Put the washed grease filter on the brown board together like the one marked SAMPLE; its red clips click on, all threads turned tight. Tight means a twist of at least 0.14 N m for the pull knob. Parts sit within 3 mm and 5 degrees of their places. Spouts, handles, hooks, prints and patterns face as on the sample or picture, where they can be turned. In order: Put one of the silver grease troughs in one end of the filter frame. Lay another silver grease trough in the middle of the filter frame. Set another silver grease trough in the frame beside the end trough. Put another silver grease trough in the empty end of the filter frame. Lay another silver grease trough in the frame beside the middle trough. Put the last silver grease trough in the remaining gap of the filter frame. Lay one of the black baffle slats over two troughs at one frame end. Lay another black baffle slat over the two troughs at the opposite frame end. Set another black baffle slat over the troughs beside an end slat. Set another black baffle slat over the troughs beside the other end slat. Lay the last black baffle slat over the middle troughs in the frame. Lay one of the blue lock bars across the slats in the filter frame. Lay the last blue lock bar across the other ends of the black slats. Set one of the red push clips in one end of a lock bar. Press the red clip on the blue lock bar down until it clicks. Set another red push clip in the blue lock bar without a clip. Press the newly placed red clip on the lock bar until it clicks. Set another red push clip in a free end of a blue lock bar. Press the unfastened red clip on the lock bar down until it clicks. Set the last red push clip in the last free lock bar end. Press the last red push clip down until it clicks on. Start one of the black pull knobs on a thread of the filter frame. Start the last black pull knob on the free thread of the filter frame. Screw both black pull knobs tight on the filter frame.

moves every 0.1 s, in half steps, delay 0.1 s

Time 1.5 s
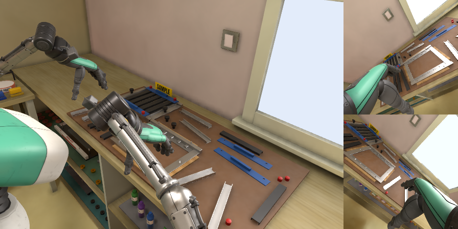C531 R487611374500600500565500576096t515488623i521606624m504606625r487607622l472604602e518589289 L433596439500600499435500424096t515512623i521394624m504394625r487393622l472396602e346594424

hold
B501501500
B505502499
B511505498
B516507497
B521510496
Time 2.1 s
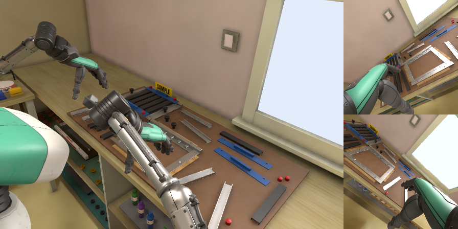C531 R488611375500600500565500576096t515488623i521606624m504606625r487607622l472604602e519589291 L434595441501600499435500424096t515512623i521394624m504394625r487393622l472396602e347594427

B525512495
B529514494
B532515494
B535516493
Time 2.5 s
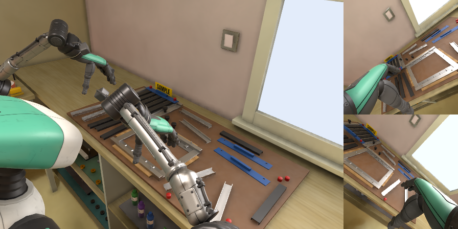C531 R492611386500600500566500575096t515488623i521606624m504606625r487607622l472604602e521589300 L439595452501600499434500425096t515512623i521394624m504394625r487393622l472396602e352594438

R501500502 L501500502 B537516493
B539517493
B539518493
B538518492
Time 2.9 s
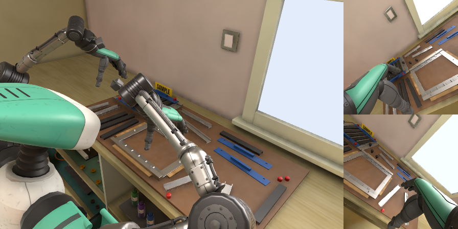C531 R498611400500600500568500574096t515488623i521606624m504606625r487607622l472604602e526589314 L447595467500600499433500426096t515512623i521394624m504394625r487393622l472396602e360594455

B537517492
B536516493
B533515494
B529513495
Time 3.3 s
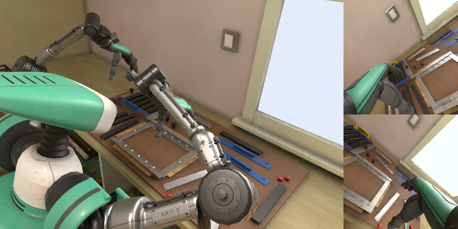C531 R505611415500600500569500572096t515488623i521606624m504606625r487607622l472604602e531589328 L455595483500600499431500428096t515512623i521394624m504394625r487393622l472396602e368594473

B526512495
B522510496
B517508496
B511505498
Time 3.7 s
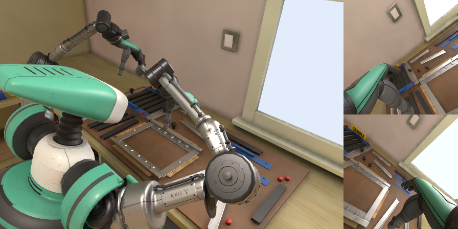C531 R510611425500600500570500571096t515488623i521606624m504606625r487607622l472604602e535589338 L461596495500600499430499429096t515512623i521394624m504394625r487393622l472396602e374594486

B506503499
hold
hold
hold
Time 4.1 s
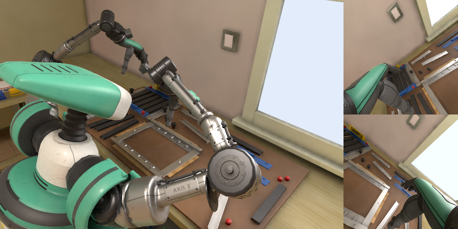C531 R511611428500600500571500571096t515488623i521606624m504606625r487607622l472604602e536589341 L463596498500600499430499429096t515512623i521394624m504394625r487393622l472396602e375594489

hold
hold
R499492498e506508510 L499492498e509506506
R495474496502500499500e514516527 L497472495502500499500e524510516
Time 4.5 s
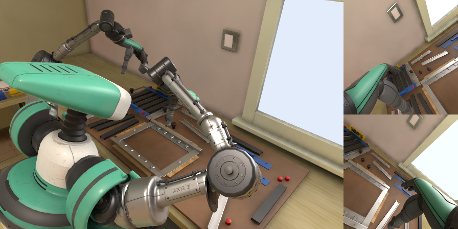C531 R511611428500600500571500571096t515488623i521606624m504606625r487607622l472604602e536589341 L463596497500600499430500429096t515512623i521394624m504394625r487393622l472396602e375594489

R495456496e516514537 L496456493e535504518
R498450497e510506539 L497448495e536496513
R499454498e505504535 L499452498500500500500e538492507
R501466502e501510535 L504466502e538498507
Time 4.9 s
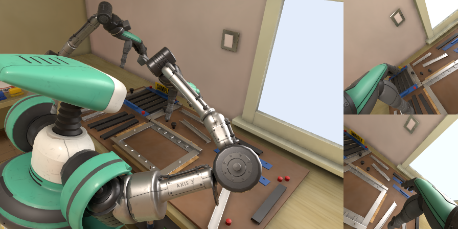C531 R511603427501600501571499571096t515488623i521606624m504606625r487607622l472604602e538592347 L462587497501600500430501429096t515512623i521394624m504394625r487393622l472396602e382594492

R504482507498500501500e501520532 L506484506498500501500e535510504
R506498506e501526528 L506500506e531520504
Re501520516 Le518516503
hold
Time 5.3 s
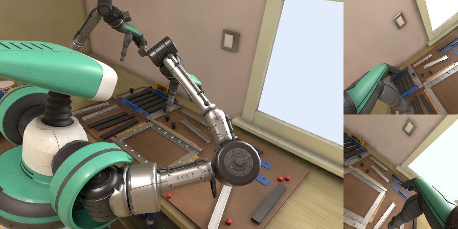C531 R511598428500600500571500571096t515488623i521606624m504606625r487607622l472604602e539595353 L463582497501600499430500429096t515512623i521394624m504394625r487393622l472396602e389595493

hold
hold
hold
Li501500500r500505501
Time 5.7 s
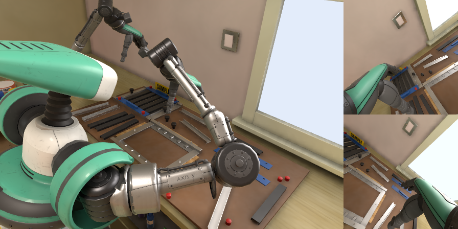C531 R511599428500600500571500571096t515488623i521606624m504606625r487607622l472604602e539596355 L463583498500600499430500429096t515512623i521394624m504394625r487393622l472396602e390596493

Lm501500500r500528499l501515506
Li502500500m502500500r501560478l505546502
Lr502560452l507564478
Lr504536447l506549454
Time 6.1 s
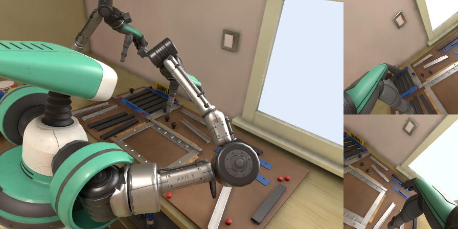C531 R511599428500600500571500571096t515488623i521606624m504606625r487607622l472604602e539596355 L463583497500600499430500429096t515512623i522394624m504394625r487410622l472404606e390596493

Ll503521458
Li501500500l500500478
Ll500499493
Lr500500499l501500496
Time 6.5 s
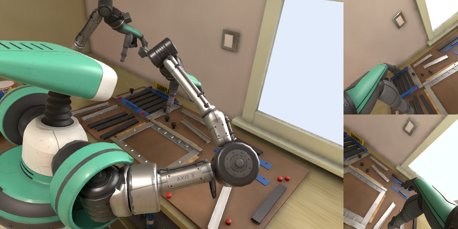C531 R511599428500600500571500571096t515488623i521606624m504606625r487607622l472604602e539596354 L463583497500600499430500429096t515512623i523394624m506394625r490460567l478461563e390596493

Ri501500500r500495501 Ll501500497
Rm501500500r500472499l501485506
Ri502500500m502500500r501440477l505454502
Rr502440452l507436478
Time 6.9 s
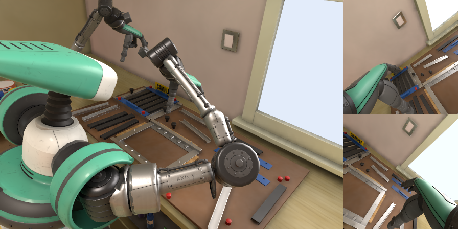C531 R511599428500600500571500571096t515488623i522605624m504606625r487599623l472602604e539596354 L463583497500600499430500429096t515512623i524395624m506394625r490460566l479461560e390596493

Rr504464447l506451454
Rl504479458
Rr500500487l501499476
hold
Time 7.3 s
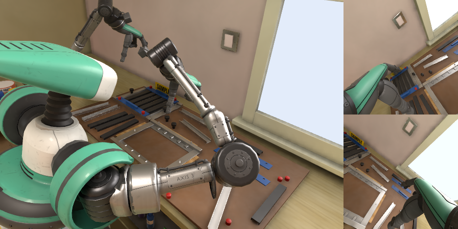C531 R511599428500600500571500571096t515488623i523606624m506606625r490540573l478537574e539596354 L463583497500600499430500429096t515512623i524395624m506394625r490460566l479461559e390596493

R502504499500496500500t500504501i501493501m500496500r500500499l501501497 L506506501t500496501i500508501m500504500
R504518495500488500500t500510501i501487501m500490500e505506474 L523522507500502500500t500490501i500513501m500510500e490496499
R506534491500478500500t500511501i500486501m500488500e509520457 L543542513t500489501i500514501m500512500e487492499
R509546487500468500500t500512500i500488500m500488500l500500499e509536447 L561560518t500487500i500512500m500512500e500502500
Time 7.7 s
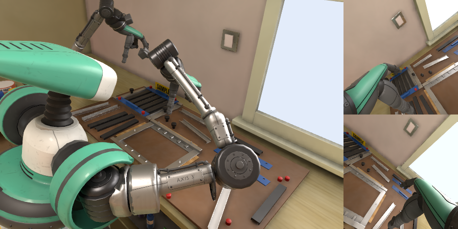C531 R512600428500600500568500573094t515492624i524598625m506602625r490540566l479539560e539597352 L465585498500600499429500429093t515508624i524402625m506398625r490460566l479461559e389596493

R510552486500464500500t500512500i500488500m500488500 L571570524t500488500i500512500m500512500
R512556485501462502500t500513500i500489500m500488500 L576576523t500487500i500511500m500512500
R512558485501462502500t500514500i500489500m500488500 L576576523499502498500t500486500i500511500m500512500
R512556485500462500500t500512500i500488500m501488500 L576574523t500488500i500511500m500512500
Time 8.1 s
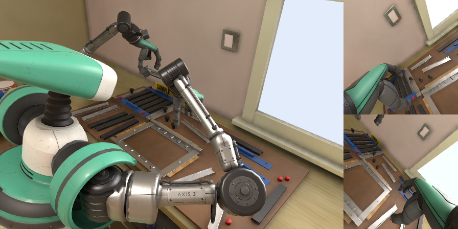C531 R514611425500600500547500588063t515507624i524583626m506587625r490540566l479539560e541605340 L479599503500600499429499429062t515493624i524418626m506413625r490460566l479461559e392599493

R511554484500462500500t500510500i500495500m501488500 L574574524t500490500i500505500m500512500
R512554485500462500500t500507500i500495500m500495500 L574574524502500499500t500497500i500505500m500505500
R512556485500462500500t500502500m500495500 L576574523t500498500m500504500
R512556485500462500500t500503500 L576574523502502499500t500497500e549520491
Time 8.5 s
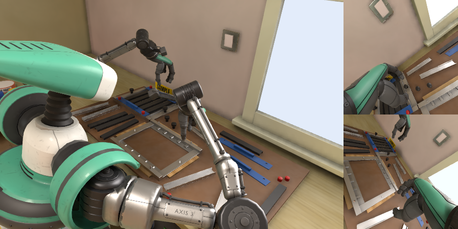C531 R516623422500600500521500598038t515520624i524573626m507573625r490540566l479539560e539613327 L495615508500600499429499430039t515480624i524427626m506427625r490460566l479461559e402605493

R512556485501462502500i500497499m500496499r500500499 L577574525i500502499m500503499r500500499e549518488
R510556486501462502500t499500500i500499500m500499500r500501500e485506453 L577574525t499500500i500501500m501501500
R512556485500462500500t500501500r500501500 L576574523t500499500
R512556485502460499500 L576574523i500499500
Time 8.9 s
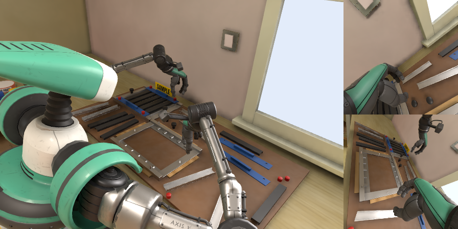C531 R519636419500600500492500600033t515522624i524570625m506570625r490540566l479539560e536616317 L511632513499600499428499431034t515478624i524430625m506429625r490460566l479461559e413609490

R511558484500460500500 L576576523501502497500
R512560485500462500500 L574576524
R510562489500466500500r500499500 L564574519
R506562491500476500500 L541568512
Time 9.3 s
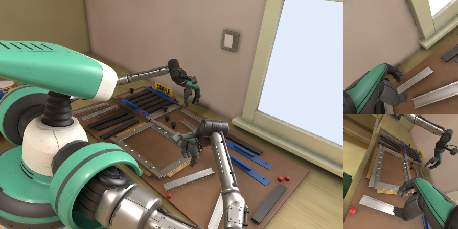C531 R521648416500600500464500593033t515523624i524571626m506571625r490541566l479539560e534618313 L526648518500600498427499431034t515478624i524429625m507429625r490460566l479461559e427613483

R503550493500486500500 L520550506
R501526497 L507526503
hold
hold
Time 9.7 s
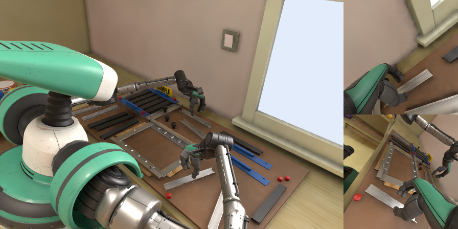C531 R522659414499600499453500588033t515523624i524571626m506571625r490540566l479539559e533620312 L532659520500600499427499431034t515478624i524429625m507429625r490460566l479461559e434617478

hold
hold
R502512496
R506522494499500498500
R506522494
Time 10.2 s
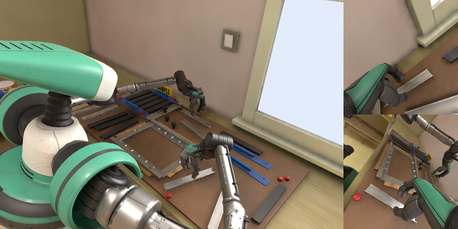C531 R522659414500600500453500588033t515523624i524571626m506571625r490540566l479539559e533620312 L532659520500600499427500431034t515478624i524429625m507429625r490460566l479461559e433617478

R502514499
R500514500
R500516500
R499516498
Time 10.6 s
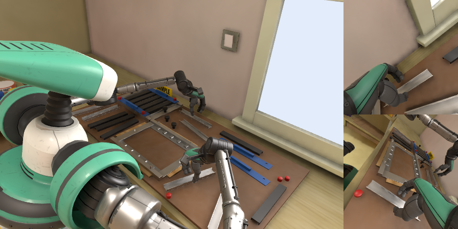C531 R523664414500600499453501588033t515523624i524571626m506571625r490540566l479539559e532621311 L532659520500600499427500431034t515478624i524429625m507429625r490460566l479461559e433617478

R499512498
R500506500
R500502500
hold
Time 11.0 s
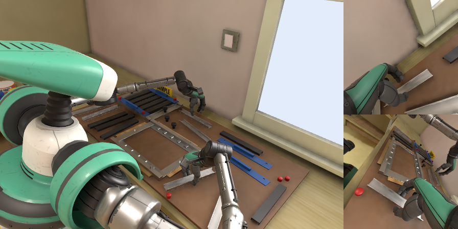C531 R523666413500600499453501588033t515523624i524571626m506571625r490540566l479539559e532621311 L532659520500600499427500431034t515478624i524429625m507429625r490460566l479461559e433617478

hold
Rt500503500i500496500m500497500
Rt500505500i500494500m500495500
Rt500505500i500494500m500495500
Rt500505500i500494500m500495500
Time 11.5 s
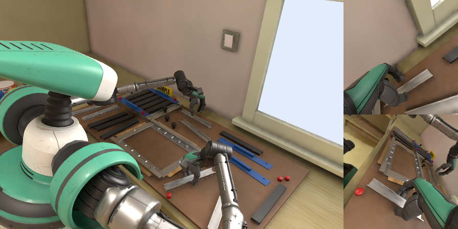C531 R523666414500600499453501588028t515525624i524568626m506568625r490540566l479539559e532621311 L532659520500600499427500431034t515478624i524429625m507429625r490460566l479461559e433617478

Rt500501500i500498500m500499500
Rt501508498i499496498m500497498r500500499l500500499
Rt501515496i499493497m499495497r500500497l501500497
Rt502519494i499491497m499492497
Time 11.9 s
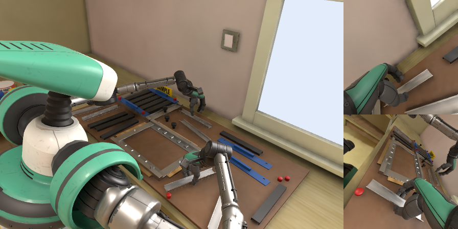C531 R523666413500600499453501588025t515525625i524565626m507566626r490540566l479539559e532621311 L532659520500600499427500431034t515478624i524429625m507429625r490460566l479461559e433617478

R500496500r500500497
R500486500t502517495r500500497l501500498
R498472501i498490497l501500498
R491450513502496499500r500500497l500500498
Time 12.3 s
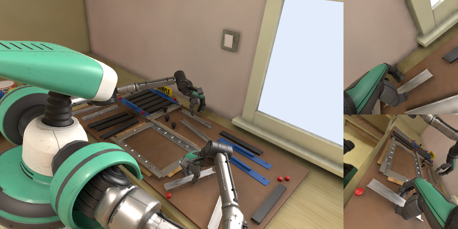C531 R523665414500600499453501588023t515528624i524565625m506566625r490540562l479539556e532621311 L532659520500600499427500431034t515478624i524429625m507429625r490460566l479461559e433617478

R483434529502490499500r500500497l500500498
R466448559501482497500e527518577
R450474583501474497500m500492497r500501497l500501498e527528608
R444494596502468496500e520532622
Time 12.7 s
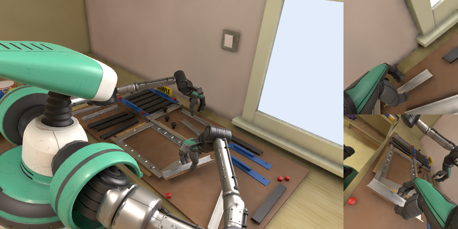C531 R520655420501600500447501585023t515528624i524565625m506566625r490539559l479539554e536623320 L532659520500600499427500431034t515478624i524429625m507429625r490460566l479461559e433617478

R445504593503470498500e509528617
R458522569503478498500t501516495r500501499l500501499
R475534539502486499500
R491526515
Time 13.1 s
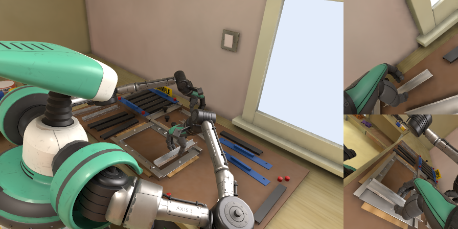C531 R509656439503600501431501572023t515528624i524565625m506566625r490541557l478540552e538629343 L532659520500600499427500431034t515478624i524429625m507429625r490460566l479461559e433617478

Rr499501499l500501499
hold
R499500498502500499500
Rr500502499
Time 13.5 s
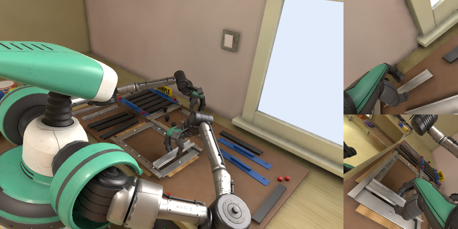C531 R508659441503600502429501570023t515527624i524565625m506566625r490542556l478542551e538630345 L532659520500600499427500431034t515478624i524429625m507429625r490460566l479461559e433617478

L498502501
R500506500502502499500 L496514509501500502500
R497512499 L493524516501498502500
R496512498502502499500 L494524513
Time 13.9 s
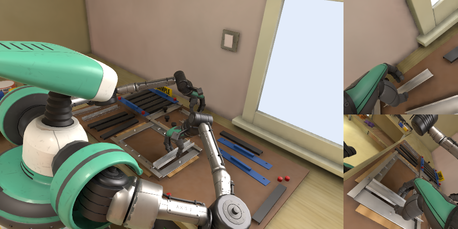C531 R508660441504600503429501571023t515527624i524565625m506566625r490543555l478542551e538631345 L532660521500600499427500431034t515478624i524429625m507429625r490460566l479461559e434617478

R496508498 L496516505
R498510497498500501500 L498514501
R499512498498500504500 L499516498
R501512502498500504500 L502516499
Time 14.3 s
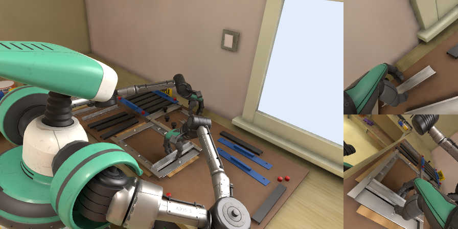C531 R507663440504600503430501571023t515527624i524565625m506566625r490543555l478542551e537632344 L531664523500600500428499431034t515478624i524429625m507429625r490460566l479461559e433619478

R501510502498500504500 L500512500
R501504502
R500500500498500501500
L500500500
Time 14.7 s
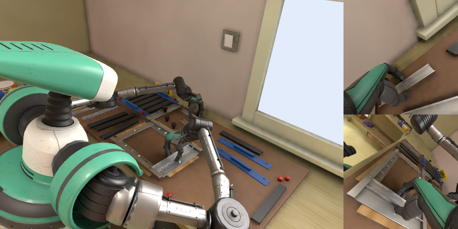C531 R507665441501600501430500571023t515527624i524565625m506566625r490543555l478542551e537632344 L531667523500600500428499431034t515478624i524429625m507429625r490460566l479461559e434620478

hold
Rt501512497i499493498m500494498 Lt500497500i500502500m500503500
Rt500504499i500498499m500498499 Lt500495500i500504500m500505500
Rt500499500i500501500m500501500 Lt500495500m500505500
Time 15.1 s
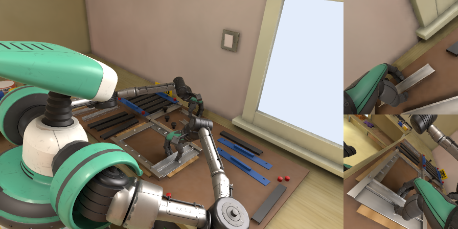C531 R507665441501600501430500571023t515527624i524565625m506566625r490543555l478542551e537632344 L531667523500600500428499431033t515477624i524429625m507429625r490460566l479461559e434620477

Rt500499500i500501500m500501500 Lt500495500i500504500m500505500
Rt500498500i500502500m500502500 Lt500501500i500504500m500501500
Ri500501500 Lt500501500i500504500
Lt500495499i499501500m499503499
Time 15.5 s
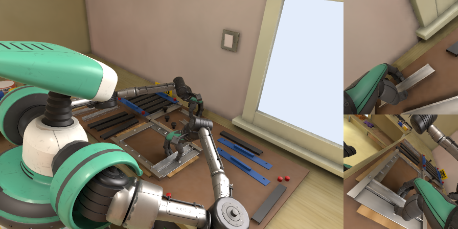C531 R507665441501600501430500571027t514526624i524567625m506568625r490543555l478542551e537632344 L531667523500600500428499431026t515474625i524433625m507433626r490460566l479461559e434620477

Lt501486497i499502499m499506498r500500498l500500498
Lt502480495i499505498m499509497r500500497
Li499507498l501500497
Rt500499500 L500496500t501483495i499508498m500510497r500500497
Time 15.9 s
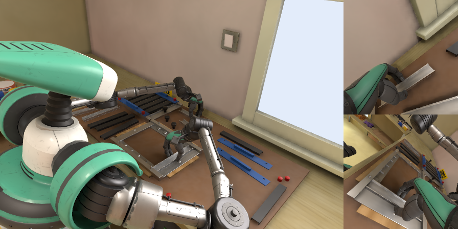C531 R507665441501600501430500571028t514525624i524568625m506569625r490543555l478542551e537632344 L531667523500600500428499431024t515472624i523433625m506434625r490460564l479461558e434620477

R500490500 L500488500r500500497l501499498
R502476496 L499472498l500500498
R511454484500496500500i500501500r500499502l500499501 L492448491503506501500r500500497l500500498e483476515
R524442464500492500500r500498504l500498504 L484432482503514501500
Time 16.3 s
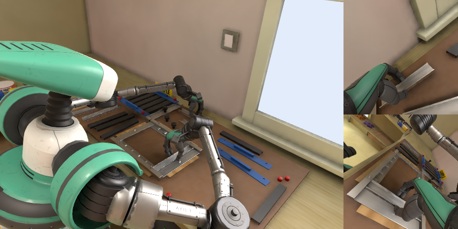C531 R508662440501600501430500571029t514525624i524568625m506569625r490543555l478542551e537632344 L531665523500600500428499431023t515472624i523434625m506434626r490460561l479460555e434619478

R542456439500488500500r500496505l501497504 L472446466500526500500r500499497l500499498
R558482419498484501500t501500501m500501500r500498506l501499505 L460476454498534501500
R566498409498482501500 L456496452500538500500
R568500408497482499500l500500502e493476424 L458500451500540500500m499510496r499499498l500499498
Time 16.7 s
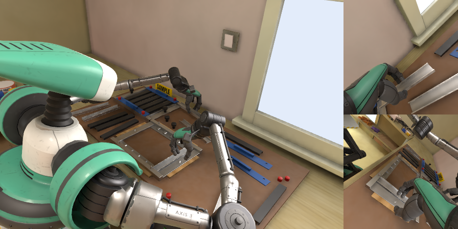C531 R516654429501600501424500565029t514524624i524569625m506569625r490540561l478539555e538628335 L526654516500600501417500444023t515472624i523434625m506434626r491459558l479460553e424617484

R568500408497482499500r500500502l500500502e490472431 L457500449498540501500
R568500408498482501500r500500502e486474436 L456500448498540501500
R568500408498482501500r500500502l501500502 L457500449500540500500
R568502408497482499500r500500502 L457500449500540500500t500483495r500498499
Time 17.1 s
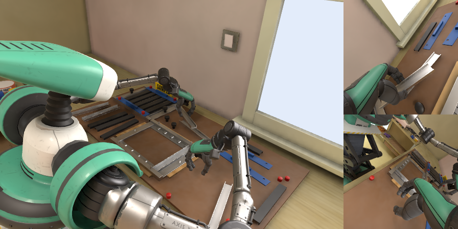C531 R530654409500600501416500555030t515525625i524569625m506570625r490540564l478539558e536622319 L517654506500600502405501469023t515472624i523434625m506434626r490458556l478459551e411621489

R566508409497482499500 L457502449499540503500
R562516414497482499500l500500501 L457502449499540503500
R546532441499488498500 L458500451500540500500e462502507
R523544469500494500500 L458500451500538500500
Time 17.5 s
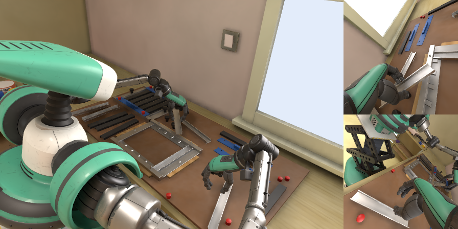C531 R544655390500600500410500543030t515525625i524569625m506570625r490540566l479539559e532618310 L508654495500600503400500498023t515472624i523434625m506434626r490457555l478459551e402623491

R509532487 L458500451498538501500
L457500449498540501500
L455500450500540500500
R498500501 L457500449500540500500
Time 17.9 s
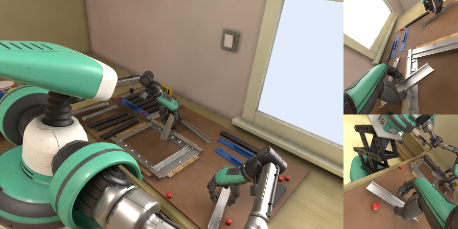C531 R547661386500600500409500541030t515525625i524569625m506570625r490540566l479539560e531618308 L499654485501600503403500526023t515472624i523434625m506434626r490457555l478459551e395624492

L458500451499540503500
L458500451499540503500
L456502452500540500500
L457508454500538500500e481502500
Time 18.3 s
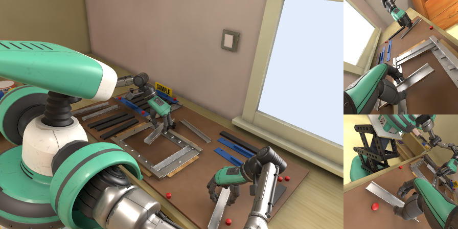C531 R547661386500600500409500541030t515525625i524569625m506570625r490540566l479539560e531618308 L491654476502600504413500549023t515472624i523434625m506434626r490457555l478459551e390625492

L469522465498528501500e486504500
L482534478498516501500
L492528491498508501500
L498510497
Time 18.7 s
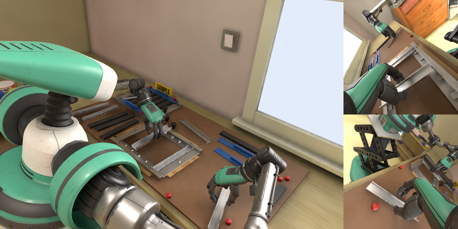C531 R547661386500600500409500541030t515525625i524569625m506570625r490540566l479539560e531618308 L483659467503600503428500569023t515472624i523434625m506434626r490457555l478459551e386627492

hold
hold
R500504500t500498500i500502500m500502500 L500498500501502497500
R503510501498500501500 L502496499500504496500
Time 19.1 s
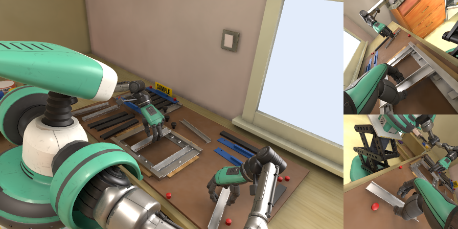C531 R547661386500600500409500541030t515525625i524569625m506570625r490540566l479539560e531618308 L483660466502600503429500570023t515472624i523434625m506434626r490457555l478459551e386627491

R503516501 L501502497
R500518500 L499510498
R500516500 L497512499
R500512500 L496508498t499484495m500510496
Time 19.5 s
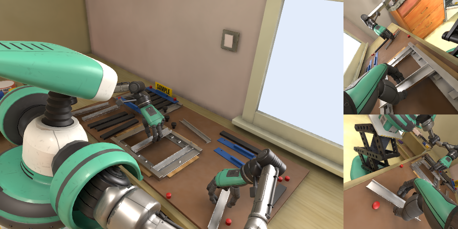C531 R547664386500600499409500541033t515523625i524571625m506571625r490540566l479539560e531619308 L483660466504600502430501571023t515472624i523434625m506434626r490457555l478459551e386628491

R500506500 L499508498
R499502498 L500510500498500501500
L501514502495500503500
L501514502496500505500
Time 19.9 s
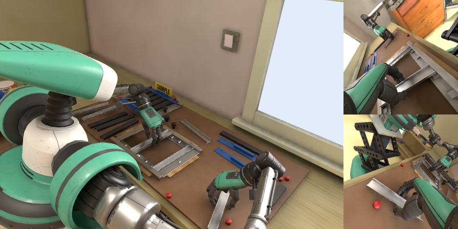C531 R547666386500600499409500541033t515523625i524571625m506571625r490540566l479539560e531620308 L483663466504600502430501571023t514472624i523434625m506434626r490457555l478459551e385629491

hold
L500508500
Lt502483495
hold
L500506500
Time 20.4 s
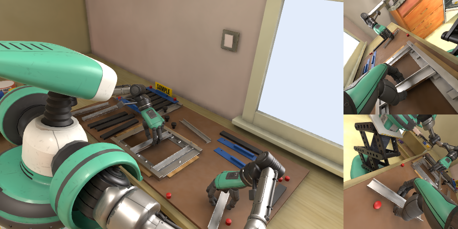C531 R547666386500600499409500541033t515523625i524571625m506571625r490540566l479539560e531620308 L483664466502600500430501571023t514473624i523435625m506435625r490457555l478459551e386629491

L500496500
L498486501
L500478500
L500474500
L499482498502494496500
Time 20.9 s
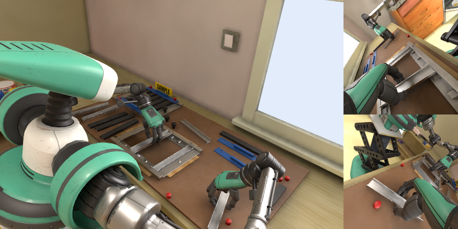C531 R547666386500600499409500541033t515523625i524571625m506571625r490540566l479539560e531620308 L483662466502600500430501571023t514473624i523435625m506435625r490457555l478459551e387629491

L499494498505490492500
hold
L500500500503498498500
hold
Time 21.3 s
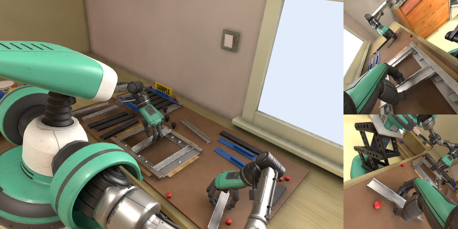C531 R547666386500600499409500541033t515523625i524571625m506571625r490540566l479539560e531620308 L483660466505600503427502568023t514473624i523435625m506435625r490457555l478459551e385628491

L500500500500500500500
L500498500
L500496500499504503500
L500494500500506504500
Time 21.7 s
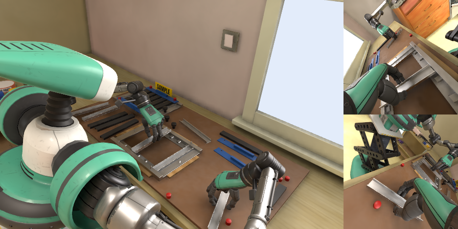C531 R547666386500600499409500541033t515523625i524571625m506571625r490540566l479539560e531620308 L483660466505600503427502568023t514473624i523435625m506435625r490457555l478459551e385628491

L502502499
L500510500501502502500
L499512498
L496508498
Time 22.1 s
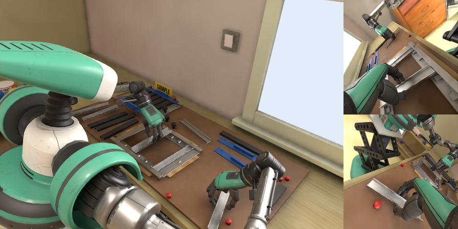C531 R547666386500600499409500541033t515523625i524571625m506571625r490540566l479539560e531620308 L483660466503600503429500570023t514473624i523435625m506435625r490457555l478459551e386628491

L499508498498500501500
L500510500497500502500
L501514502498500504500
L501514502498500504500
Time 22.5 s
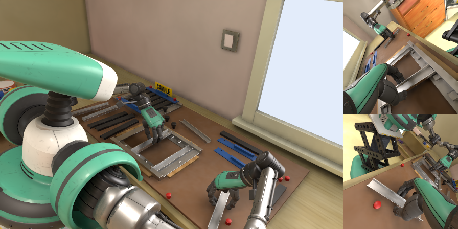C531 R547666386500600499409500541033t515523625i524571625m506571625r490540566l479539560e531620308 L483663466502600502429500570023t514473624i523435625m506435625r490457555l478459551e386629491

L501508502
L500502500498500501500
Lt503482495
hold
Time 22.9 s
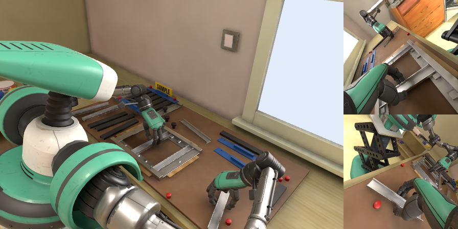C531 R547666386500600499409500541033t515523625i524571625m506571625r490540566l479539560e531620308 L483665466500600501429500570023t514473624i523435625m506435625r490457555l478459551e387630491

Rt500504500i500497500m500497500 Lt502487497i500505499m500507498
Rt500507500i500495500m500495500 Lt500495499i500502499m500502499
Rm500495500 Lt499500500i500499500m500499500
Rt500506500i500495500m500495500 Lt499501500m500499500
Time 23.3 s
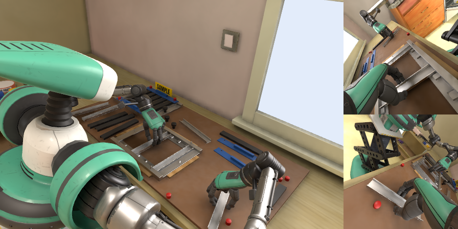C531 R547666386500600499409500541028t515526625i524569625m506569625r490540566l479539560e531620308 L483665466500600501429500570024t515473624i524434625m506435625r490457555l478459551e387630491

Rt500503499i500499500m500499500 Lt500502500i500498500m500498500
Rt501510497i499496499m500496498r500500498l500500498 L500500500
Rt501517495i499493498m500493497r500500497l501500497
Rt502518494i499491497m499492496 Lm500498500r500501501l500500501
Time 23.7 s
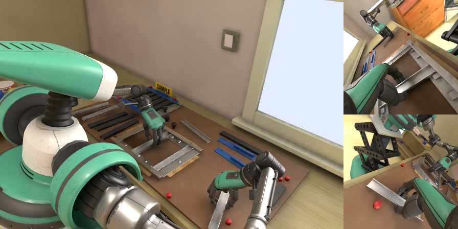C531 R547666386500600499409500541025t515527625i524567626m506567626r490540566l478539559e531620308 L483665466500600501429500570028t514476624i524432625m506433625r490457555l478459551e387630491

R500498500t501518495m499491497r500500497l501501497 L500498500r500502504l500500503
R498488501r500500497 L500488500i500499500r500503505l500501503
R497472502l500500498 L497474502r500502506l501502506
R490448511r500500497l500500498 L482454513l500501503
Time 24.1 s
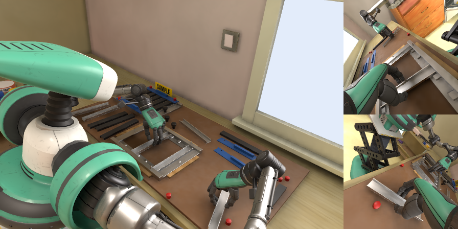C531 R547665386500600499409500541023t515529624i524566625m506567625r490540561l479540555e531620308 L483663466500600501429500570029t514476624i524432625m506431625r490459560l478459554e387629491

R480434524499504498500 L464444529t501500500l500500503e468470506
R459448551501508497500t502518495r500501497l500501498 L441460549r500500502l500500502e443470503
R441474575502512499500e514508534 L423484565r500500502
R434492586502514499500r500501498l500501498e517514542 L413498573r500500502
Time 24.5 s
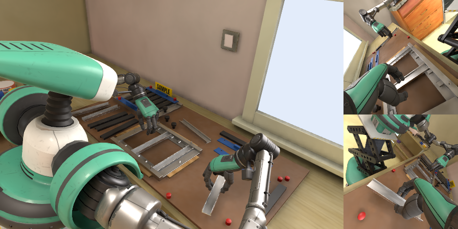C531 R541654394501600499410501545023t515529624i524566625m506567625r490540559l479541553e533619311 L474654473501600501429500570030t515476624i524431625m506431625r490460563l478460558e381624492

R431496590502516499500e516518549 L415498575r500500502l501500501
R430500588503516501500 L413502573
R432498587503516501500r499501499l500501499 L415498575
R432500587502514499500 L413500573l500501501
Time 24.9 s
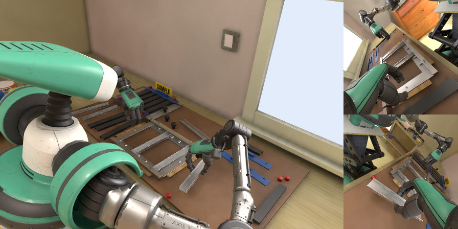C531 R527654413502600500416501554023t515529624i524566625m506567625r490541557l478541552e536623322 L456654489501600501429500570030t515476624i524431625m506431625r490460566l479460559e364620489

R431498590503514498500 L415500575
R431498590504516500500r500502499 L415500575
R432500587503516501500e501510577 L416500574
R432502587502514499500e499506581 L415498572
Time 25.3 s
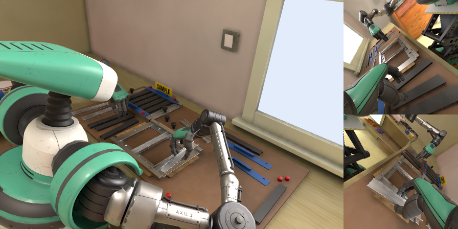C531 R512654432502600501423501563023t515529624i524566625m506567625r490542556l478542551e538628338 L437654505501600501429500570030t515476624i524431625m506431625r490460566l479461560e352616484

R437508584503514498500e493506580 L415500572
R452524563503512498500 L416506574499500503500
R473534536 L423514569
R490528514 L446532546
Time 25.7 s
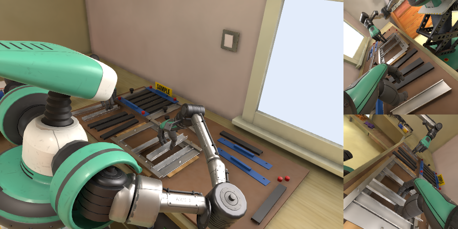C531 R501657448504600501428502570023t515529624i524566625m506567625r490543556l478542551e537629353 L419655521500600501429500570030t515476624i524431625m506431625r490460566l479461560e348613481

L472542522
L489530509
L497512502500500500500
hold
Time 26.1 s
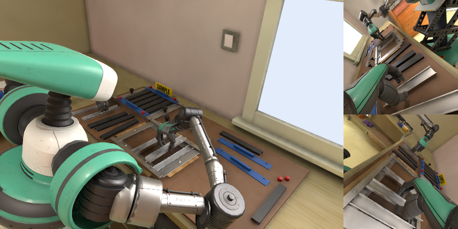C531 R500659449504600502429501570023t515529624i524566625m506567625r490543556l478542551e536631354 L413661526500600501429499570030t515476624i524431625m506431625r490460566l479461560e347614481

hold
R500500500
hold
R499504498500502500500 L500500500t500502500i500498500m500498500
R499510498 L499504498
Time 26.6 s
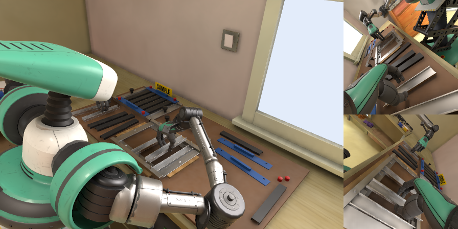C531 R500659449504600502429501570023t515529624i524566625m506567625r490543556l478542551e536631354 L413661525500600501429499570030t515476624i524431625m506431625r490460566l479461560e347614481

R498512497502502499500 L498510497
R498508497 L499516498
R498508497501500502500 L498518501
R500510500499500503500 L498516501
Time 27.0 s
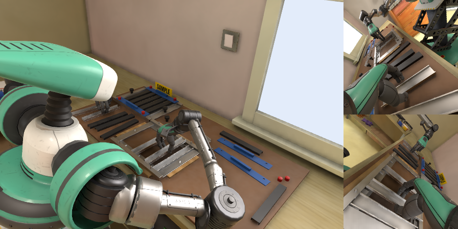C531 R500662448504600503430501571023t515529624i524566625m506567625r490543556l478542551e536632353 L413664525500600501429499570034t515478624i524429625m506429625r490460566l479461560e347614481

R501514502497500502500 L500510500
R501514502495500503500
R502510499
R500504500
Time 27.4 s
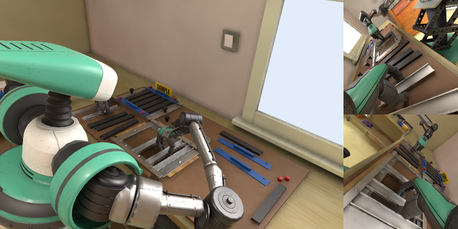C531 R500665448502600500430501571023t515529624i524566625m506567625r490543556l478542551e536633353 L412666525500600501429499570034t515478624i524429625m506429625r490460566l479461560e347614481

hold
R500500500
hold
Rt501509498i499495499m500496499 Lt500495500i500504500m500505500
Rt500501500i500499500m500499500
Rt500499500i500501500m500501500 Lt500495500m500505500
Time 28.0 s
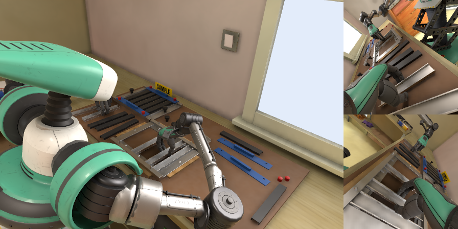C531 R500665448502600500430501571023t515529624i524566625m506567625r490543556l478542551e536634353 L413666525500600501429499570033t515478624i524429625m506429625r490460566l479461560e347614481

Rt500499500i500502500m500502500 Lt500496500i500504500m500506500
Rt500498500i500503500m500503500 Lt500501500m500501500
Ri500502500 Lt500498499i500499500m500501499
Ri500501500m500501500 Lt501491498i500501499m500503498r500500499l500499499
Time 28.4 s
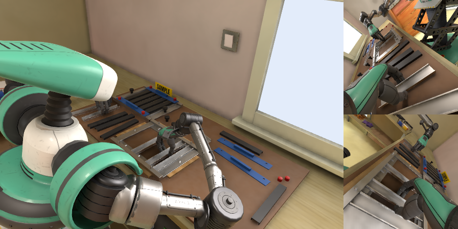C531 R500665448502600500430501571028t515526625i524569625m506570626r490543556l478542551e536634353 L413666525500600501429499570026t515475625i524434625m507434626r490460566l479461560e347614481

Ri500499500m500499500 Lt501484496i499504499m499507497r500500497l501500497
Lt501482495i499508498m499509497
Lr500500497l501499497
R499494498 L499492498r500500497l501500497
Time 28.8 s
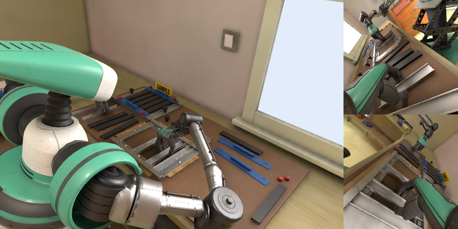C531 R500665448502600500430501571029t515525625i524569625m506569626r490543556l478542551e536634353 L412666525500600501429499570023t515472624i524433625m506434625r490460563l479461557e347614481

R499482498 L499482498m500509497
R502462503500504500500t500499500r500499502l500499501 L505462497r500500497l500500498
R505444508498510501500r500496504l501498505 L513442490r500500497l500500498
R512446516501518502500r500499505l500498503 L531442474502500499500
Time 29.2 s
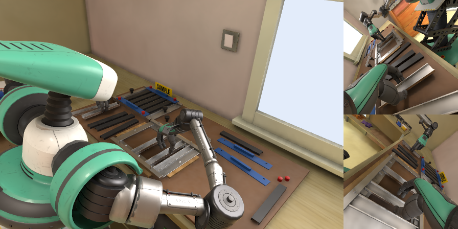C531 R500660449502600500431501572029t515525625i524569625m506569626r490543557l478542551e536632354 L413660525500600501429499570023t515472624i524433625m506434625r490460560l479461554e347614481

R519470526501528502500r500499503l501498505 L554460454r500499498l500499498
R522488531500536500500r500501505l501499504 L572482441
R523498533500538500500l501499504 L578494437
R523500533500538500500l500500502e501488509 L579498434501500497500r499499499l500499499e515504509
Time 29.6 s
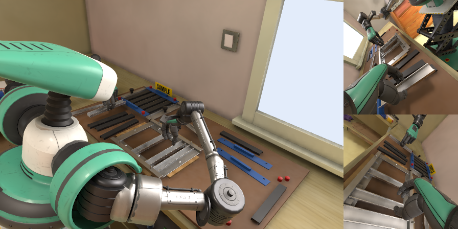C531 R504654454501600500448501586029t515524625i524569625m506569626r490541562l479539557e536629357 L426653515500600502429499570023t515472624i524433625m506434625r490459558l479460552e348613481

R523500533500536500500r500500502l500500502 L577498435
R522498531502536499500 L577498435
R522498531502536499500 L579500434501498497500r500499499l500499499
R523498533500538500500r500499501 L580500436
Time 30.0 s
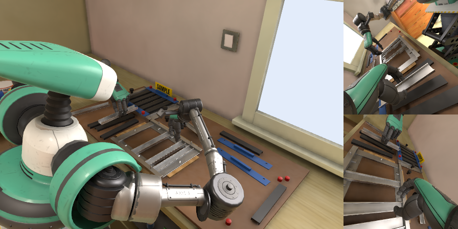C531 R509654461501600500473500596029t515524625i524569625m506569626r490541565l479539560e536627360 L442653501501600502429499570023t515472624i524433625m506434625r490459557l478459552e353616484

R523500533500538500500 L577498435502500499500
R521500534502536499500 L576502436
R523498533502536499500 L576506436501500497500e551514518
R522498531500536500500 L562514447e543514513
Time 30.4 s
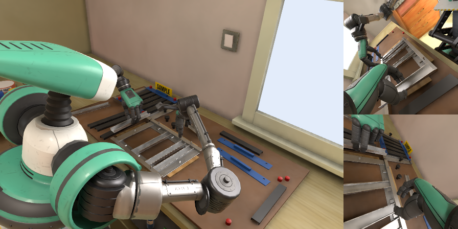C531 R513654468501600500497500600029t515524625i524569625m506569626r490540566l479539560e535627364 L457654490501600503428499570023t515472624i524433625m506434625r490458556l478458551e363621488

R522500531500538500500 L539528468501500497500e526516505
R521498534500538500500 L518530484
R520498532501536497500 L504516495
R522500531501536497500
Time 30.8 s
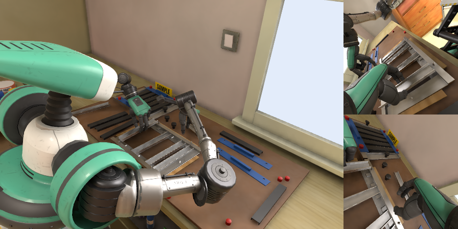C531 R518654475500600500525500597029t515524625i524569625m506569626r490540566l479539560e533625371 L467659482503600503428500570023t515472624i524433625m506434625r490458556l478458551e370624490

R523500533500538500500
R523498533500538500500
R522498531500536500500
R522500531500536500500e479484539
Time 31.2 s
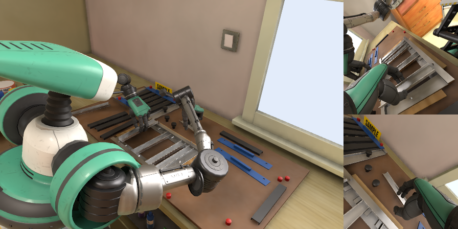C531 R524654482500600499553500585029t515524625i524569625m506569626r490540566l479539560e529624379 L467659482503600503428500570023t515472624i524433625m506434625r490458556l478458551e370624490

R522500531500536500500
R523502533501536497500
R521508534502536499500
R517522527500530500500
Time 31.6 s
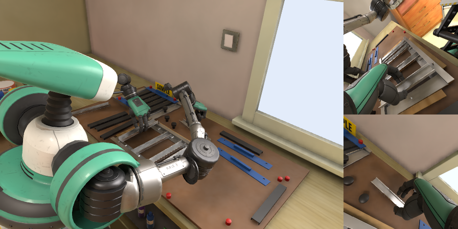C531 R529654489500600499574500568029t515524625i524569625m506569626r490540566l479539560e524621388 L467659482503600503428500570023t515472624i524433625m506434625r490458556l478458551e370624490

R510538515500520500500
R506540506
hold
R500504500
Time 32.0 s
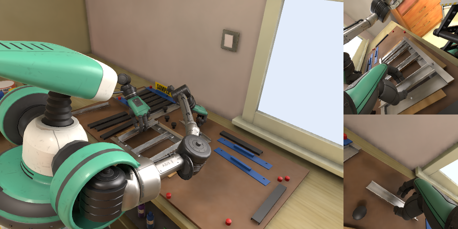C531 R531661493500600499581500558029t515524625i524569625m506569626r490540566l479539560e519622393 L467659482503600503428500570023t515472624i524433625m506434625r490458556l478458551e370624490

hold
hold
R500504500t500498500i500502500m500502500 L500504500500502500500
R501510502 L501510502499504498500
R500516500 L499510498
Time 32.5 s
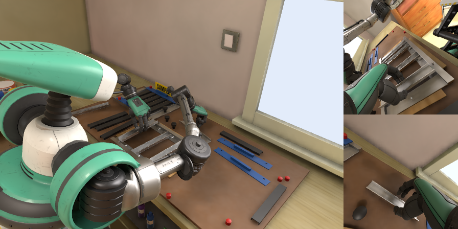C531 R531662493500600500581500558030t515524625i524569625m506569626r490540566l479539560e519623393 L467660482503600503429500570023t515472624i524433625m506434625r490458556l478458551e370624490

R500518500 L498508497
R500516500 L498508497498500501500t500485496i499508498r500499500
R500512500 L500512500497500502500
L501512502496500505500
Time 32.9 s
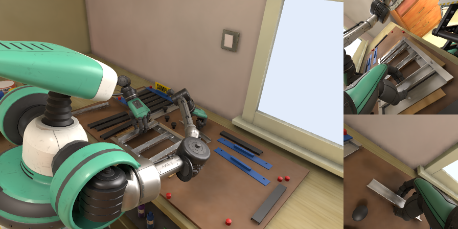C531 R531665493500600499581500558033t515522625i524571625m506571626r490540566l479539560e518624393 L467662482503600502430501571023t515472624i524433625m506434625r490458556l478458551e369625490

L501510502
L501504502498500501500
hold
hold
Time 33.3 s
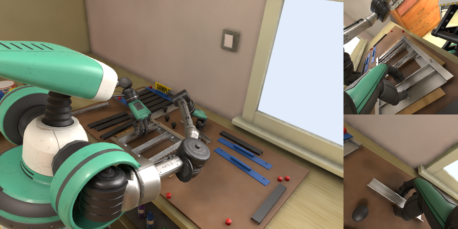C531 R531666493500600499581500558033t515522625i524571625m506571626r490540566l479539560e518625393 L467664482501600500430501571023t515472624i524434625m506434625r490457556l478458551e371626490

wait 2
Rt500507500i500495500m500494500 Lt500492498i499504499m500505498
Lt501500500i500501500m500501500
Rt500507500i500495500m500494500 Lt500501500i500499500m500499500
Rt500502499i500499500m500499499 Lt500501500i500498500m500498500
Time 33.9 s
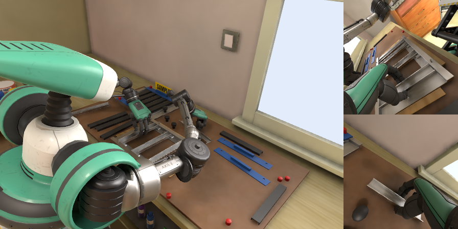C531 R531666493500600499581500558026t515526625i524567626m506567626r490540566l479539560e518625393 L467664482501600500430501571025t515474624i523433625m506434626r490457556l478458551e371626490

Rt501508498i499497499m500496498r500500499l500500499 Lt500501500i500498500m500498500
Rt502515495i499494498m500493497r500500497l501500497
Rt502519494i499491497m500491496 Lm500499500
Rm500491497r500500497 Lt500501500i500501500
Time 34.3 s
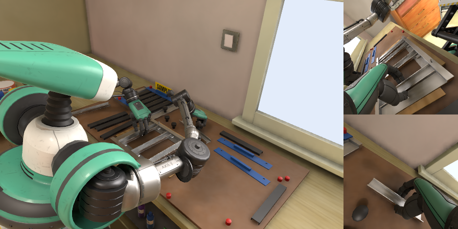C531 R531666493500600499581500558024t515528624i524567625m506566625r490540564l479539558e518625393 L467664482501600500430501571028t515474624i524431625m506432626r490457556l478458551e371626490

R499492498t501517495r500500497l501500497 L499494498
R499482498 L499482498
R498460497502498499500r500500497 L490466506
R494436494502492499500r500500497l500500498e512472497 L476450518501502502500i500499500r500501502l500502504
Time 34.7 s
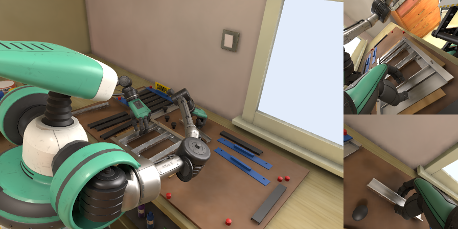C531 R531664493500600499581500558023t515528624i524566625m507566625r490540561l479539555e519624393 L467662482502600500430501571028t515475624i523432625m506431626r490457556l478458551e371625490

R485436488499484498500e519472486 L454452531r500502506l500501503
R477460479499472498500 L432472550500504500500t500501500r500501504l501502506
R471484473499464498500t502517495r500501498l500501498 L418492561r500501503
R471494473500462500500 L414498563498504501500r500500502l500500503
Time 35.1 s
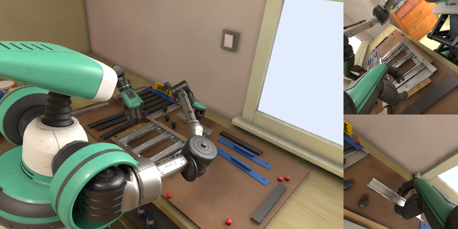C531 R528654490502600500571499570023t515528624i524566625m507566625r490540559l479539553e522620390 L456654490502600500431501573029t515475624i524431625m506431626r490459561l478460555e364621489

R471498473500464500500 L414498563l500500502
R472500470500464500500r499501499l500501499 L413500564501504502500r500500502l500500502
R470500471498462501500 L413500564501504502500r500500502l501501502
R471498473500462500500 L414502563500504500500r500500502
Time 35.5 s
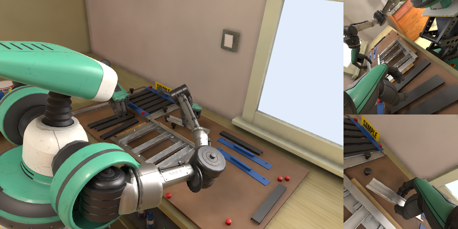C531 R521654484502600500550499587023t515528624i524566625m507566625r490541557l479541551e528623382 L437654504501600500433501574029t515476624i524431625m506431626r490459563l478460558e353617484

R471498473500464500500r500502499l500501499 L414500563500504500500r500500502
R471500473499464498500e514502470 L414500563501504502500
R471500473499462498500e514498473 L414500563
R471498473500462500500 L414500563501504502500r500501501
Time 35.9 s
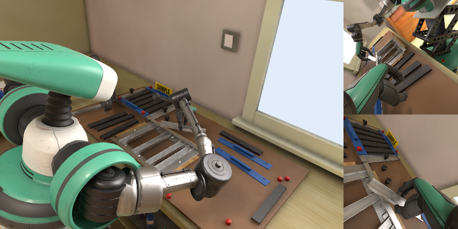C531 R515653478503600500524499597023t515528624i524566625m507566625r490543556l478542551e531625375 L418654517502600500435501576029t515476624i524431625m506431626r490459565l479461559e347613481

R470500471498464501500 L414504563
R471498473498464501500 L419510562501504502500
R471500473500462500500 L435524550
R471500473500462500500 L461540529
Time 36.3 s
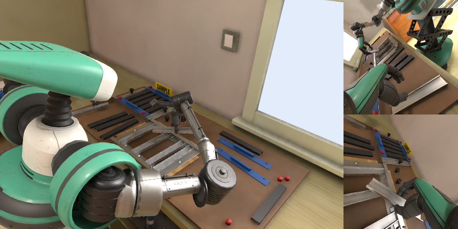C531 R509653472503600500497500600023t515528624i524566625m507566625r490543556l478542550e533626370 L400655530502600500437501577029t515476624i524431625m506431626r490460566l479461559e347613481

R472500470500464500500 L484538512499502503500
R472498470500464500500 L497520502
R473498472499464498500
R471498473499462498500
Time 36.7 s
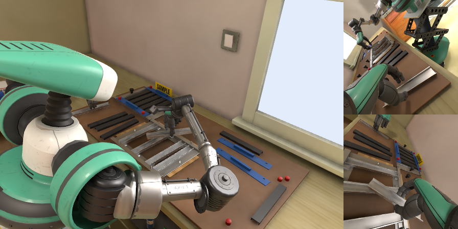C531 R503654467503600502470500595023t515528624i524566625m507566625r490543556l478542550e534627366 L397661533501600500438501578029t515476624i524431625m506431626r490460566l479461559e348614481

R470500474500462500500
R471500473498464501500
R473500472498464501500e502498496
R471502473499464498500 L500500500
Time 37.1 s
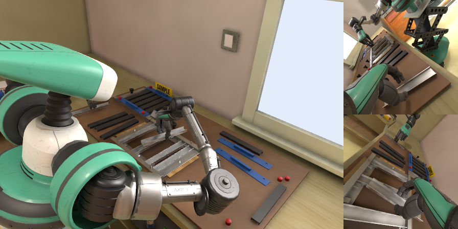C531 R496654461503600502445500584023t515528624i524566625m507566625r490543556l478542550e535628365 L397661533501600500438500578029t515476624i524431625m506431626r490460566l479461559e348614481

R476514477499470498500
R483532485500478500500
R490534492500488500500
R495518496
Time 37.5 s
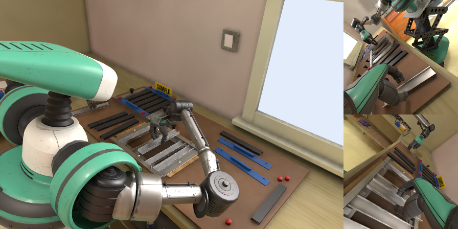C531 R492657457504600502430501572023t515528624i524566625m507566625r490543556l478542550e535630364 L397661533501600500438500578029t515476624i524431625m506431626r490460566l479461559e348614481

R499502498498500501500 L500498500
hold
R500498500
R500504500502500499500 L500500500t500502500i500498500m500498500
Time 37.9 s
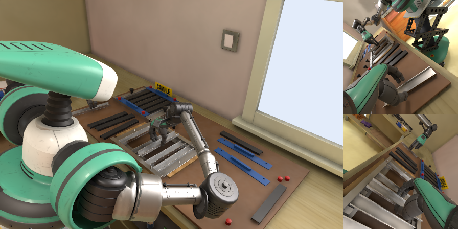C531 R492659456503600502429501570023t515528624i524566625m507566625r490543556l478542550e534631364 L397661533501600500438500578029t515476624i524431625m506431626r490460566l479461559e348615481

R499510498 L498502501502500499500
R498512497502500499500 L497508502i500498500
R498510497 L497516499
R498508497 L500518500
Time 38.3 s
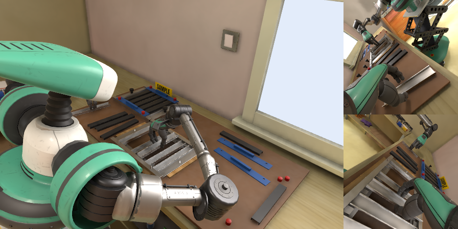C531 R492661456504600503429501570023t515528624i524566625m507566625r490543556l478542550e534632363 L397662533501600501438500578033t515477624i524430625m506429626r490460566l479461559e348614481

R499510498499500503500 L500514500
R500512500498500504500 L500510500
R501510502496500505500
R501506502
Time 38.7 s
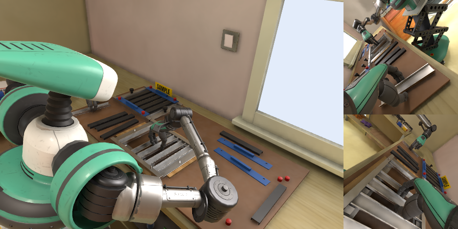C531 R492664456502600502429500570023t515528624i524566625m507566625r490543556l478542550e534633362 L397666533501600501438500578033t515477624i524429625m506429626r490460566l479461559e348615481

hold
hold
hold
Rt501509498i499496499m499495498 Lt500495500i500504500m500506499
Rt500499500i500499500m500499500
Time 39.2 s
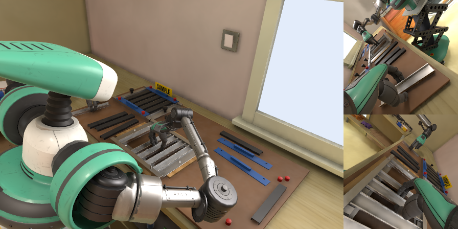C531 R492665456501600501429500570023t515528624i524566625m507566625r490543556l478542550e534633363 L397666533501600501438500578033t515477624i524429625m506429626r490460566l479461559e348615481

Ri500501500m500501500 Lt500495500i500504500m500506500
Rt500499500i500502500m500502500 Lt500501500i500504500m499500500
Rt500499500i500503500m500503500 Lt500501500i500504500m500499500
Ri500502500 Lt500499500i500499500m500501500
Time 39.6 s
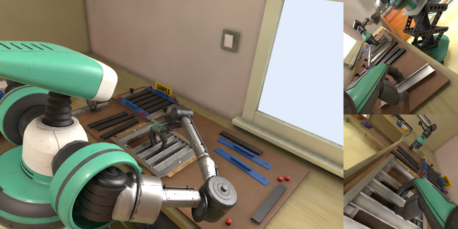C531 R492665456501600501429500570026t515526624i524567625m507567626r490543556l478542550e534633363 L397666533501600501438500578026t515474625i524433625m506434626r490460566l479461559e348615481

Ri500501500 Lt501490498i500501499m500505499r500500499l500500499
Ri500499500 Lt502484496i499504498m500508497r500500497l500500497
Lt502482495i499508498m500509497l501500497
Lm500509496r500500497
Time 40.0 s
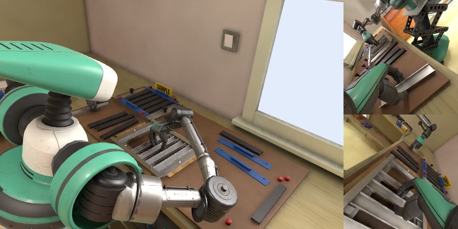C531 R492665456501600501429500570029t515525624i524569625m507569625r490543556l478542550e534633363 L397666533501600501438500578024t515473624i524434625m506434625r490460565l479461558e348615481

R499494498i500499500m501502500 L500492500t501484496i499508498r500500497l501499497
R499482498 L500482500
R510464494m500501500r500499502l500499501 L506462494501500502500m499509497r500500497
R526446481i500501500m499500500r500498504l500499503 L515440486r500500497l500500498
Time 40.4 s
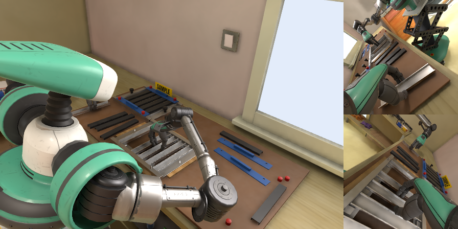C531 R492663456501600501429500570029t515525624i524568625m507570625r490543556l478542550e534633363 L397664533501600501438500578023t515473624i524434625m507435625r490460561l479460555e348615481

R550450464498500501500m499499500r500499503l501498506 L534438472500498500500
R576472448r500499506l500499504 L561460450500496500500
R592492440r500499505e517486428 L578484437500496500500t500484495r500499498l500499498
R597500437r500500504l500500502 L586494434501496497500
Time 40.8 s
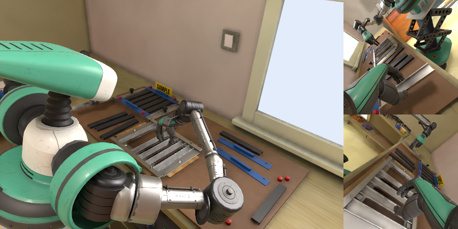C531 R502654449501600501429500571029t515525624i524569625m506570625r490541560l478540555e537629356 L404654527500600501437499577023t515473624i523434625m506435625r491460558l479460553e347613481

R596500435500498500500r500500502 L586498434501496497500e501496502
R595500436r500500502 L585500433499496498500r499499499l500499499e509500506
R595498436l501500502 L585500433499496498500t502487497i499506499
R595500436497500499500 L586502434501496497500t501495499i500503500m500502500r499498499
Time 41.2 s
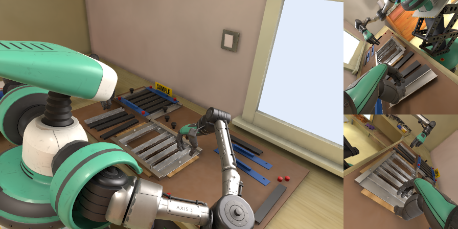C531 R522654436501600501428500570029t515525624i524569625m506569625r490541564l478540557e538627341 L422653514501600502434499575003t515460620i523441623m506442623r491459557l479459551e347612481

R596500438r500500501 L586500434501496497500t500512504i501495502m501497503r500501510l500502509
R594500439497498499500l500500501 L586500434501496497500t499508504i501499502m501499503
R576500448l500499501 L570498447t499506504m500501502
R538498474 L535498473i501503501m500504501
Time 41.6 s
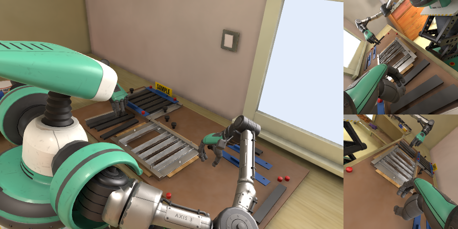C531 R542654422500600500428500570029t515525624i524569625m506569625r490541566l479540559e538625331 L441653500501600502432499574009t515464623i523439625m506442625r490460563l478461557e353616484

Lt500496501i500505500m500505500
R497498502 Lt500495500i500505500m500505500
R499498498500500500500 L493500504t500504500i500497500m500494500
R502500499 L477500517496502498500t500511500i500489500m500486500
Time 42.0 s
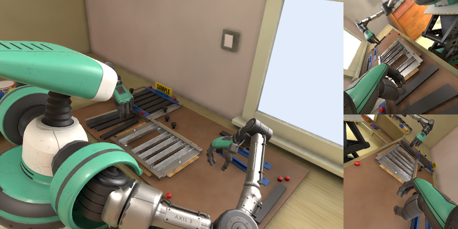C531 R547654419500600500428501569029t515525624i524569625m506569625r490541566l479539560e538625330 L446653496502600502432500573003t515463625i524443626m506446625r490460566l478461560e355617485

L456500532491504494500t500516500i500485500m500482500
L435500550486504490500m500488500
L421502559484504489500
L418504561484506489500
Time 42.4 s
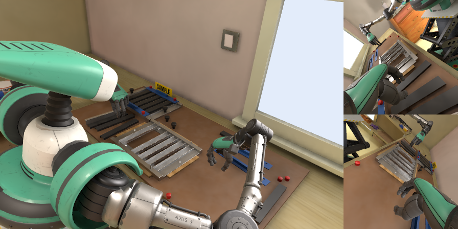C531 R547654419500600500428500569029t515525624i524569625m506569625r490541566l479539560e538625330 L437653503506600497434507575029t515475625i524431626m506431625r490460566l478461560e351615483

L424508557485506491500
L444516542489504493500
L465520527492504495500
L484512512
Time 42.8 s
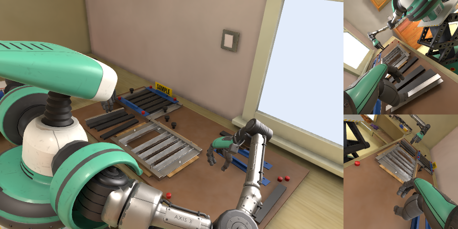C531 R547654419500600500428500569029t515525624i524569625m506569625r490541566l479539560e538625330 L422655514514598486437520575033t515477624i524429626m506429625r490460566l478461560e348614481

hold
hold
L502512496501500502500
L502522496
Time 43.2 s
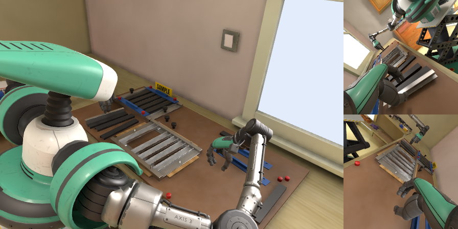C531 R547654419500600500428500569029t515525624i524569625m506569625r490541566l479539560e538625330 L420657515515598484438521576033t515477624i524429626m506429625r490460566l478461560e348615481

L504524495
L507518493
L509512487
L511504484
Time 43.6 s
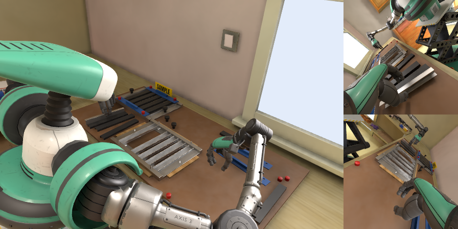C531 R547654419500600500428500569029t515525624i524569625m506569625r490541566l479539560e538625330 L421661514514598485438521576033t515477624i524429626m506429625r490460566l478461560e348616481

L513500483
L514498484
L514498484500498500500
L512496485
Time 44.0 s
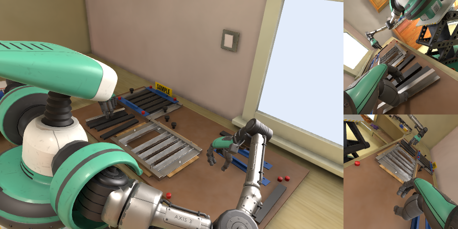C531 R547654419500600500428500569029t515525624i524569625m506569625r490541566l479539560e538625330 L424662511514598485438521576033t515477625i524429626m506429625r490460566l478461560e348615481

L499492498
L489490512
L490492514
hold
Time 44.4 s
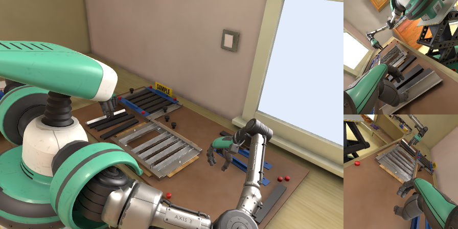C531 R547654419500600500428500569029t515525624i524569625m506569625r490541566l479539560e538625330 L424661510514598485437520575033t515478625i524429626m506429625r490460566l478461560e347615481

hold
hold
R519498486t500498500i500502500m500502500 L494492506495500496500
R541498472 L488486515487498491500
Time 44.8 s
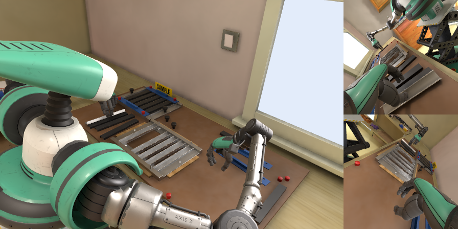C531 R547654418500600500428500569029t515525624i524569625m506569625r490541566l479539560e538625330 L423660511514598484438521575033t515477625i524429626m506429625r490460566l478461560e347615481

R562498459m500501500 L480488522481496484500
R575500451 L477498524477496479500
R583500444500498500500 L479510523479496482500
R584500443 L485516517484496486500
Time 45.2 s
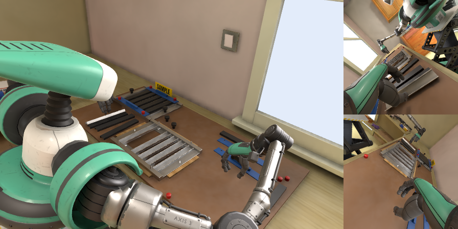C531 R561654409500600500428500569033t514523625i524571625m506571625r490541566l479539560e538624328 L420658515527592472439539569033t515478625i524429626m506429625r490460566l478461560e348617481

R585498444 L493512507
R584500445497500499500 L497504502
R582508446e508482528
R574520452499498498500
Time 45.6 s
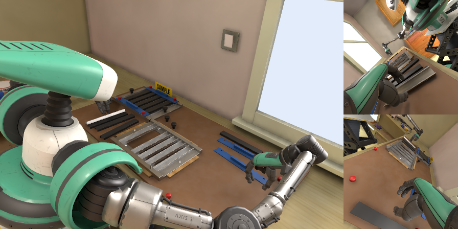C531 R579654397499600500427500569033t514523625i524571625m506571625r490541566l479539560e538622330 L418660517531589468440545567033t515478625i524429626m506429625r490460566l478461560e350619482

R550534467
R524542485
R507530496
hold
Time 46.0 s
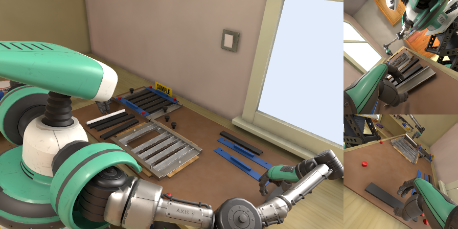C531 R588661391500600500427500568033t514523625i524571625m506571625r490541566l479539560e539621335 L418660517531589468440545567033t515478625i524429626m506429625r490460566l478461560e350619482

hold
hold
R500500500 L500502500495500496500
L501504502490500492500
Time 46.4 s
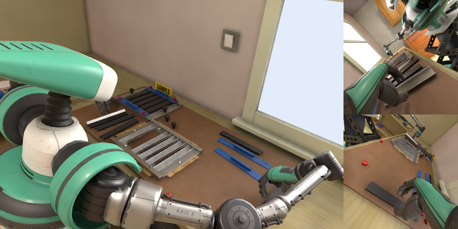C531 R588661391500600499427501568033t514523625i524571625m506571625r490541566l479539560e539621335 L418660517531589468440545567033t515477625i524429626m506429625r490460566l478461560e350619482

L500506500491502494500
L503508498e506500501
L504512495
L506514491
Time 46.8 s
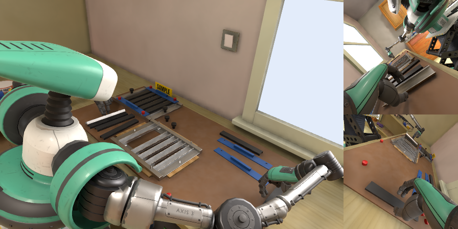C531 R588661391500600499427501568033t514523625i524571625m506571625r490541566l479539560e539621335 L419662517534586463443550565033t515478625i524429626m506429625r490460566l478461560e351620483

L506516491
L504510495
L501508497
Lt500503501
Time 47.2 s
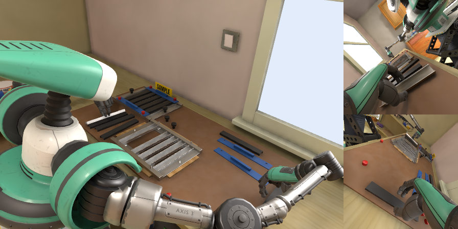C531 R588661391500600499427501568033t514523625i524571625m506571625r490541566l479539560e539621335 L420664515534587464443550565030t515474624i524429626m506429625r490460566l478461560e351620483

Lt500504501
Lt500505501
L502506499501500502500t500506501
L501504497511498510500t500507501
L501502497522498520500
L497502499526498524500t499508501
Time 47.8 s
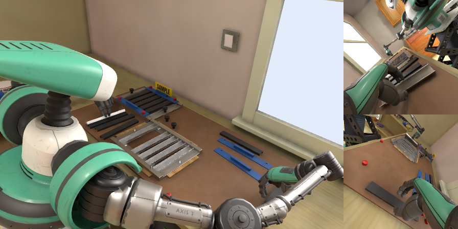C531 R588662391500600499427501568033t514523625i524571625m506571625r490541566l479539560e539621335 L420664515530590469440543567030t515474624i524429626m506429625r490460566l478461560e350619482

L497504502526500524500t499509501
L494502506523500521500
L492500510521500518500
L489502512519500516500
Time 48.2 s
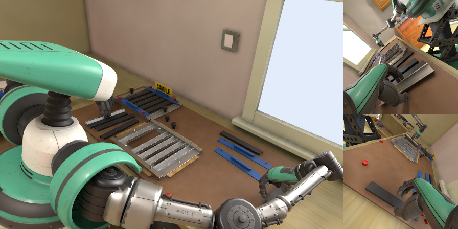C531 R588662391500600499427501568033t514523625i524571625m506571625r490541566l479539560e539621335 L419665516514598486434520573036t515480625i524429626m506429625r490460566l478461560e348616481

L489504512518500517500t500499500
L489508512517500515500t501496500
L491508513515500512500t501495500
L494504509510500508500
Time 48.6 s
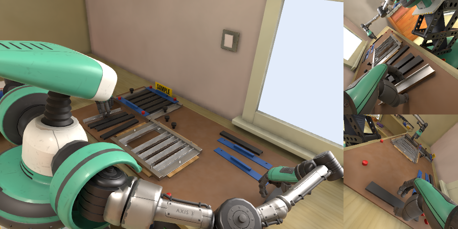C531 R588662391500600499427501568033t514523625i524571625m506571625r490541566l479539560e539621335 L416666520503600498433503574036t515480625i524429626m506429625r490460566l478461560e347614480

L495502503t500498499
L499502498
L501502497
hold
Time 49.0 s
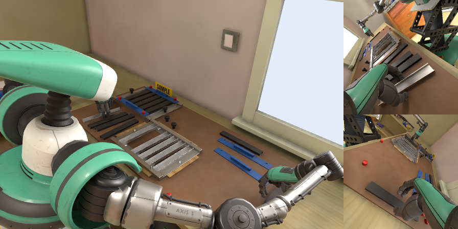C531 R588661391500600499427501568033t514523625i524571625m506571625r490541566l479539560e539621335 L415666520500600501433499574033t515477624i524430625m506429625r490460566l478461560e347614480

L502502499
hold
Li500498500
Lt500498500i500502500m500502500
Lt500496500i500504500m500505500
hold
Lt500496500i500505500m500505500
Lt500499500i500505500m500502500
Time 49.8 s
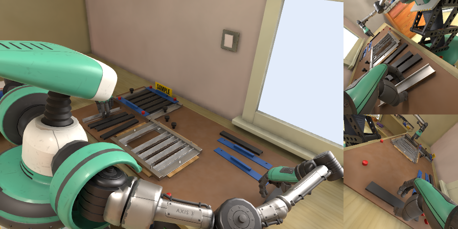C531 R588662391500600499427501568033t514523625i524571625m506571625r490541566l479539560e539621335 L416666520500600501433500574027t515475624i524433625m506433625r490460566l478461560e347614480

Lt500501500i500505500m500499500
Lt500497499i500502499m500502499
Lt501489498i499504498m500505498r500500498l501500498
L498502501t501482496i499506498m499508498r500500497
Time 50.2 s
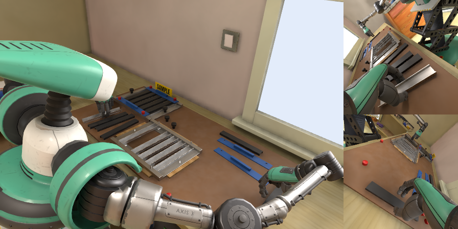C531 R588662391500600499427501568033t514523625i524571625m506571625r490541566l479539560e539621335 L416666520500600501433500574026t515475624i524435626m506434625r490460566l478461560e347614480

Lt502482495i499508498m499508497l501500497
L500498500r500500497
L500490500i499509498m500509497r500500497l501500498
L502474499t501484496l501500498
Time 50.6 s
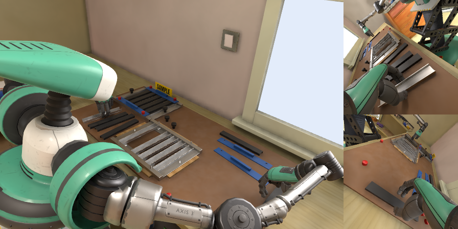C531 R588662391500600499427501568033t514523625i524571625m506571625r490541566l479539560e539621335 L415666520500600501433499574023t515473624i524435625m506435625r490460563l479461557e347614480

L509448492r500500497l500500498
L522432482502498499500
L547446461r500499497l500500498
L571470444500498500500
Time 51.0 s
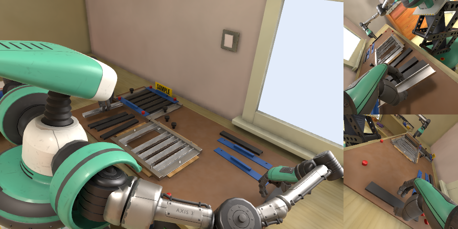C531 R588661391500600499427501568033t514523625i524571625m506571625r490541566l479539560e539621335 L419655518501600502432499574023t515474624i524436625m506436625r490460560l479460554e346613480

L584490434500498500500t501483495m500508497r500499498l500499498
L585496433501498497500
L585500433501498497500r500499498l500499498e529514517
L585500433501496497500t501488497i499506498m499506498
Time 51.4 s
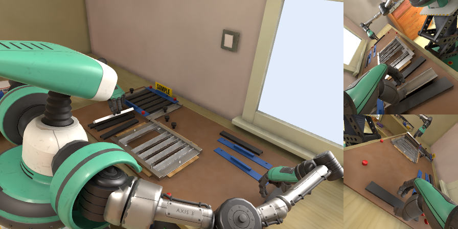C531 R588662391500600499427501568033t514523625i524571625m506571625r490541566l479539560e539621335 L437653504501600502432499573006t516462621i523442624m506441623r490459558l478460552e350615483

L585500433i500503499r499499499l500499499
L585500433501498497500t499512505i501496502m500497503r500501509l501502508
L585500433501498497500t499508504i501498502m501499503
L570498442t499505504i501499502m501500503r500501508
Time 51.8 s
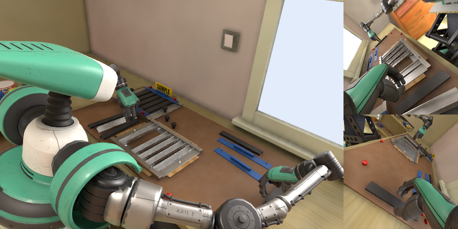C531 R588661391500600499427501568033t514523625i524571625m506571625r490541566l479539560e539621335 L455654490502600502430500571004t516462622i523443624m506443624r490460561l479461555e360620487

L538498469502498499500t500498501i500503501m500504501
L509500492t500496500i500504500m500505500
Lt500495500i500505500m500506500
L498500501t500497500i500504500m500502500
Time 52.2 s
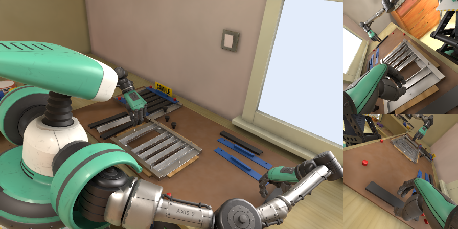C531 R588662391500600499427501568033t514523625i524571625m506571625r490541566l479539560e539621335 L463654484502600503429499571003t515463624i524444626m506445626r490460566l479461559e367623489

L490498506505500504500t500504500i500496500m500494500
L472498520511502510500
L453500534516502518500
L436500545522502524500
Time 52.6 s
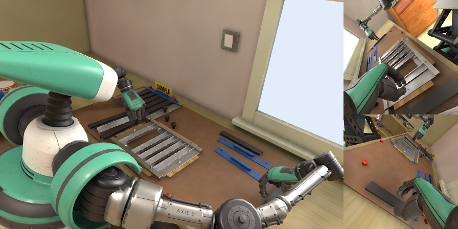C531 R588662391500600499427501568033t514523625i524571625m506571625r490541566l479539560e539621335 L458654487497600508430492571006t515464624i524443625m507442625r490460566l479461559e366622489

L427502550526502526500i500499500
L426504551527504528500
L441518542522502524500
L460534527514502515500
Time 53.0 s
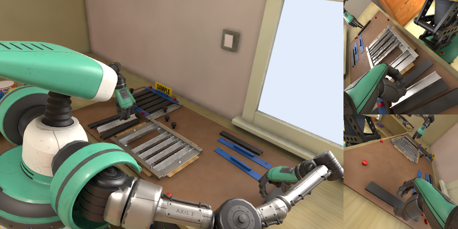C531 R588661391500600499427501568033t514523625i524571625m506571625r490541566l479539560e539621335 L443654498479594526435467569009t515465624i524441625m507441626r490460566l479461559e362619488

L480532513507502507500
L493516504
L500502500
hold
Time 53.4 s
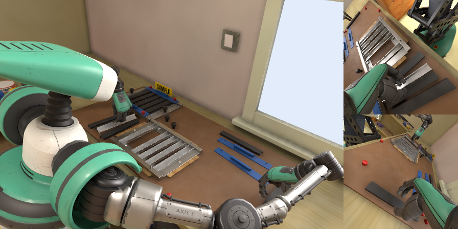C531 R588662391500600499427501568033t514523625i524571625m506571625r490541566l479539560e539621335 L439660501475592530438460568009t515465624i524441625m507441626r490460566l479461559e359618487

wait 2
L497506502498500501500
L496512505
L496514505
L496512505
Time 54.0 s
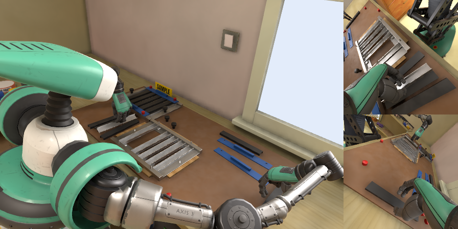C531 R588662391500600499427501568033t514523625i524571625m506571625r490541566l479539560e539621335 L438660501474592530438461568009t515465624i524441625m507441626r490460566l479461559e359619487

L497510502
L498508501
hold
hold
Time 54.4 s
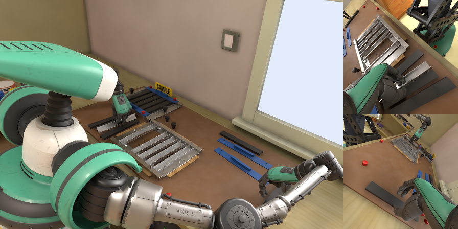C531 R588661391500600499427501568033t514523625i524571625m506571625r490541566l479539560e539621335 L438663502474592530438461568009t515465624i524441625m507441626r490460566l479461559e359619487

hold
Lt500496500i500505500m500506500
L498500501
Lt500496500i500505500m500506500
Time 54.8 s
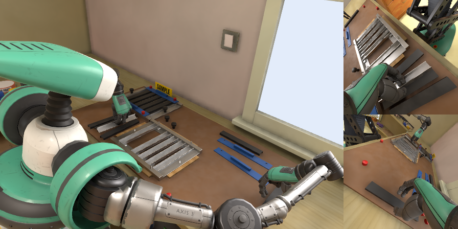C531 R588662391500600499427501568033t514523625i524571625m506571625r490541566l479539560e539621335 L438663502474592530438461568005t515464624i524443626m507444626r490460566l479461559e359619487

Lt500496500i500505500m500505500
Lt500499500i500501500m500502499
Lt500493497i499503498m499504497r500500499l500500499
L500494500t501486495i498505497m499506496r500500497l500500498
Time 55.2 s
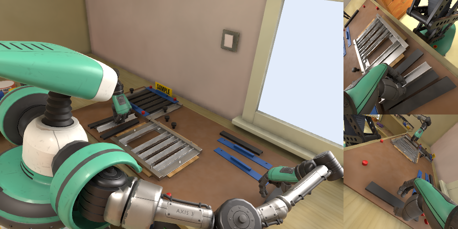C531 R588662391500600499427501568033t514523625i524571625m506571625r490541566l479539560e539621335 L438663502474592530438461568000t515462625i524447626m507447626r490460566l479461559e359619487

L499482498t502483493i498507497m499508496l501500497
L509464492498500497500t502485494r500500497
L524448482494498494500i498508497m499508496r500500497l501499497
L547452466488498489500e529498513
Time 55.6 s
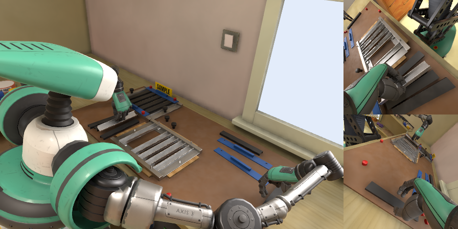C531 R588661391500600499427501568033t514523625i524571625m506571625r490541566l479539560e539621335 L439658501476593529437462568000t515460624i523447625m506448625r490460562l480461557e359619487

L568472450485498483500r500500497l500500498
L581490440483496480500r500500497l500500498
L583498436479496478500
L583500436479496478500
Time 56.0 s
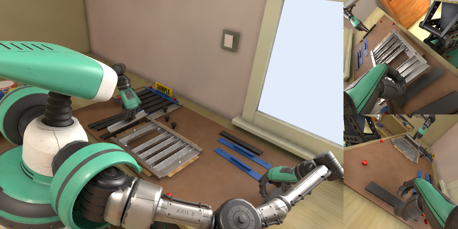C531 R588662391500600499427501568033t514523625i524571625m506571625r490541566l479539560e539621335 L454653490487598517432478570000t515460623i523447625m506448625r490460559l479461554e367620490

L582504439481496477500t501486495r500499498l500499498
L569514448485498479500
L544530465489498486500e513518499
L523532483
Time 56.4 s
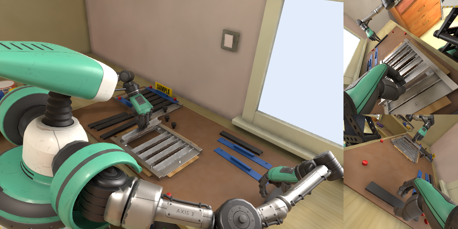C531 R588662391500600499427501568033t514523625i524571625m506571625r490541566l479539560e539621335 L471656478501600505429497570000t515460624i523447625m506448625r490459557l479460552e375626491

L508518495498500497500t501485494r499499499l500499499
hold
hold
Lr500498499l500499500
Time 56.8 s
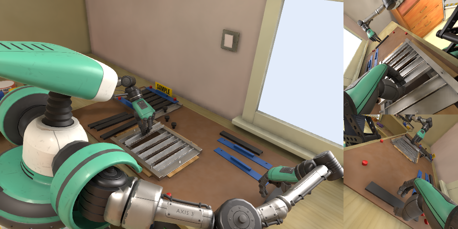C531 R588661391500600499427501568033t514523625i524571625m506571625r490541566l479539560e539622335 L473659476503600503429500570000t515460624i523447625m506448625r490458556l478459551e376628490

L498498501499500498500
L498500501498504497500
L499500498497506495500
L499500498496506493500
L499500498497504495500
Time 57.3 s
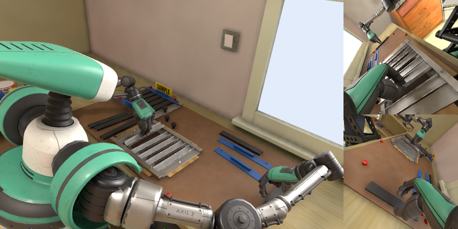C531 R588662391500600499427501568033t514523625i524571625m506571625r490541566l479539560e539622335 L472659476505600501430503572000t515460624i523447625m506448625r490457555l478458551e375628490

hold
hold
L500504500500502500500
L499510498
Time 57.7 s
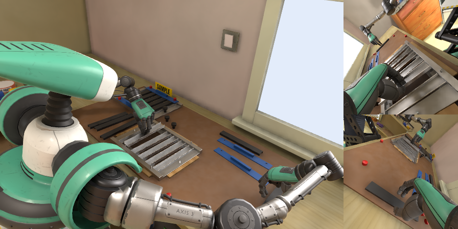C531 R588662391500600499427501568033t514523625i524571625m506571625r490541566l479539560e539622335 L473659476507600500431505573000t515460624i523447625m506448625r490457555l478458551e374628490

L496512498
L495510496499500498500
L498510497498500501500
L500510500497500502500
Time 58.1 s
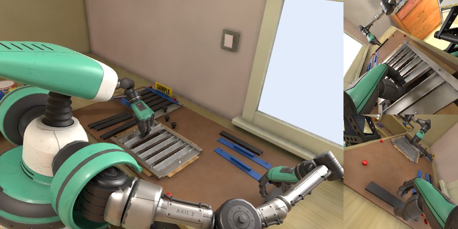C531 R588662391500600499427501568033t514523625i524571625m506571625r490541566l479539560e539622335 L472662476508600500432505573000t515460624i523447625m506448625r490457555l478458551e373629490

L501510502495500503500
L500508500496500505500
L500504500
hold
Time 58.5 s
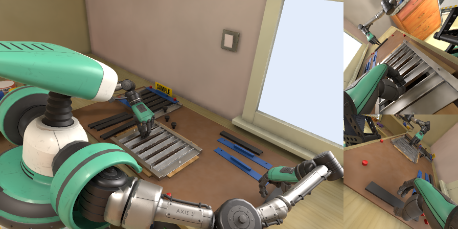C531 R588662391500600499427501568033t514523625i524571625m506571625r490541566l479539560e539622335 L472664476505600497432506573000t515460624i523447625m506448625r490457555l478458551e375630489

hold
hold
hold
L500500500t500493497i499504498m500504498
Lt499500500i500501500m500501500
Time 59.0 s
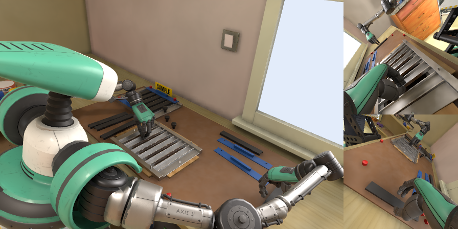C531 R588662391500600499427501568033t514523625i524571625m506571625r490541566l479539560e539622335 L472664476505600497432506573000t515460624i523447625m506448625r490457555l478458551e375630489

Lt500501500i500499500m500499500
Lt500501500i500498500m500498500
Lt500501500i500498500m500498500
hold
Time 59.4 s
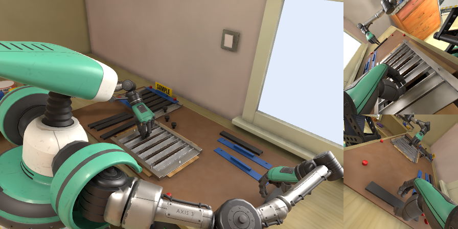C531 R588662391500600499427501568033t514523625i524571625m506571625r490541566l479539560e539622335 L472664476505600497432506573001t515462624i523445625m506446626r490457555l478458551e375630489

L500494500
L500486500t500499500
L499478498i500499500m500498500r500501501l500501501
L499470498t500501500r500501502l500500503
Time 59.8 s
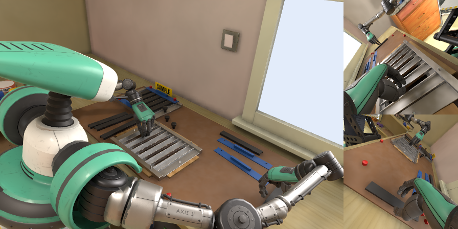C531 R588662391500600499427501568033t514523625i524571625m506571625r490541566l479539560e539622335 L472663476505600497432506573002t514462624i523444625m506445626r490457555l478458551e375630490

L497464502r500501505l500501504
L492466510r500503505l501502506
L490474511i501499500r500502506
Lr500501505l501501502
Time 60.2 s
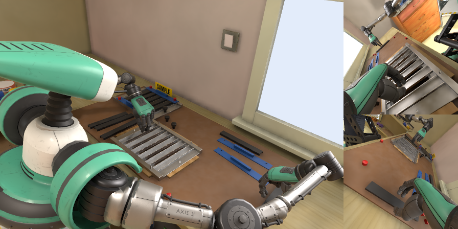C531 R588662391500600499427501568033t514523625i524571625m506571625r490541566l479539560e539622335 L471656477505600497432506573005t514463624i523443625m506443626r490459561l478460556e375628490

Ll500500502
Lr500500502
Lr500500502
R500502500
R500508500
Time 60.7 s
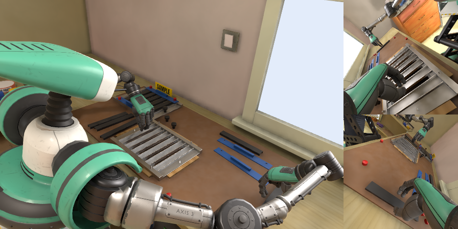C531 R588662391500600499427501568033t514523625i524571625m506571625r490541566l479539560e539622335 L471655477505600497432506573005t514463624i524443625m506443626r490460565l478460559e375627490

R502514499 Ll501501501
R501518497
R499516498
R500512500
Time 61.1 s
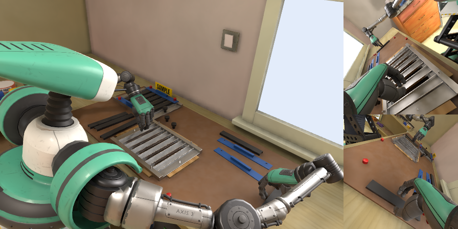C531 R588664391500600499427501568033t514523625i524571625m506571625r490541566l479539560e539622335 L471655477505600497432506573005t514463624i524443625m506443626r490460566l479461560e375627490

R500508500
hold
hold
hold
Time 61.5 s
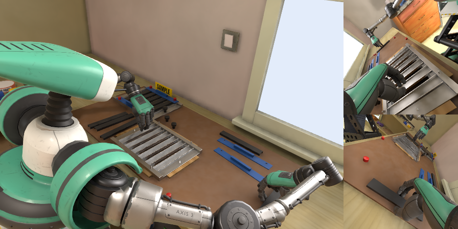C531 R589666391500600499427501568033t514523625i524571625m506571625r490541566l479539560e539623335 L471655477505600497432506573005t514463624i524443625m506443626r490460566l479461560e375627490

Rt501506500i499496500m500495500 Lt501506501i500494500m500494500
Lt501512501i500489500m500488500
Ri500496500m500495500 Lt500513501i500487500m500487500
Rt500500499i500496500m500499500 Lt500509500
Rt500505499i500499500m500498499
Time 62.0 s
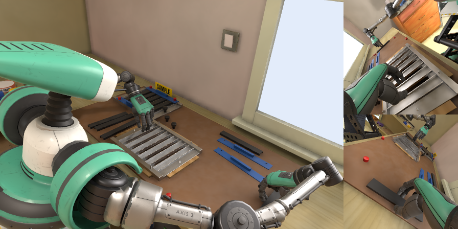C531 R588666391500600499427501568026t515527625i524567625m506567626r490541566l479539560e539623335 L471655477505600497432506573028t515474625i524431625m506432626r490460566l479461560e375627490

Rt501512497i499497499m500495498r500500498l500501498
Rt502519495i499494498m500492497r500500497l501500497
Ri499493498l501501497 Lt500501500
R500492500t501517495i499492498m499491497r500500497l501501497 L488496507
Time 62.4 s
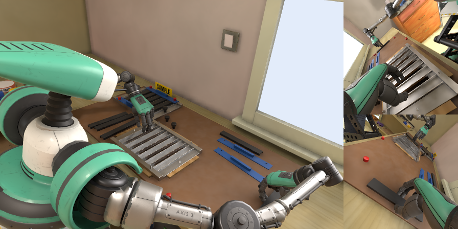C531 R589666391500600499427501568023t515529624i523567625m507567625r490541564l479539557e539623335 L471655477505600497432506573032t515477625i524429625m506429626r490460566l479461560e375627490

R500482500r500500497 L467492523
R493460504l500500498 L442492543501502502500
R481438512r500500497l500500498 L421496559e436470488
R459438525501500502500 L411498565502500503500
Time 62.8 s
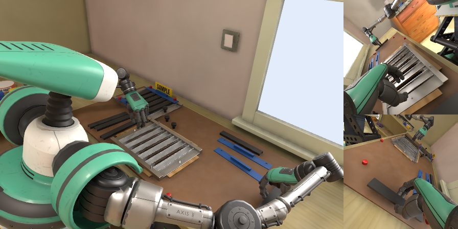C531 R588661391500600499427501568023t515529624i523567625m506567625r490540561l479540555e539622335 L462654484504600497433505574033t515477625i524429625m506429626r490460566l479461560e370626489

R431460541502500503500r500501497l500501498 L406498565502500503500
R414484551505502504500e493506462 L406500565502502503500
R407494555505502504500e492508468 L408500567502502503500
R407498555505502504500r499501498l500501498e493512478 L409504566
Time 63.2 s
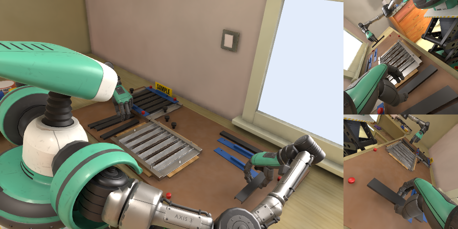C531 R573654401499600501427498569023t515529624i523567625m506567625r490541558l479541552e538622329 L442654498503600499433503574033t515477625i524429625m506429626r490460566l479461560e355619485

R407500558505500504500e494514487 L409510566502500503500
R407500558506500506500e497512495 L425524554
R407500558506502506500e497512499 L456540532
R408500557506502506500e499512506 L482542513501502502500
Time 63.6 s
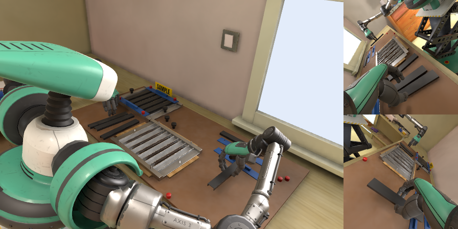C531 R553654413496600504428494569023t515529624i523567625m506567625r490542556l478542551e537624326 L425657510501600500433501574033t515477625i524429625m506429626r490460566l479461560e347613481

R408500557505500504500 L495522503
R408500557505500504500
R407500558505502504500
R407500558506502506500
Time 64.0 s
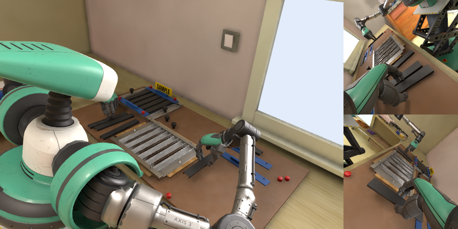C531 R534654425494600507428490569023t515529624i523567625m506567625r490542556l478542551e537627329 L424662511501600501433500575033t515477625i524429625m506429626r490460566l479461560e346613480

R408500557
R410500556505500504500e501512539
R410502556507500503500
R423512546507502503500
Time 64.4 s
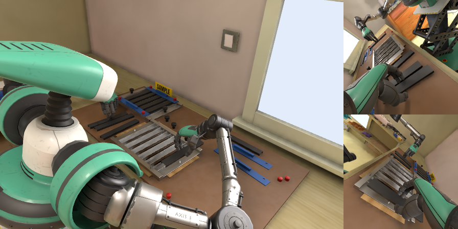C531 R514654438491599510429486569023t515529624i523567625m506567625r490542556l478542551e537631337 L424662511501600501434500575033t515477625i524429625m506429626r490460566l479461560e346613480

R448528530
R475532516
hold
hold
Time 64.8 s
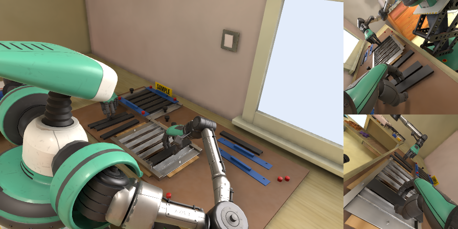C531 R505659444490599512430484569023t515529624i523567625m506567625r490542556l478542551e536634343 L424661511501600501434500575033t515477625i524429625m506429626r490460566l479461560e346613480

hold
Rt500516496r500501499
R499500498501498502500 L500502500
R501500497501494502500 L500506500
R502504499502494499500 L500510500
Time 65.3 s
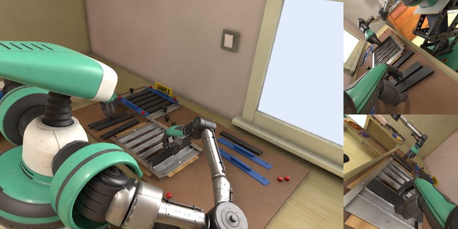C531 R504659444490599513429484569023t515529624i523567625m506567625r490543556l478542551e536635343 L424662511501600501433500575033t515477625i524429625m506429626r490460566l479461560e346613480

R500508500 L500510500
R499510498 L497508502
R498506497 L491504508
R498504497498500501500 L485502514
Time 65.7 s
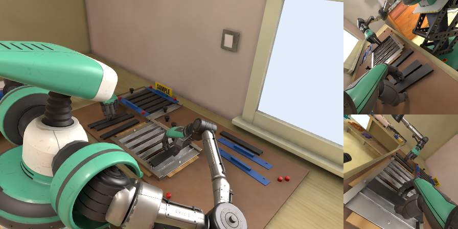C531 R505661444490599513428483567023t514529624i523567625m506567625r490543556l478542551e536636343 L424664511501600501434500575033t515477625i524429625m506429626r490460566l479461560e346614480

R499504498498500504500 L485502517
R499506503498500504500 L489498512
R498504504 L498492504i499501500
R496504505496500498500 L504488495
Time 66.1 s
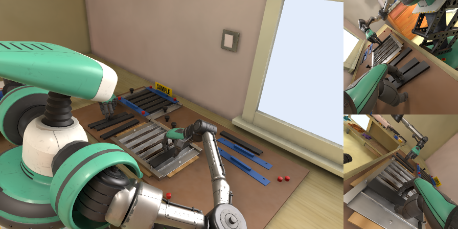C531 R504662444488599512428483567023t514529624i523567625m506567625r490543556l478542551e536636343 L421664514501600501434500575033t515477625i524429625m506429626r490460566l479461560e346614480

R495504503492500491500 L506488491
R497506502486500485500 L505492492
R496506505484500482500
R498504504486500485500
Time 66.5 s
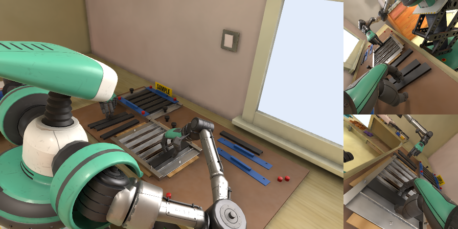C531 R504664444493600506427491568023t514529624i523567625m506566625r490543556l478542551e536635346 L422662513501600501434500575033t515477625i523430625m506429626r490460566l479461560e346613480

R498500501492500491500
hold
R499498498500500500500
hold
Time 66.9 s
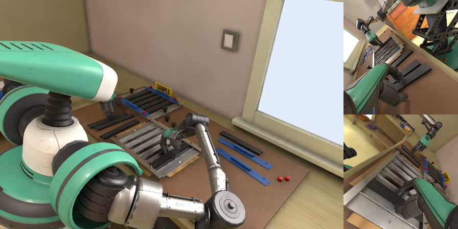C531 R504664444501600499427501568023t514529624i523567625m506566625r490543556l478542551e536633350 L422662513501600501434500575033t515477625i523430625m506429626r490460566l479461560e346613480

R500500500t501508498i500496499m500496499
Rt501500500i500499500m500499500
Rt500499500i500501500m500501500
Rt500499500i500502500m500502500
Rt499499500i500503500m500503500
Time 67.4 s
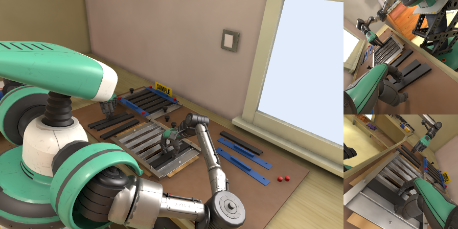C531 R504664444500600499427501568026t515526625i523567625m506567626r490543556l478542551e536634350 L422662513501600501433500575033t515477625i523430625m506429626r490460566l479461560e346613480

hold
Ri500501500m500501500
Rt500498500i500499500r500499504l500499503
R500492500m500499500 L504502495
R500482500t501499500r500498507l501498506 L510506489
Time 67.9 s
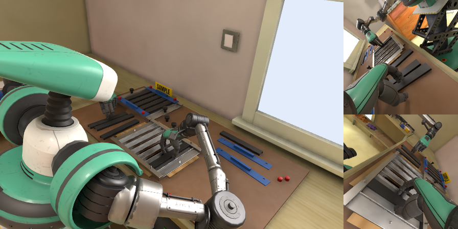C531 R504664444500600499427501568029t514525625i523570625m506570626r490542556l478542551e536634350 L422662513501600501433500575033t515477625i523430625m506429626r490460566l479461560e346613480

R507466503500504500500r500499504l500499503 L511510488
R519448507500510500500 L505510492
R535452511500520500500r500500502l500500502e508472502 L501508497
R548472517500530500500r500500502 L500506500
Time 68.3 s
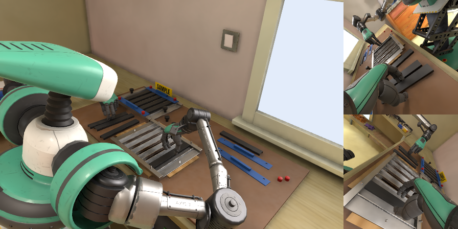C531 R506658445500600499429501571030t515524625i523569625m506569626r490541562l478540556e537631351 L424663511501600501434500575033t515477625i523430625m506429626r490460566l479461560e346614480

R559492522500536500500r500500502 L498506501
R563500525500538500500r500500502l501500502 L496504505
R563500525500538500500 L492504510
R561498523500536500500r500500502 L489504512
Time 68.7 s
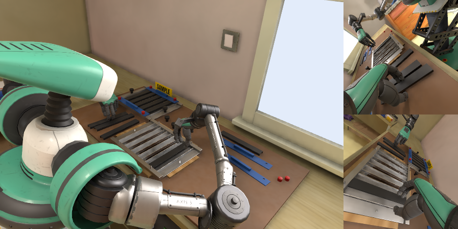C531 R516654449500600499446501584030t515524625i523569625m506569626r490541564l478540558e538628351 L424664511501600501434500575033t515477625i523430625m506430625r490460566l479461560e346614480

R561498523502536499500l500499501 L487504513i501500500
R563498525502538499500 L488504515m501499500
R563500525499538498500 L490502511
R560500524499536498500 L494498506
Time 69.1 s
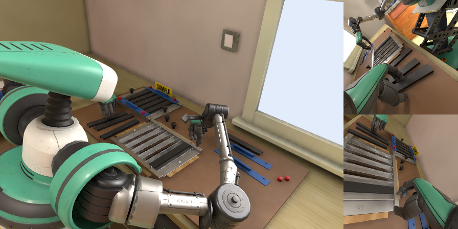C531 R531654454500600500474500597030t515524625i523569625m506569626r490541566l479539560e538627351 L422664513501600501434501575033t515477625i524428626m506429625r490460566l479461560e346614480

R560500524500536500500 L500494500m500500501
R560498524502536499500e501486516 L506492494
R561498523501538497500 L506492491501500502500
R561500523501538497500
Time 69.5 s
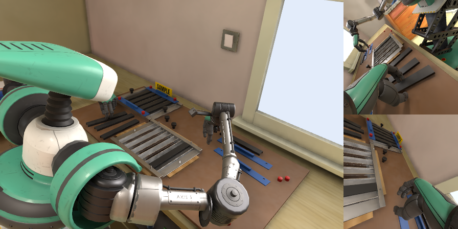C531 R544654459499600499501501600030t515524625i523569625m506569626r490541566l478539560e538625355 L422663514501600501433500575033t515477625i524429626m507429626r490460566l479461560e346614480

R561500523500536500500
R561500523500536500500
R560498524500538500500
R559500522501538497500
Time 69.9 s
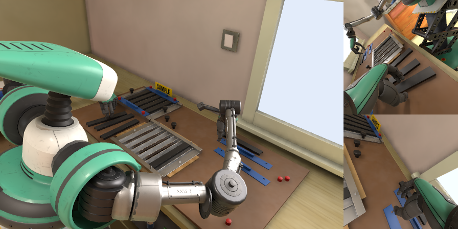C531 R557654464499600499528501596030t515524625i523569625m506569626r490541566l478539560e537623360 L422663513500600501433499575033t515477625i524429626m507429626r490460566l479461560e346614480

R560500521501536497500
R561500523501536497500
R560504524500538500500
R560510524500538500500
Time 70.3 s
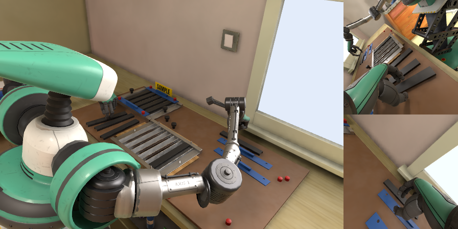C531 R570654469500600499553501585030t515524625i523569625m506569626r490541566l478539560e535621368 L422662513500600501433499575033t515477625i524429626m507429626r490460566l479461560e346614480

R549524519499530498500
R529542513501518497500
R512542504
R504522500
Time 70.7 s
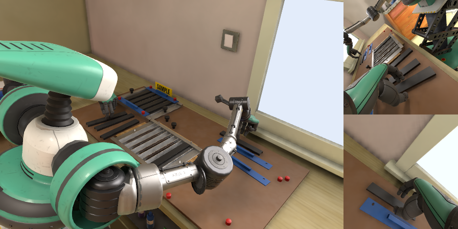C531 R580659473500600499570501572030t515524625i523569625m506569626r490541566l478539560e531620378 L422663513500600501433499575033t515477625i524429626m507429626r490460566l479461560e346614480

R500504500500500500500
hold
hold
L504496495500508500500
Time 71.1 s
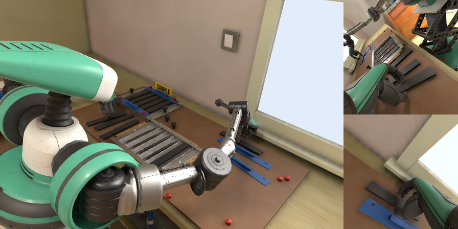C531 R581662473500600499570501571030t515524625i523569625m506569626r490541566l478539560e531621378 L422663513500600501433499575033t515477625i524429626m507429626r490460566l479461560e346614480

L506494494500516500500
L504498495500512500500
L501504497
L499512498500502500500
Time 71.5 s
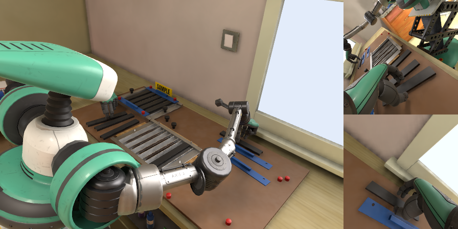C531 R581662473500600499570501571030t515524625i523569625m506569626r490541566l478539560e531621378 L423662512500600501439500579033t515477625i524429626m507429626r490460566l479461560e348615481

L498516501
L496512505
L494504509
L492500510
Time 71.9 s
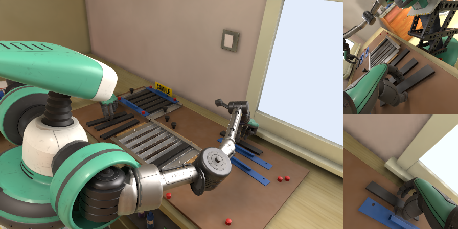C531 R581662473500600499570501571030t515524625i523569625m506569626r490541566l478539560e531621378 L423665512500600501440500580033t515477625i524429626m507429626r490460566l479461560e348616481

L490498511
L495500508
L499502503
L502504496
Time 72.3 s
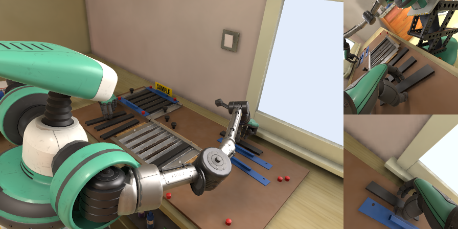C531 R581662473500600499570501571030t515524625i523569625m506569626r490541566l478539560e531621378 L421665515500600501440500580033t515477625i524429626m507429626r490460566l479461560e348616481

L501506494
hold
hold
hold
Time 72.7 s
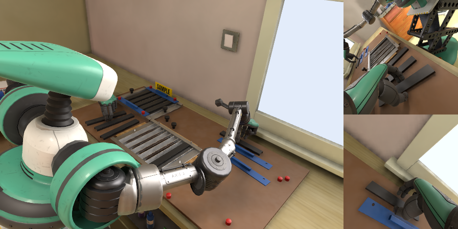C531 R581662473500600499570501571030t515524625i523569625m506569626r490541566l478539560e531621378 L421666514500600501440499580033t515477625i524429626m507429626r490460566l479461560e348616481

Lt500494500i500506500m500506500
hold
Li499506500m500506500
Lt500499500i499502500m500502500
Lt501492498i499504499m499504498r500500499l500500499
Lt501485496i499506498m499506497r500500497l500500497
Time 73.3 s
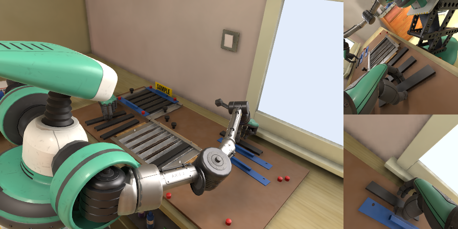C531 R581662473500600499570501571030t515524625i523569625m506569626r490541566l478539560e531621378 L421666514500600501440499580025t515474625i524434626m507434626r490460566l479461560e348616481

Lt502481494i499509497m499508496l501500497
Lm500508497r500500497
L500492500i499510498m500509497r500500497l501499497
L500482500t501483495
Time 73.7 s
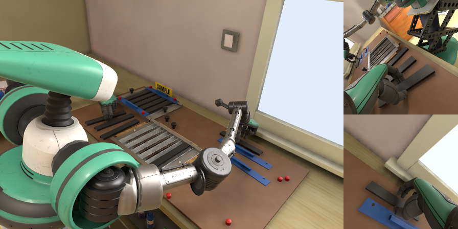C531 R581662473500600499570501571030t515524625i523569625m506569626r490541566l478539560e531621378 L421666514500600501440499580023t515472624i524434625m506434625r490460563l479461557e348616481

L507462496r500500497
L514442489499498498500r500500497l500500498
L532442475498496497500
L558460457495494496500i499509497r500499497l500500498
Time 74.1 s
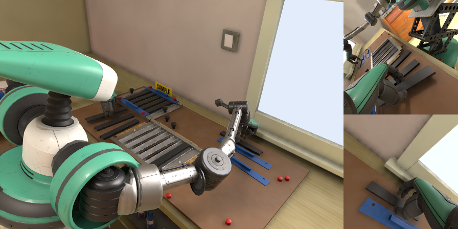C531 R581662473500600499570501571030t515524625i523569625m506569626r490541566l478539560e531621378 L423659513501600501439500579023t515472624i524434626m506434625r490460560l479460554e348615482

L576482443494494494500
L582494439494494494500
L582498439493492493500r499499499l500499499e527514514
L582498439495492492500
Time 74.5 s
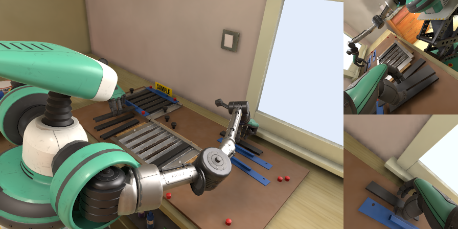C531 R581662473500600499570501571030t515524625i523569625m506569626r490541566l478539560e531621378 L437654502504600497436505577023t515472624i524435626m506434625r490459557l479460552e353618484

L581500440495492492500
L581500440493494493500r500499499l500499499
L581502440493494493500
L581504440495492492500
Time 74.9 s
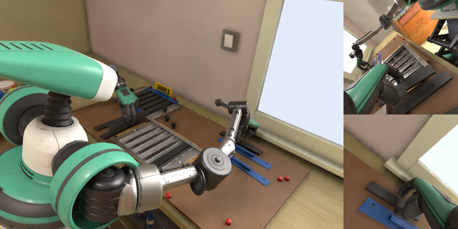C531 R581662473500600499570501571030t515524625i523569625m506569626r490541566l478539560e531621378 L455654490509599493432512573023t515472624i524435626m506434625r490458557l478459551e360622487

L565514450496494493500
L541528467497496495500e521514503
L520530483
L506516494
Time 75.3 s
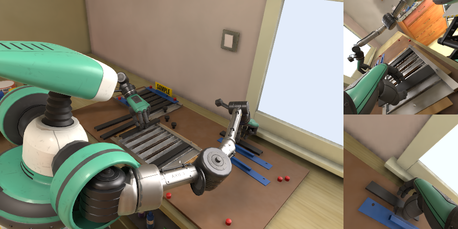C531 R581662473500600499570501571030t515524625i523569625m506569626r490541566l478539560e531621378 L469657479514599490430517570023t515472624i524435626m506434625r490458556l478458551e368627489

hold
hold
hold
R500502500t500498499i500502500m500502499 L498500501496498498500
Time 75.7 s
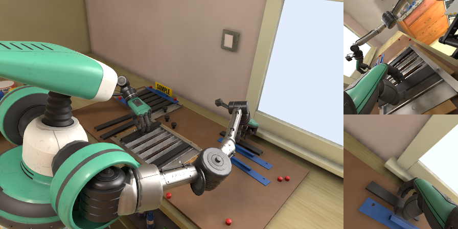C531 R581662473500600499570501571030t515524625i523569625m506569626r490541566l478539560e531621378 L470659479514598490430517569023t515472624i524435626m506434625r490458556l478458551e368628488

R500508500 L498502501495496496500
R500514500t500499500 L498506501
R500516500m500501500 L500510500
R502510503 L499508498
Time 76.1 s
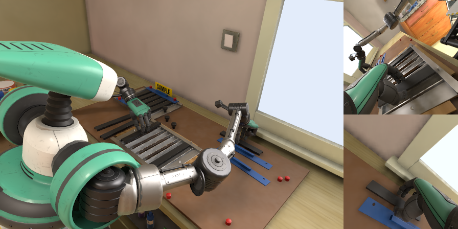C531 R581664473500600499570501571033t515523624i524571625m506571625r490541566l478539560e531622378 L470660479516598488429520568023t515472624i524435626m506434625r490458556l478458551e367628488

R506504506 L498504497498500501500
R507498507 L496504498497500502500
R506498506 L500506500
L503504498498500501500
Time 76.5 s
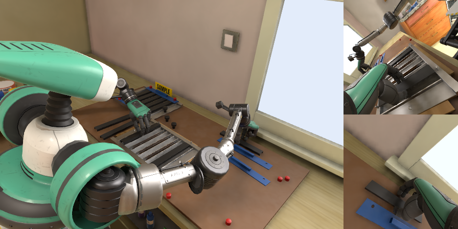C531 R582665474500600499570501571033t515523625i524571625m506571625r490541566l478539560e529622380 L469662479515598487429520567023t515472624i524435626m506434625r490458556l478458551e367628488

R502502499 L504502495499500503500
R499504498 L504504495506500506500
R498506497 L505506497512500511500
L503506498517500515500
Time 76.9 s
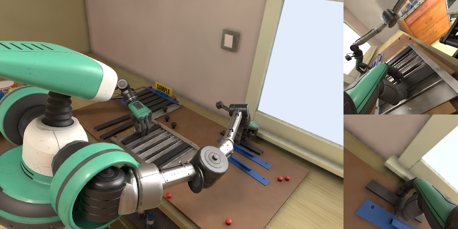C531 R582666474500600499570501571033t515523625i524571625m506571625r490541566l478539560e529622381 L470663478512599489428517568023t515472624i524435626m506434625r490458556l478458551e368629488

L503504498518498517500
L503502498512498511500
L500500500505500504500
hold
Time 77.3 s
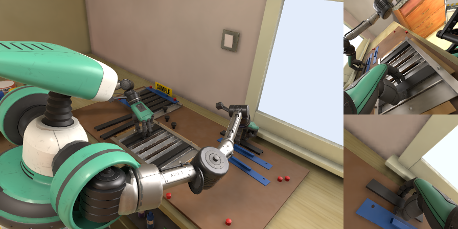C531 R582666474500600499570501571033t515523625i524571625m506571625r490541566l478539560e529622380 L471664478502600498427503568023t515472624i524435626m506434625r490458556l478458551e373628489

hold
Rt500504500i500497500m500498500 Lt501487497i499507498m500507498r500499500
Rt500506500i500495500m500496500 Lt500496499i500502499m500502499
Rm500496500 Lt500501500i500499500m500499500r500501500
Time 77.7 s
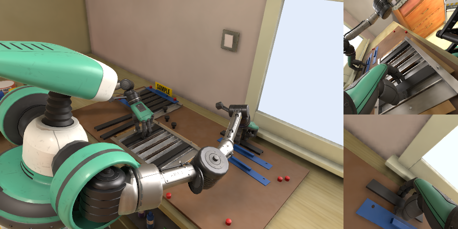C531 R582666474500600499570501571030t515525625i524570625m506570625r490541566l478539560e529622380 L471664478502600498427503568023t515473624i524435626m507434626r490458556l478458551e373628489

Rt500506500i500495500m500496500 Lt500501500r500501500
Rt500500499i500500499m500495500 Lt500501500i500498500m500498500
Rt501507498i500497499m500498499r500500499l501500499 Lt500502500i500498500m500498500
R499500498t501514496i499494498m500496498r500500497l501500497
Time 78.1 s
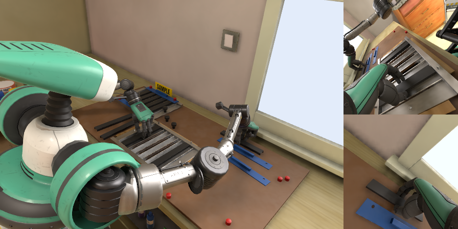C531 R582666474500600499570501571026t515526625i524567625m506566626r490541566l478539560e529622380 L471664478503600498427503568027t515475624i524432626m507432626r490458556l478458551e373628489

Rt502520494i499492498m500494497
R500498500r500500497 L499498498t501500500i500499500r500500503l500501503
R500488500t501517495i499491498r500500497l501500497e503488498 L499488498r500501503
R497472499m500492497 L497474499r500501507l501502506
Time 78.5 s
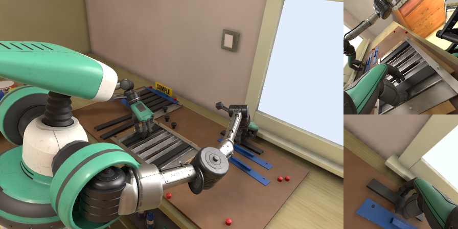C531 R582666474500600499570501571023t515529624i524567625m506567625r490540563l479539557e529622380 L470664478503600498427503568030t515476624i524431626m507431626r490458557l478459551e373628489

R491448496502496499500r500500497 L486458508l500501503
R477432493502488499500r500500497l500500498 L472448520501502502500i499500500
R458446486503478501500 L451460538501504502500r500500502l500500502
R440474483503468501500 L433482551501504502500r500500502
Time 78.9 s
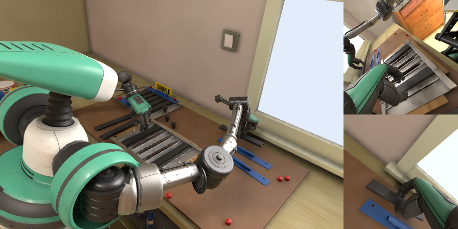C531 R579655473501600500566499575023t515529624i524567625m507567625r490540560l479539554e532619377 L467655481502600499428502569030t515476624i524431626m507431626r490459563l478460556e371626490

R431494480503464501500t502516495r500501498l500501498 L424496559501504502500r500500502e441472485
R431498480504462500500 L422498560501504502500r500500502l500500502
R431498480506462501500 L422498560501504502500
R429502481506464501500r500501499l500501499 L423502558501504502500l501500501
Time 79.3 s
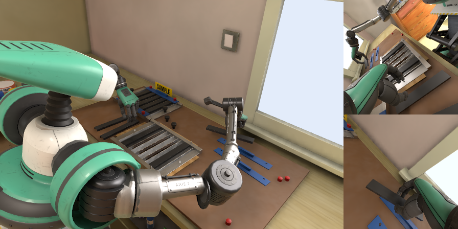C531 R565653470501600503544497590023t515529624i524567625m507567625r490541558l479540552e536622366 L450654493502600500430501571030t515476624i523431626m507431626r490460566l478461559e360620487

R430500482506464501500 L426510558501504502500
R431500480503462501500e507508465 L434522553501504502500
R431500480503462501500r499501499l500501500 L455534533
R432500481504464500500 L479540515
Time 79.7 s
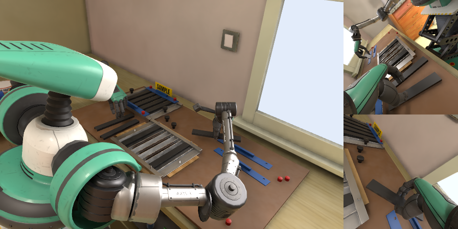C531 R550653466500600506519494598023t515529624i524567625m507567625r490542557l478541551e537625358 L435657505501600500432501573030t515476624i523431626m507431626r490460566l479461559e351616483

R432502481506464501500 L495528503
R432500481504462502500 L500510500501500502500
R433498480503462501500
R431500480504464500500
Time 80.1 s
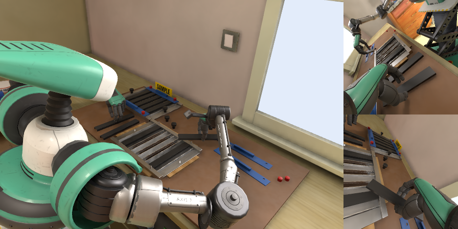C531 R537654462498600509495491599023t515529624i524567625m507567625r490542556l478541551e538628353 L434662506501600500432500573030t515476624i523431626m507431626r490460566l479461559e350617483

R432500481506464501500
R432500481503464501500
R432498481503464501500e500504496
R432500481504464500500e499504498
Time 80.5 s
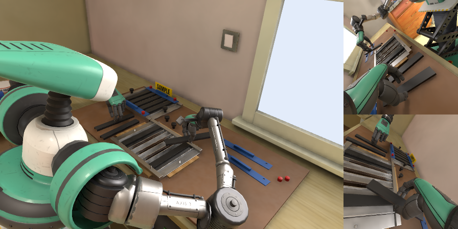C531 R520654458495599511466488593023t515529624i524567625m507567625r490542556l478541551e537630350 L434662506500600501432500573030t515476624i523431626m507431626r490460566l479461559e350617483

R433500480504464500500e498508501
R432500481503464501500e496510505
R432502481503464501500
R436506484504466502500
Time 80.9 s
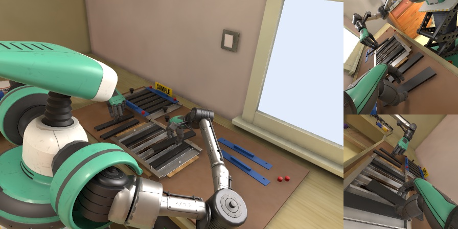C531 R506654454492599512442486580023t515529624i524567625m507567625r490542556l478541551e537632350 L434661506500600501432500573030t515476624i523431626m507431626r490460566l479461559e350617483

R452522487503474501500t503516496m499492497r500501499
R471532492503484501500
R488524496500492500500
R496508498
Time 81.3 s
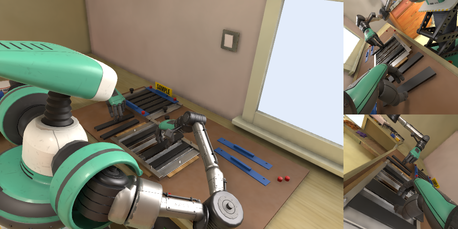C531 R497659452490599513430484569023t516528624i524567625m506566625r490543556l478541551e535635352 L434662506500600501432500573030t515476624i523431626m507431626r490460566l479461559e350617483

R500500500500500500500
hold
Lt500502500i500499500m500498500
R500498500499496503500 L500504500
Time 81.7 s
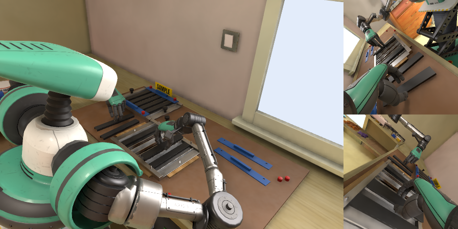C531 R497659452490599513429484569023t516528624i524567625m506566625r490543556l478541551e535636352 L434662506500600501432500573030t515476624i523431626m507431626r490460566l479461559e350617483

R500500500497494507500 L499510498
R500506500 L499516498
R500510500498498501500 L500516500
R499508498t501517495 L500514500
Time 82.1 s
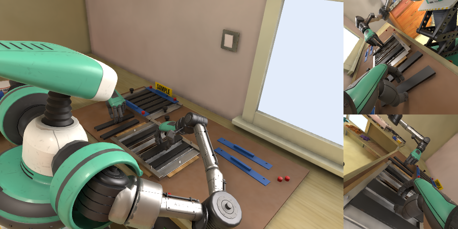C531 R497660452487598511428483567023t516528624i524567625m506566625r490543556l478541551e535636352 L434664506500600501432500573033t515477624i523430626m507429626r490460566l479461559e350617482

R498504497 L500512500
R499504498498500501500
R500506500497500502500
R498504501
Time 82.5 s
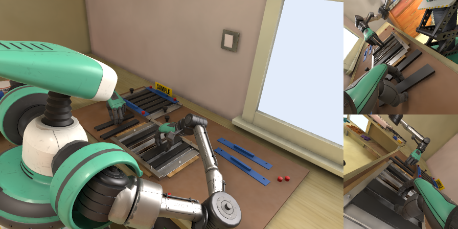C531 R496662452486599510428483567023t516529624i524567625m506566625r490543556l478541551e535637352 L434666506500600501432500573033t515477624i523430626m507429626r490460566l479461559e350617483

R497502502
R496504505495500496500
R496506505489500490500
R496506505485500483500
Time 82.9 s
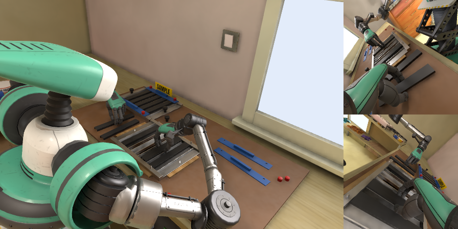C531 R496663452488599507428486568023t516529624i524567625m506566625r490543556l478541551e534637354 L434666506500600501432499573033t515477624i523430626m507429626r490460566l479461559e350617483

R498506504483500480500t500516495
R498504501
R498500501497500495500
R499498498
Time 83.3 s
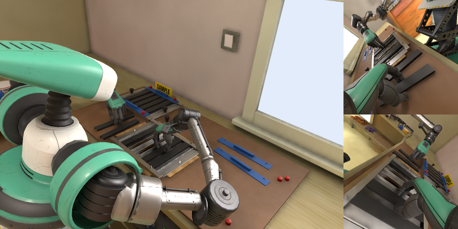C531 R496664453498600497427500568023t515529624i524567625m506566625r490543556l478541551e534634360 L434666506500600501432500573033t515477624i523430626m507429626r490460566l479461559e350617482

hold
Rt501512496i499494498m500495498 Lt500497500i500504500m500504500
Rt500504499i500498499m500498499 Lt500495500i500506500m500506500
Rt500499500i500501500m500501500 Lt500495500m500506500
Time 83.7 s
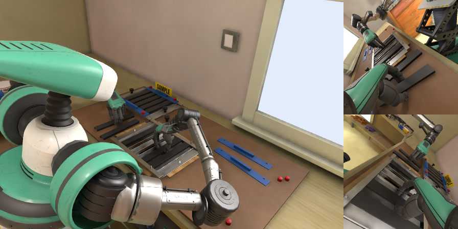C531 R496664452498600498427500568023t515528624i524567625m506567625r490543556l478541551e534634360 L434666506500600501432500573030t515476624i523431626m507431626r490460566l479461559e350617483

Rt500499500i500501500m500501500 Lt500495500i500506500m500506500
Rt500498500i500502500m500502500 Lt500499499i500502499m500502499
Rt500499500 Lt500492498i500504499m499504498r500500499
Lt501485496i499506498m499506497r500500497l500500497
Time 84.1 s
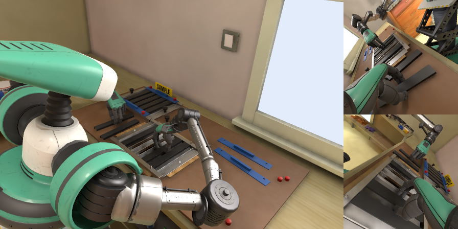C531 R496664452498600498427500568028t515526624i524569625m506569625r490543556l478541551e534634360 L434666506500600501432500573025t515475625i524435626m507435626r490460566l479461559e350617482

Ri500499500m500499500 Lt502481495i499508498m499508497
R500498500i500499500r500500501 L499496498r500500497
R500488500t500499500r500499502l500499502 L499488498i499509497r500500497l501500498
R502474499500502500500r500498506l500499503 L502474499r500500497l501499498
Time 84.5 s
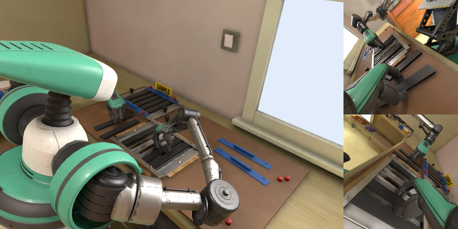C531 R496664452498600498427500568028t515525624i524568625m506568625r490543556l478541551e534634360 L434666506500600501432500573023t515473624i524435626m506435625r490460563l479460556e350617482

R512456497500508500500i500501500m500501500r500499504l501497504 L513450490499500498500r500500497l501499498
R526448493498516501500r500497504l501499505e513470487 L527434479498500497500m500508497r500500497l500500498
R543460490500528500500r500498504 L552448458497498495500
R556484488500536500500l500500503 L575474439494498494500r500499497l500500498
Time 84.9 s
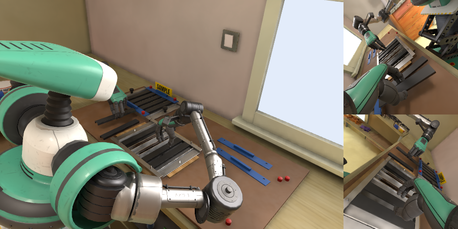C531 R500655452498600497433500574029t515525624i524569625m506569625r490540562l479539556e536630359 L438655503502600500432502573023t515473624i524435625m506435625r491460560l479460554e351617483

R564498489500538500500 L588492429493498493500e539522518
R564500489499538498500r500501502l500500502 L590498429493498493500e545518519
R561500488499538498500 L588498429495498492500r499499499l500499499e548522517
R561498488499538498500 L588498429494498490500
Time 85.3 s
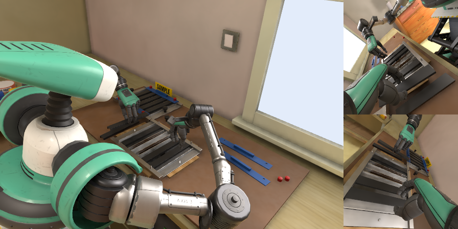C531 R513654449498600498456501590029t515525624i524569625m506569625r490540565l478539559e538628351 L457654488507600495431508572023t515473624i524435625m506435625r491459557l479460552e360621487

R561498488501538497500 L585502428494496490500
R561498488502538499500 L583508432493496493500r500499499l500499499
R561500488500538500500 L563522449496498493500
R561500488499538498500 L538532469497498495500
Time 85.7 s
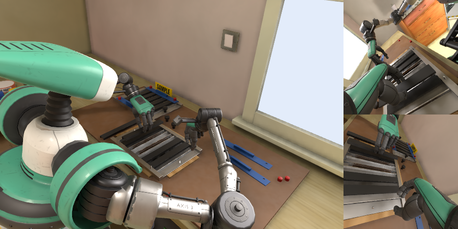C531 R526654447498600499483501599029t515525624i524569625m506569625r490540566l478539560e539626343 L475655474512599490430515570023t515473624i524435625m506435625r490458556l478458551e372627490

R561500488499538498500 L515524486
R559498489501538497500 L502510496499500498500
R561498488501538497500
R560500486500538500500
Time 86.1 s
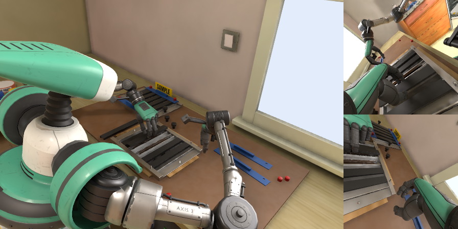C531 R539654444499600499512501599029t515525624i524569625m506569625r490540566l478539560e539625339 L478659471514598490430517569023t515473624i524435625m506435625r490458556l478458551e376630490

R561500488500538500500 L500498500
R561500488499538498500
R561498488499538498500
R561498488499538498500e502490499
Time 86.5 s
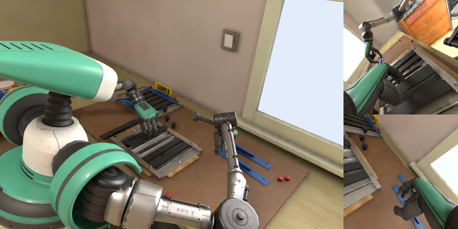C531 R552654441499600499539501592029t515525624i524569625m506569625r490540566l478539560e539624337 L478659471514598490430517569023t515473624i524435625m506435625r490458556l478458551e376630490

R561498488501538497500e503490501
R561500488499538498500e501494506
R561504488499538498500e501498509
R557508490501536497500
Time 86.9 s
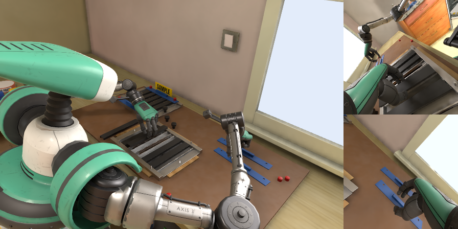C531 R565654439499600499563501578029t515525624i524569625m506569625r490540566l478539560e539623337 L478659471514598490430517569023t515473624i524435625m506435625r490458556l478458551e376630490

R541526491499528498500
R525538494499516498500
R511528498500508500500
hold
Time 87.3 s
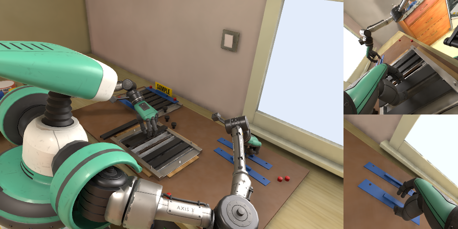C531 R573660437500600499576501565029t515525624i524569625m506569625r490540566l478539560e539624338 L478659471514598490430517569023t515473624i524435625m506435625r490458556l478458551e376630489

R500500500
hold
hold
L500500500499498498500
L502502499500498496500
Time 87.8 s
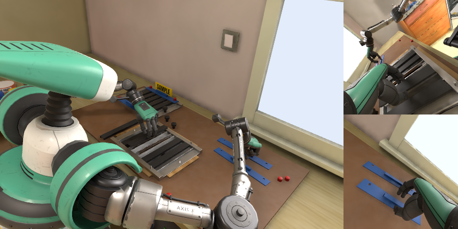C531 R573660437500600499576501565029t515525624i524569625m506569625r490540566l478539560e539624338 L478659471514598490430517569023t515473624i524435625m506435625r490458556l478458551e376630489

L501506497500498496500
L499510498
L497508499
L497504499498500501500
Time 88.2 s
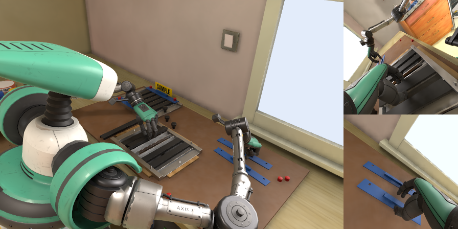C531 R573660437500600499576501565029t515525624i524569625m506569625r490540566l478539560e539624338 L478661471517598489429519568023t515473624i524435625m506435625r490458556l478458551e374631489

L499504498497500502500
L501506497497500502500
L502504496
L503502498501500502500
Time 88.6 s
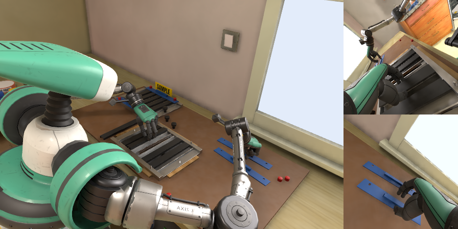C531 R573660437500600499576501565029t515525624i524569625m506569625r490540566l478539560e539624338 L478662470515598488429520568023t515473624i524436625m506435625r490458556l478458551e374631489

L505504497506500506500
L504506495512500511500
L505506497517500515500e525486510
L503506498518500517500
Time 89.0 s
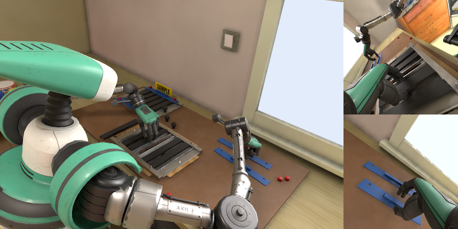C531 R573660437500600499576501565029t515525624i524569625m506569625r490540566l478539560e539624338 L479663470510599493428512569023t515473624i524436625m506435625r490458556l478458551e377631489

L502502499512500511500
hold
hold
hold
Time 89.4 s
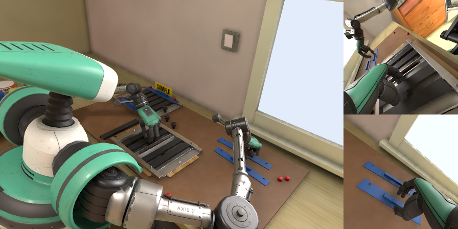C531 R573660437500600499576501565029t515525624i524569625m506569625r490540566l478539560e539624338 L479664470503600500428502569023t515473624i524436625m506435625r490458556l478458551e381629491

Lt501486497i499507498m500506498
Lt500495499i500502499m500502499
Lt500501500i500499500m500499500
Lt500501500
Lt500502500i500498500m500498500
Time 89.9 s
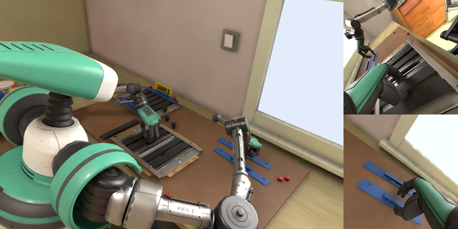C531 R573660437500600499576501565029t515525624i524569625m506569625r490540566l478539560e539624338 L479664470503600500428502569025t515474624i524435625m506434626r490458556l478458551e381629491

hold
hold
Li500498500m500498500r500501501l500501501
L500498500t500499500r500503503
L500488500r500502506l501502505
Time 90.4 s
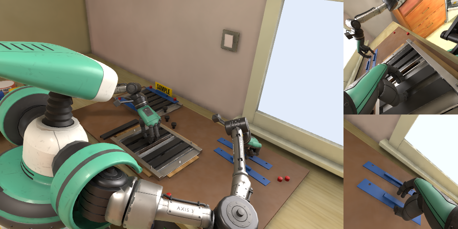C531 R573660437500600499576501565029t515525624i524569625m506569625r490540566l478539560e539624338 L479664470503600500428502569029t515476624i524432625m506432626r490458556l478458551e381629491

L496476500l500501504
L480458510l501502506
L462448522501498502500r500500502
L437460539r500500502l501501504
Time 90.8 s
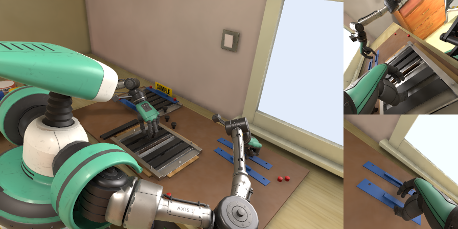C531 R573660437500600499576501565029t515525624i524569625m506569625r490540566l478539560e539624338 L477658472503600500428502569029t515475624i524431625m506431626r490460562l478461557e380628491

L418484549499498503500r500500502l500500502
L407496555499496503500r500500502
L408500557r500500502
L410508556499498503500
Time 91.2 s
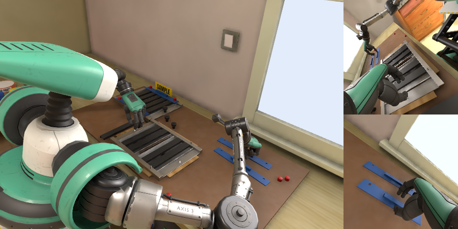C531 R573660437500600499576501565029t515525624i524569625m506569625r490540566l478539560e539624338 L459654482502600501426501567029t515475624i524431625m506431626r490460565l479461559e365622489

L417518552499498503500
L442532536
L471542518
L492532505
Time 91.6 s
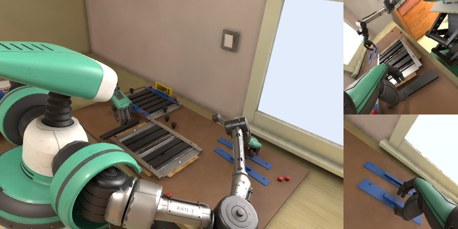C531 R573660437500600499576501565029t515525624i524569625m506569625r490540566l478539560e539624338 L444659491501600501425500567029t515475624i524431625m506431626r490460566l479461559e351617483

hold
hold
hold
hold
hold
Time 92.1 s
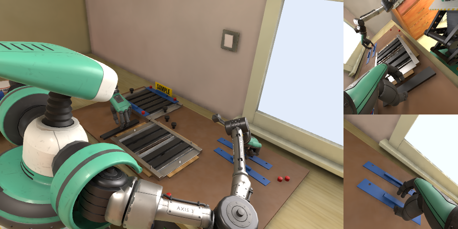C531 R573660437500600499576501565029t515525624i524569625m506569625r490540566l478539560e539624338 L444662492501600501425500567029t515475624i524431625m506431626r490460566l479461559e350617482

L500504500t500502500i500498500m500498500
L500510500
L499516498
L499518498
L495514503
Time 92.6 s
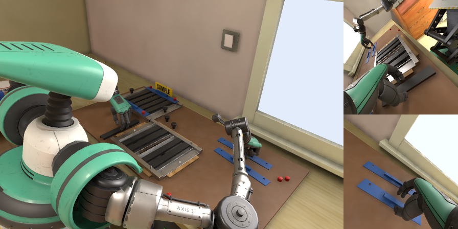C531 R573660437500600499576501565029t515525624i524569625m506569625r490540566l478539560e539624338 L444664492501600501425500567033t515477624i524429625m506429626r490460566l479461559e350617482

L493504507
L491500508
L491498508
L496500505
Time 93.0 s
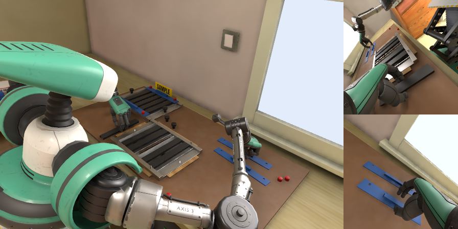C531 R573660437500600499576501565029t515525624i524569625m506569625r490540566l478539560e539624338 L442665493501600501425500567033t515477624i524429625m506429626r490460566l479461559e349617482

L500500500
L502502496
L502504496
hold
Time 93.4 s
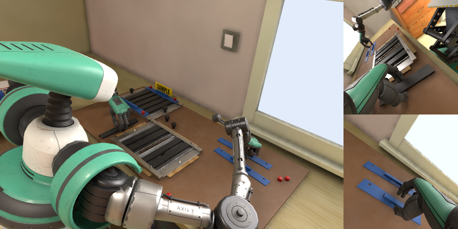C531 R573660437500600499576501565029t515525624i524569625m506569625r490540566l478539560e539624338 L442666493501600501425500567033t515477624i524429625m506429626r490460566l479461559e349617482

hold
hold
Lt500494500i500505500m500506500
hold
Lm500506500
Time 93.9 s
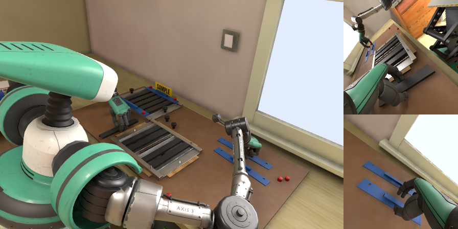C531 R573660437500600499576501565029t515525624i524569625m506569625r490540566l478539560e539624338 L442666493501600501425500567028t515475624i524431625m506431626r490460566l479461559e349617482

Lt500500499i500505500m500501499
Lt501494498i499502499m500504498
Lt501487496i499505498m500506497r500500497l501499498
Lt502480495i499506498m499508497
Lt501482495i499507498r500500497l501500497
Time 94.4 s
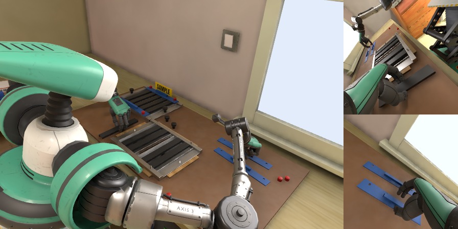C531 R573660437500600499576501565029t515525624i524569625m506569625r490540566l478539560e539624338 L442666493501600501425500567024t515473624i524434625m507434625r490460565l479461559e349617482

L500492500r500500497l500500498
L500482500t501484496i499508498m500509497l500500498
L507462496r500500497l500500498
L516440488499500498500e509490506
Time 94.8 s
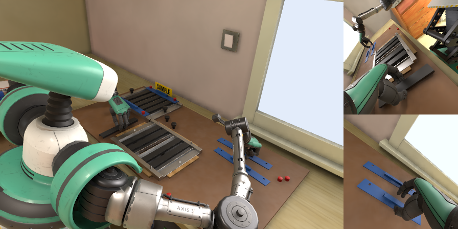C531 R573660437500600499576501565029t515525624i524569625m506569625r490540566l478539560e539624338 L442665493501600501425500567023t515472624i524434625m506434625r490460561l479460556e349617482

L538440474498500497500m500508497r500499497l500499498
L564460455497502495500
L583486444493504493500r500499498l500499498
L589496439492504491500
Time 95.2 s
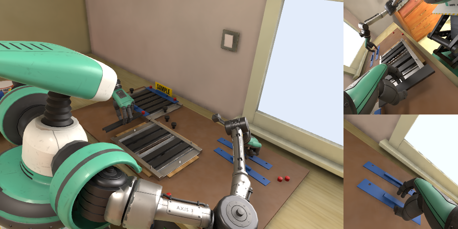C531 R573660437500600499576501565029t515525624i524569625m506569625r490540566l478539560e539624338 L450654487503600499426503567023t515472624i524434625m507434625r490459558l479460554e355618485

L589498439495502492500r500499498l500499498
L588498438495502492500
L587500439494502490500e572524514
L587504439494502490500r499498499e574522508
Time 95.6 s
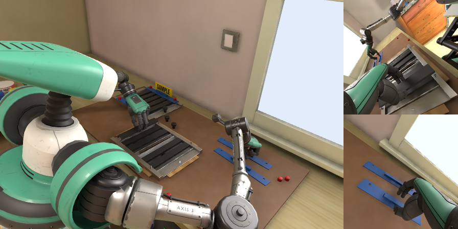C531 R573660437500600499576501565029t515525624i524569625m506569625r490540566l478539560e539624339 L470654475508599494428510568023t515472624i524434625m507434625r490458556l478459552e370625490

L573514450495502492500e561522504
L549528465496502493500
L524530482
L508516495
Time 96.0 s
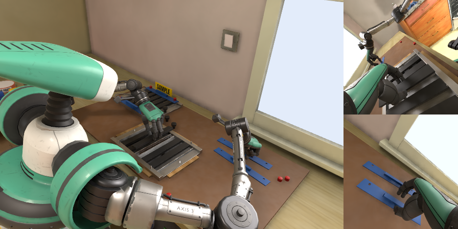C531 R573661437500600499576501565029t515525624i524569625m506569625r490540566l478539560e539624339 L485657464513599490430517569023t515472624i524434625m507434625r490457556l478458551e383630491

hold
hold
hold
R500504500 L498506501501500497500
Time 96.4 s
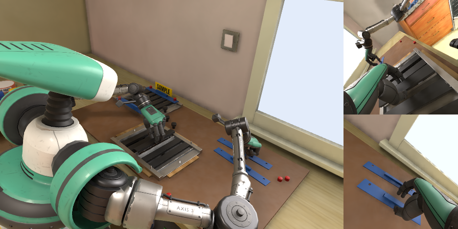C531 R573660437500600499576501565029t515525624i524569625m506569625r490540566l478539560e539624338 L486659463514598490430517569023t515472624i524434625m507434625r490457556l478458551e384631490

R500510500 L497512499500500496500
R499516498 L496510498
R499518498 L496504498
R500516500 L499504498498500501500
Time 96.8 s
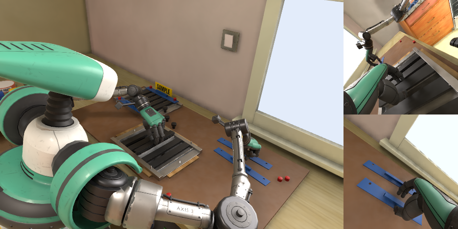C531 R573662437500600499576501565029t515525624i524569625m506569625r490540566l478539560e539625338 L486661463516598489430519569023t515472624i524434625m507434625r490457556l478458551e382632490

R500512500 L500506500497500502500
R500508500 L502504499
L503502498499500503500
L504504495504500507500
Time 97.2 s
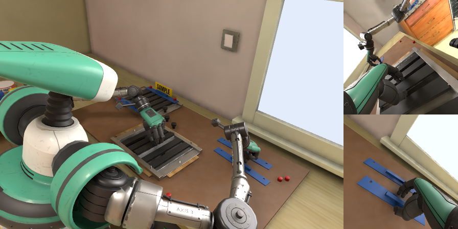C531 R573665437500600499576501565029t515525624i524569625m506569625r490540566l478539560e539626338 L486662463515598488430519569023t515472624i524434625m507434625r490457556l478458551e383633490

L504506495512500511500
L505504497517500515500
L503500498518500517500
L502500499512500511500
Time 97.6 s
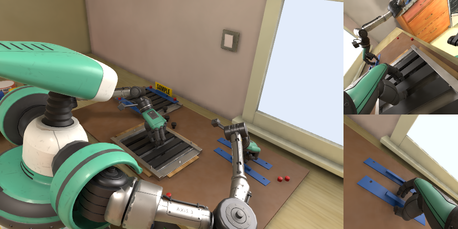C531 R573665437500600499576501565029t515525624i524569625m506569625r490540566l478539560e539626338 L487664462508600495429509570023t515472624i524434625m507434625r490457556l478458551e387631490

hold
hold
hold
Rt500505500i500496500m500496500 Lt500492498i499504499m500504499
Lt500499500i500501500m500501500
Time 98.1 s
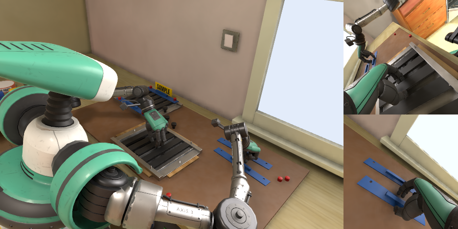C531 R573665437500600499576501565029t515525624i524569625m506569625r490540566l478539560e539626338 L487664463502600500429502570023t515472624i524434625m507434625r490457556l478458551e390630491

Rt500505500i500496500 Lt500501500i500499500m500499500
Rt500504500i500496500m500496500 Lt500501500i500498500m500498500
Rt500504500i500496500 Lt500501500i500498500
Rt500504500i500496500m500496500
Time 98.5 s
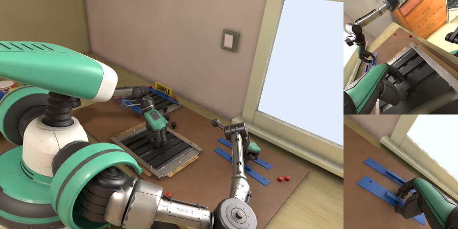C531 R574665437500600499576501565020t515530624i524565625m506565625r490540566l478539560e539626338 L487664462502600500429502570027t515474625i524432625m507432625r490457556l478458551e390630491

Rt500504500i500496500m500496500 Li500501500
Rt500504500i500496500m500496500 Lt500501500i500501500m500499500r500502504l501502502
Rt500504500i500496500m500496500 Li499500500l501502503
Rt500504500i500495500m500496500 Li500499500r500501503l500501502
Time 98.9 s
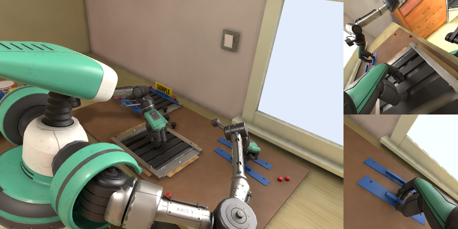C531 R574665437500600499576501565011t515534624i524560625m506560625r490540566l478539560e539626338 L487664462502600500429502570028t515474625i524432625m507432625r490457556l478458551e390630491

Rt500502499i499499500m500500499 Lr500500502l500500502
Rt501507498i499498499m500498499r500500499l501500499 Lr500500502l500500502
Rt501512496i499497498m500497498r500500497l501500497
Rt501512496i499496498m500496498 Lr500500502l500500502
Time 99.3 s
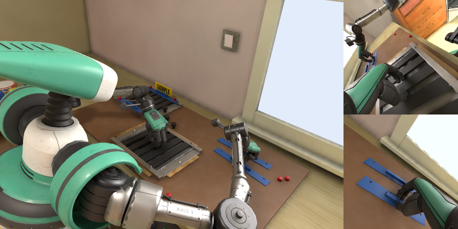C531 R573665437500600499576501565008t515536624i524559625m506559625r490540565l479539559e539626338 L487664462502600500429502570029t515475624i524431625m507431626r490459561l478460555e390630491

R500492500i499494498m500495498r500500497 L499492498r500500502
R499480498r500500497l501500498 L499482498r500500502l500500502
R492460503l501501498 L492464505500498500500r500500502
R480438510m499494498r500500497l501501498 L475446516500496500500r500500502l501500502
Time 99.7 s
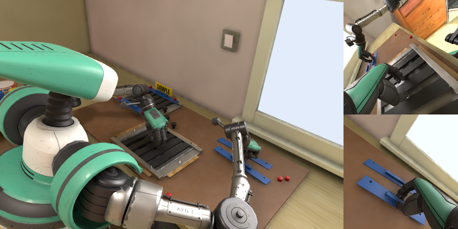C531 R573663437500600499576501565007t515537624i524559625m507559625r490540561l479540556e539626338 L487661462502600500429502570029t515475624i524431625m507431626r490459563l478460557e390630491

R458436526499498498500r500500497l500500498 L452442532501492502500r500500502
R429458544499496498500e503488538 L429456549501488502500e427468501
R410484556500496500500m500495498r500501497l500500498e499496548 L417470559498486501500r500501501l500501501e410468495
R405494559500496500500e496502554 L414474563498486501500r500501501
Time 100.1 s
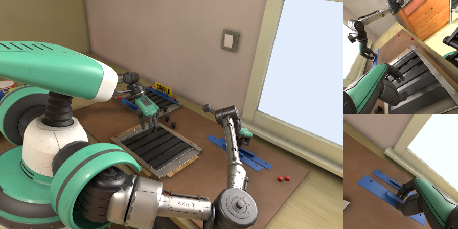C531 R563653444500600499575500566007t515536624i524558625m506558625r490540559l479540554e539623343 L475651470502600500424501565029t515475624i524431625m507431626r490459565l479460559e381624492

R404498558e493506561 L414476563499486503500
R404498558500498500500r500501499l500501499e489506566 L413476561501486502500
R407500558500496500500e486504568 L413476561501486502500l501500500
R407498558e482502570 L413476561499486503500
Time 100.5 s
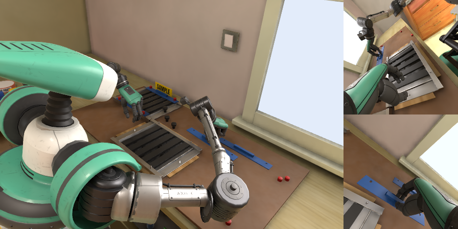C531 R542653457500600499574500567007t515536624i524558625m507558625r490541557l479541552e538624356 L457646484502600501417501556029t515475624i524431625m507431626r490460566l478461560e361618488

R404498558501496502500r499501499l500501499e477502573 L423478555499488503500
R404500558e471502575 L439484545499490503500
R407498558500496500500e467498575 L460488530
R407500558e461498574 L482494513500498500500
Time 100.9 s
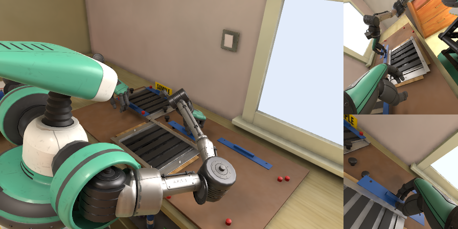C531 R522653469500600500572500569007t515536624i524558625m507558625r490542556l478542551e533624372 L442641494501600501413500549029t515475624i524431625m507431626r490460566l479461560e347611481

R420506550500498500500e461500562
R441518537e470506542
R465520519502498499500
hold
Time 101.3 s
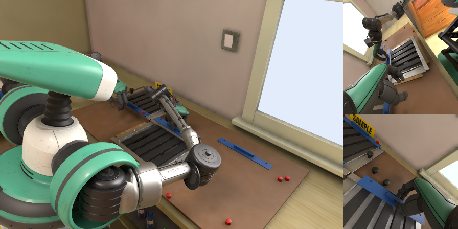C531 R507655479501600499571500571007t515536624i524558625m507558625r490542556l478542551e526624385 L440641495501600501413500549029t515475624i524431625m507431626r490460566l479461560e346610480

hold
L499500498
R500498500
R500500500
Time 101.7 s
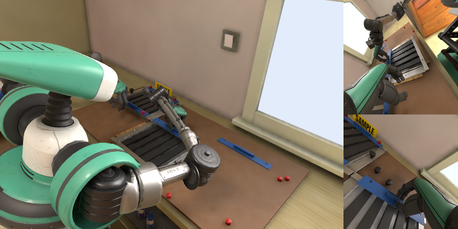C531 R507656479501600500571499571007t515536624i524558625m507558625r490542556l478542551e525625386 L441641495501600501413500549029t515475624i524431625m507431626r490460566l479461560e346610480

R499502498501500497500
R499506498501500494500
R499508498
R499510498
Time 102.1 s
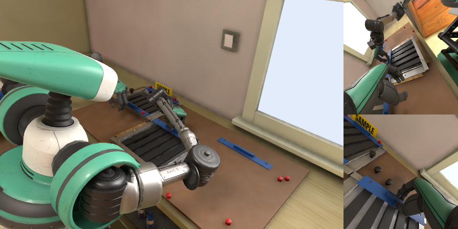C531 R507657479503600500571497571007t515536624i524558625m507558625r490542556l478542551e525625386 L441641495501600501413500549029t515475624i524431625m507431626r490460566l479461560e346610480

R500512500
R500512500
R500508500
R500504500
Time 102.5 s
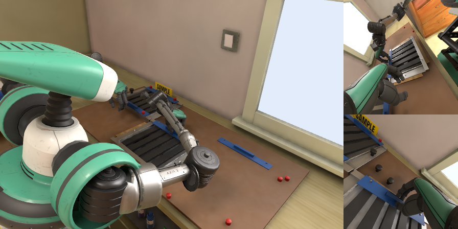C531 R507660479503600500570497571007t515536624i524558625m507558625r490542556l478542551e525626385 L441641495501600501413500549029t515475624i524431625m507431626r490460566l479461560e346610480

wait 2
R499498498
hold
Rt500505499i500497500m500497499
Rt500499500i500499500m500499500
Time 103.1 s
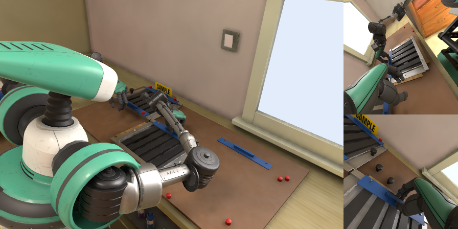C531 R507660479503600500570497571007t515536624i524558625m507558625r490542556l478542551e525627385 L441641495501600501413500549029t515475624i524431625m507431626r490460566l479461560e346610480

Ri500501500m500501500
Rt500499500i500502500m500502500
Rt500499500i500503500m500503500
Rt500498500i500503500m500503500
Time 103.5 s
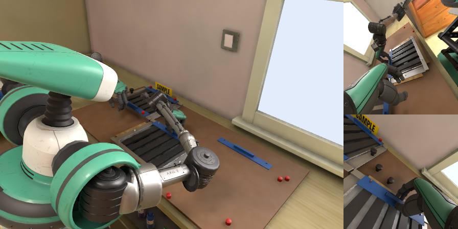C531 R507660479503600500570497571010t515534625i524559626m507560625r490542556l478542551e525627385 L441641495501600501413500549029t515475624i524431625m507431626r490460566l479461560e346610480

Rt500495500i500504500m500504500r500500503l501498502
Rr500499503l500499503
Rr500498507l501498506
Rl500500504
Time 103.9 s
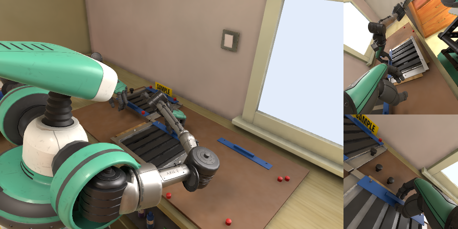C531 R507660479503600500570497571018t515530625i524563626m507564625r490542558l478541553e525627385 L441641495501600501413500549029t515475624i524431625m507431626r490460566l479461560e346610480

Rl500499502
Rr500500502l500500502
R500494500r500500502
R500482500
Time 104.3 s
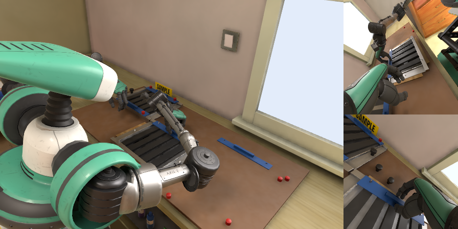C531 R506660479503600500570497571020t515529625i524564626m507564625r490540563l478540557e525627385 L441641495501600501413500549029t515475624i524431625m507431626r490460566l479461560e346610480

R516472495r500500502l501500501
R544470487
R572476479
R592488473l500499501e531490452
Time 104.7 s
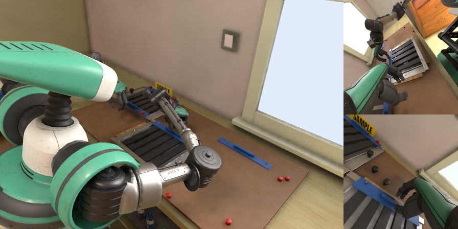C531 R510655478503600500570497571020t515529625i524564626m507564625r490540565l479540558e526625384 L440641495501600501413500549029t515475624i524431625m507431626r490460566l479461560e346610480

R601496470499500503500e533492447
R601498470e528494447
R601500470
R602498471500502500500
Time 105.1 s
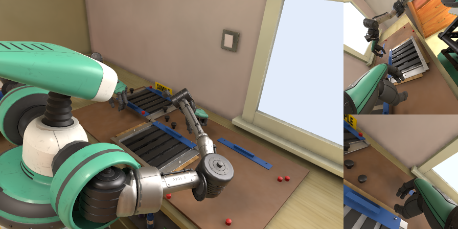C531 R531654472502600500570499571020t515529625i524564626m507564625r490540566l478539559e533624373 L441641495501600501413500549029t515475624i524431625m507431626r490460566l479461560e346610480

R601500470
R601500470
R604500470500500500500
R602500471501500502500e510488475
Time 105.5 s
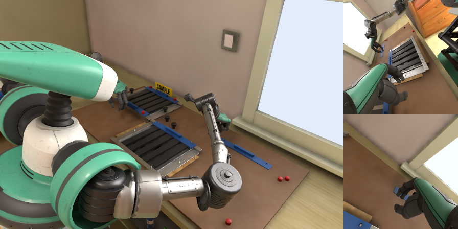C531 R552654466502600500571499571020t515529625i524564626m507564625r490540566l478539559e536623365 L441641495501600501413500549029t515475624i524431625m507431626r490460566l479461560e346610480

R601500470
R600504471500500500500
R581518475
R550534485
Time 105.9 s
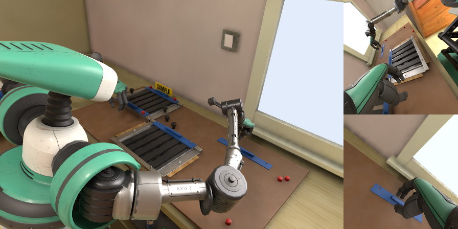C531 R574654459500600500571500571020t515529625i524564626m507564625r490540566l478539559e538621361 L441641495501600501413500549029t515475624i524431625m507431626r490460566l479461560e346610480

R524534492
R508518497
hold
hold
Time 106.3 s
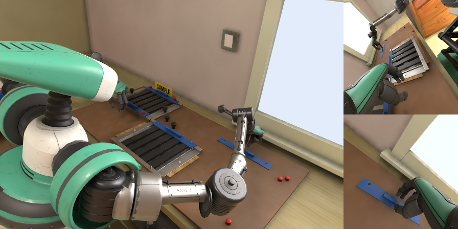C531 R581660457500600499571500571020t515529625i524564626m507564625r490540566l478539559e537623360 L441641495501600501413500549029t515475624i524431625m507431626r490460566l479461560e346610480

hold
hold
R500504500
R500510500
R498516501
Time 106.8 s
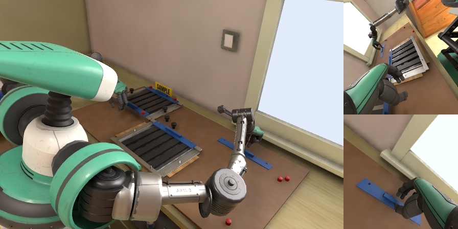C531 R581661457501600499571500571020t515529625i524564626m507564625r490540566l478539559e537624360 L441641495501600501413500549029t515475624i524431625m507431626r490460566l479461560e346610480

R498518501
R500516500
R500512500
hold
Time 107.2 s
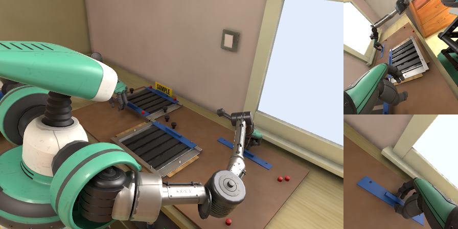C531 R581665457501600499571500571020t515529625i524564626m507564625r490540566l478539559e537625360 L441641495501600501413500549029t515475624i524431625m507431626r490460566l479461560e346610480

R499502498
hold
hold
Rt500503500i500496500m500497500
Rt500505500i500494500m500495500
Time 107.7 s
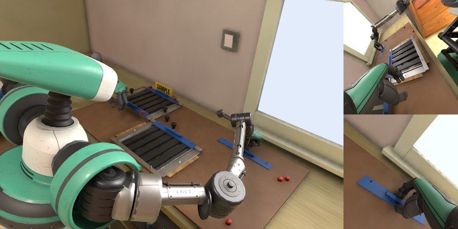C531 R581665457501600500571500571020t515529625i524564626m507564625r490540566l478539559e537625360 L441641495501600501413500549029t515475624i524431625m507431626r490460566l479461560e346610480

Rt500505500i500494500
Rt500505500i500493500m500495500
Rt500505500i500493500m500495500
Rt500501500i499498499m500495500
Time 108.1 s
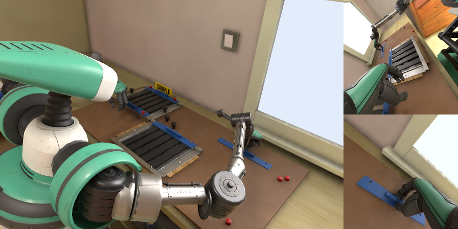C531 R581665457501600499571500571009t515534625i524558626m507559625r490540566l478539559e537625360 L441641495501600501413500549029t515475624i524431625m507431626r490460566l479461560e346610480

Rt500503499i499496499m499499500
Rt501508497i499495498m499498498r500500499l501500499
Rt501513496i499493498m499497498r500500497l501500497
Rt501515495i498493497m500495497
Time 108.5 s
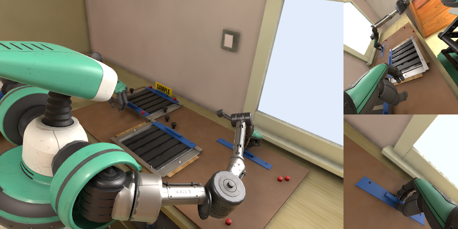C531 R581665457501600499571500571008t515534625i524556626m506557625r490540565l479539559e537625360 L441641495501600501413500549029t515475624i524431625m507431626r490460566l479461560e346610480

R500498500t501514496r500500497
R500488500r500500497l501501497
R498472501t502513496i499493498
R492446498500494500500r500500497
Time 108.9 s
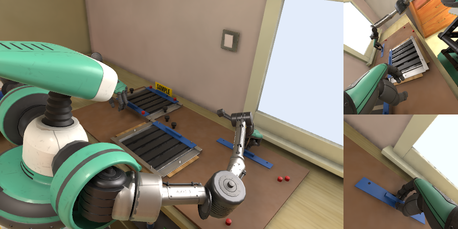C531 R581664457500600499571500571007t514535625i524556626m507557625r490540562l479539555e537625360 L441641495501600501413500549029t515475624i524431625m507431626r490460566l479461560e346610480

R482428497500486500500r500501497l500500498
R471444495500476500500e507478484
R458474493500466500500
R453492492500462500500r500501498l500501498
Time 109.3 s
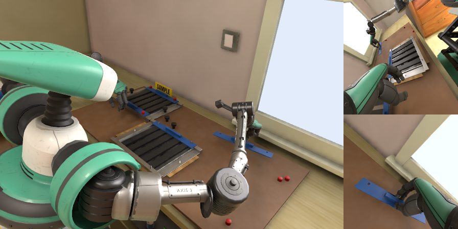C531 R577653457501600499561500579007t515535625i524556626m507557625r490540558l479540553e538621358 L440641495501600501413500549029t515475624i524431625m507431626r490460566l479461560e346610480

R453500492498462501500
R453498492501460502500
R453498492501460502500r500501499l500501499
R451498493500462500500
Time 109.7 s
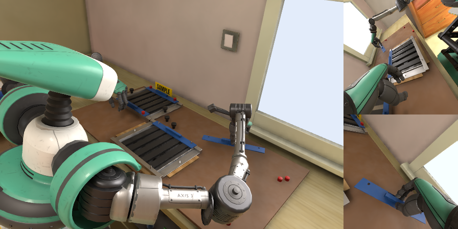C531 R566653455501600500536500593007t515535625i524556626m507557625r490541557l478541551e539622353 L441641495501600501413500549029t515475624i524431625m507431626r490460566l479461560e346610480

R451498493500462500500
R451500493498460501500i498492497r499502499
R453498492498460501500
R453498492501462502500
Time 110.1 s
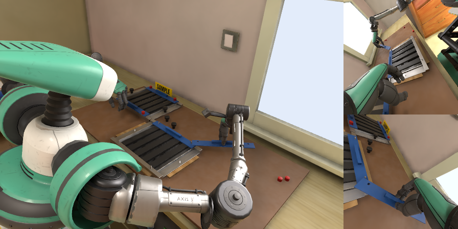C531 R556653454501600499507501600007t515535625i524556626m507557625r490543556l478542551e539624350 L441641495501600501413500549029t515475624i524431625m507431626r490460566l479461560e346610480

R453498492501462502500e501500494
R453500492500462500500
R454498494500462500500
R451498493498460501500
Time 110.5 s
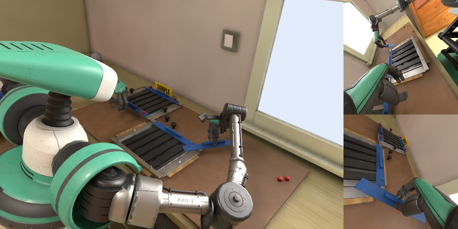C531 R546653452501600500479501598007t515535625i524556626m507557625r490543556l478542551e539625350 L441641495501600501413500549029t515475624i524431625m507431626r490460566l479461560e346610480

R451498493498460501500
R451498493500462500500
R453498492500462500500
R453498492500462500500
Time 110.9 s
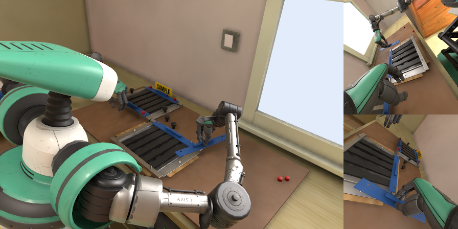C531 R535653451501600500452501588007t515535625i524556626m507557625r490543556l478542551e538626352 L441641495501600501413500549029t515475624i524431625m507431626r490460566l479461560e346610480

R451498493501462502500
R451498493499462503500
R453500492498460501500
R454500494500460500500
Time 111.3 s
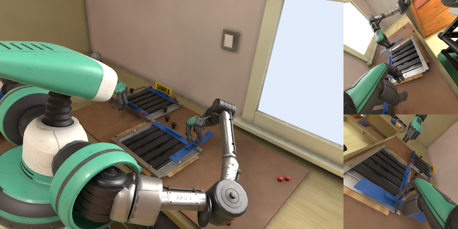C531 R525652449500600500429500571007t515535625i524556626m507557625r490543556l478542551e537627355 L441641495501600501413500549029t515475624i524431625m507431626r490460566l479461560e346610480

R453498492500462500500e495498522
R451498493500462500500e496496524
R451498493500462500500
R451500493500462500500
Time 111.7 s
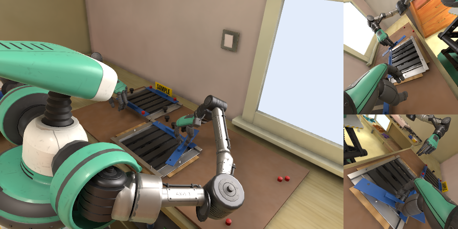C531 R515653448501600500412501547007t515535625i524556626m507557625r490543556l478542551e536627360 L441641495501600501413500549029t515475624i524431625m507431626r490460566l479461560e346610480

R454498494500460500500
R453498492498460501500
R453498492497462499500
R451498493500462500500
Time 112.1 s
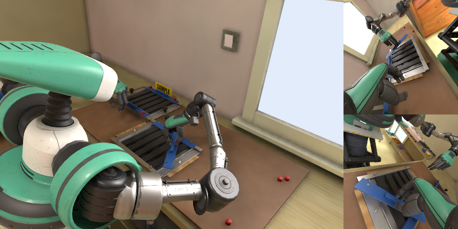C531 R505653446501600500402501520007t515535625i524556626m507557625r490543556l478542551e534628366 L441641495501600501413500549029t515475624i524431625m507431626r490460566l479461560e346610480

R451498493500462500500
R453500492500462500500
R453498492500462500500
R451498493500460500500e483494534
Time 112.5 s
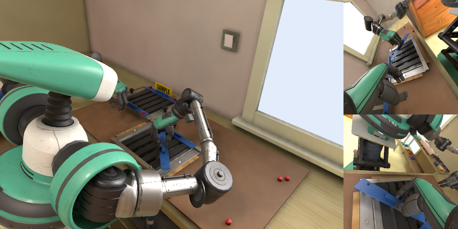C531 R495653445501600500400501492007t515535625i524556626m507557625r490543556l478542551e532629373 L441641495501600501413500549029t515475624i524431625m507431626r490460566l479461560e346610480

R451498493500460500500e488482533
R451498493500462500500e489474531
R453500492498462501500e489472531
R453498492498462501500e485470533
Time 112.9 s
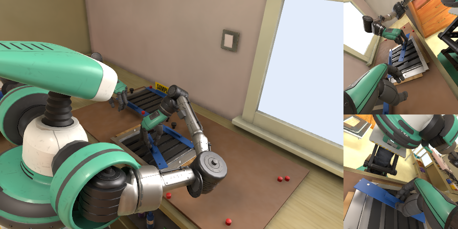C531 R484652444501600500407501464007t515535625i524556626m507557625r490543556l478542551e529626380 L441641495501600501413500549029t515475624i524431625m507431626r490460566l479461560e346610480

R453500492500462500500e485470533
R451498493500462500500e482468535
R454502494500462500500e481470533
R464512494500470500500e484474527
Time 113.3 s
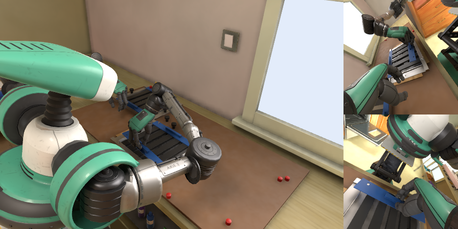C531 R474653442501600500421501439007t515535625i524556626m507557625r490543556l478542551e525619387 L441641495501600501413500549029t515475624i524431625m507431626r490460566l479461560e346610480

R474520495500480500500e489480516
R486516497500490500500e495488508
hold
hold
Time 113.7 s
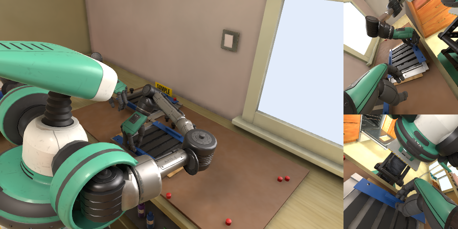C531 R469656442501600500430501429007t515535625i524556626m507557625r490543556l478542551e523615391 L441641495501600501413500549029t515475624i524431625m507431626r490460566l479461560e346610480

hold
hold
R500498500498504501500
R500498500498508501500
R500498500498510501500
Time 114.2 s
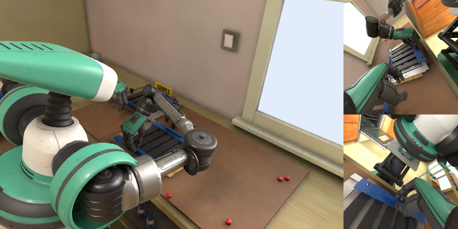C531 R469656442501600499428500430007t515535625i524556626m507557625r490543556l478542551e523615391 L441641495501600501413500549029t515475624i524431625m507431626r490460566l479461560e346610480

R499498498498510501500
hold
hold
hold
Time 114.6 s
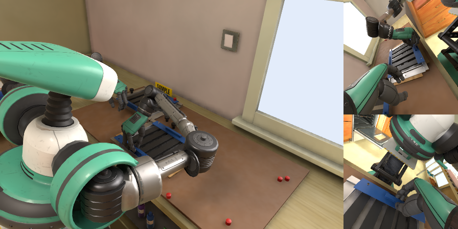C531 R469656442500600498425499434007t515535625i524556626m507557625r490543556l478542551e524616390 L441641495501600501413500549029t515475624i524431625m507431626r490460566l479461560e346610480

R500502500
R499506498499502498500
R499508498
R499510498
R500512500t503513496
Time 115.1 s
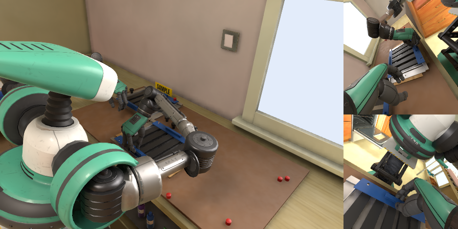C531 R469657441501600498424499435007t515535625i524556626m507557625r490543556l478542551e524616390 L441641495501600501413500549029t515475624i524431625m507431626r490460566l479461560e346610480

R500512500
R500510500
R499506498
R499502498
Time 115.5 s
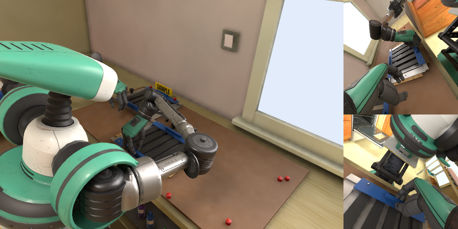C531 R469660441501600498424499435007t515535625i524556626m507557625r490543556l478542551e524617389 L441641495501600501413500549029t515475624i524431625m507431626r490460566l479461560e346610480

R500500500
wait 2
Rt502510497i499495498m499496498
Rt501503499i500498499m500499499
Rt500499500i500501500m500501500
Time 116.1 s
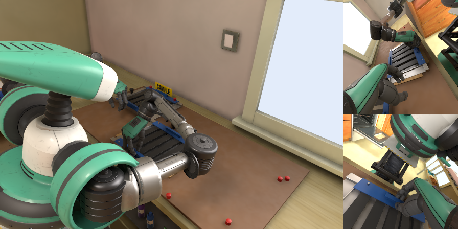C531 R469660441501600498424499435007t515535625i524556626m507557625r490543556l478542551e524618389 L441641495501600501413500549029t515475624i524431625m507431626r490460566l479461560e346610480

Rt500499500i500501500m500501500
Rt500498500i499502500m500502500
Rt500498500i500502500m500503500
Rt500495500i500507500m500506500r500499501l500499501
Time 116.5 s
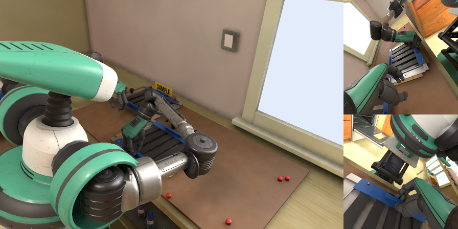C531 R469660441501600498424499435010t515533625i525557626m507559625r490543556l478542551e524618389 L441641495501600501413500549029t515475624i524431625m507431626r490460566l479461560e346610480

Rt500495500i500508500m500506500r500499502
Rr500498506l500499504
Rr500499504
Rr500498507l501499506
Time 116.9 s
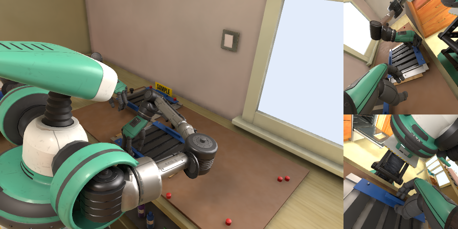C531 R469660441501600498424499435021t514528625i524564626m507565625r490542557l478541552e524618389 L441641495501600501413500549029t515475624i524431625m507431626r490460566l479461560e346610480

hold
R499498498i500500499r500499505l501499504
R499488498r500500502
R504476495t501500500
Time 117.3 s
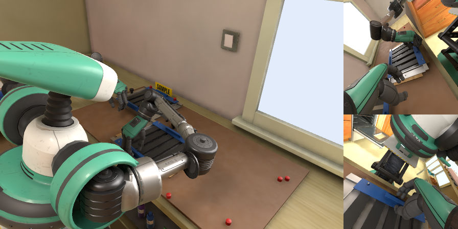C531 R469660441501600498424499435024t514527625i524566626m507566625r490540565l478539558e524618389 L441641495501600501413500549029t515475624i524431625m507431626r490460566l479461560e346610480

R526470477500510500500l500500501
R551472457500522500500e547486435
R571482439502530499500e559490406
R581492430500536500500e558498386
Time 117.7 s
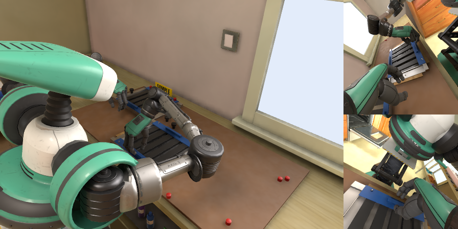C531 R474655437501600498419499441024t515527625i524566625m507566625r490540566l478539559e529616383 L440641496501600501413500549029t515475624i524431625m507431626r490460566l479461560e346610480

R585500425500538500500e549504378
R587500427500536500500e537500373
R585500425500536500500e523498375
R585498425498538501500e512494375
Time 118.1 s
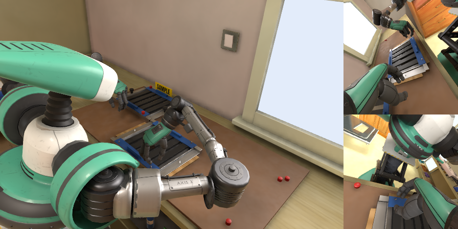C531 R492654422501600499407500464024t515527625i524566625m507566625r490540566l478539560e539615357 L441641495501600501413500549029t515475624i524431625m507431626r490460566l479461560e346610480

R585498425498538501500e500492380
R587500427499536498500e490490386
R587500427499536498500e482490391
R585500425499536498500e473488397
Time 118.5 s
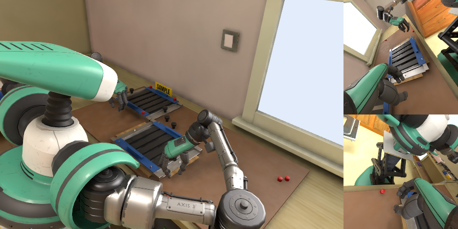C531 R510654406500600499400500491024t515527625i524566625m507566625r490540566l478539560e540614331 L441641495501600501413500549029t515475624i524431625m507431626r490460566l479461560e346610480

R585500425500536500500
R587498427500538500500
R587500427499538498500
R587500427499536498500
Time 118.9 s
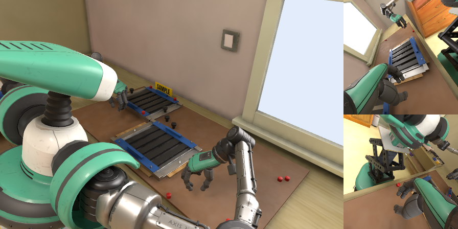C531 R528654390500600500402500519024t515527625i524566625m507566625r490540566l478539560e533611310 L441641495501600501413500549029t515475624i524431625m507431626r490460566l479461560e346610480

R584504426499536498500
R580512431499534498500
R557528452499524498500
R531540474500514500500
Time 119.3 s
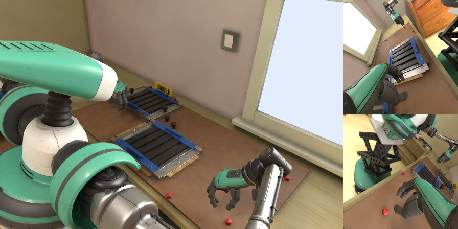C531 R544655376500600499409500541024t515527625i524566625m507566625r490540566l478539560e526609298 L441641495501600501413500549029t515475624i524431625m507431626r490460566l479461560e346610480

R511530491
hold
R500500500
hold
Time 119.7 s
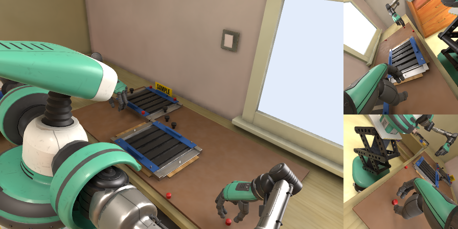C531 R550661371500600499413500549024t515527625i524566625m507566625r490540566l478539560e524609297 L441641495501600501413500549029t515475624i524431625m507431626r490460566l479461560e346610480

R500500500
R498506501
R498510501
R500516500
R499520498
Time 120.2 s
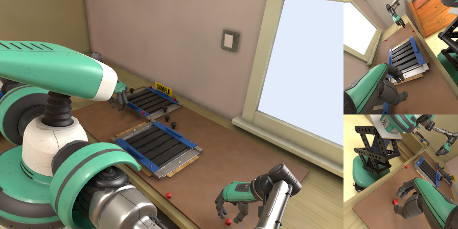C531 R550662371500600499413500549024t515527625i524566625m507566625r490540566l478539560e524609297 L441641495501600501413500549029t515475624i524431625m507431626r490460566l479461560e346610480

R499518498
R500512500
hold
R500502500
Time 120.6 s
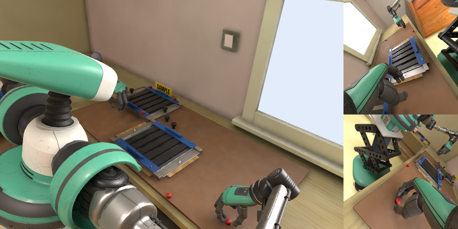C531 R550666371500600499413500549024t515527625i524566625m507566625r490540566l478539560e524609297 L441641495501600501413500549029t515475624i524431625m507431626r490460566l479461560e346610480

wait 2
Rt500504499i500498500m500497500
Rt500506499i500496500m500495500
Rt500506500
Ri500496500m500495500
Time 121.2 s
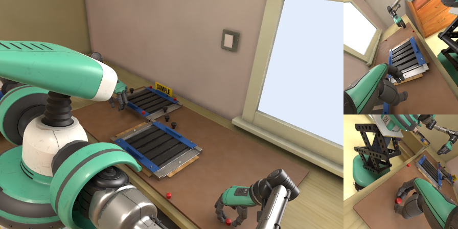C531 R550666371500600499413500549019t515530624i524564625m507564625r490540566l478539560e524609297 L441641495501600501413500549029t515475624i524431625m507431626r490460566l479461560e346610480

Rt500503500i500496500m500495500
Rt500504500i500496500m500495500
Rt499500500i500496501m499500500
Rt500501499i499499500m500499499
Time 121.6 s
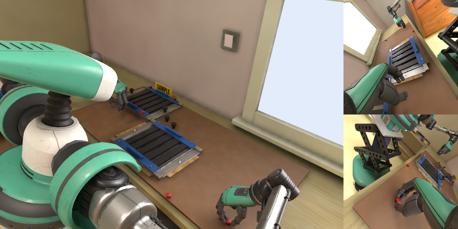C531 R550666371500600499413500549011t515533625i524560625m507559626r490540566l478539560e524609297 L441641495501600501413500549029t515475624i524431625m507431626r490460566l479461560e346610480

Rt500506498i499499499m500497498l501500499
Rt501511497i499498498m500494498r500500497l501500497
R500498500t501510498
R500488500t500508498i499496499r500500497
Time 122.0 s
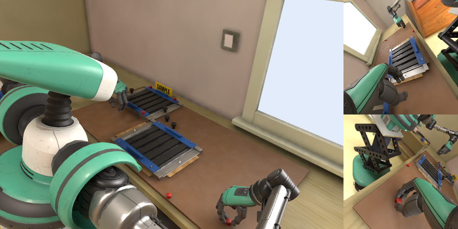C531 R550666371500600499413500549010t515534624i524560625m507559625r490540565l479539559e524609297 L441641495501600501413500549029t515475624i524431625m507431626r490460566l479461560e346610480

R497472502r500500497l501500498
R486450508500502500500l501501498
R473434521500504500500r500500497l501501498
R445448541500506500500t500509497r500500497l500500498
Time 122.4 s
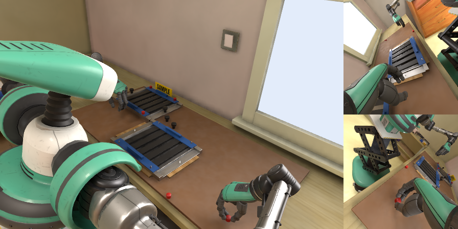C531 R549660371500600500413500550010t516534624i523560625m506558626r490540561l479539556e524609296 L441641495501600501413500549029t515475624i524431625m507431626r490460566l479461560e346610480

R422474560500508500500l500500498
R411492569500510500500i499495498r500501497l500500498
R411500572500510500500t500510497m500494498l500501498
R411500572500512500500
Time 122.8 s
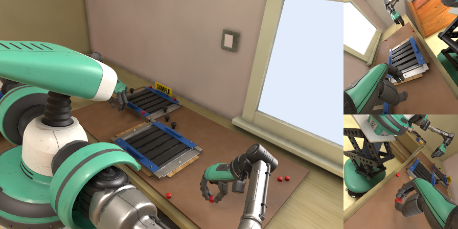C531 R535653383501600499416501555009t515534624i523559625m506558626r490540559l479540553e525609297 L440641495501600501413500549029t515475624i524431625m507431626r490460566l479461560e346610480

R411500572501512502500t500511496r500501499l500501499
R408500572501510502500m499494497r500501499l500501499e528506541
R408500572501510502500e531504549
R411500572503512501500
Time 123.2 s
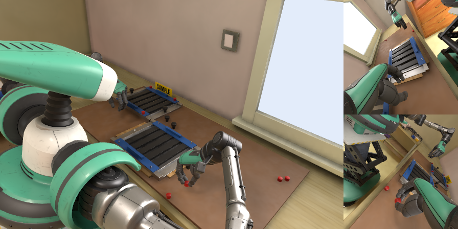C531 R516653398500600498421501561009t515535624i523559625m507558626r490541557l478541552e530611305 L441641495501600501413500549029t515475624i524431625m507431626r490460566l479461560e346610480

R411502572503512501500t500511497r499501499
R411500572502510499500
R413502568500510500500
R431514555501508502500
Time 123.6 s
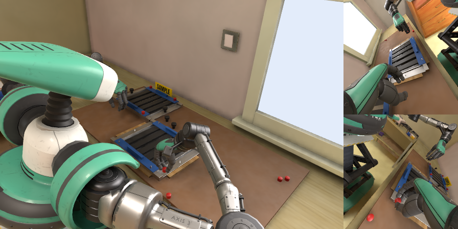C531 R497653413501600499426502567009t515535624i523559625m506557625r490542556l478542551e537612320 L441641495501600501413500549029t515475624i524431625m507431626r490460566l479461560e346610480

R452524537503506501500
R476518518
R492506505
hold
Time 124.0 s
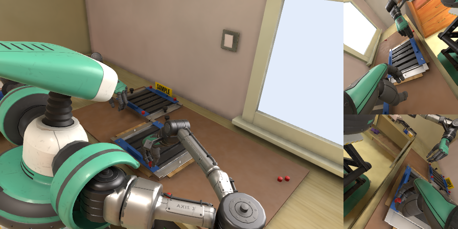C531 R487657422501600499429501570009t515535624i523559625m506557625r490542556l478542551e540615332 L441641495501600501413500549029t515475624i524431625m507431626r490460566l479461560e346610480

hold
R501502502
R501504502
R501508502e500496500
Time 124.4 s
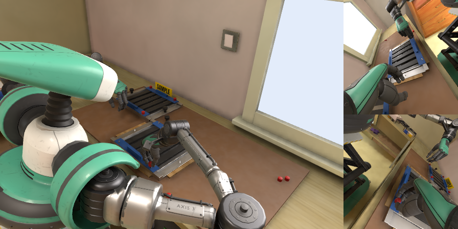C531 R487657422501600499429501570009t515535624i523559625m506557625r490542556l478542551e540615332 L441641495501600501413500549029t515475624i524431625m507431626r490460566l479461560e346610480

R500508500
R500510500
R499512498
hold
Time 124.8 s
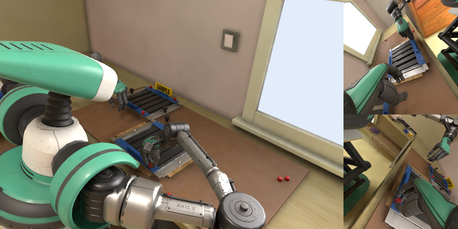C531 R487659422501600499429501570009t515535624i523559625m506557625r490542556l478542551e540615332 L440641495501600501413500549029t515475624i524431625m507431626r490460566l479461560e346610480

hold
hold
hold
Rt499508498i500496499m500496498r500501500
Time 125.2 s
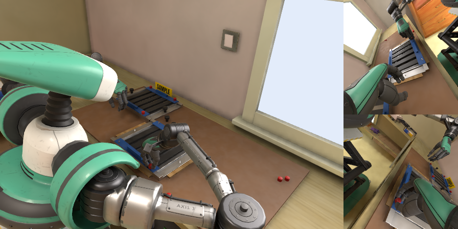C531 R487660422501600499429501570009t515535624i523559625m506557625r490542556l478542551e540615331 L441641495501600501413500549029t515475624i524431625m507431626r490460566l479461560e346610480

Rt500503499i500499499m500499499r500501500
Rt500499500i500501500m500501500r500499500
Ri500502500m500501500r500499500
Rt500498500i500502500m500502500
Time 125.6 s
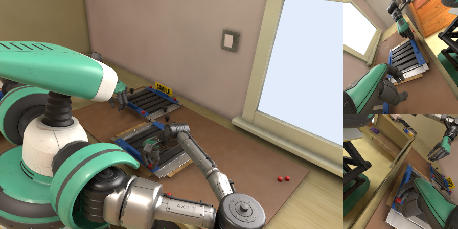C531 R487660422501600499429501570011t515533624i524560625m506559625r490542556l478542551e540615331 L441641495501600501413500549029t515475624i524431625m507431626r490460566l479461560e346610480

R500500500t500498500i500503500m500502500
Rt500497500m500503500
Rm500504500r500500501l500499501
Rr500498503
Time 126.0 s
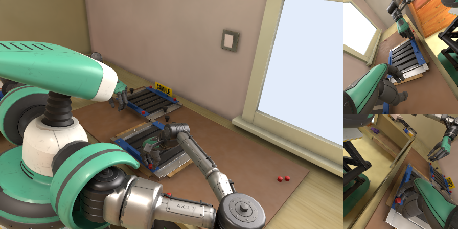C531 R487660422501600499429501570017t515531624i524563625m506562626r490542556l478542551e540615331 L441641495501600501413500549029t515475624i524431625m507431626r490460566l479461560e346610480

Rr500499506l501498505
R500498500i500501500r500499504l501499504
R500490500r500500503l501498504
R498482501r500500502l500500504
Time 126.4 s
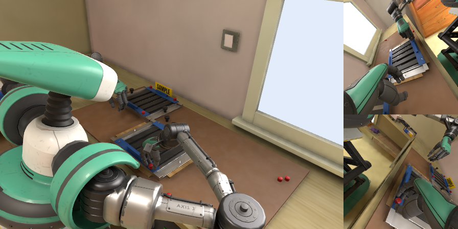C531 R487660422501600499429501570019t515530624i524564625m506564625r490540561l479540555e540615331 L441641495501600501413500549029t515475624i524431625m507431626r490460566l479461560e346610480

R489480512r500500502l500500504
R480484524r500500502
R482492523r500500502
R491498513r500500502
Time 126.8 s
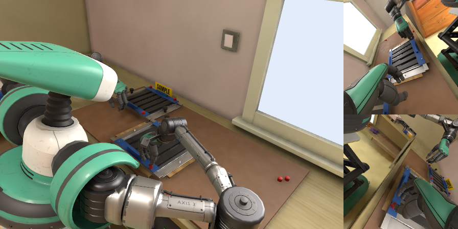C531 R484656426501600499429501570020t515530624i524564625m506564625r490540564l478539559e540614336 L441641495501600501413500549029t515475624i524431625m507431626r490460566l479461560e346610480

R498504504r500500502
R500508500
R501514502
R501518502
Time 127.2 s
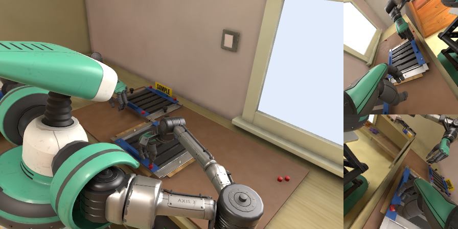C531 R483657427501600499429501570019t515530624i524564625m506564625r490540566l478539560e540615338 L441641495501600501413500549029t515475624i524431625m507431626r490460566l479461560e346610480

R503526501
R503532501
R503532501
R503530501t499499501
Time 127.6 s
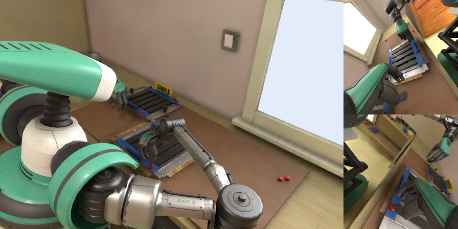C531 R484658427502600500429502570019t516530624i524564625m506564625r490540566l478539560e540615338 L440641495501600501413500549029t515475624i524431625m507431626r490460566l479461560e346610480

R500516500
R498500497t498498502
R503492489
R508488483
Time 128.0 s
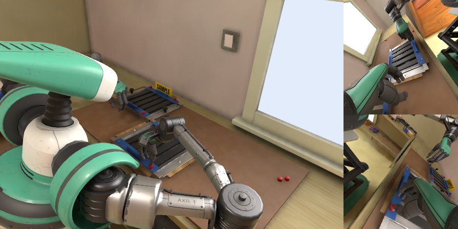C531 R484657427501600498429502570020t515529625i524564625m506564625r490540566l478539560e540615339 L441641495501600501413500549029t515475624i524431625m507431626r490460566l479461560e346610480

R512494478
R514506477t500501499e496494467
R510518486t501501499
R504524495
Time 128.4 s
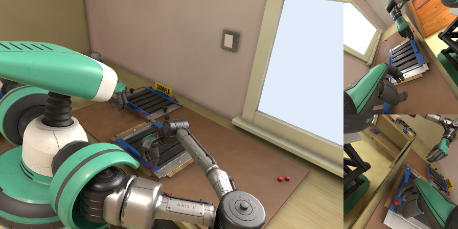C531 R486657422501600499429501570020t514529625i524564625m506564625r490540566l478539560e540614333 L440641495501600501413500549029t515475624i524431625m507431626r490460566l479461560e346610480

R500518500
hold
R500500500
hold
Rt500503500i500499501m500497500
Rt500505500i500496501m500495500
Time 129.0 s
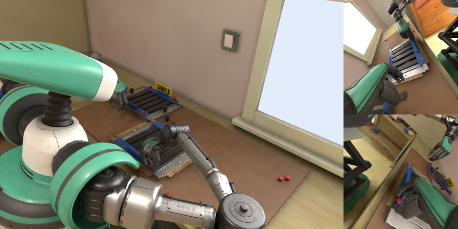C531 R487660422501600499429501570020t515529624i524564625m506564625r490540566l478539560e540615331 L441641495501600501413500549029t515475624i524431625m507431626r490460566l479461560e346610480

Ri500496500m500495500
Rt500505500i500493500m500495500
Rt499500500i500493500m500494500
Ri500494500m500499500
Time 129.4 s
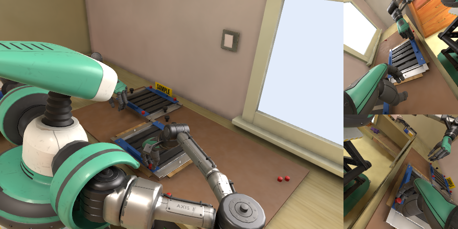C531 R487660422501600499429501570011t515533625i524559626m506559626r490540566l478539560e540615331 L441641495501600501413500549029t515475624i524431625m507431626r490460566l479461560e346610480

Rt500504499i499498499m500498499
Rt501507498m500498498r500500498l501500498
Rr500500497
R500498500l501500497
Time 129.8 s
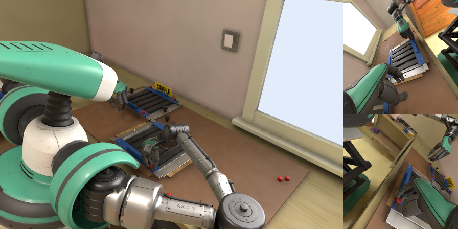C531 R487660422501600499429501570010t515533625i524559626m506559626r490540565l479539559e540615331 L441641495501600501413500549029t515475624i524431625m507431626r490460566l479461560e346610480

R500494500i500497499r500500497
Rr500501498l500500498
hold
hold
Rt500502499i499499499m500498499 Lt500499500m499501500
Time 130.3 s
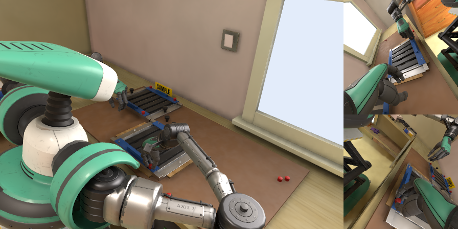C531 R487660422501600499429501570010t515534624i524559626m506559626r490541561l479539556e540615331 L441641495501600501413500549029t515475624i524431625m507431626r490460566l479461560e346610480

Rt500499500i499500500m500499500r500499500l500500501 Lt501494499i500502500m499503499r500500499l500500499
Ri500501500m500501500 Lt500497500m500503500r500500501l500499500
Rt500499500i500502500m500502500 Li500501500m500501500r500500501l500499500
Rt500498500i500502500m500503500 Lt500495499i499502499m500503499r500500499l500500499
Rt500497500i500503500m500503500 Lt500499500i500501500m500501500r500500499l500501500
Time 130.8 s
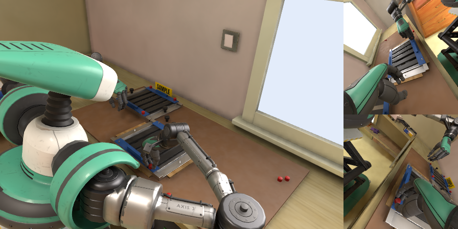C531 R487660422501600499429501570013t515532624i524560626m506560626r490540562l478539557e540615331 L441641495501600501413500549024t515472624i524433625m506433625r490460566l479460559e346610480

Rt500495500i500506500m500505500r500500502l501500501 Lt500501500r500500499
Rt500497500i500505500l500500502 Lr500500501
Ri500503500r500500502
Rr500500502l500500502
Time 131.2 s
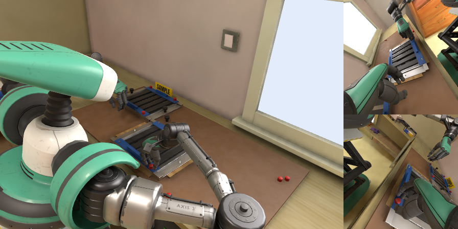C531 R487660422501600499429501570022t515528624i524565626m506565626r490540563l479539557e540615331 L441641495501600501413500549022t515471624i524434625m506434625r490460565l478461559e346610480

R499494498m500500499r500500502 L508500486
R499482498 L522504463
R513470499500504500500r500500501 L537506439
R539462499500508500500 L551508419
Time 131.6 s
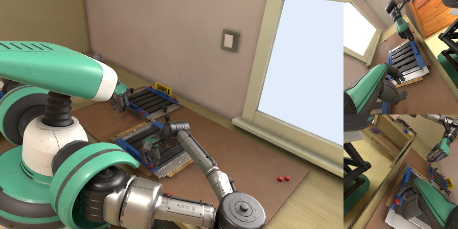C531 R487657422501600499429501570023t515528624i524566626m506566625r490540565l479539559e540615331 L444642490501600501413500549023t515472624i524434625m506434625r490460566l478461559e346610480

R570468499500512500500 L558510407
R592484497500516500500 L559512402
R602496498500520500500 L560512404
R607498497500520500500 L558512405e567524529
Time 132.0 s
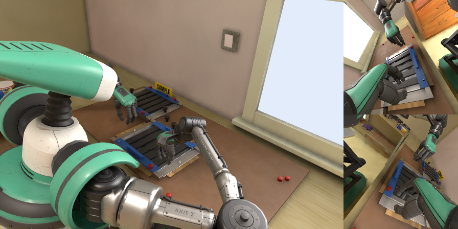C531 R502652422500600499437501577023t515528624i524566626m506566625r490540566l479539559e539613325 L456644471500600501413500549023t515472624i524434625m506434625r490460566l478461559e354615485

R607500497500520500500e492492476 L558510405
R607500497500520500500 L558510405
R605498498500520500500 L560510404
R604500496499520498500 L561512405
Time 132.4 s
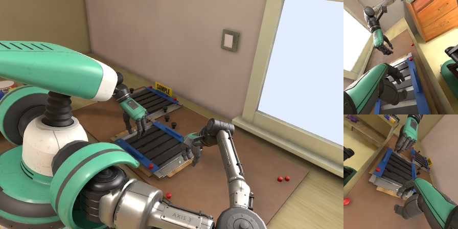C531 R525652421500600499449500586023t515528624i524566626m506566625r490540566l479539559e537612320 L469647451500600500413500549023t515472624i524434625m506434625r490460566l478461559e371620491

R605500498499520498500 L561512405
R607500497500520500500 L558512405
R606500495500520500500 L558512405
R604498496501520497500 L558512405
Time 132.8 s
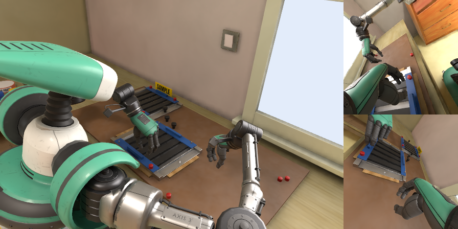C531 R548652420499600499462501592023t515528624i524566626m506566625r490540566l479539559e537612320 L482650430500600500413500549023t515472624i524434625m506434625r490460566l478461559e395625492

R605498498501520497500e507494522 L558512405e610502469
R605500498499520498500 L559512406e607500459
R607498497499520498500 L560514408e600500452
R605500498502520499500 L558518407
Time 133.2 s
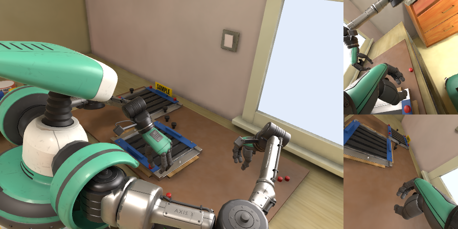C531 R570652419499600499476501597023t515528624i524566626m506566625r490540566l479539559e538612324 L495652410500600500413500549023t515472624i524434625m506434625r490460566l478461559e419626485

R605498498502520499500 L547530424
R604500496499520498500 L530544453
R602504498499520498500 L514540482
R599516500501520497500 L503520498
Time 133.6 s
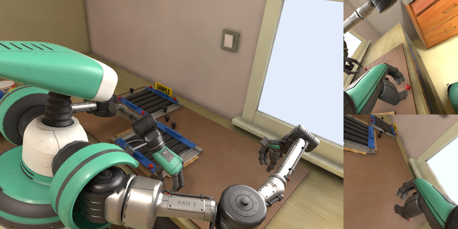C531 R590652418499600499489501599023t515528624i524566626m506566625r490540566l479539559e540612335 L503658396500600500413500549023t515472624i524434625m506434625r490460566l478461559e434628475

R577530502501514497500
R540546501499508498500
R514542500 L500500500
R504520500
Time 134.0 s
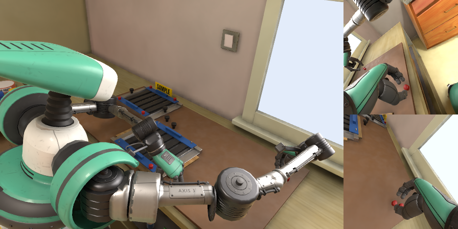C531 R606660418498600499499501600023t515528624i524566626m506566625r490540566l479539559e540613349 L504661396500600500413500549023t515472624i524434625m506434625r490460566l478461559e434630475

R501504502501500497500
hold
hold
R500502500
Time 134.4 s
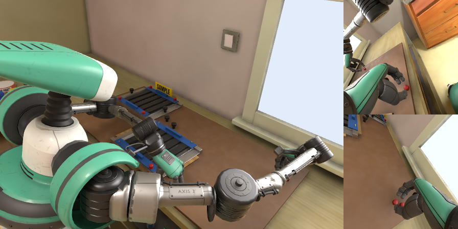C531 R606661418500600499499501600023t515528624i524566626m506566625r490540566l479539559e540614350 L504661396500600500413500549023t515472624i524434625m506434625r490460566l478461559e434630475

R500508500
R500514500
R500518500
R500516500
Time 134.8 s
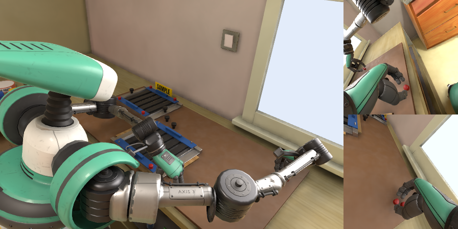C531 R606663418500600499499501600023t515528624i524566626m506566625r490540566l479539559e540615350 L504661396500600500413500549023t515472624i524434625m506434625r490460566l478461559e433630475

R500512500
R500506500
hold
hold
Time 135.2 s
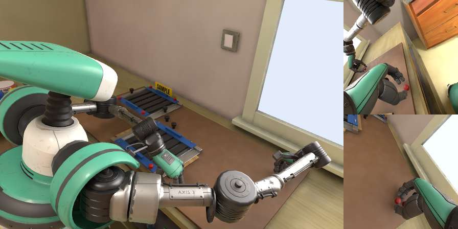C531 R607666418500600499499501600023t515528624i524566626m506566625r490540566l479539559e540616350 L504661396500600500413500549023t515472624i524434625m506434625r490460566l478461559e433630475

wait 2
Rt500505500i500493499m500496500
hold
Rt500505500i500494500m500496500
Rt500505500i500496500m500496500
Ri500496500m500496500
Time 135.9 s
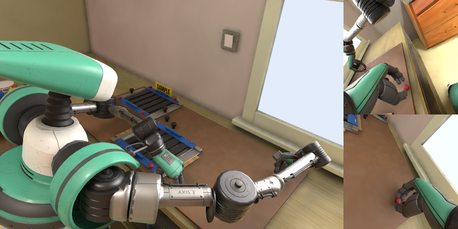C531 R607666418500600499499501600013t515532625i524560625m506562625r490540566l479539559e540616350 L504661396500600500413500549023t515472624i524434625m506434625r490460566l478461559e433630475

Rt500499500i500499500m500496500
Rt500502500i499498500m501500500
Rt501508498i499497499m500499499l500500499
Rt501513496i499495498m500498498r500500497l500500497
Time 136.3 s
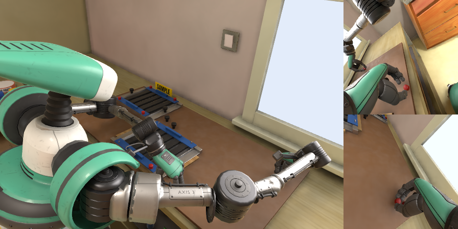C531 R607666418500600499499501600012t515532625i524559626m506559625r490540566l479539559e540616350 L504661396500600500413500549023t515472624i524434625m506434625r490460566l478461559e433630475

Rm500496498l501500497
R498494501t501511497i499493498m500494498r500500497
R498482501r500500497l501501498
R492460503l500500498
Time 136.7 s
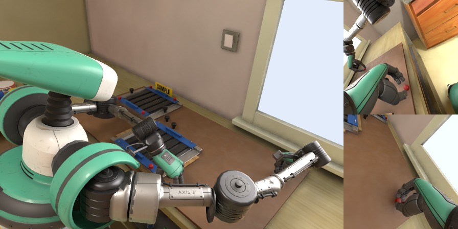C531 R606665418500600499499501600009t515535624i524558626m507560625r490540563l479539556e540616350 L504661396500600500413500549023t515472624i524434625m506434625r490460566l478461559e433630475

R479438508500498500500r500500497l500500498e502476477
R455440523500496500500r500500497l500500498e503476467
R426462539500494500500e502488458
R408486548500492500500t502512496r500501498l500501498e501498460
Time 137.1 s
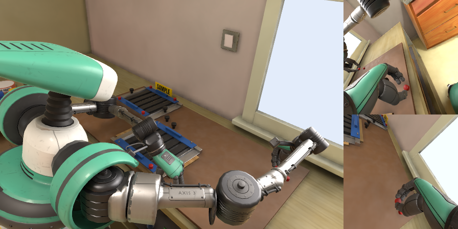C531 R600654422500600499497501600009t515535625i524558626m506559625r490540559l479540554e541612346 L504661396500600500413500549023t515472624i524434625m506434625r490460566l478461559e434630475

R402496551500490500500r500501498l500501498
R401498553501490502500t502513496
R401500553501490502500t502512496r499501499l500501499
R399500554501490502500l500501499
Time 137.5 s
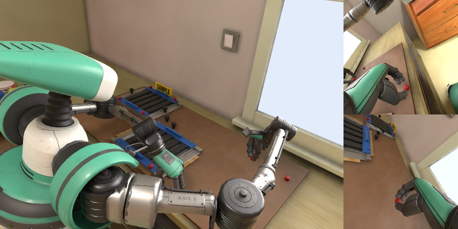C531 R579653433500600499491501600008t515535624i524558626m506559625r491541557l478541552e541612339 L504661396500600500413500549023t515472624i524434625m506434625r490460566l478461559e434630475

R399500554500490500500e500496512
R401498553500492500500r500502499e501492516
R402498551500492500500e500494523
R402500551501490502500e500500531
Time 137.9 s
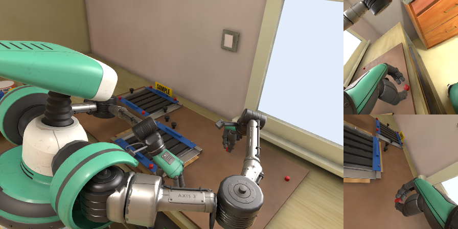C531 R558653444501600499484501599008t515535624i524558626m506559625r490542556l478542551e541612341 L504661396500600500413500549023t515472624i524434625m506434625r490460566l478461559e433630475

R401498553501490502500e499498536
R401500553500490500500
R401500553500492500500
R414508544500492500500
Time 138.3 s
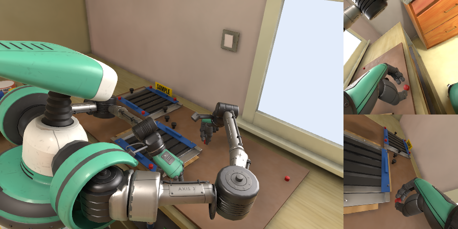C531 R537654456501600499477501597008t515535624i524558626m506559625r490543556l478542551e540611349 L504661396500600500413500549023t515472624i524434625m506434625r490460566l478461559e433630475

R439520531500494500500
R464522518
hold
R497502502501500502500
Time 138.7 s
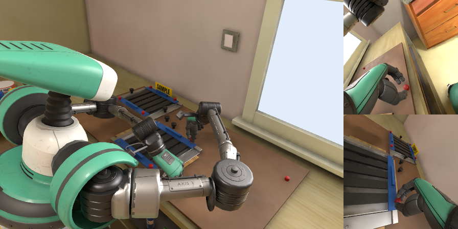C531 R526657462501600499474501597008t515535624i524558626m506559625r490543556l478542551e539613356 L504661396500600500413500549023t515472624i524434625m506434625r490460566l478461559e433630475

hold
hold
R502500499
R502502499
R500504500
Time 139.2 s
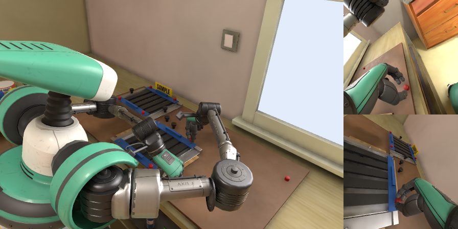C531 R526657462500600499474501597008t515535624i524558626m506559625r490543556l478542551e539613356 L504661396500600500413500549023t515472624i524434625m506434625r490460566l478461559e433630475

R500508500
R500510500
R499510498
R499506498e501496497
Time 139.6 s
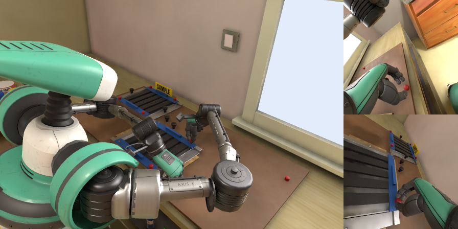C531 R526659462500600499474501597008t515535624i524558626m506559625r490543556l478542551e539614356 L504661396500600500413500549023t515472624i524434625m506434625r490460566l478461559e433630475

R500502500
Rt502510497
hold
Rt501507498i499495498m500496498
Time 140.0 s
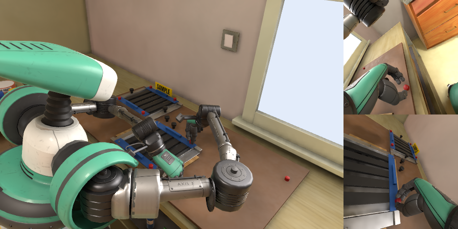C531 R526660462500600499474501597009t515535624i524558626m506559625r490543556l478542551e539613356 L504661396500600500413500549023t515472624i524434625m506434625r490460566l478461559e433630475

Rt500503499i500498499m500499499
Rt499500500i500501500m500501500
Rt500499500i500502500m500502500
Rt500499500i500502500m500502500
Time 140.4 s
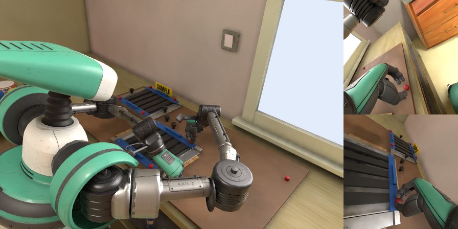C531 R526660462500600499474501597011t515533625i525559626m507560625r490543556l478542551e539613356 L504661396500600500413500549023t515472624i524434625m506434625r490460566l478461559e433630475

Rt500498500i500503500m500503500
Rt500496500i500506500m500505500r500499501l500499501
Ri499505500m500503500r500497503
Ri499503500r500498506l501498505
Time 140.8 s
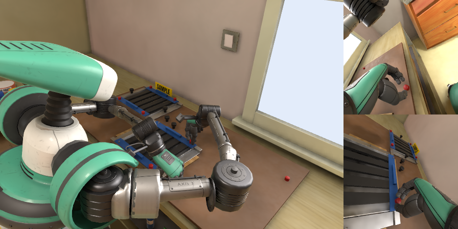C531 R526660462500600499474501597018t515531625i525563626m507564625r490542556l478541551e539613356 L504661396500600500413500549023t515472624i524434625m506434625r490460566l478461559e433630475

Ri499500500r500499504l501499504
Rr500500503l501499506
R500492500r500500502
R499484503r500500502l500499504
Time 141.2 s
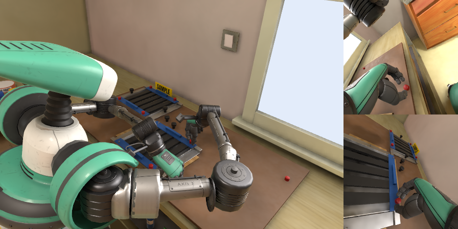C531 R526660462500600499474501597021t515529625i524564626m507565625r490540562l479540557e539613356 L504661396500600500413500549023t515472624i524434625m506434625r490460566l478461559e433630475

R497480518r500500502l500500502
R496484531r500500502l500500501
R496490528r500500502
R498498515r500500502
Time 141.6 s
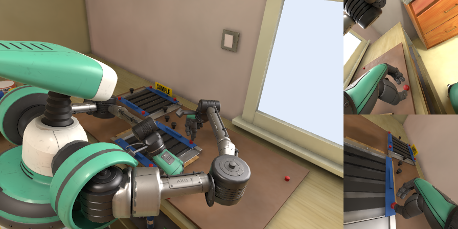C531 R526656466500600499474501597021t515529625i523564626m507565625r490540564l478539559e539612360 L504661396500600500413500549023t515472624i524434625m506434625r490460566l478461559e433630475

R500504504
R500508500
R500514500
R502520499
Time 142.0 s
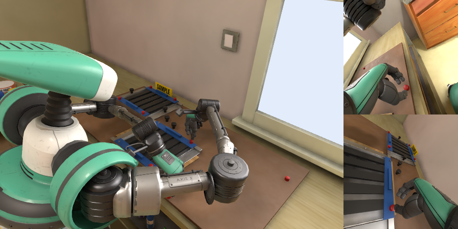C531 R526657468500600499474501597021t515529625i523564626m507565625r490540566l479539559e538613362 L504661396500600500413500549023t515472624i524434625m506434625r490460566l478461559e433630475

R503528501t500501500
R504534500
R503536501t500501500
R502532499
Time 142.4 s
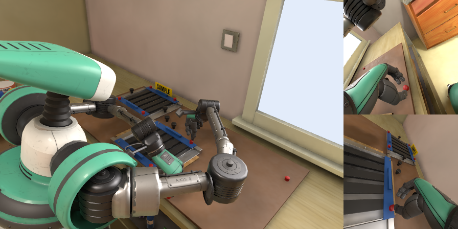C531 R526657468501600500474501597021t516529624i523564626m507565625r490540566l479539559e538613362 L503661395500600500413500549023t515472624i524434625m506434625r490460566l478461559e433630475

R499518498
R498504497
R499494491
R498488482e506490480
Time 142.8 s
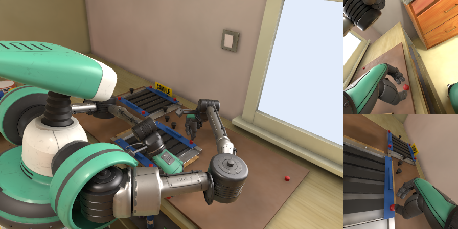C531 R526657467500600498474502597020t515530624i523564626m507565625r490540566l479539559e538613362 L504661396500600500413500549023t515472624i524434625m506434625r490460566l478461559e433630475

R500492474
R502504473
R503520482
R501526494
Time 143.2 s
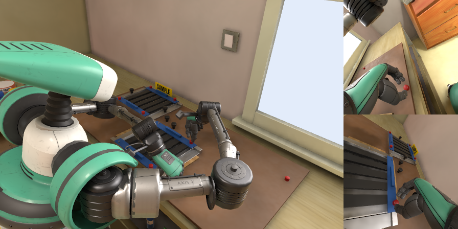C531 R526657463500600499474501597020t515530624i523564626m507565625r490540566l479539559e539612357 L504661396500600500413500549023t515472624i524434625m506434625r490460566l478461559e434630475

R500518500
hold
hold
hold
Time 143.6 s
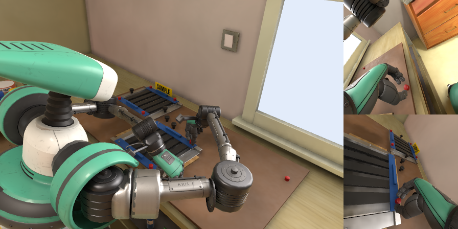C531 R526660462500600499474501597020t515530624i523564626m507565625r490540566l479539559e539614356 L504661396500600500413500549023t515472624i524434625m506434625r490460566l478461559e434630475

Rt500505500i500494500m500495500
hold
Rt500505500i500494500
Rt501500500i500494500m500495500
Rt500502499i500498499m500499500
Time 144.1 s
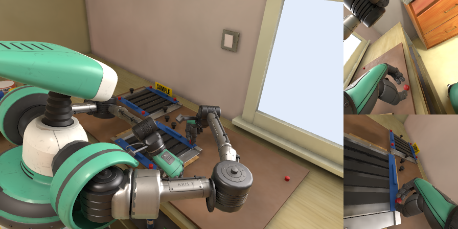C531 R526660462500600499474501597012t515533625i524559626m507561625r490540566l479539559e539614356 L504661396500600500413500549023t515472624i524434625m506434625r490460566l478461559e434630475

Rt500505498i500497498m500498499r500500498l500500499
Ri499499499r500500497l500500497 L500502500
R500496500t501506499i499498499 L500506500
R500494500r500500497 L500512500
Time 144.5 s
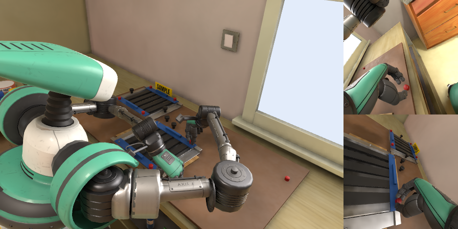C531 R526660462500600499474501597010t515534624i524558625m507560625r490540564l478539558e539614356 L504661396500600500413500549023t515472624i524434625m506434625r490460566l478461559e434630475

Ri500496499m499497499r500501498l501501498 L500518500
Rt500505499 L499518498
L499514498
L497510499
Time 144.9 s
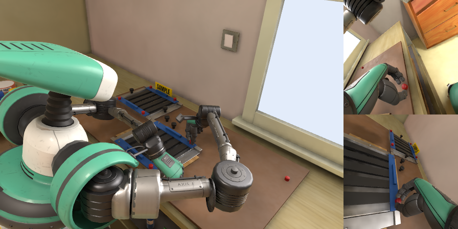C531 R526660462500600499474501597010t515534625i524558626m506560625r490541561l479540555e539614356 L504665396500600500413500549023t515472624i524434625m506434625r490460566l478461559e433632475

L498504501
L500500500
hold
hold
Rt500503500i499499500m500499500 Lt500495500i500504500m500505500
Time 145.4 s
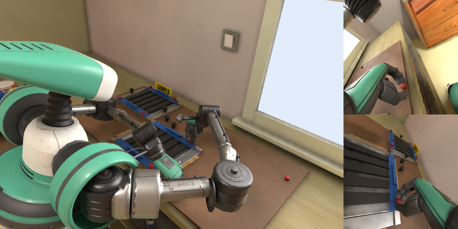C531 R526660462500600499474501597010t515534625i524558626m506559625r490541561l479540555e539614356 L504666396500600500413500549023t515472624i524434625m506434625r490460566l478461559e432632475

Rt500499500i500499500m500499500
Ri500501500m500501500 Li500504500m500505500
Rt500498500i500502500m500502500 Lt500496500i500505500m500505500
Rt500498500i500503500m500503500 Lt500496500m500505500
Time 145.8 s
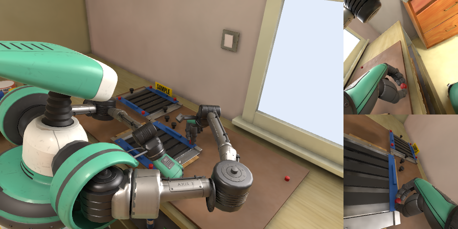C531 R526660462500600499474501597012t515532625i525559626m506560625r490541561l479540555e539614356 L504666396500600500413500549014t515468624i524438625m506439625r490460566l478461559e433632475

Rt500497500i500503500m500503500 Lt500496500i500505500m500505500
Rt500496500i500506500m500505500r500500502l500500502 Lt500499500i500501500m500501500
Rl500499502 Lt500495498i499502499m500503498r500500499
Rr500499503l500499503 Lt501490496i499503498m500504497r500500497l501499498
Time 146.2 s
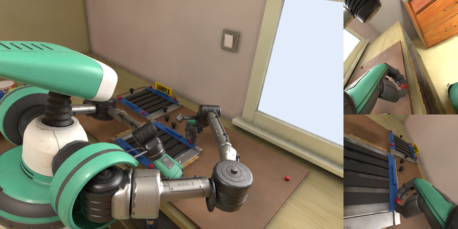C531 R526660462500600499474501597020t515529625i524564626m506564625r490541562l479540556e539614356 L504666396500600500413500549011t515467625i524441626m506442626r490460566l478461559e433632475

Rr500500502 Lt501487496i499505498m499506497
Rr500500502l500500502 Lr500500497l501499497
Rr500500502 Lt501489497r500500497
R500492500l500500501 L500494500t500492498m500505498l501500498
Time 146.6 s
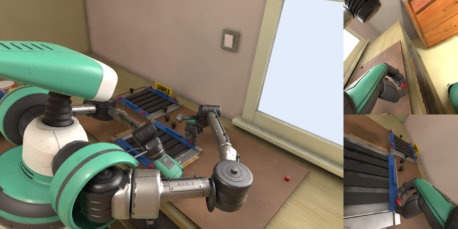C531 R526660462500600499474501597023t515528625i524566626m506566625r490541565l479539559e539614356 L504666396500600500413500549009t515465624i524441625m506442625r490460563l479460557e433632475

R500482500 L500482500t500494498i499504499m500504498r500500497l500500498
R512470493500502500500 L493462504l500500498
R533462482500506500500 L485442514t500493498r500500497l500500498
R561466469500510500500 L471442532500504500500i499503499m500503499l500499498e476470529
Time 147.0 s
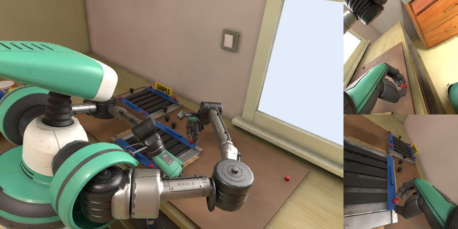C531 R527657462500600499475501597023t515528625i524566626m506566625r490540566l479539559e540613356 L503662396500600500413500549009t515466624i524441625m506442625r490460560l479460554e433631475

R582482461500514500500e506488461 L452464556500508500500
R593494456500516500500 L440484573500508500500t500491498i499504499m500504499r500499498l500499498
R595498455500516500500 L432494580501508502500t500490497m500505498
R595500455499516498500 L431498578501510502500t501489497i499505499l500499499
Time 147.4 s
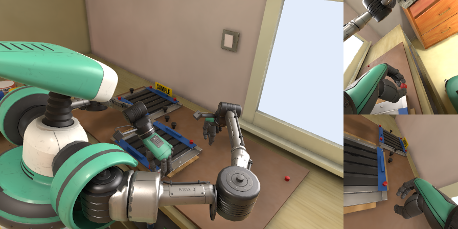C531 R545652453500600499485501599023t515528625i524566626m506566625r490540566l479539559e541611348 L493653409501600500415501553009t515466624i524441625m506442626r490459558l478459552e422627483

R596498454499516498500 L431500578499510503500i499505498r499499499l500499499
R595500452500516500500e499496472 L432500580499510503500
R594500453500516500500 L432500580500510500500r500498499
R595498455500516500500 L431500578500510500500
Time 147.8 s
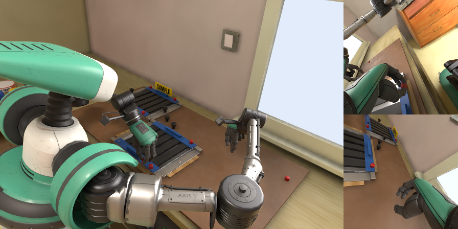C531 R566652443500600499497501600023t515528625i524566626m506566625r490540566l479539559e541611341 L478653426501600500419501559009t515465624i523441625m506442625r490458556l478458551e399627491

R596500454500516500500 L432502580501510502500
R596498454499516498500 L432500580501510502500
R594500453499516498500 L432500580499510503500e390466482
R595498455500518500500 L432502580499510503500
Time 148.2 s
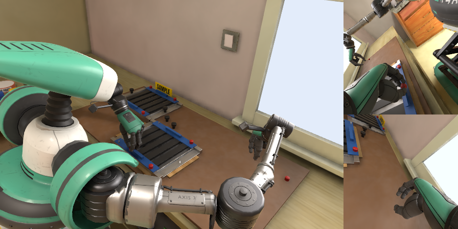C531 R586652433500600499509501600023t515528625i524566626m506566625r490540566l479539559e541611340 L463653443501600500424501565009t515465624i523441625m506442625r490457556l478458551e374624491

R596498454500518500500 L434502579500508500500
R592508454499516498500 L444510568500508500500
R589518458499516498500 L460520549
R571534467499512498500 L478522528499504503500
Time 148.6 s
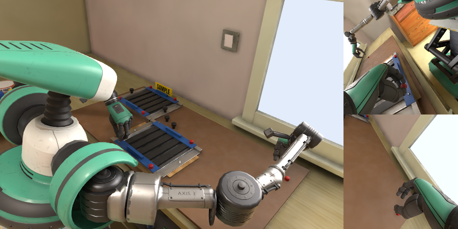C531 R606653423499600499521501598023t515528625i524566626m506566625r490540566l479539559e541611344 L451654458502600500428501569009t515465624i523441625m506442625r490457556l478458551e354616485

R539546483 Lt499493498i500503499m500504498
R515540493499502498500 Lr499500500
R503520498 L500500500
hold
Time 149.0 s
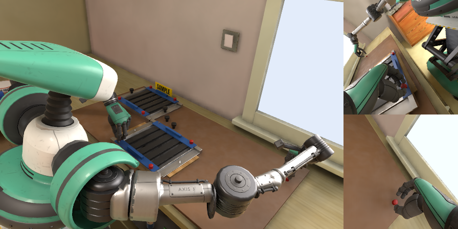C531 R613661419499600499525501597023t515528625i524566626m506566625r490540566l479539559e540613352 L449657460501600500428500570009t514466624i524441625m506442625r490457556l478458551e351615483

hold
hold
L500500500
L500502500
L500506500
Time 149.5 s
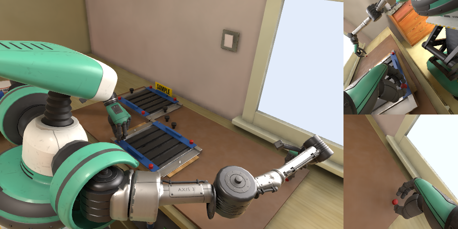C531 R613661419500600499525501597023t515528625i524566626m506566625r490540566l479539559e540614351 L449657460501600500428500570009t514466624i524441625m506442625r490457556l478458551e351615483

L500508500t501492497i499504499
L500510500
L500510500t501491497
hold
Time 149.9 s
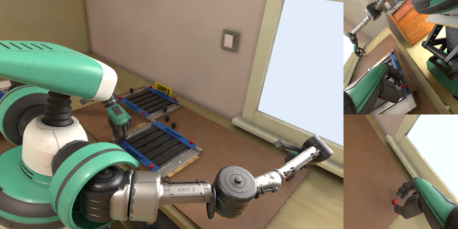C531 R613661419500600499525501597023t515528625i524566626m506566625r490540566l479539559e540614351 L449659460500600500428500570009t515466624i524441625m506442625r490457556l478458551e351616483

hold
Lt501493498i499503499
hold
Lt500495499m500503499
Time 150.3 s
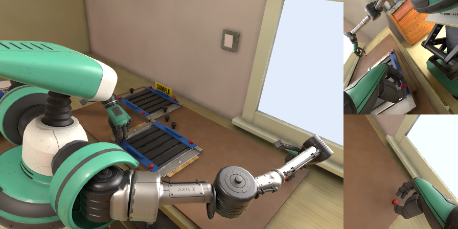C531 R613661419500600499525501597023t515528625i524566626m506566625r490540566l479539559e540614351 L449659460500600500428500570009t515466624i524441625m506442625r490457556l478458551e351616483

Lt500498500i500501500m500501500
Lt499500500i500499500m500499500
L498500501t500501500m500499500
Lt500502500i500498500m500498500
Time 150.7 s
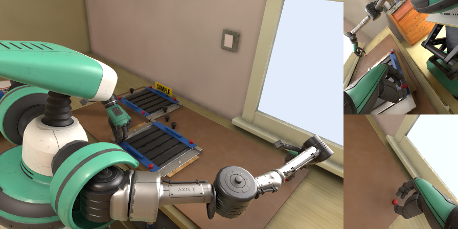C531 R613661419500600499525501597023t515528625i524566626m506566625r490540566l479539559e540614351 L449659460500600500428500570011t515467624i524440625m506441626r490457556l478458551e351616483

Lt500502500i500498500m500498500
Lt500503500i500497500m500497500
Lt500501500
Lm500497500r500501501l500501501
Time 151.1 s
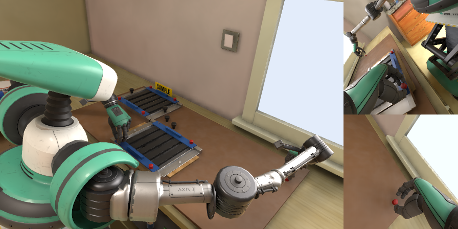C531 R613661419500600499525501597023t515528625i524566626m506566625r490540566l479539559e540614351 L449659460500600500428500570017t514469624i524437625m506438626r490457556l478458551e351616483

Lt500501500r501503503
Lr500502506l501502505
L499492498r500501504l501501504
L502484496r500500503l501501506
L514482489t501500500r500500502
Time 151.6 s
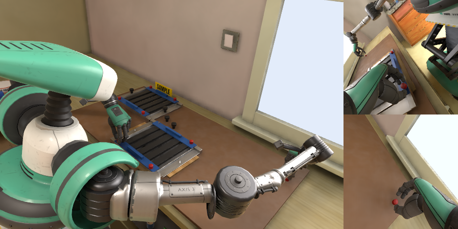C531 R613661419500600499525501597023t515528625i524566626m506566625r490540566l479539559e540614351 L449659460500600500428500570019t514470624i524436625m506436626r490460561l478460555e351616483

L526484481r500500502l500501504
L523490483r500500502l500500502
L511498491r500500502
L502506496r500500502
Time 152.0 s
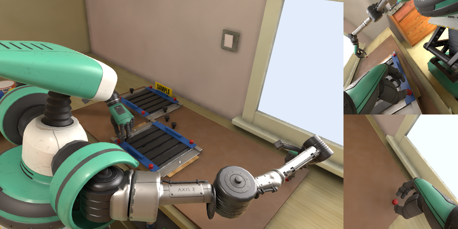C531 R613661419500600499525501597023t515528625i524566626m506566625r490540566l479539559e540614351 L453656458500600500428500570019t515470624i524436625m506436626r490460563l478461559e356618485

L502508499r500500502
L501514502
L501518502
L501526502t499501500
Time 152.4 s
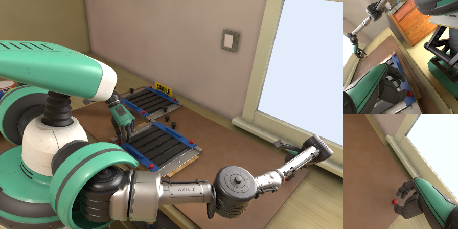C531 R613661419500600499525501597023t515528625i524566626m506566625r490540566l479539559e540614351 L453657457501600500428500570019t516470624i524436625m506436626r490460566l478461559e356619486

L502532503
L501532502
L500528500
L499514498t497503502
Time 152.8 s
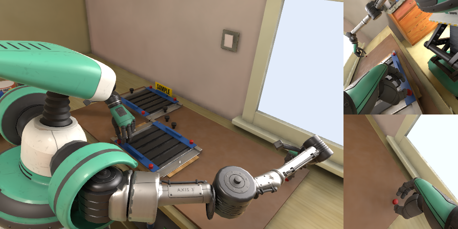C531 R613661419500600499525501597023t515528625i524566626m506566625r490540566l479539559e540614352 L453658458500600501428499569018t517469623i524436625m506436626r490460566l478461559e357619486

L496500498t497503502
L491492501t497503502
L484488508
L478492514t500501500
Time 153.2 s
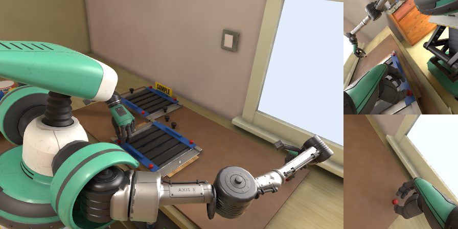C531 R614661419499600499525501597023t515528625i524566626m506566625r490540566l479539559e540614351 L453657458500600500428499570020t514471625i524436625m506436626r490460566l478461559e356619485

L478504514t501499500
L486518508t502498499
L496526505
L500518500
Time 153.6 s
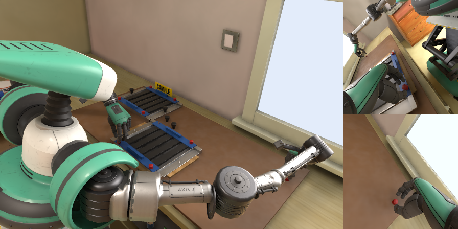C531 R613661419500600499525501597023t515528625i524566626m506566625r490540566l479539559e540614351 L449658460501600500428500570020t514472625i524436625m506436626r490460566l478461559e351616483

L500506500
hold
hold
Lt500496500i500505500m500506499
hold
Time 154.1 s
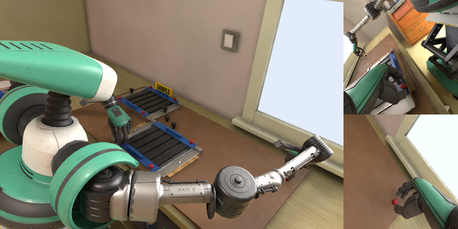C531 R613661419500600499525501597023t515528625i524566626m506566625r490540566l479539559e540614351 L449660460500600500428500570019t515470624i524436625m506436626r490460566l478461559e351616483

Lt500496500i500505500
Lt500496500i500506500m500499500
Lt500498500i500501500m500499500
Lt500497499i499502499m500503499r500500499
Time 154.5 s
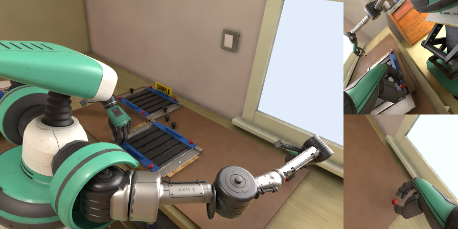C531 R613661419500600499525501597023t515528625i524566626m506566625r490540566l479539559e540614351 L449660460500600500428500570011t515467624i524441626m506440625r490460566l478461559e351616483

R498502501 L500498500t500497499r500500497l501500498
R500506500 L500496500t500496499i499504499m500504499
R500512500 L500494500r500500497l501500497
R500518500 Lr500499498
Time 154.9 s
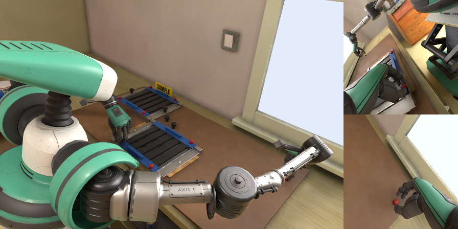C531 R613662419500600499525501597023t515528625i524566626m506566625r490540566l479539559e540614351 L449660460500600500428500570011t515466624i524441626m506440625r490460564l479461558e351616483

R499518498 Lr500499498l500500498
R499514498e501500494 Ll500499498
R500510500
hold
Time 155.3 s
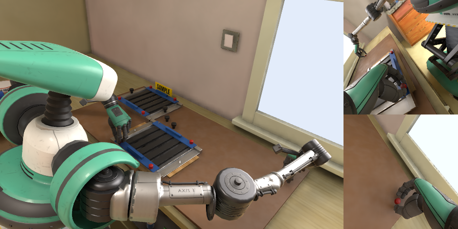C531 R613665419500600499525501597023t515528625i524566626m506566625r490540566l479539559e540615351 L449660460500600500428500570010t515466624i524442626m506440626r490459561l479460555e351616483

hold
hold
Rt500505500i499495500m501497500 Lt500497499i499503499m500502499
Rt500507500i499493500m501495500 Lt500499500i500501500m500501500
Rt500507499i499493499m500495500 Lt500501500i500499500m500499500
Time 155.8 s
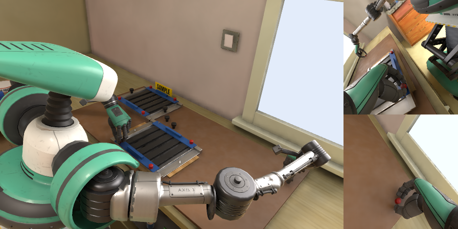C531 R613666419500600499525501597022t515528625i524565626m506566625r490540566l479539559e540615351 L449660460500600500428500570010t515466624i524442626m506440626r490459561l479460555e351616483

Rt500507499i500493499m500495500 Lt500502500i500499500
Rt500502500i500497500m500495500 Lt500502500i500498500m500498500
Rt500501500i500499500m500499500 Lt500503500i500497500m500497500
Rt501506498i499498499m500498499r500500499 Li500496500m500496500
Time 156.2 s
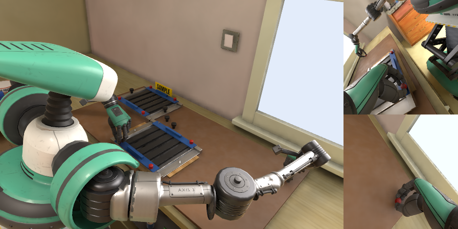C531 R613666419500600499525501597011t515534625i524559626m507560626r490540566l479539559e540615351 L449659460501600500428500570013t515468624i524440626m506439626r490459561l479460555e351616483

Rt501511496i499496498m499497498r500500497l500500497 Li500496500m500498500r500500501l500500501
Rt501510497l501500497 Lr500500502l500500502
Ri499495498m500495498r500500497 Li500500499r500501503
R499496498i499494498r500500497l501501498 Lr500501503l500500502
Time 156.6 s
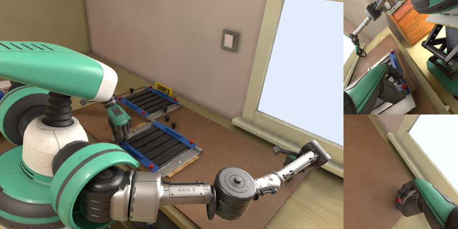C531 R613666419500600499525501597009t515535624i524559626m506560625r490540564l479539557e540615351 L449659460500600500428500570019t515470625i524435626m506436626r490459562l479460556e351616483

R499486498l500500498 L499488498r500500502l500500502
R498474501i499495499r500500497l500500498 L498476501500498500500r500500502
R488452507502498499500r500500497l500500498 L497470511500488500500
R473436517502496499500 L498472523500478500500l500501501
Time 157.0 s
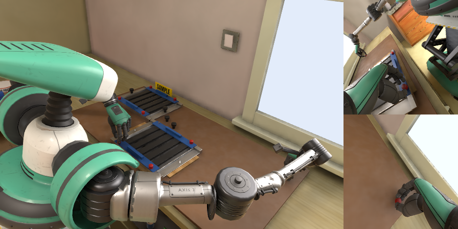C531 R613663419500600499525501597009t515535624i524558625m507560625r491540561l479540555e540614351 L449657460501600500428500569019t515470625i524436625m506436626r490460565l478460558e351616483

R445446532500490500500r499501498l500501498 L496478531500470500500
R420474550498484501500 L495486534500466500500
R410492556500484500500e502496477 L496490538500462500500
R407498558500484500500t501511497i499494498r500501498l500501499 L496490538500462500500
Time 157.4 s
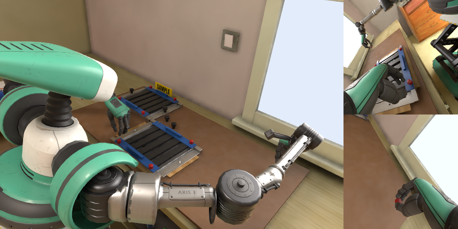C531 R603654426500600499519501598009t515535624i524558626m507560625r490541558l479540553e541611345 L448652466500600500416500554019t515470625i524436625m506436626r490460566l478461559e346612480

R407498555501484502500t501512497m499495498 L496490535500464500500
R407500558501482502500l500501499 L496490535500464500500
R408500557501482502500t501512496r500501499 L494492536500462500500
R407500558500484500500e500496519 L494492536502462499500
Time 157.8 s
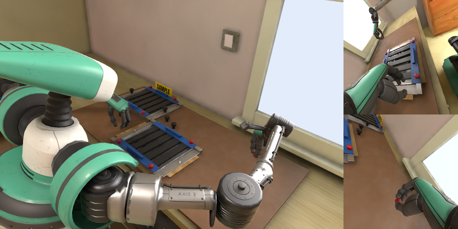C531 R583653438500600499507501600009t515535625i524558626m506560625r490542556l478542552e541612344 L447650474500600500404500529019t515470625i524436625m506436626r490460566l478461559e342608477

R408498557500484500500r500501499e499494524 L494490536503464501500
R408498557500482500500e497498530 L496490535501464502500
R407502558501482502500e496500535 L497490537500464500500
R407502558501484502500 L496490538500464500500
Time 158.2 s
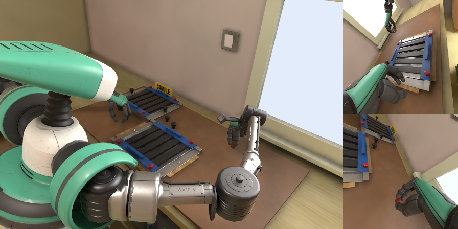C531 R564653451501600499494501600008t515536624i524558626m506560625r490543556l478542551e540611349 L446648482500600501400500501019t515470625i524436625m506436626r490460566l478461559e339606474

R408498557500484500500 L496490538500462500500
R408498557500484500500 L494492536500462500500
R408498557501484502500 L494490536502464499500
R408500557500484500500e486496553 L494490536503464501500
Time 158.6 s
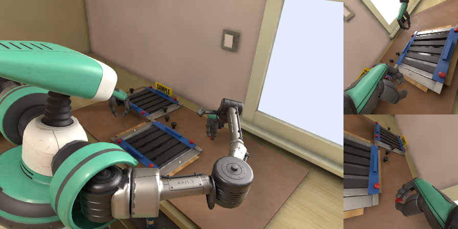C531 R544653464501600499482501598008t515536624i524558626m506560625r490543556l478542551e539611358 L445647490500600500403500474019t515470625i524436625m506436626r490460566l478461559e338604474

R408500557500482500500e482492558 L496490535501464502500
R408498557500482500500t501511497i499493498m500494498 L497490537500462500500
R408498557500484500500 L497490537500462500500
R408500557501484502500 L494490536500464500500
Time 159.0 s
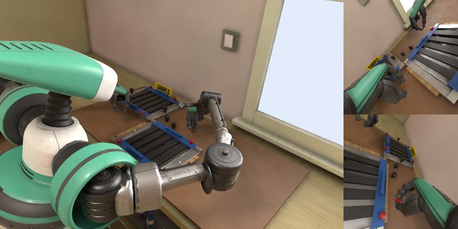C531 R525653476501600499469501595008t515536624i524558626m506560625r490543556l478542551e535611371 L444645498499600500414500449019t515470625i524436625m506436626r490460566l478461559e339606475

R406498557503484501500 L494490536502464499500
R407498555502484499500e459494566 L497490537503464501500
R408500557500484500500e451492566 L496490535501464502500
R413504554500484500500 L495490534500464500500
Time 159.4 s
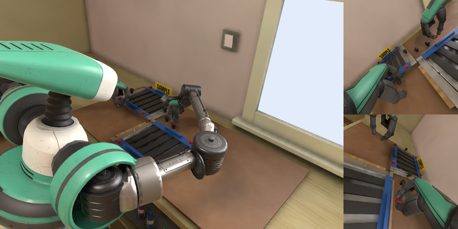C531 R505653488501600499458501591008t515535625i524558626m506559626r490543556l478542551e527611385 L443643506499600501431500428019t515470625i524436625m506436626r490460566l478461559e342608478

R432514542500488500500 L496492531500470500500
R456520528503492501500 L499494522500478500500
R480516513503496501500 L499496510501488502500
hold
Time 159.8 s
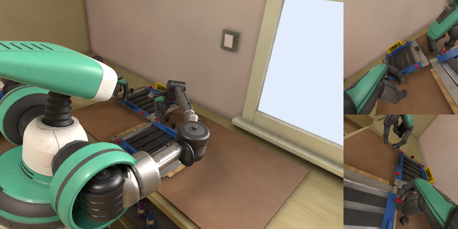C531 R490656498500600499450501587008t515535625i524558626m506559626r490543556l478542551e518612396 L442641512499600500448500414019t515470625i524436625m506436626r490460566l478461559e347611481

hold
R499500498
hold
R500502500
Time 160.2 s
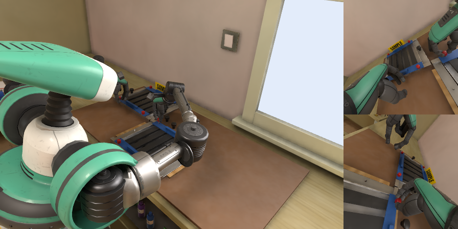C531 R490657498501600500450501586008t515535625i524558626m506559626r490543556l478542551e517612397 L442641513499600501450500414019t515470625i524436625m506436626r490460566l478461559e347611481

R502504499
R501506497
R499508498
R500510500t502512496i498493497
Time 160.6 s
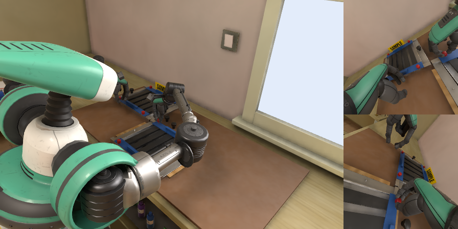C531 R490658498501600500450501586008t515535625i524558626m506559626r490543556l478542551e518613396 L442641513499600500449500414019t515470625i524436625m506436626r490460566l478461559e347611481

R500510500
hold
hold
hold
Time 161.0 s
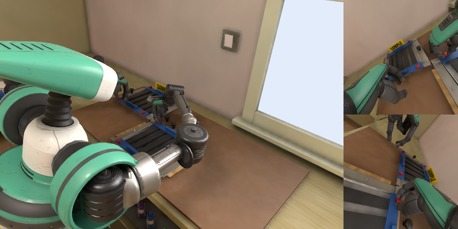C531 R490660498500600499450501586008t515535624i524558625m506559626r490543556l478542551e517614396 L442641513499600500449500414019t515470625i524436625m506436626r490460566l478461559e347611481

R500500500
Rt501509497i499495498m500496498
Rt500503499i500498499m500499499
Rt500499500i500501500m500501500
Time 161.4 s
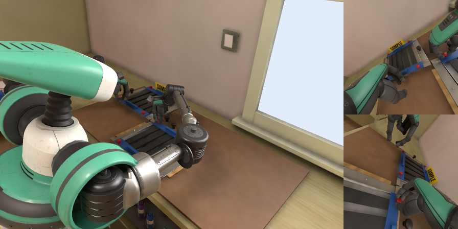C531 R490660498501600500450501586008t515535624i524558625m506559626r490543556l478542551e517614396 L442641513499600500449500414019t515470625i524436625m506436626r490460566l478461559e347611481

Rt500499500i500501500m500501500
Rt500498500i500502500m500502500
Rt500498500i500503500m500503500
Rt500496500i500505500m500505500r500499501l500499501
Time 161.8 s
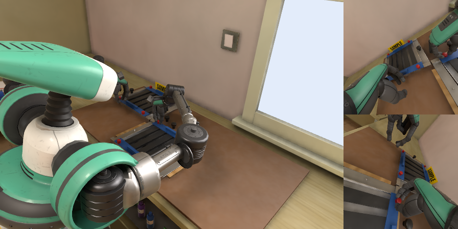C531 R490660498501600500450501586012t514533625i524559625m506561625r490543556l478542551e517614396 L442641513499600500449500414019t515470625i524436625m506436626r490460566l478461559e347611481

Rm500503500r500497503l500500503
Rr500498506l501498505
Rr500499504l500499503
R500498500t501500500r500500503l501498504
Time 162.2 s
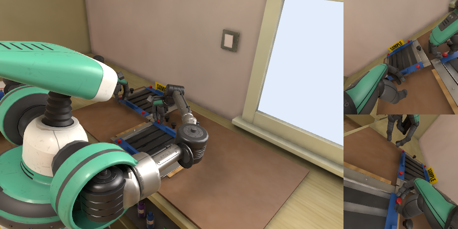C531 R490660498501600500450501586020t514529625i524564625m506565625r490540559l478541554e517614396 L442641513499600500449500414019t515470625i524436625m506436626r490460566l478461559e347611481

R500490500r500501504
R497484502l501499503
R492480517r500501503
R487484529r500500502l500500502
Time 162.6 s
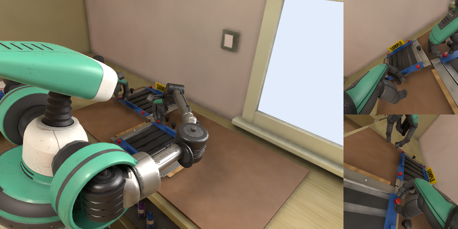C531 R489658498500600500450501586020t515529625i524564625m506565625r490541564l479539558e517613397 L442641513499600500449500414019t515470625i524436625m506436626r490460566l478461559e347611481

R490492525l500500501
R494500513r500499501
R498504504
R501508502
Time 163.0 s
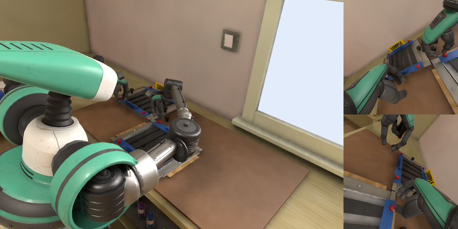C531 R487656503500600499450501586020t515529625i524564625m506565625r490541566l479539560e512612401 L442641513499600500449500414019t515470625i524436625m506436626r490460566l478461559e347611481

R503514501
R503520501
R503528501t499500500
R504534502
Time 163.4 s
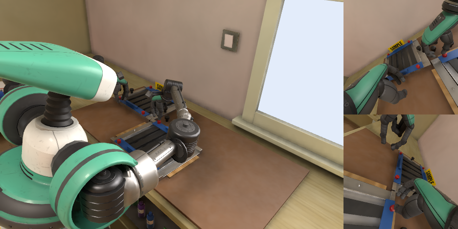C531 R488657503500600500450500586020t516530624i524564625m506565625r490540566l479539560e512613401 L442641512499600501449500414019t515470625i524436625m506436626r490460566l478461559e347611481

R504534502
R504532502t498499501
R501518502e505500497
R500502500500500500500t497498501
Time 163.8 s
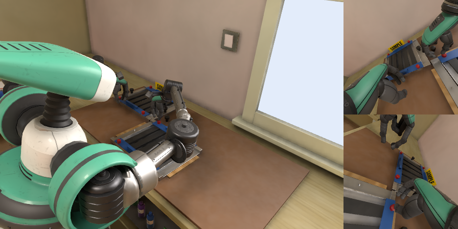C531 R488658503501600499450501586019t516530624i524564625m506565625r490540566l479539560e511613402 L442641512499600501449500414019t515470625i524436625m506436626r490460566l478461559e347611481

R502494492
R506490482
R507492474
R509502473t501500500
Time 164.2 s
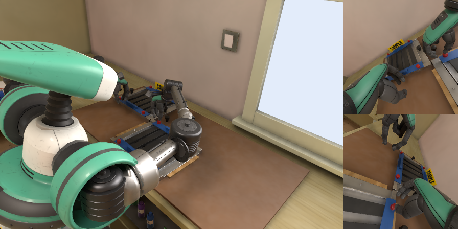C531 R488657502501600499450501586021t514529625i524564625m506565625r490540566l479539560e514612400 L442641513499600500449500414019t515470625i524436625m506436626r490460566l478461559e347611481

R507518484
R504526495
R500520500
L500500500
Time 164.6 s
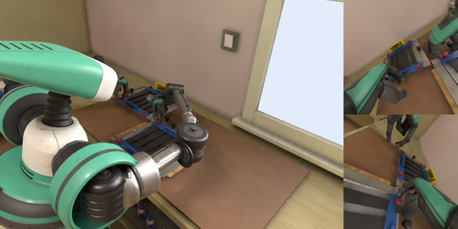C531 R490660498501600499450501586021t514529625i524564625m506565625r490540566l479539560e517614396 L442641513499600501449500414019t515470625i524436625m506436626r490460566l478461559e347611481

hold
hold
hold
Rt500504500i500497500m501497500
Rt500506500i500495500m501495500
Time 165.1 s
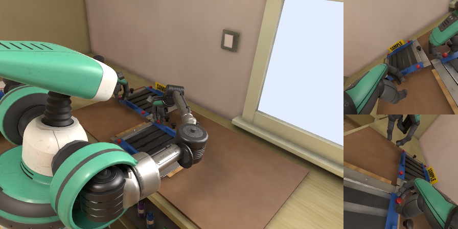C531 R490660498501600499450501586021t515529625i524564625m506565625r490540566l479539560e517614396 L442641513499600501449500414019t515470625i524436625m506436626r490460566l478461559e347611481

Rt500506500m500495500
Rt500506500i499495500m500494500
Rt500501500i499495500m500499500
Ri500494500
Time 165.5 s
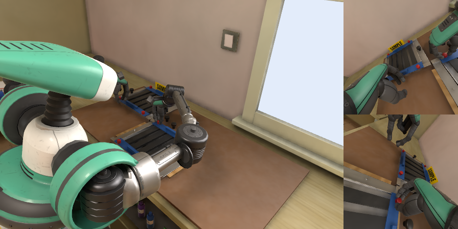C531 R490660498501600499450501586011t515534625i524559626m506560626r490540566l479539560e517614396 L442641513499600501449500414019t515470625i524436625m506436626r490460566l478461559e347611481

Rt501506498i500498499m500497498
Rt501508498m500496498r500500498l500501498
Ri499500499r500500497l501500497
R500496500
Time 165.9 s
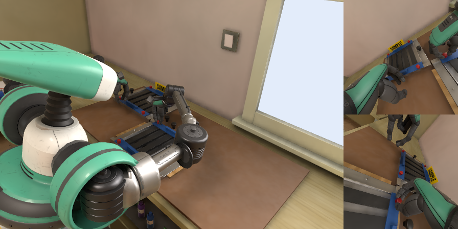C531 R490660498501600499450501586010t515534625i524558626m507560626r490540565l479539559e517614396 L442641513499600500449500414019t515470625i524436625m506436626r490460566l478461559e347611481

R500494500i499498499r500500497l500500498
Rl500501498
hold
Rr499501499
hold
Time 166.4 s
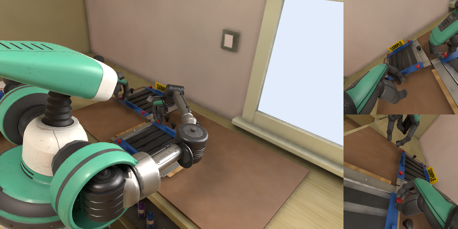C531 R490660498501600499450501586010t515534625i524559625m507560626r490540561l479540555e517614397 L442641513499600500449500414019t515470625i524436625m506436626r490460566l478461559e347611481

Rt500505498m499497499r500501499
Rt500502500i500499500m500499500r501500500
Rt500499500i500501500m500501500
Rt500499500i500502500m501502500
Rt500498500i500502500m500502500
Rt500498500i500503500m500503500
Rt500496500i500503500m500503500
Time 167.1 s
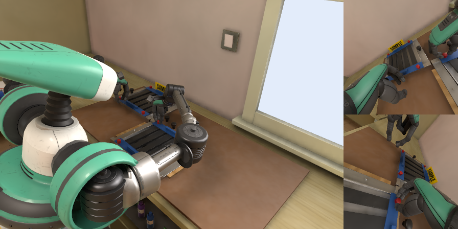C531 R490660498501600499450501586014t515532625i524561625m507562626r491541561l479540555e517614397 L442641513499600501449500414019t515470625i524436625m506436626r490460566l478461559e347611481

Rm500502500r499500502l500500502
Rt500498500l500499503
Rt500500499
R499498498m500499499r500500502l500499502
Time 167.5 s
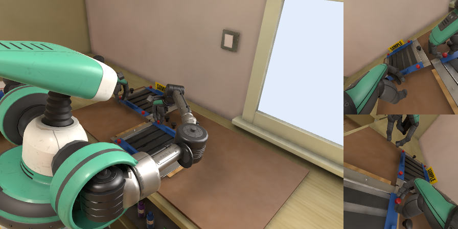C531 R490660498501600499450501586020t514529625i524564625m507564626r490541563l479540557e517614397 L442641513499600500449500414019t515470625i524436625m506436626r490460566l478461559e347611481

R499488498r500500502l500500502
R504476500r500500502
R523472500r500500502
R547476499
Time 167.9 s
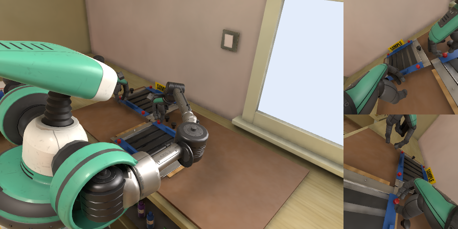C531 R490657498501600500450501586019t515530624i524564625m507563625r490540565l478539559e517613396 L442641513499600500449500414019t515470625i524436625m506436626r490460566l478461559e347611481

R568488500
R575500500
R558514499
R535520499
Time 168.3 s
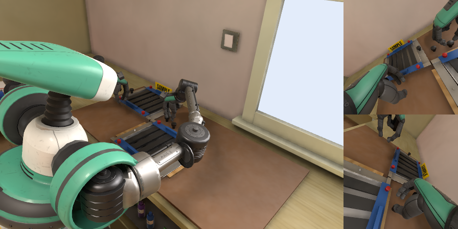C531 R504655498500600499450501586019t515529624i524564625m507563625r490540566l478539559e518612396 L442641513499600500449500414019t515470625i524436625m506436626r490460566l478461559e347611481

R516514499
hold
hold
Rt500497500i500503500m500504500
Rt500494500i500507500m500507500
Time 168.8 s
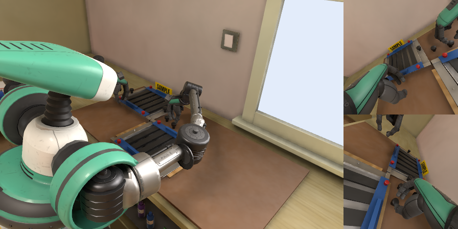C531 R507657498501600499450501586019t515529624i524564625m507563625r490540566l478539559e518614396 L442641513499600501449500414019t515470625i524436625m506436626r490460566l478461559e347611481

Ri500506500
hold
hold
hold
R500500500e502492499
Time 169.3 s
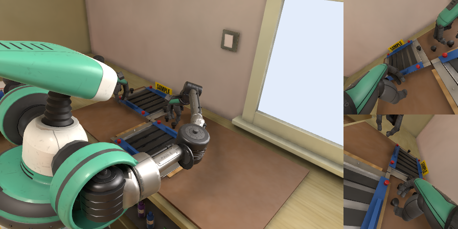C531 R507657498501600499450501586031t514524624i524570625m507570625r490540566l478539559e518614396 L442641513499600500449500414019t515470625i524436625m506436626r490460566l478461559e347611481

R500504500
R502510499
R502518499
R500522500
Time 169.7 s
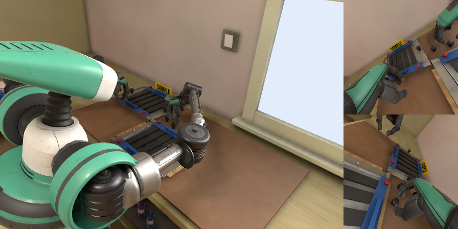C531 R507659498501600499450501586031t514524624i524570625m507570625r490540566l478539559e518613396 L442641513499600500449500414019t515470625i524436625m506436626r490460566l478461559e347611481

R500520500
R499516498
R499510498
R500502500
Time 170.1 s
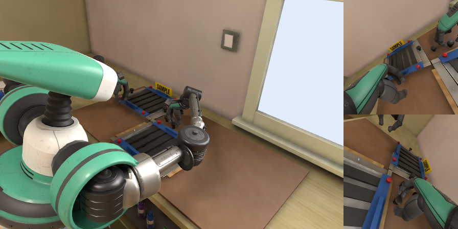C531 R508663498501600499450501586031t514524624i524570625m507570625r490540566l478539559e518616396 L442641513499600500449500414019t515470625i524436625m506436626r490460566l478461559e347611481

hold
R500498500
Rt501502500i500497500m499498500 Lt500503500i499497500m500498499
Rt501505500i500495500m499496500 Lt500507500i499493500m500494499
Ri500495500 Lm500494500
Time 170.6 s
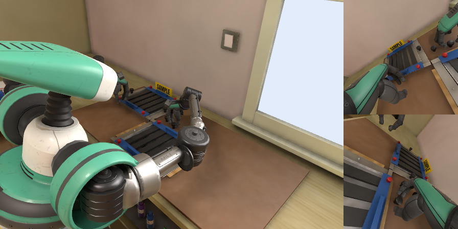C531 R507663498501600499450501586030t515524624i524569625m506569625r490540566l478539559e518616396 L442641513499600500449500414021t515471625i524435625m506435625r490460566l478461559e347611481

Rt500504500i500494500m500496500 Lt500504500i500496500
Rt500503500i500494500m500496500
Rt500503500i500494500m500496500
Rt500499500i500500499m500496500
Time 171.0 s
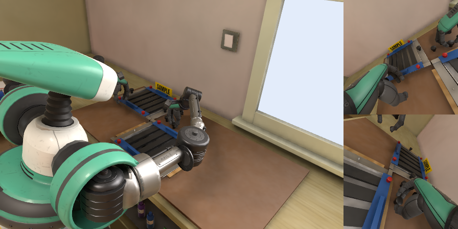C531 R508663498501600499450501586020t515528624i524563626m506564625r490540566l478539559e518616396 L442641513499600500449500414032t515476625i523430625m506430626r490460566l478461559e347611481

Ri499501499m500496500
Rt500504499i499496499m501500500
Rt501510498i499493499m500499499r500500498l501500499
R500498500t500509498m500500499r500500497l501500497 L503500501502498499500
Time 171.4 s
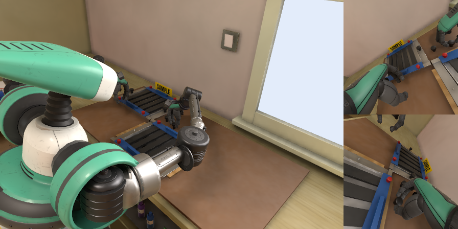C531 R508663498501600499450501586020t515527624i524562625m506563625r490540566l478539559e518616396 L442641513499600500449500414032t515476625i523430625m506430626r490460566l478461559e347611481

R500488500t501509498m500498499 L522504501502490499500e524508516
R501474497500498500500t501509498m500497499r500500497 L542508500500482500500
R500448486500494500500r500500497l500500498 L564512500500474500500
R503434467500490500500i499494498l500500498 L580518500500468500500
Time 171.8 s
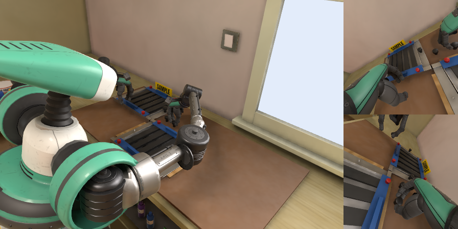C531 R508659498501600499449501586018t515529624i524561626m506563625r490540563l479539557e518615396 L448642513499600501458500409032t515476625i523430625m506430626r490460566l478461559e353614484

R507446436500478500500r500500497l501501498 L588518502500464500500
R511474408498466501500t502510498i499493498m500496499r500500497l501501498e553498434 L590518500500464500500
R513492393498462501500t502512497m500496498l500501498 L589518499502464499500
R511498389498462501500i498492498r500501497l500500498 L587518500502464499500
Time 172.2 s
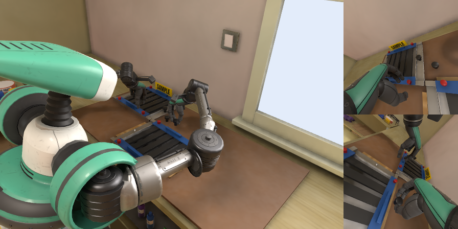C531 R509650483501600500434501575018t515529624i524561626m506562625r490540559l479540554e526612386 L466647513499600499482499402032t515476625i523430625m506430626r490460566l478461559e378622492

R509500390498460501500l500500498 L585518501502464499500e613506496
R509500390498460501500l500501498 L585520501500464500500e612500487
R511500389498460501500 L586520503500464500500e611498478
R511500389498460501500r499501499 L583520500502466499500
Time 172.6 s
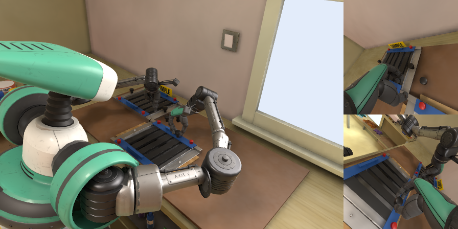C531 R511650460501600500416501554018t515529624i524561626m506562624r490541557l479541551e535615370 L485651514499600499509499400032t515476625i523430625m506430626r490460566l478461559e402625491

R512508391497460502500 L564526500502474499500
R510514399497464502500e513506433 L542530500501482497500
R505530429498474501500 L520522502
R501542460498484501500
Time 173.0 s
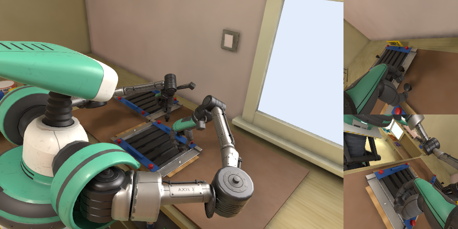C531 R514652438501600500405501530018t515529624i524561626m506562624r490542556l478542551e539617355 L497657514500600499526499404032t515476625i523430625m506430626r490460566l478461559e420625485

R499534484 L498502501500500500500
L498500501
hold
hold
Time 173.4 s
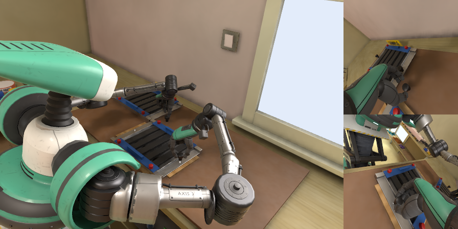C531 R514658435500600499403501525018t515529624i524561626m506562624r490542556l478542551e540619351 L497658514500600499527499404032t515476625i523430625m506430626r490460566l478461559e421625484

hold
hold
Le498488504
Le493464511
Le492446514
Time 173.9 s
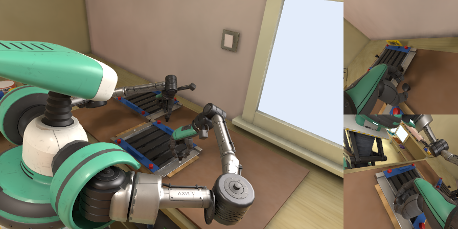C531 R514658435500600499403501525018t515529624i524561626m506562624r490542556l478542551e539619351 L497658514500600499527499404032t515476625i523430625m506430626r490460566l478461559e421624485

Le493440511
Rt502512497m499497499r500501499 L498500501e494438509
Le498438504
L498500501e500438500
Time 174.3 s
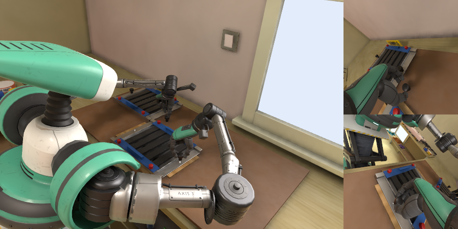C531 R514658435500600499403501525018t515529624i524561626m506562625r490542556l478542551e539619351 L497658514500600499527499404032t515476625i523430625m506430626r490460566l478461559e419612487

L498498501500500500500e502436496
L497500499e506438491
L497498499e506436487
L498496501501500502500e510440482
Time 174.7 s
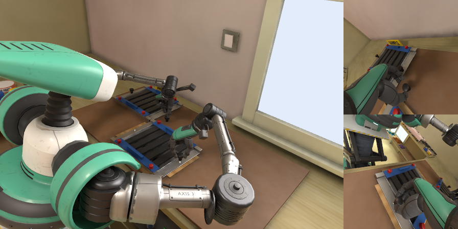C531 R514657435500600499403501525018t515529624i524561626m506562625r490543556l478542551e540620351 L497658514500600499527499404032t515476625i523430625m506430626r490460566l478461559e419599486

Le514442477
L498498501e516440473
Re500498500 Le518442468
Ri499491497m501498500r500501500 L497498499e518446465
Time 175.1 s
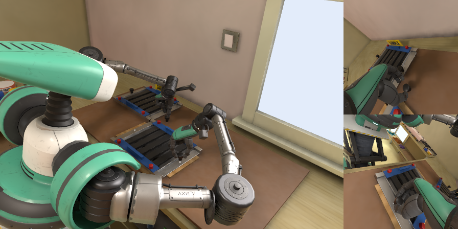C531 R514658435500600499403501525018t515529624i524561626m506562625r490543556l478542551e540620351 L497658514500600499526500404032t515476625i523430625m506430626r490460566l478461559e422586482

L498498501e521456466
L498498501
hold
R500500500
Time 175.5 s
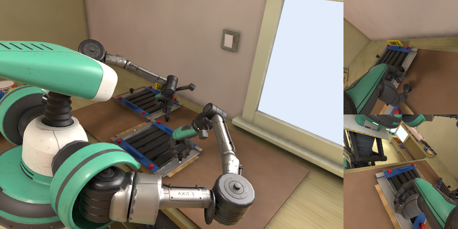C531 R514658435500600499403501525018t515529624i524561626m507563625r490543556l478542551e540619351 L497657514500600499526500403032t515476625i523430625m506430626r490460566l478461559e425577476

L498500501500498500500
hold
R497500499 L502500496498500501500
R496504500 L504500495e502508503
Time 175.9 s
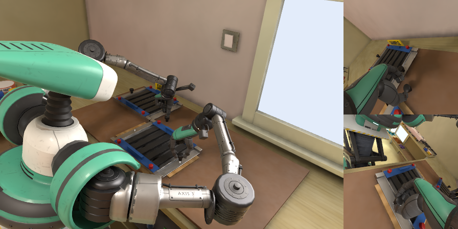C531 R514658435500600499403501525018t515529624i524561626m507563625r490543556l478542551e540619351 L497658514500600499527499404032t515476625i523430625m506430626r490460566l478461559e425577476

R497506502 L505504497499500498500e500512507
R498508501 L502508499499500498500e495514510
R500508500 L500514500e497518511
R499510498 L501520497e499520510
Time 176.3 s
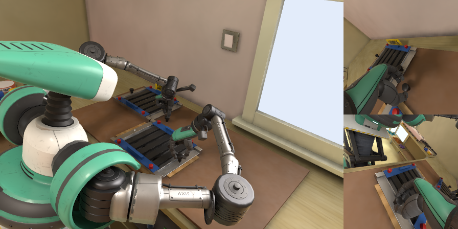C531 R513659435500600499403501525018t515529624i524561626m507563625r490543556l478542551e539620351 L498659513500600498527498404032t515476625i523430625m506430626r490460566l478461559e425580477

L499522498e497520511
L500518500e496518509
L500510500
R500502500
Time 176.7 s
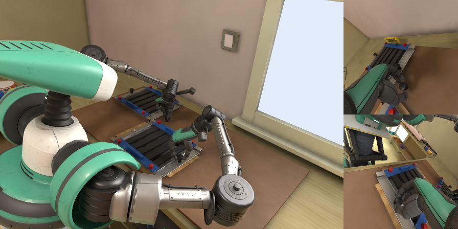C531 R513660435500600499403501526018t515528624i524560626m507562625r490543556l478542551e539620351 L498663513500600498527498404032t515476625i523430625m506430626r490460566l478461559e425584479

hold
hold
Lt500497500m500502500
Lt500493500i500504500m500506500
hold
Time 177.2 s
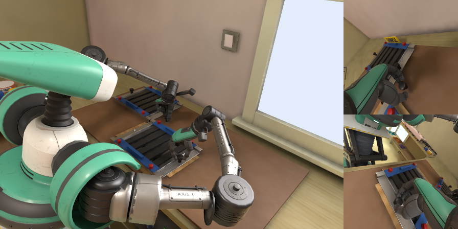C531 R513660435500600499403501525018t515528624i524560626m507562625r490543556l478542551e539620351 L498663513500600498527498404031t515476625i523430625m506430626r490460566l478461559e425584479

Rt503512497 Lt500494500i500504500m500506500
Lt500495500i500505500m500506500
Lt500501499m500501499
Lt500501499i500505500m500500499
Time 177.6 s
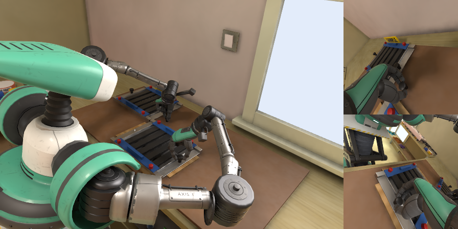C531 R513660435500600499403501525018t515528624i524560626m507562625r490543556l478542551e539620351 L498663513500600498527498404020t515470625i523434625m506435626r490460566l478461559e425584479

Lt500494499i500500499m500503499
Lt501488498i500501499m500506499r500500499l501500499
Lt501487497r500500497l501500497
Lt501490498i499503500m500506498
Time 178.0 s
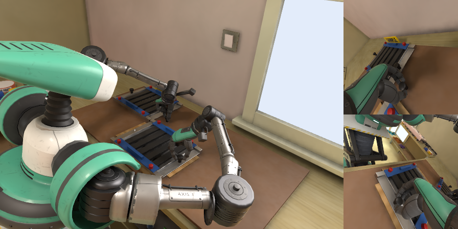C531 R513660435500600499403501525018t515528624i524560626m507562625r490543556l478542551e539620351 L498663513500600498527498404019t515470625i524436625m506436626r490460565l478461559e425584479

L500492500i499504499m500507497r500500497
L500480500i499505499r500500497l500500498e492498505
L495458496500498500500t501490497l500499498e482496509
L486438490500494500500r500500497l501499498
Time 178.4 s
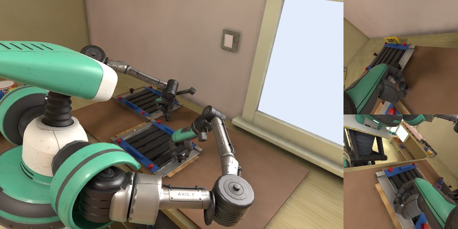C531 R513660435500600499403500525018t515528624i524560626m507562625r490543556l478542551e539620351 L498662513500600498527498404018t515470625i524436625m507436626r490460562l479461556e425584480

L465442475500486500500t501489497r500500497l501499498
L440464457500476500500m499507497l500499498
L424484446500470500500t501488497m499508497r500499498l500500498e458474508
L419494442500466500500t501487497i499505499l500500498e460474504
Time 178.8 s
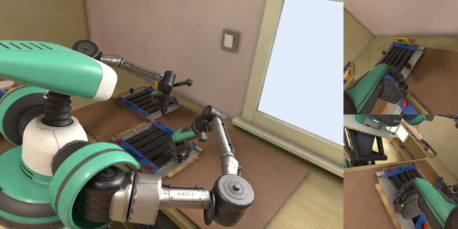C531 R513660435500600499403500525018t516528624i524560626m507562625r490543556l478542551e539620351 L491651508501600498536498407018t515469625i524436625m507436626r491460559l479459553e418579481

L420500439499466503500r499499499l500499498e461482505
L420500439499466503500r499499499e461484505
L419506442498466501500t501487496e464490506
L423514444498468501500e465496508
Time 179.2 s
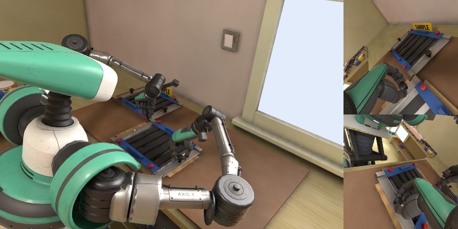C531 R513660435500600499403500525018t516528624i524560626m507562625r490543556l478542551e539620351 L474650495501600499557499418018t515469625i523436625m506437626r490459557l479458551e409575482

L443530458499476503500r500499499e481504507
L469540477499486503500
L487534491
hold
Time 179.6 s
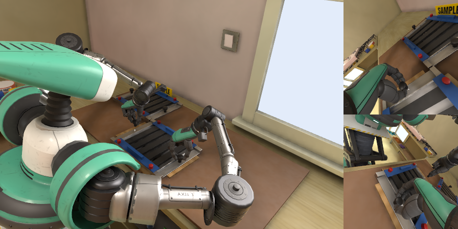C531 R513660435500600499403501525018t516528624i524560626m507562625r490543556l478542551e539620351 L463655486501600499571499429018t515469625i523436626m506437626r490458556l478458551e404575484

hold
hold
L500504500
L499508498
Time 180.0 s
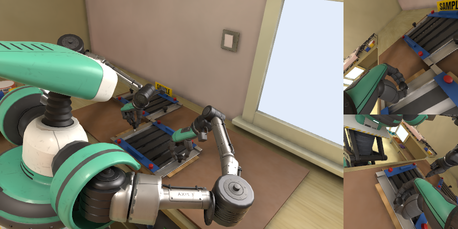C531 R513660435500600499403501525018t516528624i524560626m507562625r490543556l478542551e539620351 L462657486500600498571499430018t515469625i523436626m506437626r490458556l478458551e405576484

L497510499499500498500
L500508500
L500508500
L500506500
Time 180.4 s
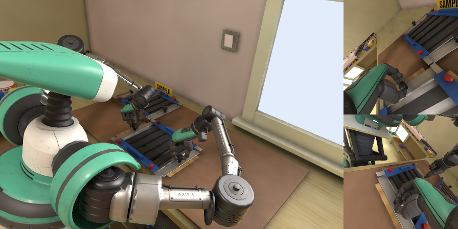C531 R513660435500600499403501525018t516528624i524560626m507562625r490543556l478542551e539620351 L462659486501600498571498430018t515469625i523436626m506437626r490458556l478458551e405577484

L500504500
hold
hold
R500500500500522500500 L500500500500522500500t500488497r500499500
R500500500500546500500 L500500500500548500500
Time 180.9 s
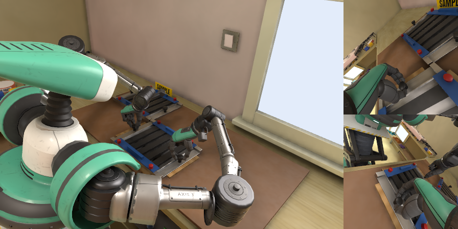C531 R513660435500600499403501525018t516528624i524560626m507562625r490543556l478542551e539620351 L462660486501600498571498430018t515469625i523436626m506437626r490458556l478458551e405577485

R502500499500574500500 L500500500499574498500
R501500497499594498500e502482423 L499502498499594498500e425514516
R501500497499602498500 L501502497499604498500e402538524
R501502497502604499500 L501500497499606498500e386568524
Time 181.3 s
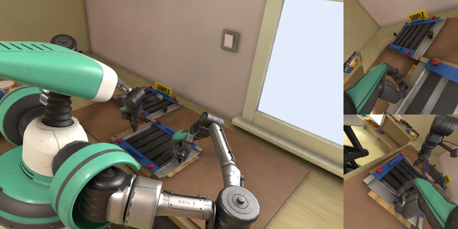C531 R513660435501600498427502568018t515529624i525561626m507563625r490543556l478542551e540619339 L462660486501600498529498404018t515469625i523436625m506437626r490457556l478458551e395578487

R499502498502602499500 L501500497499604498500
R498500497500602500500 L501502497501602497500e381574499
R498502497500602500500t504511498i498491497m499496499 L500502496501602497500
R497502499502602499500 L498502497499604498500
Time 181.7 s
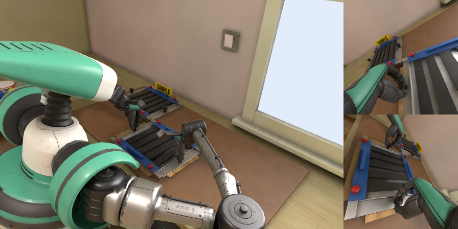C531 R513660435500600498493502600018t515529624i525561626m507563625r490543556l478542551e539615331 L462660486500600498455498411018t514469625i523436625m506436626r490457556l478458551e371591489

R497500499501598497500 L501502497499600498500
R497500499499594498500 L501502497498592497500
R497502499499590498500 L501500497496588498500
R499500498499586498500e494506589 L501500497497586499500
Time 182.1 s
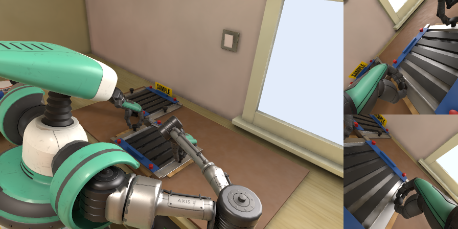C531 R513660435500600499560500580018t515530625i524561626m506563626r490543556l478542551e540617341 L461660486500600499407499463018t513469625i523437625m506436626r490457556l478458551e355601485

R497500499498584501500e489500592 L501500497499586498500t503488497m500509497
R498502501498588501500e486476594 L501500497498590497500e526508515
R498500501497594499500e483450593 L499500498496594498500
R498500501496598498500e475426591 L499500498497600499500
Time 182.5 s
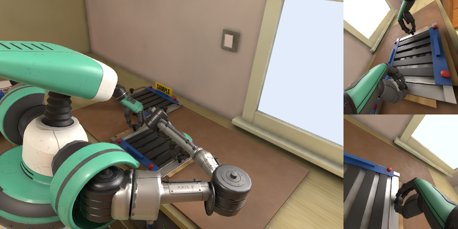C531 R513660435499600500596501529017t515530625i524561626m506563626r490543556l478542551e539616358 L461660487500600499403500525018t514470625i523437625m506437626r490457556l478458551e356602486

R498500501496602498500e468416584 L499500498499604498500
R498500501499604498500e461420574 L499500498499606498500
R498500501499604498500e463440558 L500500500499606498500
R498500501497588499500e468458543 L498500501499602498500
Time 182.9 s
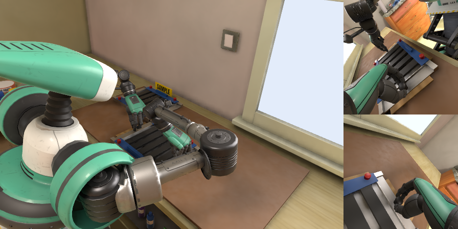C531 R514660435500600500594500467017t515530625i524561626m506563626r490543556l478542551e533600375 L461660487501600499438502578018t514470625i523437625m506438626r490457556l478458551e371601491

R497500502498564501500e466442533 L498500501500598500500
R498500501498540501500e464428522 L498500501500596500500
R498500501500520500500 L498500501500600500500e585490496
L499500503502604499500
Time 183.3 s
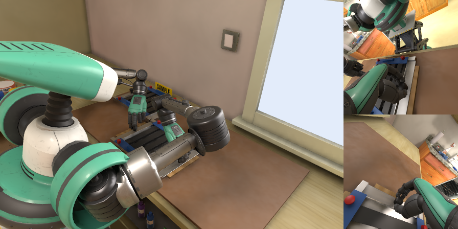C531 R514660435501600499560499420017t515530625i525561626m506563626r490543556l478542551e526588382 L461660487501600498515502599018t515470625i523437625m506438626r490457556l478458551e390600493

R498500501 L501500502503606501500e566488489
Re497496502 L501500502503604501500
L501500502500604500500
L501500502500594500500e528472488
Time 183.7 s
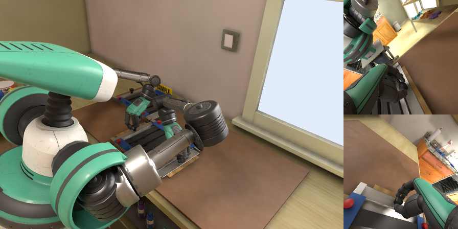C531 R514660435501600499557499418017t516530625i525561626m506563626r490543556l478542551e525586383 L462660487501600498580501560018t515470625i523437625m506438626r490457556l478458551e404598491

L501500502500574500500
L501500502500546500500e510480494
L500500500500520500500
hold
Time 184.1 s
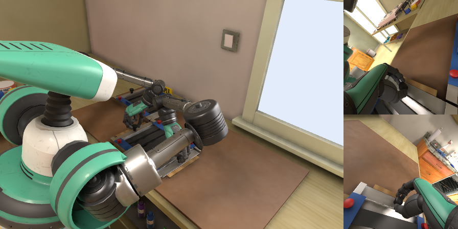C531 R514660435501600499558499418017t516530625i525561626m506563626r490543556l478542551e525586383 L462660486500600498600500510018t515470625i523437625m506438626r490457556l478458551e408593490

hold
R498500501500496500500t502507498i498492498m500497499e496490500 L501500502500496500500t500490497i500503499m500506497
R498500501500490500500t501502499i499497499m500499499e494484501 L501500502500490500500t500497499i500501499m500502499
R498500501500478500500t500499500i500501500m500501500e496486498 L503500501500480500500t500501500i500499500m500499500
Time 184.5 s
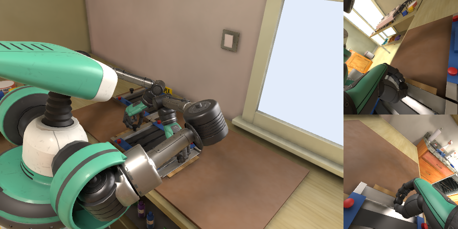C531 R514660435501600499558499419018t516530625i524561626m506563626r490543556l478542551e524585383 L462660486500600498600500509018t515470625i523437625m506437626r490457556l478458551e408593489

R498502501498464501500t500499500i500501500m500502500 L502500499500464500500t500502500
R498500501499434503500t499498500i500501500m500502500 L500500500500434500500t501502500i500498500m500499500
R499500498501406502500t500497500i500502500m500503500e512474459 L500502500500406500500t501503500i500498500m500499500e478516509
R499498498500394500500t500495500i500506499m500505500r500499501l500499501 L500500500500394500500t500506500i500495500m500495499r500501501l500501501
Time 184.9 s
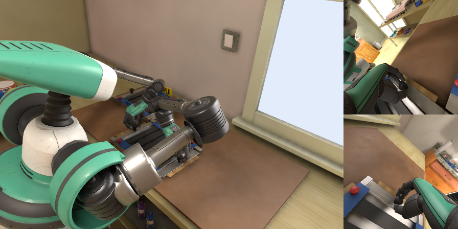C531 R513660436500600499579499439021t516528625i525564626m506565626r490543556l478542551e525583380 L462660487500600498593500536021t515471625i524435626m506435626r490457556l478458551e407595490

R498498497500392500500t499497500i499505499r500499502l501498503 L498498501500392500500t500504500i500495500r500500503e446508512
R498500497500390500500t499499500m500502500r500498506l500498505e529486418 L497498499498390501500t499502500i500498500m500497499r500501504l500501504
R499500498500390500500i499500500r500499504 L497500499498390501500i500501500r500503504l501503505
R499498498500392500500r500499507e530506397 L497500499500392500500m500501500r500502506l501502506e409506502
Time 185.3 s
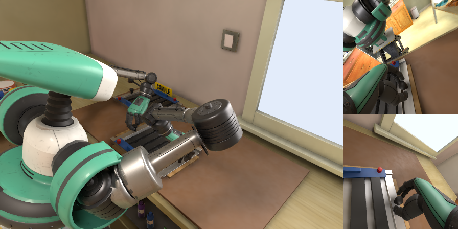C531 R513660435500600499599500514030t515524625i524569625m506570626r490542558l479540554e530578366 L462660487500600498539502592031t515476625i524430625m506431625r490458559l478459552e397597492

R501498497501392502500m501499500r500499505l501500502 L497500499500392500500t500499499
R501498497501392502500e521524390 L499498498500390500500l500499503e397502489
R503500498501394502500l501500502 L499498498500392500500r500500502l500500502
R503500498501404502500r500500501l500500502 L498498497500404500500r500500502
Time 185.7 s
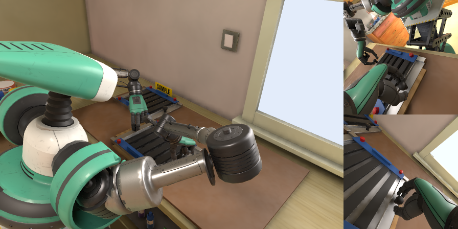C531 R513660435501600498559501581029t515525625i523568625m506569626r490540565l479539557e535581345 L462660487500600498461502592028t515475624i524432625m506431625r490460564l479461558e378598492

R503502498499418503500e501514457 L496500498500418500500e427506477
R503500501499426503500l500500502 L499500498502424499500
R504498502501428502500e511542484 L500500500500426500500
R504498502503426501500e519568488 L499500498500426500500
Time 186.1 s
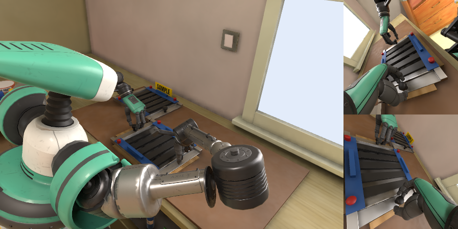C531 R513660435501600498499502600029t515525625i523568625m507569626r490540566l479539559e536585334 L461660487500600498414501550028t515475624i524432625m506432625r490460566l479461559e362599488

R504500500501426502500e517572501 L499498498500426500500
R502500499500422500500e514572519 L501498497501422502500e474520488
R502500499500416500500 L499500498499418503500
R501502502501412502500e507526526 L498502501501412502500e501514502
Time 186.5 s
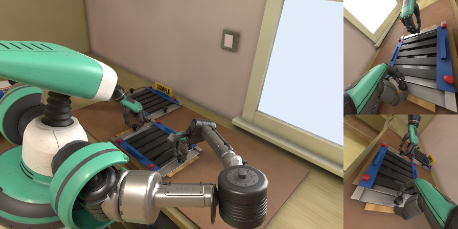C531 R513660435501600499447502585029t515525625i523568625m507569626r490540566l479539560e540599335 L461660487500600498400500498028t515475624i524432625m506432625r490460566l479461559e354601485

R499498503501408502500 L501496502502408499500
R499500503500404500500 L500498500500402500500
R499502503500398500500 L500500500501396502500
R501502502500392500500 L501500502501392502500
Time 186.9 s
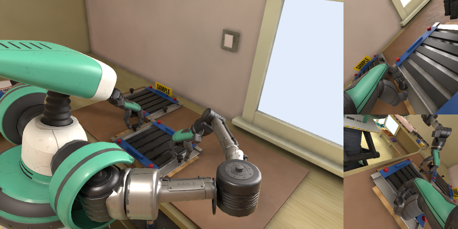C531 R513660435500600499406501534029t515525625i523568625m507569626r490540566l479539560e540604348 L461660487501600497422499437028t515475624i524432625m506432625r490460566l479461559e357602487

R501502502499390498500e478496601 L501500502501390502500
R501500502499390498500e470484596 L501500502499388503500e626468520
R500496500499390498500 L500500500500388504500
R500496500499390498500e464478574 L502496499500390504500e613474500
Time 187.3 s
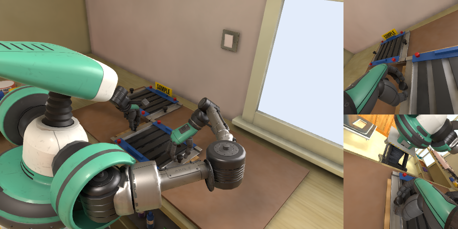C531 R514661435500600500410499457029t515525625i523568625m507569626r490540566l479539560e536605368 L461660487502600497491497400028t515475624i524432625m506432625r490460566l479461559e379597492

R500500500501390497500e462452564 L501500497499390506500e602458486
R501498502501396497500e466448547 L500500500499396506500e588440475
R500498500499416498500 L500496500500416504500e563454477
R499500498499442498500e485478517 L499498498501440502500e540474485
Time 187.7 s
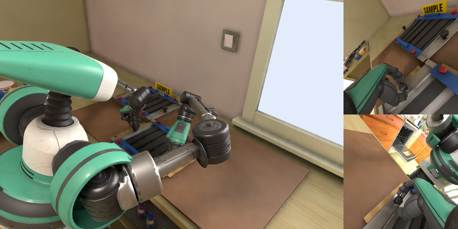C531 R513660436500600500467499406029t515525625i523568625m507569626r490540566l479539560e529598381 L461660487501600498564497423028t515475624i524432625m506432625r490460566l479461559e400588490

R500500500499470498500 L500498500500470500500
hold
L500500500498500501500
hold
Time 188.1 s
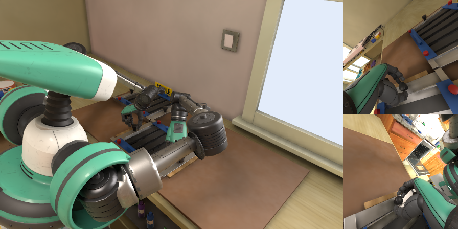C531 R513660436500600498494498400029t515525625i523568625m507569626r490540566l479539560e527595384 L461660486501600498583498444028t515475624i524432625m506432625r490460566l479461559e405585488

hold
Rt500505500i500496500m500495500 Lt500498500i500504500m500504500
Rt500506500i500495500m500494500 Lt500496500i500505500m500505500
Rt500506500i500495500m500494500 Li500505500
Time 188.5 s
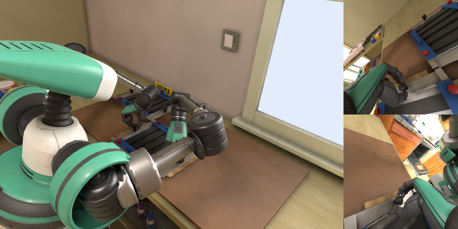C531 R514660436500600498493498400027t515525625i523568625m507568626r490540566l479539560e527595384 L462660486501600498582498443027t515475624i524432626m506432625r490460566l479461559e405585488

Rt500502499i500499499m500498499 Lt500497500i500505500m501505500
Rt501512496i499494498m499494497r500500498l500500498 Lt500497499i500502499m500501499
Rt502522492i499490497m499489495r500500497 Lt501486496i499507497m500506497r500500497l500499498
R500498500t503527490i498486496m499486494l501500497 Lt502476492i498511496m499510495l501500497
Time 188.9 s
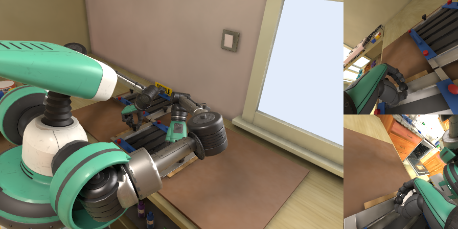C531 R514660436500600498493498400019t515530624i523564625m506564625r490540565l479539559e527595384 L462660486501600498582498443020t515472624i524437625m506437625r490460566l479461559e405585488

Rr500500497l501501497 Lt503474491i498512496m500511495r500500497l501499497
R500498500502506499500t503526490m500486494r500500497 L499498498500506500500t503474490i498512496m500512495r500500497l501499497
R500498500502526499500l500500498 L499498498500526500500t503474490i498513496r500500497
R502498499500552500500i498486495r500500497l500500498e509504487 L500498500502552499500m499512495r500500497l500500498
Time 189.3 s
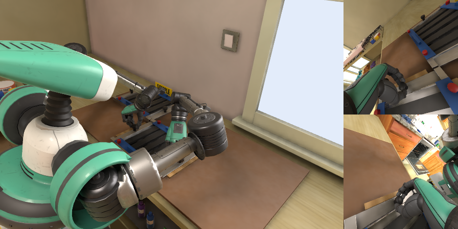C531 R514660436501600499490499401017t515531624i524564625m506563625r490540561l479540556e527595384 L462660486501600497580498440017t515470624i524438625m507438624r490460562l479460556e405585488

R502498499500582500500l500500498 L500500500502580499500r500500497l500500498e455488504
R502498499502600499500 L500500500499600498500
R502498499502608499500i498488496r500501497l500501498e532506445 L499500498499606498500r500499497l500499498e415492504
R502498499500610500500 L501500497499608498500
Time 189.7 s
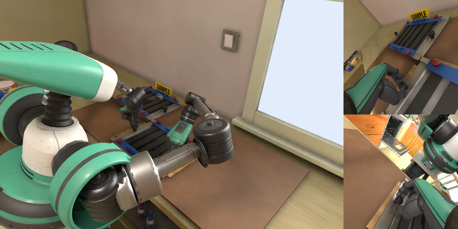C531 R514660435501600499442500419017t514531624i524563625m507563625r490540559l479540554e530597379 L462660486501600498540498408016t516470624i524438625m506438624r490460559l479460553e396583489

R501498497500610500500e533496421 L500500496500608500500e387540507
R499498498502610499500r499501499l500501498 L500500496499610498500r499499499l500499499
R499498498502610499500e524490402 L500500496499610498500e374574487
R501498497503608501500 L500500496499608498500
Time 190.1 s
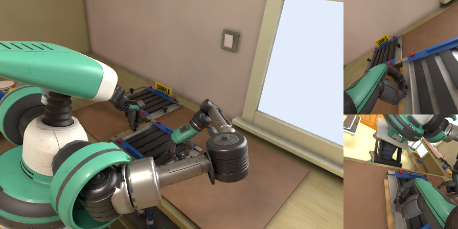C531 R514660435501600498400501495017t514531624i524563625m507563625r490541557l478541551e537597363 L461660486500600497453498412016t516469623i524438625m506438624r490459557l478459552e373590490

R499498498503602501500t505527489r500502499e508482408 L498500497499602498500r500499499l500500499
R499498498502596499500 L500500496499596498500
R499498498502590499500e494470433 L498500497499592498500e475518490
R499498498503586501500 L499500498496588498500
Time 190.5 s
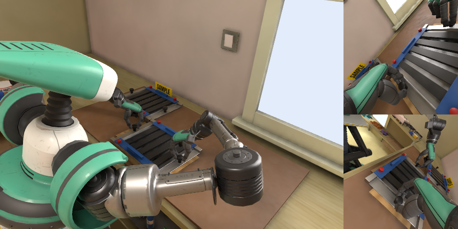C531 R514660435501600498418502557017t515531624i524563625m507563625r490543556l478542551e539593344 L461660487500600499409499458016t515469623i524438625m506438624r490458556l478458551e355600485

R499498498501580502500e484452463 L499500498496580498500
R497498499500572500500 L501500497499572498500
R497498499500564500500 L501498497499566498500e524508511
R497500499500560500500e477444505 L499498498499562498500
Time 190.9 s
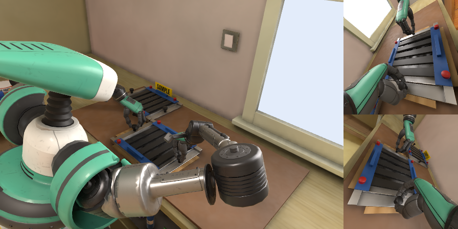C531 R514660435500600499468501595017t514531624i524562625m507563625r490543556l478542550e536584336 L461660487501600498402501521016t515470623i524439625m506438624r490458556l478458551e355602485

R496500498497562499500e487472510 L499500498499562498500
R496500498497562499500e501502509 L499498498500564500500
R497500499499564498500e513526509 L499498498500564500500
R497500499499572498500t507527490i498488496m498486494e519540519 L499500498500572500500
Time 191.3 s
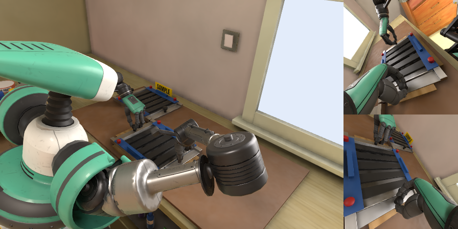C531 R513660435500600499512501599017t513531624i524562625m507563625r490543556l478542550e534578336 L461660487501600498421502562016t516469623i524439625m506438624r490458556l478458551e362602489

R497500499499590498500 L497498499500588500500
R498500501499604498500 L498498501500602500500
R498500501498610497500 L497498502500608500500
R499500503498610497500 L498498504501610497500e597500508
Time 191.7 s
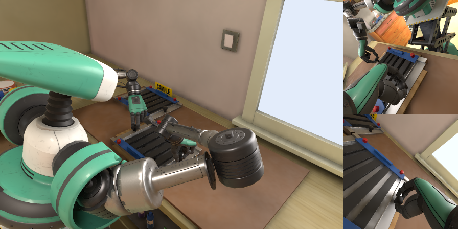C531 R513660435499600500571501570016t514532624i524563625m505563625r490543556l478542550e535582345 L461660487501600498476502597016t516469623i524438625m506438625r490458556l478458551e377601493

R499500503498610497500 L499498503501610497500t501475491r500499500e592488499
R499498503499610498500 L499498503502608499500e586482494
R499498503497610499500e463498592 L499498503503608501500
R499498503497610499500 L499498503500608500500
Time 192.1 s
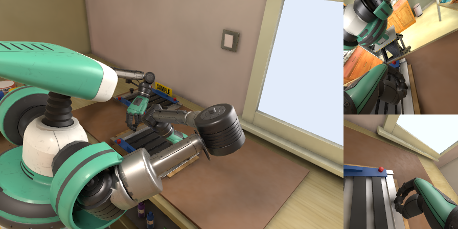C531 R513660435500600500600500498016t515531624i524563625m505562625r490543556l478542550e531580367 L461660487501600498553501585016t515469624i524438625m506438625r490457556l478458551e396600493

R499498503496610498500e468512570 L501498502500608500500e546484488
R500498500497602499500e467500556 L501498502502600499500e534464486
R500498500497582499500e468488539 L501498502502580499500
R500498500497558499500t506526489i497487495m500489495e475488525 L500498500500554500500
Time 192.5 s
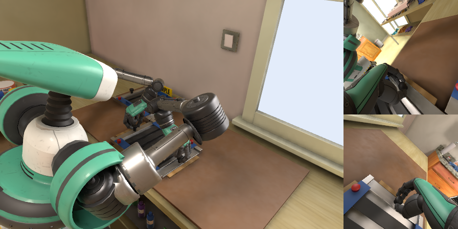C531 R513660436501600500572500431016t515531624i524563625m505562625r490543556l478542550e524581381 L462660487501600498597500525016t515469624i524439625m506438625r490457556l478458551e407596490

R500498500497528499500 L500498500500526500500
R500498500498508501500 L500498500500508500500
hold
hold
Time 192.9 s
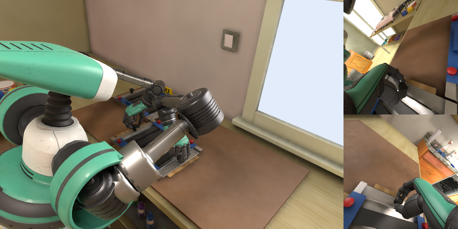C531 R513660436501600500558499419016t515531624i523563625m505562625r490543556l478542550e520579384 L462660487500600498600500507016t515469624i524439625m506438625r490457556l478458551e408594490

R500498500498496501500t503517494i499492497m501493497 L500498500500494500500t501485495i498508497m500508497
R500498500498492501500t501503500i500499500m500499500 L500498500500488500500t500497500i500501500m500501500
R500498500498480501500t500499500i500501500m500501500 L502498499500478500500t500501500i500499500m500499500
R498498501498464501500t500499500i500502500m499502500 L502500499500464500500t500501500i500498500m500499500
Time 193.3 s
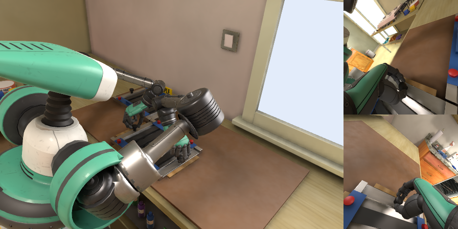C531 R514660436501600499561499421018t515530624i523564625m505562625r490543556l478542550e521579384 L462660487500600498599500513018t514471624i524438626m506437625r490457556l478458551e408594490

R498498501500434500500t500499500i500502500m500502500e503478479 L502500499500434500500t501502499m500499499e489506505
R499500498500406500500t500498500i500502500m500503500 L502500499500406500500t501502500i500498500m500498500
R499500498498392501500t500497500i500503500m500503500e517470444 L502500499500392500500t500503500i500497500m500497500e461510510
R499498498498392501500i500501500 L499500498500390500500m500497499
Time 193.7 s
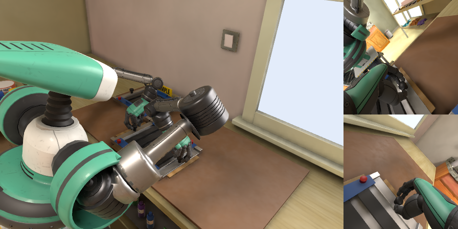C531 R513660436500600499593499464023t515528624i523566625m505565625r490543556l478542550e522575379 L462660487500600498579501562023t515473624i524434626m506434625r490457556l478458551e406596491

R499498498500392500500t500498500m501502500r500499502l500499501e528484421 L498498501500392500500t500502500i499498499m500499499e431506510
R498498497501392502500i500500501r500498506l501498505 L497500499498392501500r500501501l500501501
R498498497501390502500i500501500m501501500r500498504l500498504 L497500499500390500500i500499500m500500501r500500503e408502503
R499498498501390502500r500498507l501499506e547544386 L496500498500390500500r500502506l501502505
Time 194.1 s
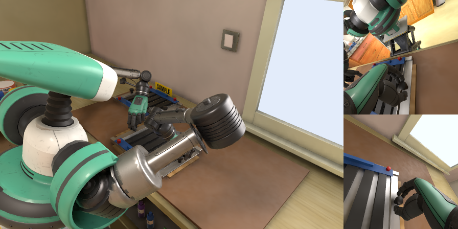C531 R513660435500600499591501542027t515526624i523568626m506568625r490542559l478540553e528572363 L462661487500600498510502599027t515475624i523432625m506432624r490457557l478459551e393598493

R501498497501392502500l500499504e546570384 L498498497500390500500r500501503l501501504
R503502498501394502500r500499505l501500504 L499500498500394500500r500502506
R504500500501406502500r500500502 L500498500500406500500m501500500l500500505
R503500498501418502500 L497498499500418500500r500501505e428504479
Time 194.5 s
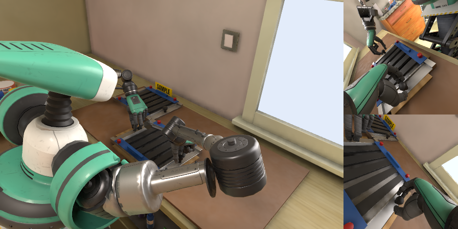C531 R513660435500600498534501594028t515525624i523568625m506568625r490540565l479539558e536583340 L462660487500600498437501577028t515475624i524432625m506432625r490459563l478460555e372598491

R504500500501424502500l500500501e504520472 L497498499500424500500r500500502
R504498502503426501500e510544482 L499498498500426500500r500500501e446500477
R504502502501428502500e518568491 L499504498500426500500
R506496501500426500500e515570502 L502494499502426499500e463510483
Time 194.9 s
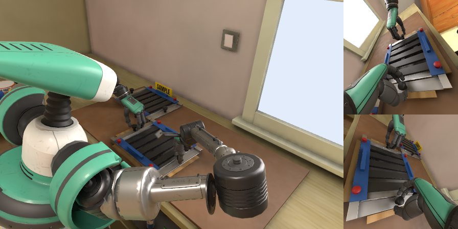C531 R513660435501600499479501598028t515525624i523568625m506568625r490540566l479539559e537589333 L461660487500600498405501532028t515475624i524432625m507432625r490460566l478461559e359600487

R502502499500422500500e514568519 L498500497499422503500
R502500499501418502500e508538514 L499500498499418503500e488516496
R500500500501414502500 L500500500501412502500
R499500503500408500500 L498500501500406500500
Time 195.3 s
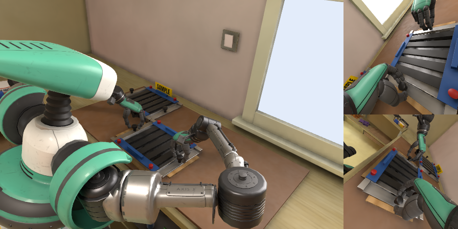C531 R514660435500600499429501571028t515525624i523568625m506568625r490540566l479539560e540601337 L461660487500600497403499475028t515475624i524432625m507432625r490460566l478461560e354602485

R499502503500402500500 L501498502500402500500
R501500502500396500500 L501500502501396502500
R501500502500392500500e486508598 L501500502502392503500e600468532
R501500502499392498500 L501500502502390503500
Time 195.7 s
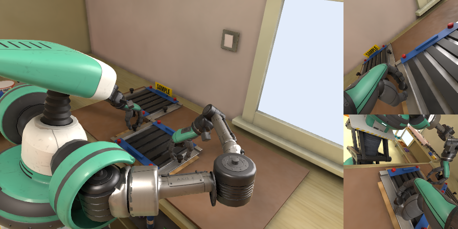C531 R514661435500600499400500505028t515525624i523568625m506568625r490540566l479539560e540605353 L461660487501600497444498417028t515475624i524432625m507432625r490460566l478461560e362600488

R501498502499390498500e470486596 L499498503502390503500e624460517
R501498502499390498500 L500496500500390504500
R500498500499390498500e464476574 L500496500500388504500e610480499
R498498501501390497500e463458561 L501500497500390504500e602468490
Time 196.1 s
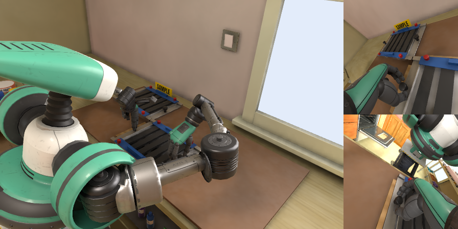C531 R514660436499600499427499432028t515525624i523568625m506568625r490540566l479539560e534604373 L461660487502600497521497402028t515475624i524432625m507432625r490460566l478461560e385594492

R501498502501396497500e464448548 L499500498500396504500e586452479
R502498499501416497500 L500496500500416504500e565456476
R502498499499442498500 L500496500499440503500e541470482
R500500500499470498500 L500498500498470501500
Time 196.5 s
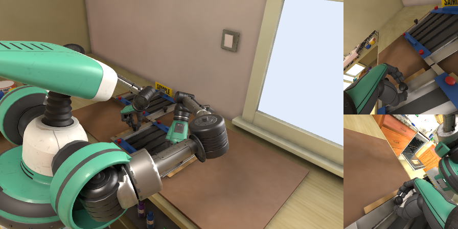C531 R514660436500600499485499401028t515525624i523568625m506568625r490540566l479539560e528597383 L462660486501600498578498437028t515475624i524432625m507432625r490460566l478461560e403586489

L500498500500490500500
hold
hold
Rt500504500i500497500m501496500 Lt500498501i500504500m500504500
Rt500505500i500496500m501495500 Lt500497501i500505500m500505500
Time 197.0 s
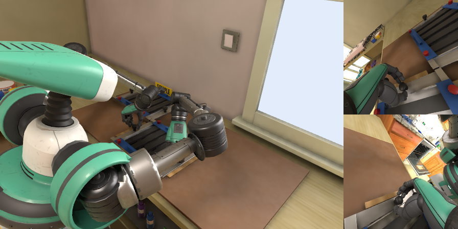C531 R514660436500600499493499400028t515525624i523568625m506568625r490540566l479539560e527596384 L462660486501600498583498444028t515475624i524432625m507432625r490460566l478461560e405585488

Rm500495500 Lt500496500i500505500m500505500
Rt500504500i500496500m500498500 Lt500495500i500505500m500505500
Rt500499500i500498500m500500499 Lt500498499i500501499m500501499
Rt500507498i500497499m500495498l500500499 Lt501490498i499504499m499505498r500500499l501500499
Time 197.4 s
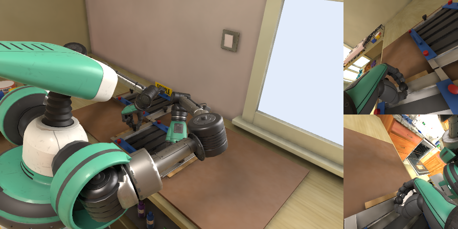C531 R514660436501600499493499400020t515529625i524565625m506565626r490540566l479539560e527596384 L462660486501600498583498444020t515472625i524437626m507437626r490460566l478461560e405585488

Rt501518494i499493497m499490496r500500497l500500497 Lt502482494i498507497m499508496r500500497l501500497
Rt502520493i499492497m499489496l501500497 Lt502479493i498509497m499510496
R500498500500506500500i499492498r500500497 L500500500500508500500r500500497
R499498498500526500500t502518494r500500497l501501498 L500500500500528500500i499509497r500500497l501500498
R499498498500552500500l501500498e509504487 L499500498500552500500l501500498
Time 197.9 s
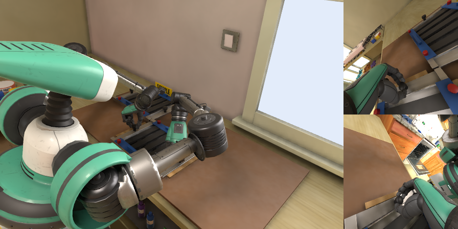C531 R514660436500600499493499400017t515532624i524563625m506563625r490540563l479539557e527596384 L462660486501600498582498443017t515470624i523438625m506438625r490460563l479460557e405585488

R500498500502582499500r500500497l500500498 L499500498499580498500t501481494r500500497l500500498e459488502
R500498500502600499500t502520493i498491497m500490496r500500497l500500498 L499500498499598498500r500500497l500500498
R499498498500608500500t502520493m500489496l500500498e532508445 L499500498499606498500t501479493i498510497m500510496l500500498e417498507
R499500498500608500500r500501497l500501498 L499500498499608498500t502477491i498512496m500512495r500499497l500499498
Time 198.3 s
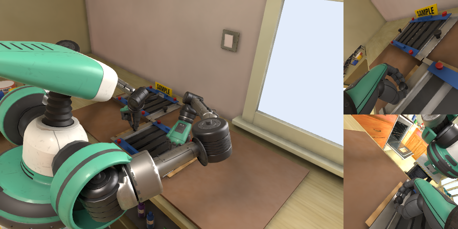C531 R514660436501600499442500419017t516531624i524563625m506563625r490540560l479540554e531598379 L462660486501600498540498409017t515469624i524438625m506438625r490460560l479460554e396583489

R499498498500608500500l500501498e533498421 L498500497499610498500t502474490i498513496m500513495l500499498e383536505
R499498498502608499500 L500500496501610497500e373568501
R499500498502608499500 L500500496501610497500m499513494r499499499l500499499
R499500498500606500500t501521492r499501499l500501499e517488402 L498500497499606498500m499514494l500499499
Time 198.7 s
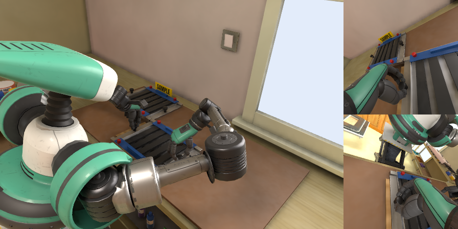C531 R514661435501600499401501485017t516531624i524563625m506563625r490541557l478541552e537598363 L462660486500600498462498407016t514469624i524438625m506437625r491459557l479459552e373590490

R499498498500600500500t501522492 L498500497499600498500
R499500498502594499500t502525490i498489496m499489495r499502499e501478419 L498502497499594498500t504474490i498513495r500498499
R499500498502590499500t502527489m499488494 L498502497497590499500
R499500498502586499500e489466445 L499500498497586499500e488510496
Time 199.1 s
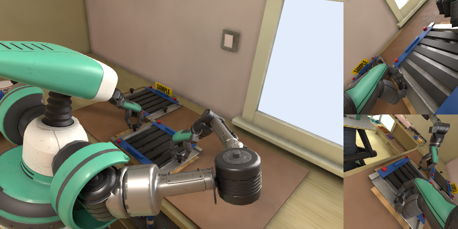C531 R514661435501600498417502556016t515531624i523563625m506562625r490542556l478542551e539595344 L461660487500600499410500457016t513469624i524438625m505437625r490458556l478458551e355600485

R499498498501582502500t502526490m500488495 L499500498496582498500
R498498501501574502500e482446478 L499500498496574498500e513514506
R498500501500566500500 L499500498499568498500
R497500499499564498500e484454501 L499500498499566498500
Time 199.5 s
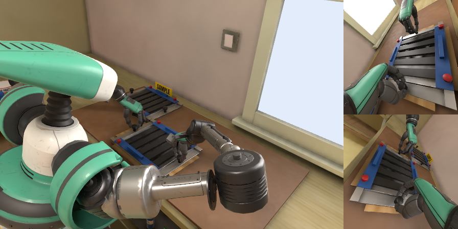C531 R513661435500600499462501593016t515531624i523563624m506563625r490543556l478542551e537586335 L461660487501600498401501514016t513469624i524439625m505438625r490457556l478458551e355602485

R497500499499566498500e495486503 L499500498500566500500
R497500499499568498500e506514506 L499500498500568500500
R497500499499568498500e513530513 L499500498500568500500
R498500501499578498500e516538530 L498500501500578500500
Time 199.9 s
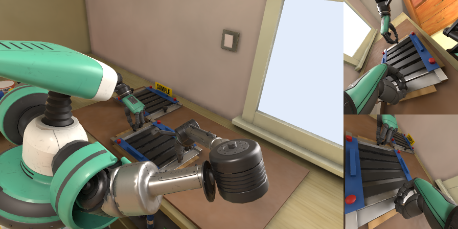C531 R513661435500600499503501600016t514532624i523563624m506563625r490543556l478542551e535582335 L461660487500600498416501553016t513469624i524439625m505438625r490457556l478458551e363602489

R498500501499596498500 L498500501500596500500
R500500500499608498500 L498500501499606498500
R501500502499610498500 L498500504499610498500e597500512
R501500502499610498500e477486614 L499500503501610497500
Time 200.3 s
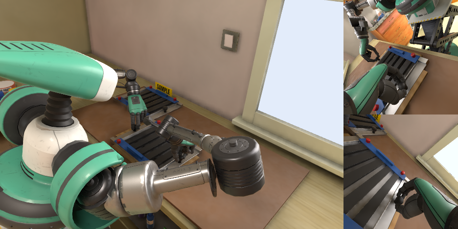C531 R513661435500600499568501573016t514532624i523563625m506563625r490543556l478542551e537585346 L461660487500600498472502596016t514469624i524439625m505438625r490457556l478458551e379602493

R501500502498610497500e469488613 L499500503502608499500e591486498
R499498503496612498500e464494605 L499500503502608499500
R501498502497612499500e466506589 L499498503502610499500e569486490
R501498502497610499500e465506576 L501498502502610499500t505474490i497513496
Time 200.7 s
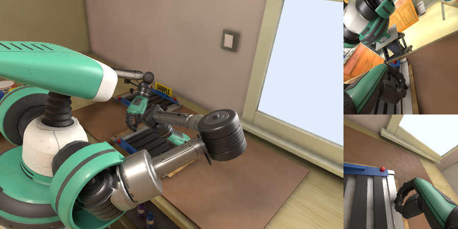C531 R513660436500600500600500502016t515532624i523563625m506563625r490543556l478542551e531583368 L461661487501600498550501587016t514469624i524439625m505438625r490457556l478458551e398600493

R500498500499608498500e454480566 L501500502502608499500e545484489
R500498500499596498500e453472553 L501500502500594500500e529468486
R500498500499576498500e462478538 L501500502500572500500
R500498500498546501500 L501500502503546501500
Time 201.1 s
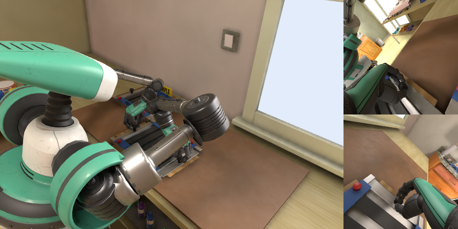C531 R513660436501600499574499432016t515532624i523563625m506563625r490543556l478542551e523581382 L461661487501600497596500528016t514469624i524439625m505438625r490457556l478458551e407595490

R500498500498520501500 Lt505475491m500513494
hold
L498500501499498498500
Lt505477491i498512495
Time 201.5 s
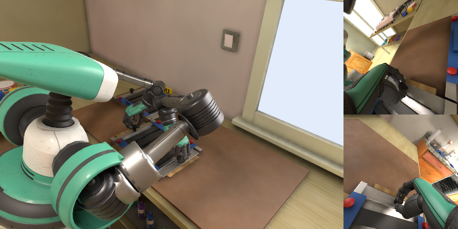C531 R513660436500600499557499418016t515532624i523563625m506563625r490543556l478542551e521580384 L462661487500600498600500507016t514469624i524439625m505438625r490457556l478458551e408594490

Rt503524491 Lt505478492i498511496m500512495
R499498498500498500500t502512497i499494499m500494498 L500500500500496500500t502489497i499505498m500506498
R499498498500494500500t500499500i500501500m500500501 L500500500500492500500t499500500i500500501m500499500
R499498498500484500500m500501500 L500500500499482498500t500501500i500499500
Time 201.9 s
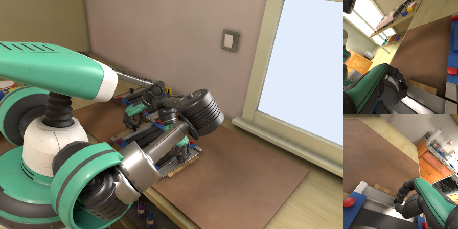C531 R513660436500600499558499419017t515531624i523563625m506563625r490543556l478542551e521580384 L462661487500600498600500508016t514470624i524439625m505438625r490457556l478458551e408594490

R497500499500472500500t500499500i500502500m500502500 L502500499501472497500t500501500i500498500m500498500e500500500
R498500501500446500500t499499500i500502500m500503500 L502500499500446500500t501502500i500498500m500498500
R499500498501416502500t499497500i500503500m500504500 L501500497500416500500t501503500i500497500m500497500e483510506
R499500498501398502500m500503499 L501502497500396500500t501504500i500495500m500496499r500501502l500501501
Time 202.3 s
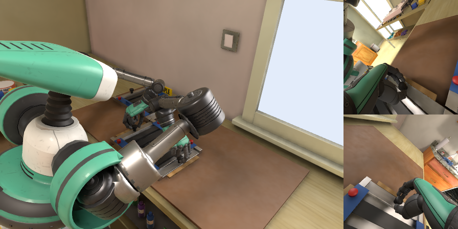C531 R513660436501600499575499434022t515529624i523566625m506566626r490543556l478542551e521578382 L462660487500600498595500530021t514471624i524436626m505434626r490457556l478458551e408594490

R499498498500392500500e522474437 L500498500500392500500m501497499r500502506l501502505e454510512
R499498498500390500500t500498500r500497503l500499501 L500498500498390501500t501501500m501499500r500502504l500501504
R498498497501390502500r500498506l501498505e530486413 L497498499500390500500i500499500r500501507l500501503e423504513
R499498498501392502500r500499505l500498504 L497500499500390500500i500501500r500501505l501502503
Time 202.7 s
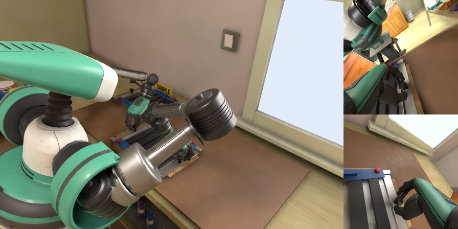C531 R513660436500600499600500506027t514526624i523568625m506568625r490542556l478542551e526574369 L462661487500600498547501588029t514475624i524431626m506431625r490459560l478460555e399597492

R499498498501392502500r500500503l501498506e543530391 L497498499500392500500r500501505l501502503e403502499
R501500497501392502500r500500502e546560384 L497500499500392500500r500500502
R502500496501392502500r500500502l501500504e536566388 L499498498500390500500r500500501
R503500498501400502500r500500502l501500502 L499498498499398498500l500499501
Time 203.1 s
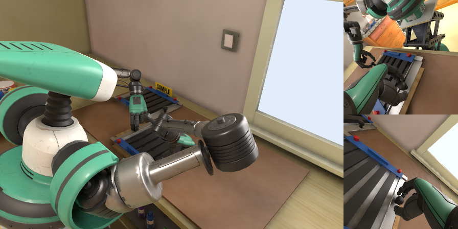C531 R513660435500600498565501576028t514525624i523568625m506569625r490540562l478539557e534579347 L461661487500600499469501595028t515475624i524432626m506432625r490460566l479462558e380598492

R504500500501412502500r500500502l500500501 L499498498499412498500
R504502500501422502500r500500502 L496500498500422500500
R504500502501426502500r500500502e506530480 L499498498500426500500l500500501e443500477
R504498502501428502500e511544488 L499498498501426502500
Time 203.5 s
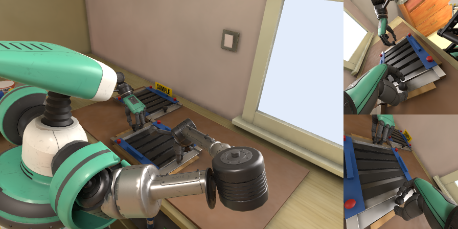C531 R513661435501600498504502600028t514525624i523568625m506569625r490540564l478539559e537586334 L461661487500600498416501555028t515475624i524432626m506432625r490460566l479461559e362599488

R504500500501428502500 L499498498501426502500
R503500498501424502500e507528503 L499500498500424500500e468522487
R500500500500418500500 L499500498500420500500
R499500503500414500500e505516527 L500500500501416502500e496520500
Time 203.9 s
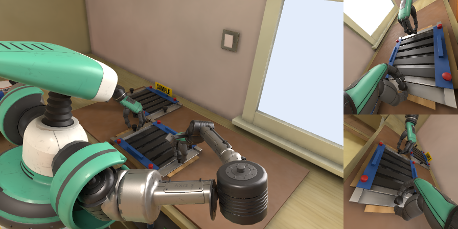C531 R514661435500600499452501588028t514525624i523568625m506569625r490540566l478539559e539594334 L461660487500600498400500504028t515475624i524432626m506432625r490460566l478461559e354601485

R499500503501412502500e507532560 L503496501501412502500
R501500502500410500500 L500498500500408500500e533500515
R500502500498404501500 L501500502501402502500
R501500502500396500500e488510595 L499502503501394502500
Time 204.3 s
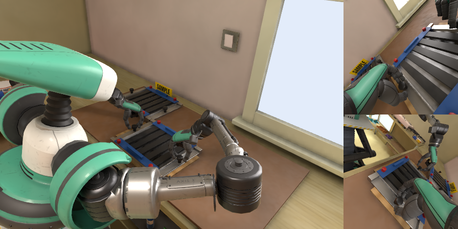C531 R513661435501600499409501542028t514525624i523568625m506569625r490540566l478539559e540600347 L461660486501600497417499444028t515475624i524432625m506432625r490460566l478461559e356603486

R502498503500390500500 L501498502501390502500
R501498502500390500500e473502600 L500498500501390502500
R498502501499390498500 L500500500500390504500e627476515
R500500500499390498500e465492581 L501500502500390504500
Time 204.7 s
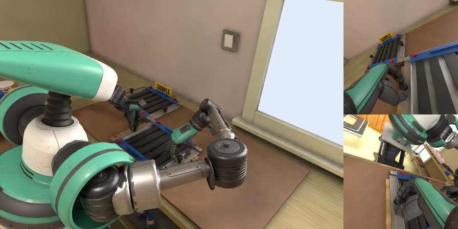C531 R514660435499600500406499466028t514525624i523568625m506569625r490540566l478539559e537602366 L461660487502600497481498402028t515475624i524432625m506432625r490460566l478461559e376597492

R501498502499390498500e464482567 L502498499500390504500e609470493
R500498500501390497500e466468554 L499500498499390506500e599446481
R500500500501406497500e471466537 L499498498500404504500e577440473
R500498500501428497500e477462524 L500496500499426503500e555452475
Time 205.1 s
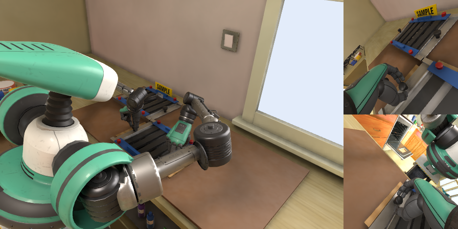C531 R513661436499600499459499409028t514525624i523568625m506569625r490540566l478539559e530599380 L461661486501600498557497418028t515475624i524432625m506432625r490460566l478461559e398590491

R500498500499456498500 L500498500499456503500
R500500500499482498500 L500498500500482500500
L500498500500496500500
hold
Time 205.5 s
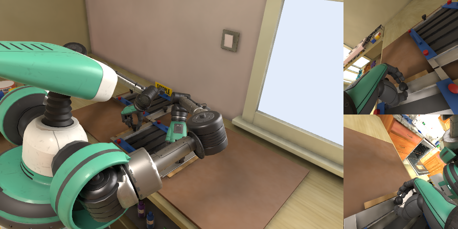C531 R513660436500600499494499400028t514525624i523568625m506569625r490540566l478539559e527595384 L461661486501600498582498443028t515475624i524432626m506432625r490460566l478461559e405585488

hold
hold
Rt501504500i500498500m501497500 Lt500497500i500504500m500504500
Rt501505500i500497500m501496500 Lt500496500i500506500m500505500
Lt500496500m500505500
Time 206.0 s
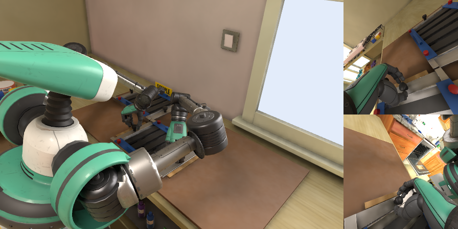C531 R514660436500600499493499400027t515526624i523568625m506568625r490540566l478539559e527595384 L461660486501600498583498444027t515474624i524433626m506432625r490460566l478461559e405585488

Rt500504500i500497500m500496500 Lt500499500i500501500m500501500
Rt500499500i500496500m500501500 Lt501491498i499504498m500503498r500500499l500499499
Rt500506498i500498499m499497499 Lt502481494i498509497m500508496r500500497l501499498
Rt501517495i499494498m499493497r500500498l501501498 Lt503473490i498513495m499512494l501499497
Rt502523492i499491497m499489496r500500497 Lm499511495r500500497
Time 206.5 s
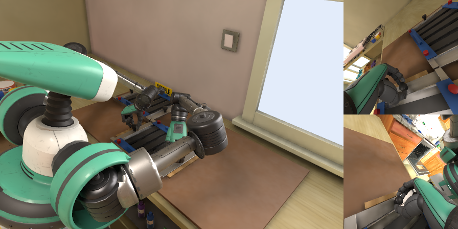C531 R514660436500600499493499400021t515529624i524565625m507566625r490540566l478539559e527595384 L461660486501600498583498444020t515472624i524437625m506437625r490460565l478461559e405585488

R499498498500506500500t502519494i499492498m500492497l501501497 L500498500500506500500t502474490i498513495m499512495r500500497l501500498e499494498
R499498498500526500500i499491498m500491497r500500497 L499498498500528500500i498513496r500500497l500500498e492490498
R501498497500552500500t502519494r500500497l500500498e509502487 L499500498500552500500r500500497l500500498
R501498497500580500500t503520493i498491497m500490496l500500498 L499500498499580498500r500500497l500500498
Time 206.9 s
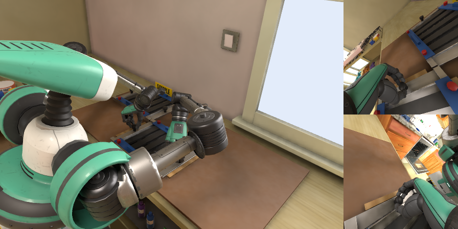C531 R514660436500600499485499401018t515532624i524564625m506564625r490540563l479540556e527595383 L462661486500600498578498437017t515470624i524438625m505438624r490460561l479460555e405584488

R501500497502600499500t503521492i498491497r500500497l500500498e527508460 L499500498499600498500e432488505
R499500498502608499500t503524491i498490497m500489496l500501498 L499500498499608498500r500499497l500499498
R499498498500610500500t503526490i498488496m499488495r500501497l500501498e533500432 L500500496499608498500
R499500498500610500500l500501498 L500500496499610498500e380544509
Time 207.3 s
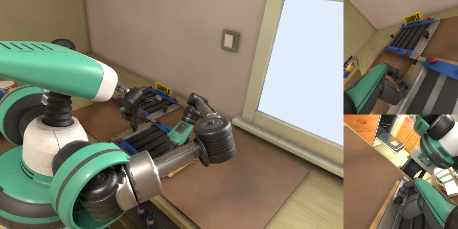C531 R514661435501600499427500431017t515531624i523564625m506564625r490540559l479540554e532596376 L462661486500600497521497402016t515469624i525438625m505438624r490460558l479460553e392582489

R499500498500610500500r500501498l500501498 L500500496501610497500i497513495r499499499l500499499e368572504
R498498497502610499500r500501498 L498500497501610497500
R498498497502608499500e517486402 L500500496499608498500e389570477
R499500498503602501500 L498500497498602497500r500498499
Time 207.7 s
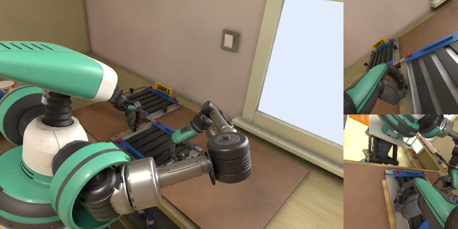C531 R514661435501600498400501505017t516531624i523564625m506563624r490542557l478542551e538595358 L461660486500600498445498417016t515469623i524438625m505437624r490459557l478459552e367593489

R499500498501596502500e501476422 L498500497498596497500
R499498498500590500500 L498500497498592497500
R499500498502586499500 L499500498497588499500
R497500499502578499500e482448467 L499500498498580497500
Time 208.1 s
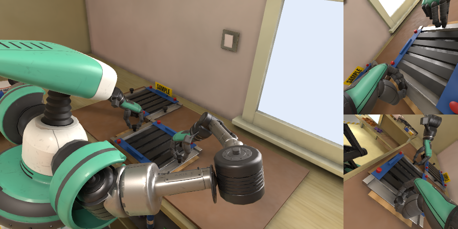C531 R514661435501600498428502569017t516531624i523563625m506563624r490542556l478542551e538590341 L461660487500600499404500473016t514469623i524439625m505437624r490457556l478458551e354601485

R497498499500566500500 L501500497498568497500
R497500499500556500500 L499498498499558498500
R497500499499552498500 L499498498500552500500e524502511
R499500498499552498500e465434524 L501500497500552500500
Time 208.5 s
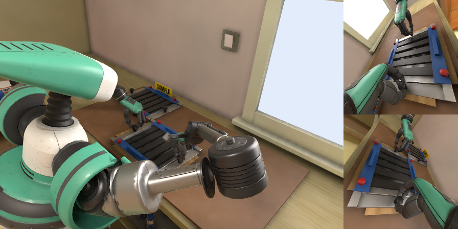C531 R513661435500600499471501596017t515531624i523563625m505563624r490542556l478542551e534578337 L461660487501600498403501524016t514469623i524439625m505437624r490457556l478458551e356602486

R499500498499552498500e481464514 L499500498497554499500e533508515
R499502498499554498500e500498507 L499498498497554499500
R497502499499554498500e513522506 L499498498500554500500
R497500499499560498500e522540510 L499498498502560499500
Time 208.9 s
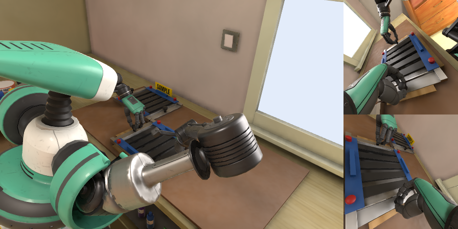C531 R513661435500600499509501600017t514532624i523563625m505564625r490542556l478542551e530570339 L461661487501600498419502558016t514469623i524439625m505438624r490457556l478458551e362603489

R498500501499580498500e528552530 L500498500500580500500
R500500500498600497500e520544563 L498498501500600500500
R500500500498608497500 L498498501500608500500
R500500500498610497500e481492609 L499498503500610500500e597496508
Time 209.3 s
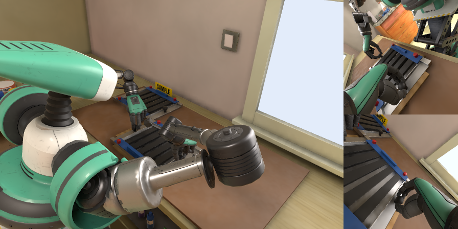C531 R513661435499600499561501579017t515532624i523564625m505564625r490542556l478542551e535579345 L461661487501600498463502593016t514469623i524439625m505438624r490457556l478458551e376603492

R500500500498610497500 L499498503500610500500e597486501
R501500502498610497500 L499498503502608499500
R501500502499610498500e464502593 L501498502502608499500e575486491
R500498500499610498500e464504579 L500498500500608500500
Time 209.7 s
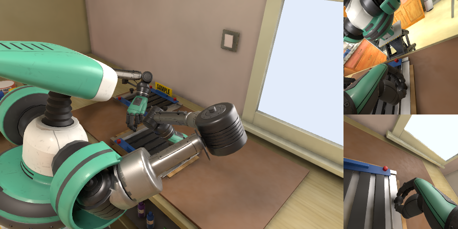C531 R513661435500600499599500512017t516532624i523564625m505563624r490542556l478542551e530579367 L461661487501600498541501591016t514469623i524439625m505437625r490457556l478458551e395601493

R500498500499610498500t501525490r500501499 L500498500500608500500e551476487
R500498500499604498500e472510553 L500498500500604500500e536468487
R500498500499584498500e472500541 L500498500502584499500
R500498500499560498500 L500498500502560499500e514474492
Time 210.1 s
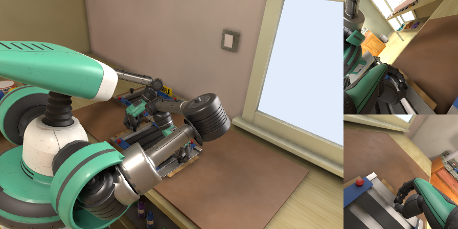C531 R513661436500600499578499438017t516532624i523564625m505563625r490543556l478542551e523580381 L461661487501600498594500535016t514469623i524439625m505437625r490457556l478458551e406597491

R500498500500532500500 L500498500500532500500
hold
hold
R499498498500496500500t500518494i499491498m500492497 L500498500500494500500t503482494i498510497m501509497
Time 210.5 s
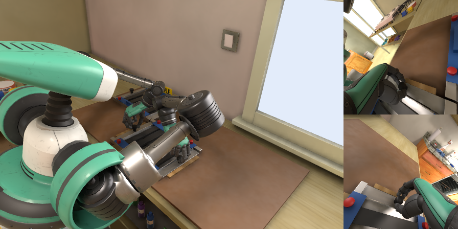C531 R513660436500600499557499418017t515532624i523564625m505563625r490543556l478542551e521581384 L462661487500600498600500507016t514469623i524439625m505437625r490457556l478458551e408593490

R499498498500490500500t500505498i500497499m500498499 L499500498500490500500t501495499i499503499m500503499
R500498500500478500500t500499500i500501500m500501500 L499500498499478498500t500501500i500499500m500499500
R500498500500464500500t500499500i500501500m500501500 L500500500499462498500t500501500i500499500
R500498500500434500500t500499500i500502500m500502500 L502500499500434500500t500501500i500498500m500498500e493510504
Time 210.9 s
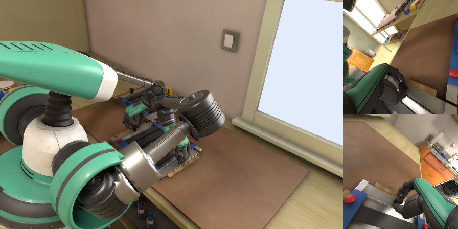C531 R513660436500600499564499423019t516531624i524564625m505564625r490543556l478542551e521580384 L462661487500600498599500515018t514471624i524438625m505436625r490457556l478458551e408594490

R499500498501406502500t499498500i500502500m500502500e511472460 L503500498500408500500t501502500i500498500m500498500
R499500498501394502500t499497500i500503500m500503500 L501500497500394500500t501503500i500497500m500497500
R498500497500392500500i500501500e524478433 L499500498500392500500e448510511
R499498498500390500500t500497500m500501500r500499502l500500501 L498500501498392501500t500501500m500499500
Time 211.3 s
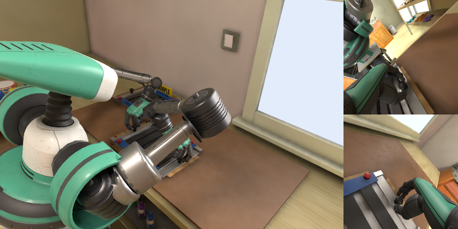C531 R513661436500600499596500473024t515528624i524567625m505567625r490543556l478542551e524576376 L462661487501600498573501569024t514473624i525434625m505434625r490457556l478458551e404597491

R499498498500390500500r500499504l501498503e532492407 L498498501498392501500t500501500i500499500r500501502l500502502e422506507
R501500497501392502500m501500500r500498507l501498505 L497500499500392500500l501502503
R500498496501392502500i500501500l500499503e541536387 L499498498500394500500i499499500m501500500r500502506l501502503e403500499
R501498497501394502500r500499503l500500502e541562387 L498498497500394500500i499499500m501499500r500501504l501501505
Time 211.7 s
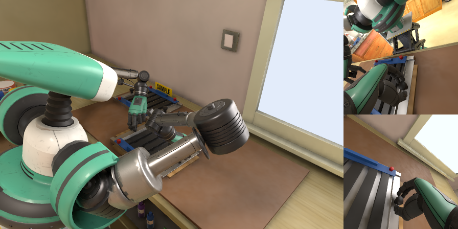C531 R513661436500600499586500551027t515526624i524567625m506568625r490541559l479540554e531574357 L462661487500600498502502600026t514474624i524433625m505432625r490458557l478460553e388598493

R502500496501396502500r500500502l500500502 L498498497500398500500
R503502498501406502500r500500502 L497500499500408500500i500499500r500502503l500500503
R503500501501418502500 L497500499500418500500t501500501r500502503l500500502
R503500501501426502500r500500502l500500502 L497500499500424500500r500501503e439504482
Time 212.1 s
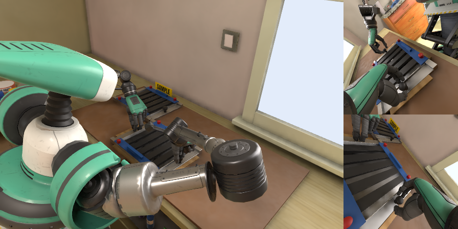C531 R513661435501600498528501596028t515526624i524568625m506568625r490541563l478540557e536584337 L461661487500600498434501575027t514474624i524432625m506432625r490459562l479461558e369599490

R503500501501428502500r500500502e508534486 L500498500500426500500l500500501
R503500501501428502500e515558490 L500498500500428500500r500499502l500500501
R504500500501426502500l501500501e516570499 L499500498500428500500
R504500500500422500500e514572519 L499500498501424502500e471514487
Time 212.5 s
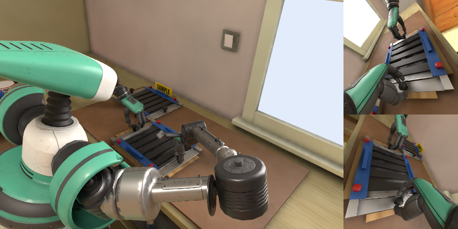C531 R513661435501600499474501597028t515525624i524568625m506568625r490540566l478540559e538592333 L461661487501600498405501530028t515474625i524432625m506432625r490460565l478461559e357600486

R503498501500418500500l501499501 L499498498499418503500
R500502500500414500500 L499500498499414503500
R499498503501410502500 L501496502502412499500
R500500500501408502500 L501498502502408499500
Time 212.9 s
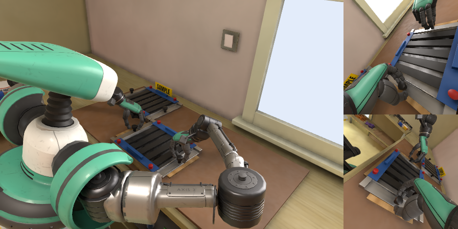C531 R514661435501600499425501566028t515525624i524568625m506568625r490540566l479539560e540603340 L461661487500600497404499473028t515474625i524432625m506432625r490460566l478461560e353601484

R501500502500400500500 L499500503501402502500
R501500502500394500500e485504601 L500500500499394503500
R499500503500390500500 L501500502501390502500
R501500502499390498500e470486596 L501500502502390503500e623460520
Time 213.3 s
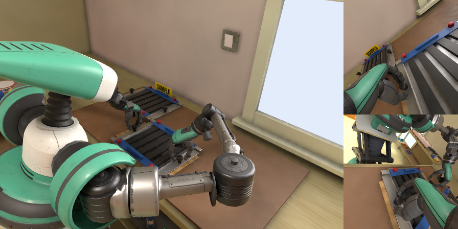C531 R514661435500600499400500500028t515525624i524568625m506568625r490540566l479539560e539606357 L461661486501600497445498417028t515474625i524432625m506432625r490460566l478461560e365596489

R500502500499390498500 L500500500500392504500
R500498500499390498500e465480576 L500498500500394504500e611482504
R498500501499390498500e461456567 L501498497499412503500
R501498502501394497500e464446551 L501498497499436503500
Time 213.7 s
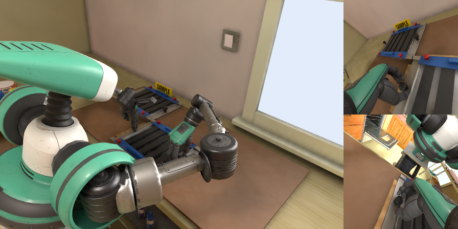C531 R513661435499600499431499428028t515525624i524568625m506568625r490540566l479539560e533604375 L461661487501600498520498402028t515474625i524432625m506432625r490460566l478461560e388591492

R500498500501412497500 L499500498499464503500
R499498498499436498500e483474518
R500500500499466498500
hold
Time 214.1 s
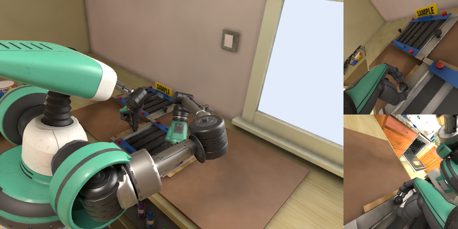C531 R513661436500600499488499401028t515525624i524568625m506568625r490540566l479539560e527596383 L461661486501600498549498413028t515474625i524432625m506432625r490460566l478461560e396590491

R500500500500498500500
hold
hold
Rt500502500i500498500m500498500 Lt500496500i500502500m500502500
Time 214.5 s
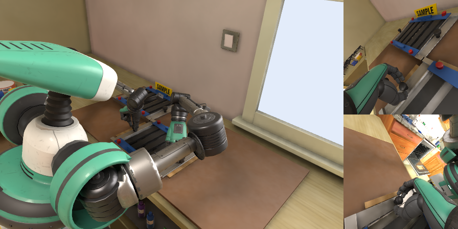C531 R514660436500600499494499400028t515525624i524568625m506568625r490540566l479539560e527595384 L461661486500600498548498412028t515474625i524432625m506432625r490460566l478461560e396590491

Rt500504500i500496500m500496500 Lt500494500i500504500m500504500
Rm500496500 Li500504500m500504500
Rt500504500i500496500m500496500 Lt500500499i500505500m500505500
Rt500503500i500496500m500501500 Lt500500499i500504500m500505500
Rt499500500i500501500m500499500 Lt501488497i499504499m500503499r500500499l501500499
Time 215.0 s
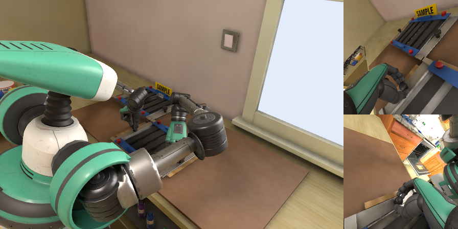C531 R514660436500600499493499400021t515529624i524565625m506565625r490540566l479539560e527596384 L461661486500600498548498412021t515472625i524435625m506436625r490460566l478461560e396590491

Rt501510498i499496499m500495498r500500499l500501498 Lt502476493i498508497m500507497r500500497l501500497
Rt501518494i498491497m499490496r500500497l500500497 Lt503468488i498511495m499510494
R500500500500504500500t502518494m499490496l501500497 L500500500500504500500t503471489i498512496r500500497
R500500500500522500500t502518494i499490497m500489496r500500497l501500497 L500500500500522500500t504471489i498514496m500511495r500500497l501500497
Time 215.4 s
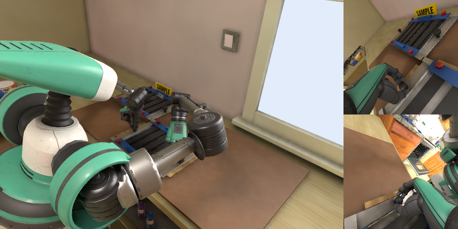C531 R514660436500600499493499400018t515531624i523564625m506564625r490540565l479539558e527596384 L461661486500600498548498412017t515469624i523436625m506437625r490460564l479461557e396590491

R499498498500546500500r500500497e508504490 L500498500502546499500t504472489
R501498497502576499500l500500498 L500498500501574497500i498514495r500500497
R501500497502598499500t502518494r500500497l500500498e525504461 L500500500499596498500t503475491i499513496m500510496r500500497l500500498e408506501
R501500497500606500500t502520493m499490496r500500497l500500498 L502500499499606498500t503474490i498513495l500500498
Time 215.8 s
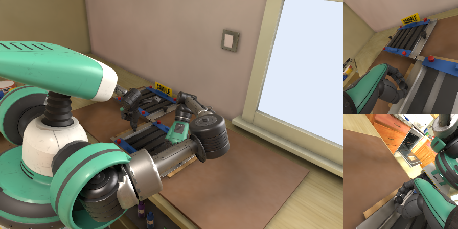C531 R514661435501600499462499408017t515531624i524563625m507563625r490540561l479539555e529597381 L461661486501600498518498402017t515469624i523436625m506437624r490460561l480461555e389591492

R501500497500608500500t503523492i498490497m499489496l500501498e532502435 L501500497499608498500t504472489i498514495m499511495r500499497l500499498
R501500497500608500500t503525490i498488496m499488495r500501497l500501498 L501500497499608498500
R499500498500608500500t504526490m499487495e530496413 L501500497501608497500l500499499
R499500498500602500500l500501499 L501500497501602497500
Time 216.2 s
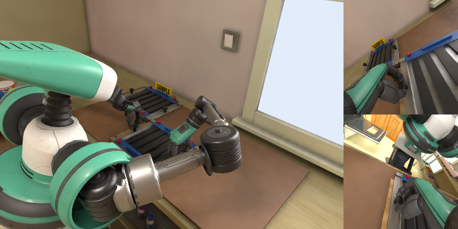C531 R514661435501600499408501462017t515531624i524563625m506563625r491540558l479540553e535597368 L461661487500600497444498417016t514468624i524436625m506437624r491459557l479460552e365596489

R499500498502594499500r499501499l500501499e518490411 L500500496501596497500r499499499l500499499
R501500497502590499500t504524491i498489497m500489496 L500500496499592498500
R501500497503588501500t504527489i497488496m500488495r499501499l500501499e504480420 L500500496499588498500
R499500498503588501500t503518494i498492498m500492497r500501499 L501500497499588498500
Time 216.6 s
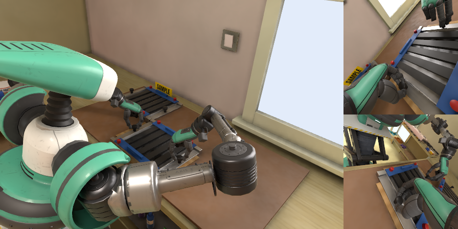C531 R514661435501600498405502532016t515531624i524562625m506563625r490542557l478541551e539596350 L461661487500600498403500474016t514468624i524436625m505437624r490459557l479459551e353603484

R499500498500588500500t503521493i498490497m499490496 L500500496499590498500t505473489r500498499l500499500
R499500498500590500500t504525491i498488496m499488495r500501499e486462452 L500500496499590498500e542506518
R499500498500582500500t504527489m499487494 L500498496499582498500
R499500498502570499500e477436486 L500498496497572499500
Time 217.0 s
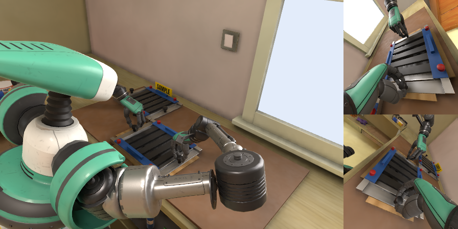C531 R513661435500600499444501583017t515531624i524563625m506563625r490542556l478542551e538589337 L461661487501600499407501537016t514468624i524436625m505437624r490457556l478458551e358603487

R499500498500562500500i498487495 L500498496498564501500
R499500498499560498500m500488495e481452507 L498498497500562500500
R496502498497562499500t503518494i498491497m500492497e496488505 L498498497500564500500
R496502498498564501500t504521493i498490497m500490496e508516505 L498498497500566500500
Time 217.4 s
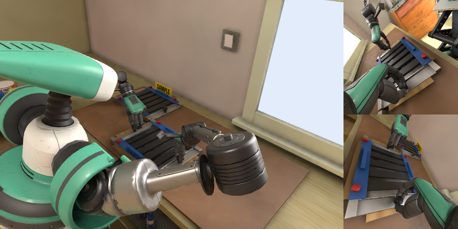C531 R513661435501600499488501599016t515532624i524563625m506563625r490543555l478542551e533577336 L461661488501600498435502576016t514468624i524436625m505437624r490457556l478458551e367603490

R497502499500566500500t505524491i497488496m499488495e516536511 L498498497501566502500
R497500499499578498500t506526489i498487495m499486494e520542528 L496498498501578502500
R499500498499596498500 L497498499501594502500
R500500500499608498500t506525490 L497498499500590500500
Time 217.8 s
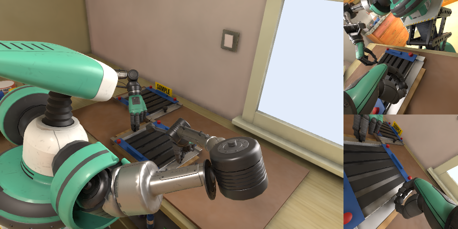C531 R513661435500600499537501593016t514532624i524563625m505563625r490543555l478542551e536583339 L461661487501600498479502598016t514468624i524436625m505437625r490457556l478458551e380602493

R498500501499612498500i497486495e483482609 L497498499500572500500e561490500
R498500501499612498500 L496498500501544502500
R498500501499610498500t504526490m501489495e469496609 L496498500500520504500
R498500501497610499500e463492599
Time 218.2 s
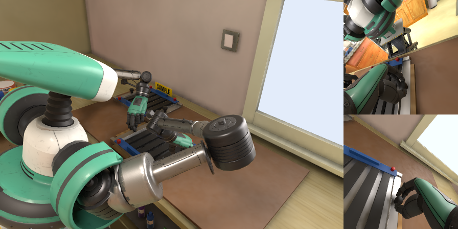C531 R513661435500600500592500539016t516532624i524563625m505562625r490543555l478542551e533581359 L462661487502600498530502595016t515468624i524436625m505437624r490457556l478458551e393601493

R500498500497612499500 L496498500501500502500
R501498502497612499500e469518576
R500500500497610499500e463504565
R500498500497594499500e461488550
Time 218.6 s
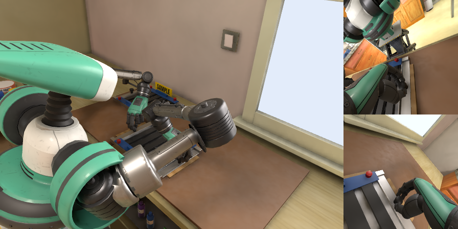C531 R513661435500600500592500461016t515531624i524563625m506562625r490543555l478542551e527581377 L462661487501600498532502595016t515468624i524436625m505437624r490457556l478458551e394601493

R500498500497574499500e471488532
R500498500498546501500 Lt503474490i498515494
hold
hold
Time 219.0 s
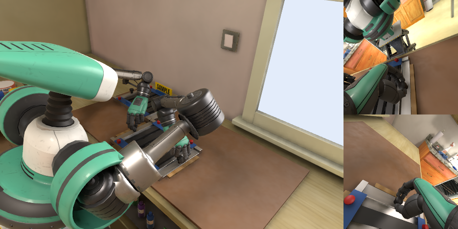C531 R513661436501600499561499421016t515531624i524562625m506563625r490543555l478542551e521580384 L462661487501600498532502595016t515468624i524436625m505437625r490457556l478458551e394601493

L496498500501522502500
L496498500500548500500e533492496
L497498499500574500500
L498498501503594501500
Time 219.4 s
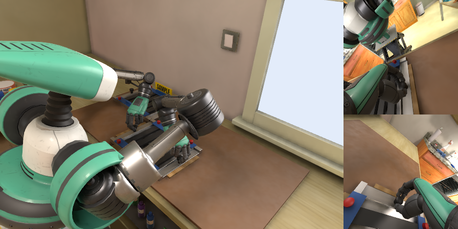C531 R514661436501600499558499419016t514531624i524562625m506563625r490543555l478542551e521580384 L462661487501600497542502591016t516468624i524437625m505437624r490457556l478458551e397601493

L498498501503604501500t500474490e547486489
L497498502503602501500t497474490e536466487
L496498505503584501500e523462488
L498498504503562501500t492475490i498516495m501507497
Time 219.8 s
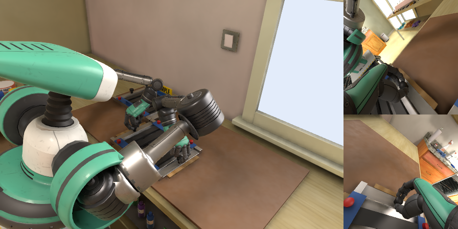C531 R514661436501600499558499419016t514531624i524562625m506563625r490543555l478542551e521580384 L462661486502600497593500537014t522467624i524436625m505440624r490457556l478458551e406597491

R499498498498502501500t507527489i498488496 L498498504503536501500
Lt487476489i497517494
L497498507
R499498498 Lt484477490
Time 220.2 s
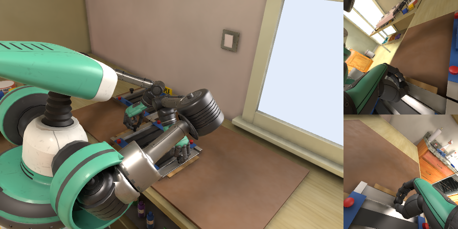C531 R513661436501600499558499418016t514531624i524562625m506563625r490543555l478542551e521580384 L462661486501600497600499509012t525466624i524436625m505442624r490457556l478458551e408594490

Rt505521493i498491497m499491497
R500498500498496501500t502507498i499497499m500497499 Lt483476490
R500498500498492501500t500499500i500501500m500501500
R500500500499482503500t500499500
R498500501499468503500t500499500i500502500m500502500
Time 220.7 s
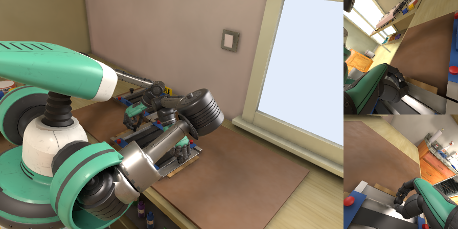C531 R514661436501600499560499420018t515530624i524563625m506563625r490543555l478542551e521580384 L462661486501600497600499509012t525466624i523436625m505442624r490457556l478458551e408594490

R498500501498442501500t500499500i500503500m500503500e501480483
R497500499498418501500t500497500i500504500m500504500 Li498516494m502505497
R497498499498406501500i500502500
R497498499500404500500m500501500e522480444
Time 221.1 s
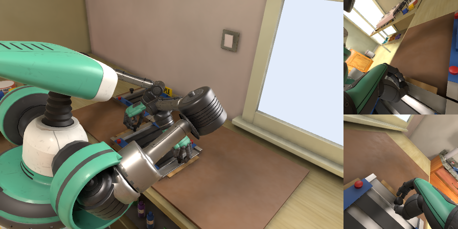C531 R514661436501600499587499450024t515527624i524566625m506566625r490543555l478542551e522576380 L462661486501600497600499509012t525466624i524436625m505442624r490457556l478458551e408594490

R497500499501404502500i500501500r500498504l500498504
R497500499501404502500m500501500r500499503l500499503e526488425
R500498500500404500500m500501500r500498507l501498506
R500498500500402500500i499501500r500499504
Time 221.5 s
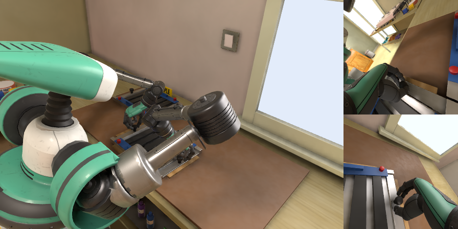C531 R513661435500600499598500519027t514525624i524567625m506568625r490541558l478540553e527573366 L462661486501600497600499509012t525466624i524435625m505441624r490457556l478458551e408595490

R499500498500402500500l500500503e541538399
R499500498501408502500r500500502l500500502e541560399
R500498500501424502500r500500502l500500502
R503500501500444500500r500500502e518544442
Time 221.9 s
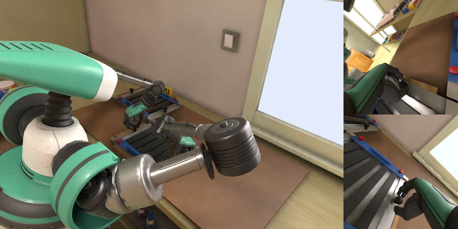C531 R513661435501600499568500573028t514525624i524568625m506569625r490540562l478540557e535580346 L462661486501600497600499509013t525466624i524435625m505441624r490457556l478458551e408594490

R502500503500470500500r500500502
R501500502r500500502l501500501
hold
Lt483476489i498515495m501505498
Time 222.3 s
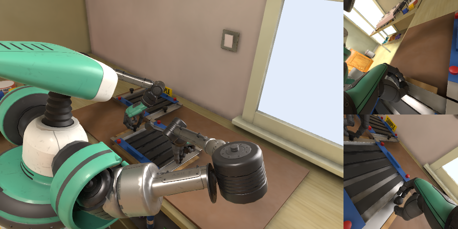C531 R513661435501600499539501592028t514525624i523568625m506569625r490540565l478540559e537585339 L462661486501600497600499509013t525466624i524435625m505441624r490457556l478458551e408594490

Rt501503500i500499500m500498500
R498500501500500500500t501505500i500497500m500495500
hold
Rt500504500i500497500m500495500
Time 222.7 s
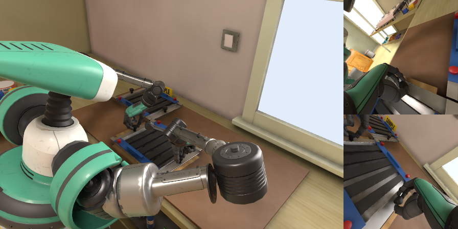C531 R513661435501600499540500592023t515528624i523567625m506566625r490540566l479540560e537585339 L462661486501600497600499509012t525466624i525436625m505441624r490457556l478458551e408594490

Rt500504500i500497500m500501500
Rt500499500i500496501m500501500
Rt500504499i500499500m500497499
Rt501514496i499495498m500491497r500500498l500500498
R500500500500502500500t502521493i499492497m499489496r500500497
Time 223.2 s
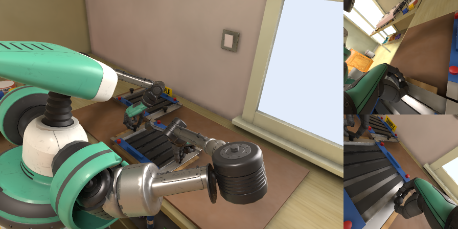C531 R513661435501600499540500592020t515530624i524565626m506565625r490540566l479540560e537585339 L462661486501600497600499509012t525466624i525436625m505441624r490457556l478458551e408594490

R500500500500518500500l500500497
R498498501500538500500i499491497m499490496r500500497
R498498501499560498500r500500497l501500498e493480554
R499498503499576498500l501501498
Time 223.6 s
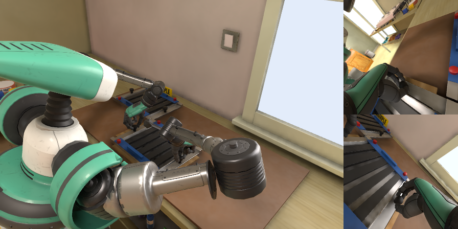C531 R513661435500600499556500583016t514533624i524564625m506564625r490540562l479540557e537585341 L462661486501600497600499509012t525466624i525436625m505441624r490457556l478458551e408594490

R499498503499586498500t504521493i498490497m500488496r500500497l501501498
R501498502500586500500t506524491i498490497m500487495l500500498e481486583
R500498500500570500500t509526490i497489497m500485494r500501497l500500498
R500498500499552498500i497489496l500500498
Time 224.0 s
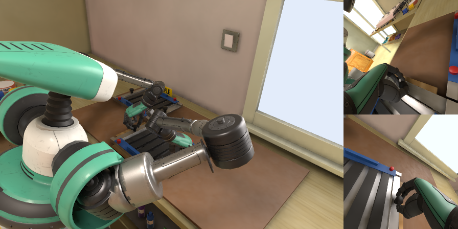C531 R513661435500600499593500537015t510533623i525563625m506563625r490540559l479540554e534581358 L462661486501600497600499509012t525466624i525436625m505441624r490457556l478458551e408595490

R498498501499528498500t512526490r500501498l500501498
hold
R498498501500502500500t514526489m499487494r499501499l500501499
hold
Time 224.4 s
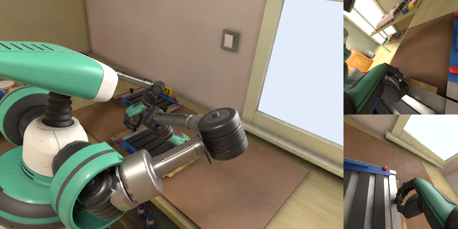C531 R513661435501600499598499521015t509533623i524563625m506563625r490541557l479541552e532581364 L462661486501600497600499509012t525466624i525436625m505441624r490457556l478458551e408595490

Rt512519493i498491497m499490496 Lt489482493i499511497m501504498
Rt504506499i499497499m500497499r501500500 Lt495494498i500504499m501501499
Rt500499500i500501500m501500500 Lt500501500i500499500m500499500
Rt500499500m501501500 Lt499501500m500498500
Rt500498500i500502500m500502500 Lt499502500i499498500m500497500
Rt501498500i500502500m500502500 Lt498502500i500498500m500497500
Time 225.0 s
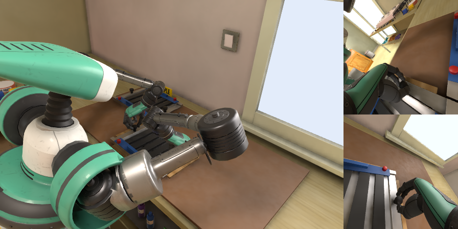C531 R513661435501600499598499521018t508531623i525564625m507564626r491542557l478542552e532581364 L462661486501600497600499509015t526468624i525434625m504441624r490457556l478458551e408595490

Rt502493500i500506500m500505499r500499502l500499501 Lt497507500i500494500m500494500r500501501l500501501
R500500500t504491500i499508500m500508499r499499504l500498504 Lt494509500i500493500m501490500r500501502l500500503
Rt505493500i499505500l500499503 Lt493508500i499496500m501489501r500502506l500501504
Rt504496500m500503500r499501505l501498503 L500498500501500502500t493505500i499499500m502494501r500501504l501503504
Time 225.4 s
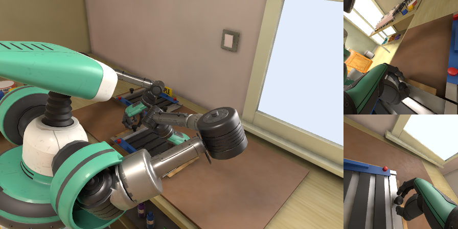C531 R513661436501600499598499521026t509527623i525568625m507568625r491541558l478541552e532581365 L461661487501600497600499509024t524472624i525430625m504435624r490457556l478459551e407594490

R499494498t503499501r500500505l501499504 Lm501499501r500502506l501502505
R501474497 L499500498500496500500t497501500r500501505l500500503
R503448493r500499503 L499500498500492500500l500500503
R505426478l500500501e499468453 L500498500500482500500
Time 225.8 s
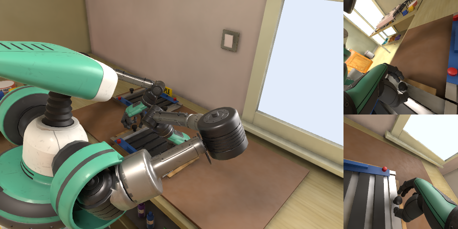C531 R513659435501600499598499520035t514522624i524572625m507572625r490541564l479539558e532581364 L462661487500600498600500509036t516478624i524428625m506428625r490460563l478461558e408594490

R511416458l500500501e499468434 L500498500500470500500r500500501
R517420437e503476414 L499500498500444500500
R522434425 L499496498500426500500
R519450432 L500474500500446500500
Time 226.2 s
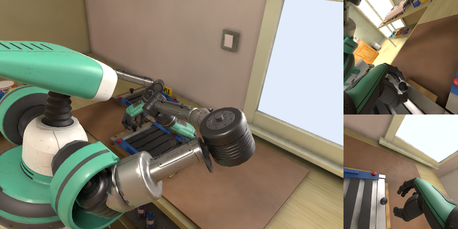C531 R515644429501600500598499520035t514522624i524572625m507572625r490540566l479539559e532575350 L462661487501600498596500526035t516478624i524428625m506428625r490460566l478461559e407595490

R515466448 L494448501500478500500
R506480472 L477426505e471466499
R501492490 L455418511e454454498
L435422517e441444492
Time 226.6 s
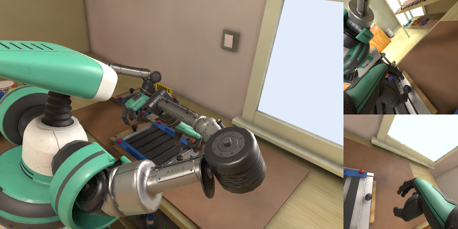C531 R519634416500600500598500520035t514522624i524572625m507572625r490540566l479539559e533576336 L460651487501600498583500555035t516478624i524428625m506428625r490460566l478461559e402593491

L424434522e432438486
R500500500 L431450517499500503500e443442481
L447464514e458456482
L472478508e477470486
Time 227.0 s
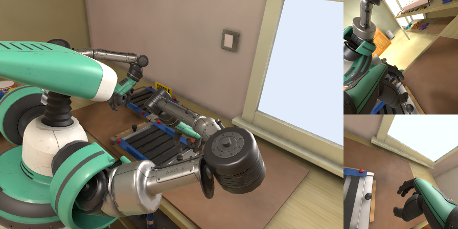C531 R518634416501600499598500520035t514522624i524572625m507572625r490540566l479539559e533576336 L445637491501600498583500555035t515478624i524428625m506428625r490460566l478461559e389581488

Le495492496
hold
hold
hold
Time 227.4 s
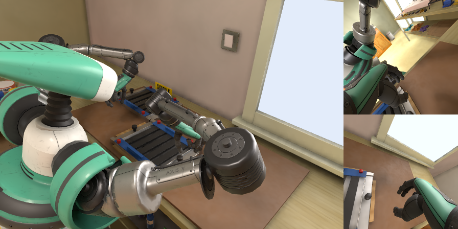C531 R519634416501600499598500520035t514522624i524572625m507572625r490540566l479539559e533576336 L442635492500600498584501555035t515478624i524428625m506428625r490460566l478461559e386578487

hold
hold
R500498500
hold
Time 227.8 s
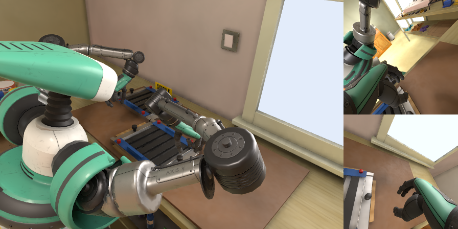C531 R518634416501600499598500520035t514522624i524572625m507572625r490540566l479539559e533576336 L442635492500600498584501555035t515478624i524428625m506428625r490460566l478461559e386578487

hold
hold
hold
hold
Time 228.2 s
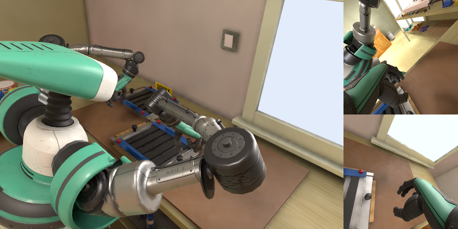C531 R519634416501600499598500520035t514522624i524572625m507572625r490540566l479539559e533576336 L442635492500600498584501555035t515478624i524428625m506428625r490460566l478461559e386578487

done
